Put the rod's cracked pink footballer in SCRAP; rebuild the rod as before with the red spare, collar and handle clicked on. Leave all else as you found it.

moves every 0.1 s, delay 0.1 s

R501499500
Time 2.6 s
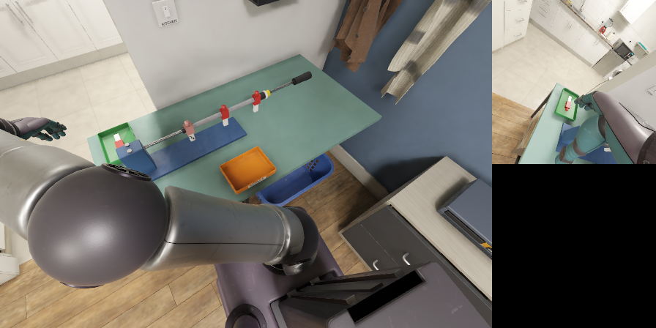C559 R375610325500600500461500592096t515488623i521606624m504606625r487607622l472604602e469547264

B499496502
B497487505
B495473511
B492459516
B490447521
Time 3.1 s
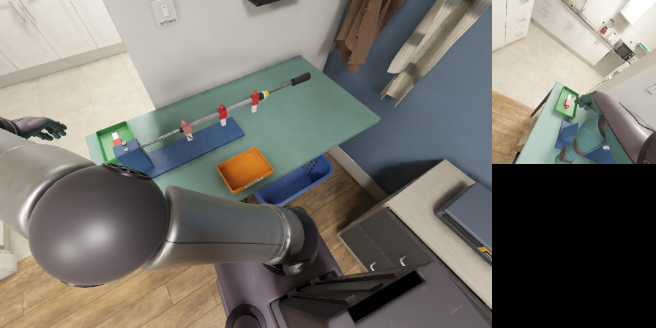C559 R376611325500600500461500592096t515488623i521606624m504606625r487607622l472604602e469547264

R503499499 B489440524
B489436527
B489435527
B489437526
B490443523
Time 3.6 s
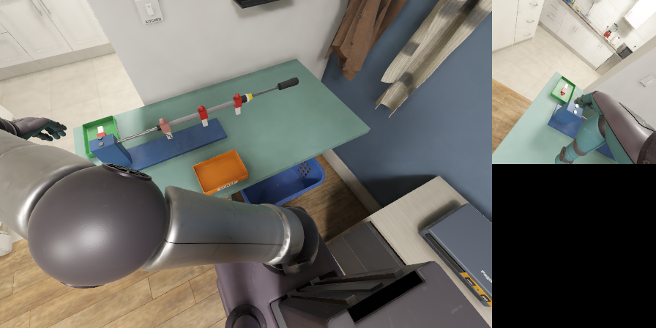C559 R375610325500600500461500592096t515488623i521606624m504606625r487607622l472604602e466547264

B491452520
B493463515
B495476510
hold
hold
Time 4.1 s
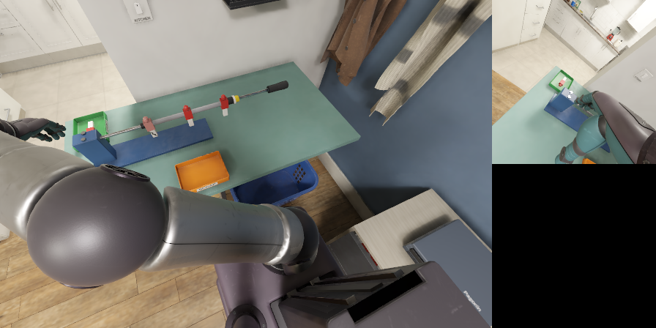C559 R375610325500600500461500592096t515488623i521606624m504606625r487607622l472604602e467548264

hold
R501499500
hold
hold
hold
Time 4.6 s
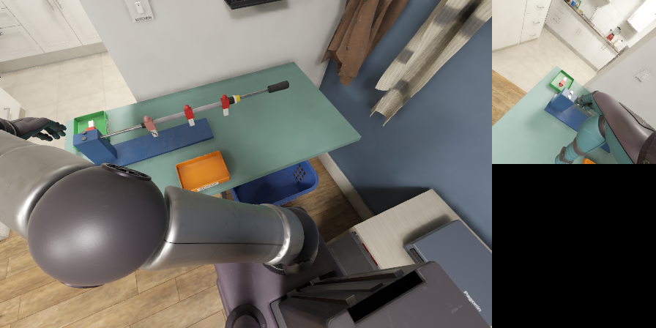C559 R375610325500600500461500592096t515488623i521606624m504606625r487607622l472604602e469547264

hold
hold
Rr500499500
Ri501500500m501500500r500480501l501492504
Ri502500500m502500500r501448487l503463506
Rr502437457l507439486
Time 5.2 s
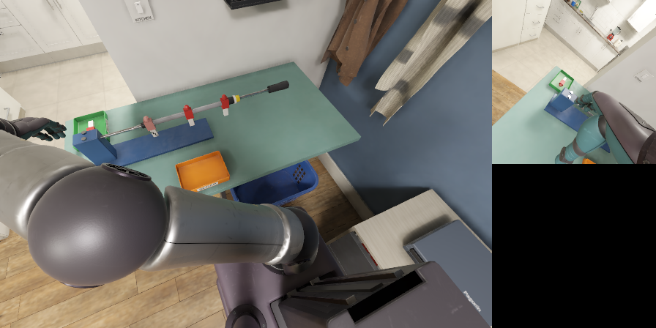C559 R375610325500600500461500592096t515488623i522605624m504606625r487595623l472600605e469547264

Ri502500500r502457447l506445457
Rr502485460l504473453
Rr501498486l501496471
Rr500500498l500501493
R503499501t500505501i500493501m500494500r500500497l501500497
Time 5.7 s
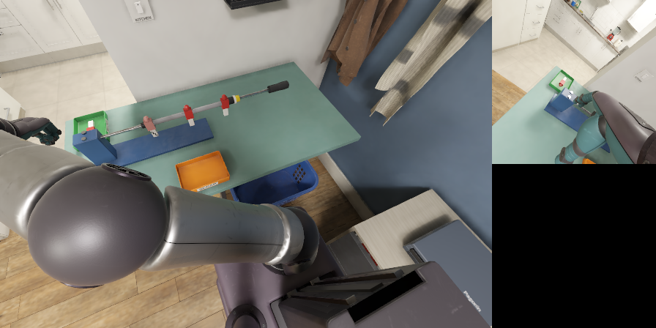C559 R375610325500600500461500592096t515488623i524605624m506606625r490540569l479539562e469547264

R511501506t500512501i500485501m500488500l500500498
R521502514t500512501i500486501m500488500
R535505524t500513500i500489500m500488500
R545507532t500512500i500489500m500488500
R553508537t500513500i500489500m500488500
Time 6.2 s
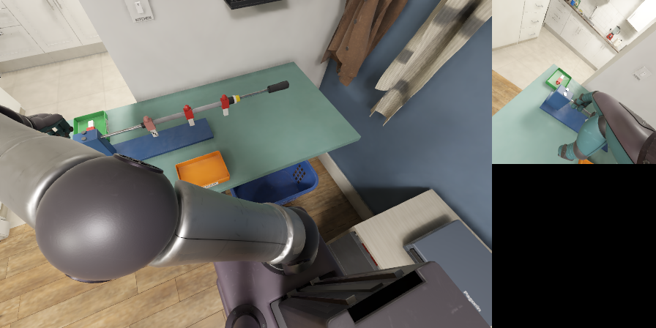C559 R382612330500600500461500592072t515503624i524588626m506591625r490540566l479539560e473545265

R556509539t500506500i500496500
R557509540t500514499i499495499m500495499r500501498l500500499
R557509540t500503500i500497500m501496500r500501500l501500500
R557509540t500501500i500499500m500499500
R557509540t501517497i500489499m500489498r500500499l500500499
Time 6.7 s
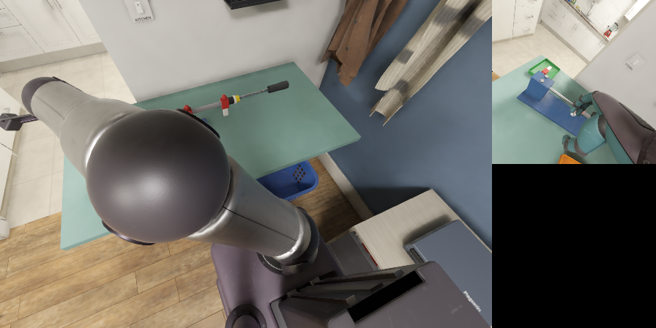C559 R405616347500600500461500592047t515517624i523578625m506580625r490541566l479539559e484537270

R557509540t500499500i500499500m500499500r500499500l499500500
R557509540t500497500i500501500l500500501
R557509540m500504501r500500501l500500501
R557509540
R557509540
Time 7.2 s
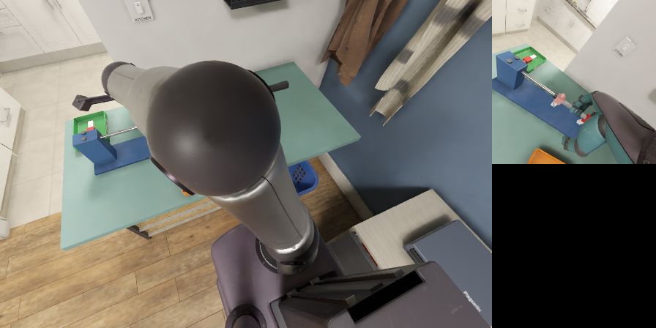C559 R428620364500600500461500592046t515516624i524577625m506578625r490540566l479539560e494533277

R557509540
R557509540
R557509539
R557509540
R557509540
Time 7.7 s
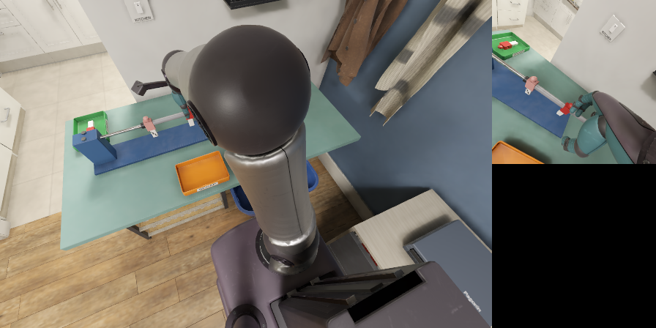C559 R451624380500600500461500592047t515516624i524578625m506578625r490540566l478539560e500531286

R558509540
R558509540
R558509540e510505531
R557509540e511507532
R557509540e512508534
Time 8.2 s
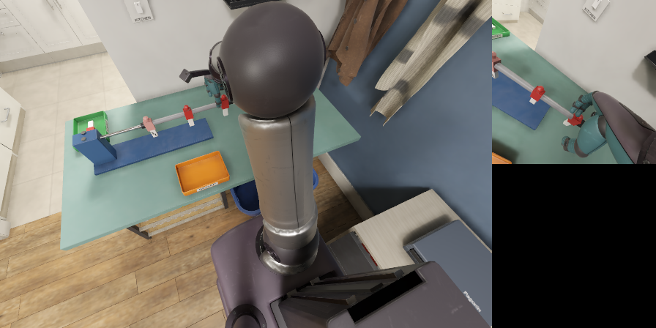C559 R475628397500600500461500592047t515516624i524578625m506578625r490540566l478539560e505532297

R557509539e515510535
R558510539
R557510540
R557509540
R556509540
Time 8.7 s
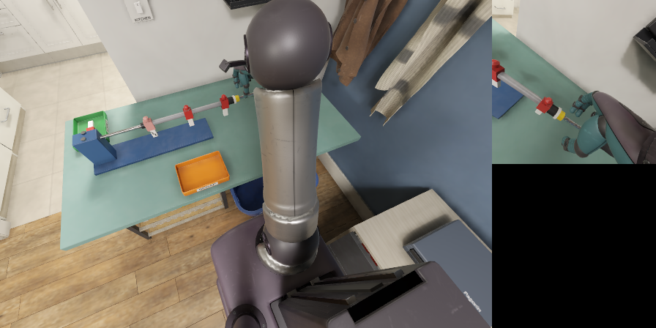C559 R498632414500600500461500592047t515516624i524578625m506578625r490540566l478539560e511536312

R557509539
R556509539
R554509537
R550508535
R541507528e516522528
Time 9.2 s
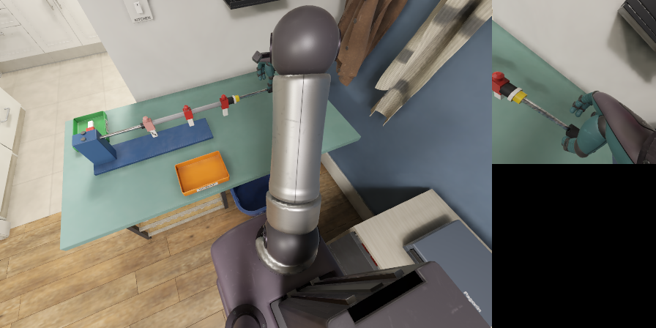C559 R521636431500600500461500592047t515516624i524578625m506578625r490540566l478539560e521545327

R530505521
R517502511
hold
R502499500
R500499499
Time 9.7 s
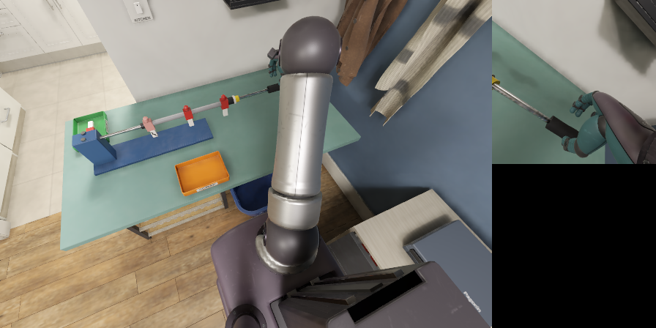C559 R531638438500600500461500592047t515516624i524578625m506578625r490540566l478539560e526551335

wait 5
R500498498
hold
hold
hold
hold
R501509498t500505500i500495500m500495500
R502519497
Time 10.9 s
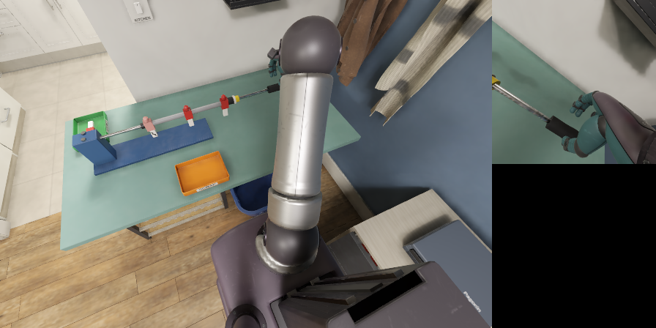C559 R531638438500600500461500592047t515516624i524578625m506578625r490540566l478539560e526551335

R503527497t500505500i500495500
R503526498t500504500i500495500m500495500
R502517499t500503500i500495500
R500508499t500503500i500495500m500496500
Rt500503500i500495500m500496500
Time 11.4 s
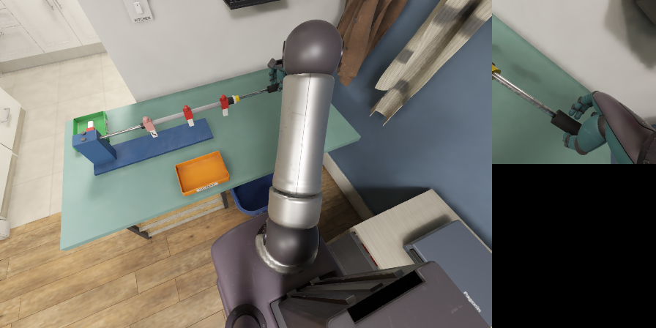C559 R532647437500600500461500592033t515522624i524570625m506570625r490540566l478539560e528554337

Rt500503500i500495500m500496500
Rt500504500i500499500m500496500
Rt500508499i499495499m500497499
Rt502527491i498486495m500488495r500500497l501501498
Rt505542480i497477491m499480490
Rt506546476i497475490m499477489r500500497l501500497
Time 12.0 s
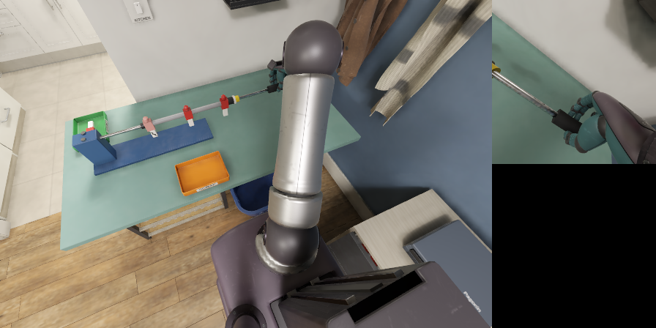C559 R532648437500600500461500592024t515526624i523565625m506566625r490540565l479539559e528554338

Rt506546475i497474489m499476488r500500497l500500497
Rt506546476r500500497
Rr500500497l500500498
Rt506547475m499478489r500500497l501501498
hold
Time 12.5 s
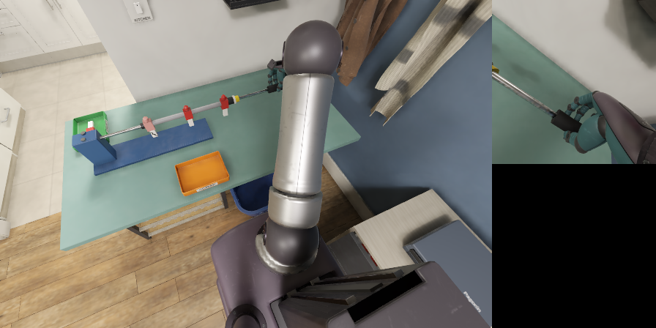C559 R532648437500600500462500592023t516526624i532563625m505564625r490540560l479540555e528554338

R502500498t507548474i488475489r500501497l500501498
R507500500
R511500502m503478489l500500498
R514500504
R517500505i489473488r499501499l500501498
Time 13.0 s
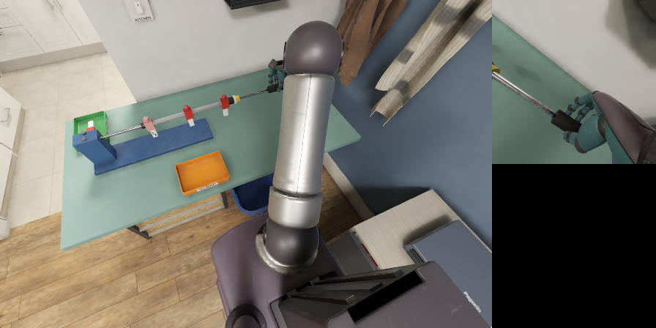C559 R533647438499600500461500592023t516526624i531563625m504564624r491541557l479541552e529554338

R519500506
R514500504
R507499502i496473488r500502499
hold
Ri499474489
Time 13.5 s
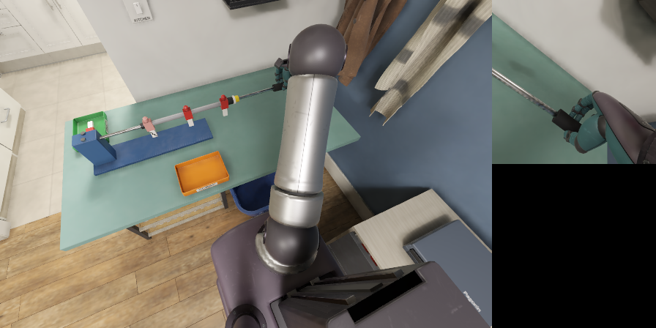C559 R538648439500600500461500592023t516526624i519564625m504564625r490543556l478542551e531556340

Ri503476490m501479489
hold
R501500501t504545477i501477491m501480490
R510500503t501538483i496479493m500484493
R521500507t500532487i496483494m499487494
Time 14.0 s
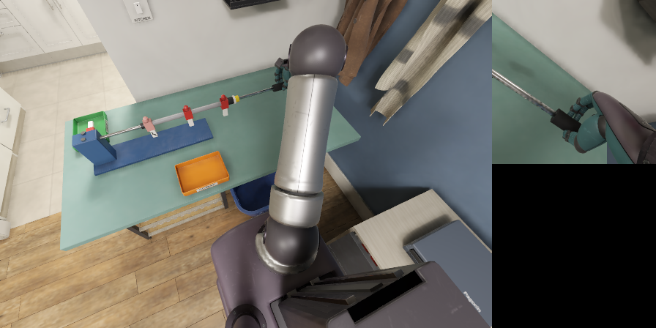C559 R538648440500600500461500592023t518526624i523564625m507564625r490543556l478542551e531556340

R528500508t500528490i499485495m499489495
R529503504t500525492i498487496m499490496
R527508490t500522493m499490496
R526515475t501521493i498489496m499491496
R526522460t501520494i499489497e517489485
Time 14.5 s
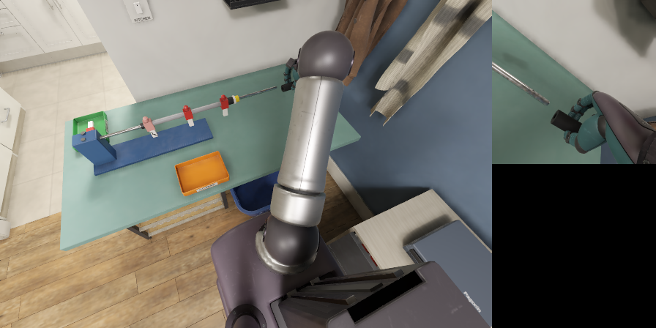C559 R549650441500600500461500592024t515526624i523564625m507566626r490543556l478542550e536560342

R526527450i499490497e520486482
R524530444t501519495m500491497e522486480
R523530443t501518495i499490497
R520530446m500492497
R518529452i499491497m499492497
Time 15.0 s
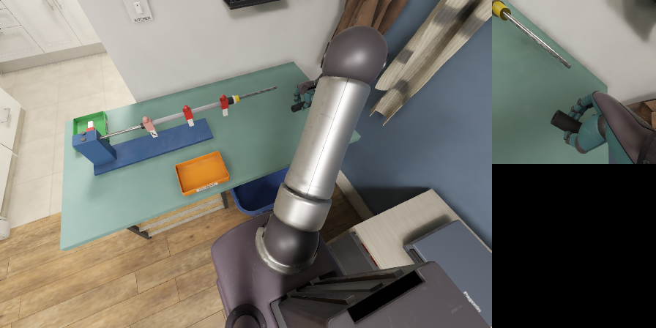C559 R559661420500600500461500592025t515525624i523564625m507566626r490543556l478542550e545554334

R514527460
R512525469
R508522479
R505519487
R502512494
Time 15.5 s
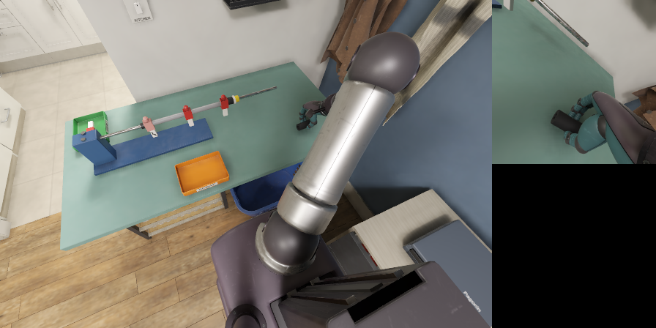C559 R565673406500600500461500592025t515526624i523564625m507566626r490543556l478542550e555554329

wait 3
Rt501509498i500496499m500496498
R500499499t500499500i500499500m500499500
Rt500498500i500502500m500502500
Rt500496500i500504500m500504500
Rt500491500i500512500m500512500r500499502l500499501
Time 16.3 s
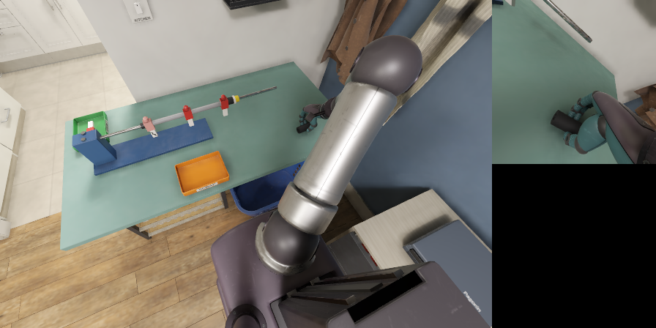C559 R565675405500600500461500592028t515523624i523565625m507567625r490543556l478542550e557555330

R500497499t500490500i500512500m500512500r500496504l501498505
R499487499t500494500m500508500r500499505l500499504
R499475499i501503500m500502500r500499503l501498504
R499469498t500501500r500501504l500499504
R500470498l501499504
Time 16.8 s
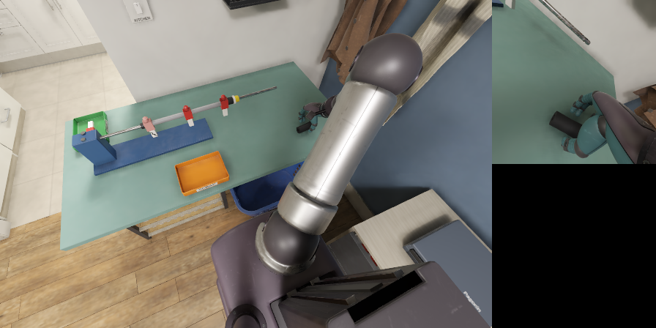C559 R565672405500600500461500592049t515514624i523578625m507579625r490541560l478540555e555554328

R499479499r500501503
Rr500500502
R500496499l500500501
Rr500499501
Rr500499501
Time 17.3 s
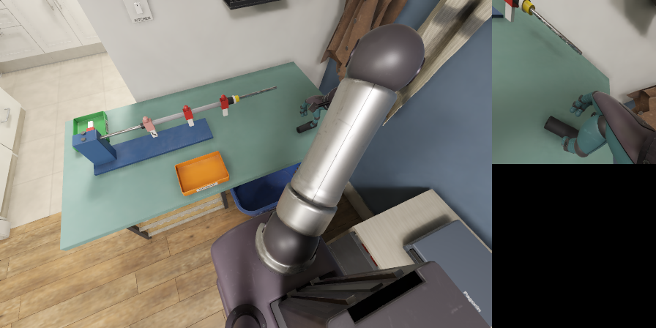C559 R565664405500600500461500592048t515515624i524578626m507579625r490541565l479539559e552549326

hold
Rt500499500i500502500m499499500
Rt500493501i498508501m499489495
Rt500484501i495518501m498474480
Rt500477500i494522499m500468461
Rt501479498i494519497m501478457r500500501
Rt500487498m501491470
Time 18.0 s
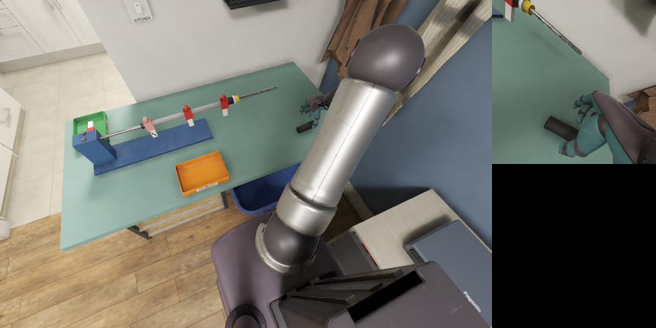C559 R565664405500600500461500592058t515501625i520596627m505553605r490540565l479539559e552549326

Ri497504499m500499488
Rm500499496
hold
R494496500t500516502i500489502
R483491501i500482502m500500499
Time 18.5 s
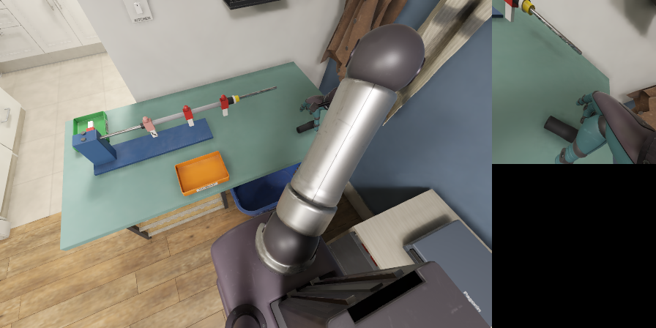C559 R565664405500600500461500592071t515488623i515605624m506543575r490540566l479539559e552549326

R468484503t500514501i500484501
R453478504t500509500i500489500
R443473506t500509500i500489500
R437471507t500511500i500489500e460483490
R435471508t500510500i500496500e458485490
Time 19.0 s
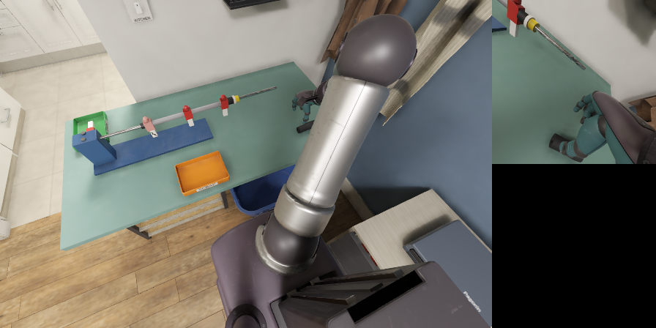C559 R552657407500600500461500592041t515508625i515584626m506543574r490540566l479539559e544545323

R434472509t500498500i500499500
R434473509t500502499i500494499m500500499r500500499
R434474510t500502499i500497500m501500500r499500500
R433476511m500500501
R432478513t500503500i500497500m500500501
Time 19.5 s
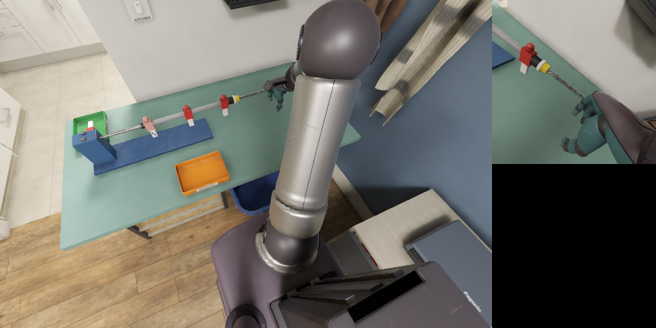C559 R525646411500600500461500592029t515515624i515575625m506543574r490540566l479539559e527539319

R434481515t500501500i500501500
R437484515i500501500r501500500
R445487514
R456490511
R471493507
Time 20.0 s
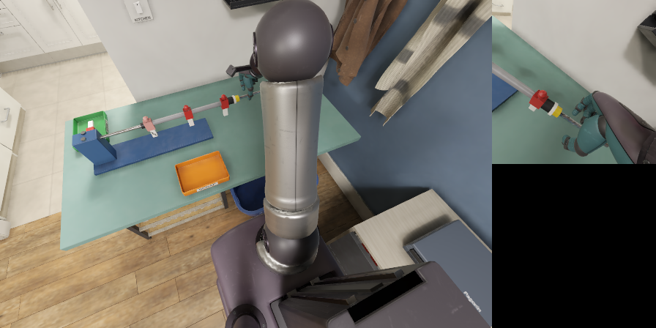C559 R498638417500600500461500592027t515518624i515576625m506543574r490540566l479539559e513540319

R485496503
hold
hold
hold
hold
hold
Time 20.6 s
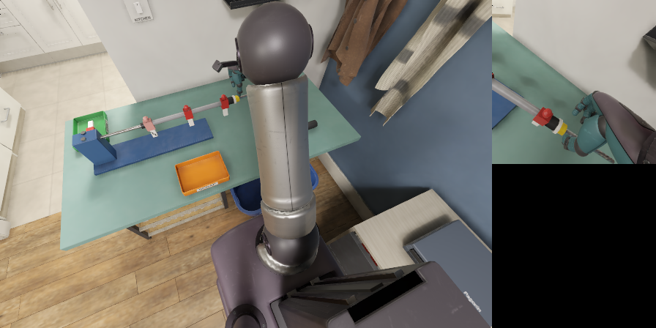C559 R490637419500600500461500592027t515518624i515576625m506543574r490540566l479539559e509540319

hold
hold
hold
R502500500
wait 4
R501511499t500505500i500495500
R501522499500501500500
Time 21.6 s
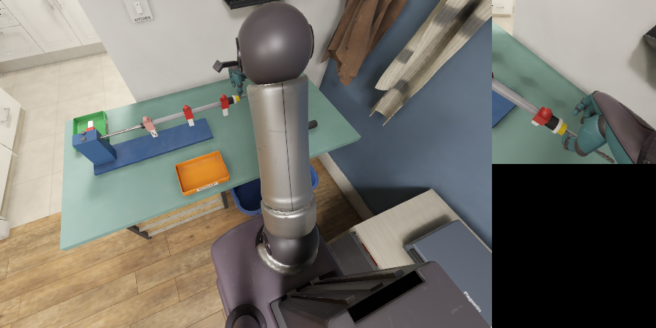C559 R490637420500600500461500592027t515518624i515576625m506543574r490540566l479539559e509541319

R501530499i500495500
R500528500t500504500i500495500
R501519500i500495500
Rt500503500i500495500
R500503499t500504500i500495500
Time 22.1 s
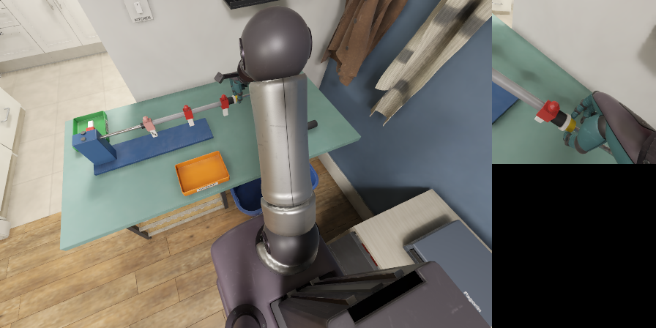C559 R491647420500600500462500592017t515524624i515568626m506543574r490540566l479539559e510543324

Ri500495500
R500500499t500504500i500494500
Rt500508498i501491497m500500499
Rt503527491i505474489m500500497r500500497l500501498
Rt505542479i508460476l501500497
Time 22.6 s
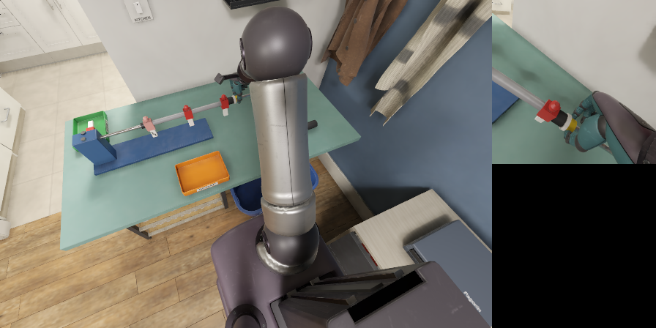C559 R490648420500600500462500592011t515527624i516563626m506543574r490540566l479539559e510544324

Rt506546474i506456471m500500497
Ri499457471m500500497r500500497l501501498
Rt507544475i506457472m500500497l500500498
Rt509543476m500500497r500500497l500500498
Rm500500497r499500497l500500498
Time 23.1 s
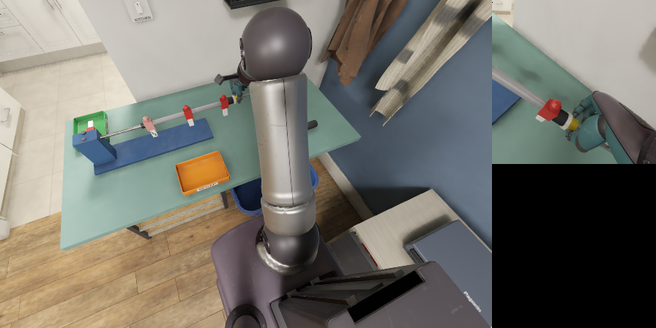C559 R490648419500600500462500592008t513530623i516564625m506543569r491540561l479540555e510544325

hold
R504498502m500500497r500501497l500501498
R507498503
R511498505t509543476m500500497r500501498l500501498
R515497506
R518497508
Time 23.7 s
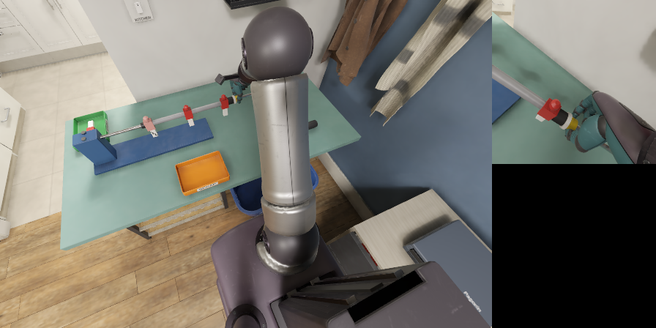C559 R491648420500600499461501592008t515530623i516564625m506544565r490541557l479541552e511544325

R519497508m500501499r500501499l500501499
R512498506
R507498503
hold
hold
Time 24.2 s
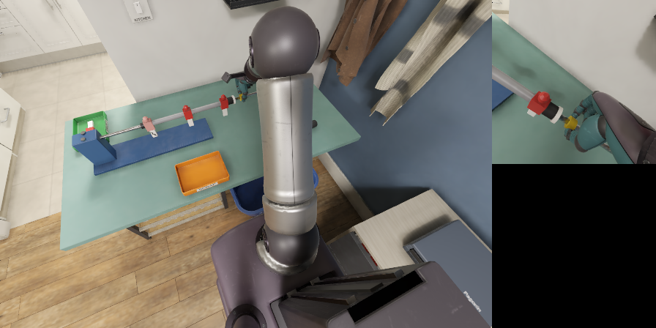C559 R496648422500600499462501592009t516530623i516564625m506544563r490542556l478542551e513544326

hold
R513498506t506537481i508461479m500501500r499501499e503502503
R525498511t504530487i506467485m500501499e509504507
R542498518t503523491i504474490e518507512
R553498522t502520493i503479492e524510516
R561499525t502518494i501481493e528513519
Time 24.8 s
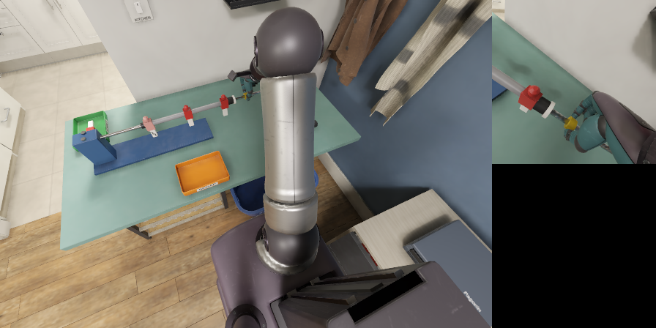C559 R502648425500600500462500592010t517529624i517563625m506545562r490543556l478542551e516545328

R564499526t503516496i497483494m500500501e529516520
R564499526t503515496i502485496e530519520
R562499525t503514496i502487496e529520520
R555499521t502514496i502488496e525519517
R545498515e520515513
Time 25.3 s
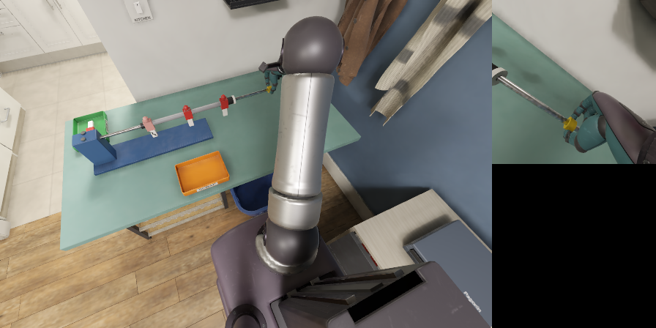C559 R528648435500600500462500592012t517527624i515563625m506545562r490543556l478542551e528552336

R529494503t501513497i502489497
R515489490
R500482473t500512497
R490477460
R480478449
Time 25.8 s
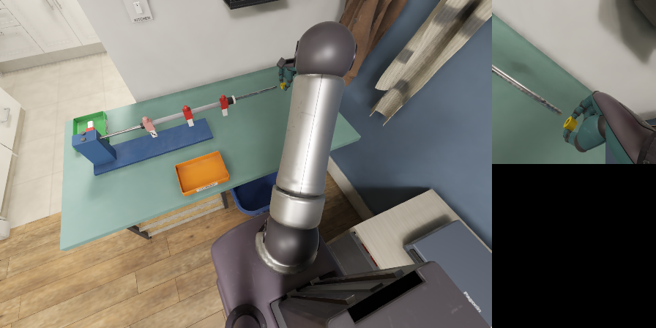C559 R540645436500600500462500592012t517528624i516564625m506545563r490543556l478542551e533553336

R473484444500500501500
R469499445
R467515449
R468533457
R469545464
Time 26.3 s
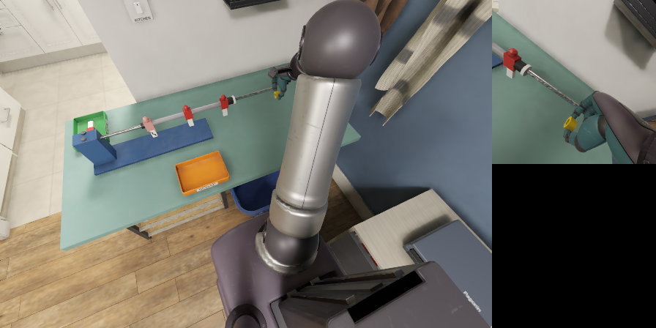C559 R529641415499600501462499593012t517528624i516564625m506545563r490543556l478542551e530540320

R473551472
R476552476
R480548481e531518520
R483544484499500501500
R487537488t499511497
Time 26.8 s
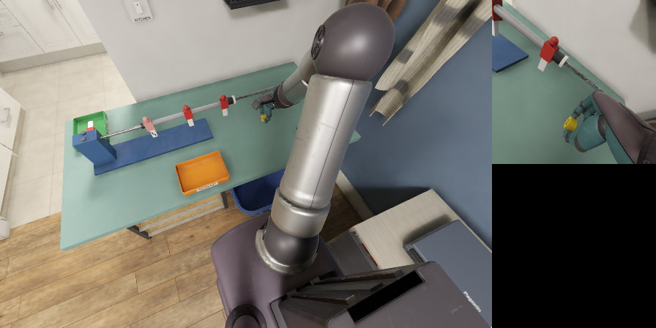C559 R518661403499600500462500592012t517528624i516564625m506545563r490543556l478542551e537542322

R491532491
R495524494
R497518497
R499511499
hold
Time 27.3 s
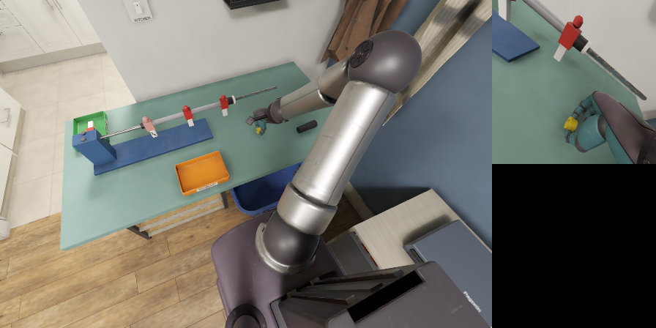C559 R514675400498600499462500593012t515528624i516564625m506545563r490543556l478542551e556554329

hold
hold
R500499499t501508498i501491497
R500498499t500503499i500497499
Rt500499500i500501500
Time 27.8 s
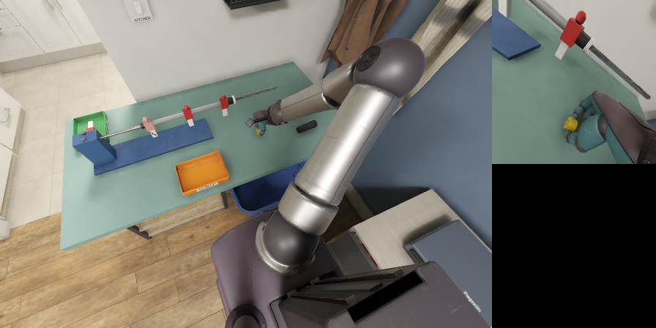C559 R514676400498600499462500592012t515528624i516564625m506545563r490543556l478542551e559556329

Rt500497500i500503500
Rt500495500i500505500
Rt500490500i500511500m500498504r500499504l500498504
Rt500493500i500509500m500498507r500499503l500499503
Rt500496500m500498507r500498507l501498506
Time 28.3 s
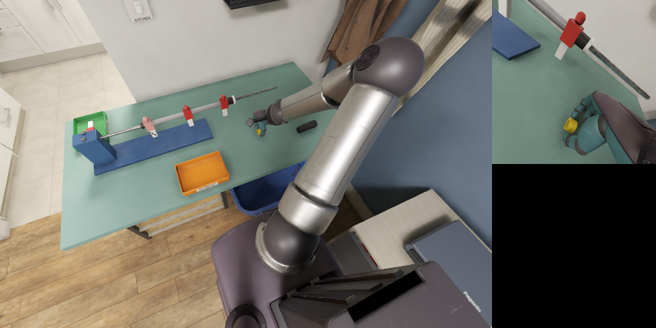C559 R514676400498600499462500592023t515520624i515573625m506544565r490542557l478541553e558556329

Ri500501500m500500506r500499503l501500503
Rm500500505l500500503
Rr500500502l500500502
hold
R499499499
Rr500500502l501500501
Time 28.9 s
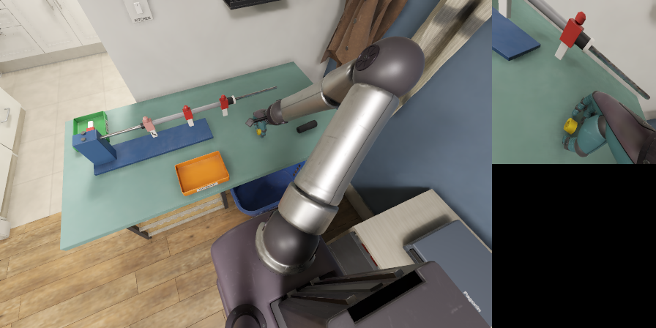C559 R514676400498600499462500592026t515518624i515575625m506543574r490541563l478540558e558556329

Rr500500502
hold
Rr500500501l500499501
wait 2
R500488499t500496501i499504500
R500475499
R497458501i500504500
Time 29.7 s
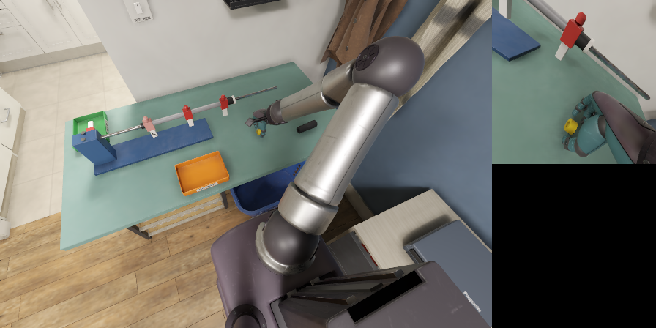C559 R513675400498600499462500593027t515517624i515576625m506543574r490540566l478539560e557555329

R495449503
R489441508
R482437512
R473439518500500499500
R465445524
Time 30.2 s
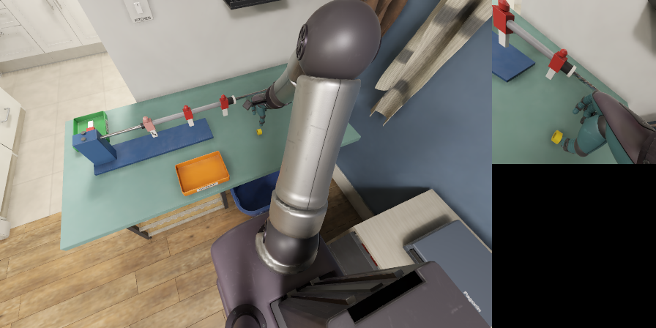C559 R510655402498600499462500592033t515514625i515580625m506543574r490540566l478539560e527539318

R457457529
R453470533500500499500
R456483530
R464493525
R476498515501500500500
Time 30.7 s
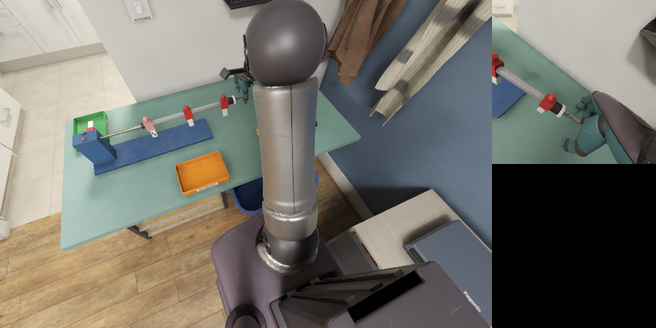C559 R494638414500600499461501592033t515514625i515580625m506543574r490540566l478539560e510539316

R488499508
R496499502
hold
hold
hold
hold
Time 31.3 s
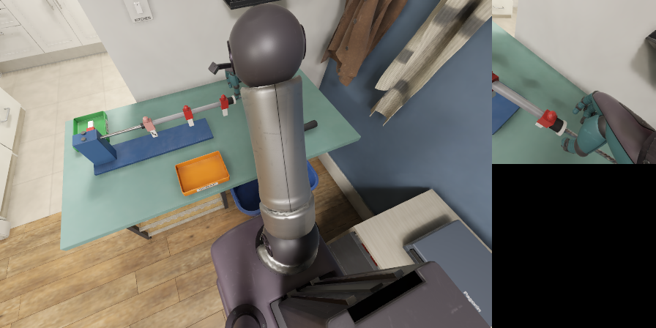C559 R487638418500600500461500592033t515514625i515580625m506543574r490540566l478539560e506541318

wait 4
R501511500t501507500i500495500
R501522500
R501530500i500495500
R500527500t500505500i500495500
R501518499t500505500i500495500
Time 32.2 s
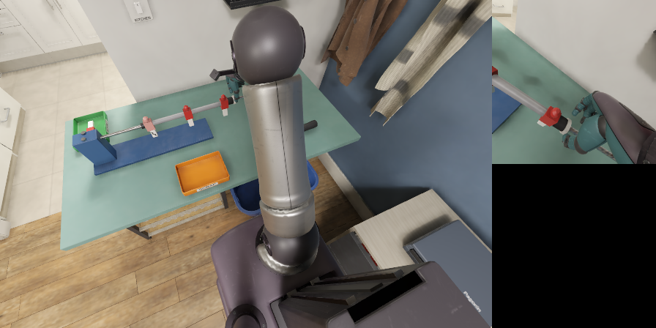C559 R487645418500600500461500592024t516520625i515575625m506543574r490540566l478539560e507542321

R500509499i500495500
Rt500501500i500495500
Ri500495500
Rt500502499i500499500
Rt500508498i500496499l501500499
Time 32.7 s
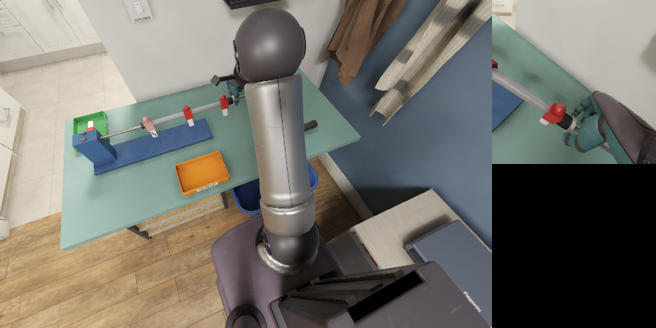C559 R487648418500600500461500592019t515522625i515569626m506543574r490540566l478539560e508544324

Rt501512497i501492498m500500497r500500497l501500497
Rt500514497i501489497
Rt501513497m500500497r500500497
Ri501489497m500500497r500500497l501501497
Rm500500497
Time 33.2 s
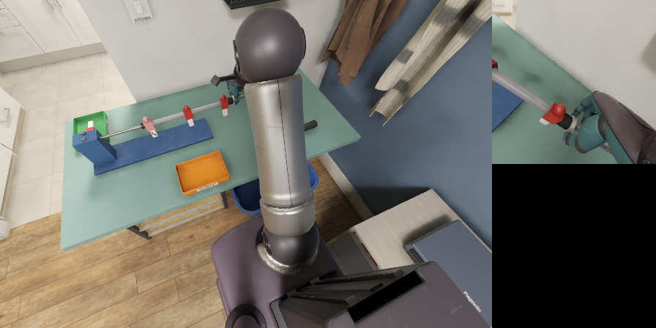C559 R487648418500600500461500592016t515524624i515568625m507543571r490540563l479539557e508544324

Rm500500497r500500497
R507499502m500500497r500501497l500500498
R517499506
R531499512m500500497r500501497l500500498
R545499518
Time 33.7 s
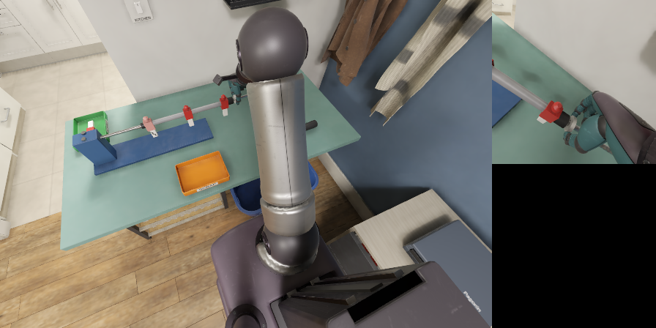C559 R490648420500600500461500592016t515524624i515568625m507543566r490541558l479540553e509544324

R555499523
R561499525m500501498r500501499l500501499
R564500526
R564499526e527516520
R563500526
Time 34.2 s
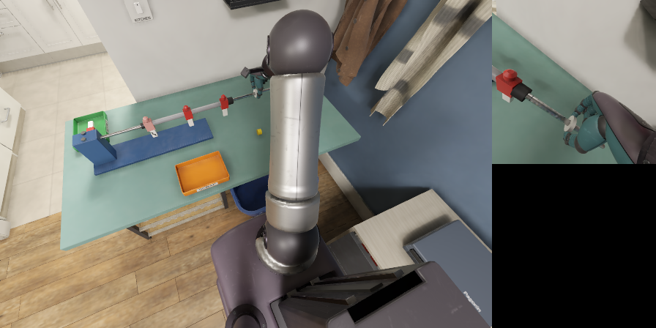C559 R513648429500600500461500592017t515524624i515568625m507544563r490542557l478541551e520547331

R560499524
R553499521
R542497516
R528493507
R513485495
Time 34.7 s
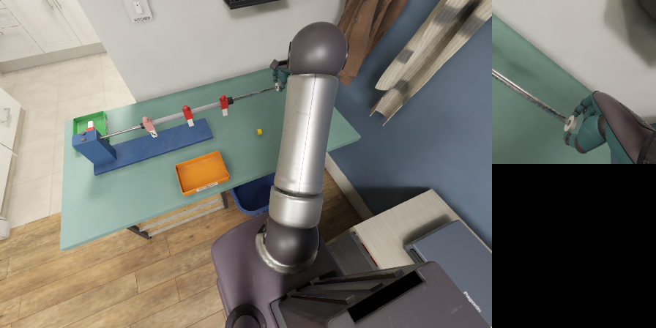C559 R535648438500600500461500592017t516524624i515568625m507544563r490542556l478541551e530555338

R500477484
R490474475
R485482469500500499500
R484497463
R485516460
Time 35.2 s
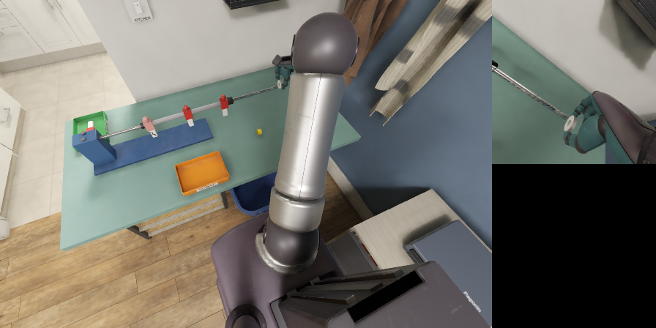C559 R534640431500600500461500592017t516525624i515568625m507544563r490542556l478541551e530549332

R487533458
R489545459
R491551461t500512498m500501500r499501499l500501499
R492550465
R494546470e528510506
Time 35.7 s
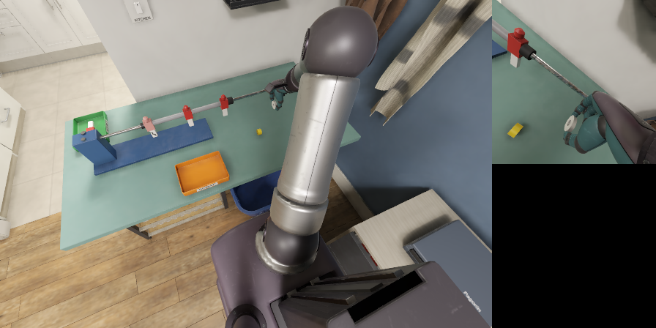C559 R529656415500600500461500592017t515525624i515568625m507545563r490543556l478541551e533544326

R495541475e531512507
R496536481e533515507
R497530486e534516507
R499523491e530516506
R499516495e523513505
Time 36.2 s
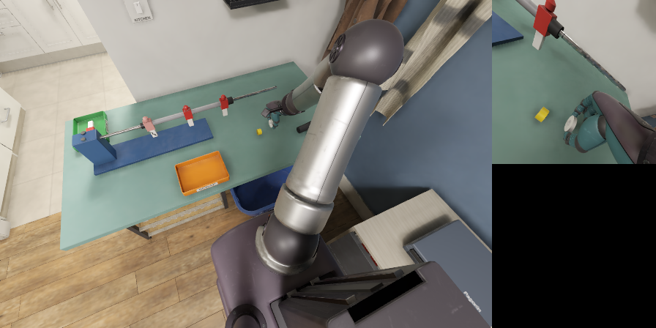C559 R527672406501600500461500592017t515525625i515568625m507545563r489543556l478542551e546549328

Re513508503
hold
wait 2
Rt500509498i501492498
R501498499t500503499i501497499
Rt500499500i500501500
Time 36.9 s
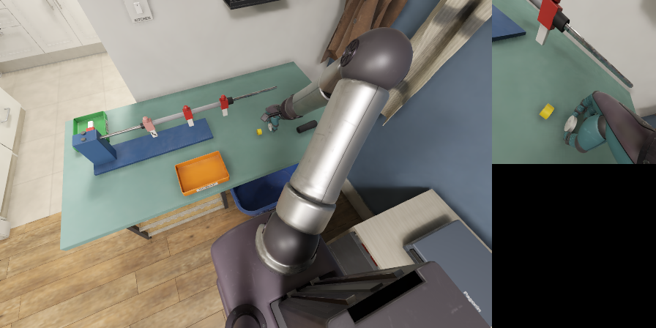C559 R527675405500600500461500592017t515524625i515569625m507545563r489543556l478542551e552553330

Rt500497500i500503500
Rt500495500i500505500
Rt500489500i500511500m500499505r500498504l501498504
Rt500492500i500508500m500499506r500499504l500499503
Rm500500506r500498507l501498506
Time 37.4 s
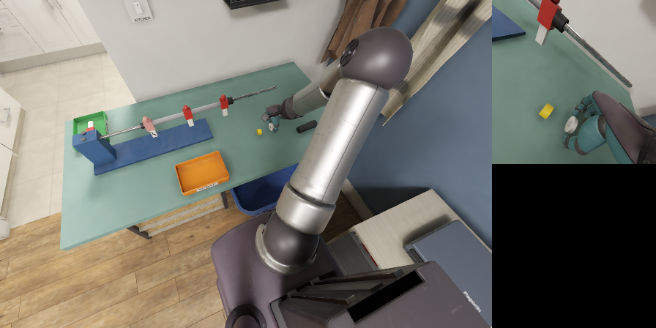C559 R527675405500600500461500592029t515516625i515577625m507544565r490542558l478541552e551552329

Rt500499500m500500506
Rm500499505r500500504l501500502
Rr500500502l500500502
Rm500500502r500500502
R499499499r500500502l500499502
Rr500500502
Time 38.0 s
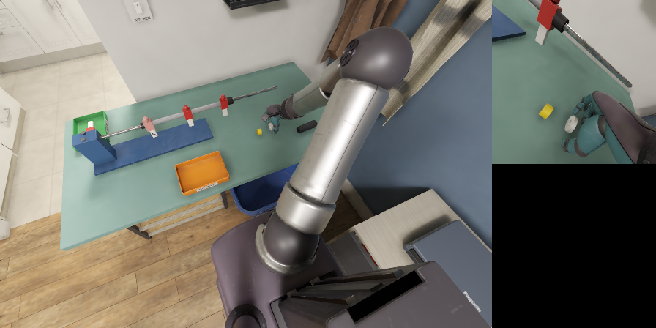C559 R527675405500600500461500592033t515514625i515580625m507544574r490541565l478539558e551552329

Rl501500501
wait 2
R499489499t501503499i501498500
R498476499t501508499i501493500m500500498r500500498l500500499
R492459500t500502500i500498500m499500500r500499500l500500501
R485448501t500505500i500494500m500500499r500500499l500500499
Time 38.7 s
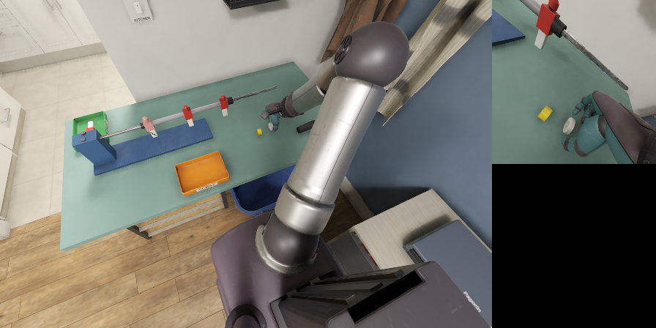C559 R527670405500600500461500592027t515518624i515576625m507544573r490541565l479539559e548550328

R473445503t500498500i500502500m500500501r500500501l500500501
R463447505
R453454507
R446460508
R442465509
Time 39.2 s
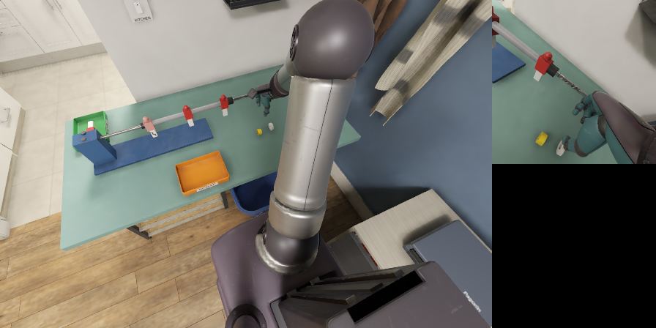C559 R513650408500600500461500592028t515517624i515577625m506544574r490540566l478539560e527539319

R441469511
R443475514
R447480516500500501500
R457488517
R469494515e478509508
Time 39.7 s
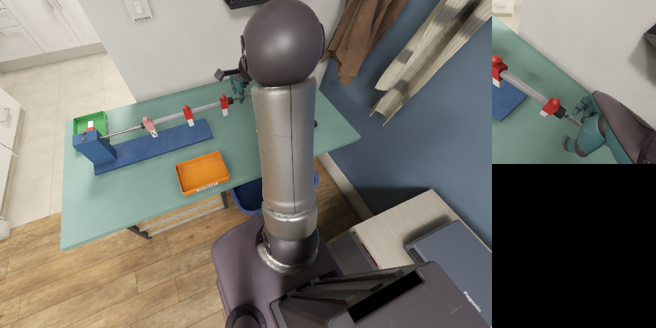C559 R490638413500600500461500592029t515517624i515577625m506544574r490540566l478539560e511538315

R483498510
hold
R499500501
hold
hold
hold
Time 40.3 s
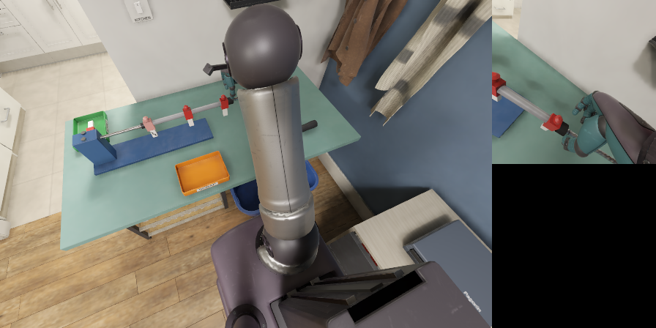C559 R483638417500600500461500592029t515517624i515577625m506544574r490540566l478539560e505540317

hold
hold
R501499499
R502499499
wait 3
R501511499t500505500i500496500
R501521500
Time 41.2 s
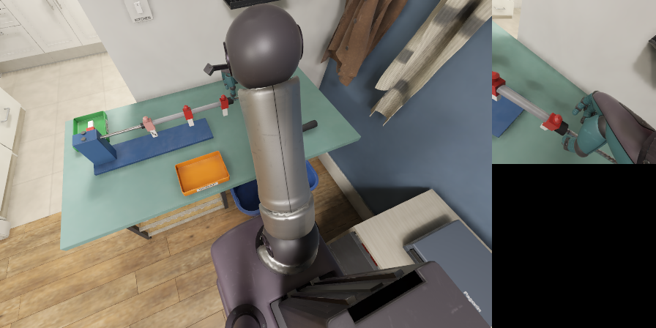C559 R484638417500600500461500592029t515517624i515577625m506544574r490540566l478539560e505540317

R501529499i500496500
R501527500t500503500i500496500
R501519499t500503500i500496500
hold
Rt500503500i500496500
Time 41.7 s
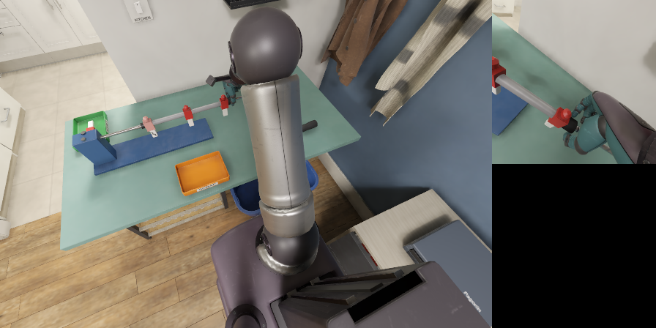C559 R484648417500600500461500592019t515523624i516570625m506544574r490540566l478539560e506543322

Rt500503500
Ri499496500
Rt499503500i499496500
Rt500503500i500496500
Rt500501500i501498500
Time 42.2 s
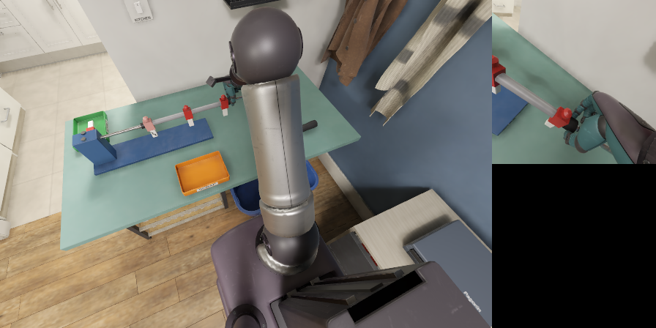C559 R484648417500600500461500592014t515526624i515566625m506544574r490540566l478539560e506543323

Rt500506499i501494499m500500499r500500498l501500499
Rt501511497i502489497m500500497r500500497l501500497
Rt501512497i501488496
Rt501513497i501487496m500500497r500500497l501500497
R506499502m500500497r500500497l501501497
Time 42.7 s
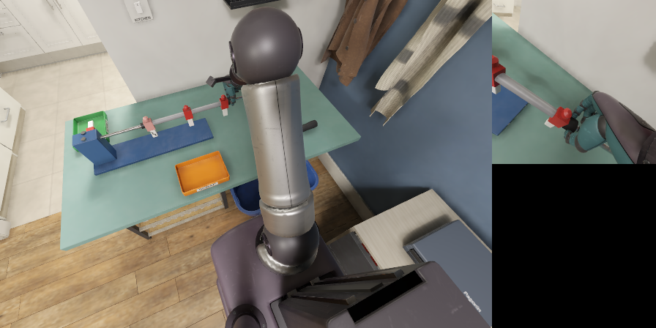C559 R484648417500600500461500592012t515527624i515565625m507544571r490540563l479539557e506543323

R517499506i502488497m500500497
R532499512m500500497r500500497l500500498
R545500518m500500497l500500498
R556500523m500500497r500501497l500500498
R561500525
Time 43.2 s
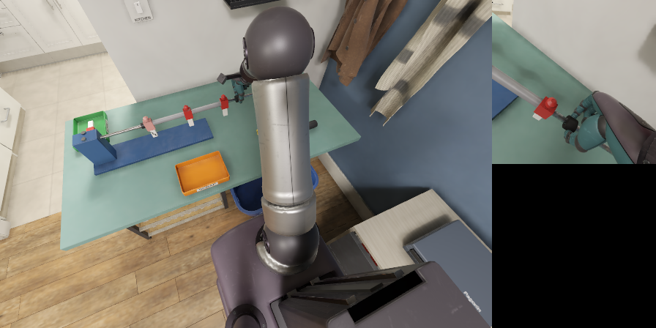C559 R494648421500600500461500592012t515527624i515565625m507544567r490540559l479540554e511544325

R565499526m500500497r500501498l500501498e529512519
R565500526
R565500526
R565500526t502513497m500501499r500501499l500501499
R562500525
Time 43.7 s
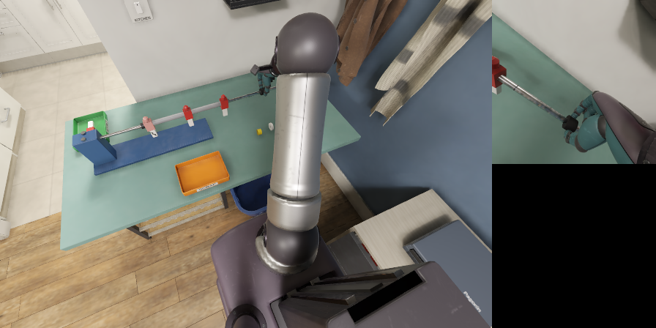C559 R521648432500600500461500592012t515527624i515565625m507544563r490541557l478541551e523549333

R557500523
R548502515t501513497r499501499
R537506505
R525513489
R514522474
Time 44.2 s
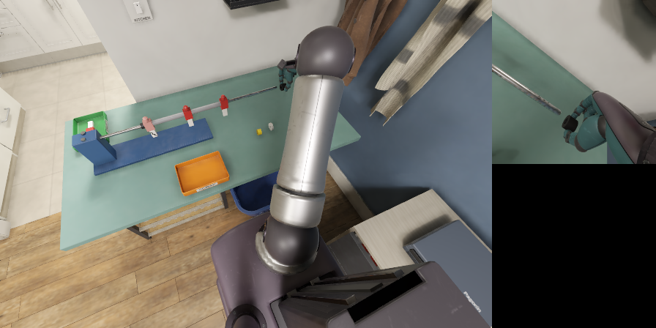C559 R542650439500600500461500592013t516527624i515565625m507545563r490543556l478542551e534557339

R505529460
R498534451e513487483
R494535449
R493534452
R494531459
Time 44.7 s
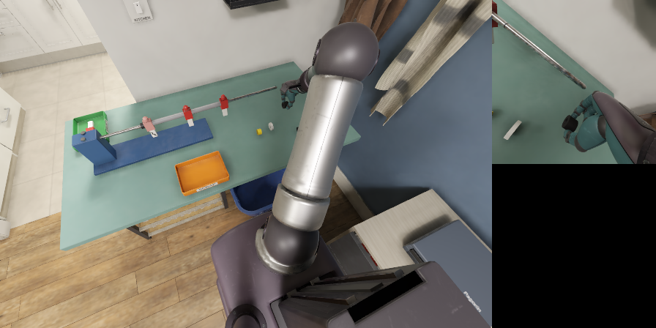C559 R543662423500600500461500592013t516527624i515565625m507545563r490543556l478542551e541553335

R495529467
R496526476
R497522485
R498516492
hold
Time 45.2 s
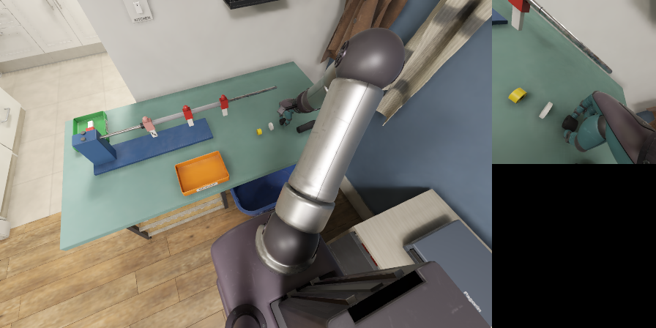C559 R541674412500600500461500592013t516527624i515565625m507545563r490543556l478542551e550554332

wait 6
R499499499
hold
Rt500513496
hold
hold
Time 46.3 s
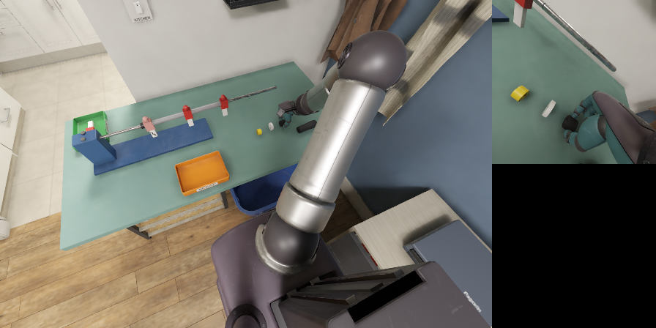C559 R541675411500600500461500592013t516527624i515565625m507545563r490543556l478542551e552555332

Rt500506499i501493499
R500498499t501500500i500499500
Rt501498500i500502500
Rt501496500i500504500
Rt500490500i500511500m500499503r500499502l500499501
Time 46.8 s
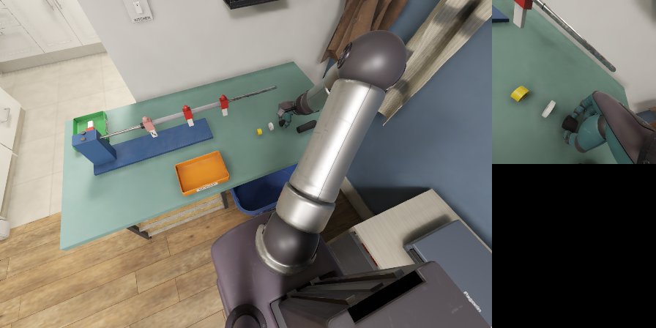C559 R541675411500600500461500592016t516525624i515567626m507545563r490543556l478542551e552555332

R500497499t499490500i500511499m500499506r501497503l501497503
R500487499t499493500i500507499r500498506l500499504
R500476499t499498500i500502500m500500506r500499504l501499503
R500469499m499500506r500500503l501500506
R499470499r500500502
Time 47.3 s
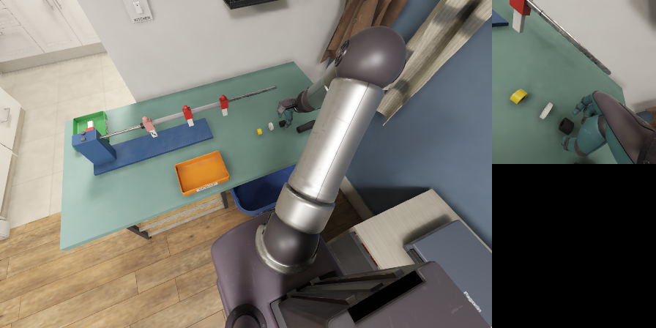C559 R541670411500600500461500592030t515516624i515577625m507544570r490540561l478540555e550553331

R500479499r500500502
Rr500500502
Rr500500502
Rr500500502
Rm500500501r500500502
hold
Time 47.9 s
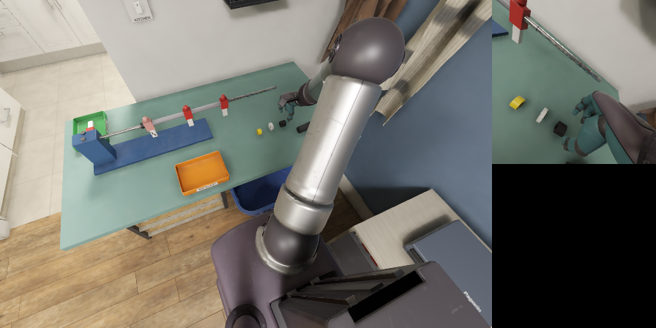C559 R541664411500600500461500592029t515516624i515577626m506544574r490540565l479540559e545548327

Rt500499500i500501500
Rt500493501i501509501m500500511
Rt500483501i504518501m499511532
Rt500476499i505520500m499541547
Rt500479498i506519498m500555539
Rt500487498i505512498m502550519
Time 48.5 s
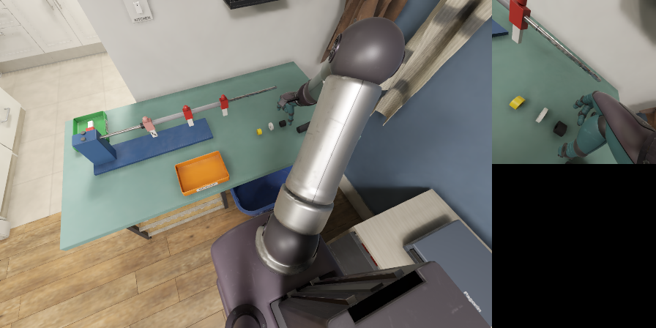C559 R541664411500600500461500592069t515497625i519597626m505566617r490540566l479540559e545548327

Rm502528503
Rm501512499
hold
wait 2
R498498499t500502501i500499501m500499500
R491494499t500516501i500488500m500488500
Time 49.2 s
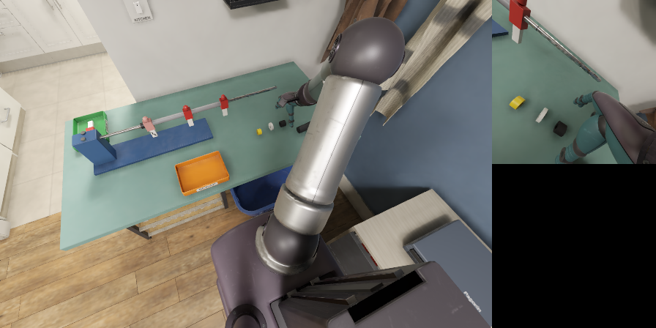C559 R541664411500600500461500592096t515488623i523604625m507606625r490540566l479540559e545548327

R481487499501500500500
R469479499t500512501i501489500m500488500
R459472499i501488500m500488500
R451468499501500500500t500506499i500487500m500488500
R447466499t500500498i500488500m500488500
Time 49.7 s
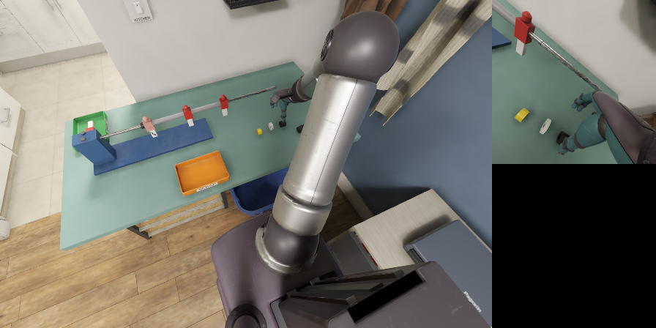C559 R532658411500600501461499592070t515505627i524589625m506591625r490540566l479540559e539545325

R445466499502500501500t500505499i500495500m500488500
R445467500t500508499i500495500m500495500
R444469500502500501500t500510500i500496500m500495500
R443470501502500501500t500510500m500497500
R442472502t500502500i500497500m500495500
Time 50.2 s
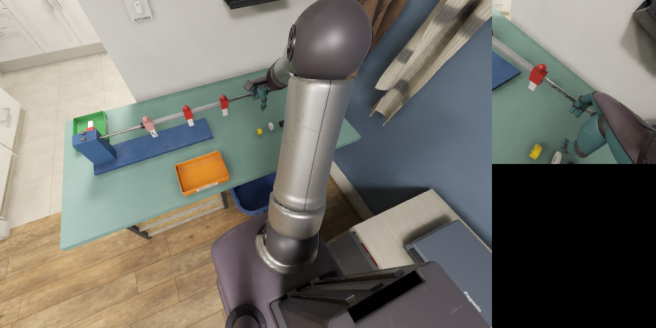C559 R510645412499600503461497592048t515513624i524576625m506577625r490540566l479540559e524538318

R442474503502500501500t500503500i500499500m500499500
R444477504502500501500t500503500i500498500m500498500
R449482504502500501500t501509499i500496500m500497499r500501498l500500498
R458486504t500502500i500501500m500501500r500500501l500499500
R469491503501500501500i500502500r500500501e479503498
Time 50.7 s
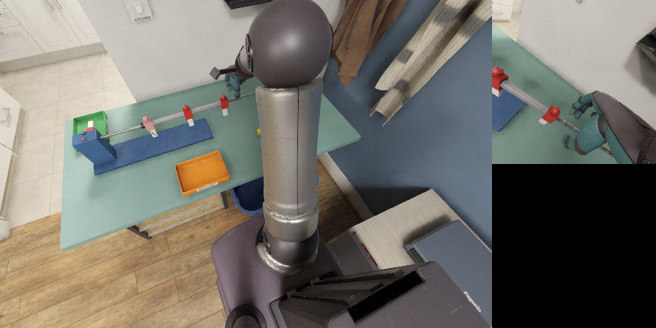C559 R486635413498600505461494592036t515520624i524572625m506572625r490540566l479540559e511537313

R482494502r500500501
hold
Rt500499500
hold
R501500499
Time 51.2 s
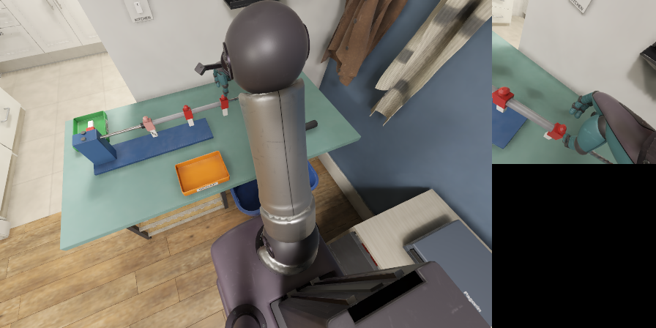C559 R478632414497600506462493592039t515520625i524574625m506574625r490540566l479539559e505537312

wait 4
R502499499
hold
hold
hold
R501509500t500506500i500495500m500495500
R501520500
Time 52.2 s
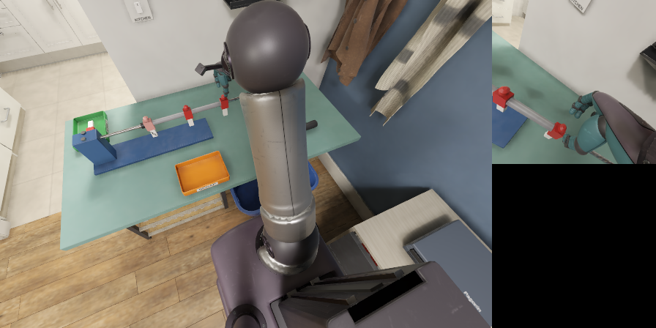C559 R478632414497600506461493592039t515520625i524574625m506574625r490540566l479539559e506537312

R501531500501500499500i500495500m500495500
R501535499t500505500i500495500m500495500
R501532499t500504500i500495500m500495500
R501526499t500505500i500495500m500495500
R501516499t500505500i500495500m500495500
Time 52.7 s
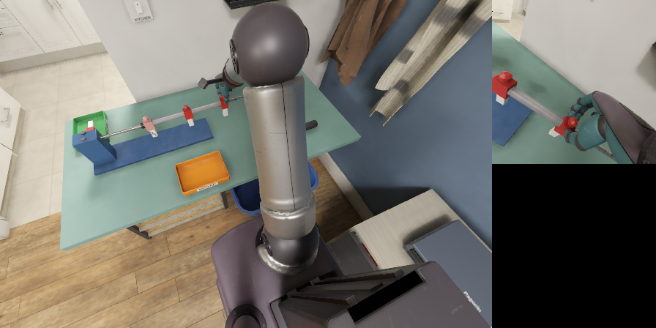C559 R478645414498600507461493592022t515528625i524565625m506565625r490540566l479539559e507540318

Rt500499500i500495500m500495500
Rt500499500i500495500m500497500
Rt500506498i499498499m500498499
Rt501514497i499497499m500497498r500500497l500501498
Rt502518495i499495498m500494497l501500497
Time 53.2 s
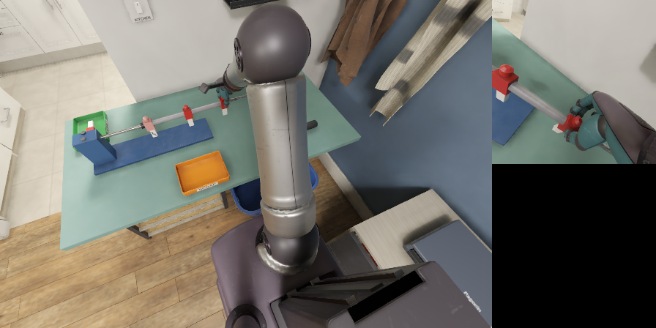C559 R478648414498600507461493592018t515529625i524562626m506562626r490540566l479539559e508541321

Rt502516496i499493498r500500497l501501497
Rm499492497r500500497l501501497
Rr500500497
Rr500500497l500500498
R506499502i499492497r500500497l500500498
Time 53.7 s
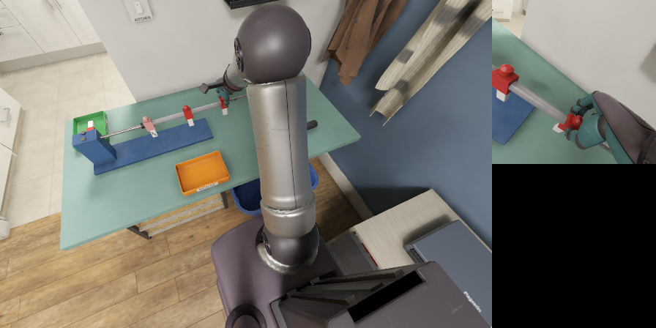C559 R478648414498600507461493592016t515531624i524562626m506562625r490540561l479540555e508541321

R517499507
R533499513r500501497l500501498
R548500519
R559500524
R564500526t501515495i499493498r499501499l500501499
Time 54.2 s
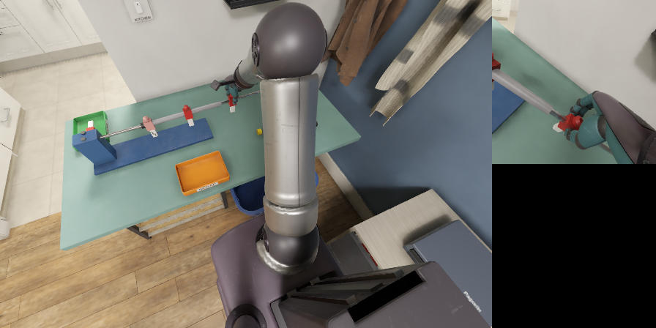C559 R489648419498600507461493592016t515531625i524562625m506562625r490541557l479541552e514542323

R566499527e534511517
R567499527
R567499527r500501499
R567499527
R565499526500500500500
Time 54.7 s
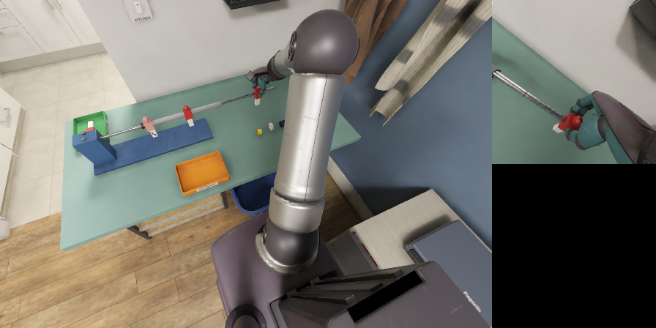C559 R516648430498600507461493592016t515531624i524562625m506562625r490542556l478542551e529547330

R562499525
R554499520
R543499513
R529498499500500500500
R516496483499500499500
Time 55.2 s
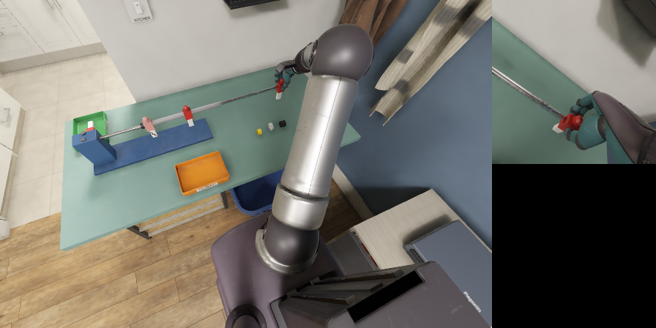C559 R539648439498600506461493592016t515531624i524562625m506562625r490542556l478542551e540554336

R508495464498500499500
R503498447497500498500
R503503436e501471463
R504508431498500499500
R507512430498500499500
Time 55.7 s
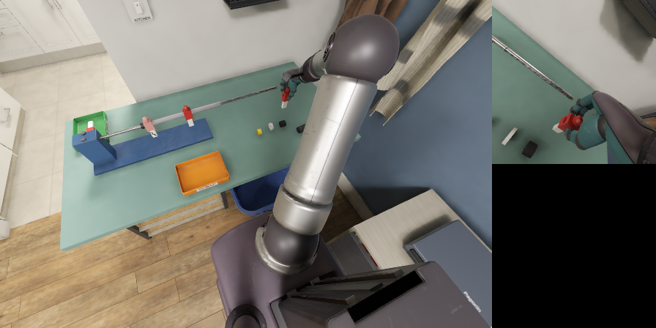C559 R543648422499600504461496592016t515531624i524562625m506562625r490542556l478542551e542547327

R508514431
R508515435498500499500
R507516440498500499500
R506516448
R505517457498500500500
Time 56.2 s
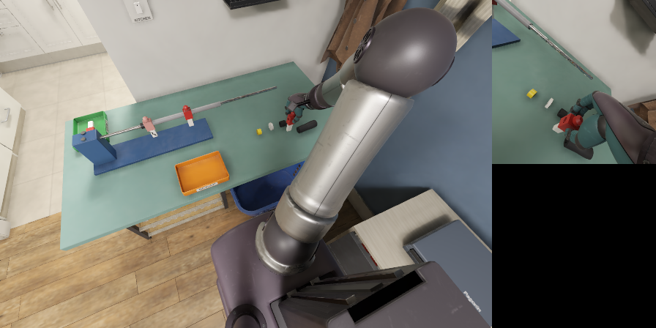C559 R546654395501600502461499592016t515531624i524562625m506562625r490542556l478542551e547539312

R504517468
R502517480
R501514489
R500509495
hold
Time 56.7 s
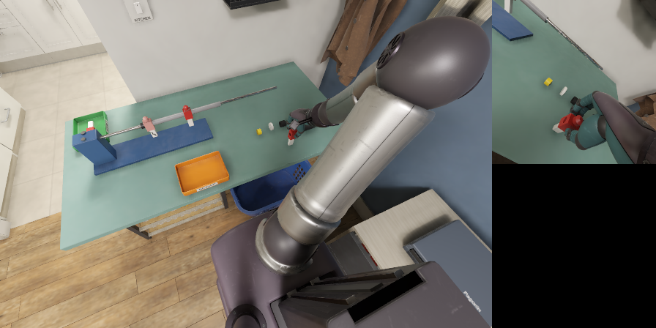C559 R547661384501600500461500592016t515531624i524562625m506562625r490542556l478542551e553539307

hold
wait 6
Rt500507498i499496499m500496499
R500498500t499500500i500499500m500499500
Rt500498500i500502500m500502500
Rt500496500i500504500m500504500
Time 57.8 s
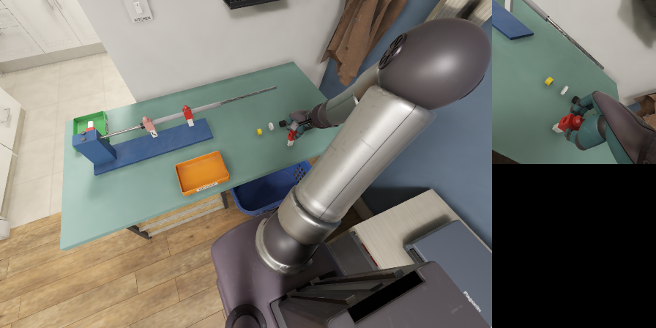C559 R547662384501600500461500592017t515530624i524562625m506562626r490542556l478542551e554540307

Rt501491500i500511500m500511500r500499502l500499501
Rt500491500m500510500r500497503l500499503
Rt500494500r500498506l500499503
Rl501499506
Rr500500503l501499505
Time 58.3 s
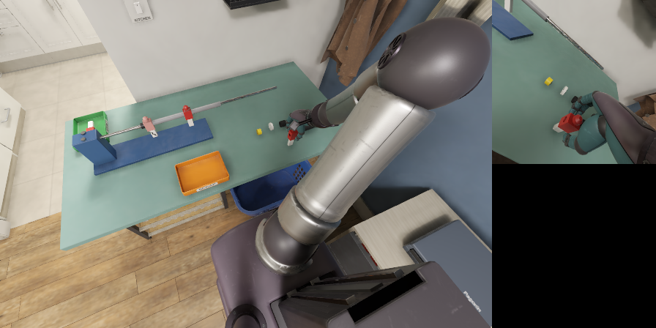C559 R547661384501600500461500592038t515520625i524573625m506573626r490540559l478541553e553539307

Rr500500502
Rr500500502l500499502
Rr500500502
Rr500500502
R499499499t500501500i500499500m500499500r500500502
R498490498
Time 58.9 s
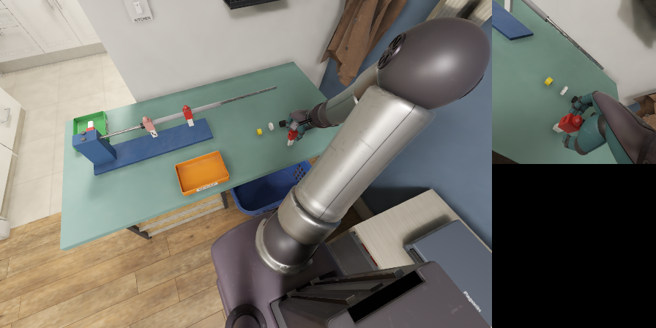C559 R547661384501600500461500592039t515520625i524573625m506574626r490540565l478539559e553539307

R496478498
R485466496t500501500
R471458494
R455458492
R445462491
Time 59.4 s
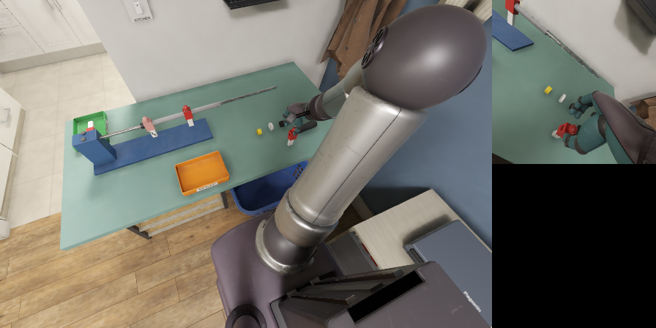C559 R541650383501600500461500592037t515521625i524572625m506573626r490540566l478539559e544535302

R439469493
R435475498
R434481505
R433486512
R433490518500500501500
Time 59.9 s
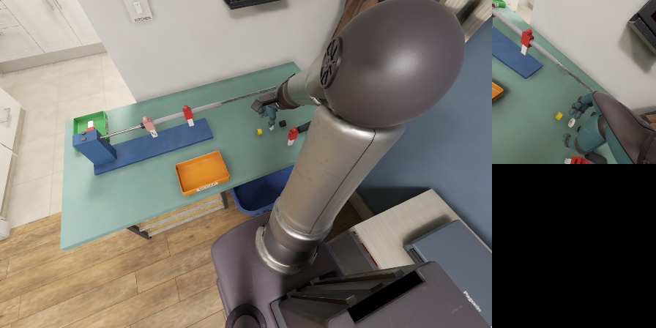C559 R515639383501600500461500592036t515521625i524572625m506573626r490540566l478539559e529529292

R434493523
R434495526
R435497528500500501500
R436499529
R437501530
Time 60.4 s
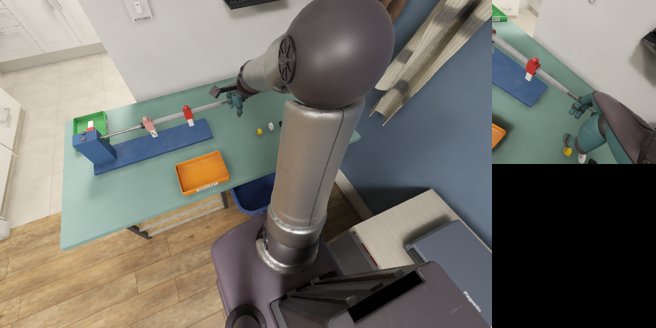C559 R488637393500600500461500592036t515521625i524572625m506573626r490540566l478539559e520531299

R440501531
R444502530
R453501525
R465501519
R479500511
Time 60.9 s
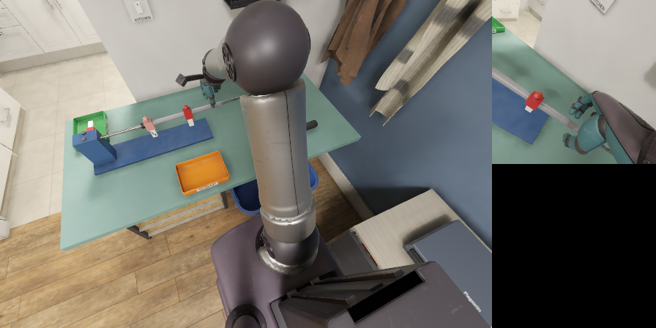C559 R464637405500600500461501592036t515521625i524572625m506573626r490540566l478539559e506537311

hold
R498499501
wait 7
R502499499
hold
hold
hold
R501511500t500504500i500496500m500496500
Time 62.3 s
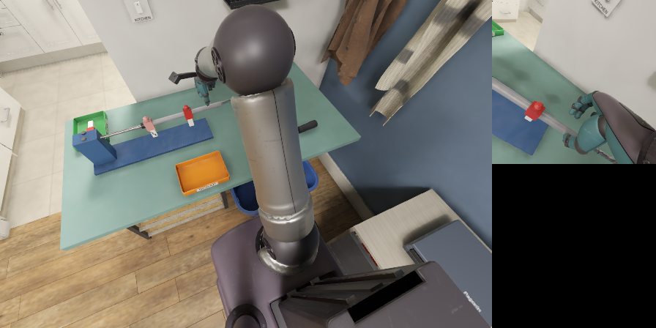C559 R461637407500600500461500592036t515521625i524572625m506573626r490540566l478539559e502539313

R501522500t500505500i500495500m500494500
R501530500t500505500i500495500
R501528500t500505500i500495500m500494500
R501519499t500505500i500495500m500494500
Rt500505500i500494500m500494500
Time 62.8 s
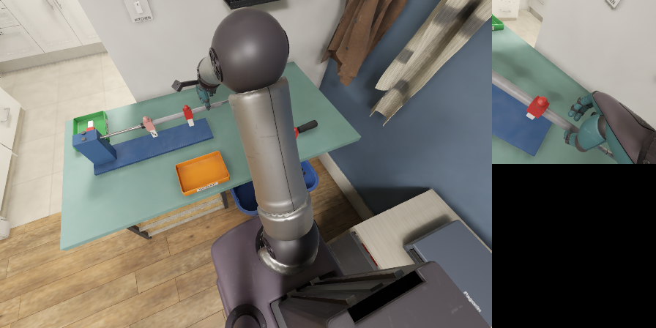C559 R461646407500600500461500592025t515527625i524567626m506567626r490540566l478539559e501541317

Rt500504500i500494500m500494500
Rt500502500i500494500m500494500
Ri500499499m500498499
Rt500507498i499497499m500497498r500501499
Rt501513496i499496498m500495497r500500497l501501498
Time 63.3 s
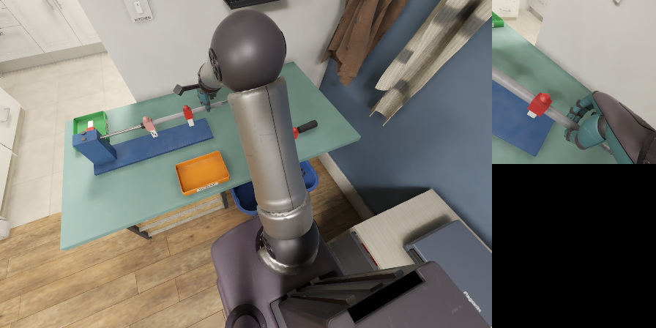C559 R461648407500600500461500592016t515529625i524561626m506560627r490540566l478539559e500542318

Rt501515495i499494498m500494497
Rt501513496r500500497l501501497
Rt501513496i499493498m499492497r500500497
Rl500500498
Rr500500497l500500498
R507499502
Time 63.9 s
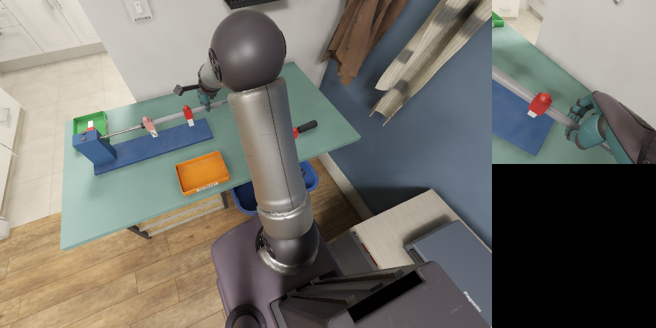C559 R461648407500600500461500592014t515532624i524561625m506561626r490540561l479540555e500542318

R518499507m500493497r500501497l500501498
R534499514
R549499520r500501498l500501498
R560499524
R566499526
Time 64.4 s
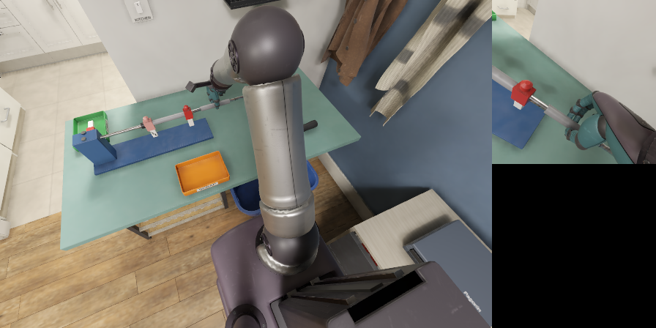C559 R472648412500600500461500592014t515531624i524561625m506560626r490541558l478541552e507542321

R568499527r500501499l500501499
R568500527
R568499528
R567500527r499501499
R568499528
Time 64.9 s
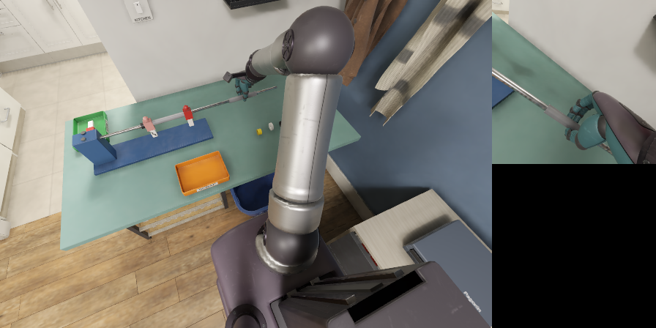C559 R499648424500600500461500592014t515531624i524561625m506560626r490542557l478542551e526545328

R567500527
R568500527e533519514
R567500527e531521514
R567500528
R567500528
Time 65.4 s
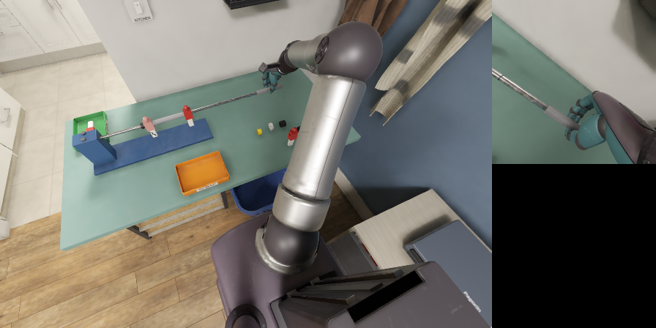C559 R527648435500600500461500592014t515531624i524560625m506560626r490542556l478542551e542552334

R564500526
R558501522
R548505512
R540513499
R532524482
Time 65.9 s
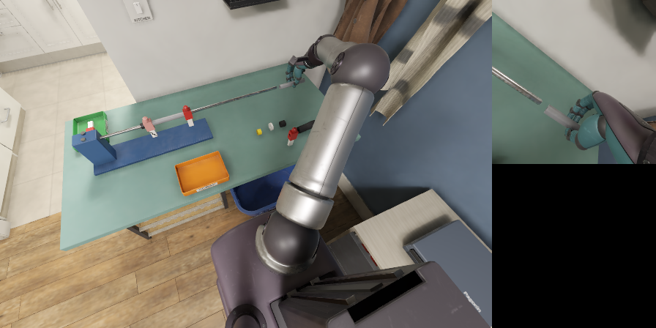C559 R552650445500600500461500592014t515531624i524560625m506560625r490542556l478542551e553564339

R524534467
R518540458
R512542456
R509540460
R506537467
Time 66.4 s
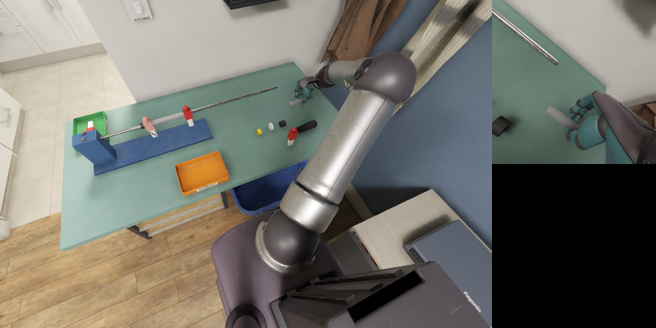C559 R561664431500600500461500592014t515531624i524560625m506560625r490542556l478542551e564565334

R504531476
R503525485
R501517492
hold
hold
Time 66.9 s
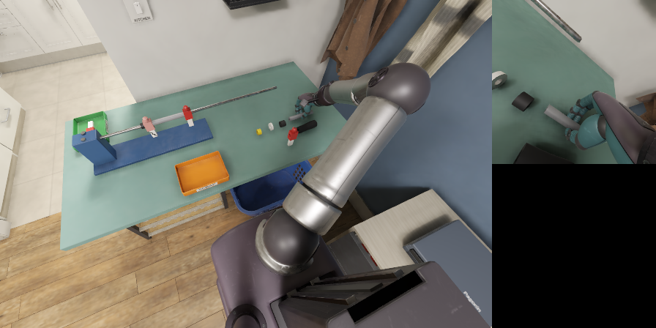C559 R563676423500600500461500592014t515531624i524560625m506560625r490542556l478542551e571568331

hold
hold
hold
hold
R498499499
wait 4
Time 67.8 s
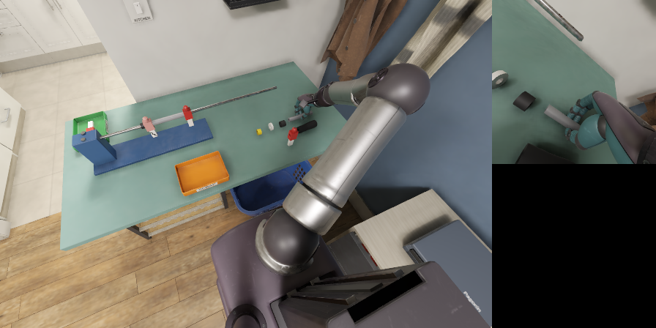C559 R562677423500600500461500592014t515531624i524560625m506560625r490542556l478542551e571568332

R500498499t501507498i499497499m500496498
Rt501500500i500499500m500499500
R500497499t500498500i500502500m500502500
Rt500496500i500504500m500505500
Rt499491500i500512500m500512500r500499502l500499501
Ri500510500r501497503l501497503
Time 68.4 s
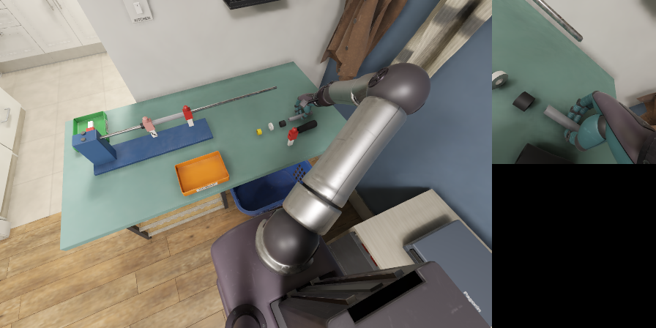C559 R563676423500600500461500592021t515528624i524563625m507564625r490542556l478542551e571568331

Rt500495500m500507500r500498506l500499503
Rt500499500m500502500r500499504l501499505
Rr500500503l501499504
Rr500500502l501499504
R498493499t500499500i500502500m500501500r500500502
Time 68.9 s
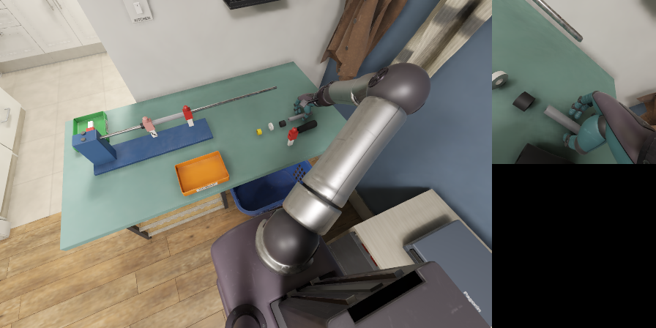C559 R563676423500600500461500592036t515521625i524572625m507572626r490540562l479539557e571568331

R497483498r500500502l500500502
R488471496r500500502
R475462494t500499500r500500502
R461459491
R449462489501500500500
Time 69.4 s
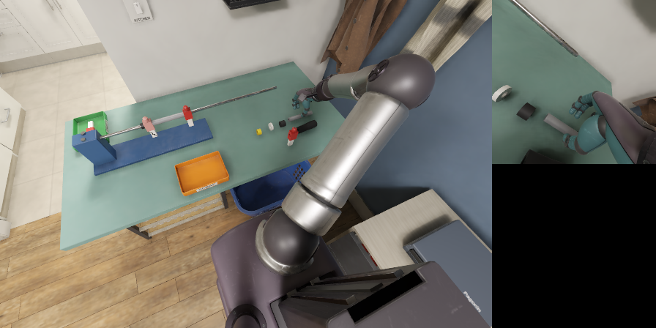C559 R558667422500600500461500592038t515520624i524574626m507573626r490540565l479539559e567563329

R443467487
R439471486
R437474486
R436476486501500501500
R436477486
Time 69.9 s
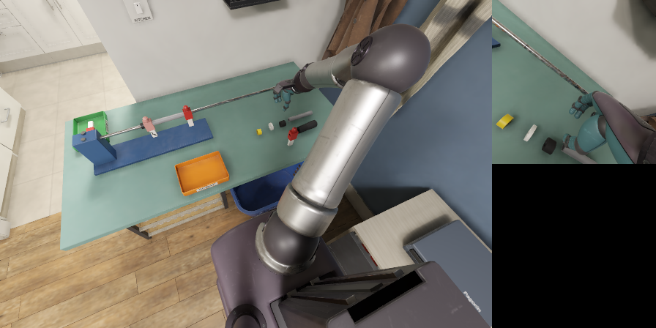C559 R534654418500600501461499592039t515520624i524574626m507573626r490540566l479539559e553549324

R436477486
R436478485501500501500
R435479486
R436480486
R435481486501500500500
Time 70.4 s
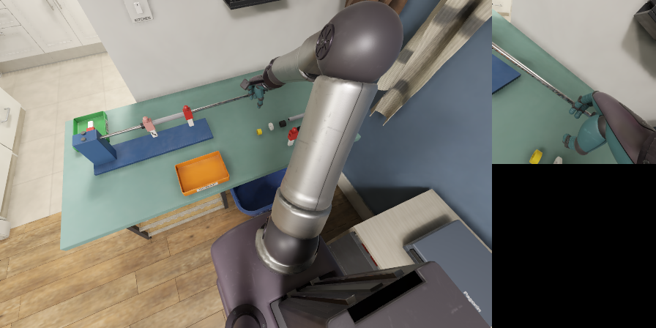C559 R507645412499600503461497592039t515520624i524574626m507573626r490540566l479539559e536540319

R435482486
R435483486501500501500
R435485486501500501500
R435486486
R434487486502500500500
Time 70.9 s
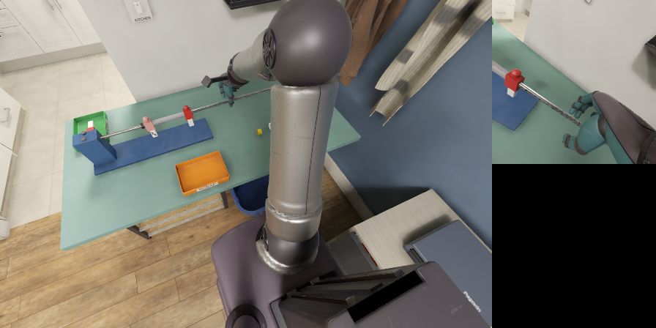C559 R480638407498600504461496592039t515520624i524574626m507573626r490540566l479539559e517536313

R433487486
R435488486502500501500
R438491486
R447493488
R458495490
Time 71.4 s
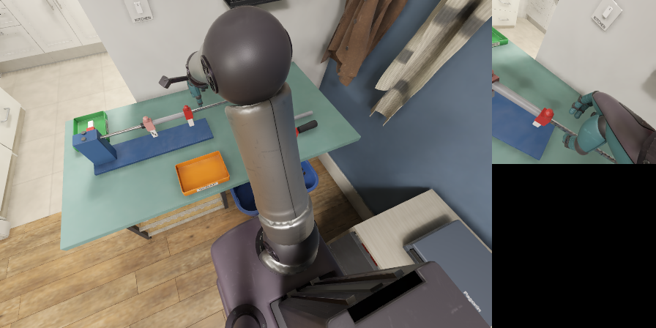C559 R453634402498600506462494592039t515520624i524574626m507573626r490540566l479539559e500537307

R472495494
R486497496
hold
hold
hold
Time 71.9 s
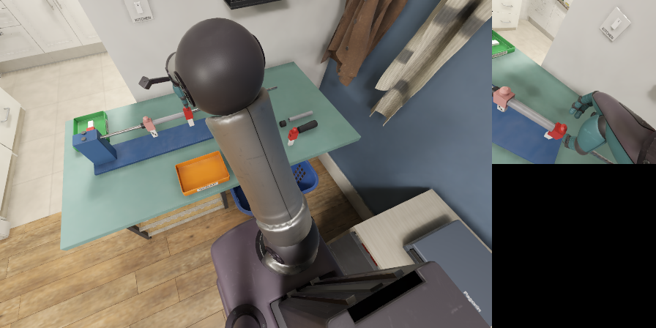C559 R443633400498600506462494592039t515520624i524574626m507573626r490540566l479539559e493538304

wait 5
R503500500
hold
hold
hold
hold
R501509500501500500500t500506500i500494500m500494500
R501519500
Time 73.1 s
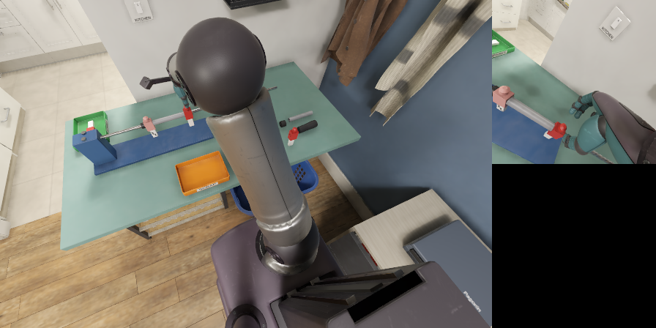C559 R443633400497600506462494592039t515520624i524574626m507573626r490540566l479539559e493538304

R502530500i500494500m500494500
R502534500t500505500i500494500m500494500
R502532500t500504500i500494500m500494500
R501527499t500504500i500494500m500494500
R501516499t500505500i500494500m500494500
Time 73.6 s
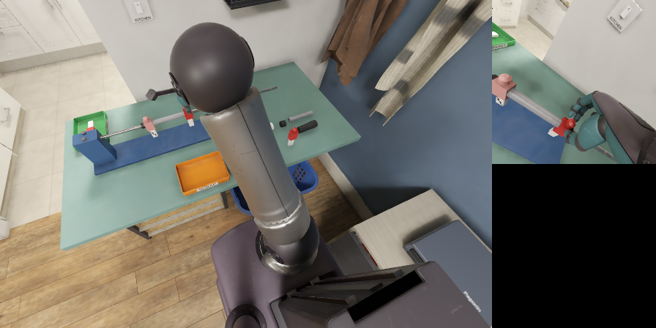C559 R444644400498600507462493592021t515528625i524565626m507564626r490540566l479539559e489541308

Rt500501499i500499499m500498499
Rt501506498i499498499m499497498l500500499
Rt501511497i499495498m499495497r500500497l500500497
Rt501514496i498493498m499493497l501500497
Ri499493498r500500497
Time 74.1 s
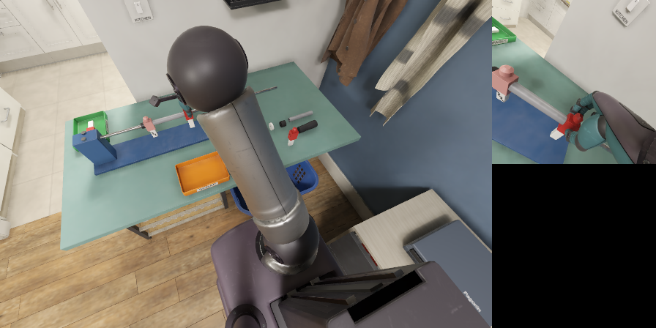C559 R444648400498600507462493592017t515530624i524562625m506561625r490540565l479539558e488543310

Rm500493497r500500497l501501498
Ri499493498l501500498
Rr500500497l500500498
Rr500500497l500500498
R507500502
R518500507r500501498l500501498
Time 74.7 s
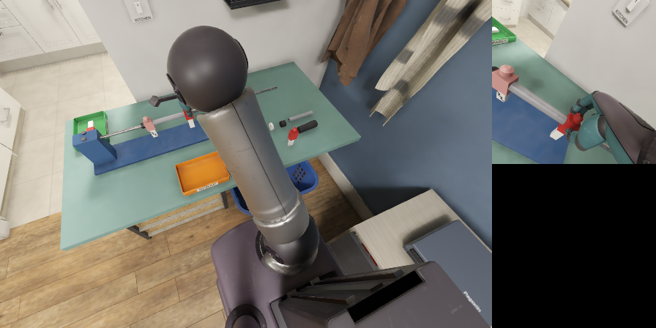C559 R444648400498600507462493592016t515531624i524561625m506561625r490540559l479540554e488543310

R534500514
R549500520
R560500524r500501499l500501499
R566500526
R567500527
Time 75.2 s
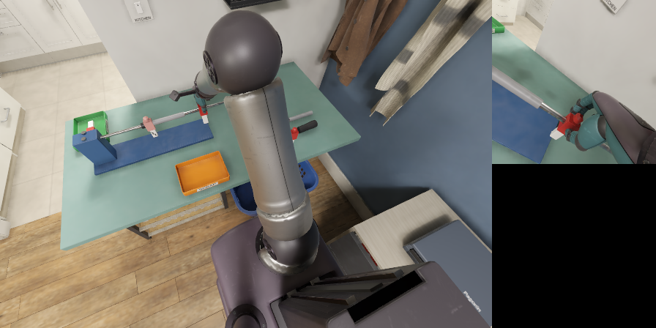C559 R460648407498600507462493592016t515530624i524561625m506561625r490541557l478541552e499541316

R568500528r499501499l500501499
R568500528
R569500528
R568500528r500502499
R568500528
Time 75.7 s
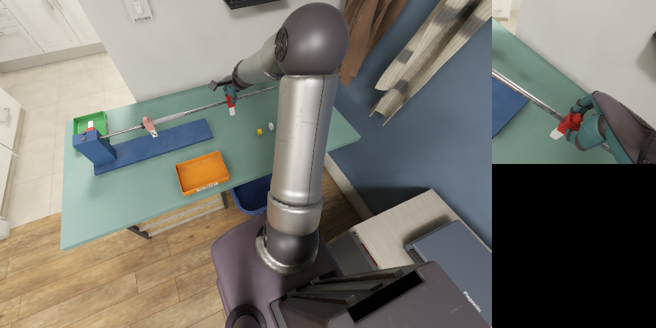C559 R487648419498600507462493592016t515530624i524561625m506561625r490542556l478542551e523543325

R567500527
R568500527
R568500528
R568500528
R566500527
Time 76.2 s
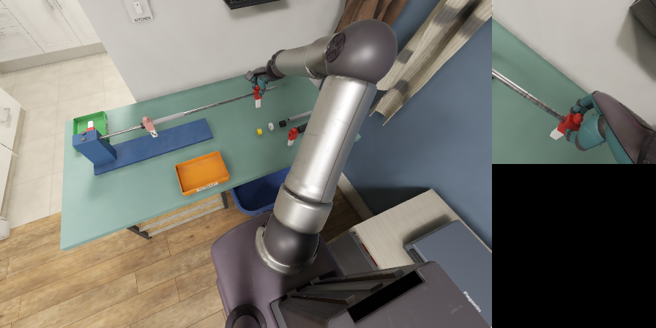C559 R515648430497600506461493592016t515530624i523561625m506561625r490543556l478542551e544550330

R565500527
R558500525501499500500
R548501522
R529503522502500501500
R508505524503500501500
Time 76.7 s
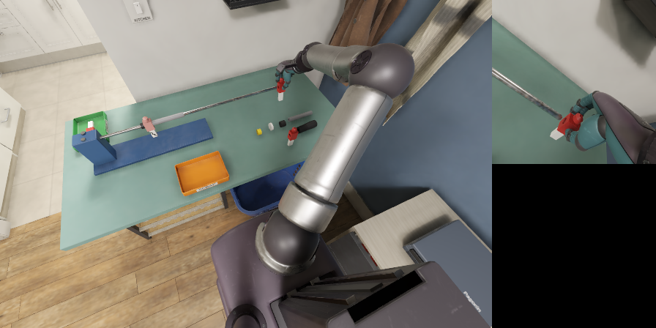C559 R540649441497600507461493592016t515530624i523561625m506561625r490543556l478542551e559560333

R486508529505500502500
R466511533507500503500
R455514534508500503500
R450515532508500503500
R454516527508500502500
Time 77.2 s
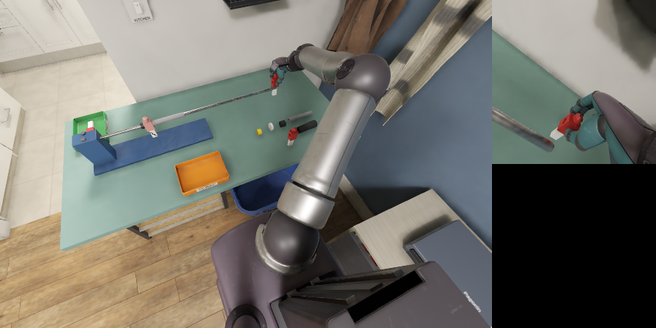C559 R531653454494599514461484591016t515530624i523561625m506561625r490543556l478542551e558570341

R461517522507501502500
R471517516505501502500
R482517510
R491514504t500513496m500494498
R497508501
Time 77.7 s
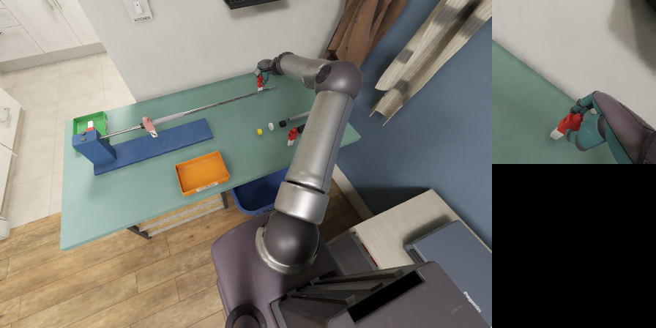C559 R518661463491597521462477590016t515530624i523561625m506561625r490543556l478542551e551578349

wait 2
Rt501510498i500495499m499495499
R500500499t500503499i500498499m500498499
Rt500499500i500501500m500501500
Rt500497500i499503500m500503500
Rt500495500i500505500m500505500
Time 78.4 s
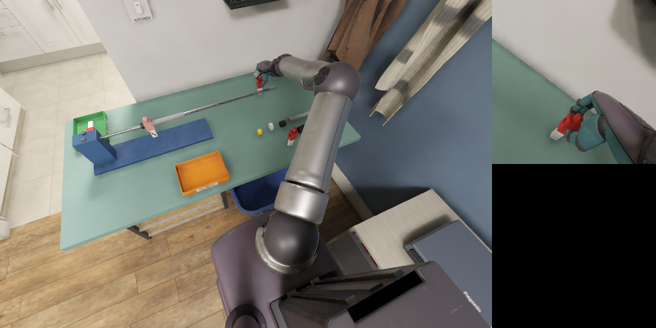C559 R517662463491597522462477590018t514529624i524562625m507562625r490543556l478542551e551580350

R500499498t501489500i500512500m500512499r500498504l500498503
Rt501491500i500509500m500509500r500499503l501497505
Rt501496500r500498507l500499503
Rr500499504l501499505
hold
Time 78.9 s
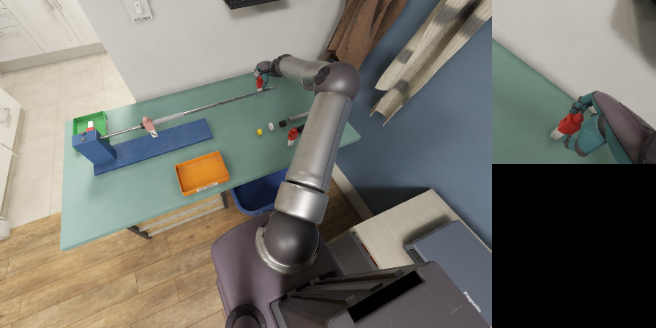C559 R517662463491597522462477590038t515520624i523573625m507573625r490541561l478540555e551580350

Rr500500502l501499504
R499499499r500500502l500500502
R498499499r500500502
Rr500500502l500500501
hold
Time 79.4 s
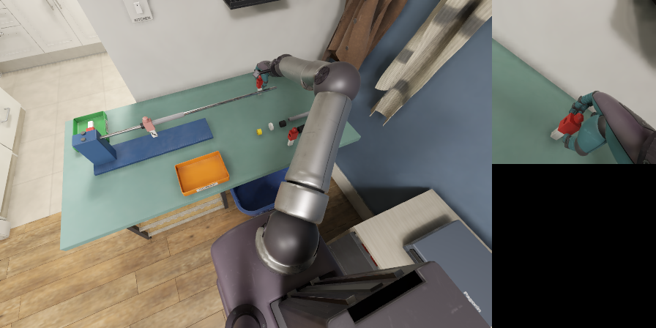C559 R517662463491597522462477590038t515520624i523573625m507573625r490541564l478539559e551579350

Rr500499501
hold
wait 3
R497492495t500502500i500499500m500498499
R492484491t501507500i500497500m500496499r500500498l500500498
R480478483499500499500t500502500i500499500m500498500r500501500l501500500
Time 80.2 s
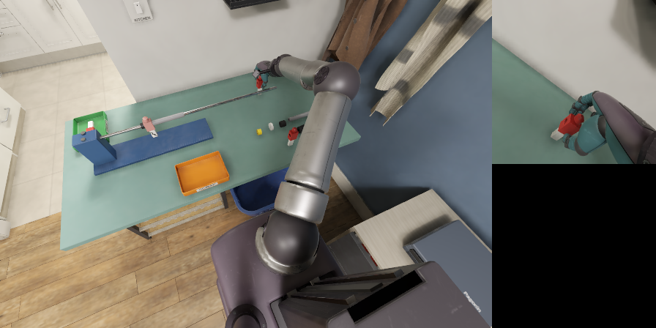C559 R517662463491597522462477590037t515521624i523573625m507573625r490540566l479539560e551579350

R467477477498500499500t500499500m500501500r500500501
R454479471497500499500l500500501
R448481468496500499500i500501500m500501500
R445483465496500498500
R444484464496500498500
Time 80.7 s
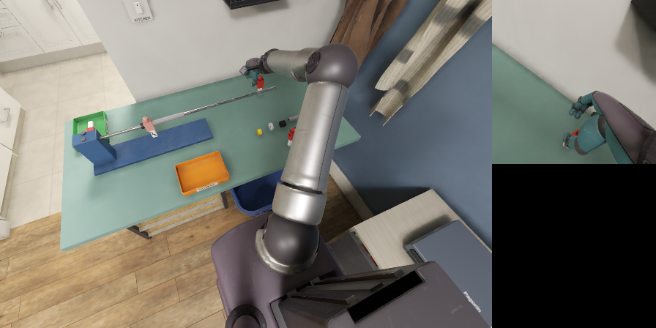C559 R503653454492598519462479590035t515522624i523572625m507572625r490540566l479539560e541566345

R443485463496500498500
R444486463496500498500
R445487461496500498500
R446487460496500498500
R447487459496500499500
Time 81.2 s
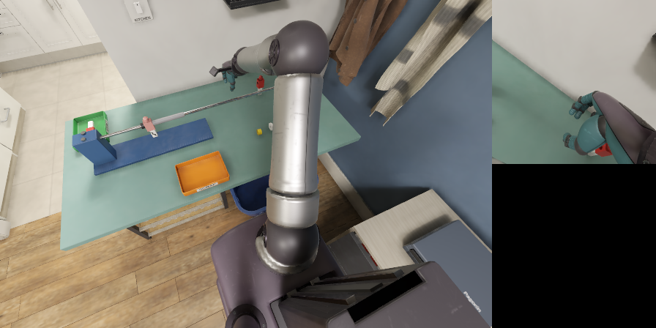C559 R480647439495599513462486591036t515522624i523572625m507572625r490540566l478539560e520553337

R447488458496500499500
R448489457496500499500
R449490456496500498500
R450490456496500498500
R450490456497500498500
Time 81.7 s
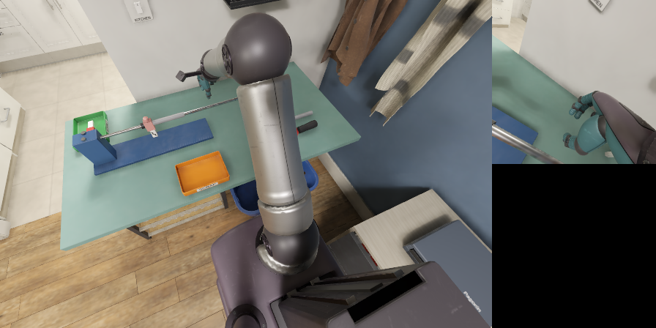C559 R458643421496600508461491592036t515522624i523572625m507572625r490540566l478539560e502546324

R450491455496500499500
R451491454497500499500
R454491456496500499500
R458492459497500498500
R466493466497500499500
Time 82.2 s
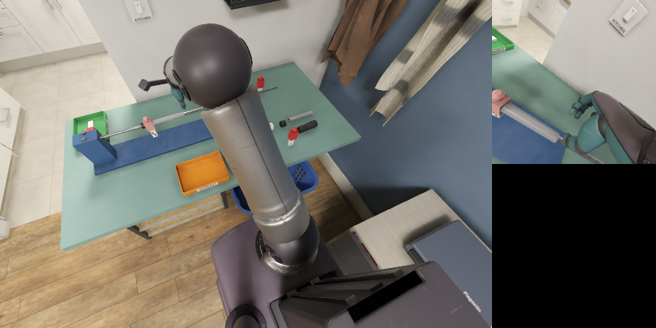C559 R437639403498600503461497592036t515522624i523572625m507572625r490540566l478539560e488543310

R475495474498500499500
R486497485
hold
hold
hold
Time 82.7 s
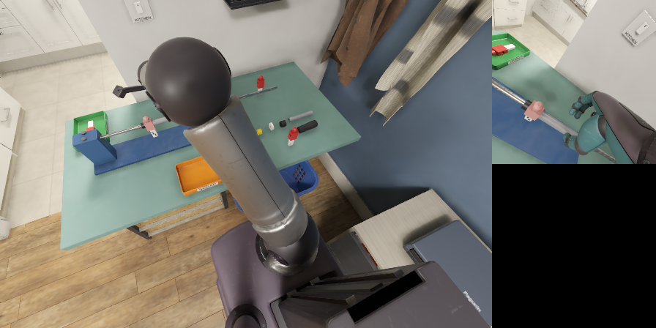C559 R426638393500600500462500592036t515522624i523572625m507572625r490540566l478539560e483543304

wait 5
R502499500
R503499500
hold
hold
hold
R501510500t500504500i500495500m500496500
R500520500
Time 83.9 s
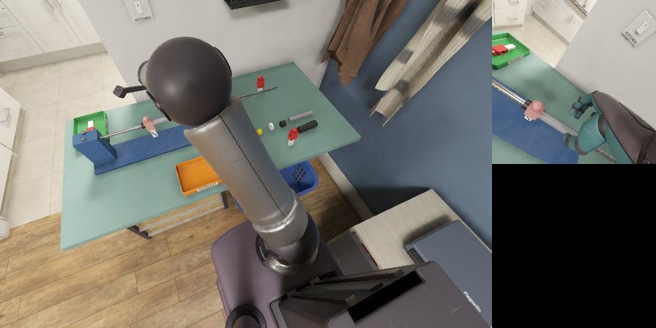C559 R427638393500600500462500592036t515522624i523572625m507572625r490540566l478539560e483543304

R500528500i500495500m500496500
R500527500t500503500i500495500m500496500
R501518499t500503500i500495500m500496500
Ri500495500m500496500
Rt500503500i500495500m500495500
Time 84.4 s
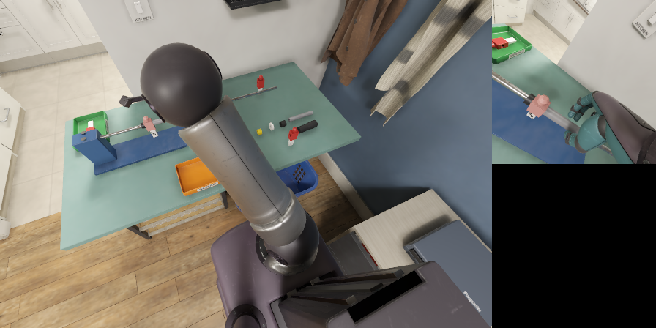C559 R426647393500600500461500592024t515527624i523565625m507566625r490540566l478539560e480546307

R502499499500499500500t500503500i500495500m500496500
Rt500503500i500495500m500495500
Rt500503500i500500499m500495500
Rt500501500i500497499m500499500
Rt500506498i499495498m499498498r500500498l500500499
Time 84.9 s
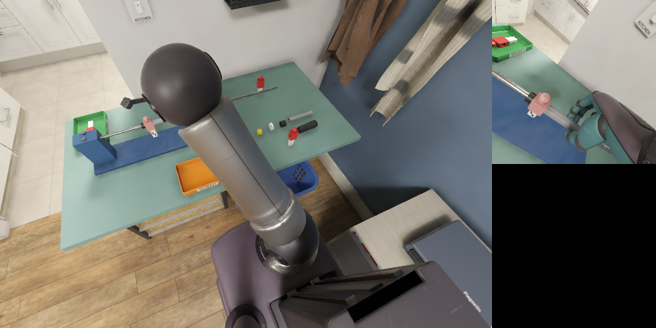C559 R426648393500600500461500592016t515529624i524561626m507561626r490540566l478539560e480546307

Rt501511497i499492498m499495497r500500497l501500497
Rt501512497i498492498m499494497
R501499500i498491497r500500497l501501497
Rr500500497l501501497
R507499502
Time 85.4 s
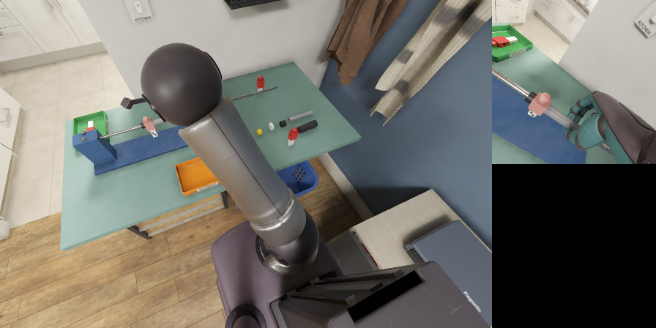C559 R426648393500600500461500592014t515531624i524561626m506561625r490540563l479539557e480546307

R517499506i499492498r500500497l500500498
R532499512
R546499518r500501497l500500498
R557499523
R563499525
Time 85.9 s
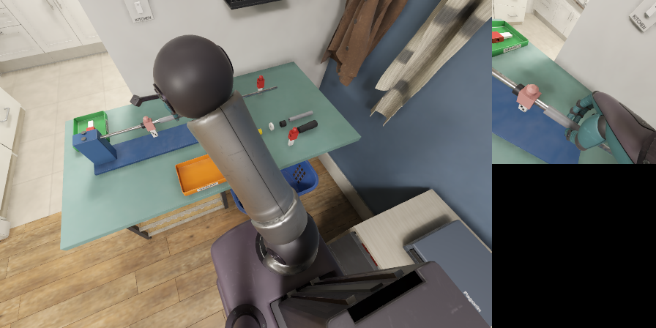C559 R434648396500600500461500592014t515531624i524560626m506560625r490540559l479540554e485544310

R565499526t500511497r499501498l500501499
R565499526
R565499526
R565499527i499492497r500502499l500501499
R565499527
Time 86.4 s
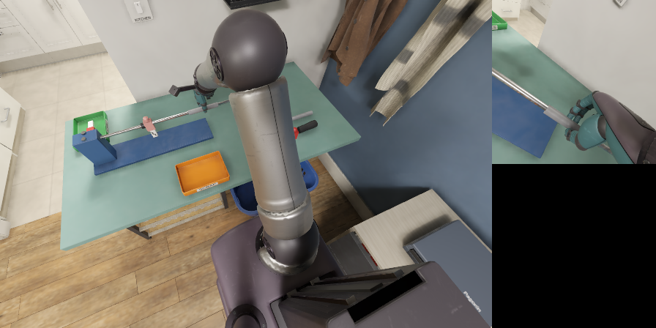C559 R460648407500600500461500592014t515531624i524560626m506560625r490541557l478541552e503542319

R565500527
R565500526
R566500526
R566499526
R565499526
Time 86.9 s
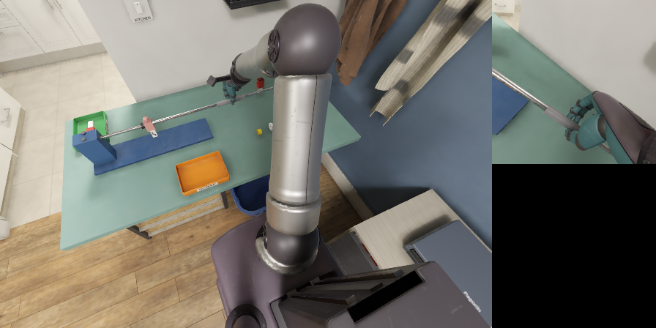C559 R487648418500600500461500592014t515531624i524560626m506560625r490543556l478542551e522544326

R565499526
R564500526
R565500526
R564499526
R565499526
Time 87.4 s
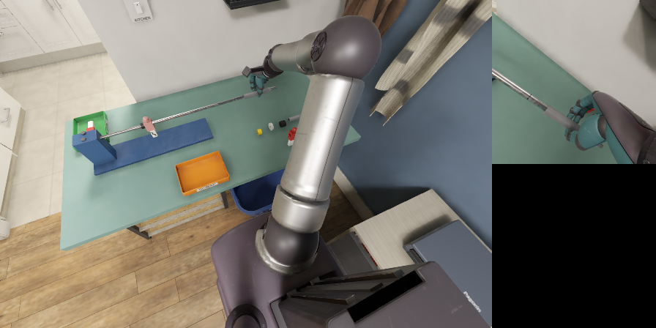C559 R514648430500600500461500592014t515531624i524560626m506560625r490543556l478542551e540550331

R564499526
R562500525
R558500523
R550501519
R540503514
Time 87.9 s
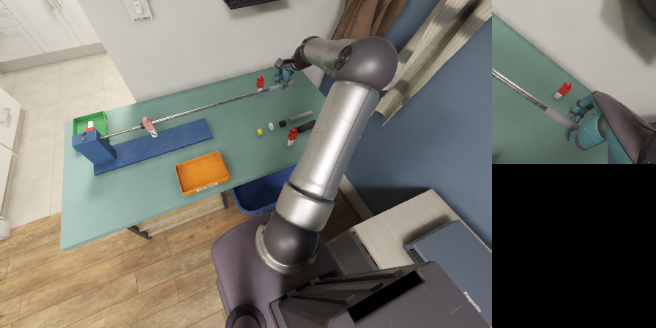C559 R540648441500600500461500592014t515531624i524560626m506560625r490543556l478542551e553560336

R529513507
R522527499
R516541492
R512550487
R508551486t502512497
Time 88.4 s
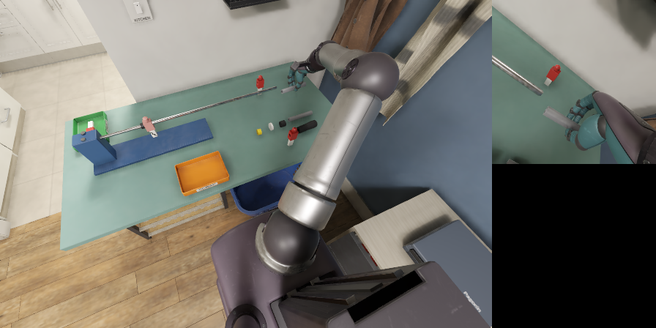C559 R553656444500600500461500592014t514531624i524559625m506560625r490543556l478542551e560568339

R505546487
R503536491
R501527494
R500518497
R500509498
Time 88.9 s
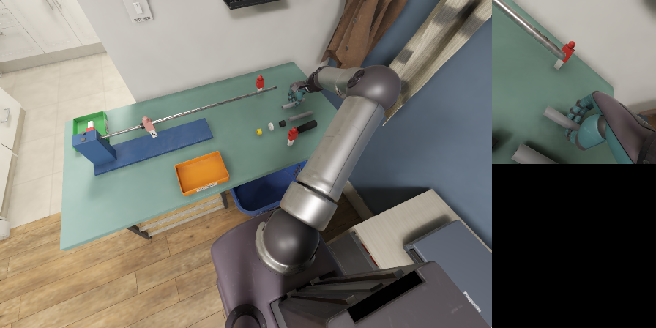C559 R556674440500600500461500592014t515530624i524559625m506560625r490543556l478542551e566576340

hold
hold
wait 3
R498498499
hold
hold
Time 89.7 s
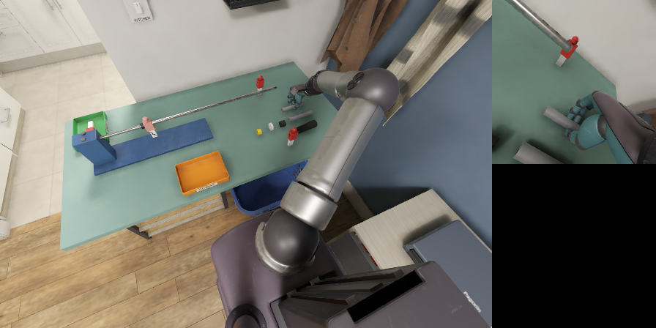C559 R556676439500600500461500592014t515530624i524559625m506560625r490543556l478542551e566577341

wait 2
Rt501506498i499496499m500498499
R500498499t500501500i500499500m500499500
Rt500498500i500502500m500502500
Rt500496500i500504500m500504500
Rt500491500i500513500m500511500r500499502l500499501
Ri500511500r500497503l500500503
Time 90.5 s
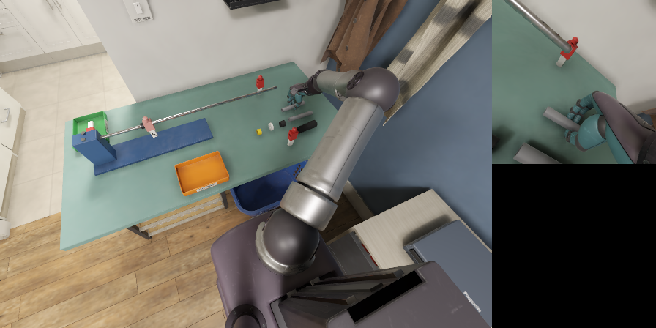C559 R556676439500600500461500592019t514528624i524561626m506562625r490543556l478542551e566577341

Rt500496500r500498506l500499503
Rr500499504l501498506
Rr500500503
Rr500500502l500500503
R499492499t501498500i500501500m500502500r500500502l500500502
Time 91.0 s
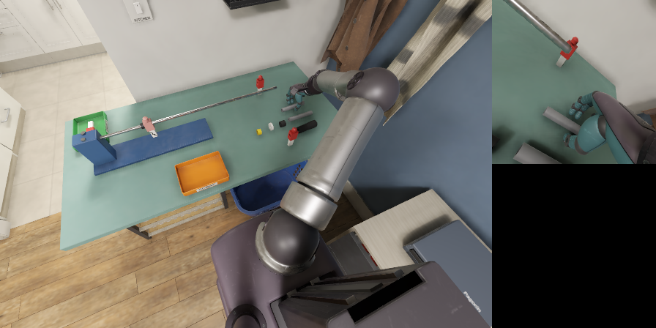C559 R556676439500600500461500592036t514522624i524572626m506572625r490540562l479539557e566577341

R499481498r500500502
R495464497i500501500r500500502
R490449495r500500502
R481440493r500500502l501500501
R472438489
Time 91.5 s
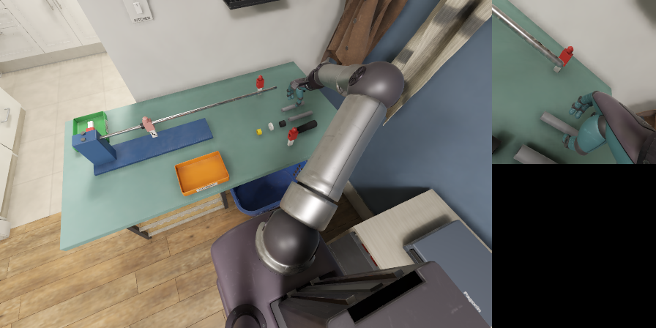C559 R555667439500600500461500592039t515520624i524573626m506574625r490540565l478539559e564571338

R463441486501500500500
R457444483
R453448482
R450450481
R449452480
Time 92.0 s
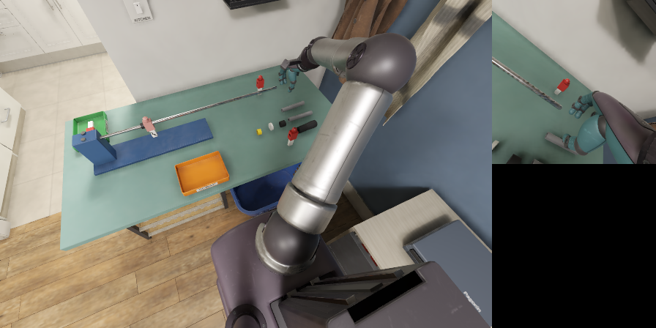C559 R540643434500600501461499592039t515520624i524573626m506574625r490540566l479539560e553553329

R449452480500500501500
R449452480
R449452480501500501500
R448453480
R447454480
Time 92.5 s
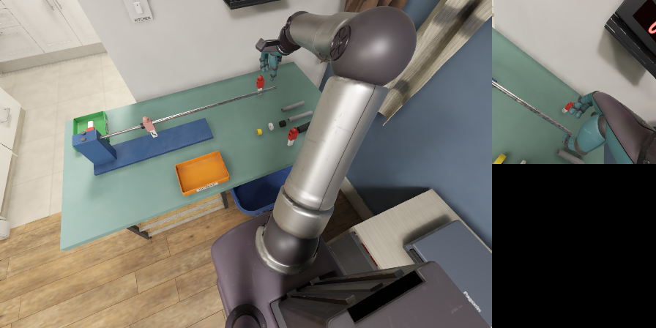C559 R519623426499600501461498592039t515520624i524573626m506574625r490540566l479539560e540541319

R446457479
R443460478
R441465477501500500500
R439471476
R437478475501500501500
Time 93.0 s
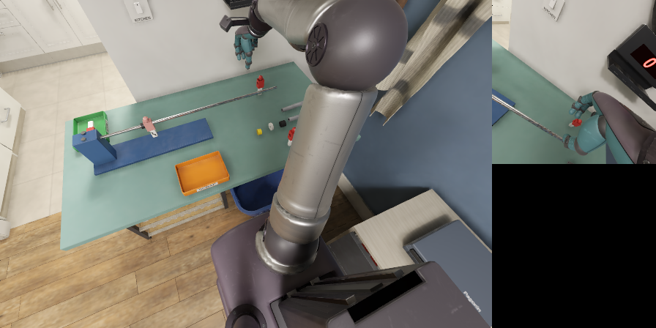C559 R496605418499600502461498592039t515520624i524573626m506574625r490540566l479539560e529534308

R436485475
R434493475
R434501474501500501500
R435509474
R436515474
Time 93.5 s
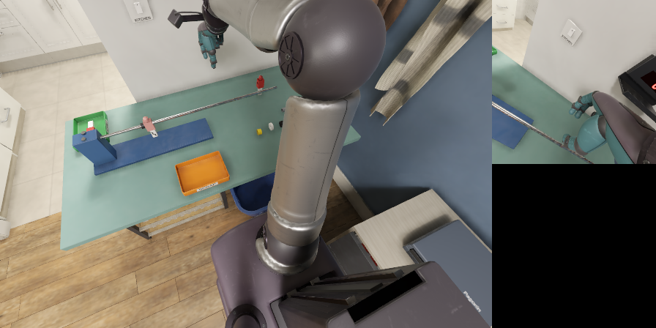C559 R468600408499600503461496592039t515520624i524573626m506574625r490540566l479539560e520532303

R438522475501500500500
R439528476
R441533476501500501500
R443535477501500501500
R445538477501500501500
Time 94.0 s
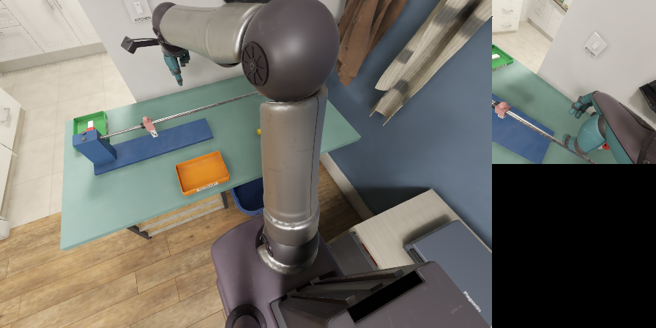C559 R442609398498600504461495592039t515520624i524573626m506574625r490540566l479539560e510534305

R445539478
R446538478501500501500
R448536479
R456531481
R466525485
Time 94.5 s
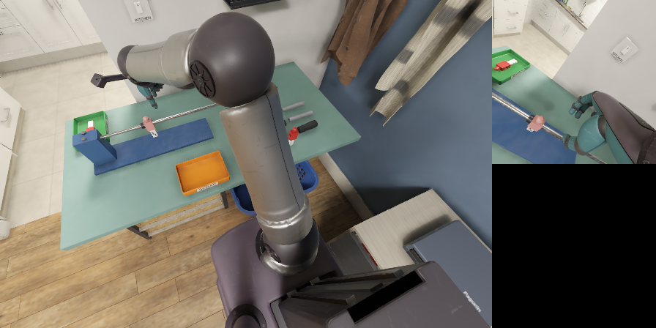C559 R419625389497600505461494592039t515520624i524573626m506574625r490540566l479539560e494539308

R478516490
R489508495501500500500
hold
hold
hold
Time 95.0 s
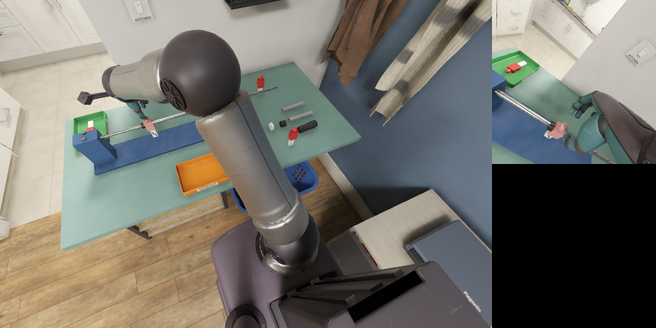C559 R409633385498600506461493592039t515520624i524573626m506574625r490540566l479539560e486543308

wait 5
R502499500
R503499500
hold
hold
hold
R501509500t500505500i500494500m500495500
R501519500
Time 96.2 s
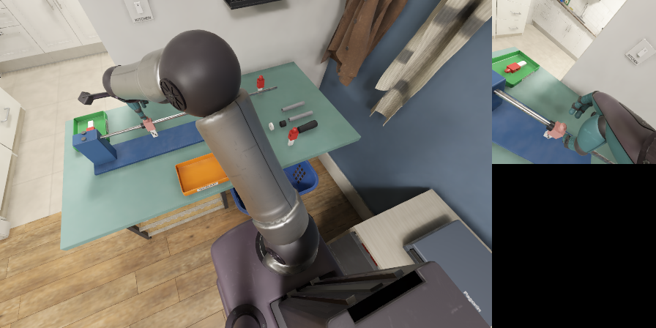C559 R409633385497600506461493592039t515520624i524573626m506574625r490540566l479539560e486543308

R501530500i500494500m500495500
R501533500t500504500i500494500m500495500
R501531499t500504500i500494500m500495500
R501525500i500494500m500495500
R501515499t499504500i500494500m500495500
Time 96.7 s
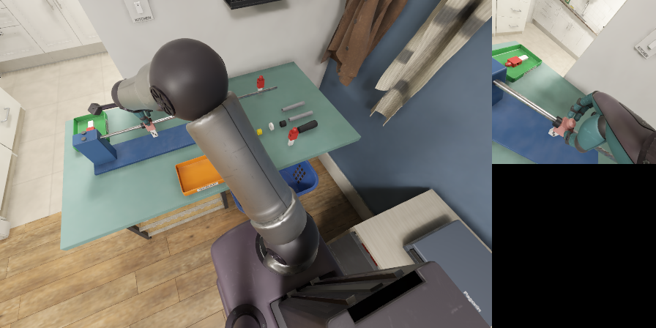C559 R409644385498600506461493592024t516526624i524564626m506566625r490540566l479539560e481546309

Rt499504500i500498499m500495500
R501502499t500505500m500495500
Rt500502499i499496499m500499499
Rt501507498i499492499m500497498r500500498l500500498
Rt501512496i498490498m500494497r500500497
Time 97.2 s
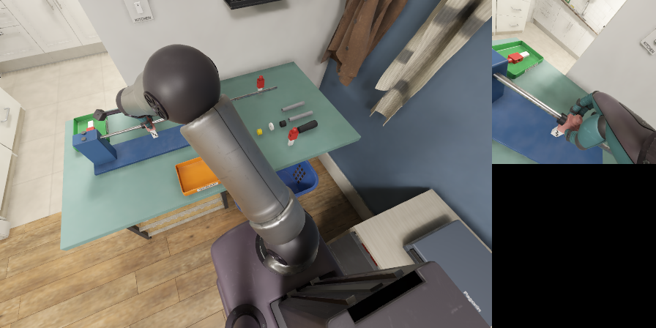C559 R409648385497600506461493592018t515529625i524562626m506562626r490540566l479539560e479548309

Rt501514496i498490497l500500497
Rr500500497
Rr500500497l501500497
hold
R508500502r500500497l501501498
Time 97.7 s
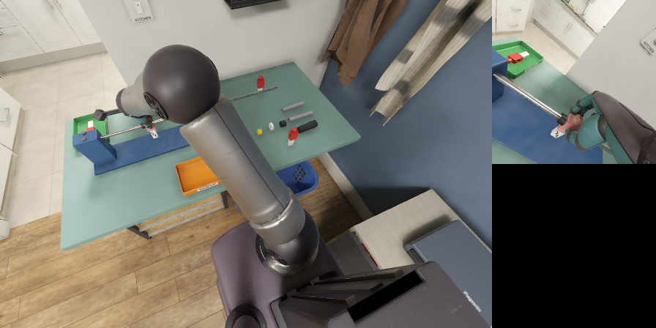C559 R409648385497600506462493592016t515530624i524561626m506561625r490540561l479539556e479548309

R519500506l500500498
R534500513
R550500520r500501497l500500498
R560500524e533489513
R566500526
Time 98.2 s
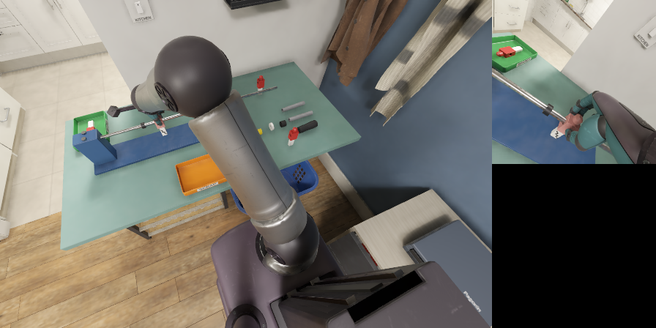C559 R420648390497600506461493592016t515530624i524561626m506561625r490541558l479540553e483546311

R567500527r499501499l500501499
R568500527
R568500527
R568500527r500502499l500501499
R568500528
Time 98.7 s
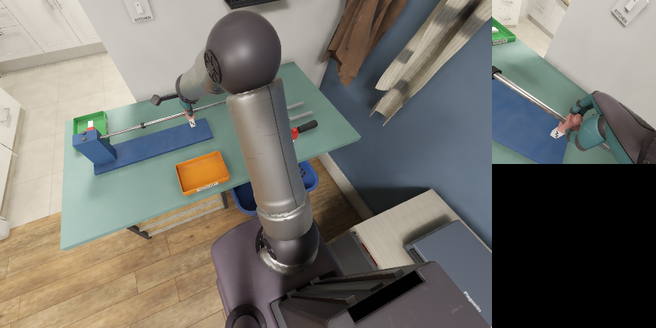C559 R447648401497600506461493592016t515530624i524561626m506561625r490542557l478541552e499542317

R568500528
R568500528
R568500527
R568500528
R568500528
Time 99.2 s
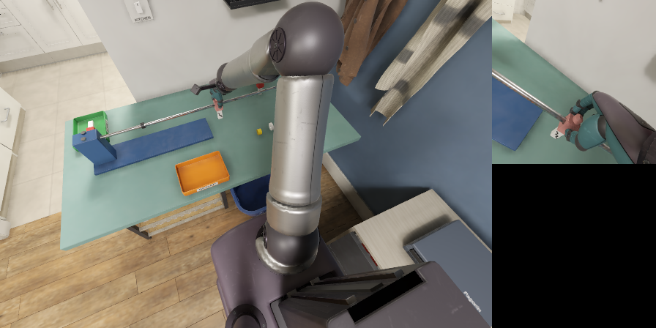C559 R475648413497600506461493592016t515530624i524561626m506561625r490543556l478542551e521542324

R568500528e568520513
R568500528e567524510
R568500528e565527508
R568500528e559529505
R568500528e555532504
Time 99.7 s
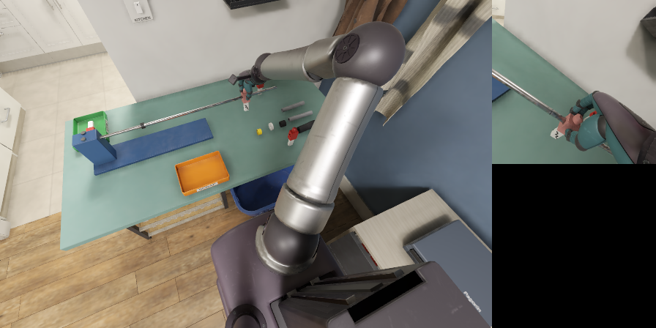C559 R502648425497600506461493592016t515530624i524561626m506561625r490543556l478542551e547550329

R567500528e550534503
R567500528e545535503
R567500527
R564500526
R558500523
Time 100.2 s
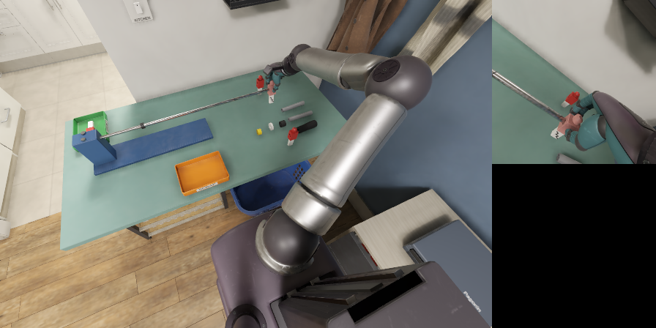C559 R530648436497600506461493592016t515530624i524561626m506561625r490543556l478542551e568564330

R547499516501500499500
R534495508502500498500
R516490495503499496500
R497485482503499494500
R478482470504499493500
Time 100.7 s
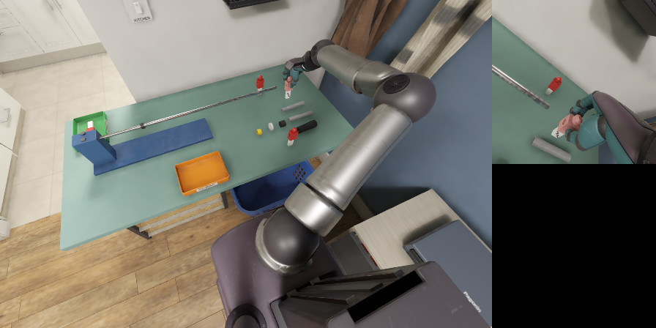C559 R546646441500600508461493592016t514530624i524560626m506561625r490543556l478542551e576572330

R464480460505500492500
R455481454505500491500t503513496m499494497
R449482450505499490500
R448485449505499490500
R447488448505499491500
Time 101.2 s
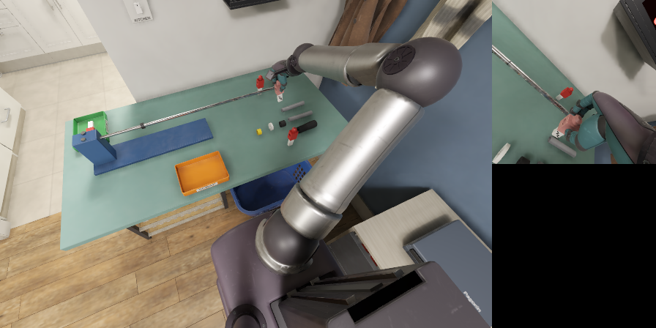C559 R531639425512598515459491591016t515530624i524560626m506561624r490543556l478542551e563551319

R451491451505500491500e426459466
R456493456504500492500e432469468
R462496461504500493500e440478471
R466498464503500494500
R468500466503500495500e453489474
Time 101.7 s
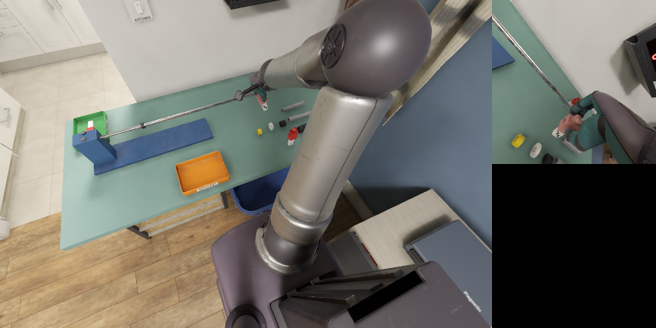C559 R513636406524595522457490590016t515530624i524560626m506561624r490543556l478542551e533534306

R469501467503500495500e463492475
R468503466503500495500e476494478
R463505460503499493500
R457508454504499492500
R453512449505499491500
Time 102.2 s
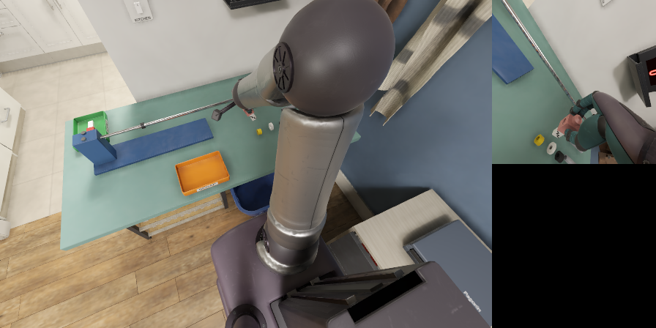C559 R499637392532591526456490589016t515530624i524560626m506561624r490543556l478542551e519530296

R452515447506500491500t501514496i499491497m500496498
R453518447505500491500
R454521447505499492500
R455523448504499492500
R456524448504499492500e461513519
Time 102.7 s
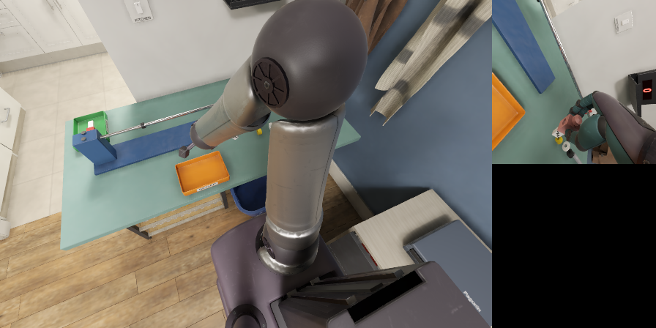C559 R479644371543584533453489588016t515530624i525560626m506561624r490543556l478542551e513530295

R457524450504500492500e454515519
R461523454504500492500
R469518463504500494500
R478513472503500495500
R488507484
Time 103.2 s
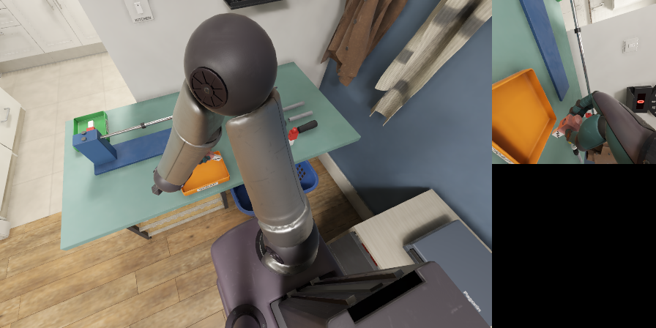C559 R463653352551577538452489587016t515530624i525560626m506561624r490543556l478542551e496536302

hold
hold
hold
hold
R501508499500501502500
R500516499500503503500
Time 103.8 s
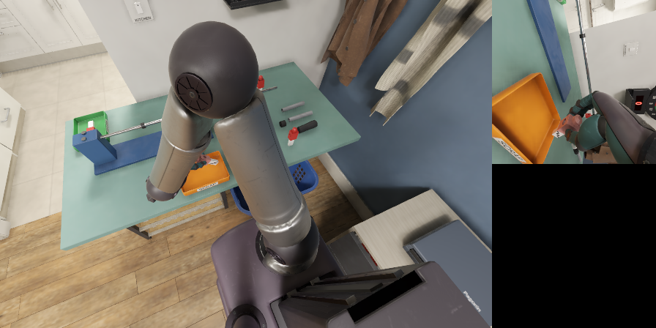C559 R460654349553576539452489587016t515530624i525560626m506561624r490543556l478542551e491538303

R499524498500505504500
R498525498500505504500
R495522497500504503500
R492518496
R490515494
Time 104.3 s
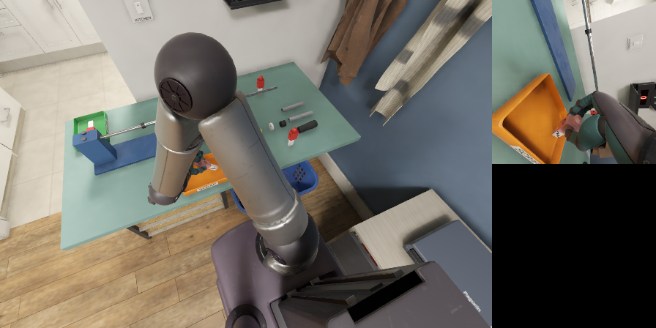C559 R460663349551578536457487589016t514530624i525560626m506561624r490543556l478542551e484544308

R490514494
R490515495
R491516496t504514496m500495499
R492516496
R495515497
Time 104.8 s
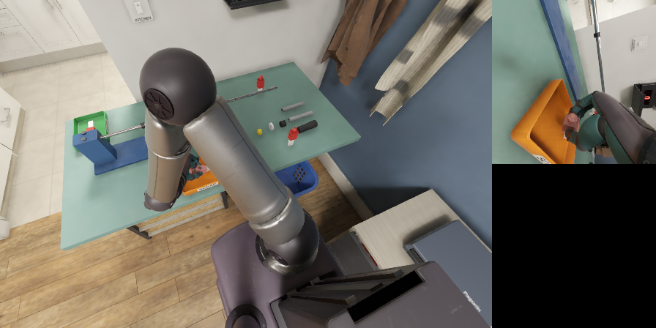C559 R455669347551578536458487590016t514530624i525560626m506561624r490543556l478542551e477549310

R497510497
hold
hold
R501500500
R501500500
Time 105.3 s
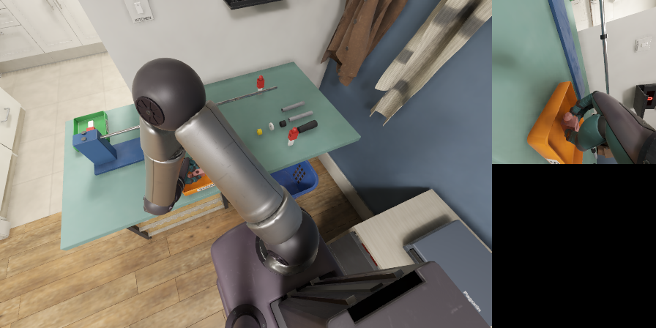C559 R453673346552578536458487590016t515530624i524560626m506561624r490543556l478542551e473553311

hold
Rt501507498i499495498m500498500
R501499499t499500500i500499500m500499500
Rt500498500i500502500m500502500
Rt500497500i500505500m500504500
Rt501491499i501515499m500512500r500499502l500499501
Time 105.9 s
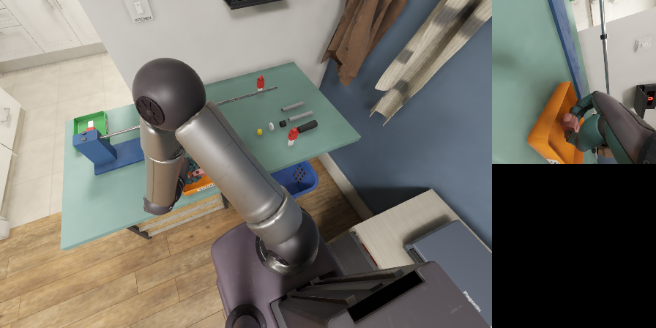C559 R453673346551578536458487590019t515527624i525561626m506561624r490543556l478542551e473553311

Rt500490500i499514499m500513501r500496504l501497503
R498495498t500494500i499509499m500509501r500499505l501498505
R493488495i499502500m500503501r500499503
R487479490r500501505l500500502
R483471487l500500502
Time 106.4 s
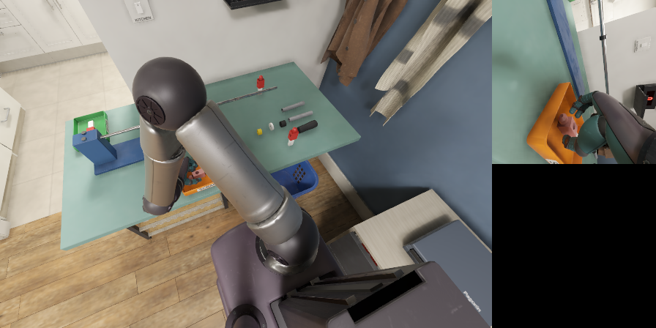C559 R452672345551578536458487590041t515519624i524575625m506574625r490541561l479539555e473552310

R482470486
R484473488r500500502l500500502
R489482491
R495490495r500499501l500500502
R499496498r500499501l501500502
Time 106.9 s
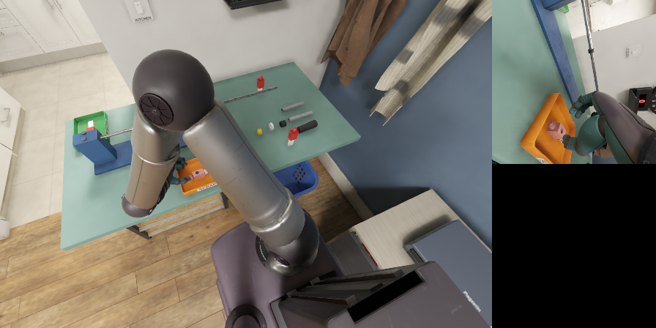C559 R445661340551578536458487590041t515519624i524574625m506574625r490541565l478539558e477547305

hold
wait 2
Ri500501501
Rt500493502i498509502m499492497
Rt500482502i495520501m499478480
Rt500474499i493526498m500471460
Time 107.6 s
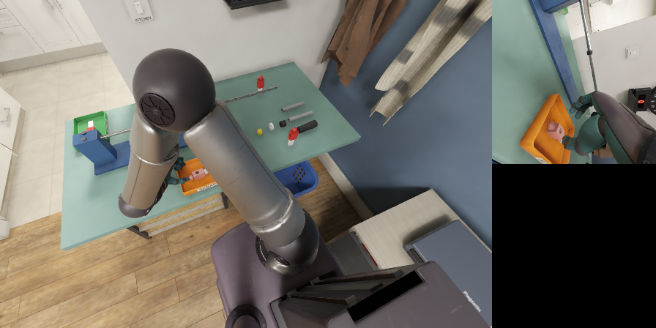C559 R445660340551578536458487590045t515515625i523580627m506570623r490540566l479539560e478546305

Rt500476497i494522496m501479455
Ri496512497m501492471
hold
Rm500500497
Rm500500498
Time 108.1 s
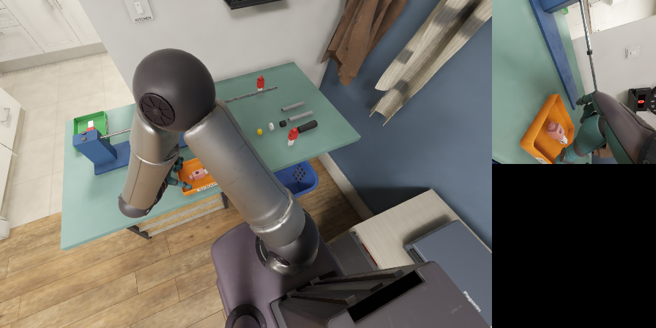C559 R445660340551578536458487590072t515488623i516606624m506544576r490540566l479539560e478546305

B500502500
B501508500
B501517500
B502526500
B502535500
B503543500
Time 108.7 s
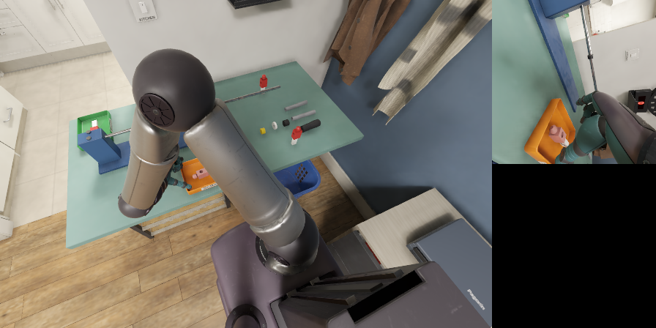C559 R444660340551578536458487590072t515487623i515606624m506544574r490540566l479539560e477546305

B503550500
B504556500
B504562499
B505567499
B505570500
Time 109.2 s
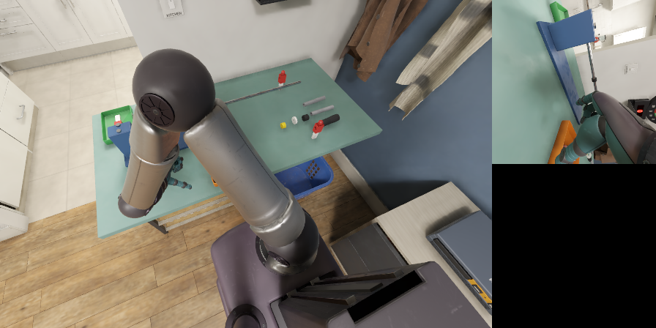C559 R444660340551578536458487590072t515487623i515606624m506544574r490540566l479539560e477546305

B505572500
B505573500
B505573499
B505571500
B505569500
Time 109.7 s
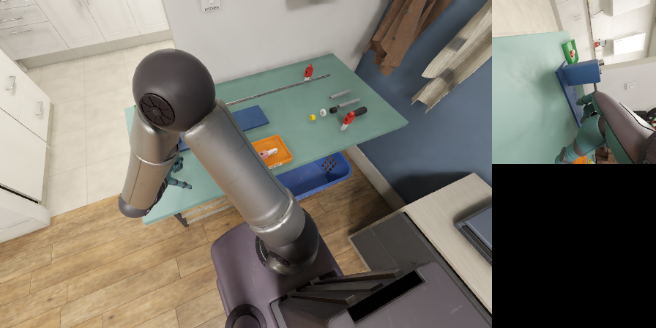C559 R445661340551578536458487590072t515487623i515606624m506544574r490540566l479539560e478546305

B505566500
B504561500
B504556500
B503549500
B503542499
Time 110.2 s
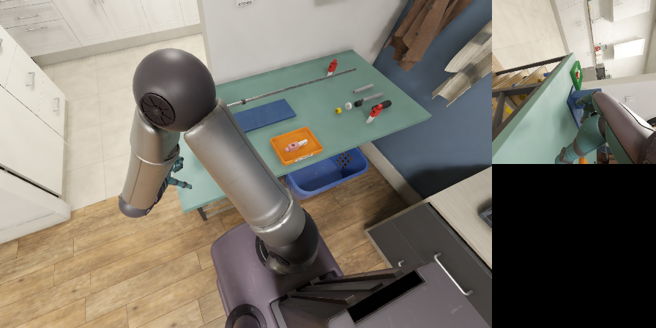C559 R445660340551578536458487590072t515487623i515606624m506544574r490540566l479539560e478546305

B502533499
B502525500
B501516500
B501508500
hold
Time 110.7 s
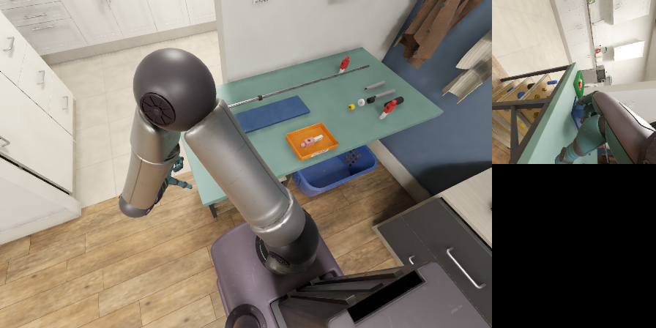C559 R445660340551578536458487590072t515487623i515606624m506544574r490540566l479539560e479546305

hold
hold
hold
R500495510501503502500t500505501i499496501
R500491522501507505500t500512502i499489502
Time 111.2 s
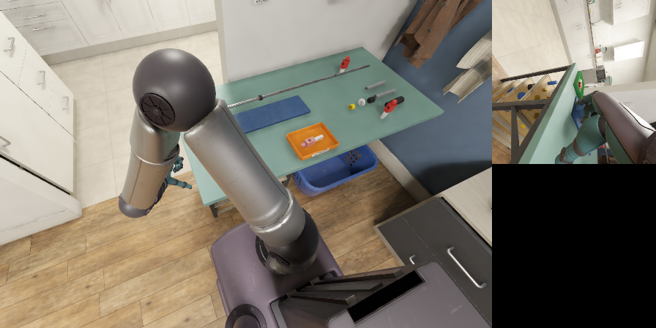C559 R445660340551578536458487590072t515487623i515606624m506544574r490540566l479539560e478546305

R499484538502512509500t500512501i500489501
R499480548503515512500t500513500i500487500
R498477556504517514500t500511500i500489500
R498476559504518514500t500512500i500488500
R498477559504519514500t500504500i500498500
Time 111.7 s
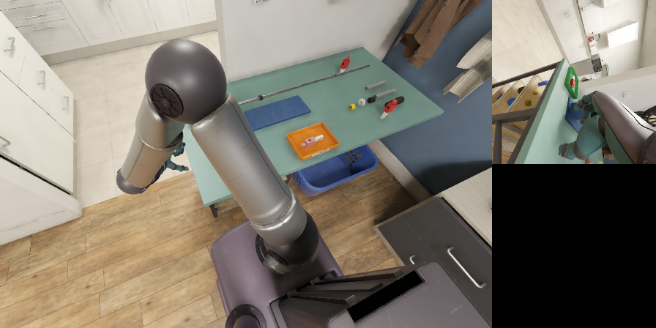C559 R444655355547583530475480595047t515504624i515588625m506544574r490540566l479539560e482545308

R498479558504519514500t500507500i500494500m500500499r500500499l500500499
R499482557504519515500t500504500i500495500m501500500r499500500l500499500e505507519
R500484555504519515500i500495500m500500501r500500501l500499500e504509521
R500487554504519515500t500503500i500497500m500500501r500500501l500500501
R501490551504519514500t500503500i500495500m499500500r500500499l500501500
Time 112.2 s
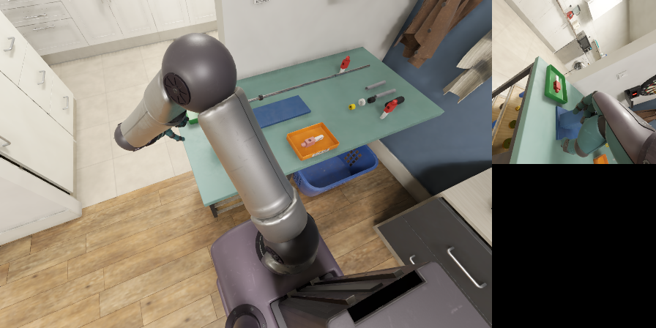C559 R442647379536590523507473596032t515514625i515579625m507544574r490540566l479538560e485547314

R501494550504518514500t500502500i500499500r500500499
R501497548504518514500
R501500547504518515500r500500501
R502503545504519515500
R503506543504519515500
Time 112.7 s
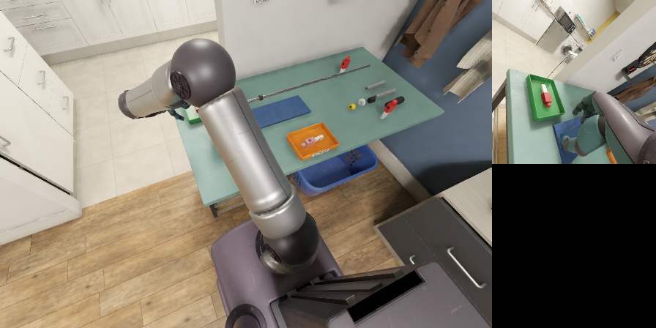C559 R441645400523595520538473589029t515516624i515577625m506544574r490540566l478539559e483553323

R503509541504519514500
R503512539504519514500e495529525
R503516538504519514500e496532526
R504519537504519515500
R504522535504519515500
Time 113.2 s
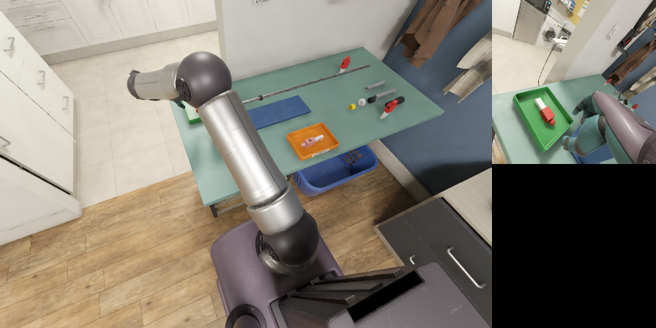C559 R441649417508598521566479573029t515516625i515578625m506544574r490540566l478539560e481564333

R505524533504519515500
R505526532504518514500
R505525530504518514500
R504524528504517513500
R504519522503514511500
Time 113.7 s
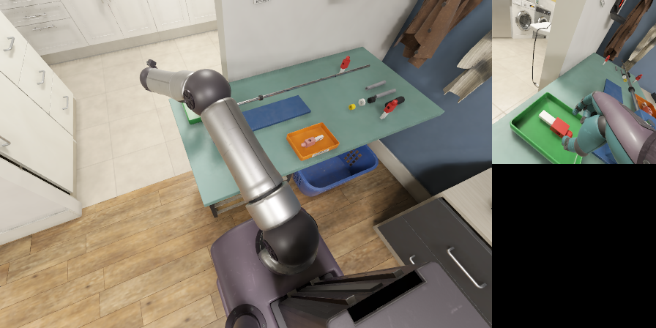C559 R442660432494597525586492551029t515516625i515578625m506544574r490540566l478539560e479579342

R503515516503510508500
R503508509
hold
hold
hold
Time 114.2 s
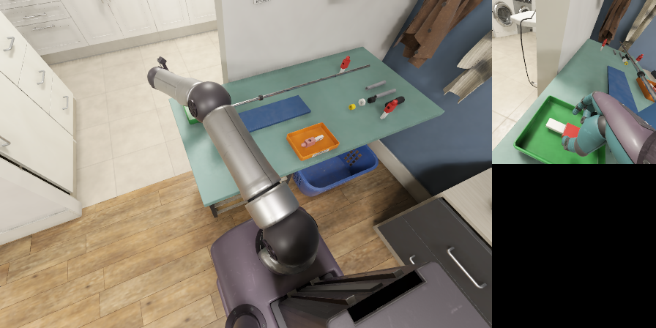C559 R443666439488595530592500538029t515516625i515578625m506544574r490540566l478539560e479589346

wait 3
R500510499t500505500i500495500
R500520498500499500500
R500528498t500505500i500495500
R501526499t500504500i500495500
R501517499t500504500i500495500
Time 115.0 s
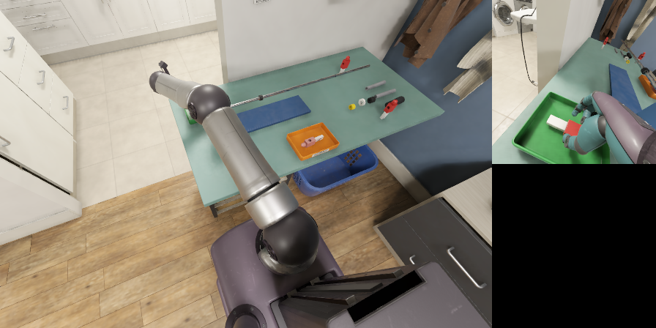C559 R443671438488595530592500539023t515521625i515574626m506543574r490540566l478539560e478591346

Rt500504500i500494500
Rt500505500i500494500
Rt500505500i500494500
Rt500501499i500498499
Rt501507498i501492498m501500499r500500498l501500499
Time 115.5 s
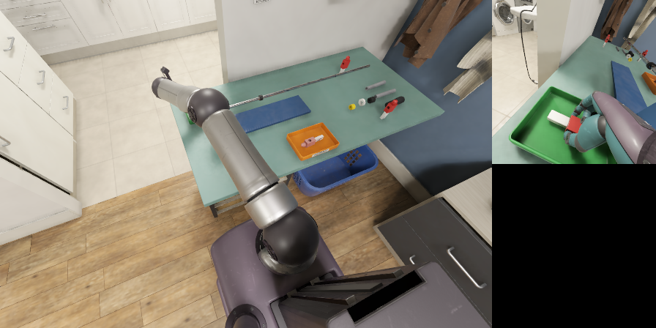C559 R442675438488595530592500539015t515525625i515567626m506543574r490540566l478539560e477594347

Rt501514496i502486496m501500497r500500497l501500497
Rt501518495i502483495
Rm500500497r500500497
Rm500500497r500500497l500500498
Rm500500497l501500498
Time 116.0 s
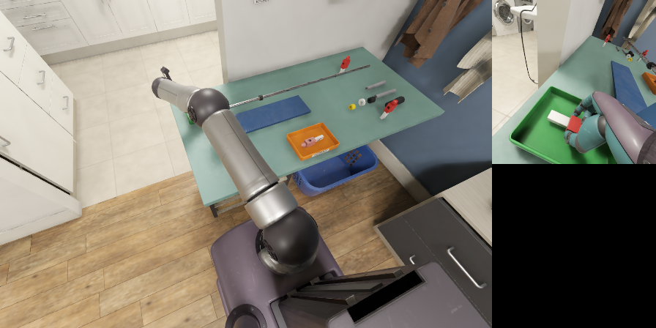C559 R442676438488595530592500539013t515526624i515566625m507544571r490540563l479539557e477594347

Rm500500497r500500497l501501498
R503493500m500500497r500500497l500501498
R507483500499500500500
R518472500498500500500m500500497r500501497l500500498e516477502
R534464501497500499500
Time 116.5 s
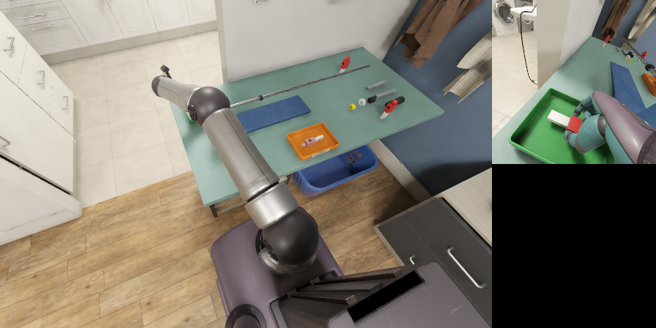C559 R443673439488595530592500539013t515526624i515566625m507544566r490540559l479541554e478593347

R549461502496500499500m500501497l500501498
R558461502495500498500
R563462502494500498500i503483495r499501499
R565464502494500498500
R566465503494500498500e539470498
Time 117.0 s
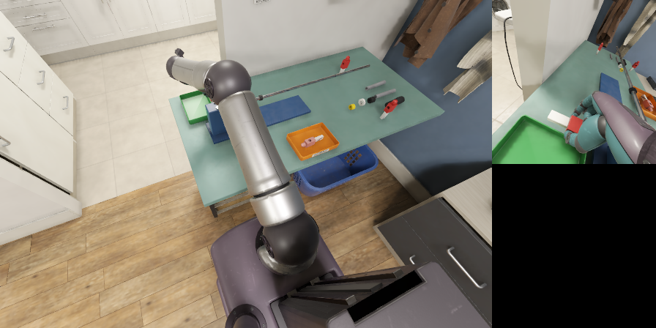C559 R464657439490597524592500539014t515526624i516566625m507545563r490541557l478541551e490576346

R566466503494500498500r500502499e539474497
R565466503494500497500e537477496
R565465503494500497500e534479494
R565465502494501497500e533482494
R566466502494501498500
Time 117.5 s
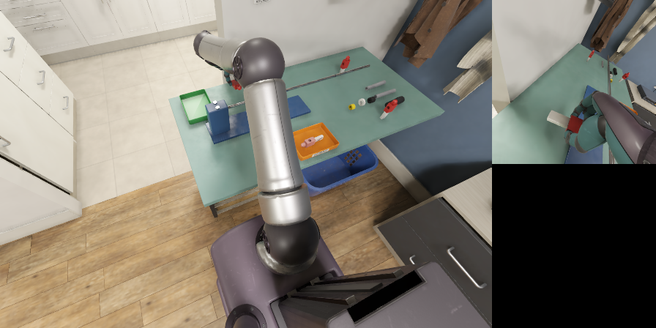C559 R491643440493599515592500539014t515526624i516566625m507545563r490543556l478542551e506564344

R565466502494501498500
R565466503495500498500
R565466503495500497500
R565465503495500497500
R564466502494500497500
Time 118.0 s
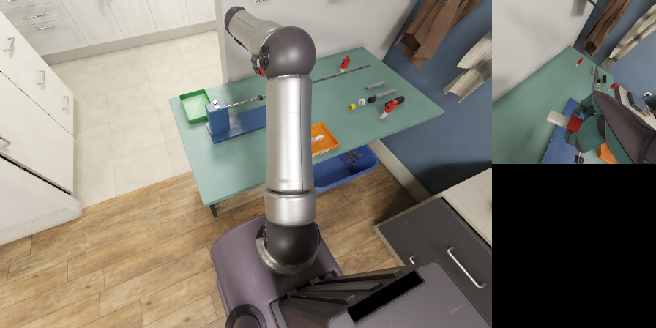C559 R518629442496600507592501539014t515526624i516566625m507545563r490543556l478542551e519558341

R561468502495500498500
R554472501495500498500t503517496e522503501
R542478501
R528485500498500499500
R514491500
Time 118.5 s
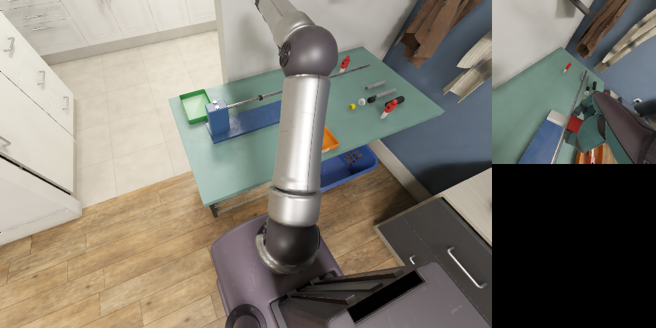C559 R541618442499600500592501538014t516527624i516566625m507545563r490543556l478542551e528557341

R505496499
hold
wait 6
R499499498
hold
hold
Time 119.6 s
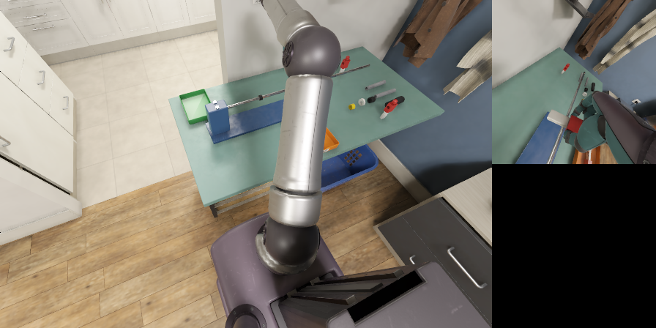C559 R543616442499600500592501538014t516527624i516566625m507545563r490543556l478542551e529557341

R500499499
hold
B500499500
B500495500
B499488500
B498478500
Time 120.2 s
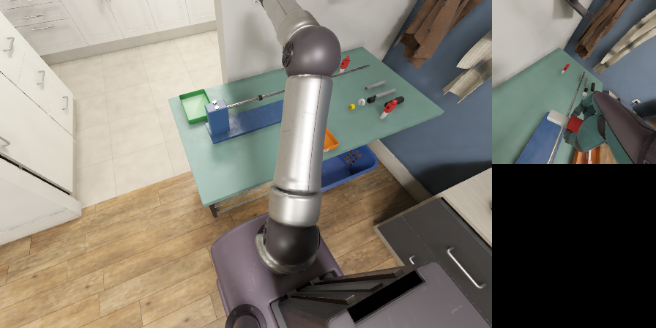C559 R543616442500600500592500538014t516527624i516566625m507545563r490543556l478542551e529557341

B498468500
B497459500
B497452500
B496445500
B496439501
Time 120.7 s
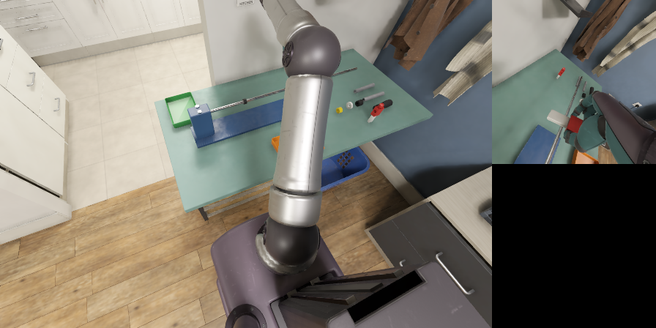C559 R543616442500600500592500538014t516527624i516566625m507545563r490543556l478542551e527557340

B495434501
B495431500
B495428500
B495426500
B495426501
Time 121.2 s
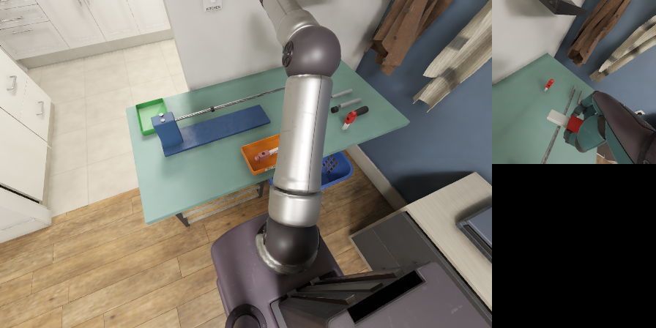C559 R543616442499600500592500538014t516527624i516566625m507545563r490543556l478542551e526557340

B495427500
B495429500
B495432500
Rt501517496 B496437501
B497443501
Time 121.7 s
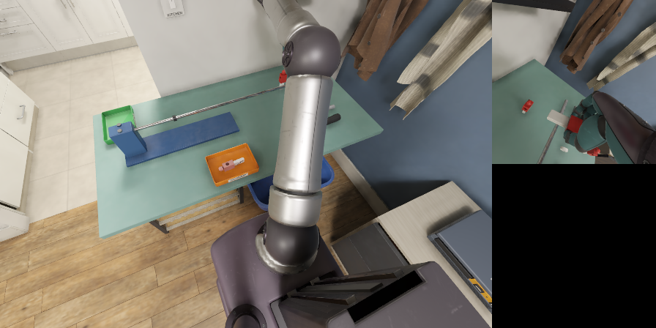C559 R543616442499600500592501538014t516527624i516566625m507545563r490543556l478542551e526557340

B497450500
B497457500
B497465500
B498474500
B499483500
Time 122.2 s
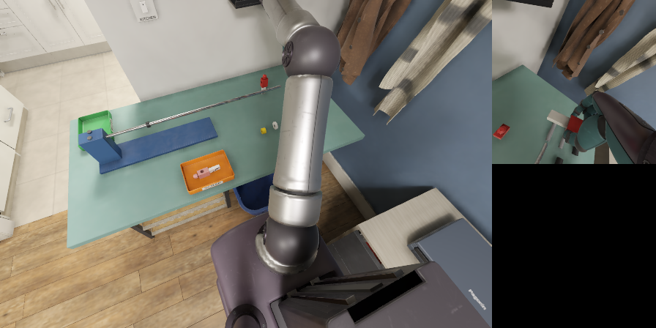C559 R543617442499600500592501538014t516526625i516566625m507545563r490543556l478542551e527557340

hold
hold
hold
hold
hold
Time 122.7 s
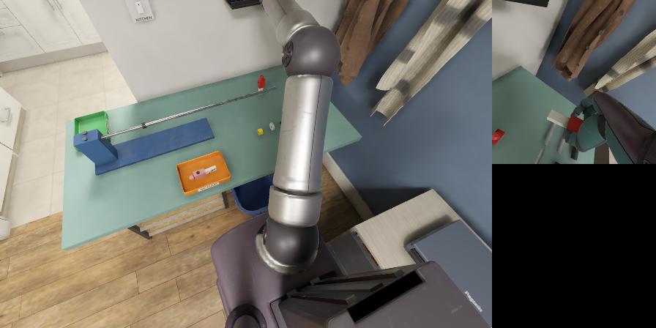C559 R543616442499600500592501539014t516526625i516566625m507545563r490543556l478542551e529557341

R501509500
R500521501
R500537503
R500547504
R499556504
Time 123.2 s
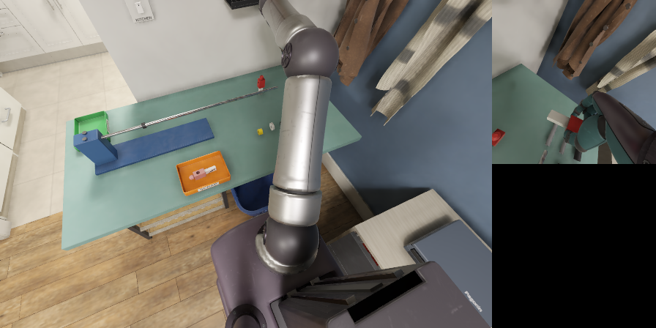C559 R543624443499600500592501538014t516526625i516566625m507545563r490543556l478542551e529558342

R498558504
R495554502e499520515
R493545500
R490531497
R488518496500500500500
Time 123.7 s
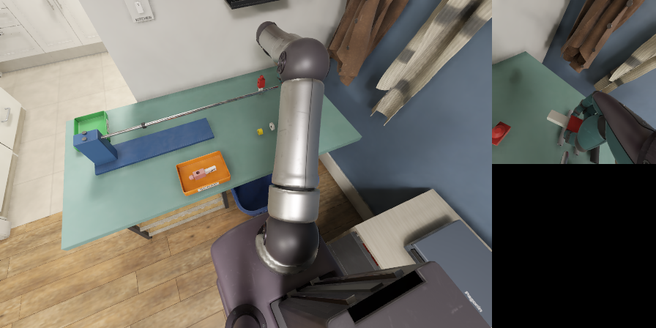C559 R541646444499600500592501538014t516526625i516566625m507545563r490543556l478542551e528565347

R491507496
R495502497
hold
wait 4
R499499499
R497499498500501499500
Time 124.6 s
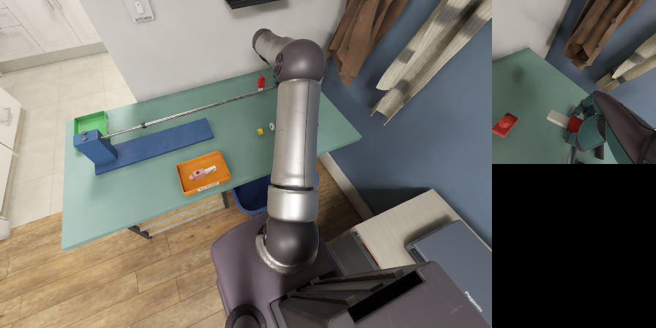C559 R539650444499600500592501538014t516526625i516566625m507545563r490543556l478542551e527567348

R494498497
R493498497501500499500
R493498496501500499500
R493499496
R493499496
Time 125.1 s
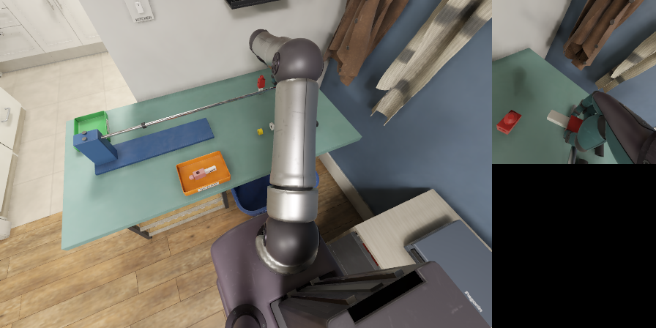C559 R536649443501600500593499538014t516526625i516566625m507545563r490543556l478542551e526566348

R494499497
R494499497
R494499496
R493499496
R493499496
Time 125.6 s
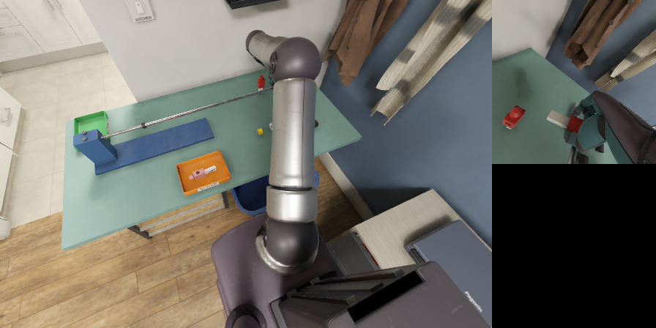C559 R534649442501600500593499538014t515527625i516566625m507545563r490543556l478542551e524565347

R493499496
R494499496
R494499496
R494499496
R494499496
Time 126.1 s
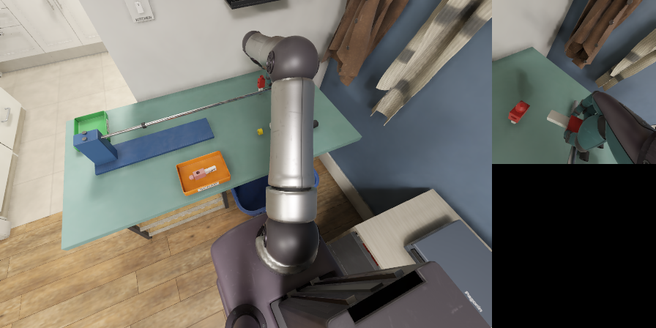C559 R531649441501600500593499538014t515527625i516566625m507545563r490543556l478542551e523564347

R494499496
R494499496
R494499496
R493499496
R493499497
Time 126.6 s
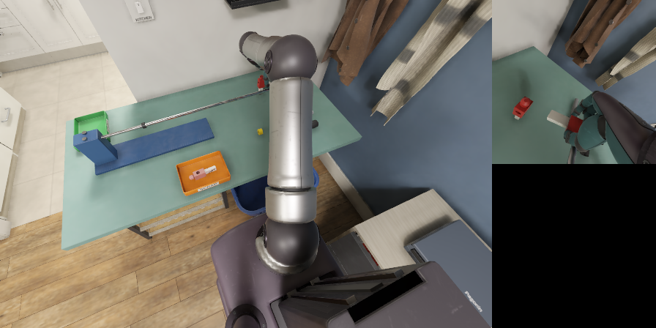C559 R528649439501600500593499538014t515527625i516566625m507545563r490543556l478542551e522563346

R495499497
hold
hold
R500500499
hold
hold
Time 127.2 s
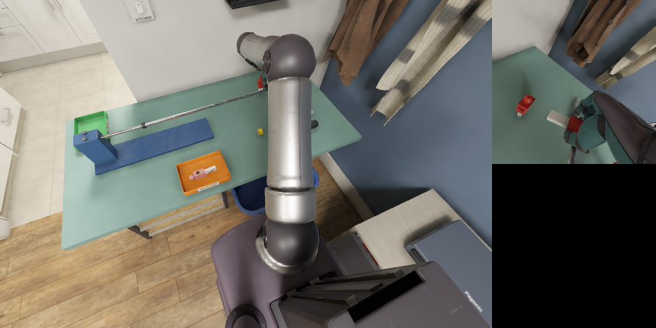C559 R527649439501600500593499538014t515527625i516566625m507545563r490543556l478542551e521563346

hold
R500498499t501513497i501488497
Rt500504499i500496499
Rt500499500i500501500
Rt500497500i501503500
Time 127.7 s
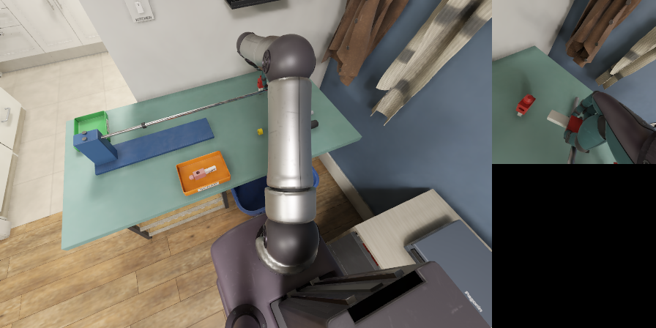C559 R526649439501600500593499538015t515526625i515567626m507545563r490543556l478542551e521563346

Rt500495500i501505500
R501497499t500488500i500512500m500499505r500498504l500499502
R501489499t500491500i499509500m500498507r500499504l501498505
R500479499m500499509r500498507l500499504
R500468499t500499500r500500504e504491494
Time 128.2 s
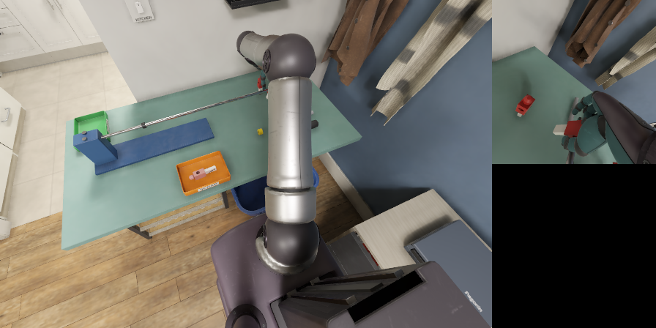C559 R527647439501600500593499538030t515515625i516578626m507543568r490542559l478540554e521563345

R500462499m499501504r500500503l500500502
R500463499r500500502
R500471499r500500502
R499482499m500500501r500500502l500500502
Rr500500502
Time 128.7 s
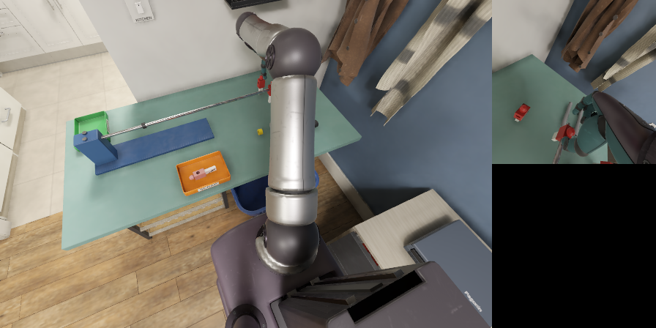C559 R526634439501600500593499538031t515515625i515578626m506544574r490541564l478540557e522559342

R500497499
Rr500499501l501500501
hold
Rl501499501
hold
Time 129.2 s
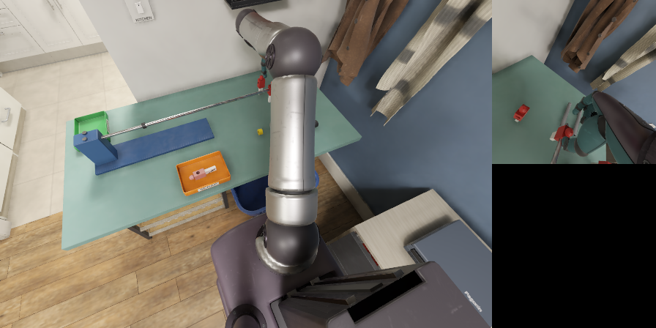C559 R526633439501600500593499538031t515515625i515578626m506544574r490540566l479540559e522558342

Ri500501500m500500501
Rt500494501i501508501m500501512
Rt500484501i504518501m499513534
Rt500477499i506520500m499544547
Rt500479497i506518497m500558537
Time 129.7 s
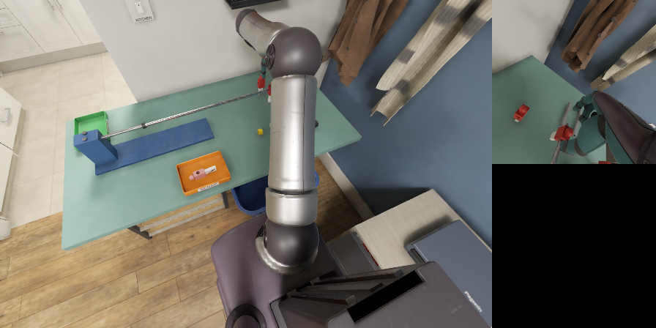C559 R526633439501600500593499538050t515505626i518591627m505548598r490540566l479539560e522558342

Ri505511497m501548517
Rm501526502
hold
hold
hold
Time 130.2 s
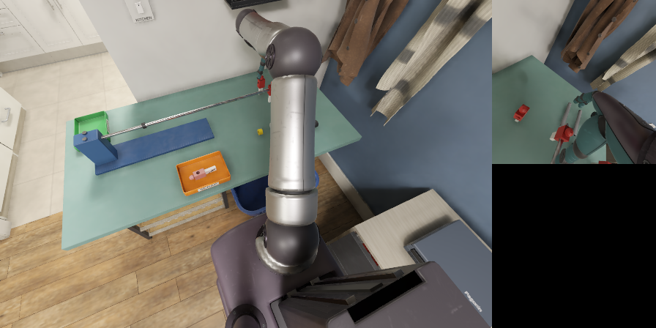C559 R526633439501600500593499538096t515488623i524606624m506606625r490540566l479539560e522558342

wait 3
R501498499500496500500t500504501i500497501m500497500
R502496498500491500500t500518502i500483502m500488500
R504494497500485500500m500488500
R505492496500481500500t500514500i500487500m501488500
R506492496500479500500t500510500i500490500m501488500
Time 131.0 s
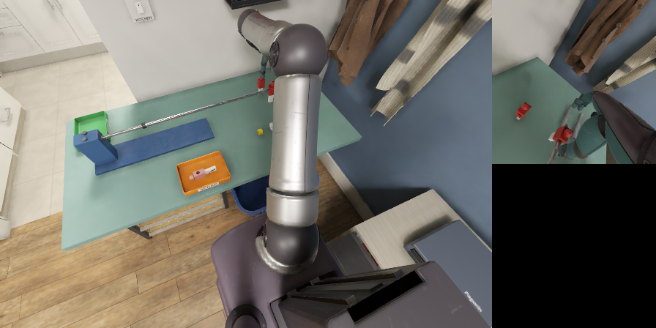C559 R527632438501600500588499548074t515503625i524590626m506595625r490540566l479539560e523556340

R507492496500477500500t500513500i500490500m500488500
R507495495500477500500t500514500i500488500m500488500
R508497496500476500500i500489500m500488500e522489485
R508501496500476500500t500500499i500499500m500499500
R509503497500476500500t500506499i500496499m500496499r500500498l500500499
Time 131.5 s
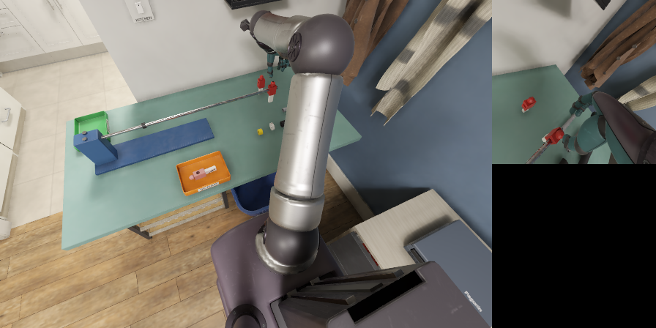C559 R530630437501600500568499574041t515520624i524575626m507577625r490540566l479539560e530549333

R509506496500476501500t500499500m500499500r500500499l500501500
R510509496500477501500t500506499i500493499m500494499r500500499l500500499
R511513497500477501500t500500501i500499500m500497500r500500501l500500501
R512515497500476500500t500504500i500499500m500499500l501500500
R512519497500476500500t501510499i500497500m500496500r500501498l500500498
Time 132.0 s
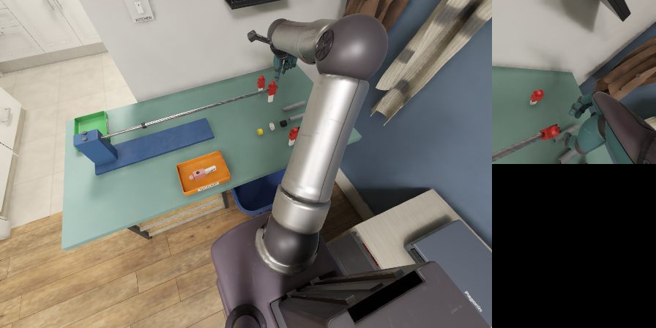C559 R533634436501600500539500592035t515522624i524571625m506573625r490540565l479539559e539548329

R513521497500476500500t500499500i500501501m500499501r500500501l501500500
R514524498500476501500r500500501l500500501
R514526498500476501500e546524503
R515530498500476501500i500501500e549530503
R515533498501477500500e550536503
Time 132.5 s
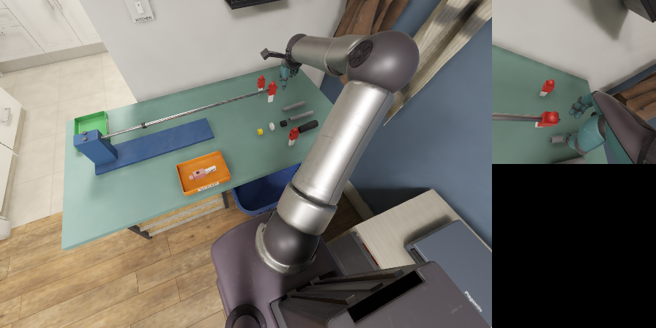C559 R539644436500600500504500600035t515522624i524572626m506572626r490540566l479539560e554553329

R516536498501477500500e550543504
R516538498500477500500e549549504
R517538498500477500500e546553503
R515536499500478501500e539553503
R513529499500482501500e529545502
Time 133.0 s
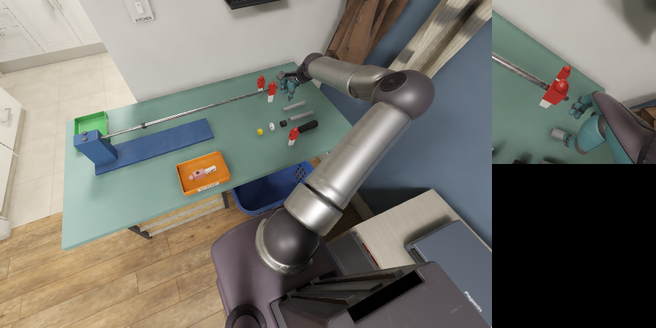C559 R545659435500600500471500596035t515522624i524572626m506572626r490540566l479539560e574571330

R509522499500487501500e520535501
R505512498e511521501
R502505498501497500500
hold
hold
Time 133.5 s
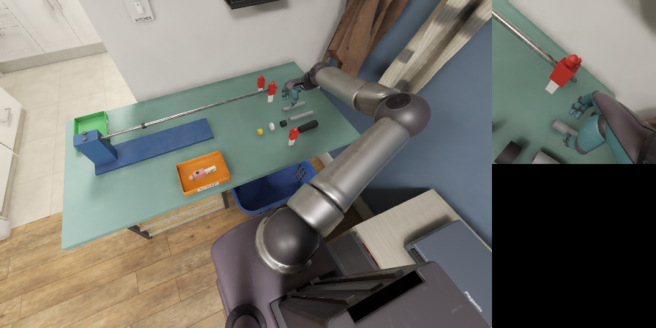C559 R549666435499600500457500591035t515522624i524572626m506572626r490540566l479539560e583584331

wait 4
R499499499
R498499499
hold
hold
hold
R498510499500500499500t500505500i500494500m500494500
R497521500
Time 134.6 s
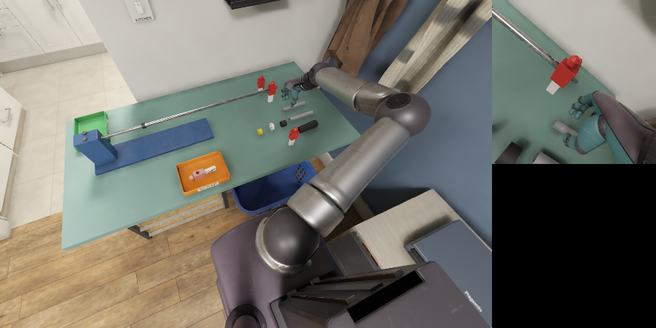C559 R548667435499600500457500590035t515522624i524572626m506572626r490540566l479539560e583584331

R497528500i500494500m500494500
R498526500t500504500i500494500m500494500
R499517499t500504500i500494500m500494500
Rt500504500i500494500m500494500
Rt500504500i500494499m500494499
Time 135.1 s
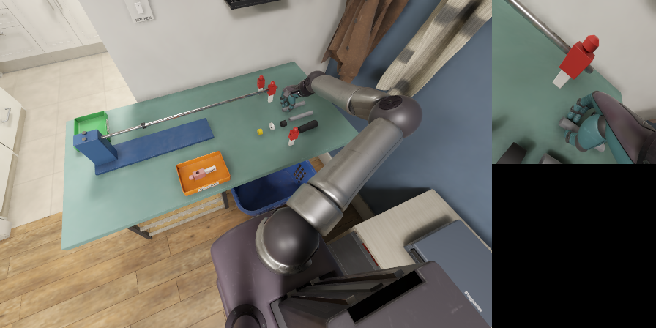C559 R547676435500600500457500591019t515528624i524563626m506563626r490540566l479539560e582588333

Rt500499500i500498499m500499499
R500500498t500505499i499497499m500497499r500500499l500500499
Rt501511497i499496499m500496498r500500497l500500497
Rt501515496i499495499m499495498l501500497
Rt501513496i499494498m499494497r500500497
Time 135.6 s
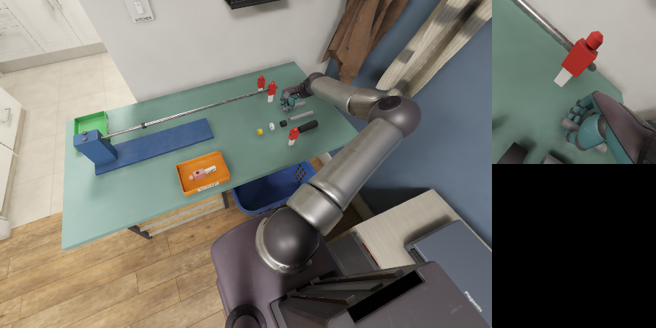C559 R547677435500600500457500591015t515529624i524560625m507560625r490540565l479539559e582589334

Rt501513496i499492497m499493497r500500497l501501497
Rr500500497
Ri499493498r500500497
Rr500500497l500500498
R499494500
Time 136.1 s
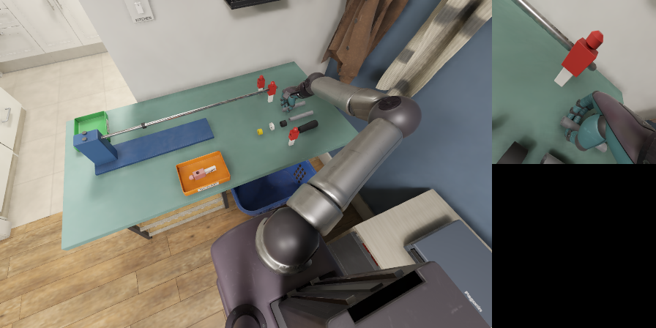C559 R547677435500600500457500591014t515530624i524560625m506560625r490540560l479540555e583589334

R499485500r500501497l500500498
R498473503500501500500
R497461506
R495453510500502499500r499501499l500501499
R493447513500502499500e487480501
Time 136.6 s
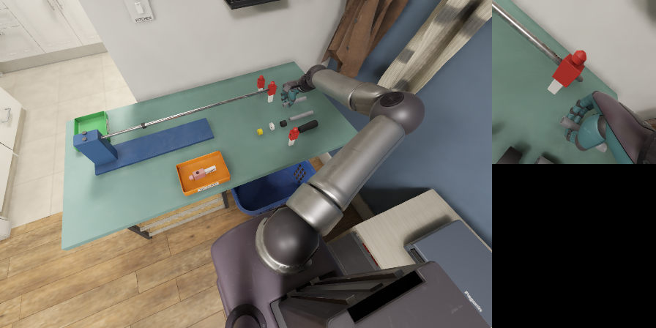C559 R547668437500600500458500591014t515530624i524559626m506560625r491541557l479540552e581585333

R491449512500503499500
R489455510500503500500r500501499l500501499
R487466505
R485478500
R487489497
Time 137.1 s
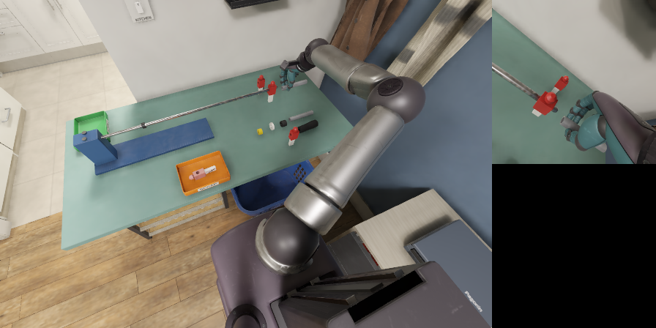C559 R543649441501600500461501592014t515530624i524559626m506560625r490542556l478542551e576577333

R491496496
R496498498
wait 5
R499499498
R496498498
R494498497
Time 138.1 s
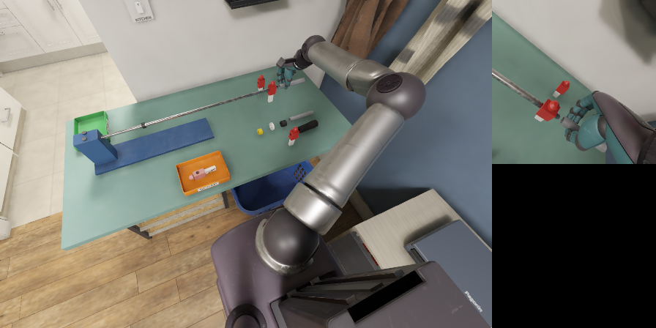C559 R540648441501600500461501592014t515530624i524559626m506560625r490542556l478542551e574574333

R493498497
R493499496
R494499496
R493498496
R493498496
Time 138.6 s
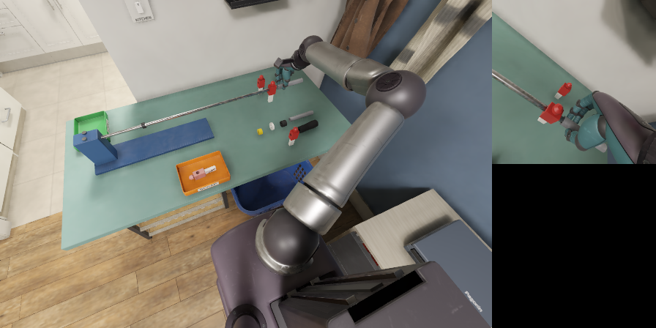C559 R538648440501600500461501592014t515530624i524559626m506560625r490542556l478542551e573573333

hold
hold
hold
R499499499
hold
hold
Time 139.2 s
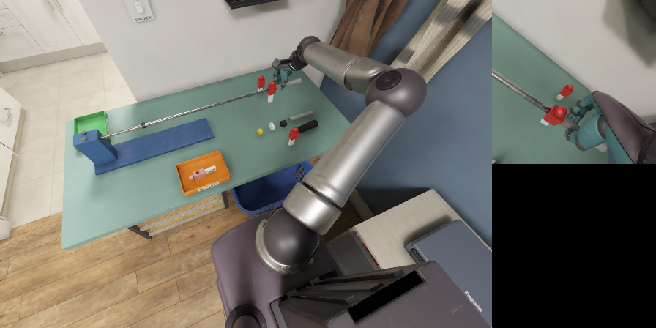C559 R536647439501600500461501592014t515530624i524559626m506560625r490542556l478542551e573572333

R489499494
R478499489i499492497m500494498r500501500
R461499483e487483498
R451499479
R446499476
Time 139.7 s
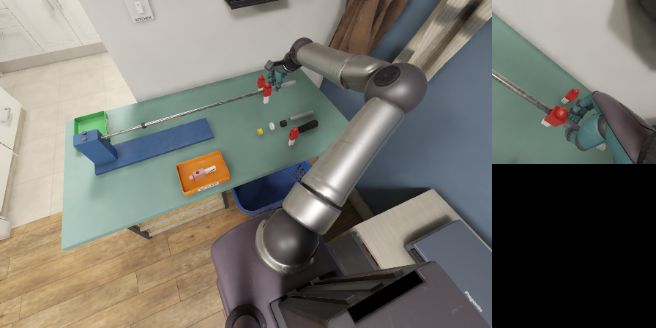C559 R528648436501600500461501592014t515530624i524559625m506559625r490543556l478542551e570569332

R447499476
R455499480500500501500
R467499485
R481499491
hold
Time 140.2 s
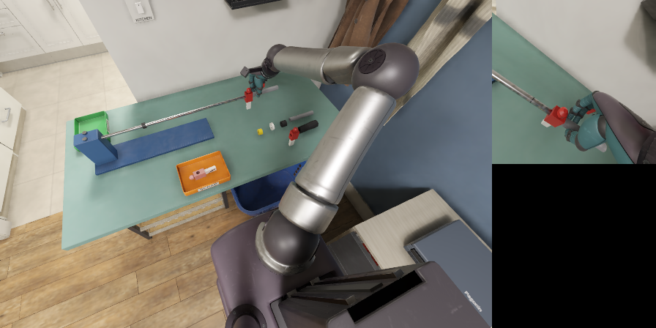C559 R509648428500600500462500592014t515530624i524559625m506559625r490543556l478542551e560560332

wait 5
R501499499
hold
hold
hold
Rt502511497i499495498m500496498
Rt501504499i499498499m500499499
R501498499t500499500i500501500m500501500
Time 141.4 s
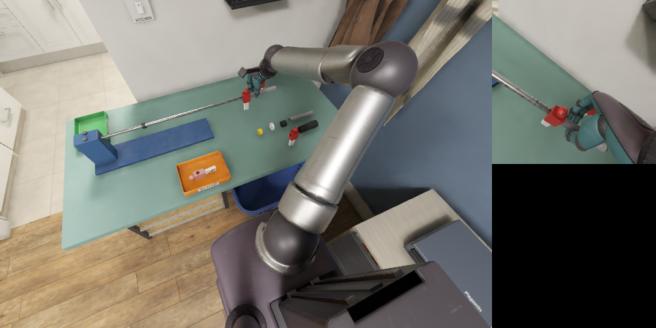C559 R508648427500600500462500592014t515530624i524559625m506559625r490543556l478542551e559559332

Rt500497500i500503500m500503500
Rt500495500i500505500m500505500
R500499499t500490500i500513500m500512500r500498503l500498504
Rt500494500i500510500m500510500r500497504l500499503
Rt500498500r500499505l501498506
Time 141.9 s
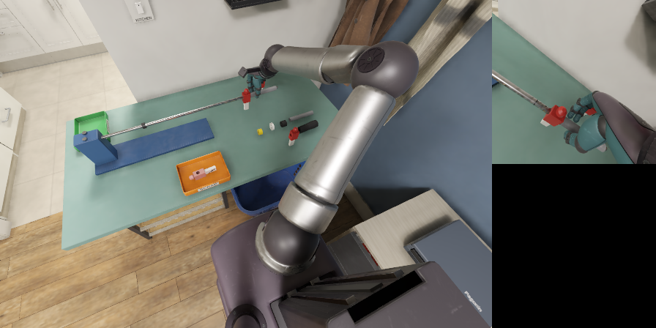C559 R509647427500600500461500592026t515524624i524565625m507566625r490543557l478542551e559559332

Rt500501500r500499503l500500503
Rl500500503
R500494501t500498500i500502500m500502500r500500502l500500502
R501485505r500500502
R504477517501500500500r500500502
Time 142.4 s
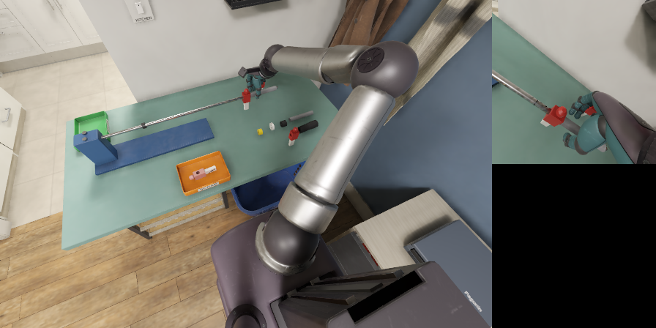C559 R508647427500600500461500592036t515522624i524572625m507573625r490540562l478540557e559559332

R509474532502499501500r500500502l500500501
R513480547503498501500r500500502e506531523
R516491558503498502500r500500502
R517504561503498502500l501499501
R517515560504498502500
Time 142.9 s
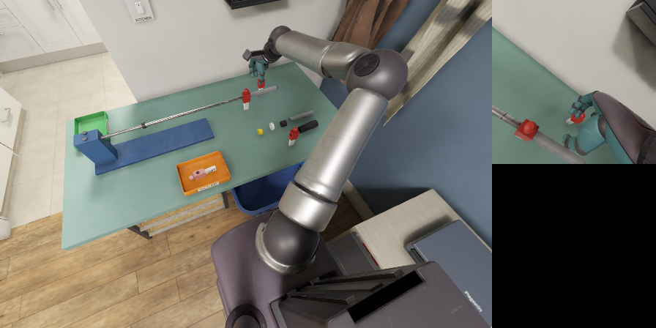C559 R512639442499600502460498592039t515520624i524574625m507574625r490540565l478540559e561566338

R515520551
R511519539503499501500
R507513525
hold
hold
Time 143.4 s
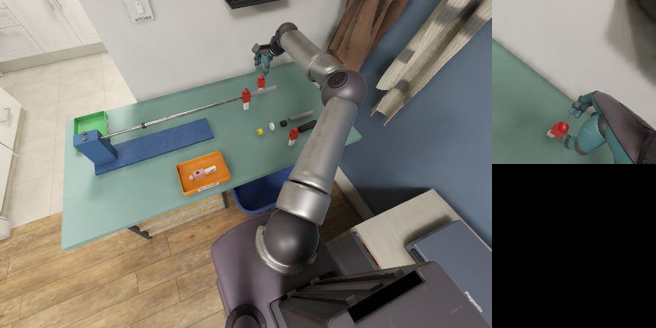C559 R518646462497600505458494591039t515520624i524574625m507574625r490540566l479539560e556585350

R500499500
hold
hold
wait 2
R500508498501501500500t500505500i500495500m500495500
R499518499501502500500
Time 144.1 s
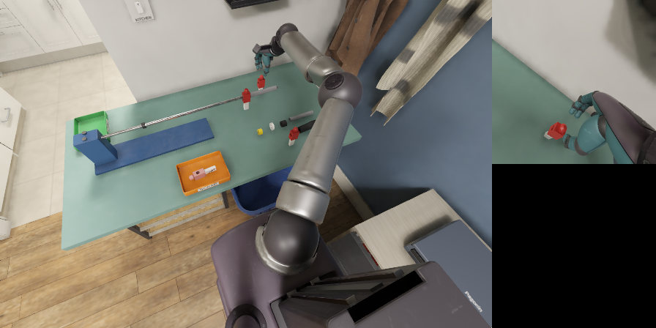C559 R518646463497600506458493591039t515520624i524574625m507574625r490540566l479539560e556587351

R499529499m500495500
R499533499501502500500t500504500i500495500m500495500
R500531499m500495500
R500525498t500503500i500495500m500495500
R500516498t500504500i500495500m500494500e502511504
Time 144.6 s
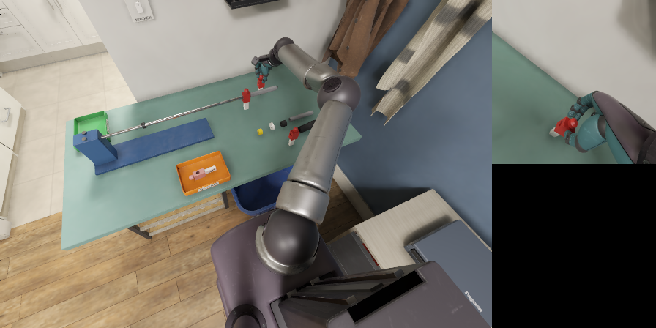C559 R518658463497600507460492591024t515526624i524566625m507566625r490540566l479539560e556590352

Rt500504500i500495500m500495500
R500501499t500504500i499495500m500494500
Rt499500500i499499500m500499500
R499500499t500506498i499498499m500497498l500500499
Rt501512496i499496498m499495497r500500497l500500497
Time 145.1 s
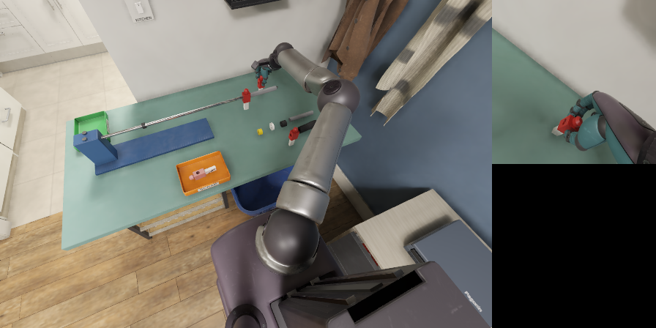C559 R518661464497600507461492592018t515528625i524561626m507561626r490540566l479539560e557592353

Rt502516496i499494498m499493497l501500497
Rt501514496r500500497
Rr500500497l501501497
hold
R502495497r500500497
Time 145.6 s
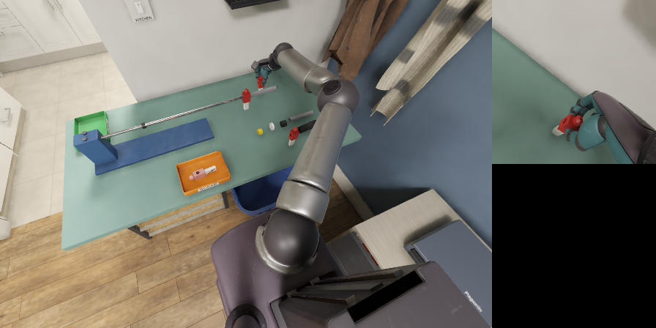C559 R518661463497600507460492592016t515530624i523561625m506561625r490540562l479540555e557592353

R505487494r500500497l500500498
R514479487
R526474477i499493498r500501497l500500498
R539475467499500499500
R547478459
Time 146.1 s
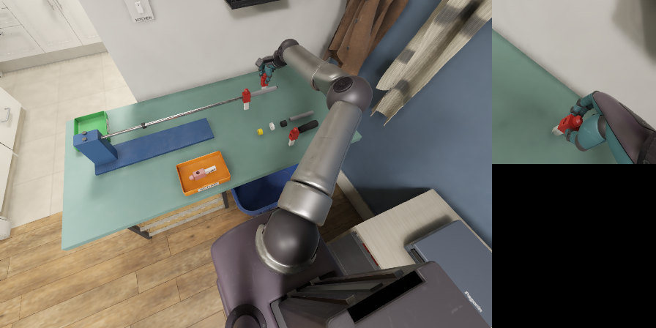C559 R523655459497600507461492592016t515530624i523561625m506561625r491541558l479540552e561587349

R547481457r499501499l500501499e539476461
R541484459499501500500e535480462
R527487465
R511492474r500502499l500501499
R499495483
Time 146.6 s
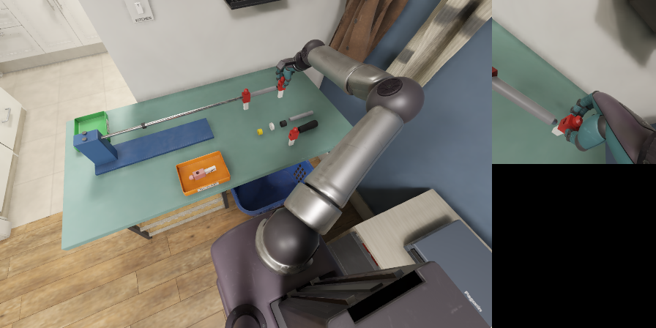C559 R540649443498600506461493592016t515530624i523561625m506561625r490542556l479541551e575577334

hold
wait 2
R500499498
hold
Rt500512497
hold
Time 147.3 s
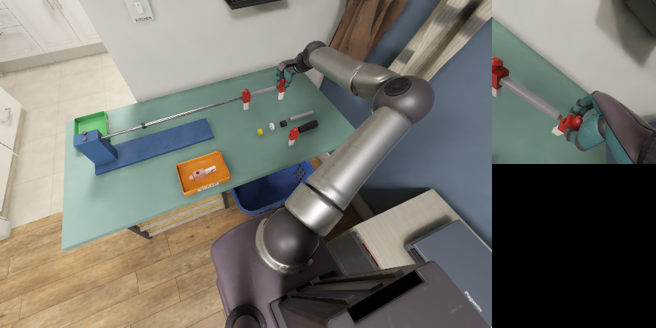C559 R539648440498600506461494592016t515530624i523561625m506561625r490543556l478542551e577574331

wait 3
R499499499
hold
hold
R498499498
R496498498
R493498497
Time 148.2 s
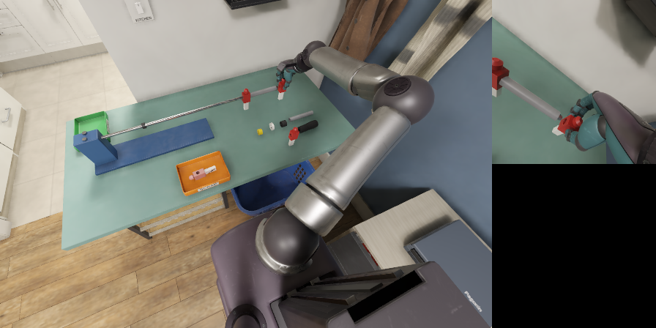C559 R539648440498600506461494592016t514530624i523561625m506561625r490543556l478542551e577574331

R492498497501499499500
R492499496
R493499496
R492499496500500500500
R492499496
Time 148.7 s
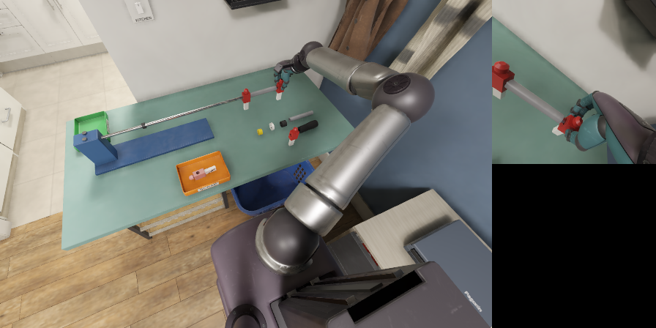C559 R536648439499600507460493592016t514530624i523561625m506561625r490543556l478542551e576572330

R492499496
R493499496
R493499496
R493499496
R492499496
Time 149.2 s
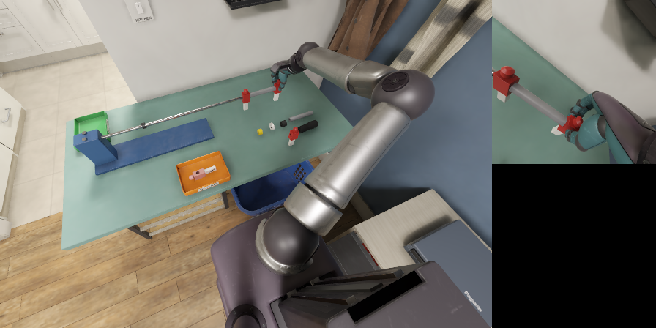C559 R533648438499600506461494592016t514530624i523560625m506561625r490543556l478542551e574571331

R493499496
R492499496
R492500496t501514496i500495498
R492500496
R492499496
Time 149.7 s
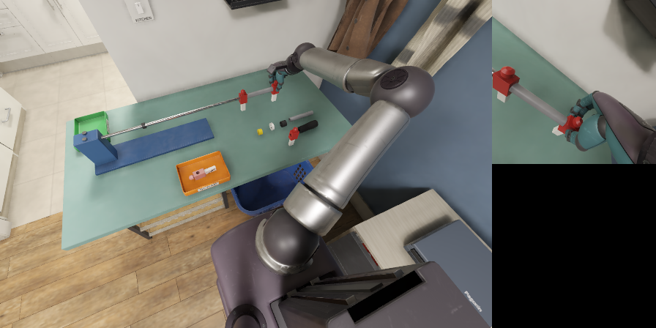C559 R530648437499600506461494592016t514529624i523560625m506561625r490543556l478542551e573569330

R492499496
R492499496
R494499497
hold
hold
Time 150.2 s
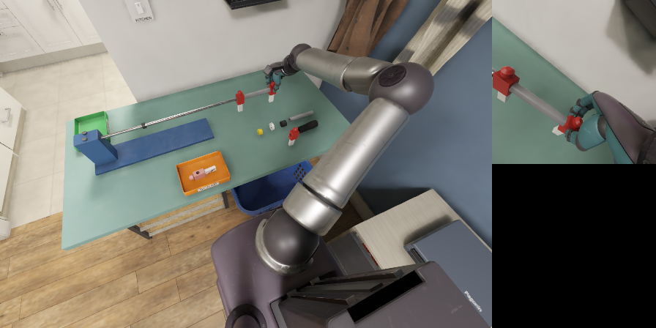C559 R528648435499600506461494592016t514529624i524560625m506560625r490543556l478542551e571567330

hold
Rt501511497i499497499m500495498
Rt500504499i500499499m500498499
R499499499t500499500i500501500m500501500
Rt500497500i500503500m500503500
Rt500495500i500505500m500505500
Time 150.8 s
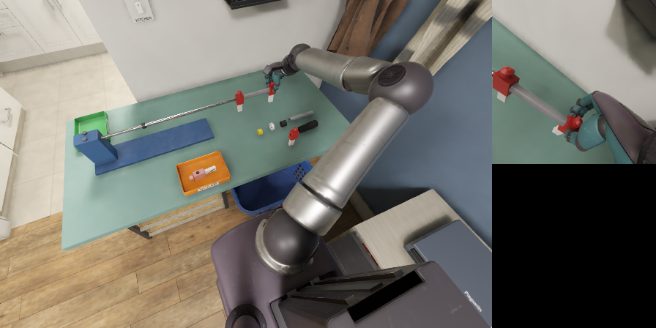C559 R527648435499600506461494592018t514528624i524561624m506561625r490543556l478542551e571567330

Rt501490500i500511501m500512500r500498504l500498504
Rt501493500l500499503
Rt501497500m500507500r500498507l501498506
Rr500500504l500499503
Ri500501500r500500504l500500502
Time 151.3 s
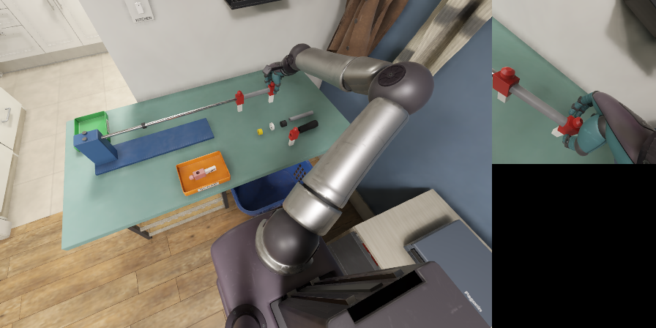C559 R527648435499600506461494592038t515519624i524572626m506573625r490541560l478540554e571567330

Rl500500502
Rr500500502
Rr500500502
Rl500500502
Rr500499501
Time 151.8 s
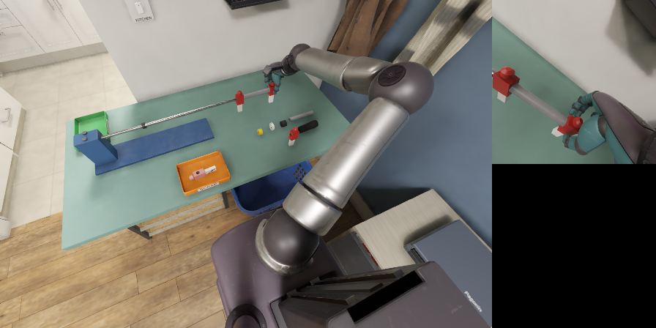C559 R527648435499600506461494592038t515520624i524573626m506573625r490541565l478539558e571567330

Rt500501500i500499500m500499500l501500501
R502492499
R504483499
R512476503
R521474507499500500500
R529482508498500500500e512511498
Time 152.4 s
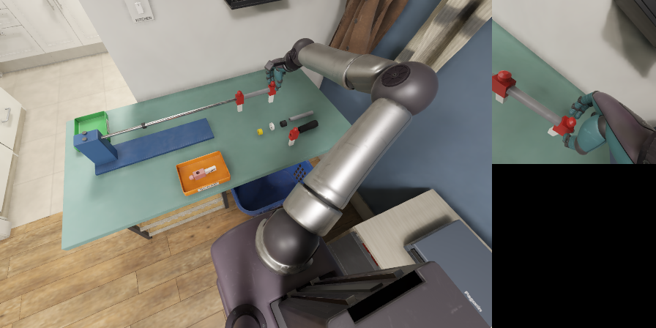C559 R529643436499600506461494592036t515521624i524572626m506572625r490540566l479539559e572566329

R533493505e514514498
R533509495498500500500e517514495
R533523485498501499500e519511490
R532536475497501499500
R530545469
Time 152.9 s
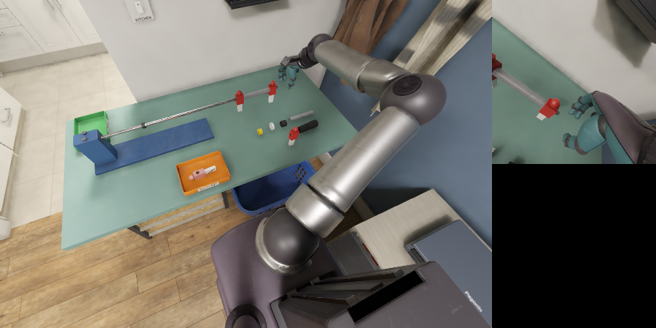C559 R543644435499600503461497592036t515521624i524572626m506572625r490540566l479539559e577570327

R527547467498500500500
R523547467
R519539471499500499500
R513531477499500499500
R508519484
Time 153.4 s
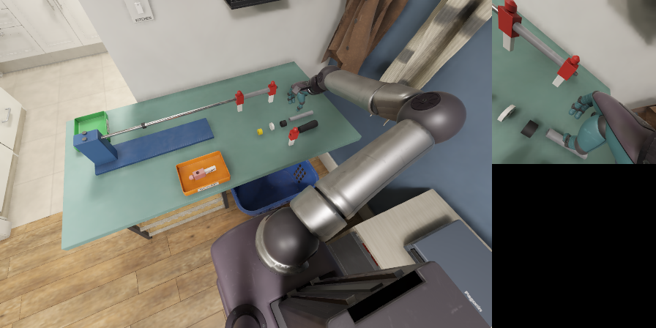C559 R553663423500600501461499592036t515521624i524572626m506572625r490540566l479539559e586575320

R504510491
hold
hold
hold
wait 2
R498509499t500505500i500494500m500495500
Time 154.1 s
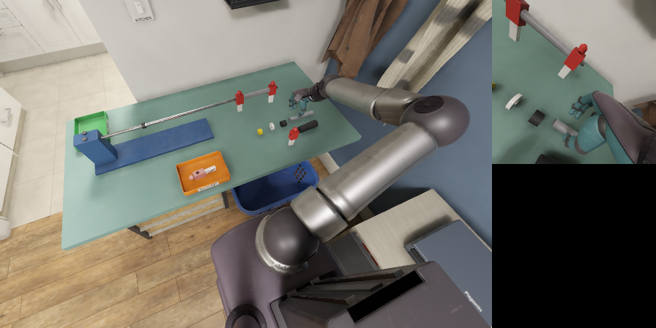C559 R555667420500600500461500592036t515521624i524572626m506572625r490540566l479539559e588576319

R498520499500501500500
R497527499t500505500i500494500m500495500e502514509
R498526499t500504500i500494500m500495500e503515508
R499517499t500504500i500494500m500495500e502510505
Rt500504500i500494500m500495500
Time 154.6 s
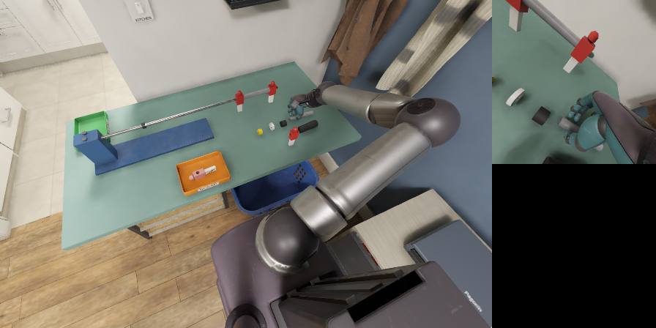C559 R554675420500600500462500593022t515527624i524564626m506566625r490540566l479539559e588579321

Rt500504500i500494500m500495500
R499499499t500499500m500495500
Rt500499500i500499499m500495500
Rt500503499i499496499m500499499
Rt501510498i499496499m500499499r500500499
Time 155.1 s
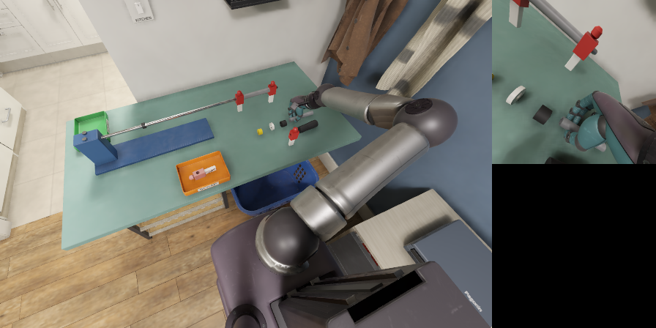C559 R554676420500600500462500593017t515527625i524559626m506559626r490540566l479539559e588580322

Rt501515496i499493498m500497498r500500497l500500497
Rt501516496i499492498m500495498
Ri498492497r500500497
Rm500494497r500500497l501500498
Rl501501498
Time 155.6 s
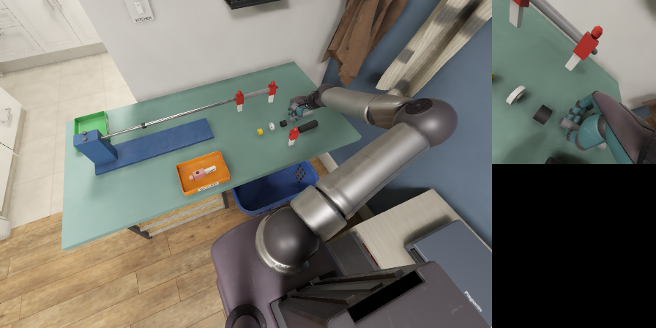C559 R554676420500600500462500593014t515530624i524558626m506560625r490540562l479539556e588580322

R499494501t502514496r500500497l501501498
R498483504r500500497l500500498
R494470512
R490459523500501500500r500501497l500500498
R485453533
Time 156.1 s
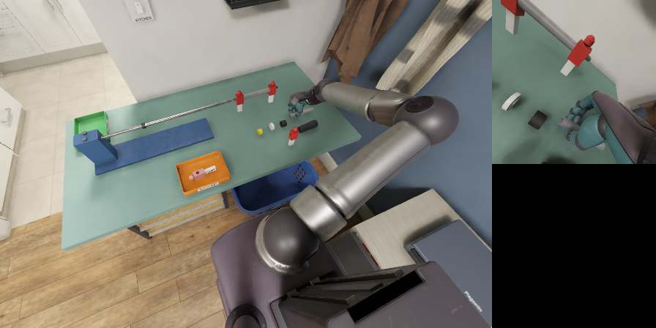C559 R553671422500600500462500593014t515530624i524558626m507559625r491540559l479540553e587579322

R482450541500501501500
R479453541500501501500r499501499l500501499
R478458537
R478466527500501500500e479497519
R479476515r500502499l500501499e485496512
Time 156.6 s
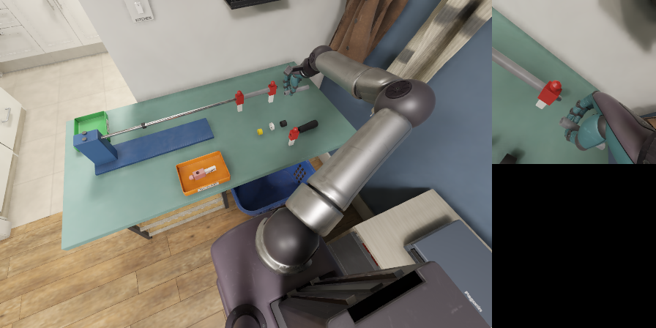C559 R546652438499600499463500593014t515530624i524558626m507559625r490541556l478541552e578576330

R483487505501501500500
hold
hold
hold
hold
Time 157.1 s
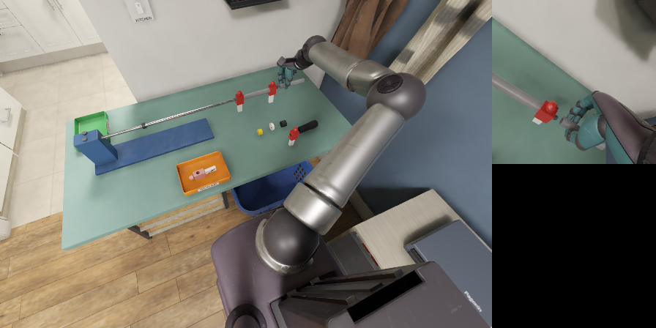C559 R541648441499600500464500593014t515530624i524558626m507559625r490543556l478542551e574574333

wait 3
R498499498
R496498497500499499500
R494498496
R493498496
R493499496500499499500
R493498496
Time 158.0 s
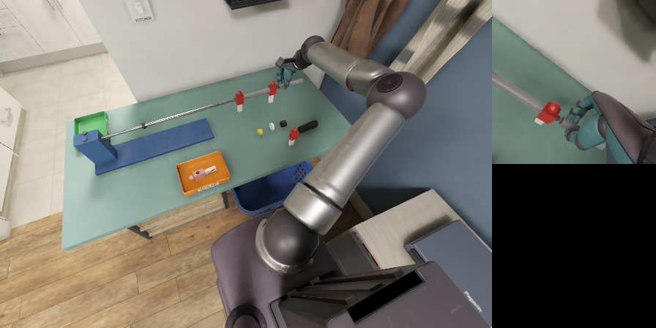C559 R539648440500600500463500593014t515530624i524558626m507559625r490543556l478542551e574574333

R493498496
R493498496
R494499496
hold
hold
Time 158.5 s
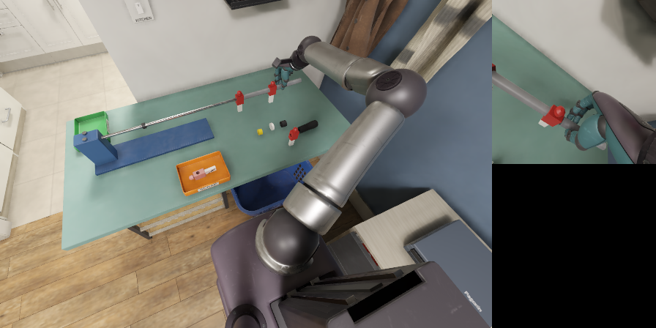C559 R536647439500600500463500593014t515530624i524558626m507559625r490543556l478542551e573572333

hold
hold
R489499494
R477499489
R461499483
R451498479t503514496i499493498m499495498
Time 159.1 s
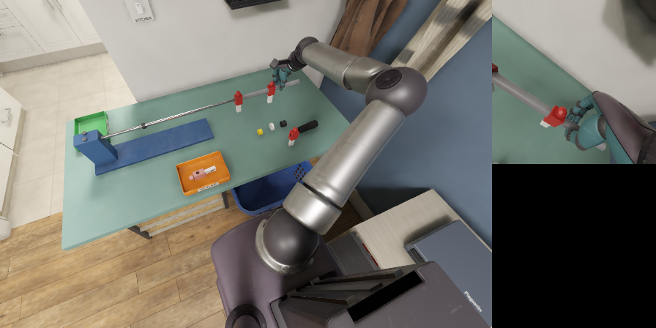C559 R533648438500600500463500593014t515530624i524559626m507559625r490543556l478542551e571570332

R446499476e474475498
R447498476e473477498
R456499480
R467499485
R481499491
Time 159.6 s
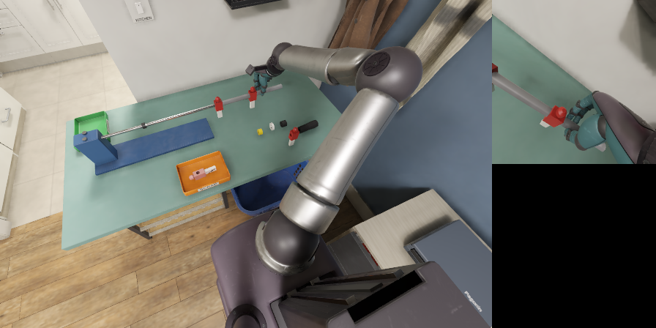C559 R513647429501600500463500593014t516530624i524559626m506560625r490543556l478542551e561560332

hold
hold
R500499499
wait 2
Rt501507498i500496499m500497499
R500498499t500501500i500499500m500499500
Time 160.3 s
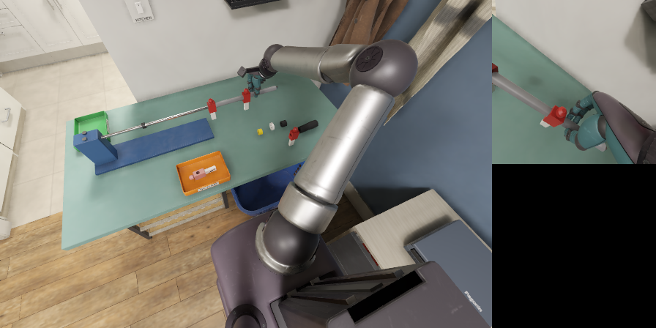C559 R508647427500600500463500593014t516530624i524559626m506560625r490543556l478542551e558558332

Rt500498500i500502500m500502500
Rt500496500i499504500m500504500
Rt500490500i500514499m500511500r500499502l500499501
Rt500492500i500513499m500511500r500496503l501497503
Rt500496500i500508499m500507500r500499505l500499504
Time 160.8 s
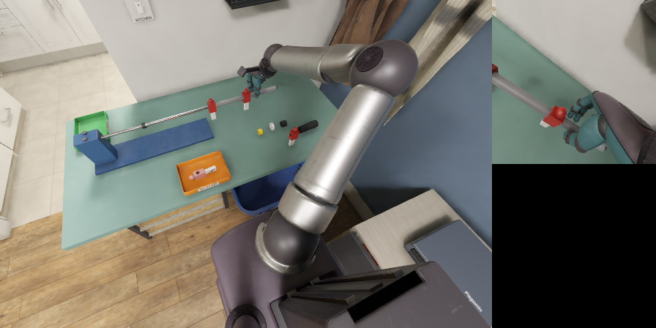C559 R508647427500600500463500593029t516523625i524568626m506567625r490542557l478541551e558558331

Rr500499504l500499503
Ri500499500r500501505l500499506
Rr500499505
R500493498t499499500i500501500m500502500r500499504
R501482497501500500500r500500502
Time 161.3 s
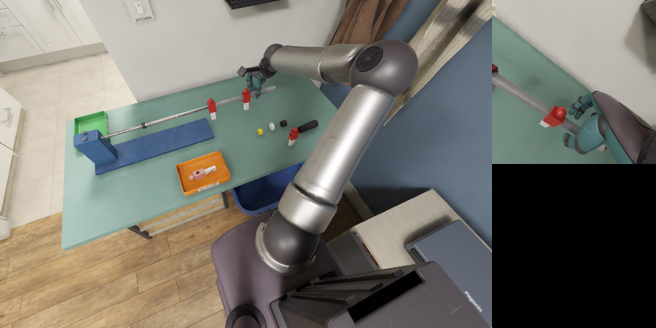C559 R508647427500600500463500593036t516521625i524572625m506572625r490540564l478539559e558558331

R507474491m500502500r500500501
R515472482t500499500
R526479470501500501500
R537489459502499501500
R544499451e532488450
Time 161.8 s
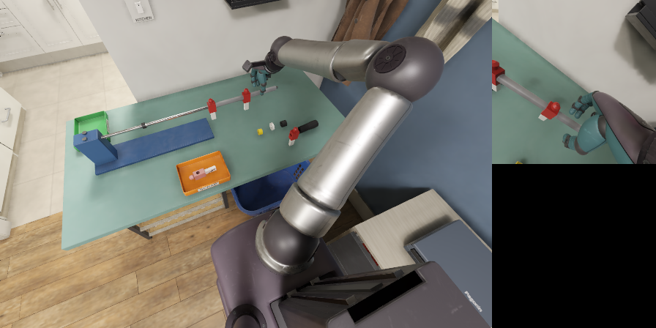C559 R514638421500600501463499593039t515520624i524573625m506574625r490540566l478539559e561553324

R547506447502499501500e535493448
R548510446
R548513447502499501500
R546514448502499501500
R544515450
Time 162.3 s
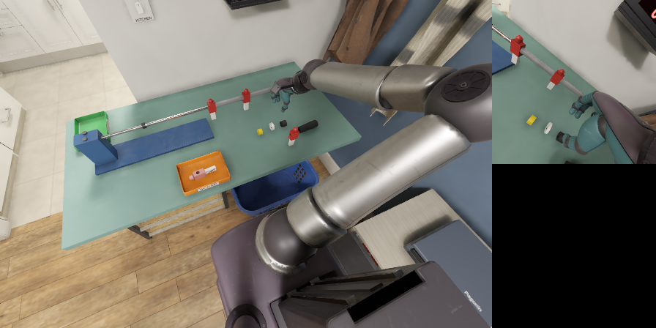C559 R533641400499600505462495592039t515520624i524573625m506574625r490540566l478539559e574550303

R538514456501500501500
R530511466501500501500
R520507477
R510504488
hold
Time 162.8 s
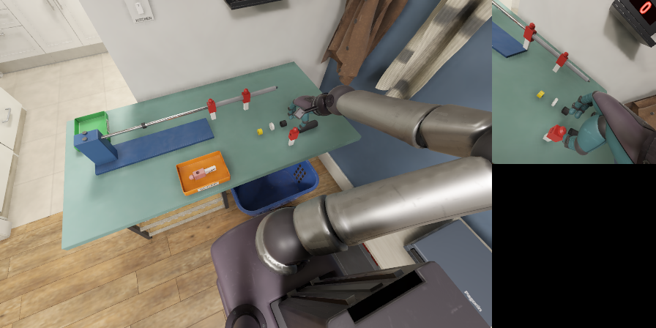C559 R547646385498600507462493592039t515520624i524573625m506574625r490540566l478539559e584554284

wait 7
R500500500
hold
hold
R499509500t500506500i500495500m500495500
R499519501500501500500
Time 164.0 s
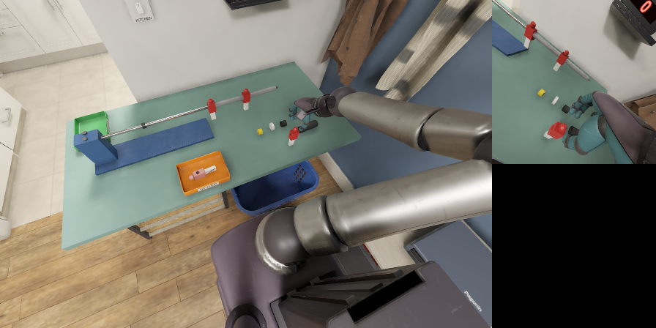C559 R547647385498600506461493592039t515520624i524573625m506574625r490540566l478539559e585554283

R499530501i500495500m500495500
R499534501500501500500t500505500i500495500m500495500
R500532500500501500500t500504500i500495500m500495500
R500526499t500504500i500495500m500495500
R500516499t500504500i500495500m500495500
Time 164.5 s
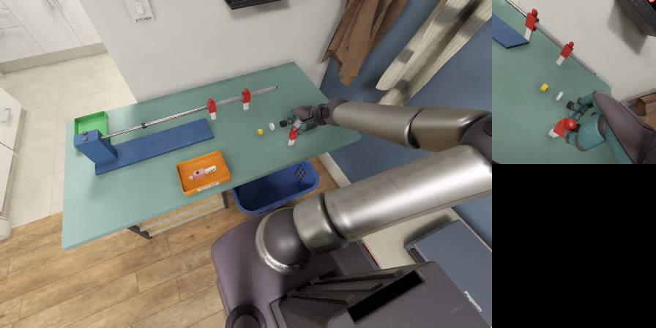C559 R547658385497600506463493592023t515528625i524566625m506566625r490540566l478539559e585555290

Rt500499500i500495500m500495500
Rt500499500i500497500m500497500
Rt500507498i499498499m500498499
Rt501514496i499498498m500497498r500500497l501501498
Rt502518495i499495498m500495497
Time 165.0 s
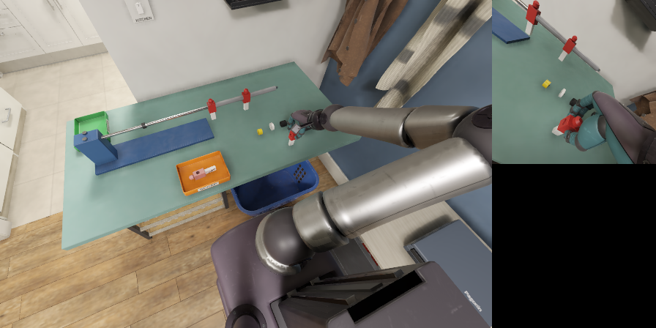C559 R547662385497600506463493593018t515528625i524561626m506561626r490540566l478539559e585556293

Rt502515496r500500497l501501497
Ri499493498m499493497r500500497
Rt501512497i499492498r500500497l500500498
Rr500500497l500500498
R499495501
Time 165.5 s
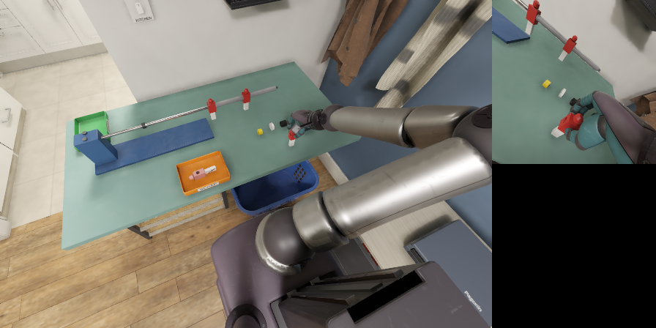C559 R547662385497600506463493593016t515531624i524563625m506562625r490540561l479540556e584556293

R499486504t501513496r500501497l500501498
R499478515
R498475530e504507509
R497478547r499501498l500501498e504513525
R495483560500499500500e502518539
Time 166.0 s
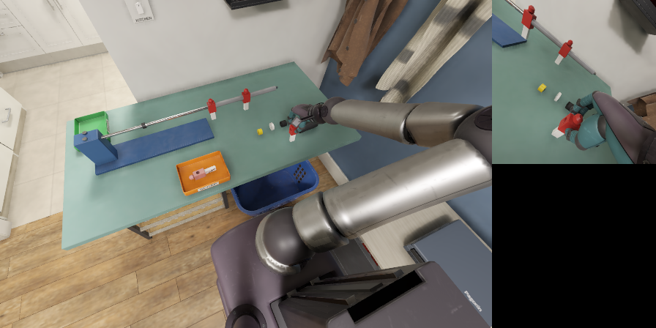C559 R547656389498600506463493593016t515531624i524562625m506562625r490541558l478541553e585556293

R495487566
R495490569r500502499
R495492570501499500500
R494492570
R492493565
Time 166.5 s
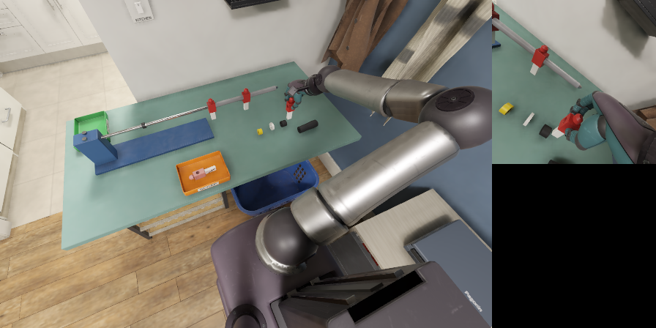C559 R545650416497600506462494592016t515531624i524562625m506562625r490543556l478542551e584565312

R490493558
R487494543e485520535
R485496526501500499500
R487497511
hold
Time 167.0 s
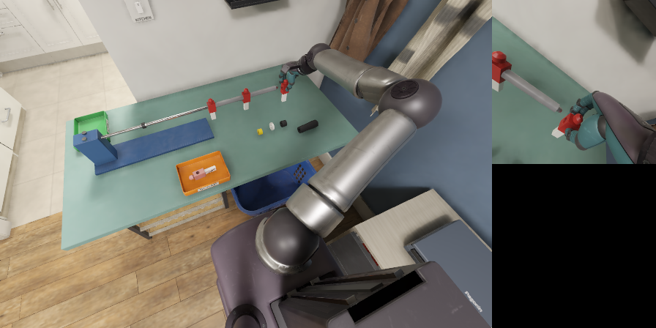C559 R541648439497600506461493592016t515531624i524562625m506562625r490543556l478542551e579574329

R496498500501500500500
hold
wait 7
R500498498
hold
hold
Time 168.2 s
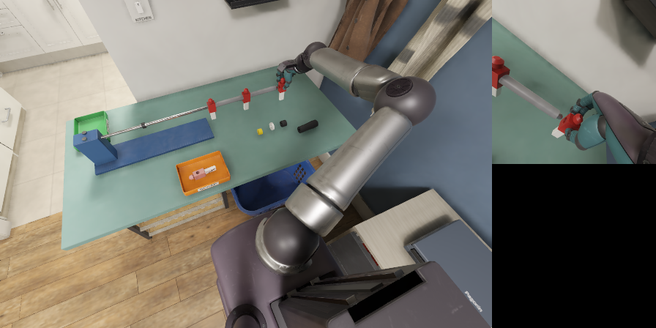C559 R539648440498600507461493592016t515531624i524562625m506562625r490543556l478542551e577574330

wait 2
R499499499
R498499498499499501500t500513496
R496499498
R495498497499499502500
R494498497
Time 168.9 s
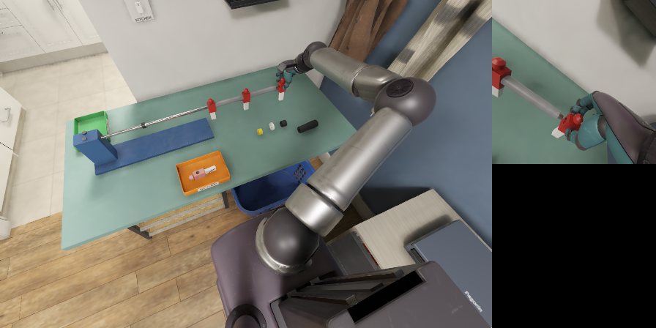C559 R539648439497600506461493592016t515531624i524562625m506562625r490543556l478542551e578575330

R493498496
R493499496
R493499496
R493499496
R493499496
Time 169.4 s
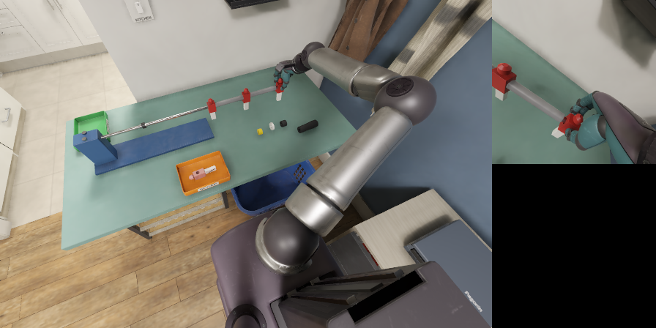C559 R536648438496600506460493592016t515531624i524562625m506562625r490543556l478542551e577574330

R493499496
R494499496
R494499496
R493499496
R493499496
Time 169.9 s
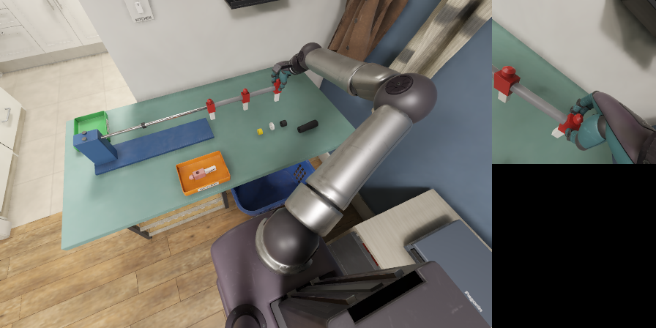C559 R533648437496600506460493592016t515531624i524562625m506562625r490543556l478542551e576572330

R493499496
R493499496
R493499496
R493499496
R493499496
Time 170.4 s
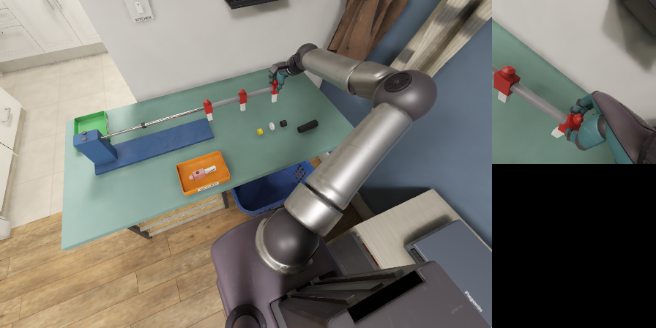C559 R531648436496600506460493592016t515531624i524562625m506562625r490543556l478542551e575571330

R493499496
R493499496t502512496i498492497
R494499496
hold
hold
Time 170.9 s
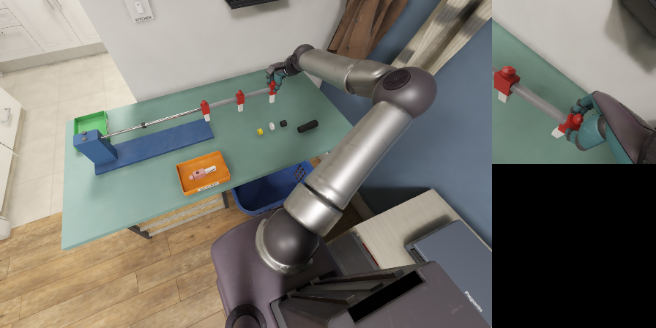C559 R528648435496600506460493592016t515531624i523562625m506562625r490543556l478542551e574569330

hold
R500498499t501510498i499494498m500495498
Rt500503499i500498499m500498499
Rt500499500i500501500m500501500
R500498498t500497500i500503500m500503500
Rt500495500i500505500m500505500
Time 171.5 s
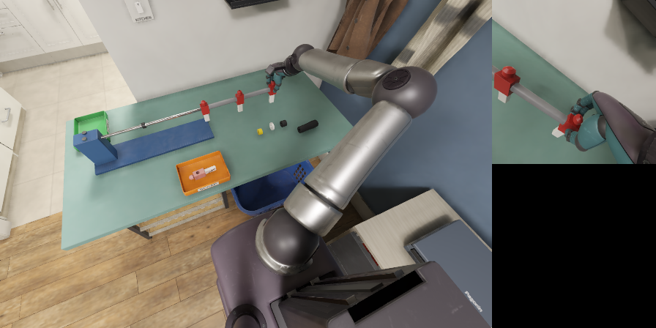C559 R528648435496600506460493592019t515529624i523563625m506563625r490543556l478542551e573569330

R500497498t500489500i500511500m500512500r500498504l501498502
R500489498t500492500m500510500r500499503l500499503
R500479498m500506500r500498507l501498506
R501467497r500500504
R501461497r500499503l500500503
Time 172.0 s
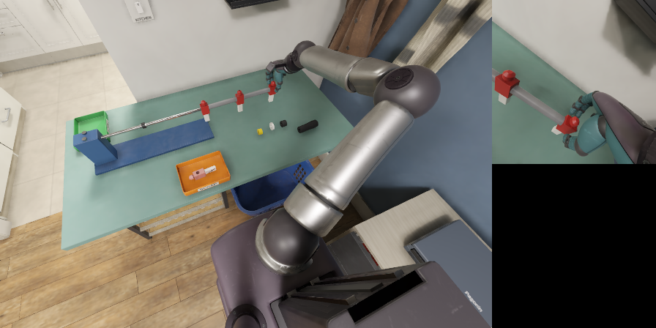C559 R528644434496600506460493592039t515520624i523574625m506574625r490541561l479540556e573567329

R501463497r500500502l500500502e501491491
R501470498r500500502l500500502
R501482498r500500502
Rr500500502
Rr500499501
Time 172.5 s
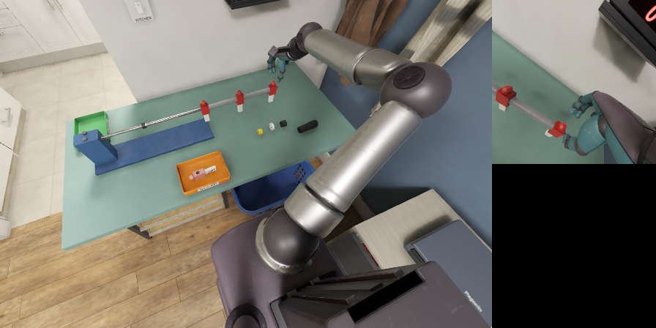C559 R529632434496600506460493592040t515520624i523575625m506574625r490541565l478539559e573564325

Rr500499501
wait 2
Rt500499501i500501501
Rt500492502i499509502m500492497
Rt500481501i496520501m499478480
Rt501474499i495526498m500471460
Rt501476497i494522496m501479455
Ri495512497m501492471
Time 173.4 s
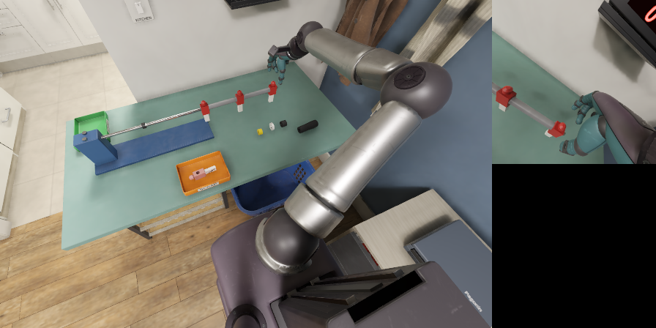C559 R529631434496600506460493592055t515503626i520594627m505552605r490540566l478539559e573564325

hold
Rm500500496
hold
hold
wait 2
R504494491t500508502i500492502
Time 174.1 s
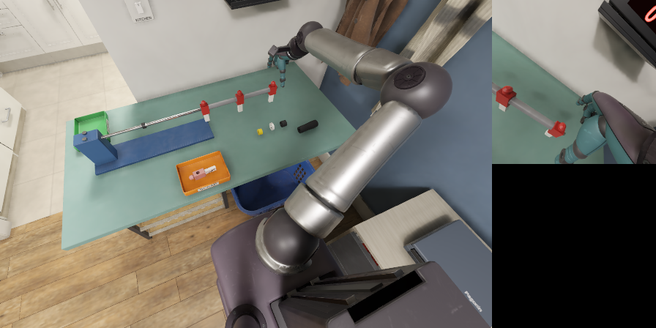C559 R529631434496600506460493592072t515488623i515606624m506544574r490540566l478539559e573564325

R509491483499500499500t500517502i500483502
R515496474498501499500i500484501
R517508470497501498500t499512500i500489500
R518527468t499509500i500490500
R517542468498500498500t500510500i500489500
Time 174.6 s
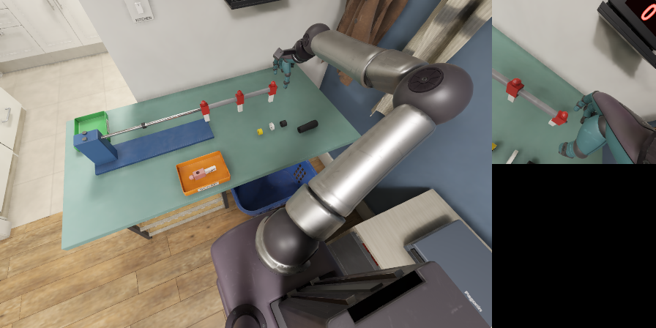C559 R533631426497600504461496592045t515506625i515587625m506544574r490540566l478539559e575560319

R516554470498500498500t500501500i500499500
R513559472t500506499i500495499m500500499r500500499l500500499e512510497
R512559475498500499500t500502500i500497500m500500501r500500501l501500500
R509555479t500503500
R508545483499501499500t500499500i500500501m500500501r500500501l500500501
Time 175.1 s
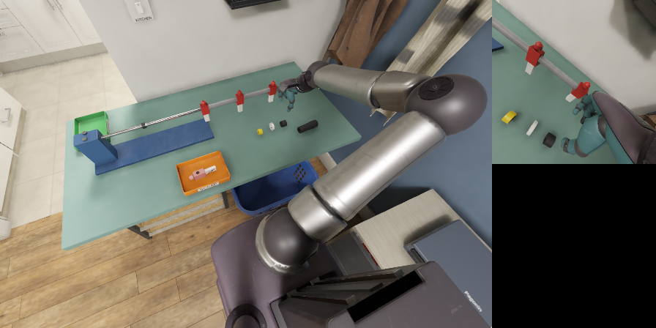C559 R540654415499600501461499592032t515514625i515578625m506544574r490540566l479539559e580562315

R505534487t500506499i500494499m500500499r500500499l500500499
R503519492t500503500i500499500m500500499r500500499l500499500
Rt500505499i500495499l501500500
Rt500500501i500502500l500500501
Rt500499500i500502500
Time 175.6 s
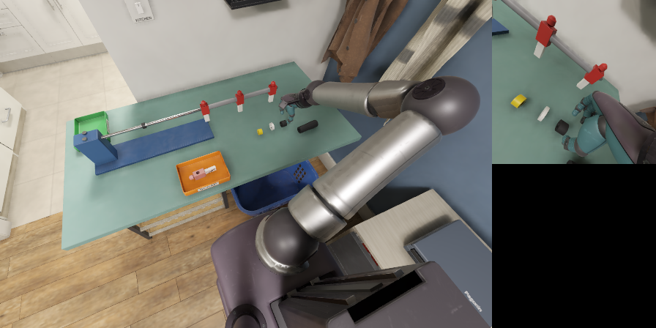C559 R542666411500600500462500592026t515518624i515574625m506544574r490540566l479539559e581565317

Rt500499500
hold
hold
R499510500t500505500i500495500
R499521500
R498528500499500500500t500505500
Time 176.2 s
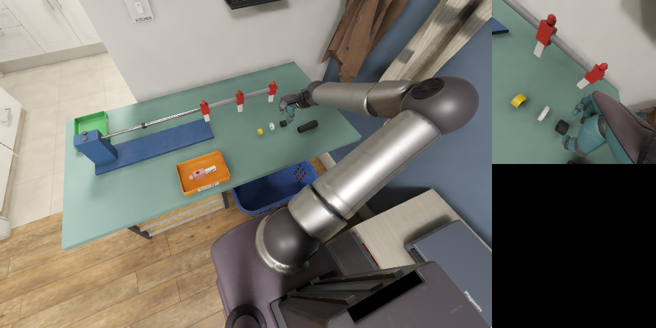C559 R542667411500600500462500592025t515519624i515574625m506544574r490540566l479539560e581565318

R499526500t500504500i500495500
R499517499t500504500m500500501
Ri500495500
Rt500504500i500495500
Rt500504500i500495500
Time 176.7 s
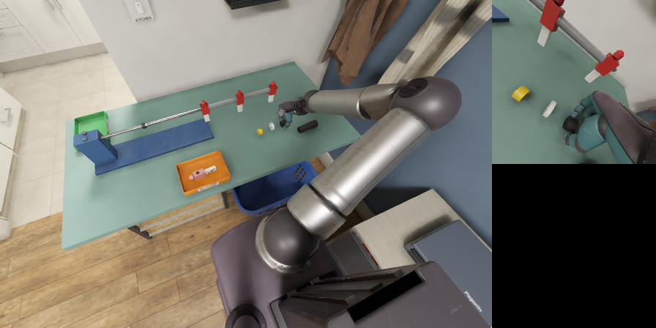C559 R541675411500600499462501592016t515525624i515568625m506543574r490540566l479539560e580569322

Rt500504500i500495500
Rt500502499i500497499
Rt501507498i501492497m500500498r500500498l500500498
R500500499t501512497i502488496m500500497r500500497l501500497
hold
Rm500500497r500500497l501501497
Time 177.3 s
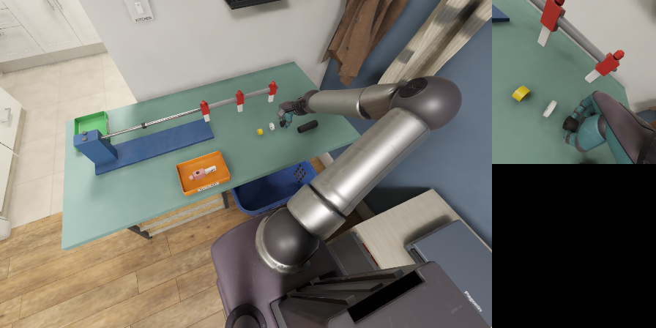C559 R541676411500600499462501592013t515527624i516565625m506544573r490540564l479539558e580568323

Rt501512497i501489497m500500497r500500497
Rm500500497l500500498
R500494501m500500497r500500497l500500498
R501484505
R503473515m500500497r500501497l500501498
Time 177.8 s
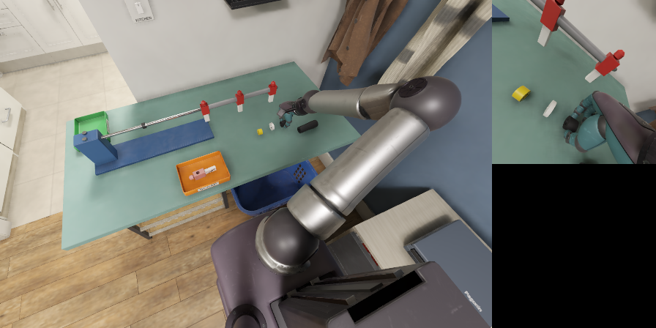C559 R541675411500600499462501592012t515527624i515565625m506544569r490540560l479540555e580569323

R506464528501500500500e506507499
R508460540m500500497l500501498e505513506
R510459548m500500497r499501499e502517514
R509460551501500499500e495516520
R505461551
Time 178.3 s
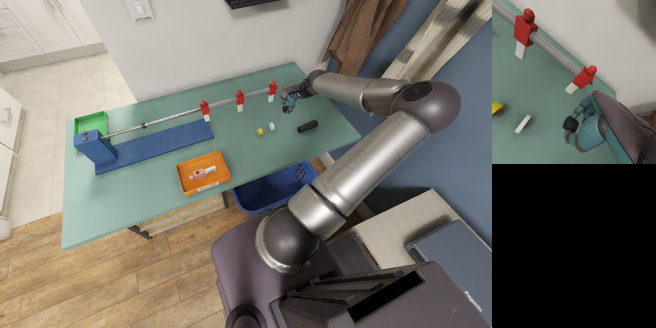C559 R544662423500600500462500592012t515527624i515565625m506544564r490541557l478541552e581571323

R499466543m500501499r500501499l500501499
R490471532
R483480517
R478487504
R480494496
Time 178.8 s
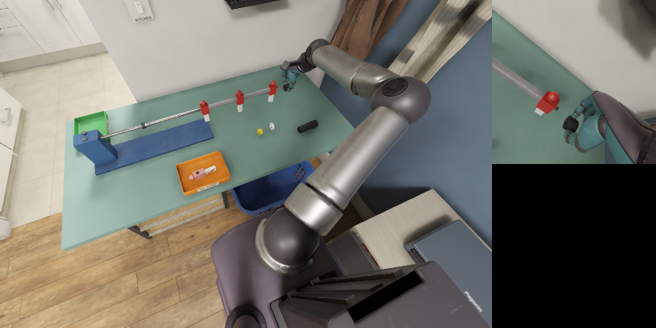C559 R543649440501600500462500592013t515527624i515565625m506545563r490542556l478542551e576575332

hold
hold
hold
hold
hold
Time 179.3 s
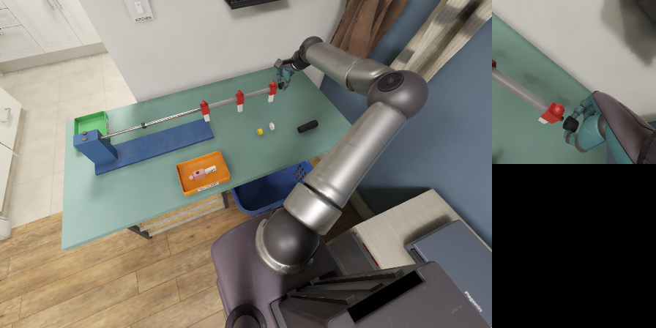C559 R538648439501600501462500592013t515527624i515565625m506545562r490542556l478542551e574573332

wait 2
R499499498
R497499498500500501500
R495499497500499501500
R494499497499499502500
R494500496
R494499496
R493499496
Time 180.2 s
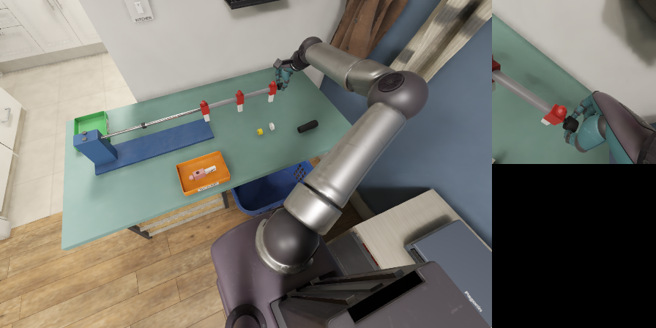C559 R537648439499600500461500592013t515527624i515565625m506545562r490542556l478542551e574573332

R493498496
R493499496
R493499496
R493500496
R493499496
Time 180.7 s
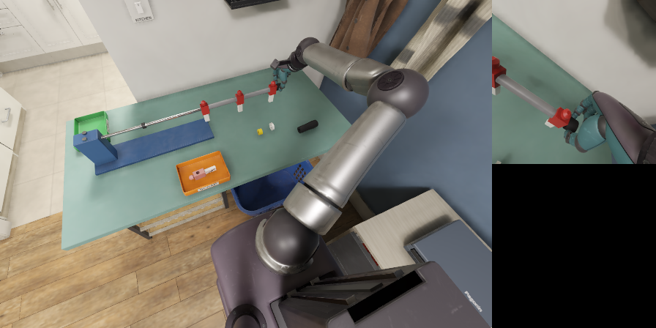C559 R534648438499600500461500592013t515527624i515565625m506545562r490542556l478542551e573571332

R493499496
R493499496
R493499496
R493499496
R492499496e500500500
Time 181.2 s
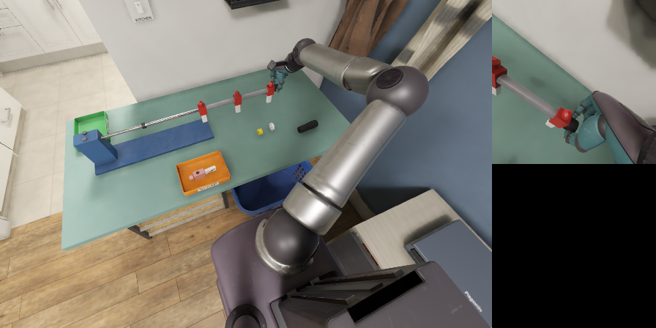C559 R531648436499600500461500592013t515527624i515565625m506545562r490542556l478542551e572570332

R492499496
R494499496
hold
Rt500512497r500501500
hold
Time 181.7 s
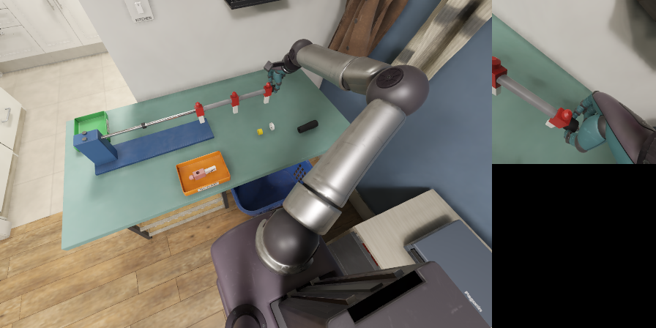C559 R528648435499600500461500592013t515527624i515565625m506545562r490542556l478542551e572569332

hold
R499498499t500506499i501494499
Rt501500500i500499500r500499500
Rt501498500i500502500
Rt501496500i500504500
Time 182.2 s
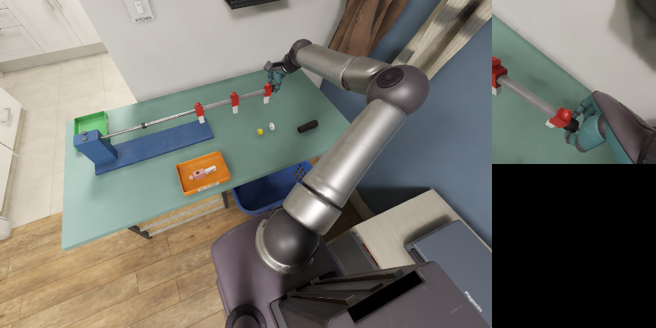C559 R528648435499600500461500592013t514527624i515566625m506545562r490543556l478542551e572569332

R500499499t500491500i500509500m500499503r500499502l500499501
Ri500509500m500499507l501497503
Ri500506500m500498507r500499506l500499504
Rt500498500m500500506r500499504l500499503
Rm500500505l501499506
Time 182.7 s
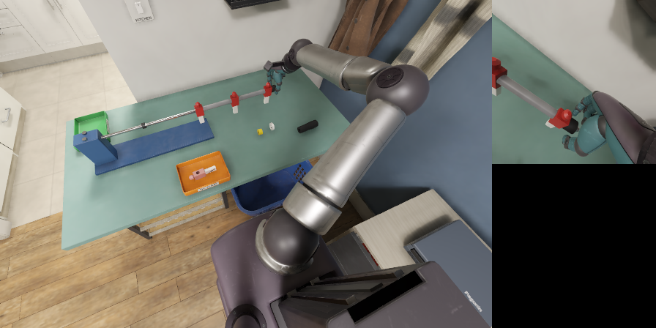C559 R528648435499600500461500592027t515518624i515576625m506543568r490541559l478540553e572569332

Rm500501504r500500502
R500492499t500497500i500504500r500500502
R500481499r500500502
R500465496r500500502
R500451490r500500502
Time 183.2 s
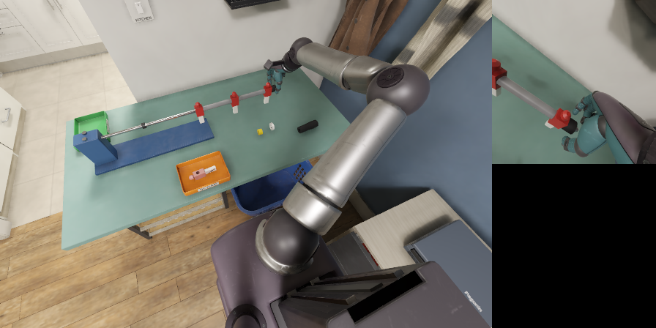C559 R528646435499600500461500592031t515515624i515579625m506544574r490540563l479539559e571569331

R499447482501499500500r500500502
R499454474
R499473469
R499494466e506484474
R499517465e508490478
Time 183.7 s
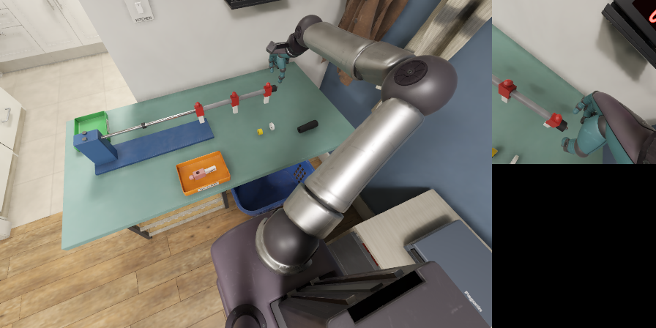C559 R528628428499600501460499592033t515514624i515580625m506544574r490540566l479539559e571559322

R499536465499499499500e508495484
R500551466
R500560468
R499562471
R499561474
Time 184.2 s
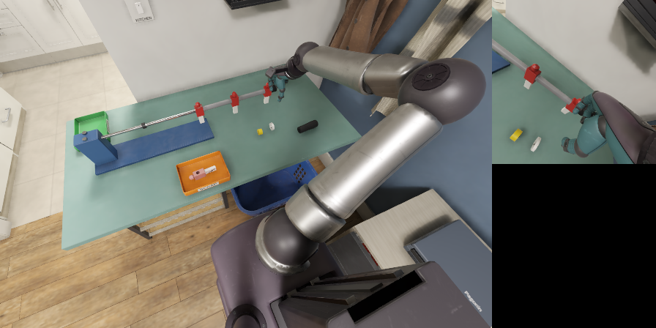C559 R528642415500600500459500591033t515514624i515580625m506544574r490540566l479539559e573556316

R499553478
R499542483
R500527488
R500514494
hold
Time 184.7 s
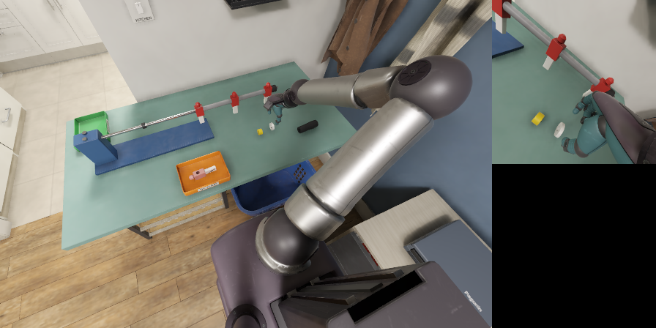C559 R528663406500600499459500591033t515514624i515580625m506544574r490540566l479539559e572557319

hold
hold
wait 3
R500510499t500505500i500495500
R500520499501499500500
R500528500t500505500i500495500
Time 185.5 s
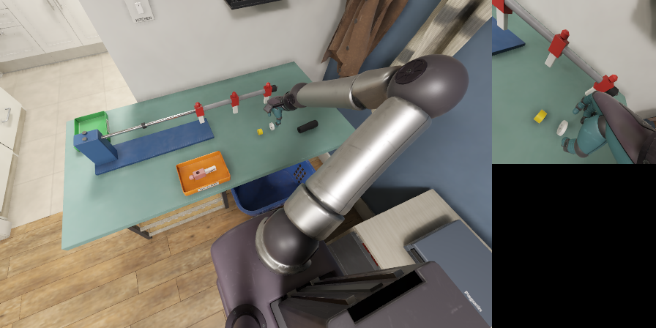C559 R528665406500600500459500591032t515515624i515579625m506544574r490540566l479539559e571557320

R500527500t500504500i500495500
R500518499t500504500i500495500
Ri500495500
Rt500504500i500495500
Rt500504500i500495500
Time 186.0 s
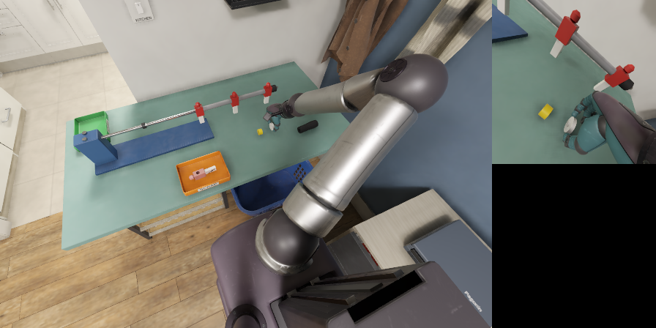C559 R528675406500600500459500591021t515522624i515571625m506544574r490540566l479539559e569561326

Rt500501500i500498500
Rt500503499i500496499
Rt501508498i501492498m500500498r500500498l500501498
Rt501512497i501489497m500500497r500500497l500500497
Rt501511498m500500497
Rt501511498i502489497m500500497r500500497l501500497
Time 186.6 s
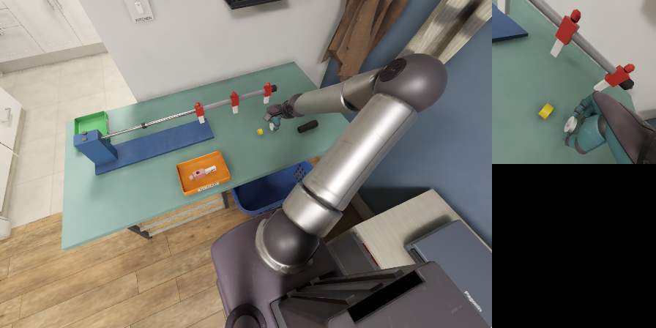C559 R528675406500600500459500591017t515524624i515568625m507544572r490540563l479539557e569560326

Rm500500497r500500497
Rm500500497l501501498
R500493501t501512498i501490498m500500497r500500497l500500498
R502482503
R505466509500501500500m500500497r499501497l500500498e515499483
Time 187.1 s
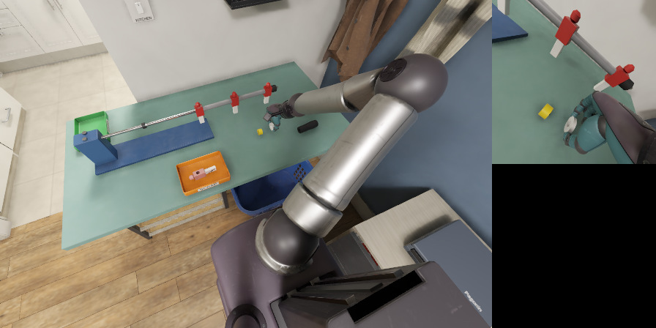C559 R528674406500600500459500591017t515524624i516568625m507544567r491540559l479540554e569560326

R509452516e520501479
R512443523i501488497m500500497l500501499e520503481
R514438528e516504486
R516440532m500501498r500501499l500501499e511506494
R518444537e507509502
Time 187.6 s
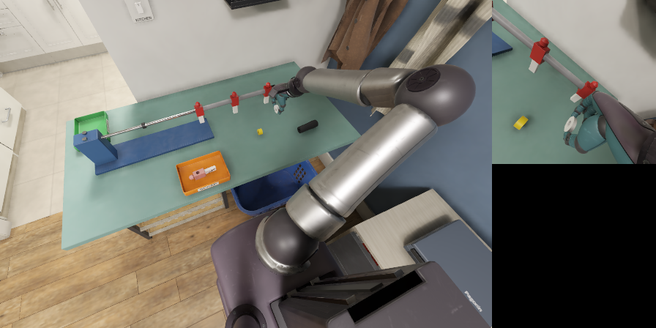C559 R532653415500600500459500591017t515524624i515568625m507544563r490541557l479540552e576560319

R521456540500501500500e504514512
R522473543r500501499l500501499
R521495542
R518513542
R510522535
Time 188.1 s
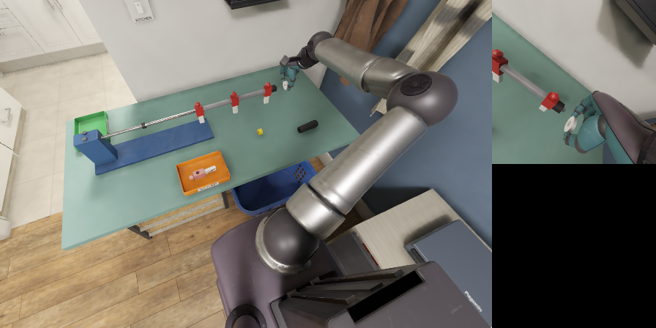C559 R541640432500600500460500592017t515524624i515568625m507545563r490542556l478542551e578567324

R499522524
R487516511501501499500
R479508499
R479502494
hold
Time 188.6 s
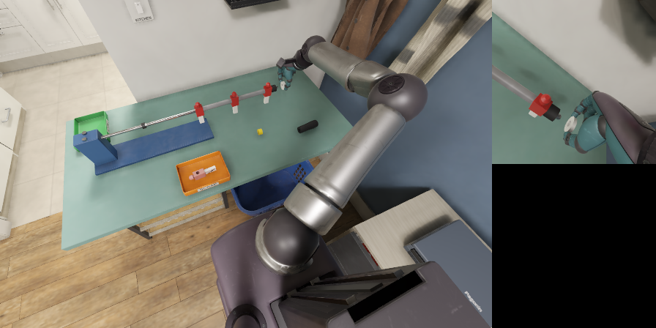C559 R539648440501600500461500592017t515524624i515568625m507545563r490542556l478542551e575574333

R494499497
hold
Rt500511497r500501500
hold
hold
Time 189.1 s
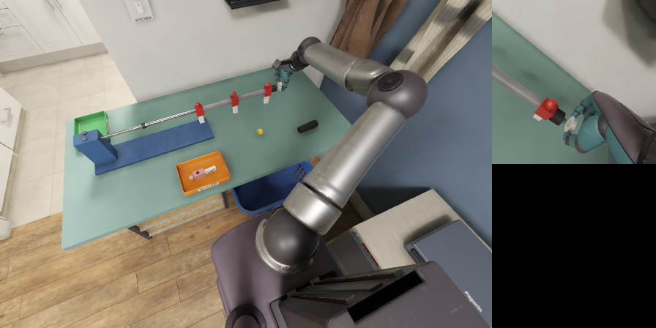C559 R536648439501600500461500592017t515524624i515568625m507545563r490543556l478542551e573573333

hold
hold
R499499498500499501500
R497499497
R496499497500498501500
R495499497
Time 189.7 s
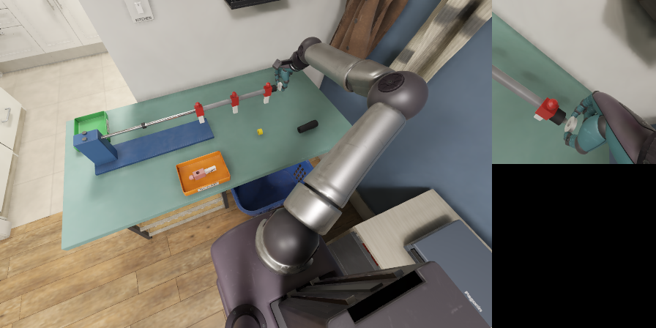C559 R536648439500600500460500592017t515524624i515568625m507545563r490543556l478542551e574573332

R495499497500498500500
R494499496
R493498496
R493498496
R493499496
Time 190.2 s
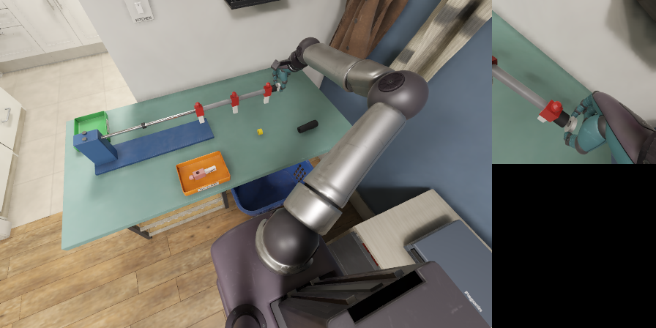C559 R534648438500600500458500591017t515524624i515568625m507545563r490543556l478542551e574573332

R493499496e501502501
R493499496e501502501
R494499496500500501500e500501501
R494499496
R494499496
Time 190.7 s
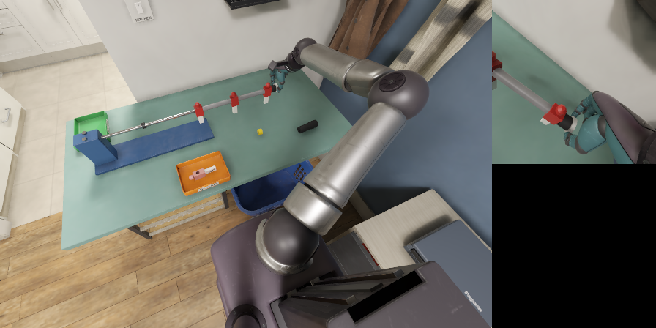C559 R531648437499600500458500591017t515524624i515568625m507545563r490543556l478542551e574572332

R495499497
hold
hold
hold
Rt500508499i501491498
R500498499t500503500i500497500
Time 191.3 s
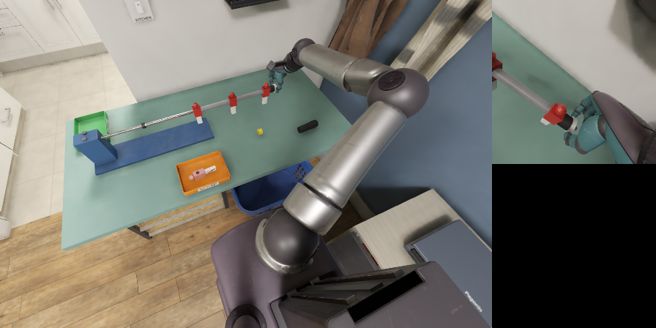C559 R530648436499600500458500591017t515524624i515568625m507545563r490543556l478542551e573571332

Rt500499500i500501500
Rt500497500i500503500
Rt500495500i500505500
Rt501490500i501511500m500499505r500498504l500498504
Rt501493500i501509500m500499506r500499503l500499503
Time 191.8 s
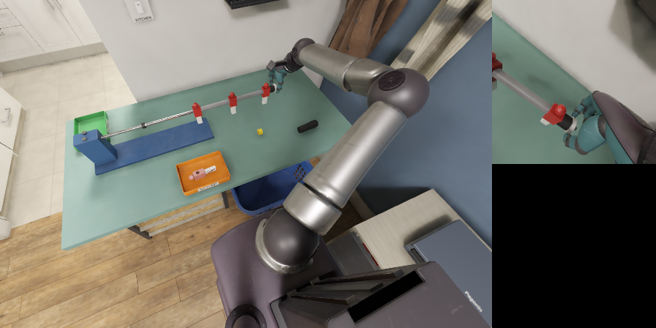C559 R530647436499600500458500591022t514521624i515571625m507545563r490543556l478542551e573571332

Ri500505500m500500506r500498507l501498506
Rm500500506r500500504l501499503
Rm500500505r500500504l500500502
R499493498t500505500i500497500m500499504r500499504l500500503
R499482498t500509499i501493499m500500501r500499502l501500502
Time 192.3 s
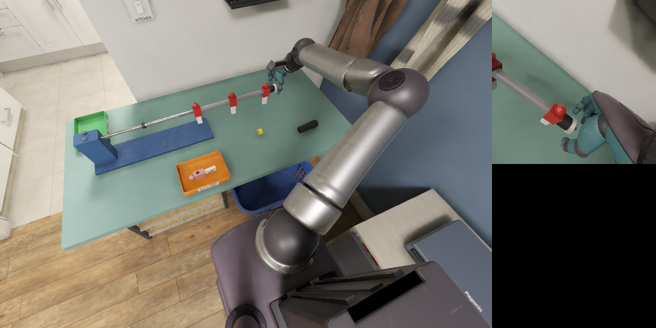C559 R530647436499600500458500591033t515514624i515579626m507544572r490541563l478539556e573571332

R500469492t500503500i500497500m500500501r500499502l501499503
R500458483500501500500t500506499i500494499m499500500r500500499l501500500
R500459473500502499500t500498500i500502500m500500501r500500501l500500501
R499466467m500500501e501471469
R496484463500502499500t500497501
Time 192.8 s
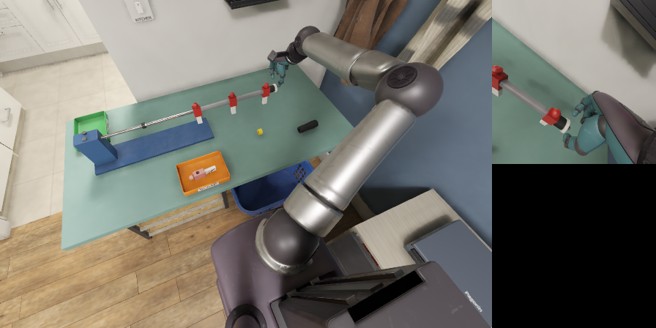C559 R530636432499600500459499591022t515521624i515573625m506544573r490540565l479539559e572564326

R491503461500503500500
R486522459
R482537459499503500500
R480547460
R479552462500502500500
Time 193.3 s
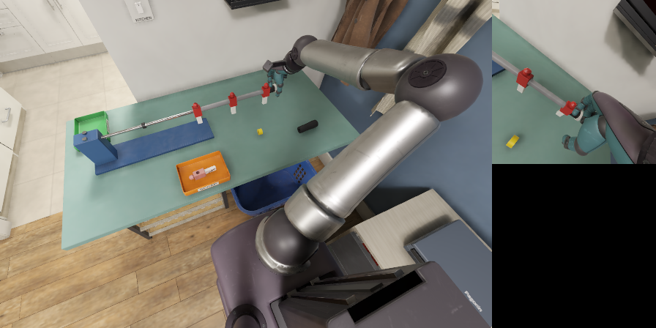C559 R526637416500600500462500593027t515518625i515576625m506544574r490540566l479539559e571554316

R479554465500502500500
R479553468
R482546474
R486536480500501500500
R491523486
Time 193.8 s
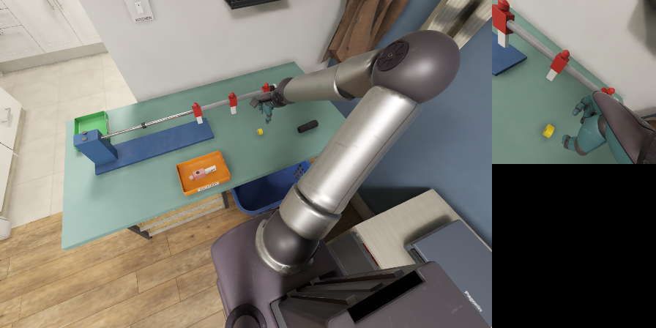C559 R517660403500600500465500594027t515518625i515576625m506544574r490540566l479539559e558548319

hold
hold
hold
hold
hold
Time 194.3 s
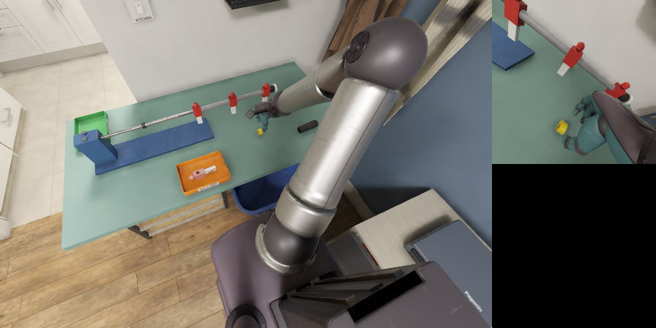C559 R515666399500600500466500594027t515518625i515576625m506544574r490540566l479539559e549546322

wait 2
R500511500t500506500i500496501
R500521500
R500528500t500506500i500496500
R501526500t500505500i500493500
R501517499t500505500e475504515
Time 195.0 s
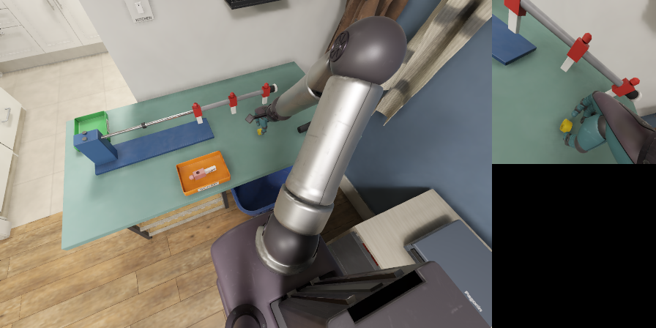C559 R515672399500600500466500594019t515524625i515572626m506544574r490540566l479539559e545547327

R501508499501501500500t500504500i500494500e482501508
Rt500505500i500493500
Rt500500499i500493500
Rt500504499i500495499r500500499
Rt501510497i502491496m500500497r500500497l500500498
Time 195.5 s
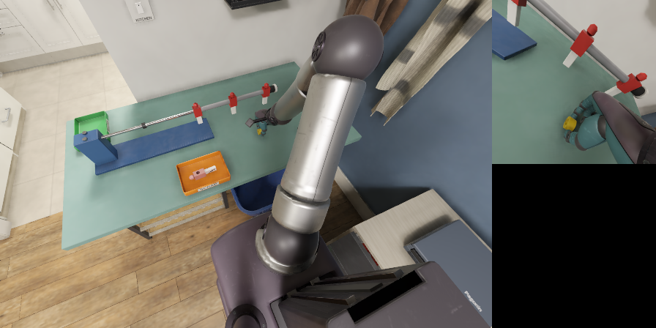C559 R515676400500600500466499594012t515527625i515565627m506544574r490540566l479539559e539549330

Rt501515496i502488495
Ri502489496m500500497r500500497l501500497
Rm500500497r500500497
Ri501488497m500500497l501501498
Rm500500497r500500497l500500498
hold
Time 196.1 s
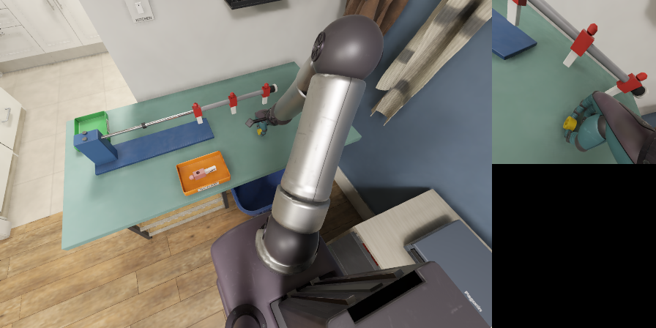C559 R515676399500600500466500594010t515529624i516564625m507544570r490540562l479539556e539549330

R500494500m500500497r500500497l500500498
R501484500
R505472504m500500497r500501498l500501498
R512462510
R520456518500499500500m500500497r499501498l500501498e569509472
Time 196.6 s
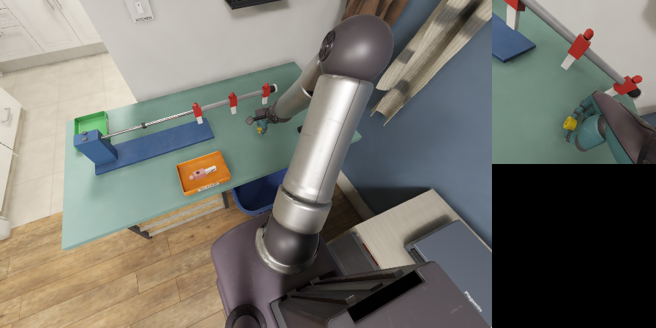C559 R516672400500600500466500594010t515529624i515565625m507544566r491540558l479540553e543547327

R529453525e570518474
R534454530500499500500e561522479
R537457533m500501499r500502499l500501499e551526486
R538462537500499500500
R538467541
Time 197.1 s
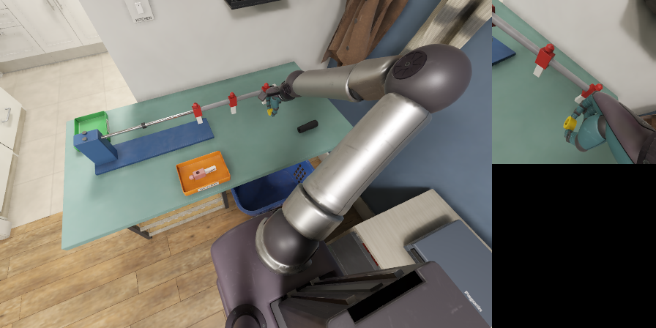C559 R527654410501600500466500594010t515529624i515565625m507544563r490541556l478541551e569553318

R537475545500499500500
R534486550
R528497551500499500500
R520506548
R509510539501499499500
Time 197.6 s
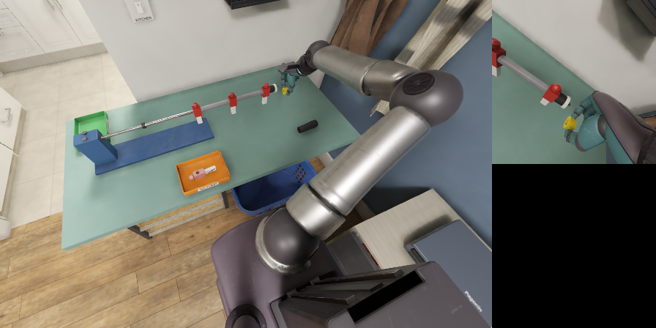C559 R542644430500600500464500593011t515529624i515565625m507545562r490543556l478542551e578567324

R496509526501499499500
R486506512
R480502501e493500507
R480501495
hold
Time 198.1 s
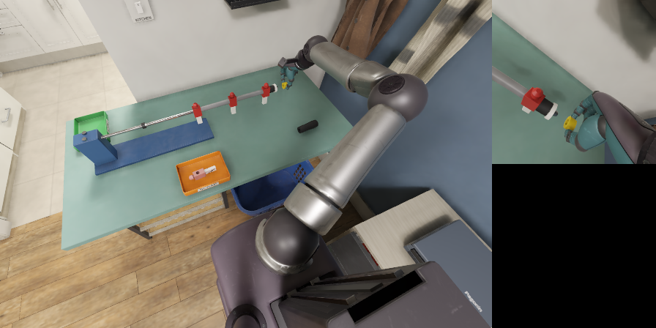C559 R541648440501600500463501593011t515529624i515565625m507545562r490543556l478542551e575574333

R493499497
R497499498
hold
hold
hold
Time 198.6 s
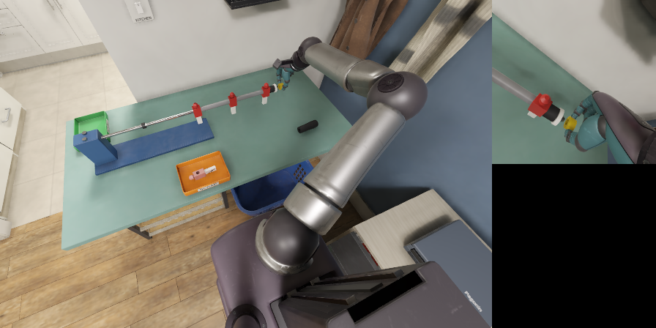C559 R538648439501600500463500593011t515529624i515565625m507545562r490543556l478542551e574573333

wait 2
R499498498500499501500
R498498498
R497498498500498501500
R497498497500498501500
R497498497499498501500
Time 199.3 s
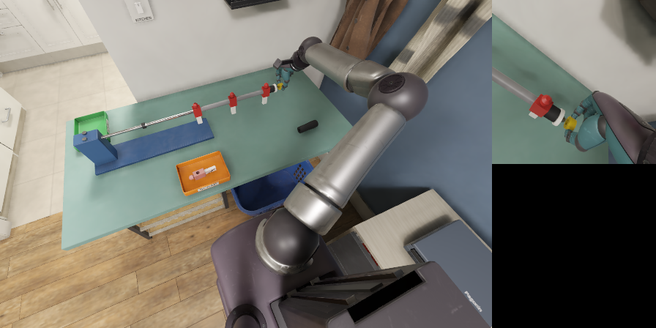C559 R537648439500600500462500592011t515529624i515565625m507545562r490543556l478542551e575574333

R497498497
R495499497499499501500
R494499496
R493499496
R494499496
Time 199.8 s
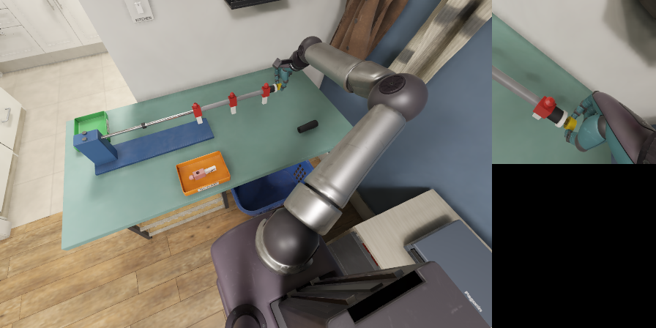C559 R535648438499600499460501592011t515529624i515565625m507545562r490543556l478542551e575574333

R494499496
R495499497
R496499497
hold
hold
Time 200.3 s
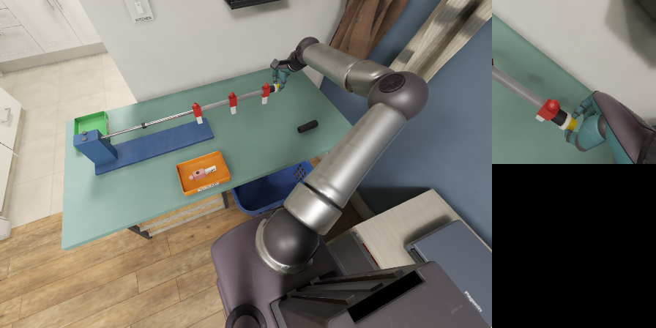C559 R533648437499600499460501592011t515529624i515565625m507545562r490543556l478542551e574573332

hold
R489499494
R476499489
R458498482
R447499477e477475499
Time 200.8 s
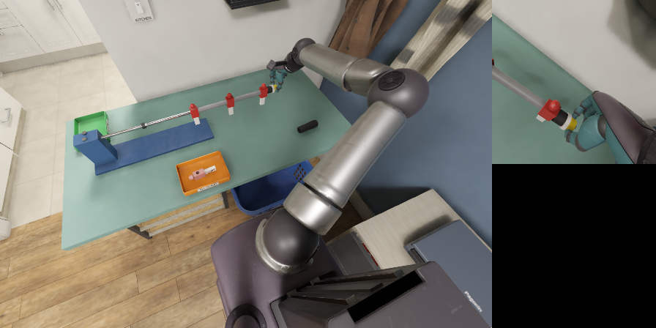C559 R529648435499600499460501592011t515529624i515565625m507545562r490543556l478542551e573571332

R439498473e471472499
R436499472e466472500
R437499472e462472500
R441499474e461475500
R452499478e467480500
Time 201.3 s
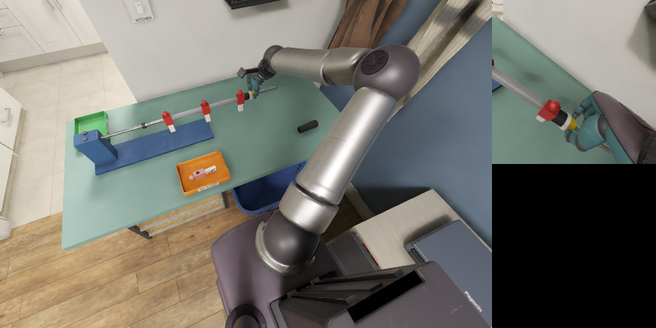C559 R504648425499600499460501592011t515529624i515565625m507545562r490543556l478542551e561560332

R464499484e475486500
R479499490e485493500
hold
hold
hold
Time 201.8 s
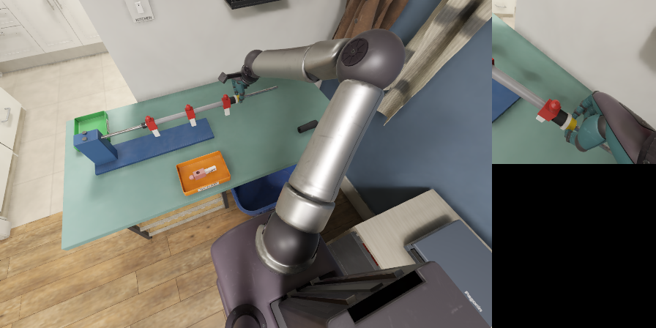C559 R492647420499600499460501592011t515529624i515565625m507545562r490543556l478542551e551554332

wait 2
R501499500t501509498i502490497
Rt500503499i500497499
Rt500499500i500501500
R502499499t500497500i500503500
R505499501501500499500t500495500i500505500
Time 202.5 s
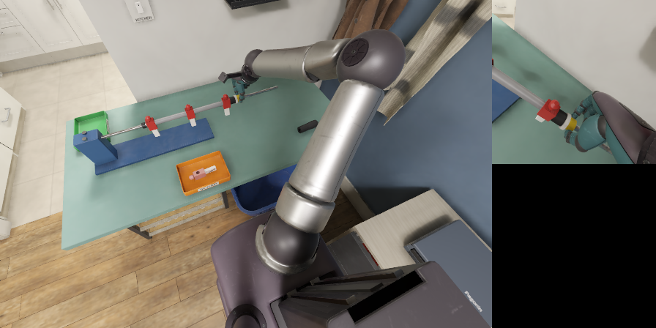C559 R492647420499600499460501592013t515527624i515566625m507545562r490543556l478542551e551554332

R509500503t500496500
R511500504502501499500t500498500i500503500m500499503r500499502l500499502
R511500504501501499500t500499500m500499506r500499504l500499503
R507500502r500497505l501498506
Rm499500506r500499506l500499504
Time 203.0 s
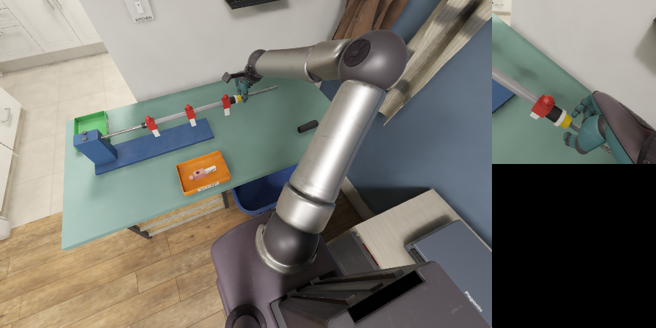C559 R496648422500600500461500592019t515523624i515571625m507544566r490542558l478541553e552554331

Rm499500506
Rr500500504l500500502
Rm500500503
Rm500500502r500500502
Rt501504500i500495500l501499502
Rr500500501
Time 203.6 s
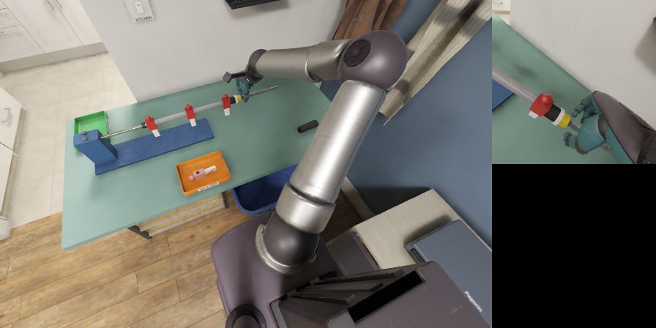C559 R496648422500600500461500592019t515523624i515571625m506543573r490540565l478540558e552554332

R499499498t500504500i500495500
Rt500503500i500495500
Rt500503500i500495500
Rt500503500i500494500
Rt500503500i501494500
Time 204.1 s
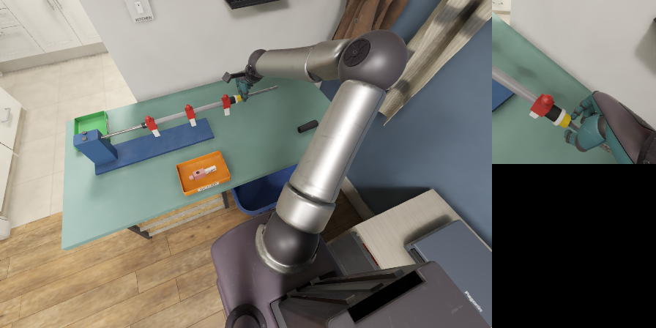C559 R496648422500600500461500592010t515528624i515564626m506543574r490540566l479539559e552554331

Rt500503500i501494500
Rt500503500i501494500
Rt500499500i500498499
Rt500503499i500494498m500500499r500500499l500500499
Rt500507498i501490496m500500497r500500497l500500498
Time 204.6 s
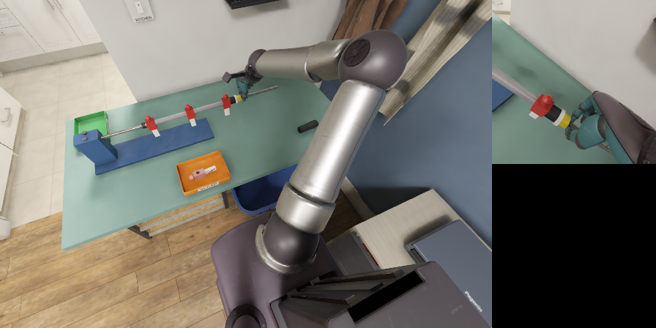C559 R496648422500600500461500592004t515532624i516558626m506543574r490540566l479539559e552554331

R498499498t501510497i502489496l501500497
R493499496t501509498i502488496m500500497r500500497
R488499493m500500497r500500497l501501497
R484499491m500500497r500500497
R482499491m500500497r500500497l500500498
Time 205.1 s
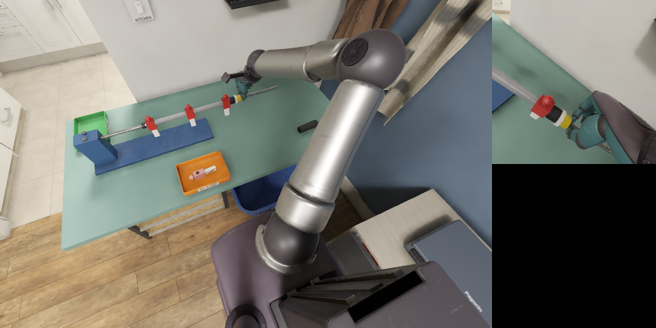C559 R495648421500600500461500592001t514535623i516557625m506544570r490540562l479539556e550554331

R480499490m500500497r500500497l500500498
R480499490
Rt504509498i503486496m500500497r500501497l500501498
R482499491
R482499492i503485495m500500497
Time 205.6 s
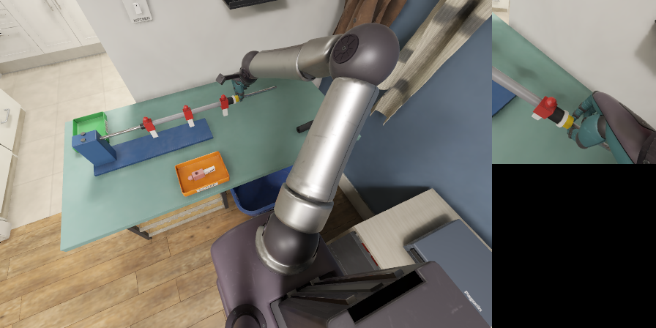C559 R492648420501600500463500593000t512536623i516559626m506544566r491540558l479540553e545552330

Ri503484495r499501499l500501499
Rt505509498m500501498
R483499493
R488499495i503483494r500502499l500501500
R495499498
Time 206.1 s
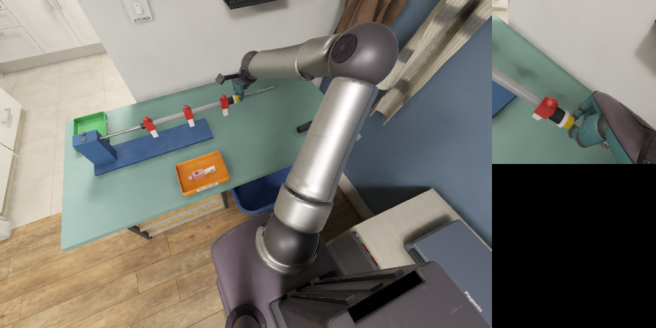C559 R492648420502600500463500593000t511537624i516558627m506545563r490542557l478541551e545551330

R500499500
R504499501
R503499501
hold
hold
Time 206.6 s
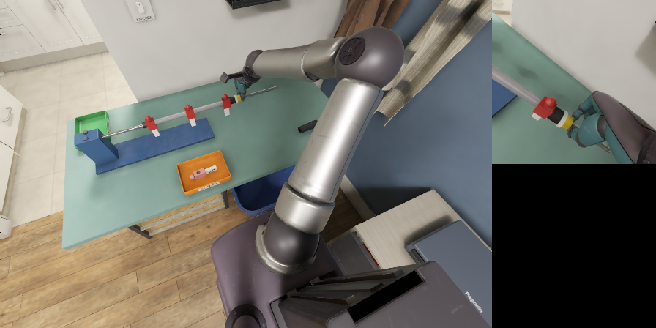C559 R494648421500600500461500592001t513535624i516557626m506545563r490543556l478542551e550553331

Rt501510497i502487496
Rt500506498i501490497
Rt499505499i501491498m500499502r500499501l501499501
R501500499r500499502l501499502
Rt499506498m500499503r500499503
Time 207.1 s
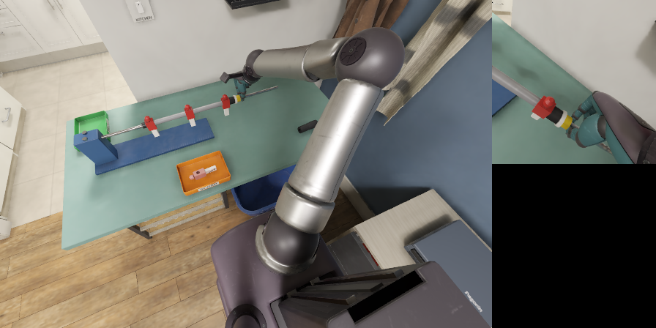C559 R494647421500600500461500592001t514534624i516557627m506544564r490543556l478541552e550553331

R503501499t499508497i502489496
Rt499509497i502488496m500501500r499500500
Rt499510497i502487496r500501498l500500499
Rt499511497i503486495m500501498
Rt499512496i503485494m500500498r500501498l500501498
Ri503484494
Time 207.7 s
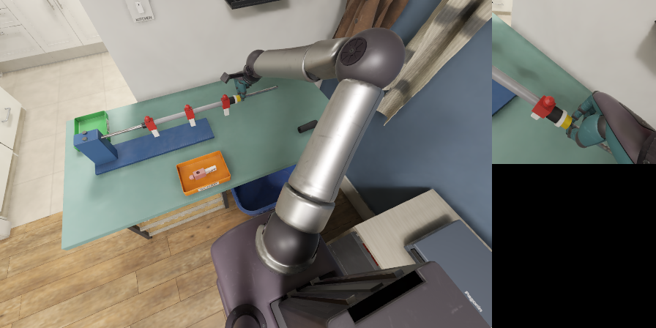C559 R495648421500600500461500592001t514535624i516557627m506545565r490543557l478541552e550553331

Rt498511496
Rt499507498i501490497
Rt500501500i500497500
R502499499t500498500i500501500l500500501
Rt500496500i500503499
Rt499493500i499508499m500500502r500499501l500499501
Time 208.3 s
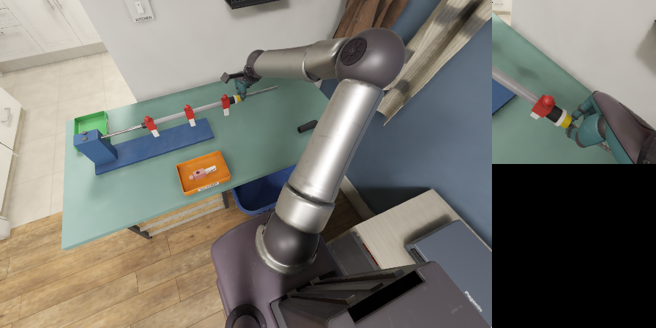C559 R495648421500600500461500592002t515534624i517559627m506545563r490543556l478542551e550553331

R501499499t500488500i498517498m500499505r500498504l500499501
R500495499t500493500i498513497m500500503r500499504l501498503
R500484499i499505499m500499506r500499503e505498496
R500474499i500498500m500500506r500498504l501499506e506496492
R500468499i500497501r500498504e506494490
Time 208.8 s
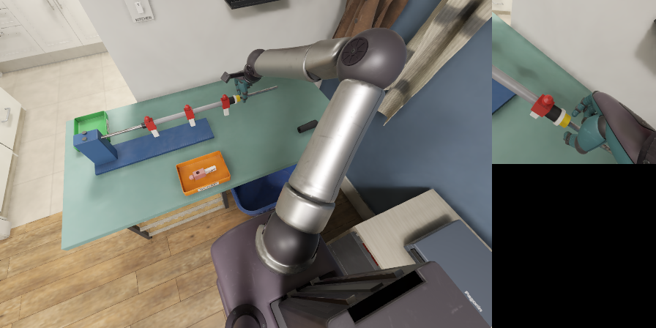C559 R495647421500600500461500592019t515524624i515572625m506544568r490541560l478540554e551553331

R500472499l500499504e504494491
R500481499m500500502r500500502l500500502e502496495
Re501499498
Rr500501501
Rr500501501
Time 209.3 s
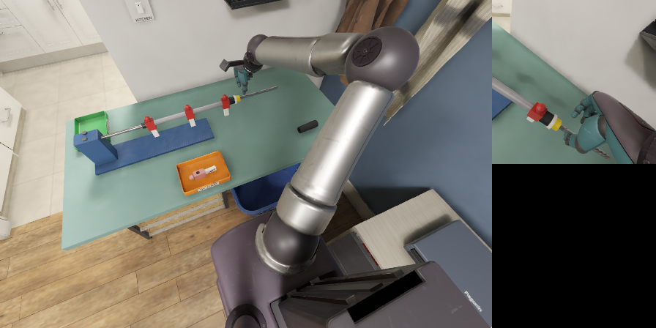C559 R495637421500600500461500592017t515524624i515570626m506544574r490540565l478539560e553551328

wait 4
R499499499
R498499499
hold
hold
hold
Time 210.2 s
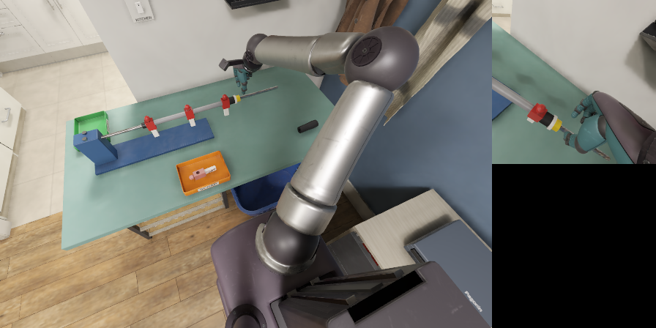C559 R495637421500600500461500592017t515524624i515570626m506544574r490540566l478539560e552551328

hold
Rt500498501i500503501m500500502
Rt500489502i501513502m499501515
Rt500476501i503524501m498518538
Rt500469499i507529499m499547547
Rt500474497i505521497m499559534
Ri505513497m502540513
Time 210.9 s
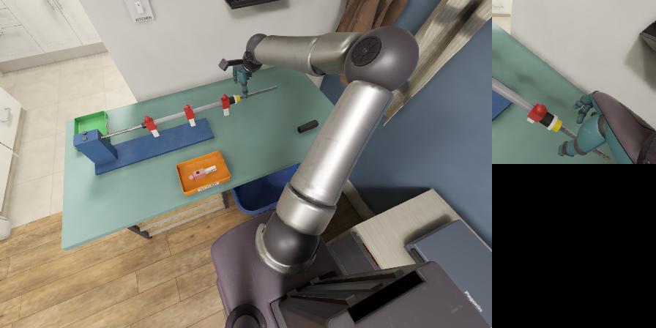C559 R495637421500600500461500592072t515497625i520597626m504571620r490540566l478539560e552551328

Rm502523501
hold
R501499499t500502501i501498501m500498500
R509501497t500511501i501484501m500488500
R520503495i500485501
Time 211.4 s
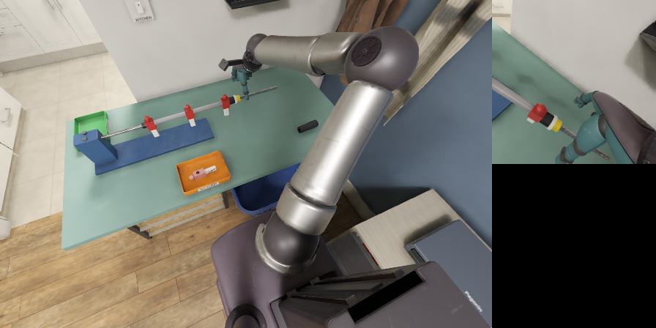C559 R495637421500600500461500592096t515489623i523605625m506602625r490540566l478539560e552551328

R536508491500499500500t500513501i500489500m500488500
R550512489i500490500m500488500
R560517486500498500500i500489500m500488500
R563519485t500502498i500489500m500494500e545515480
R565522485t500507499i500496500m500495500
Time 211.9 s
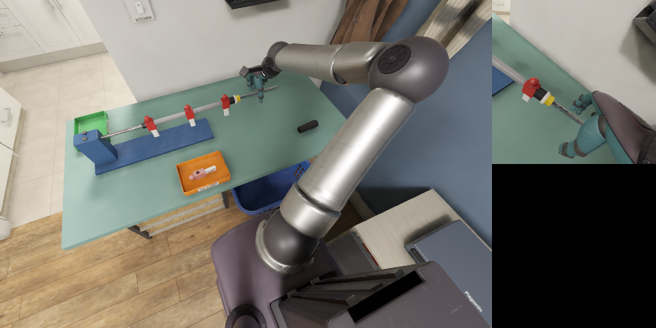C559 R512641417500600500460500591063t515504625i524582626m506582625r490540566l478539560e561552323

R564523485500499500500t500509500i500497500m500496500
R564525485t500501500i500499500m500499500
R563526485500499500500t500503500i500496499m500496499r500500499l501500499
R563527485500499500500t500504500i500499500m500499500r500500501l501500500
R562528485500498500500t500504500
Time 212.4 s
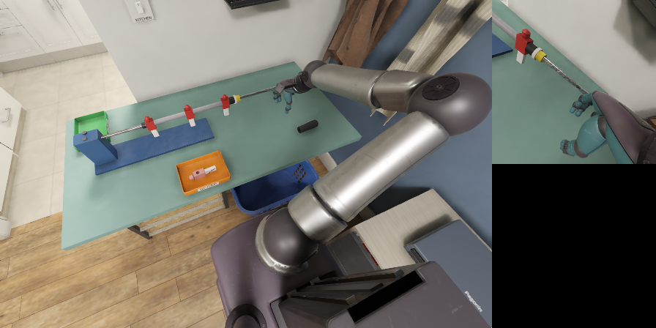C559 R538651412500600500458500591051t515511625i524576625m506578625r490540565l479539559e580561314

R560528485t500501500r500500501e539537477
R557527486t500502500i500501500
R548523488
R537518491
R522511494
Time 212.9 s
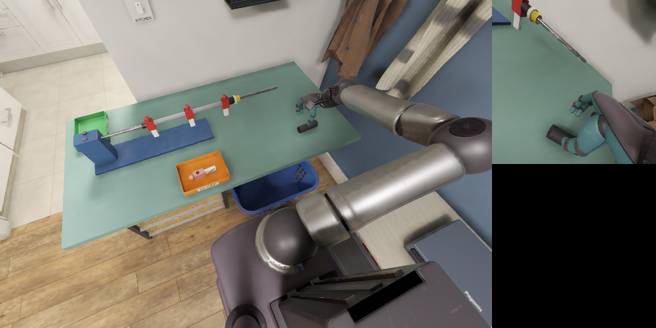C559 R562663406500600500457500590048t515515625i524578626m506578625r490540566l479539560e595575304

hold
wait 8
R499499499
hold
hold
R499510499500499500500t500505500i500495500m500495500
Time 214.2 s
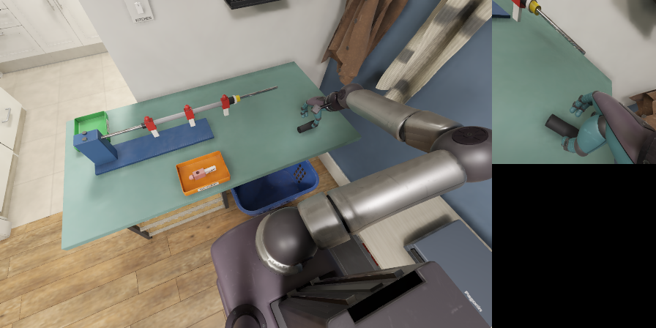C559 R566665405500600500457500590048t515515625i524578626m506578625r490540566l479539560e597578302

R498521499
R498528500t500505500i500495500m500495500
R499527500t500505500i500494500m500495500
R499517500t500505500i500495500m500495500
R499509498t500505500i500494500m500495500
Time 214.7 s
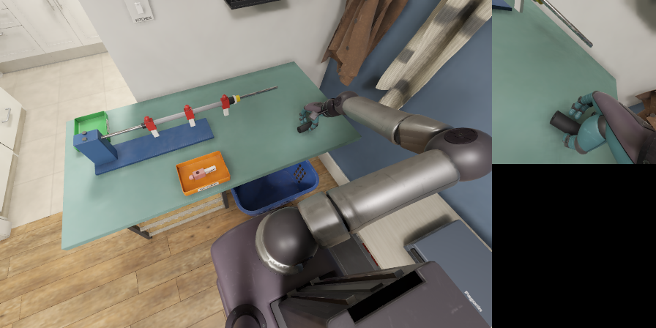C559 R566673406500600500456500590034t515522625i524570626m506571626r490540566l479539560e598582305

Rt500505500i500494500m500495500
Rt500505500i500494500m500494500
Rt500504499i500498499m500498499
Rt501511497i499496498m500496498r500500498l500500498
Rt502518495i499494498m500494497r500500497
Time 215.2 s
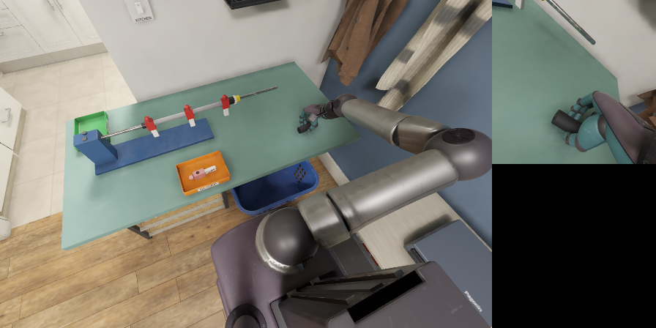C559 R566675405500600500456500590027t515524625i524566626m506567626r490540566l479539560e598583305

Rt502519495i499492498m500492497l500500497
Ri499491498m499491497r500500497
Rt501517495i499490497r500500497l501500498
Rr500500497l501500498
Rr500500497l501501498
R499494502r500500497l500500498
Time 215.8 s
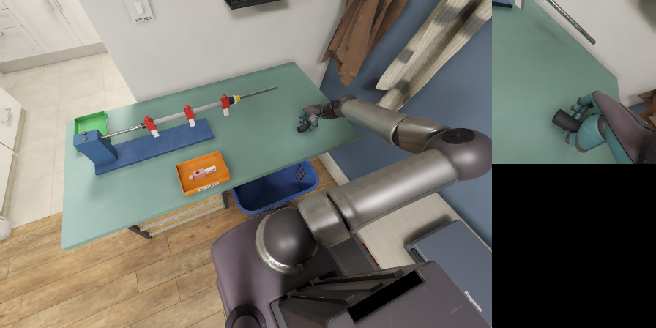C559 R566675405500600500456500590025t515526624i524566625m506566625r490540561l479540556e598583305

R497485506
R492475516499500501500r500501497l500500498
R486468529499501501500e489493519
R481465542e483495531
R477464551500502501500r499501499l500501499e478497539
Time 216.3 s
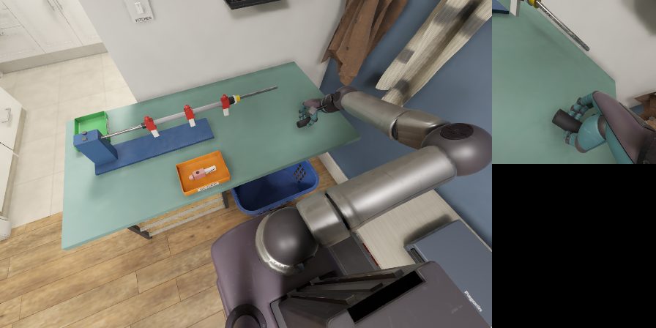C559 R564669410499600499456500590025t515526624i524566625m506566625r491541557l479540553e596581308

R474465555500502501500e474499544
R472466557500503501500e471502546
R472467554500503501500r500502499l500501499
R471470549500503501500
R472476536500502501500
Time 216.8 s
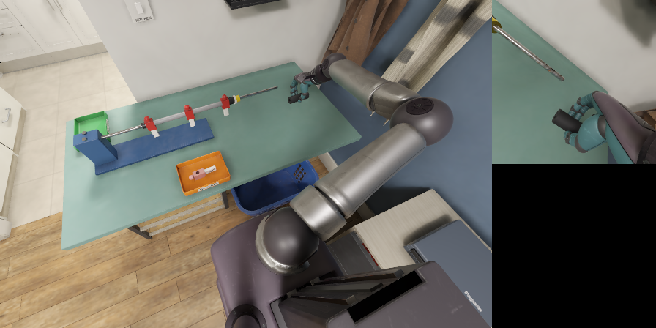C559 R554655432498600498459500591025t515526624i524566625m506566625r490542556l478541552e586581325

R475483521
R481490509
hold
hold
hold
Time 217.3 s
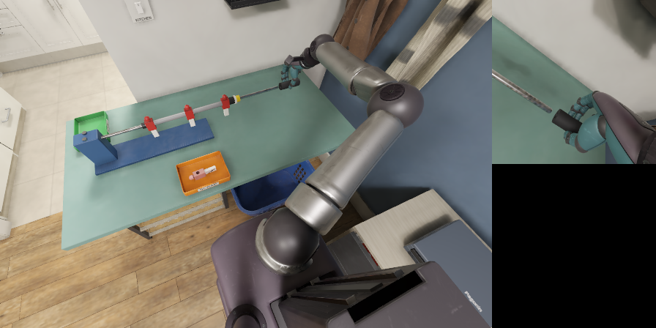C559 R545648442497600498461500592025t515526624i524566625m506566625r490543556l478542551e578580334

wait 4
R498499498
R496499497500501500500
R494499496
R493499495500501499500
R493499495
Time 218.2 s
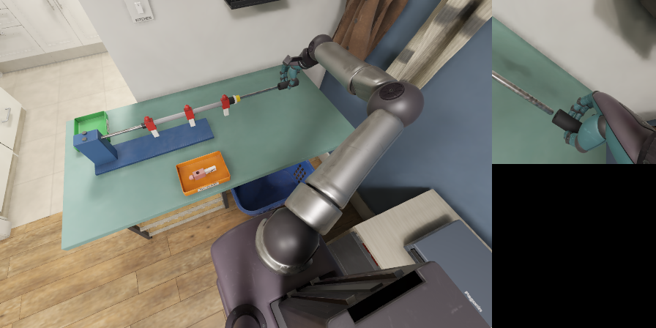C559 R544648442497600498461500592025t515526624i524566625m506566625r490543556l478542551e577580334

R493499495
R493499496
R493499496
R494499497
R496499497
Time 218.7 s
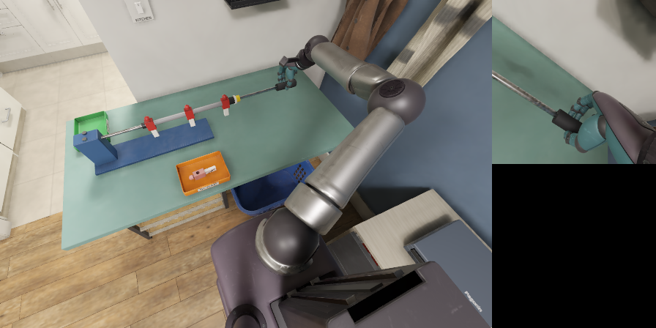C559 R541648441498600498462501592025t515526624i524566625m506566625r490543556l478542551e576577333

hold
hold
hold
R494499496t502523493i498489497m500489495
R488499494t504537484i497481493m500482491r500500501l500499501
R483499492t506547475i496475490m499476488
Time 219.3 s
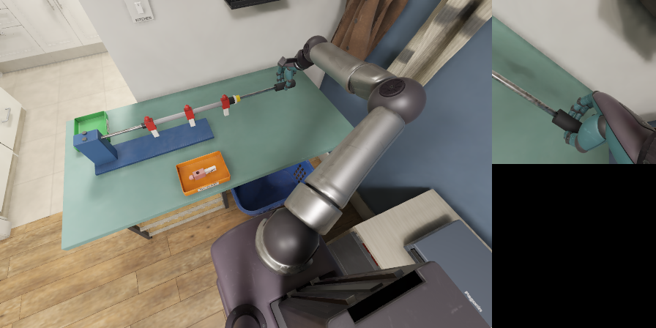C559 R540648440498600498462501592025t515526624i524566625m506566625r490543556l478542551e576577333

R482499491t506547475
R482498492i497474490m499476488r500500499l501501499
R482499492t508547475
R482499493e495494500
R482500492e496494499
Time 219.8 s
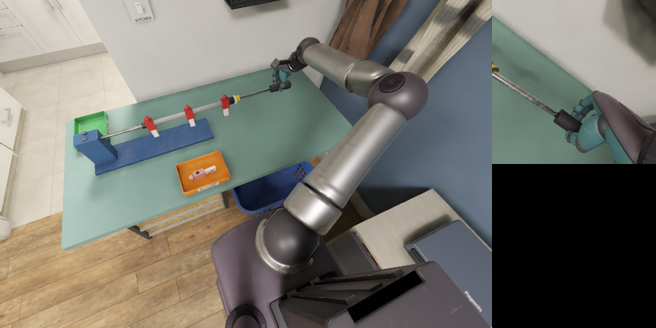C559 R533648437498600498462501592023t512527624i517565625m502565625r490543556l478542551e574573332

R483500492
R481500491
R481500492500500501500
hold
hold
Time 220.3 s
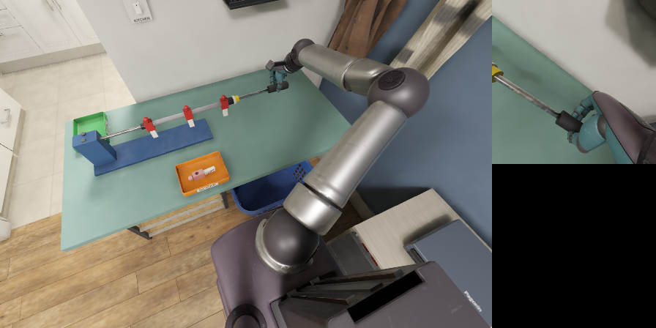C559 R530648436499600499463500593023t508528623i516566625m501566625r490543556l478542551e572571331

R485500493
hold
Rt514546475
R489500495
R495500498
R501500500
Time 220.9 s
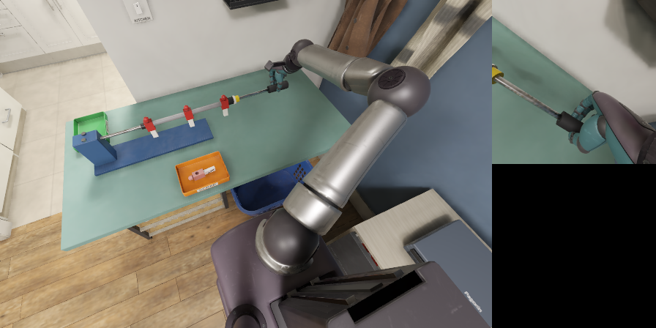C559 R529648436498600500464500593023t506528623i515566625m500567625r490543556l478542551e571570331

R506500502
R506500503
R505500502
hold
hold
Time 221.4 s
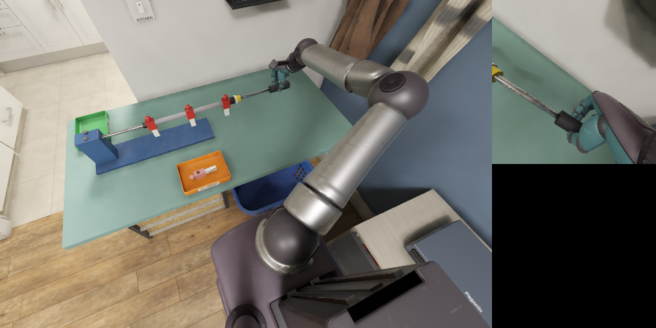C559 R532648437497600499462500592023t510527624i516565625m502566625r490543556l478542551e574573332

hold
Rt504526491i503485495m502488495
R503499501t499500500i500499500m500499500
Rt500498500i499502500m499502500
Rt499497500i498504500m498504500
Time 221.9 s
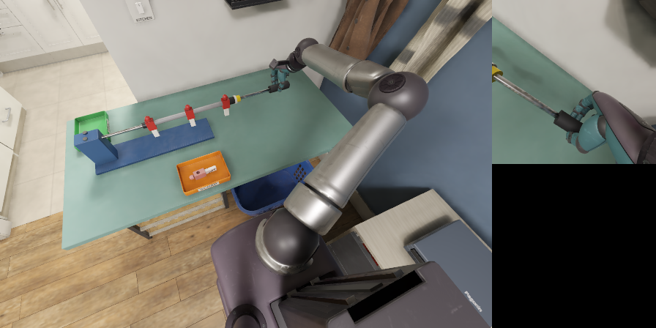C559 R532648437497600499461500592025t511526624i518565625m503566625r490543556l478542551e574573333

Rt501490499i499511500m500511500r500499502l500499501
Rt503487500i503515500m501515500r500497503l501497503
Rt504491500i505509500m504509500r500498506l500499504
R500497499t503498501i505502500m504502500r500499504l500499503
R500489498i504498500r500500503l500499506
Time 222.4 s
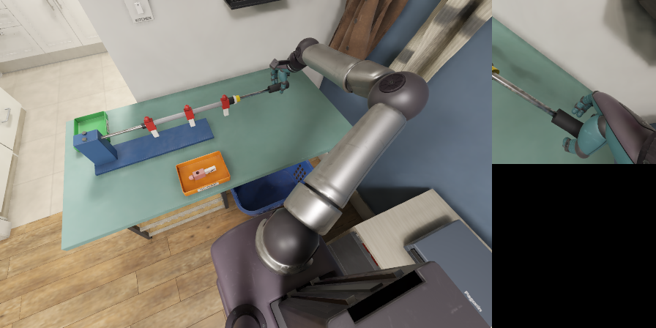C559 R533648437497600499462500593052t513513624i519580626m503580625r490540559l479540553e574573332

R501479497t501502500i503499500r500500502
R503466491r500500502
R506459484r500500502e504483481
R509458477r500500502
R511462473r500500502
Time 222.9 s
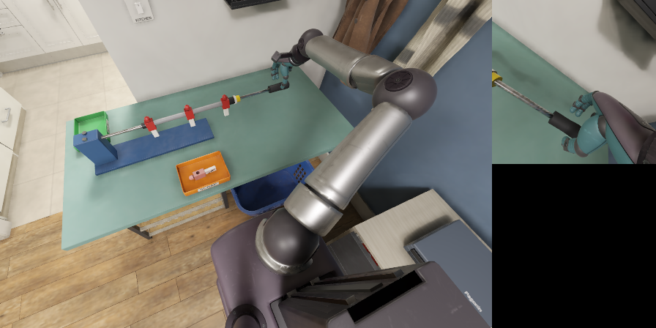C559 R534639435497600499462500593048t515515624i524578626m506579625r490541563l478539559e574569329

R510470474r500500502
R507479478
R504488486
hold
hold
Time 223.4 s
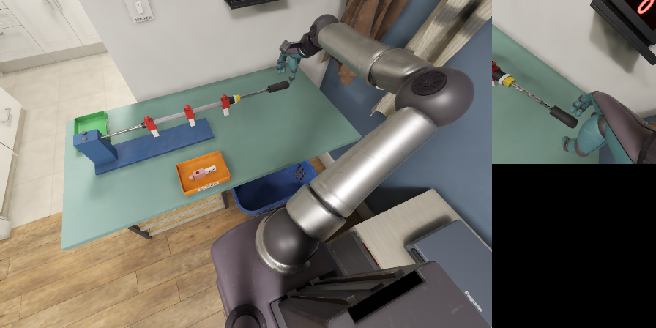C559 R538627426497600499462500593048t515515624i524578626m506578625r490540566l479539559e577561319

hold
hold
hold
hold
hold
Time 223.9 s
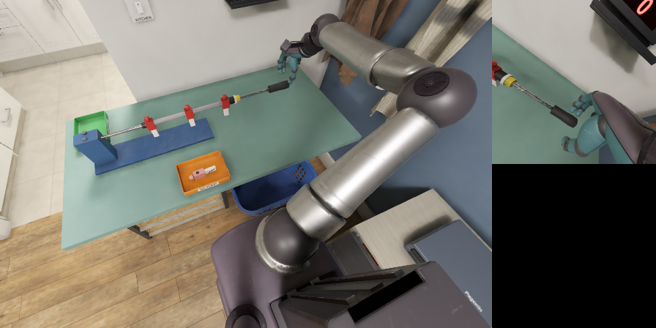C559 R538627426497600499462500593048t515515624i524578626m506578625r490540566l479539559e577561318

hold
hold
hold
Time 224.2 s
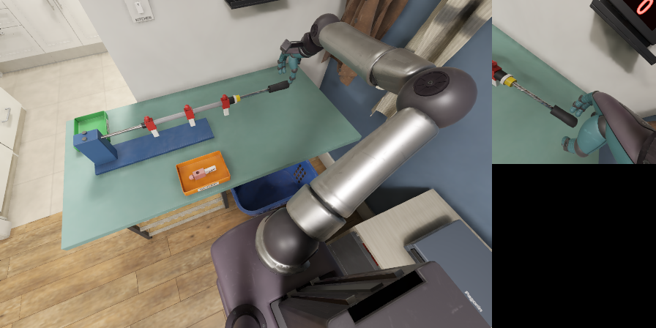C559 R538627426497600499462500593048t515515624i524578626m506578625r490540566l479539559e577561318

R500499498
hold
hold
hold
hold
R500499499
done
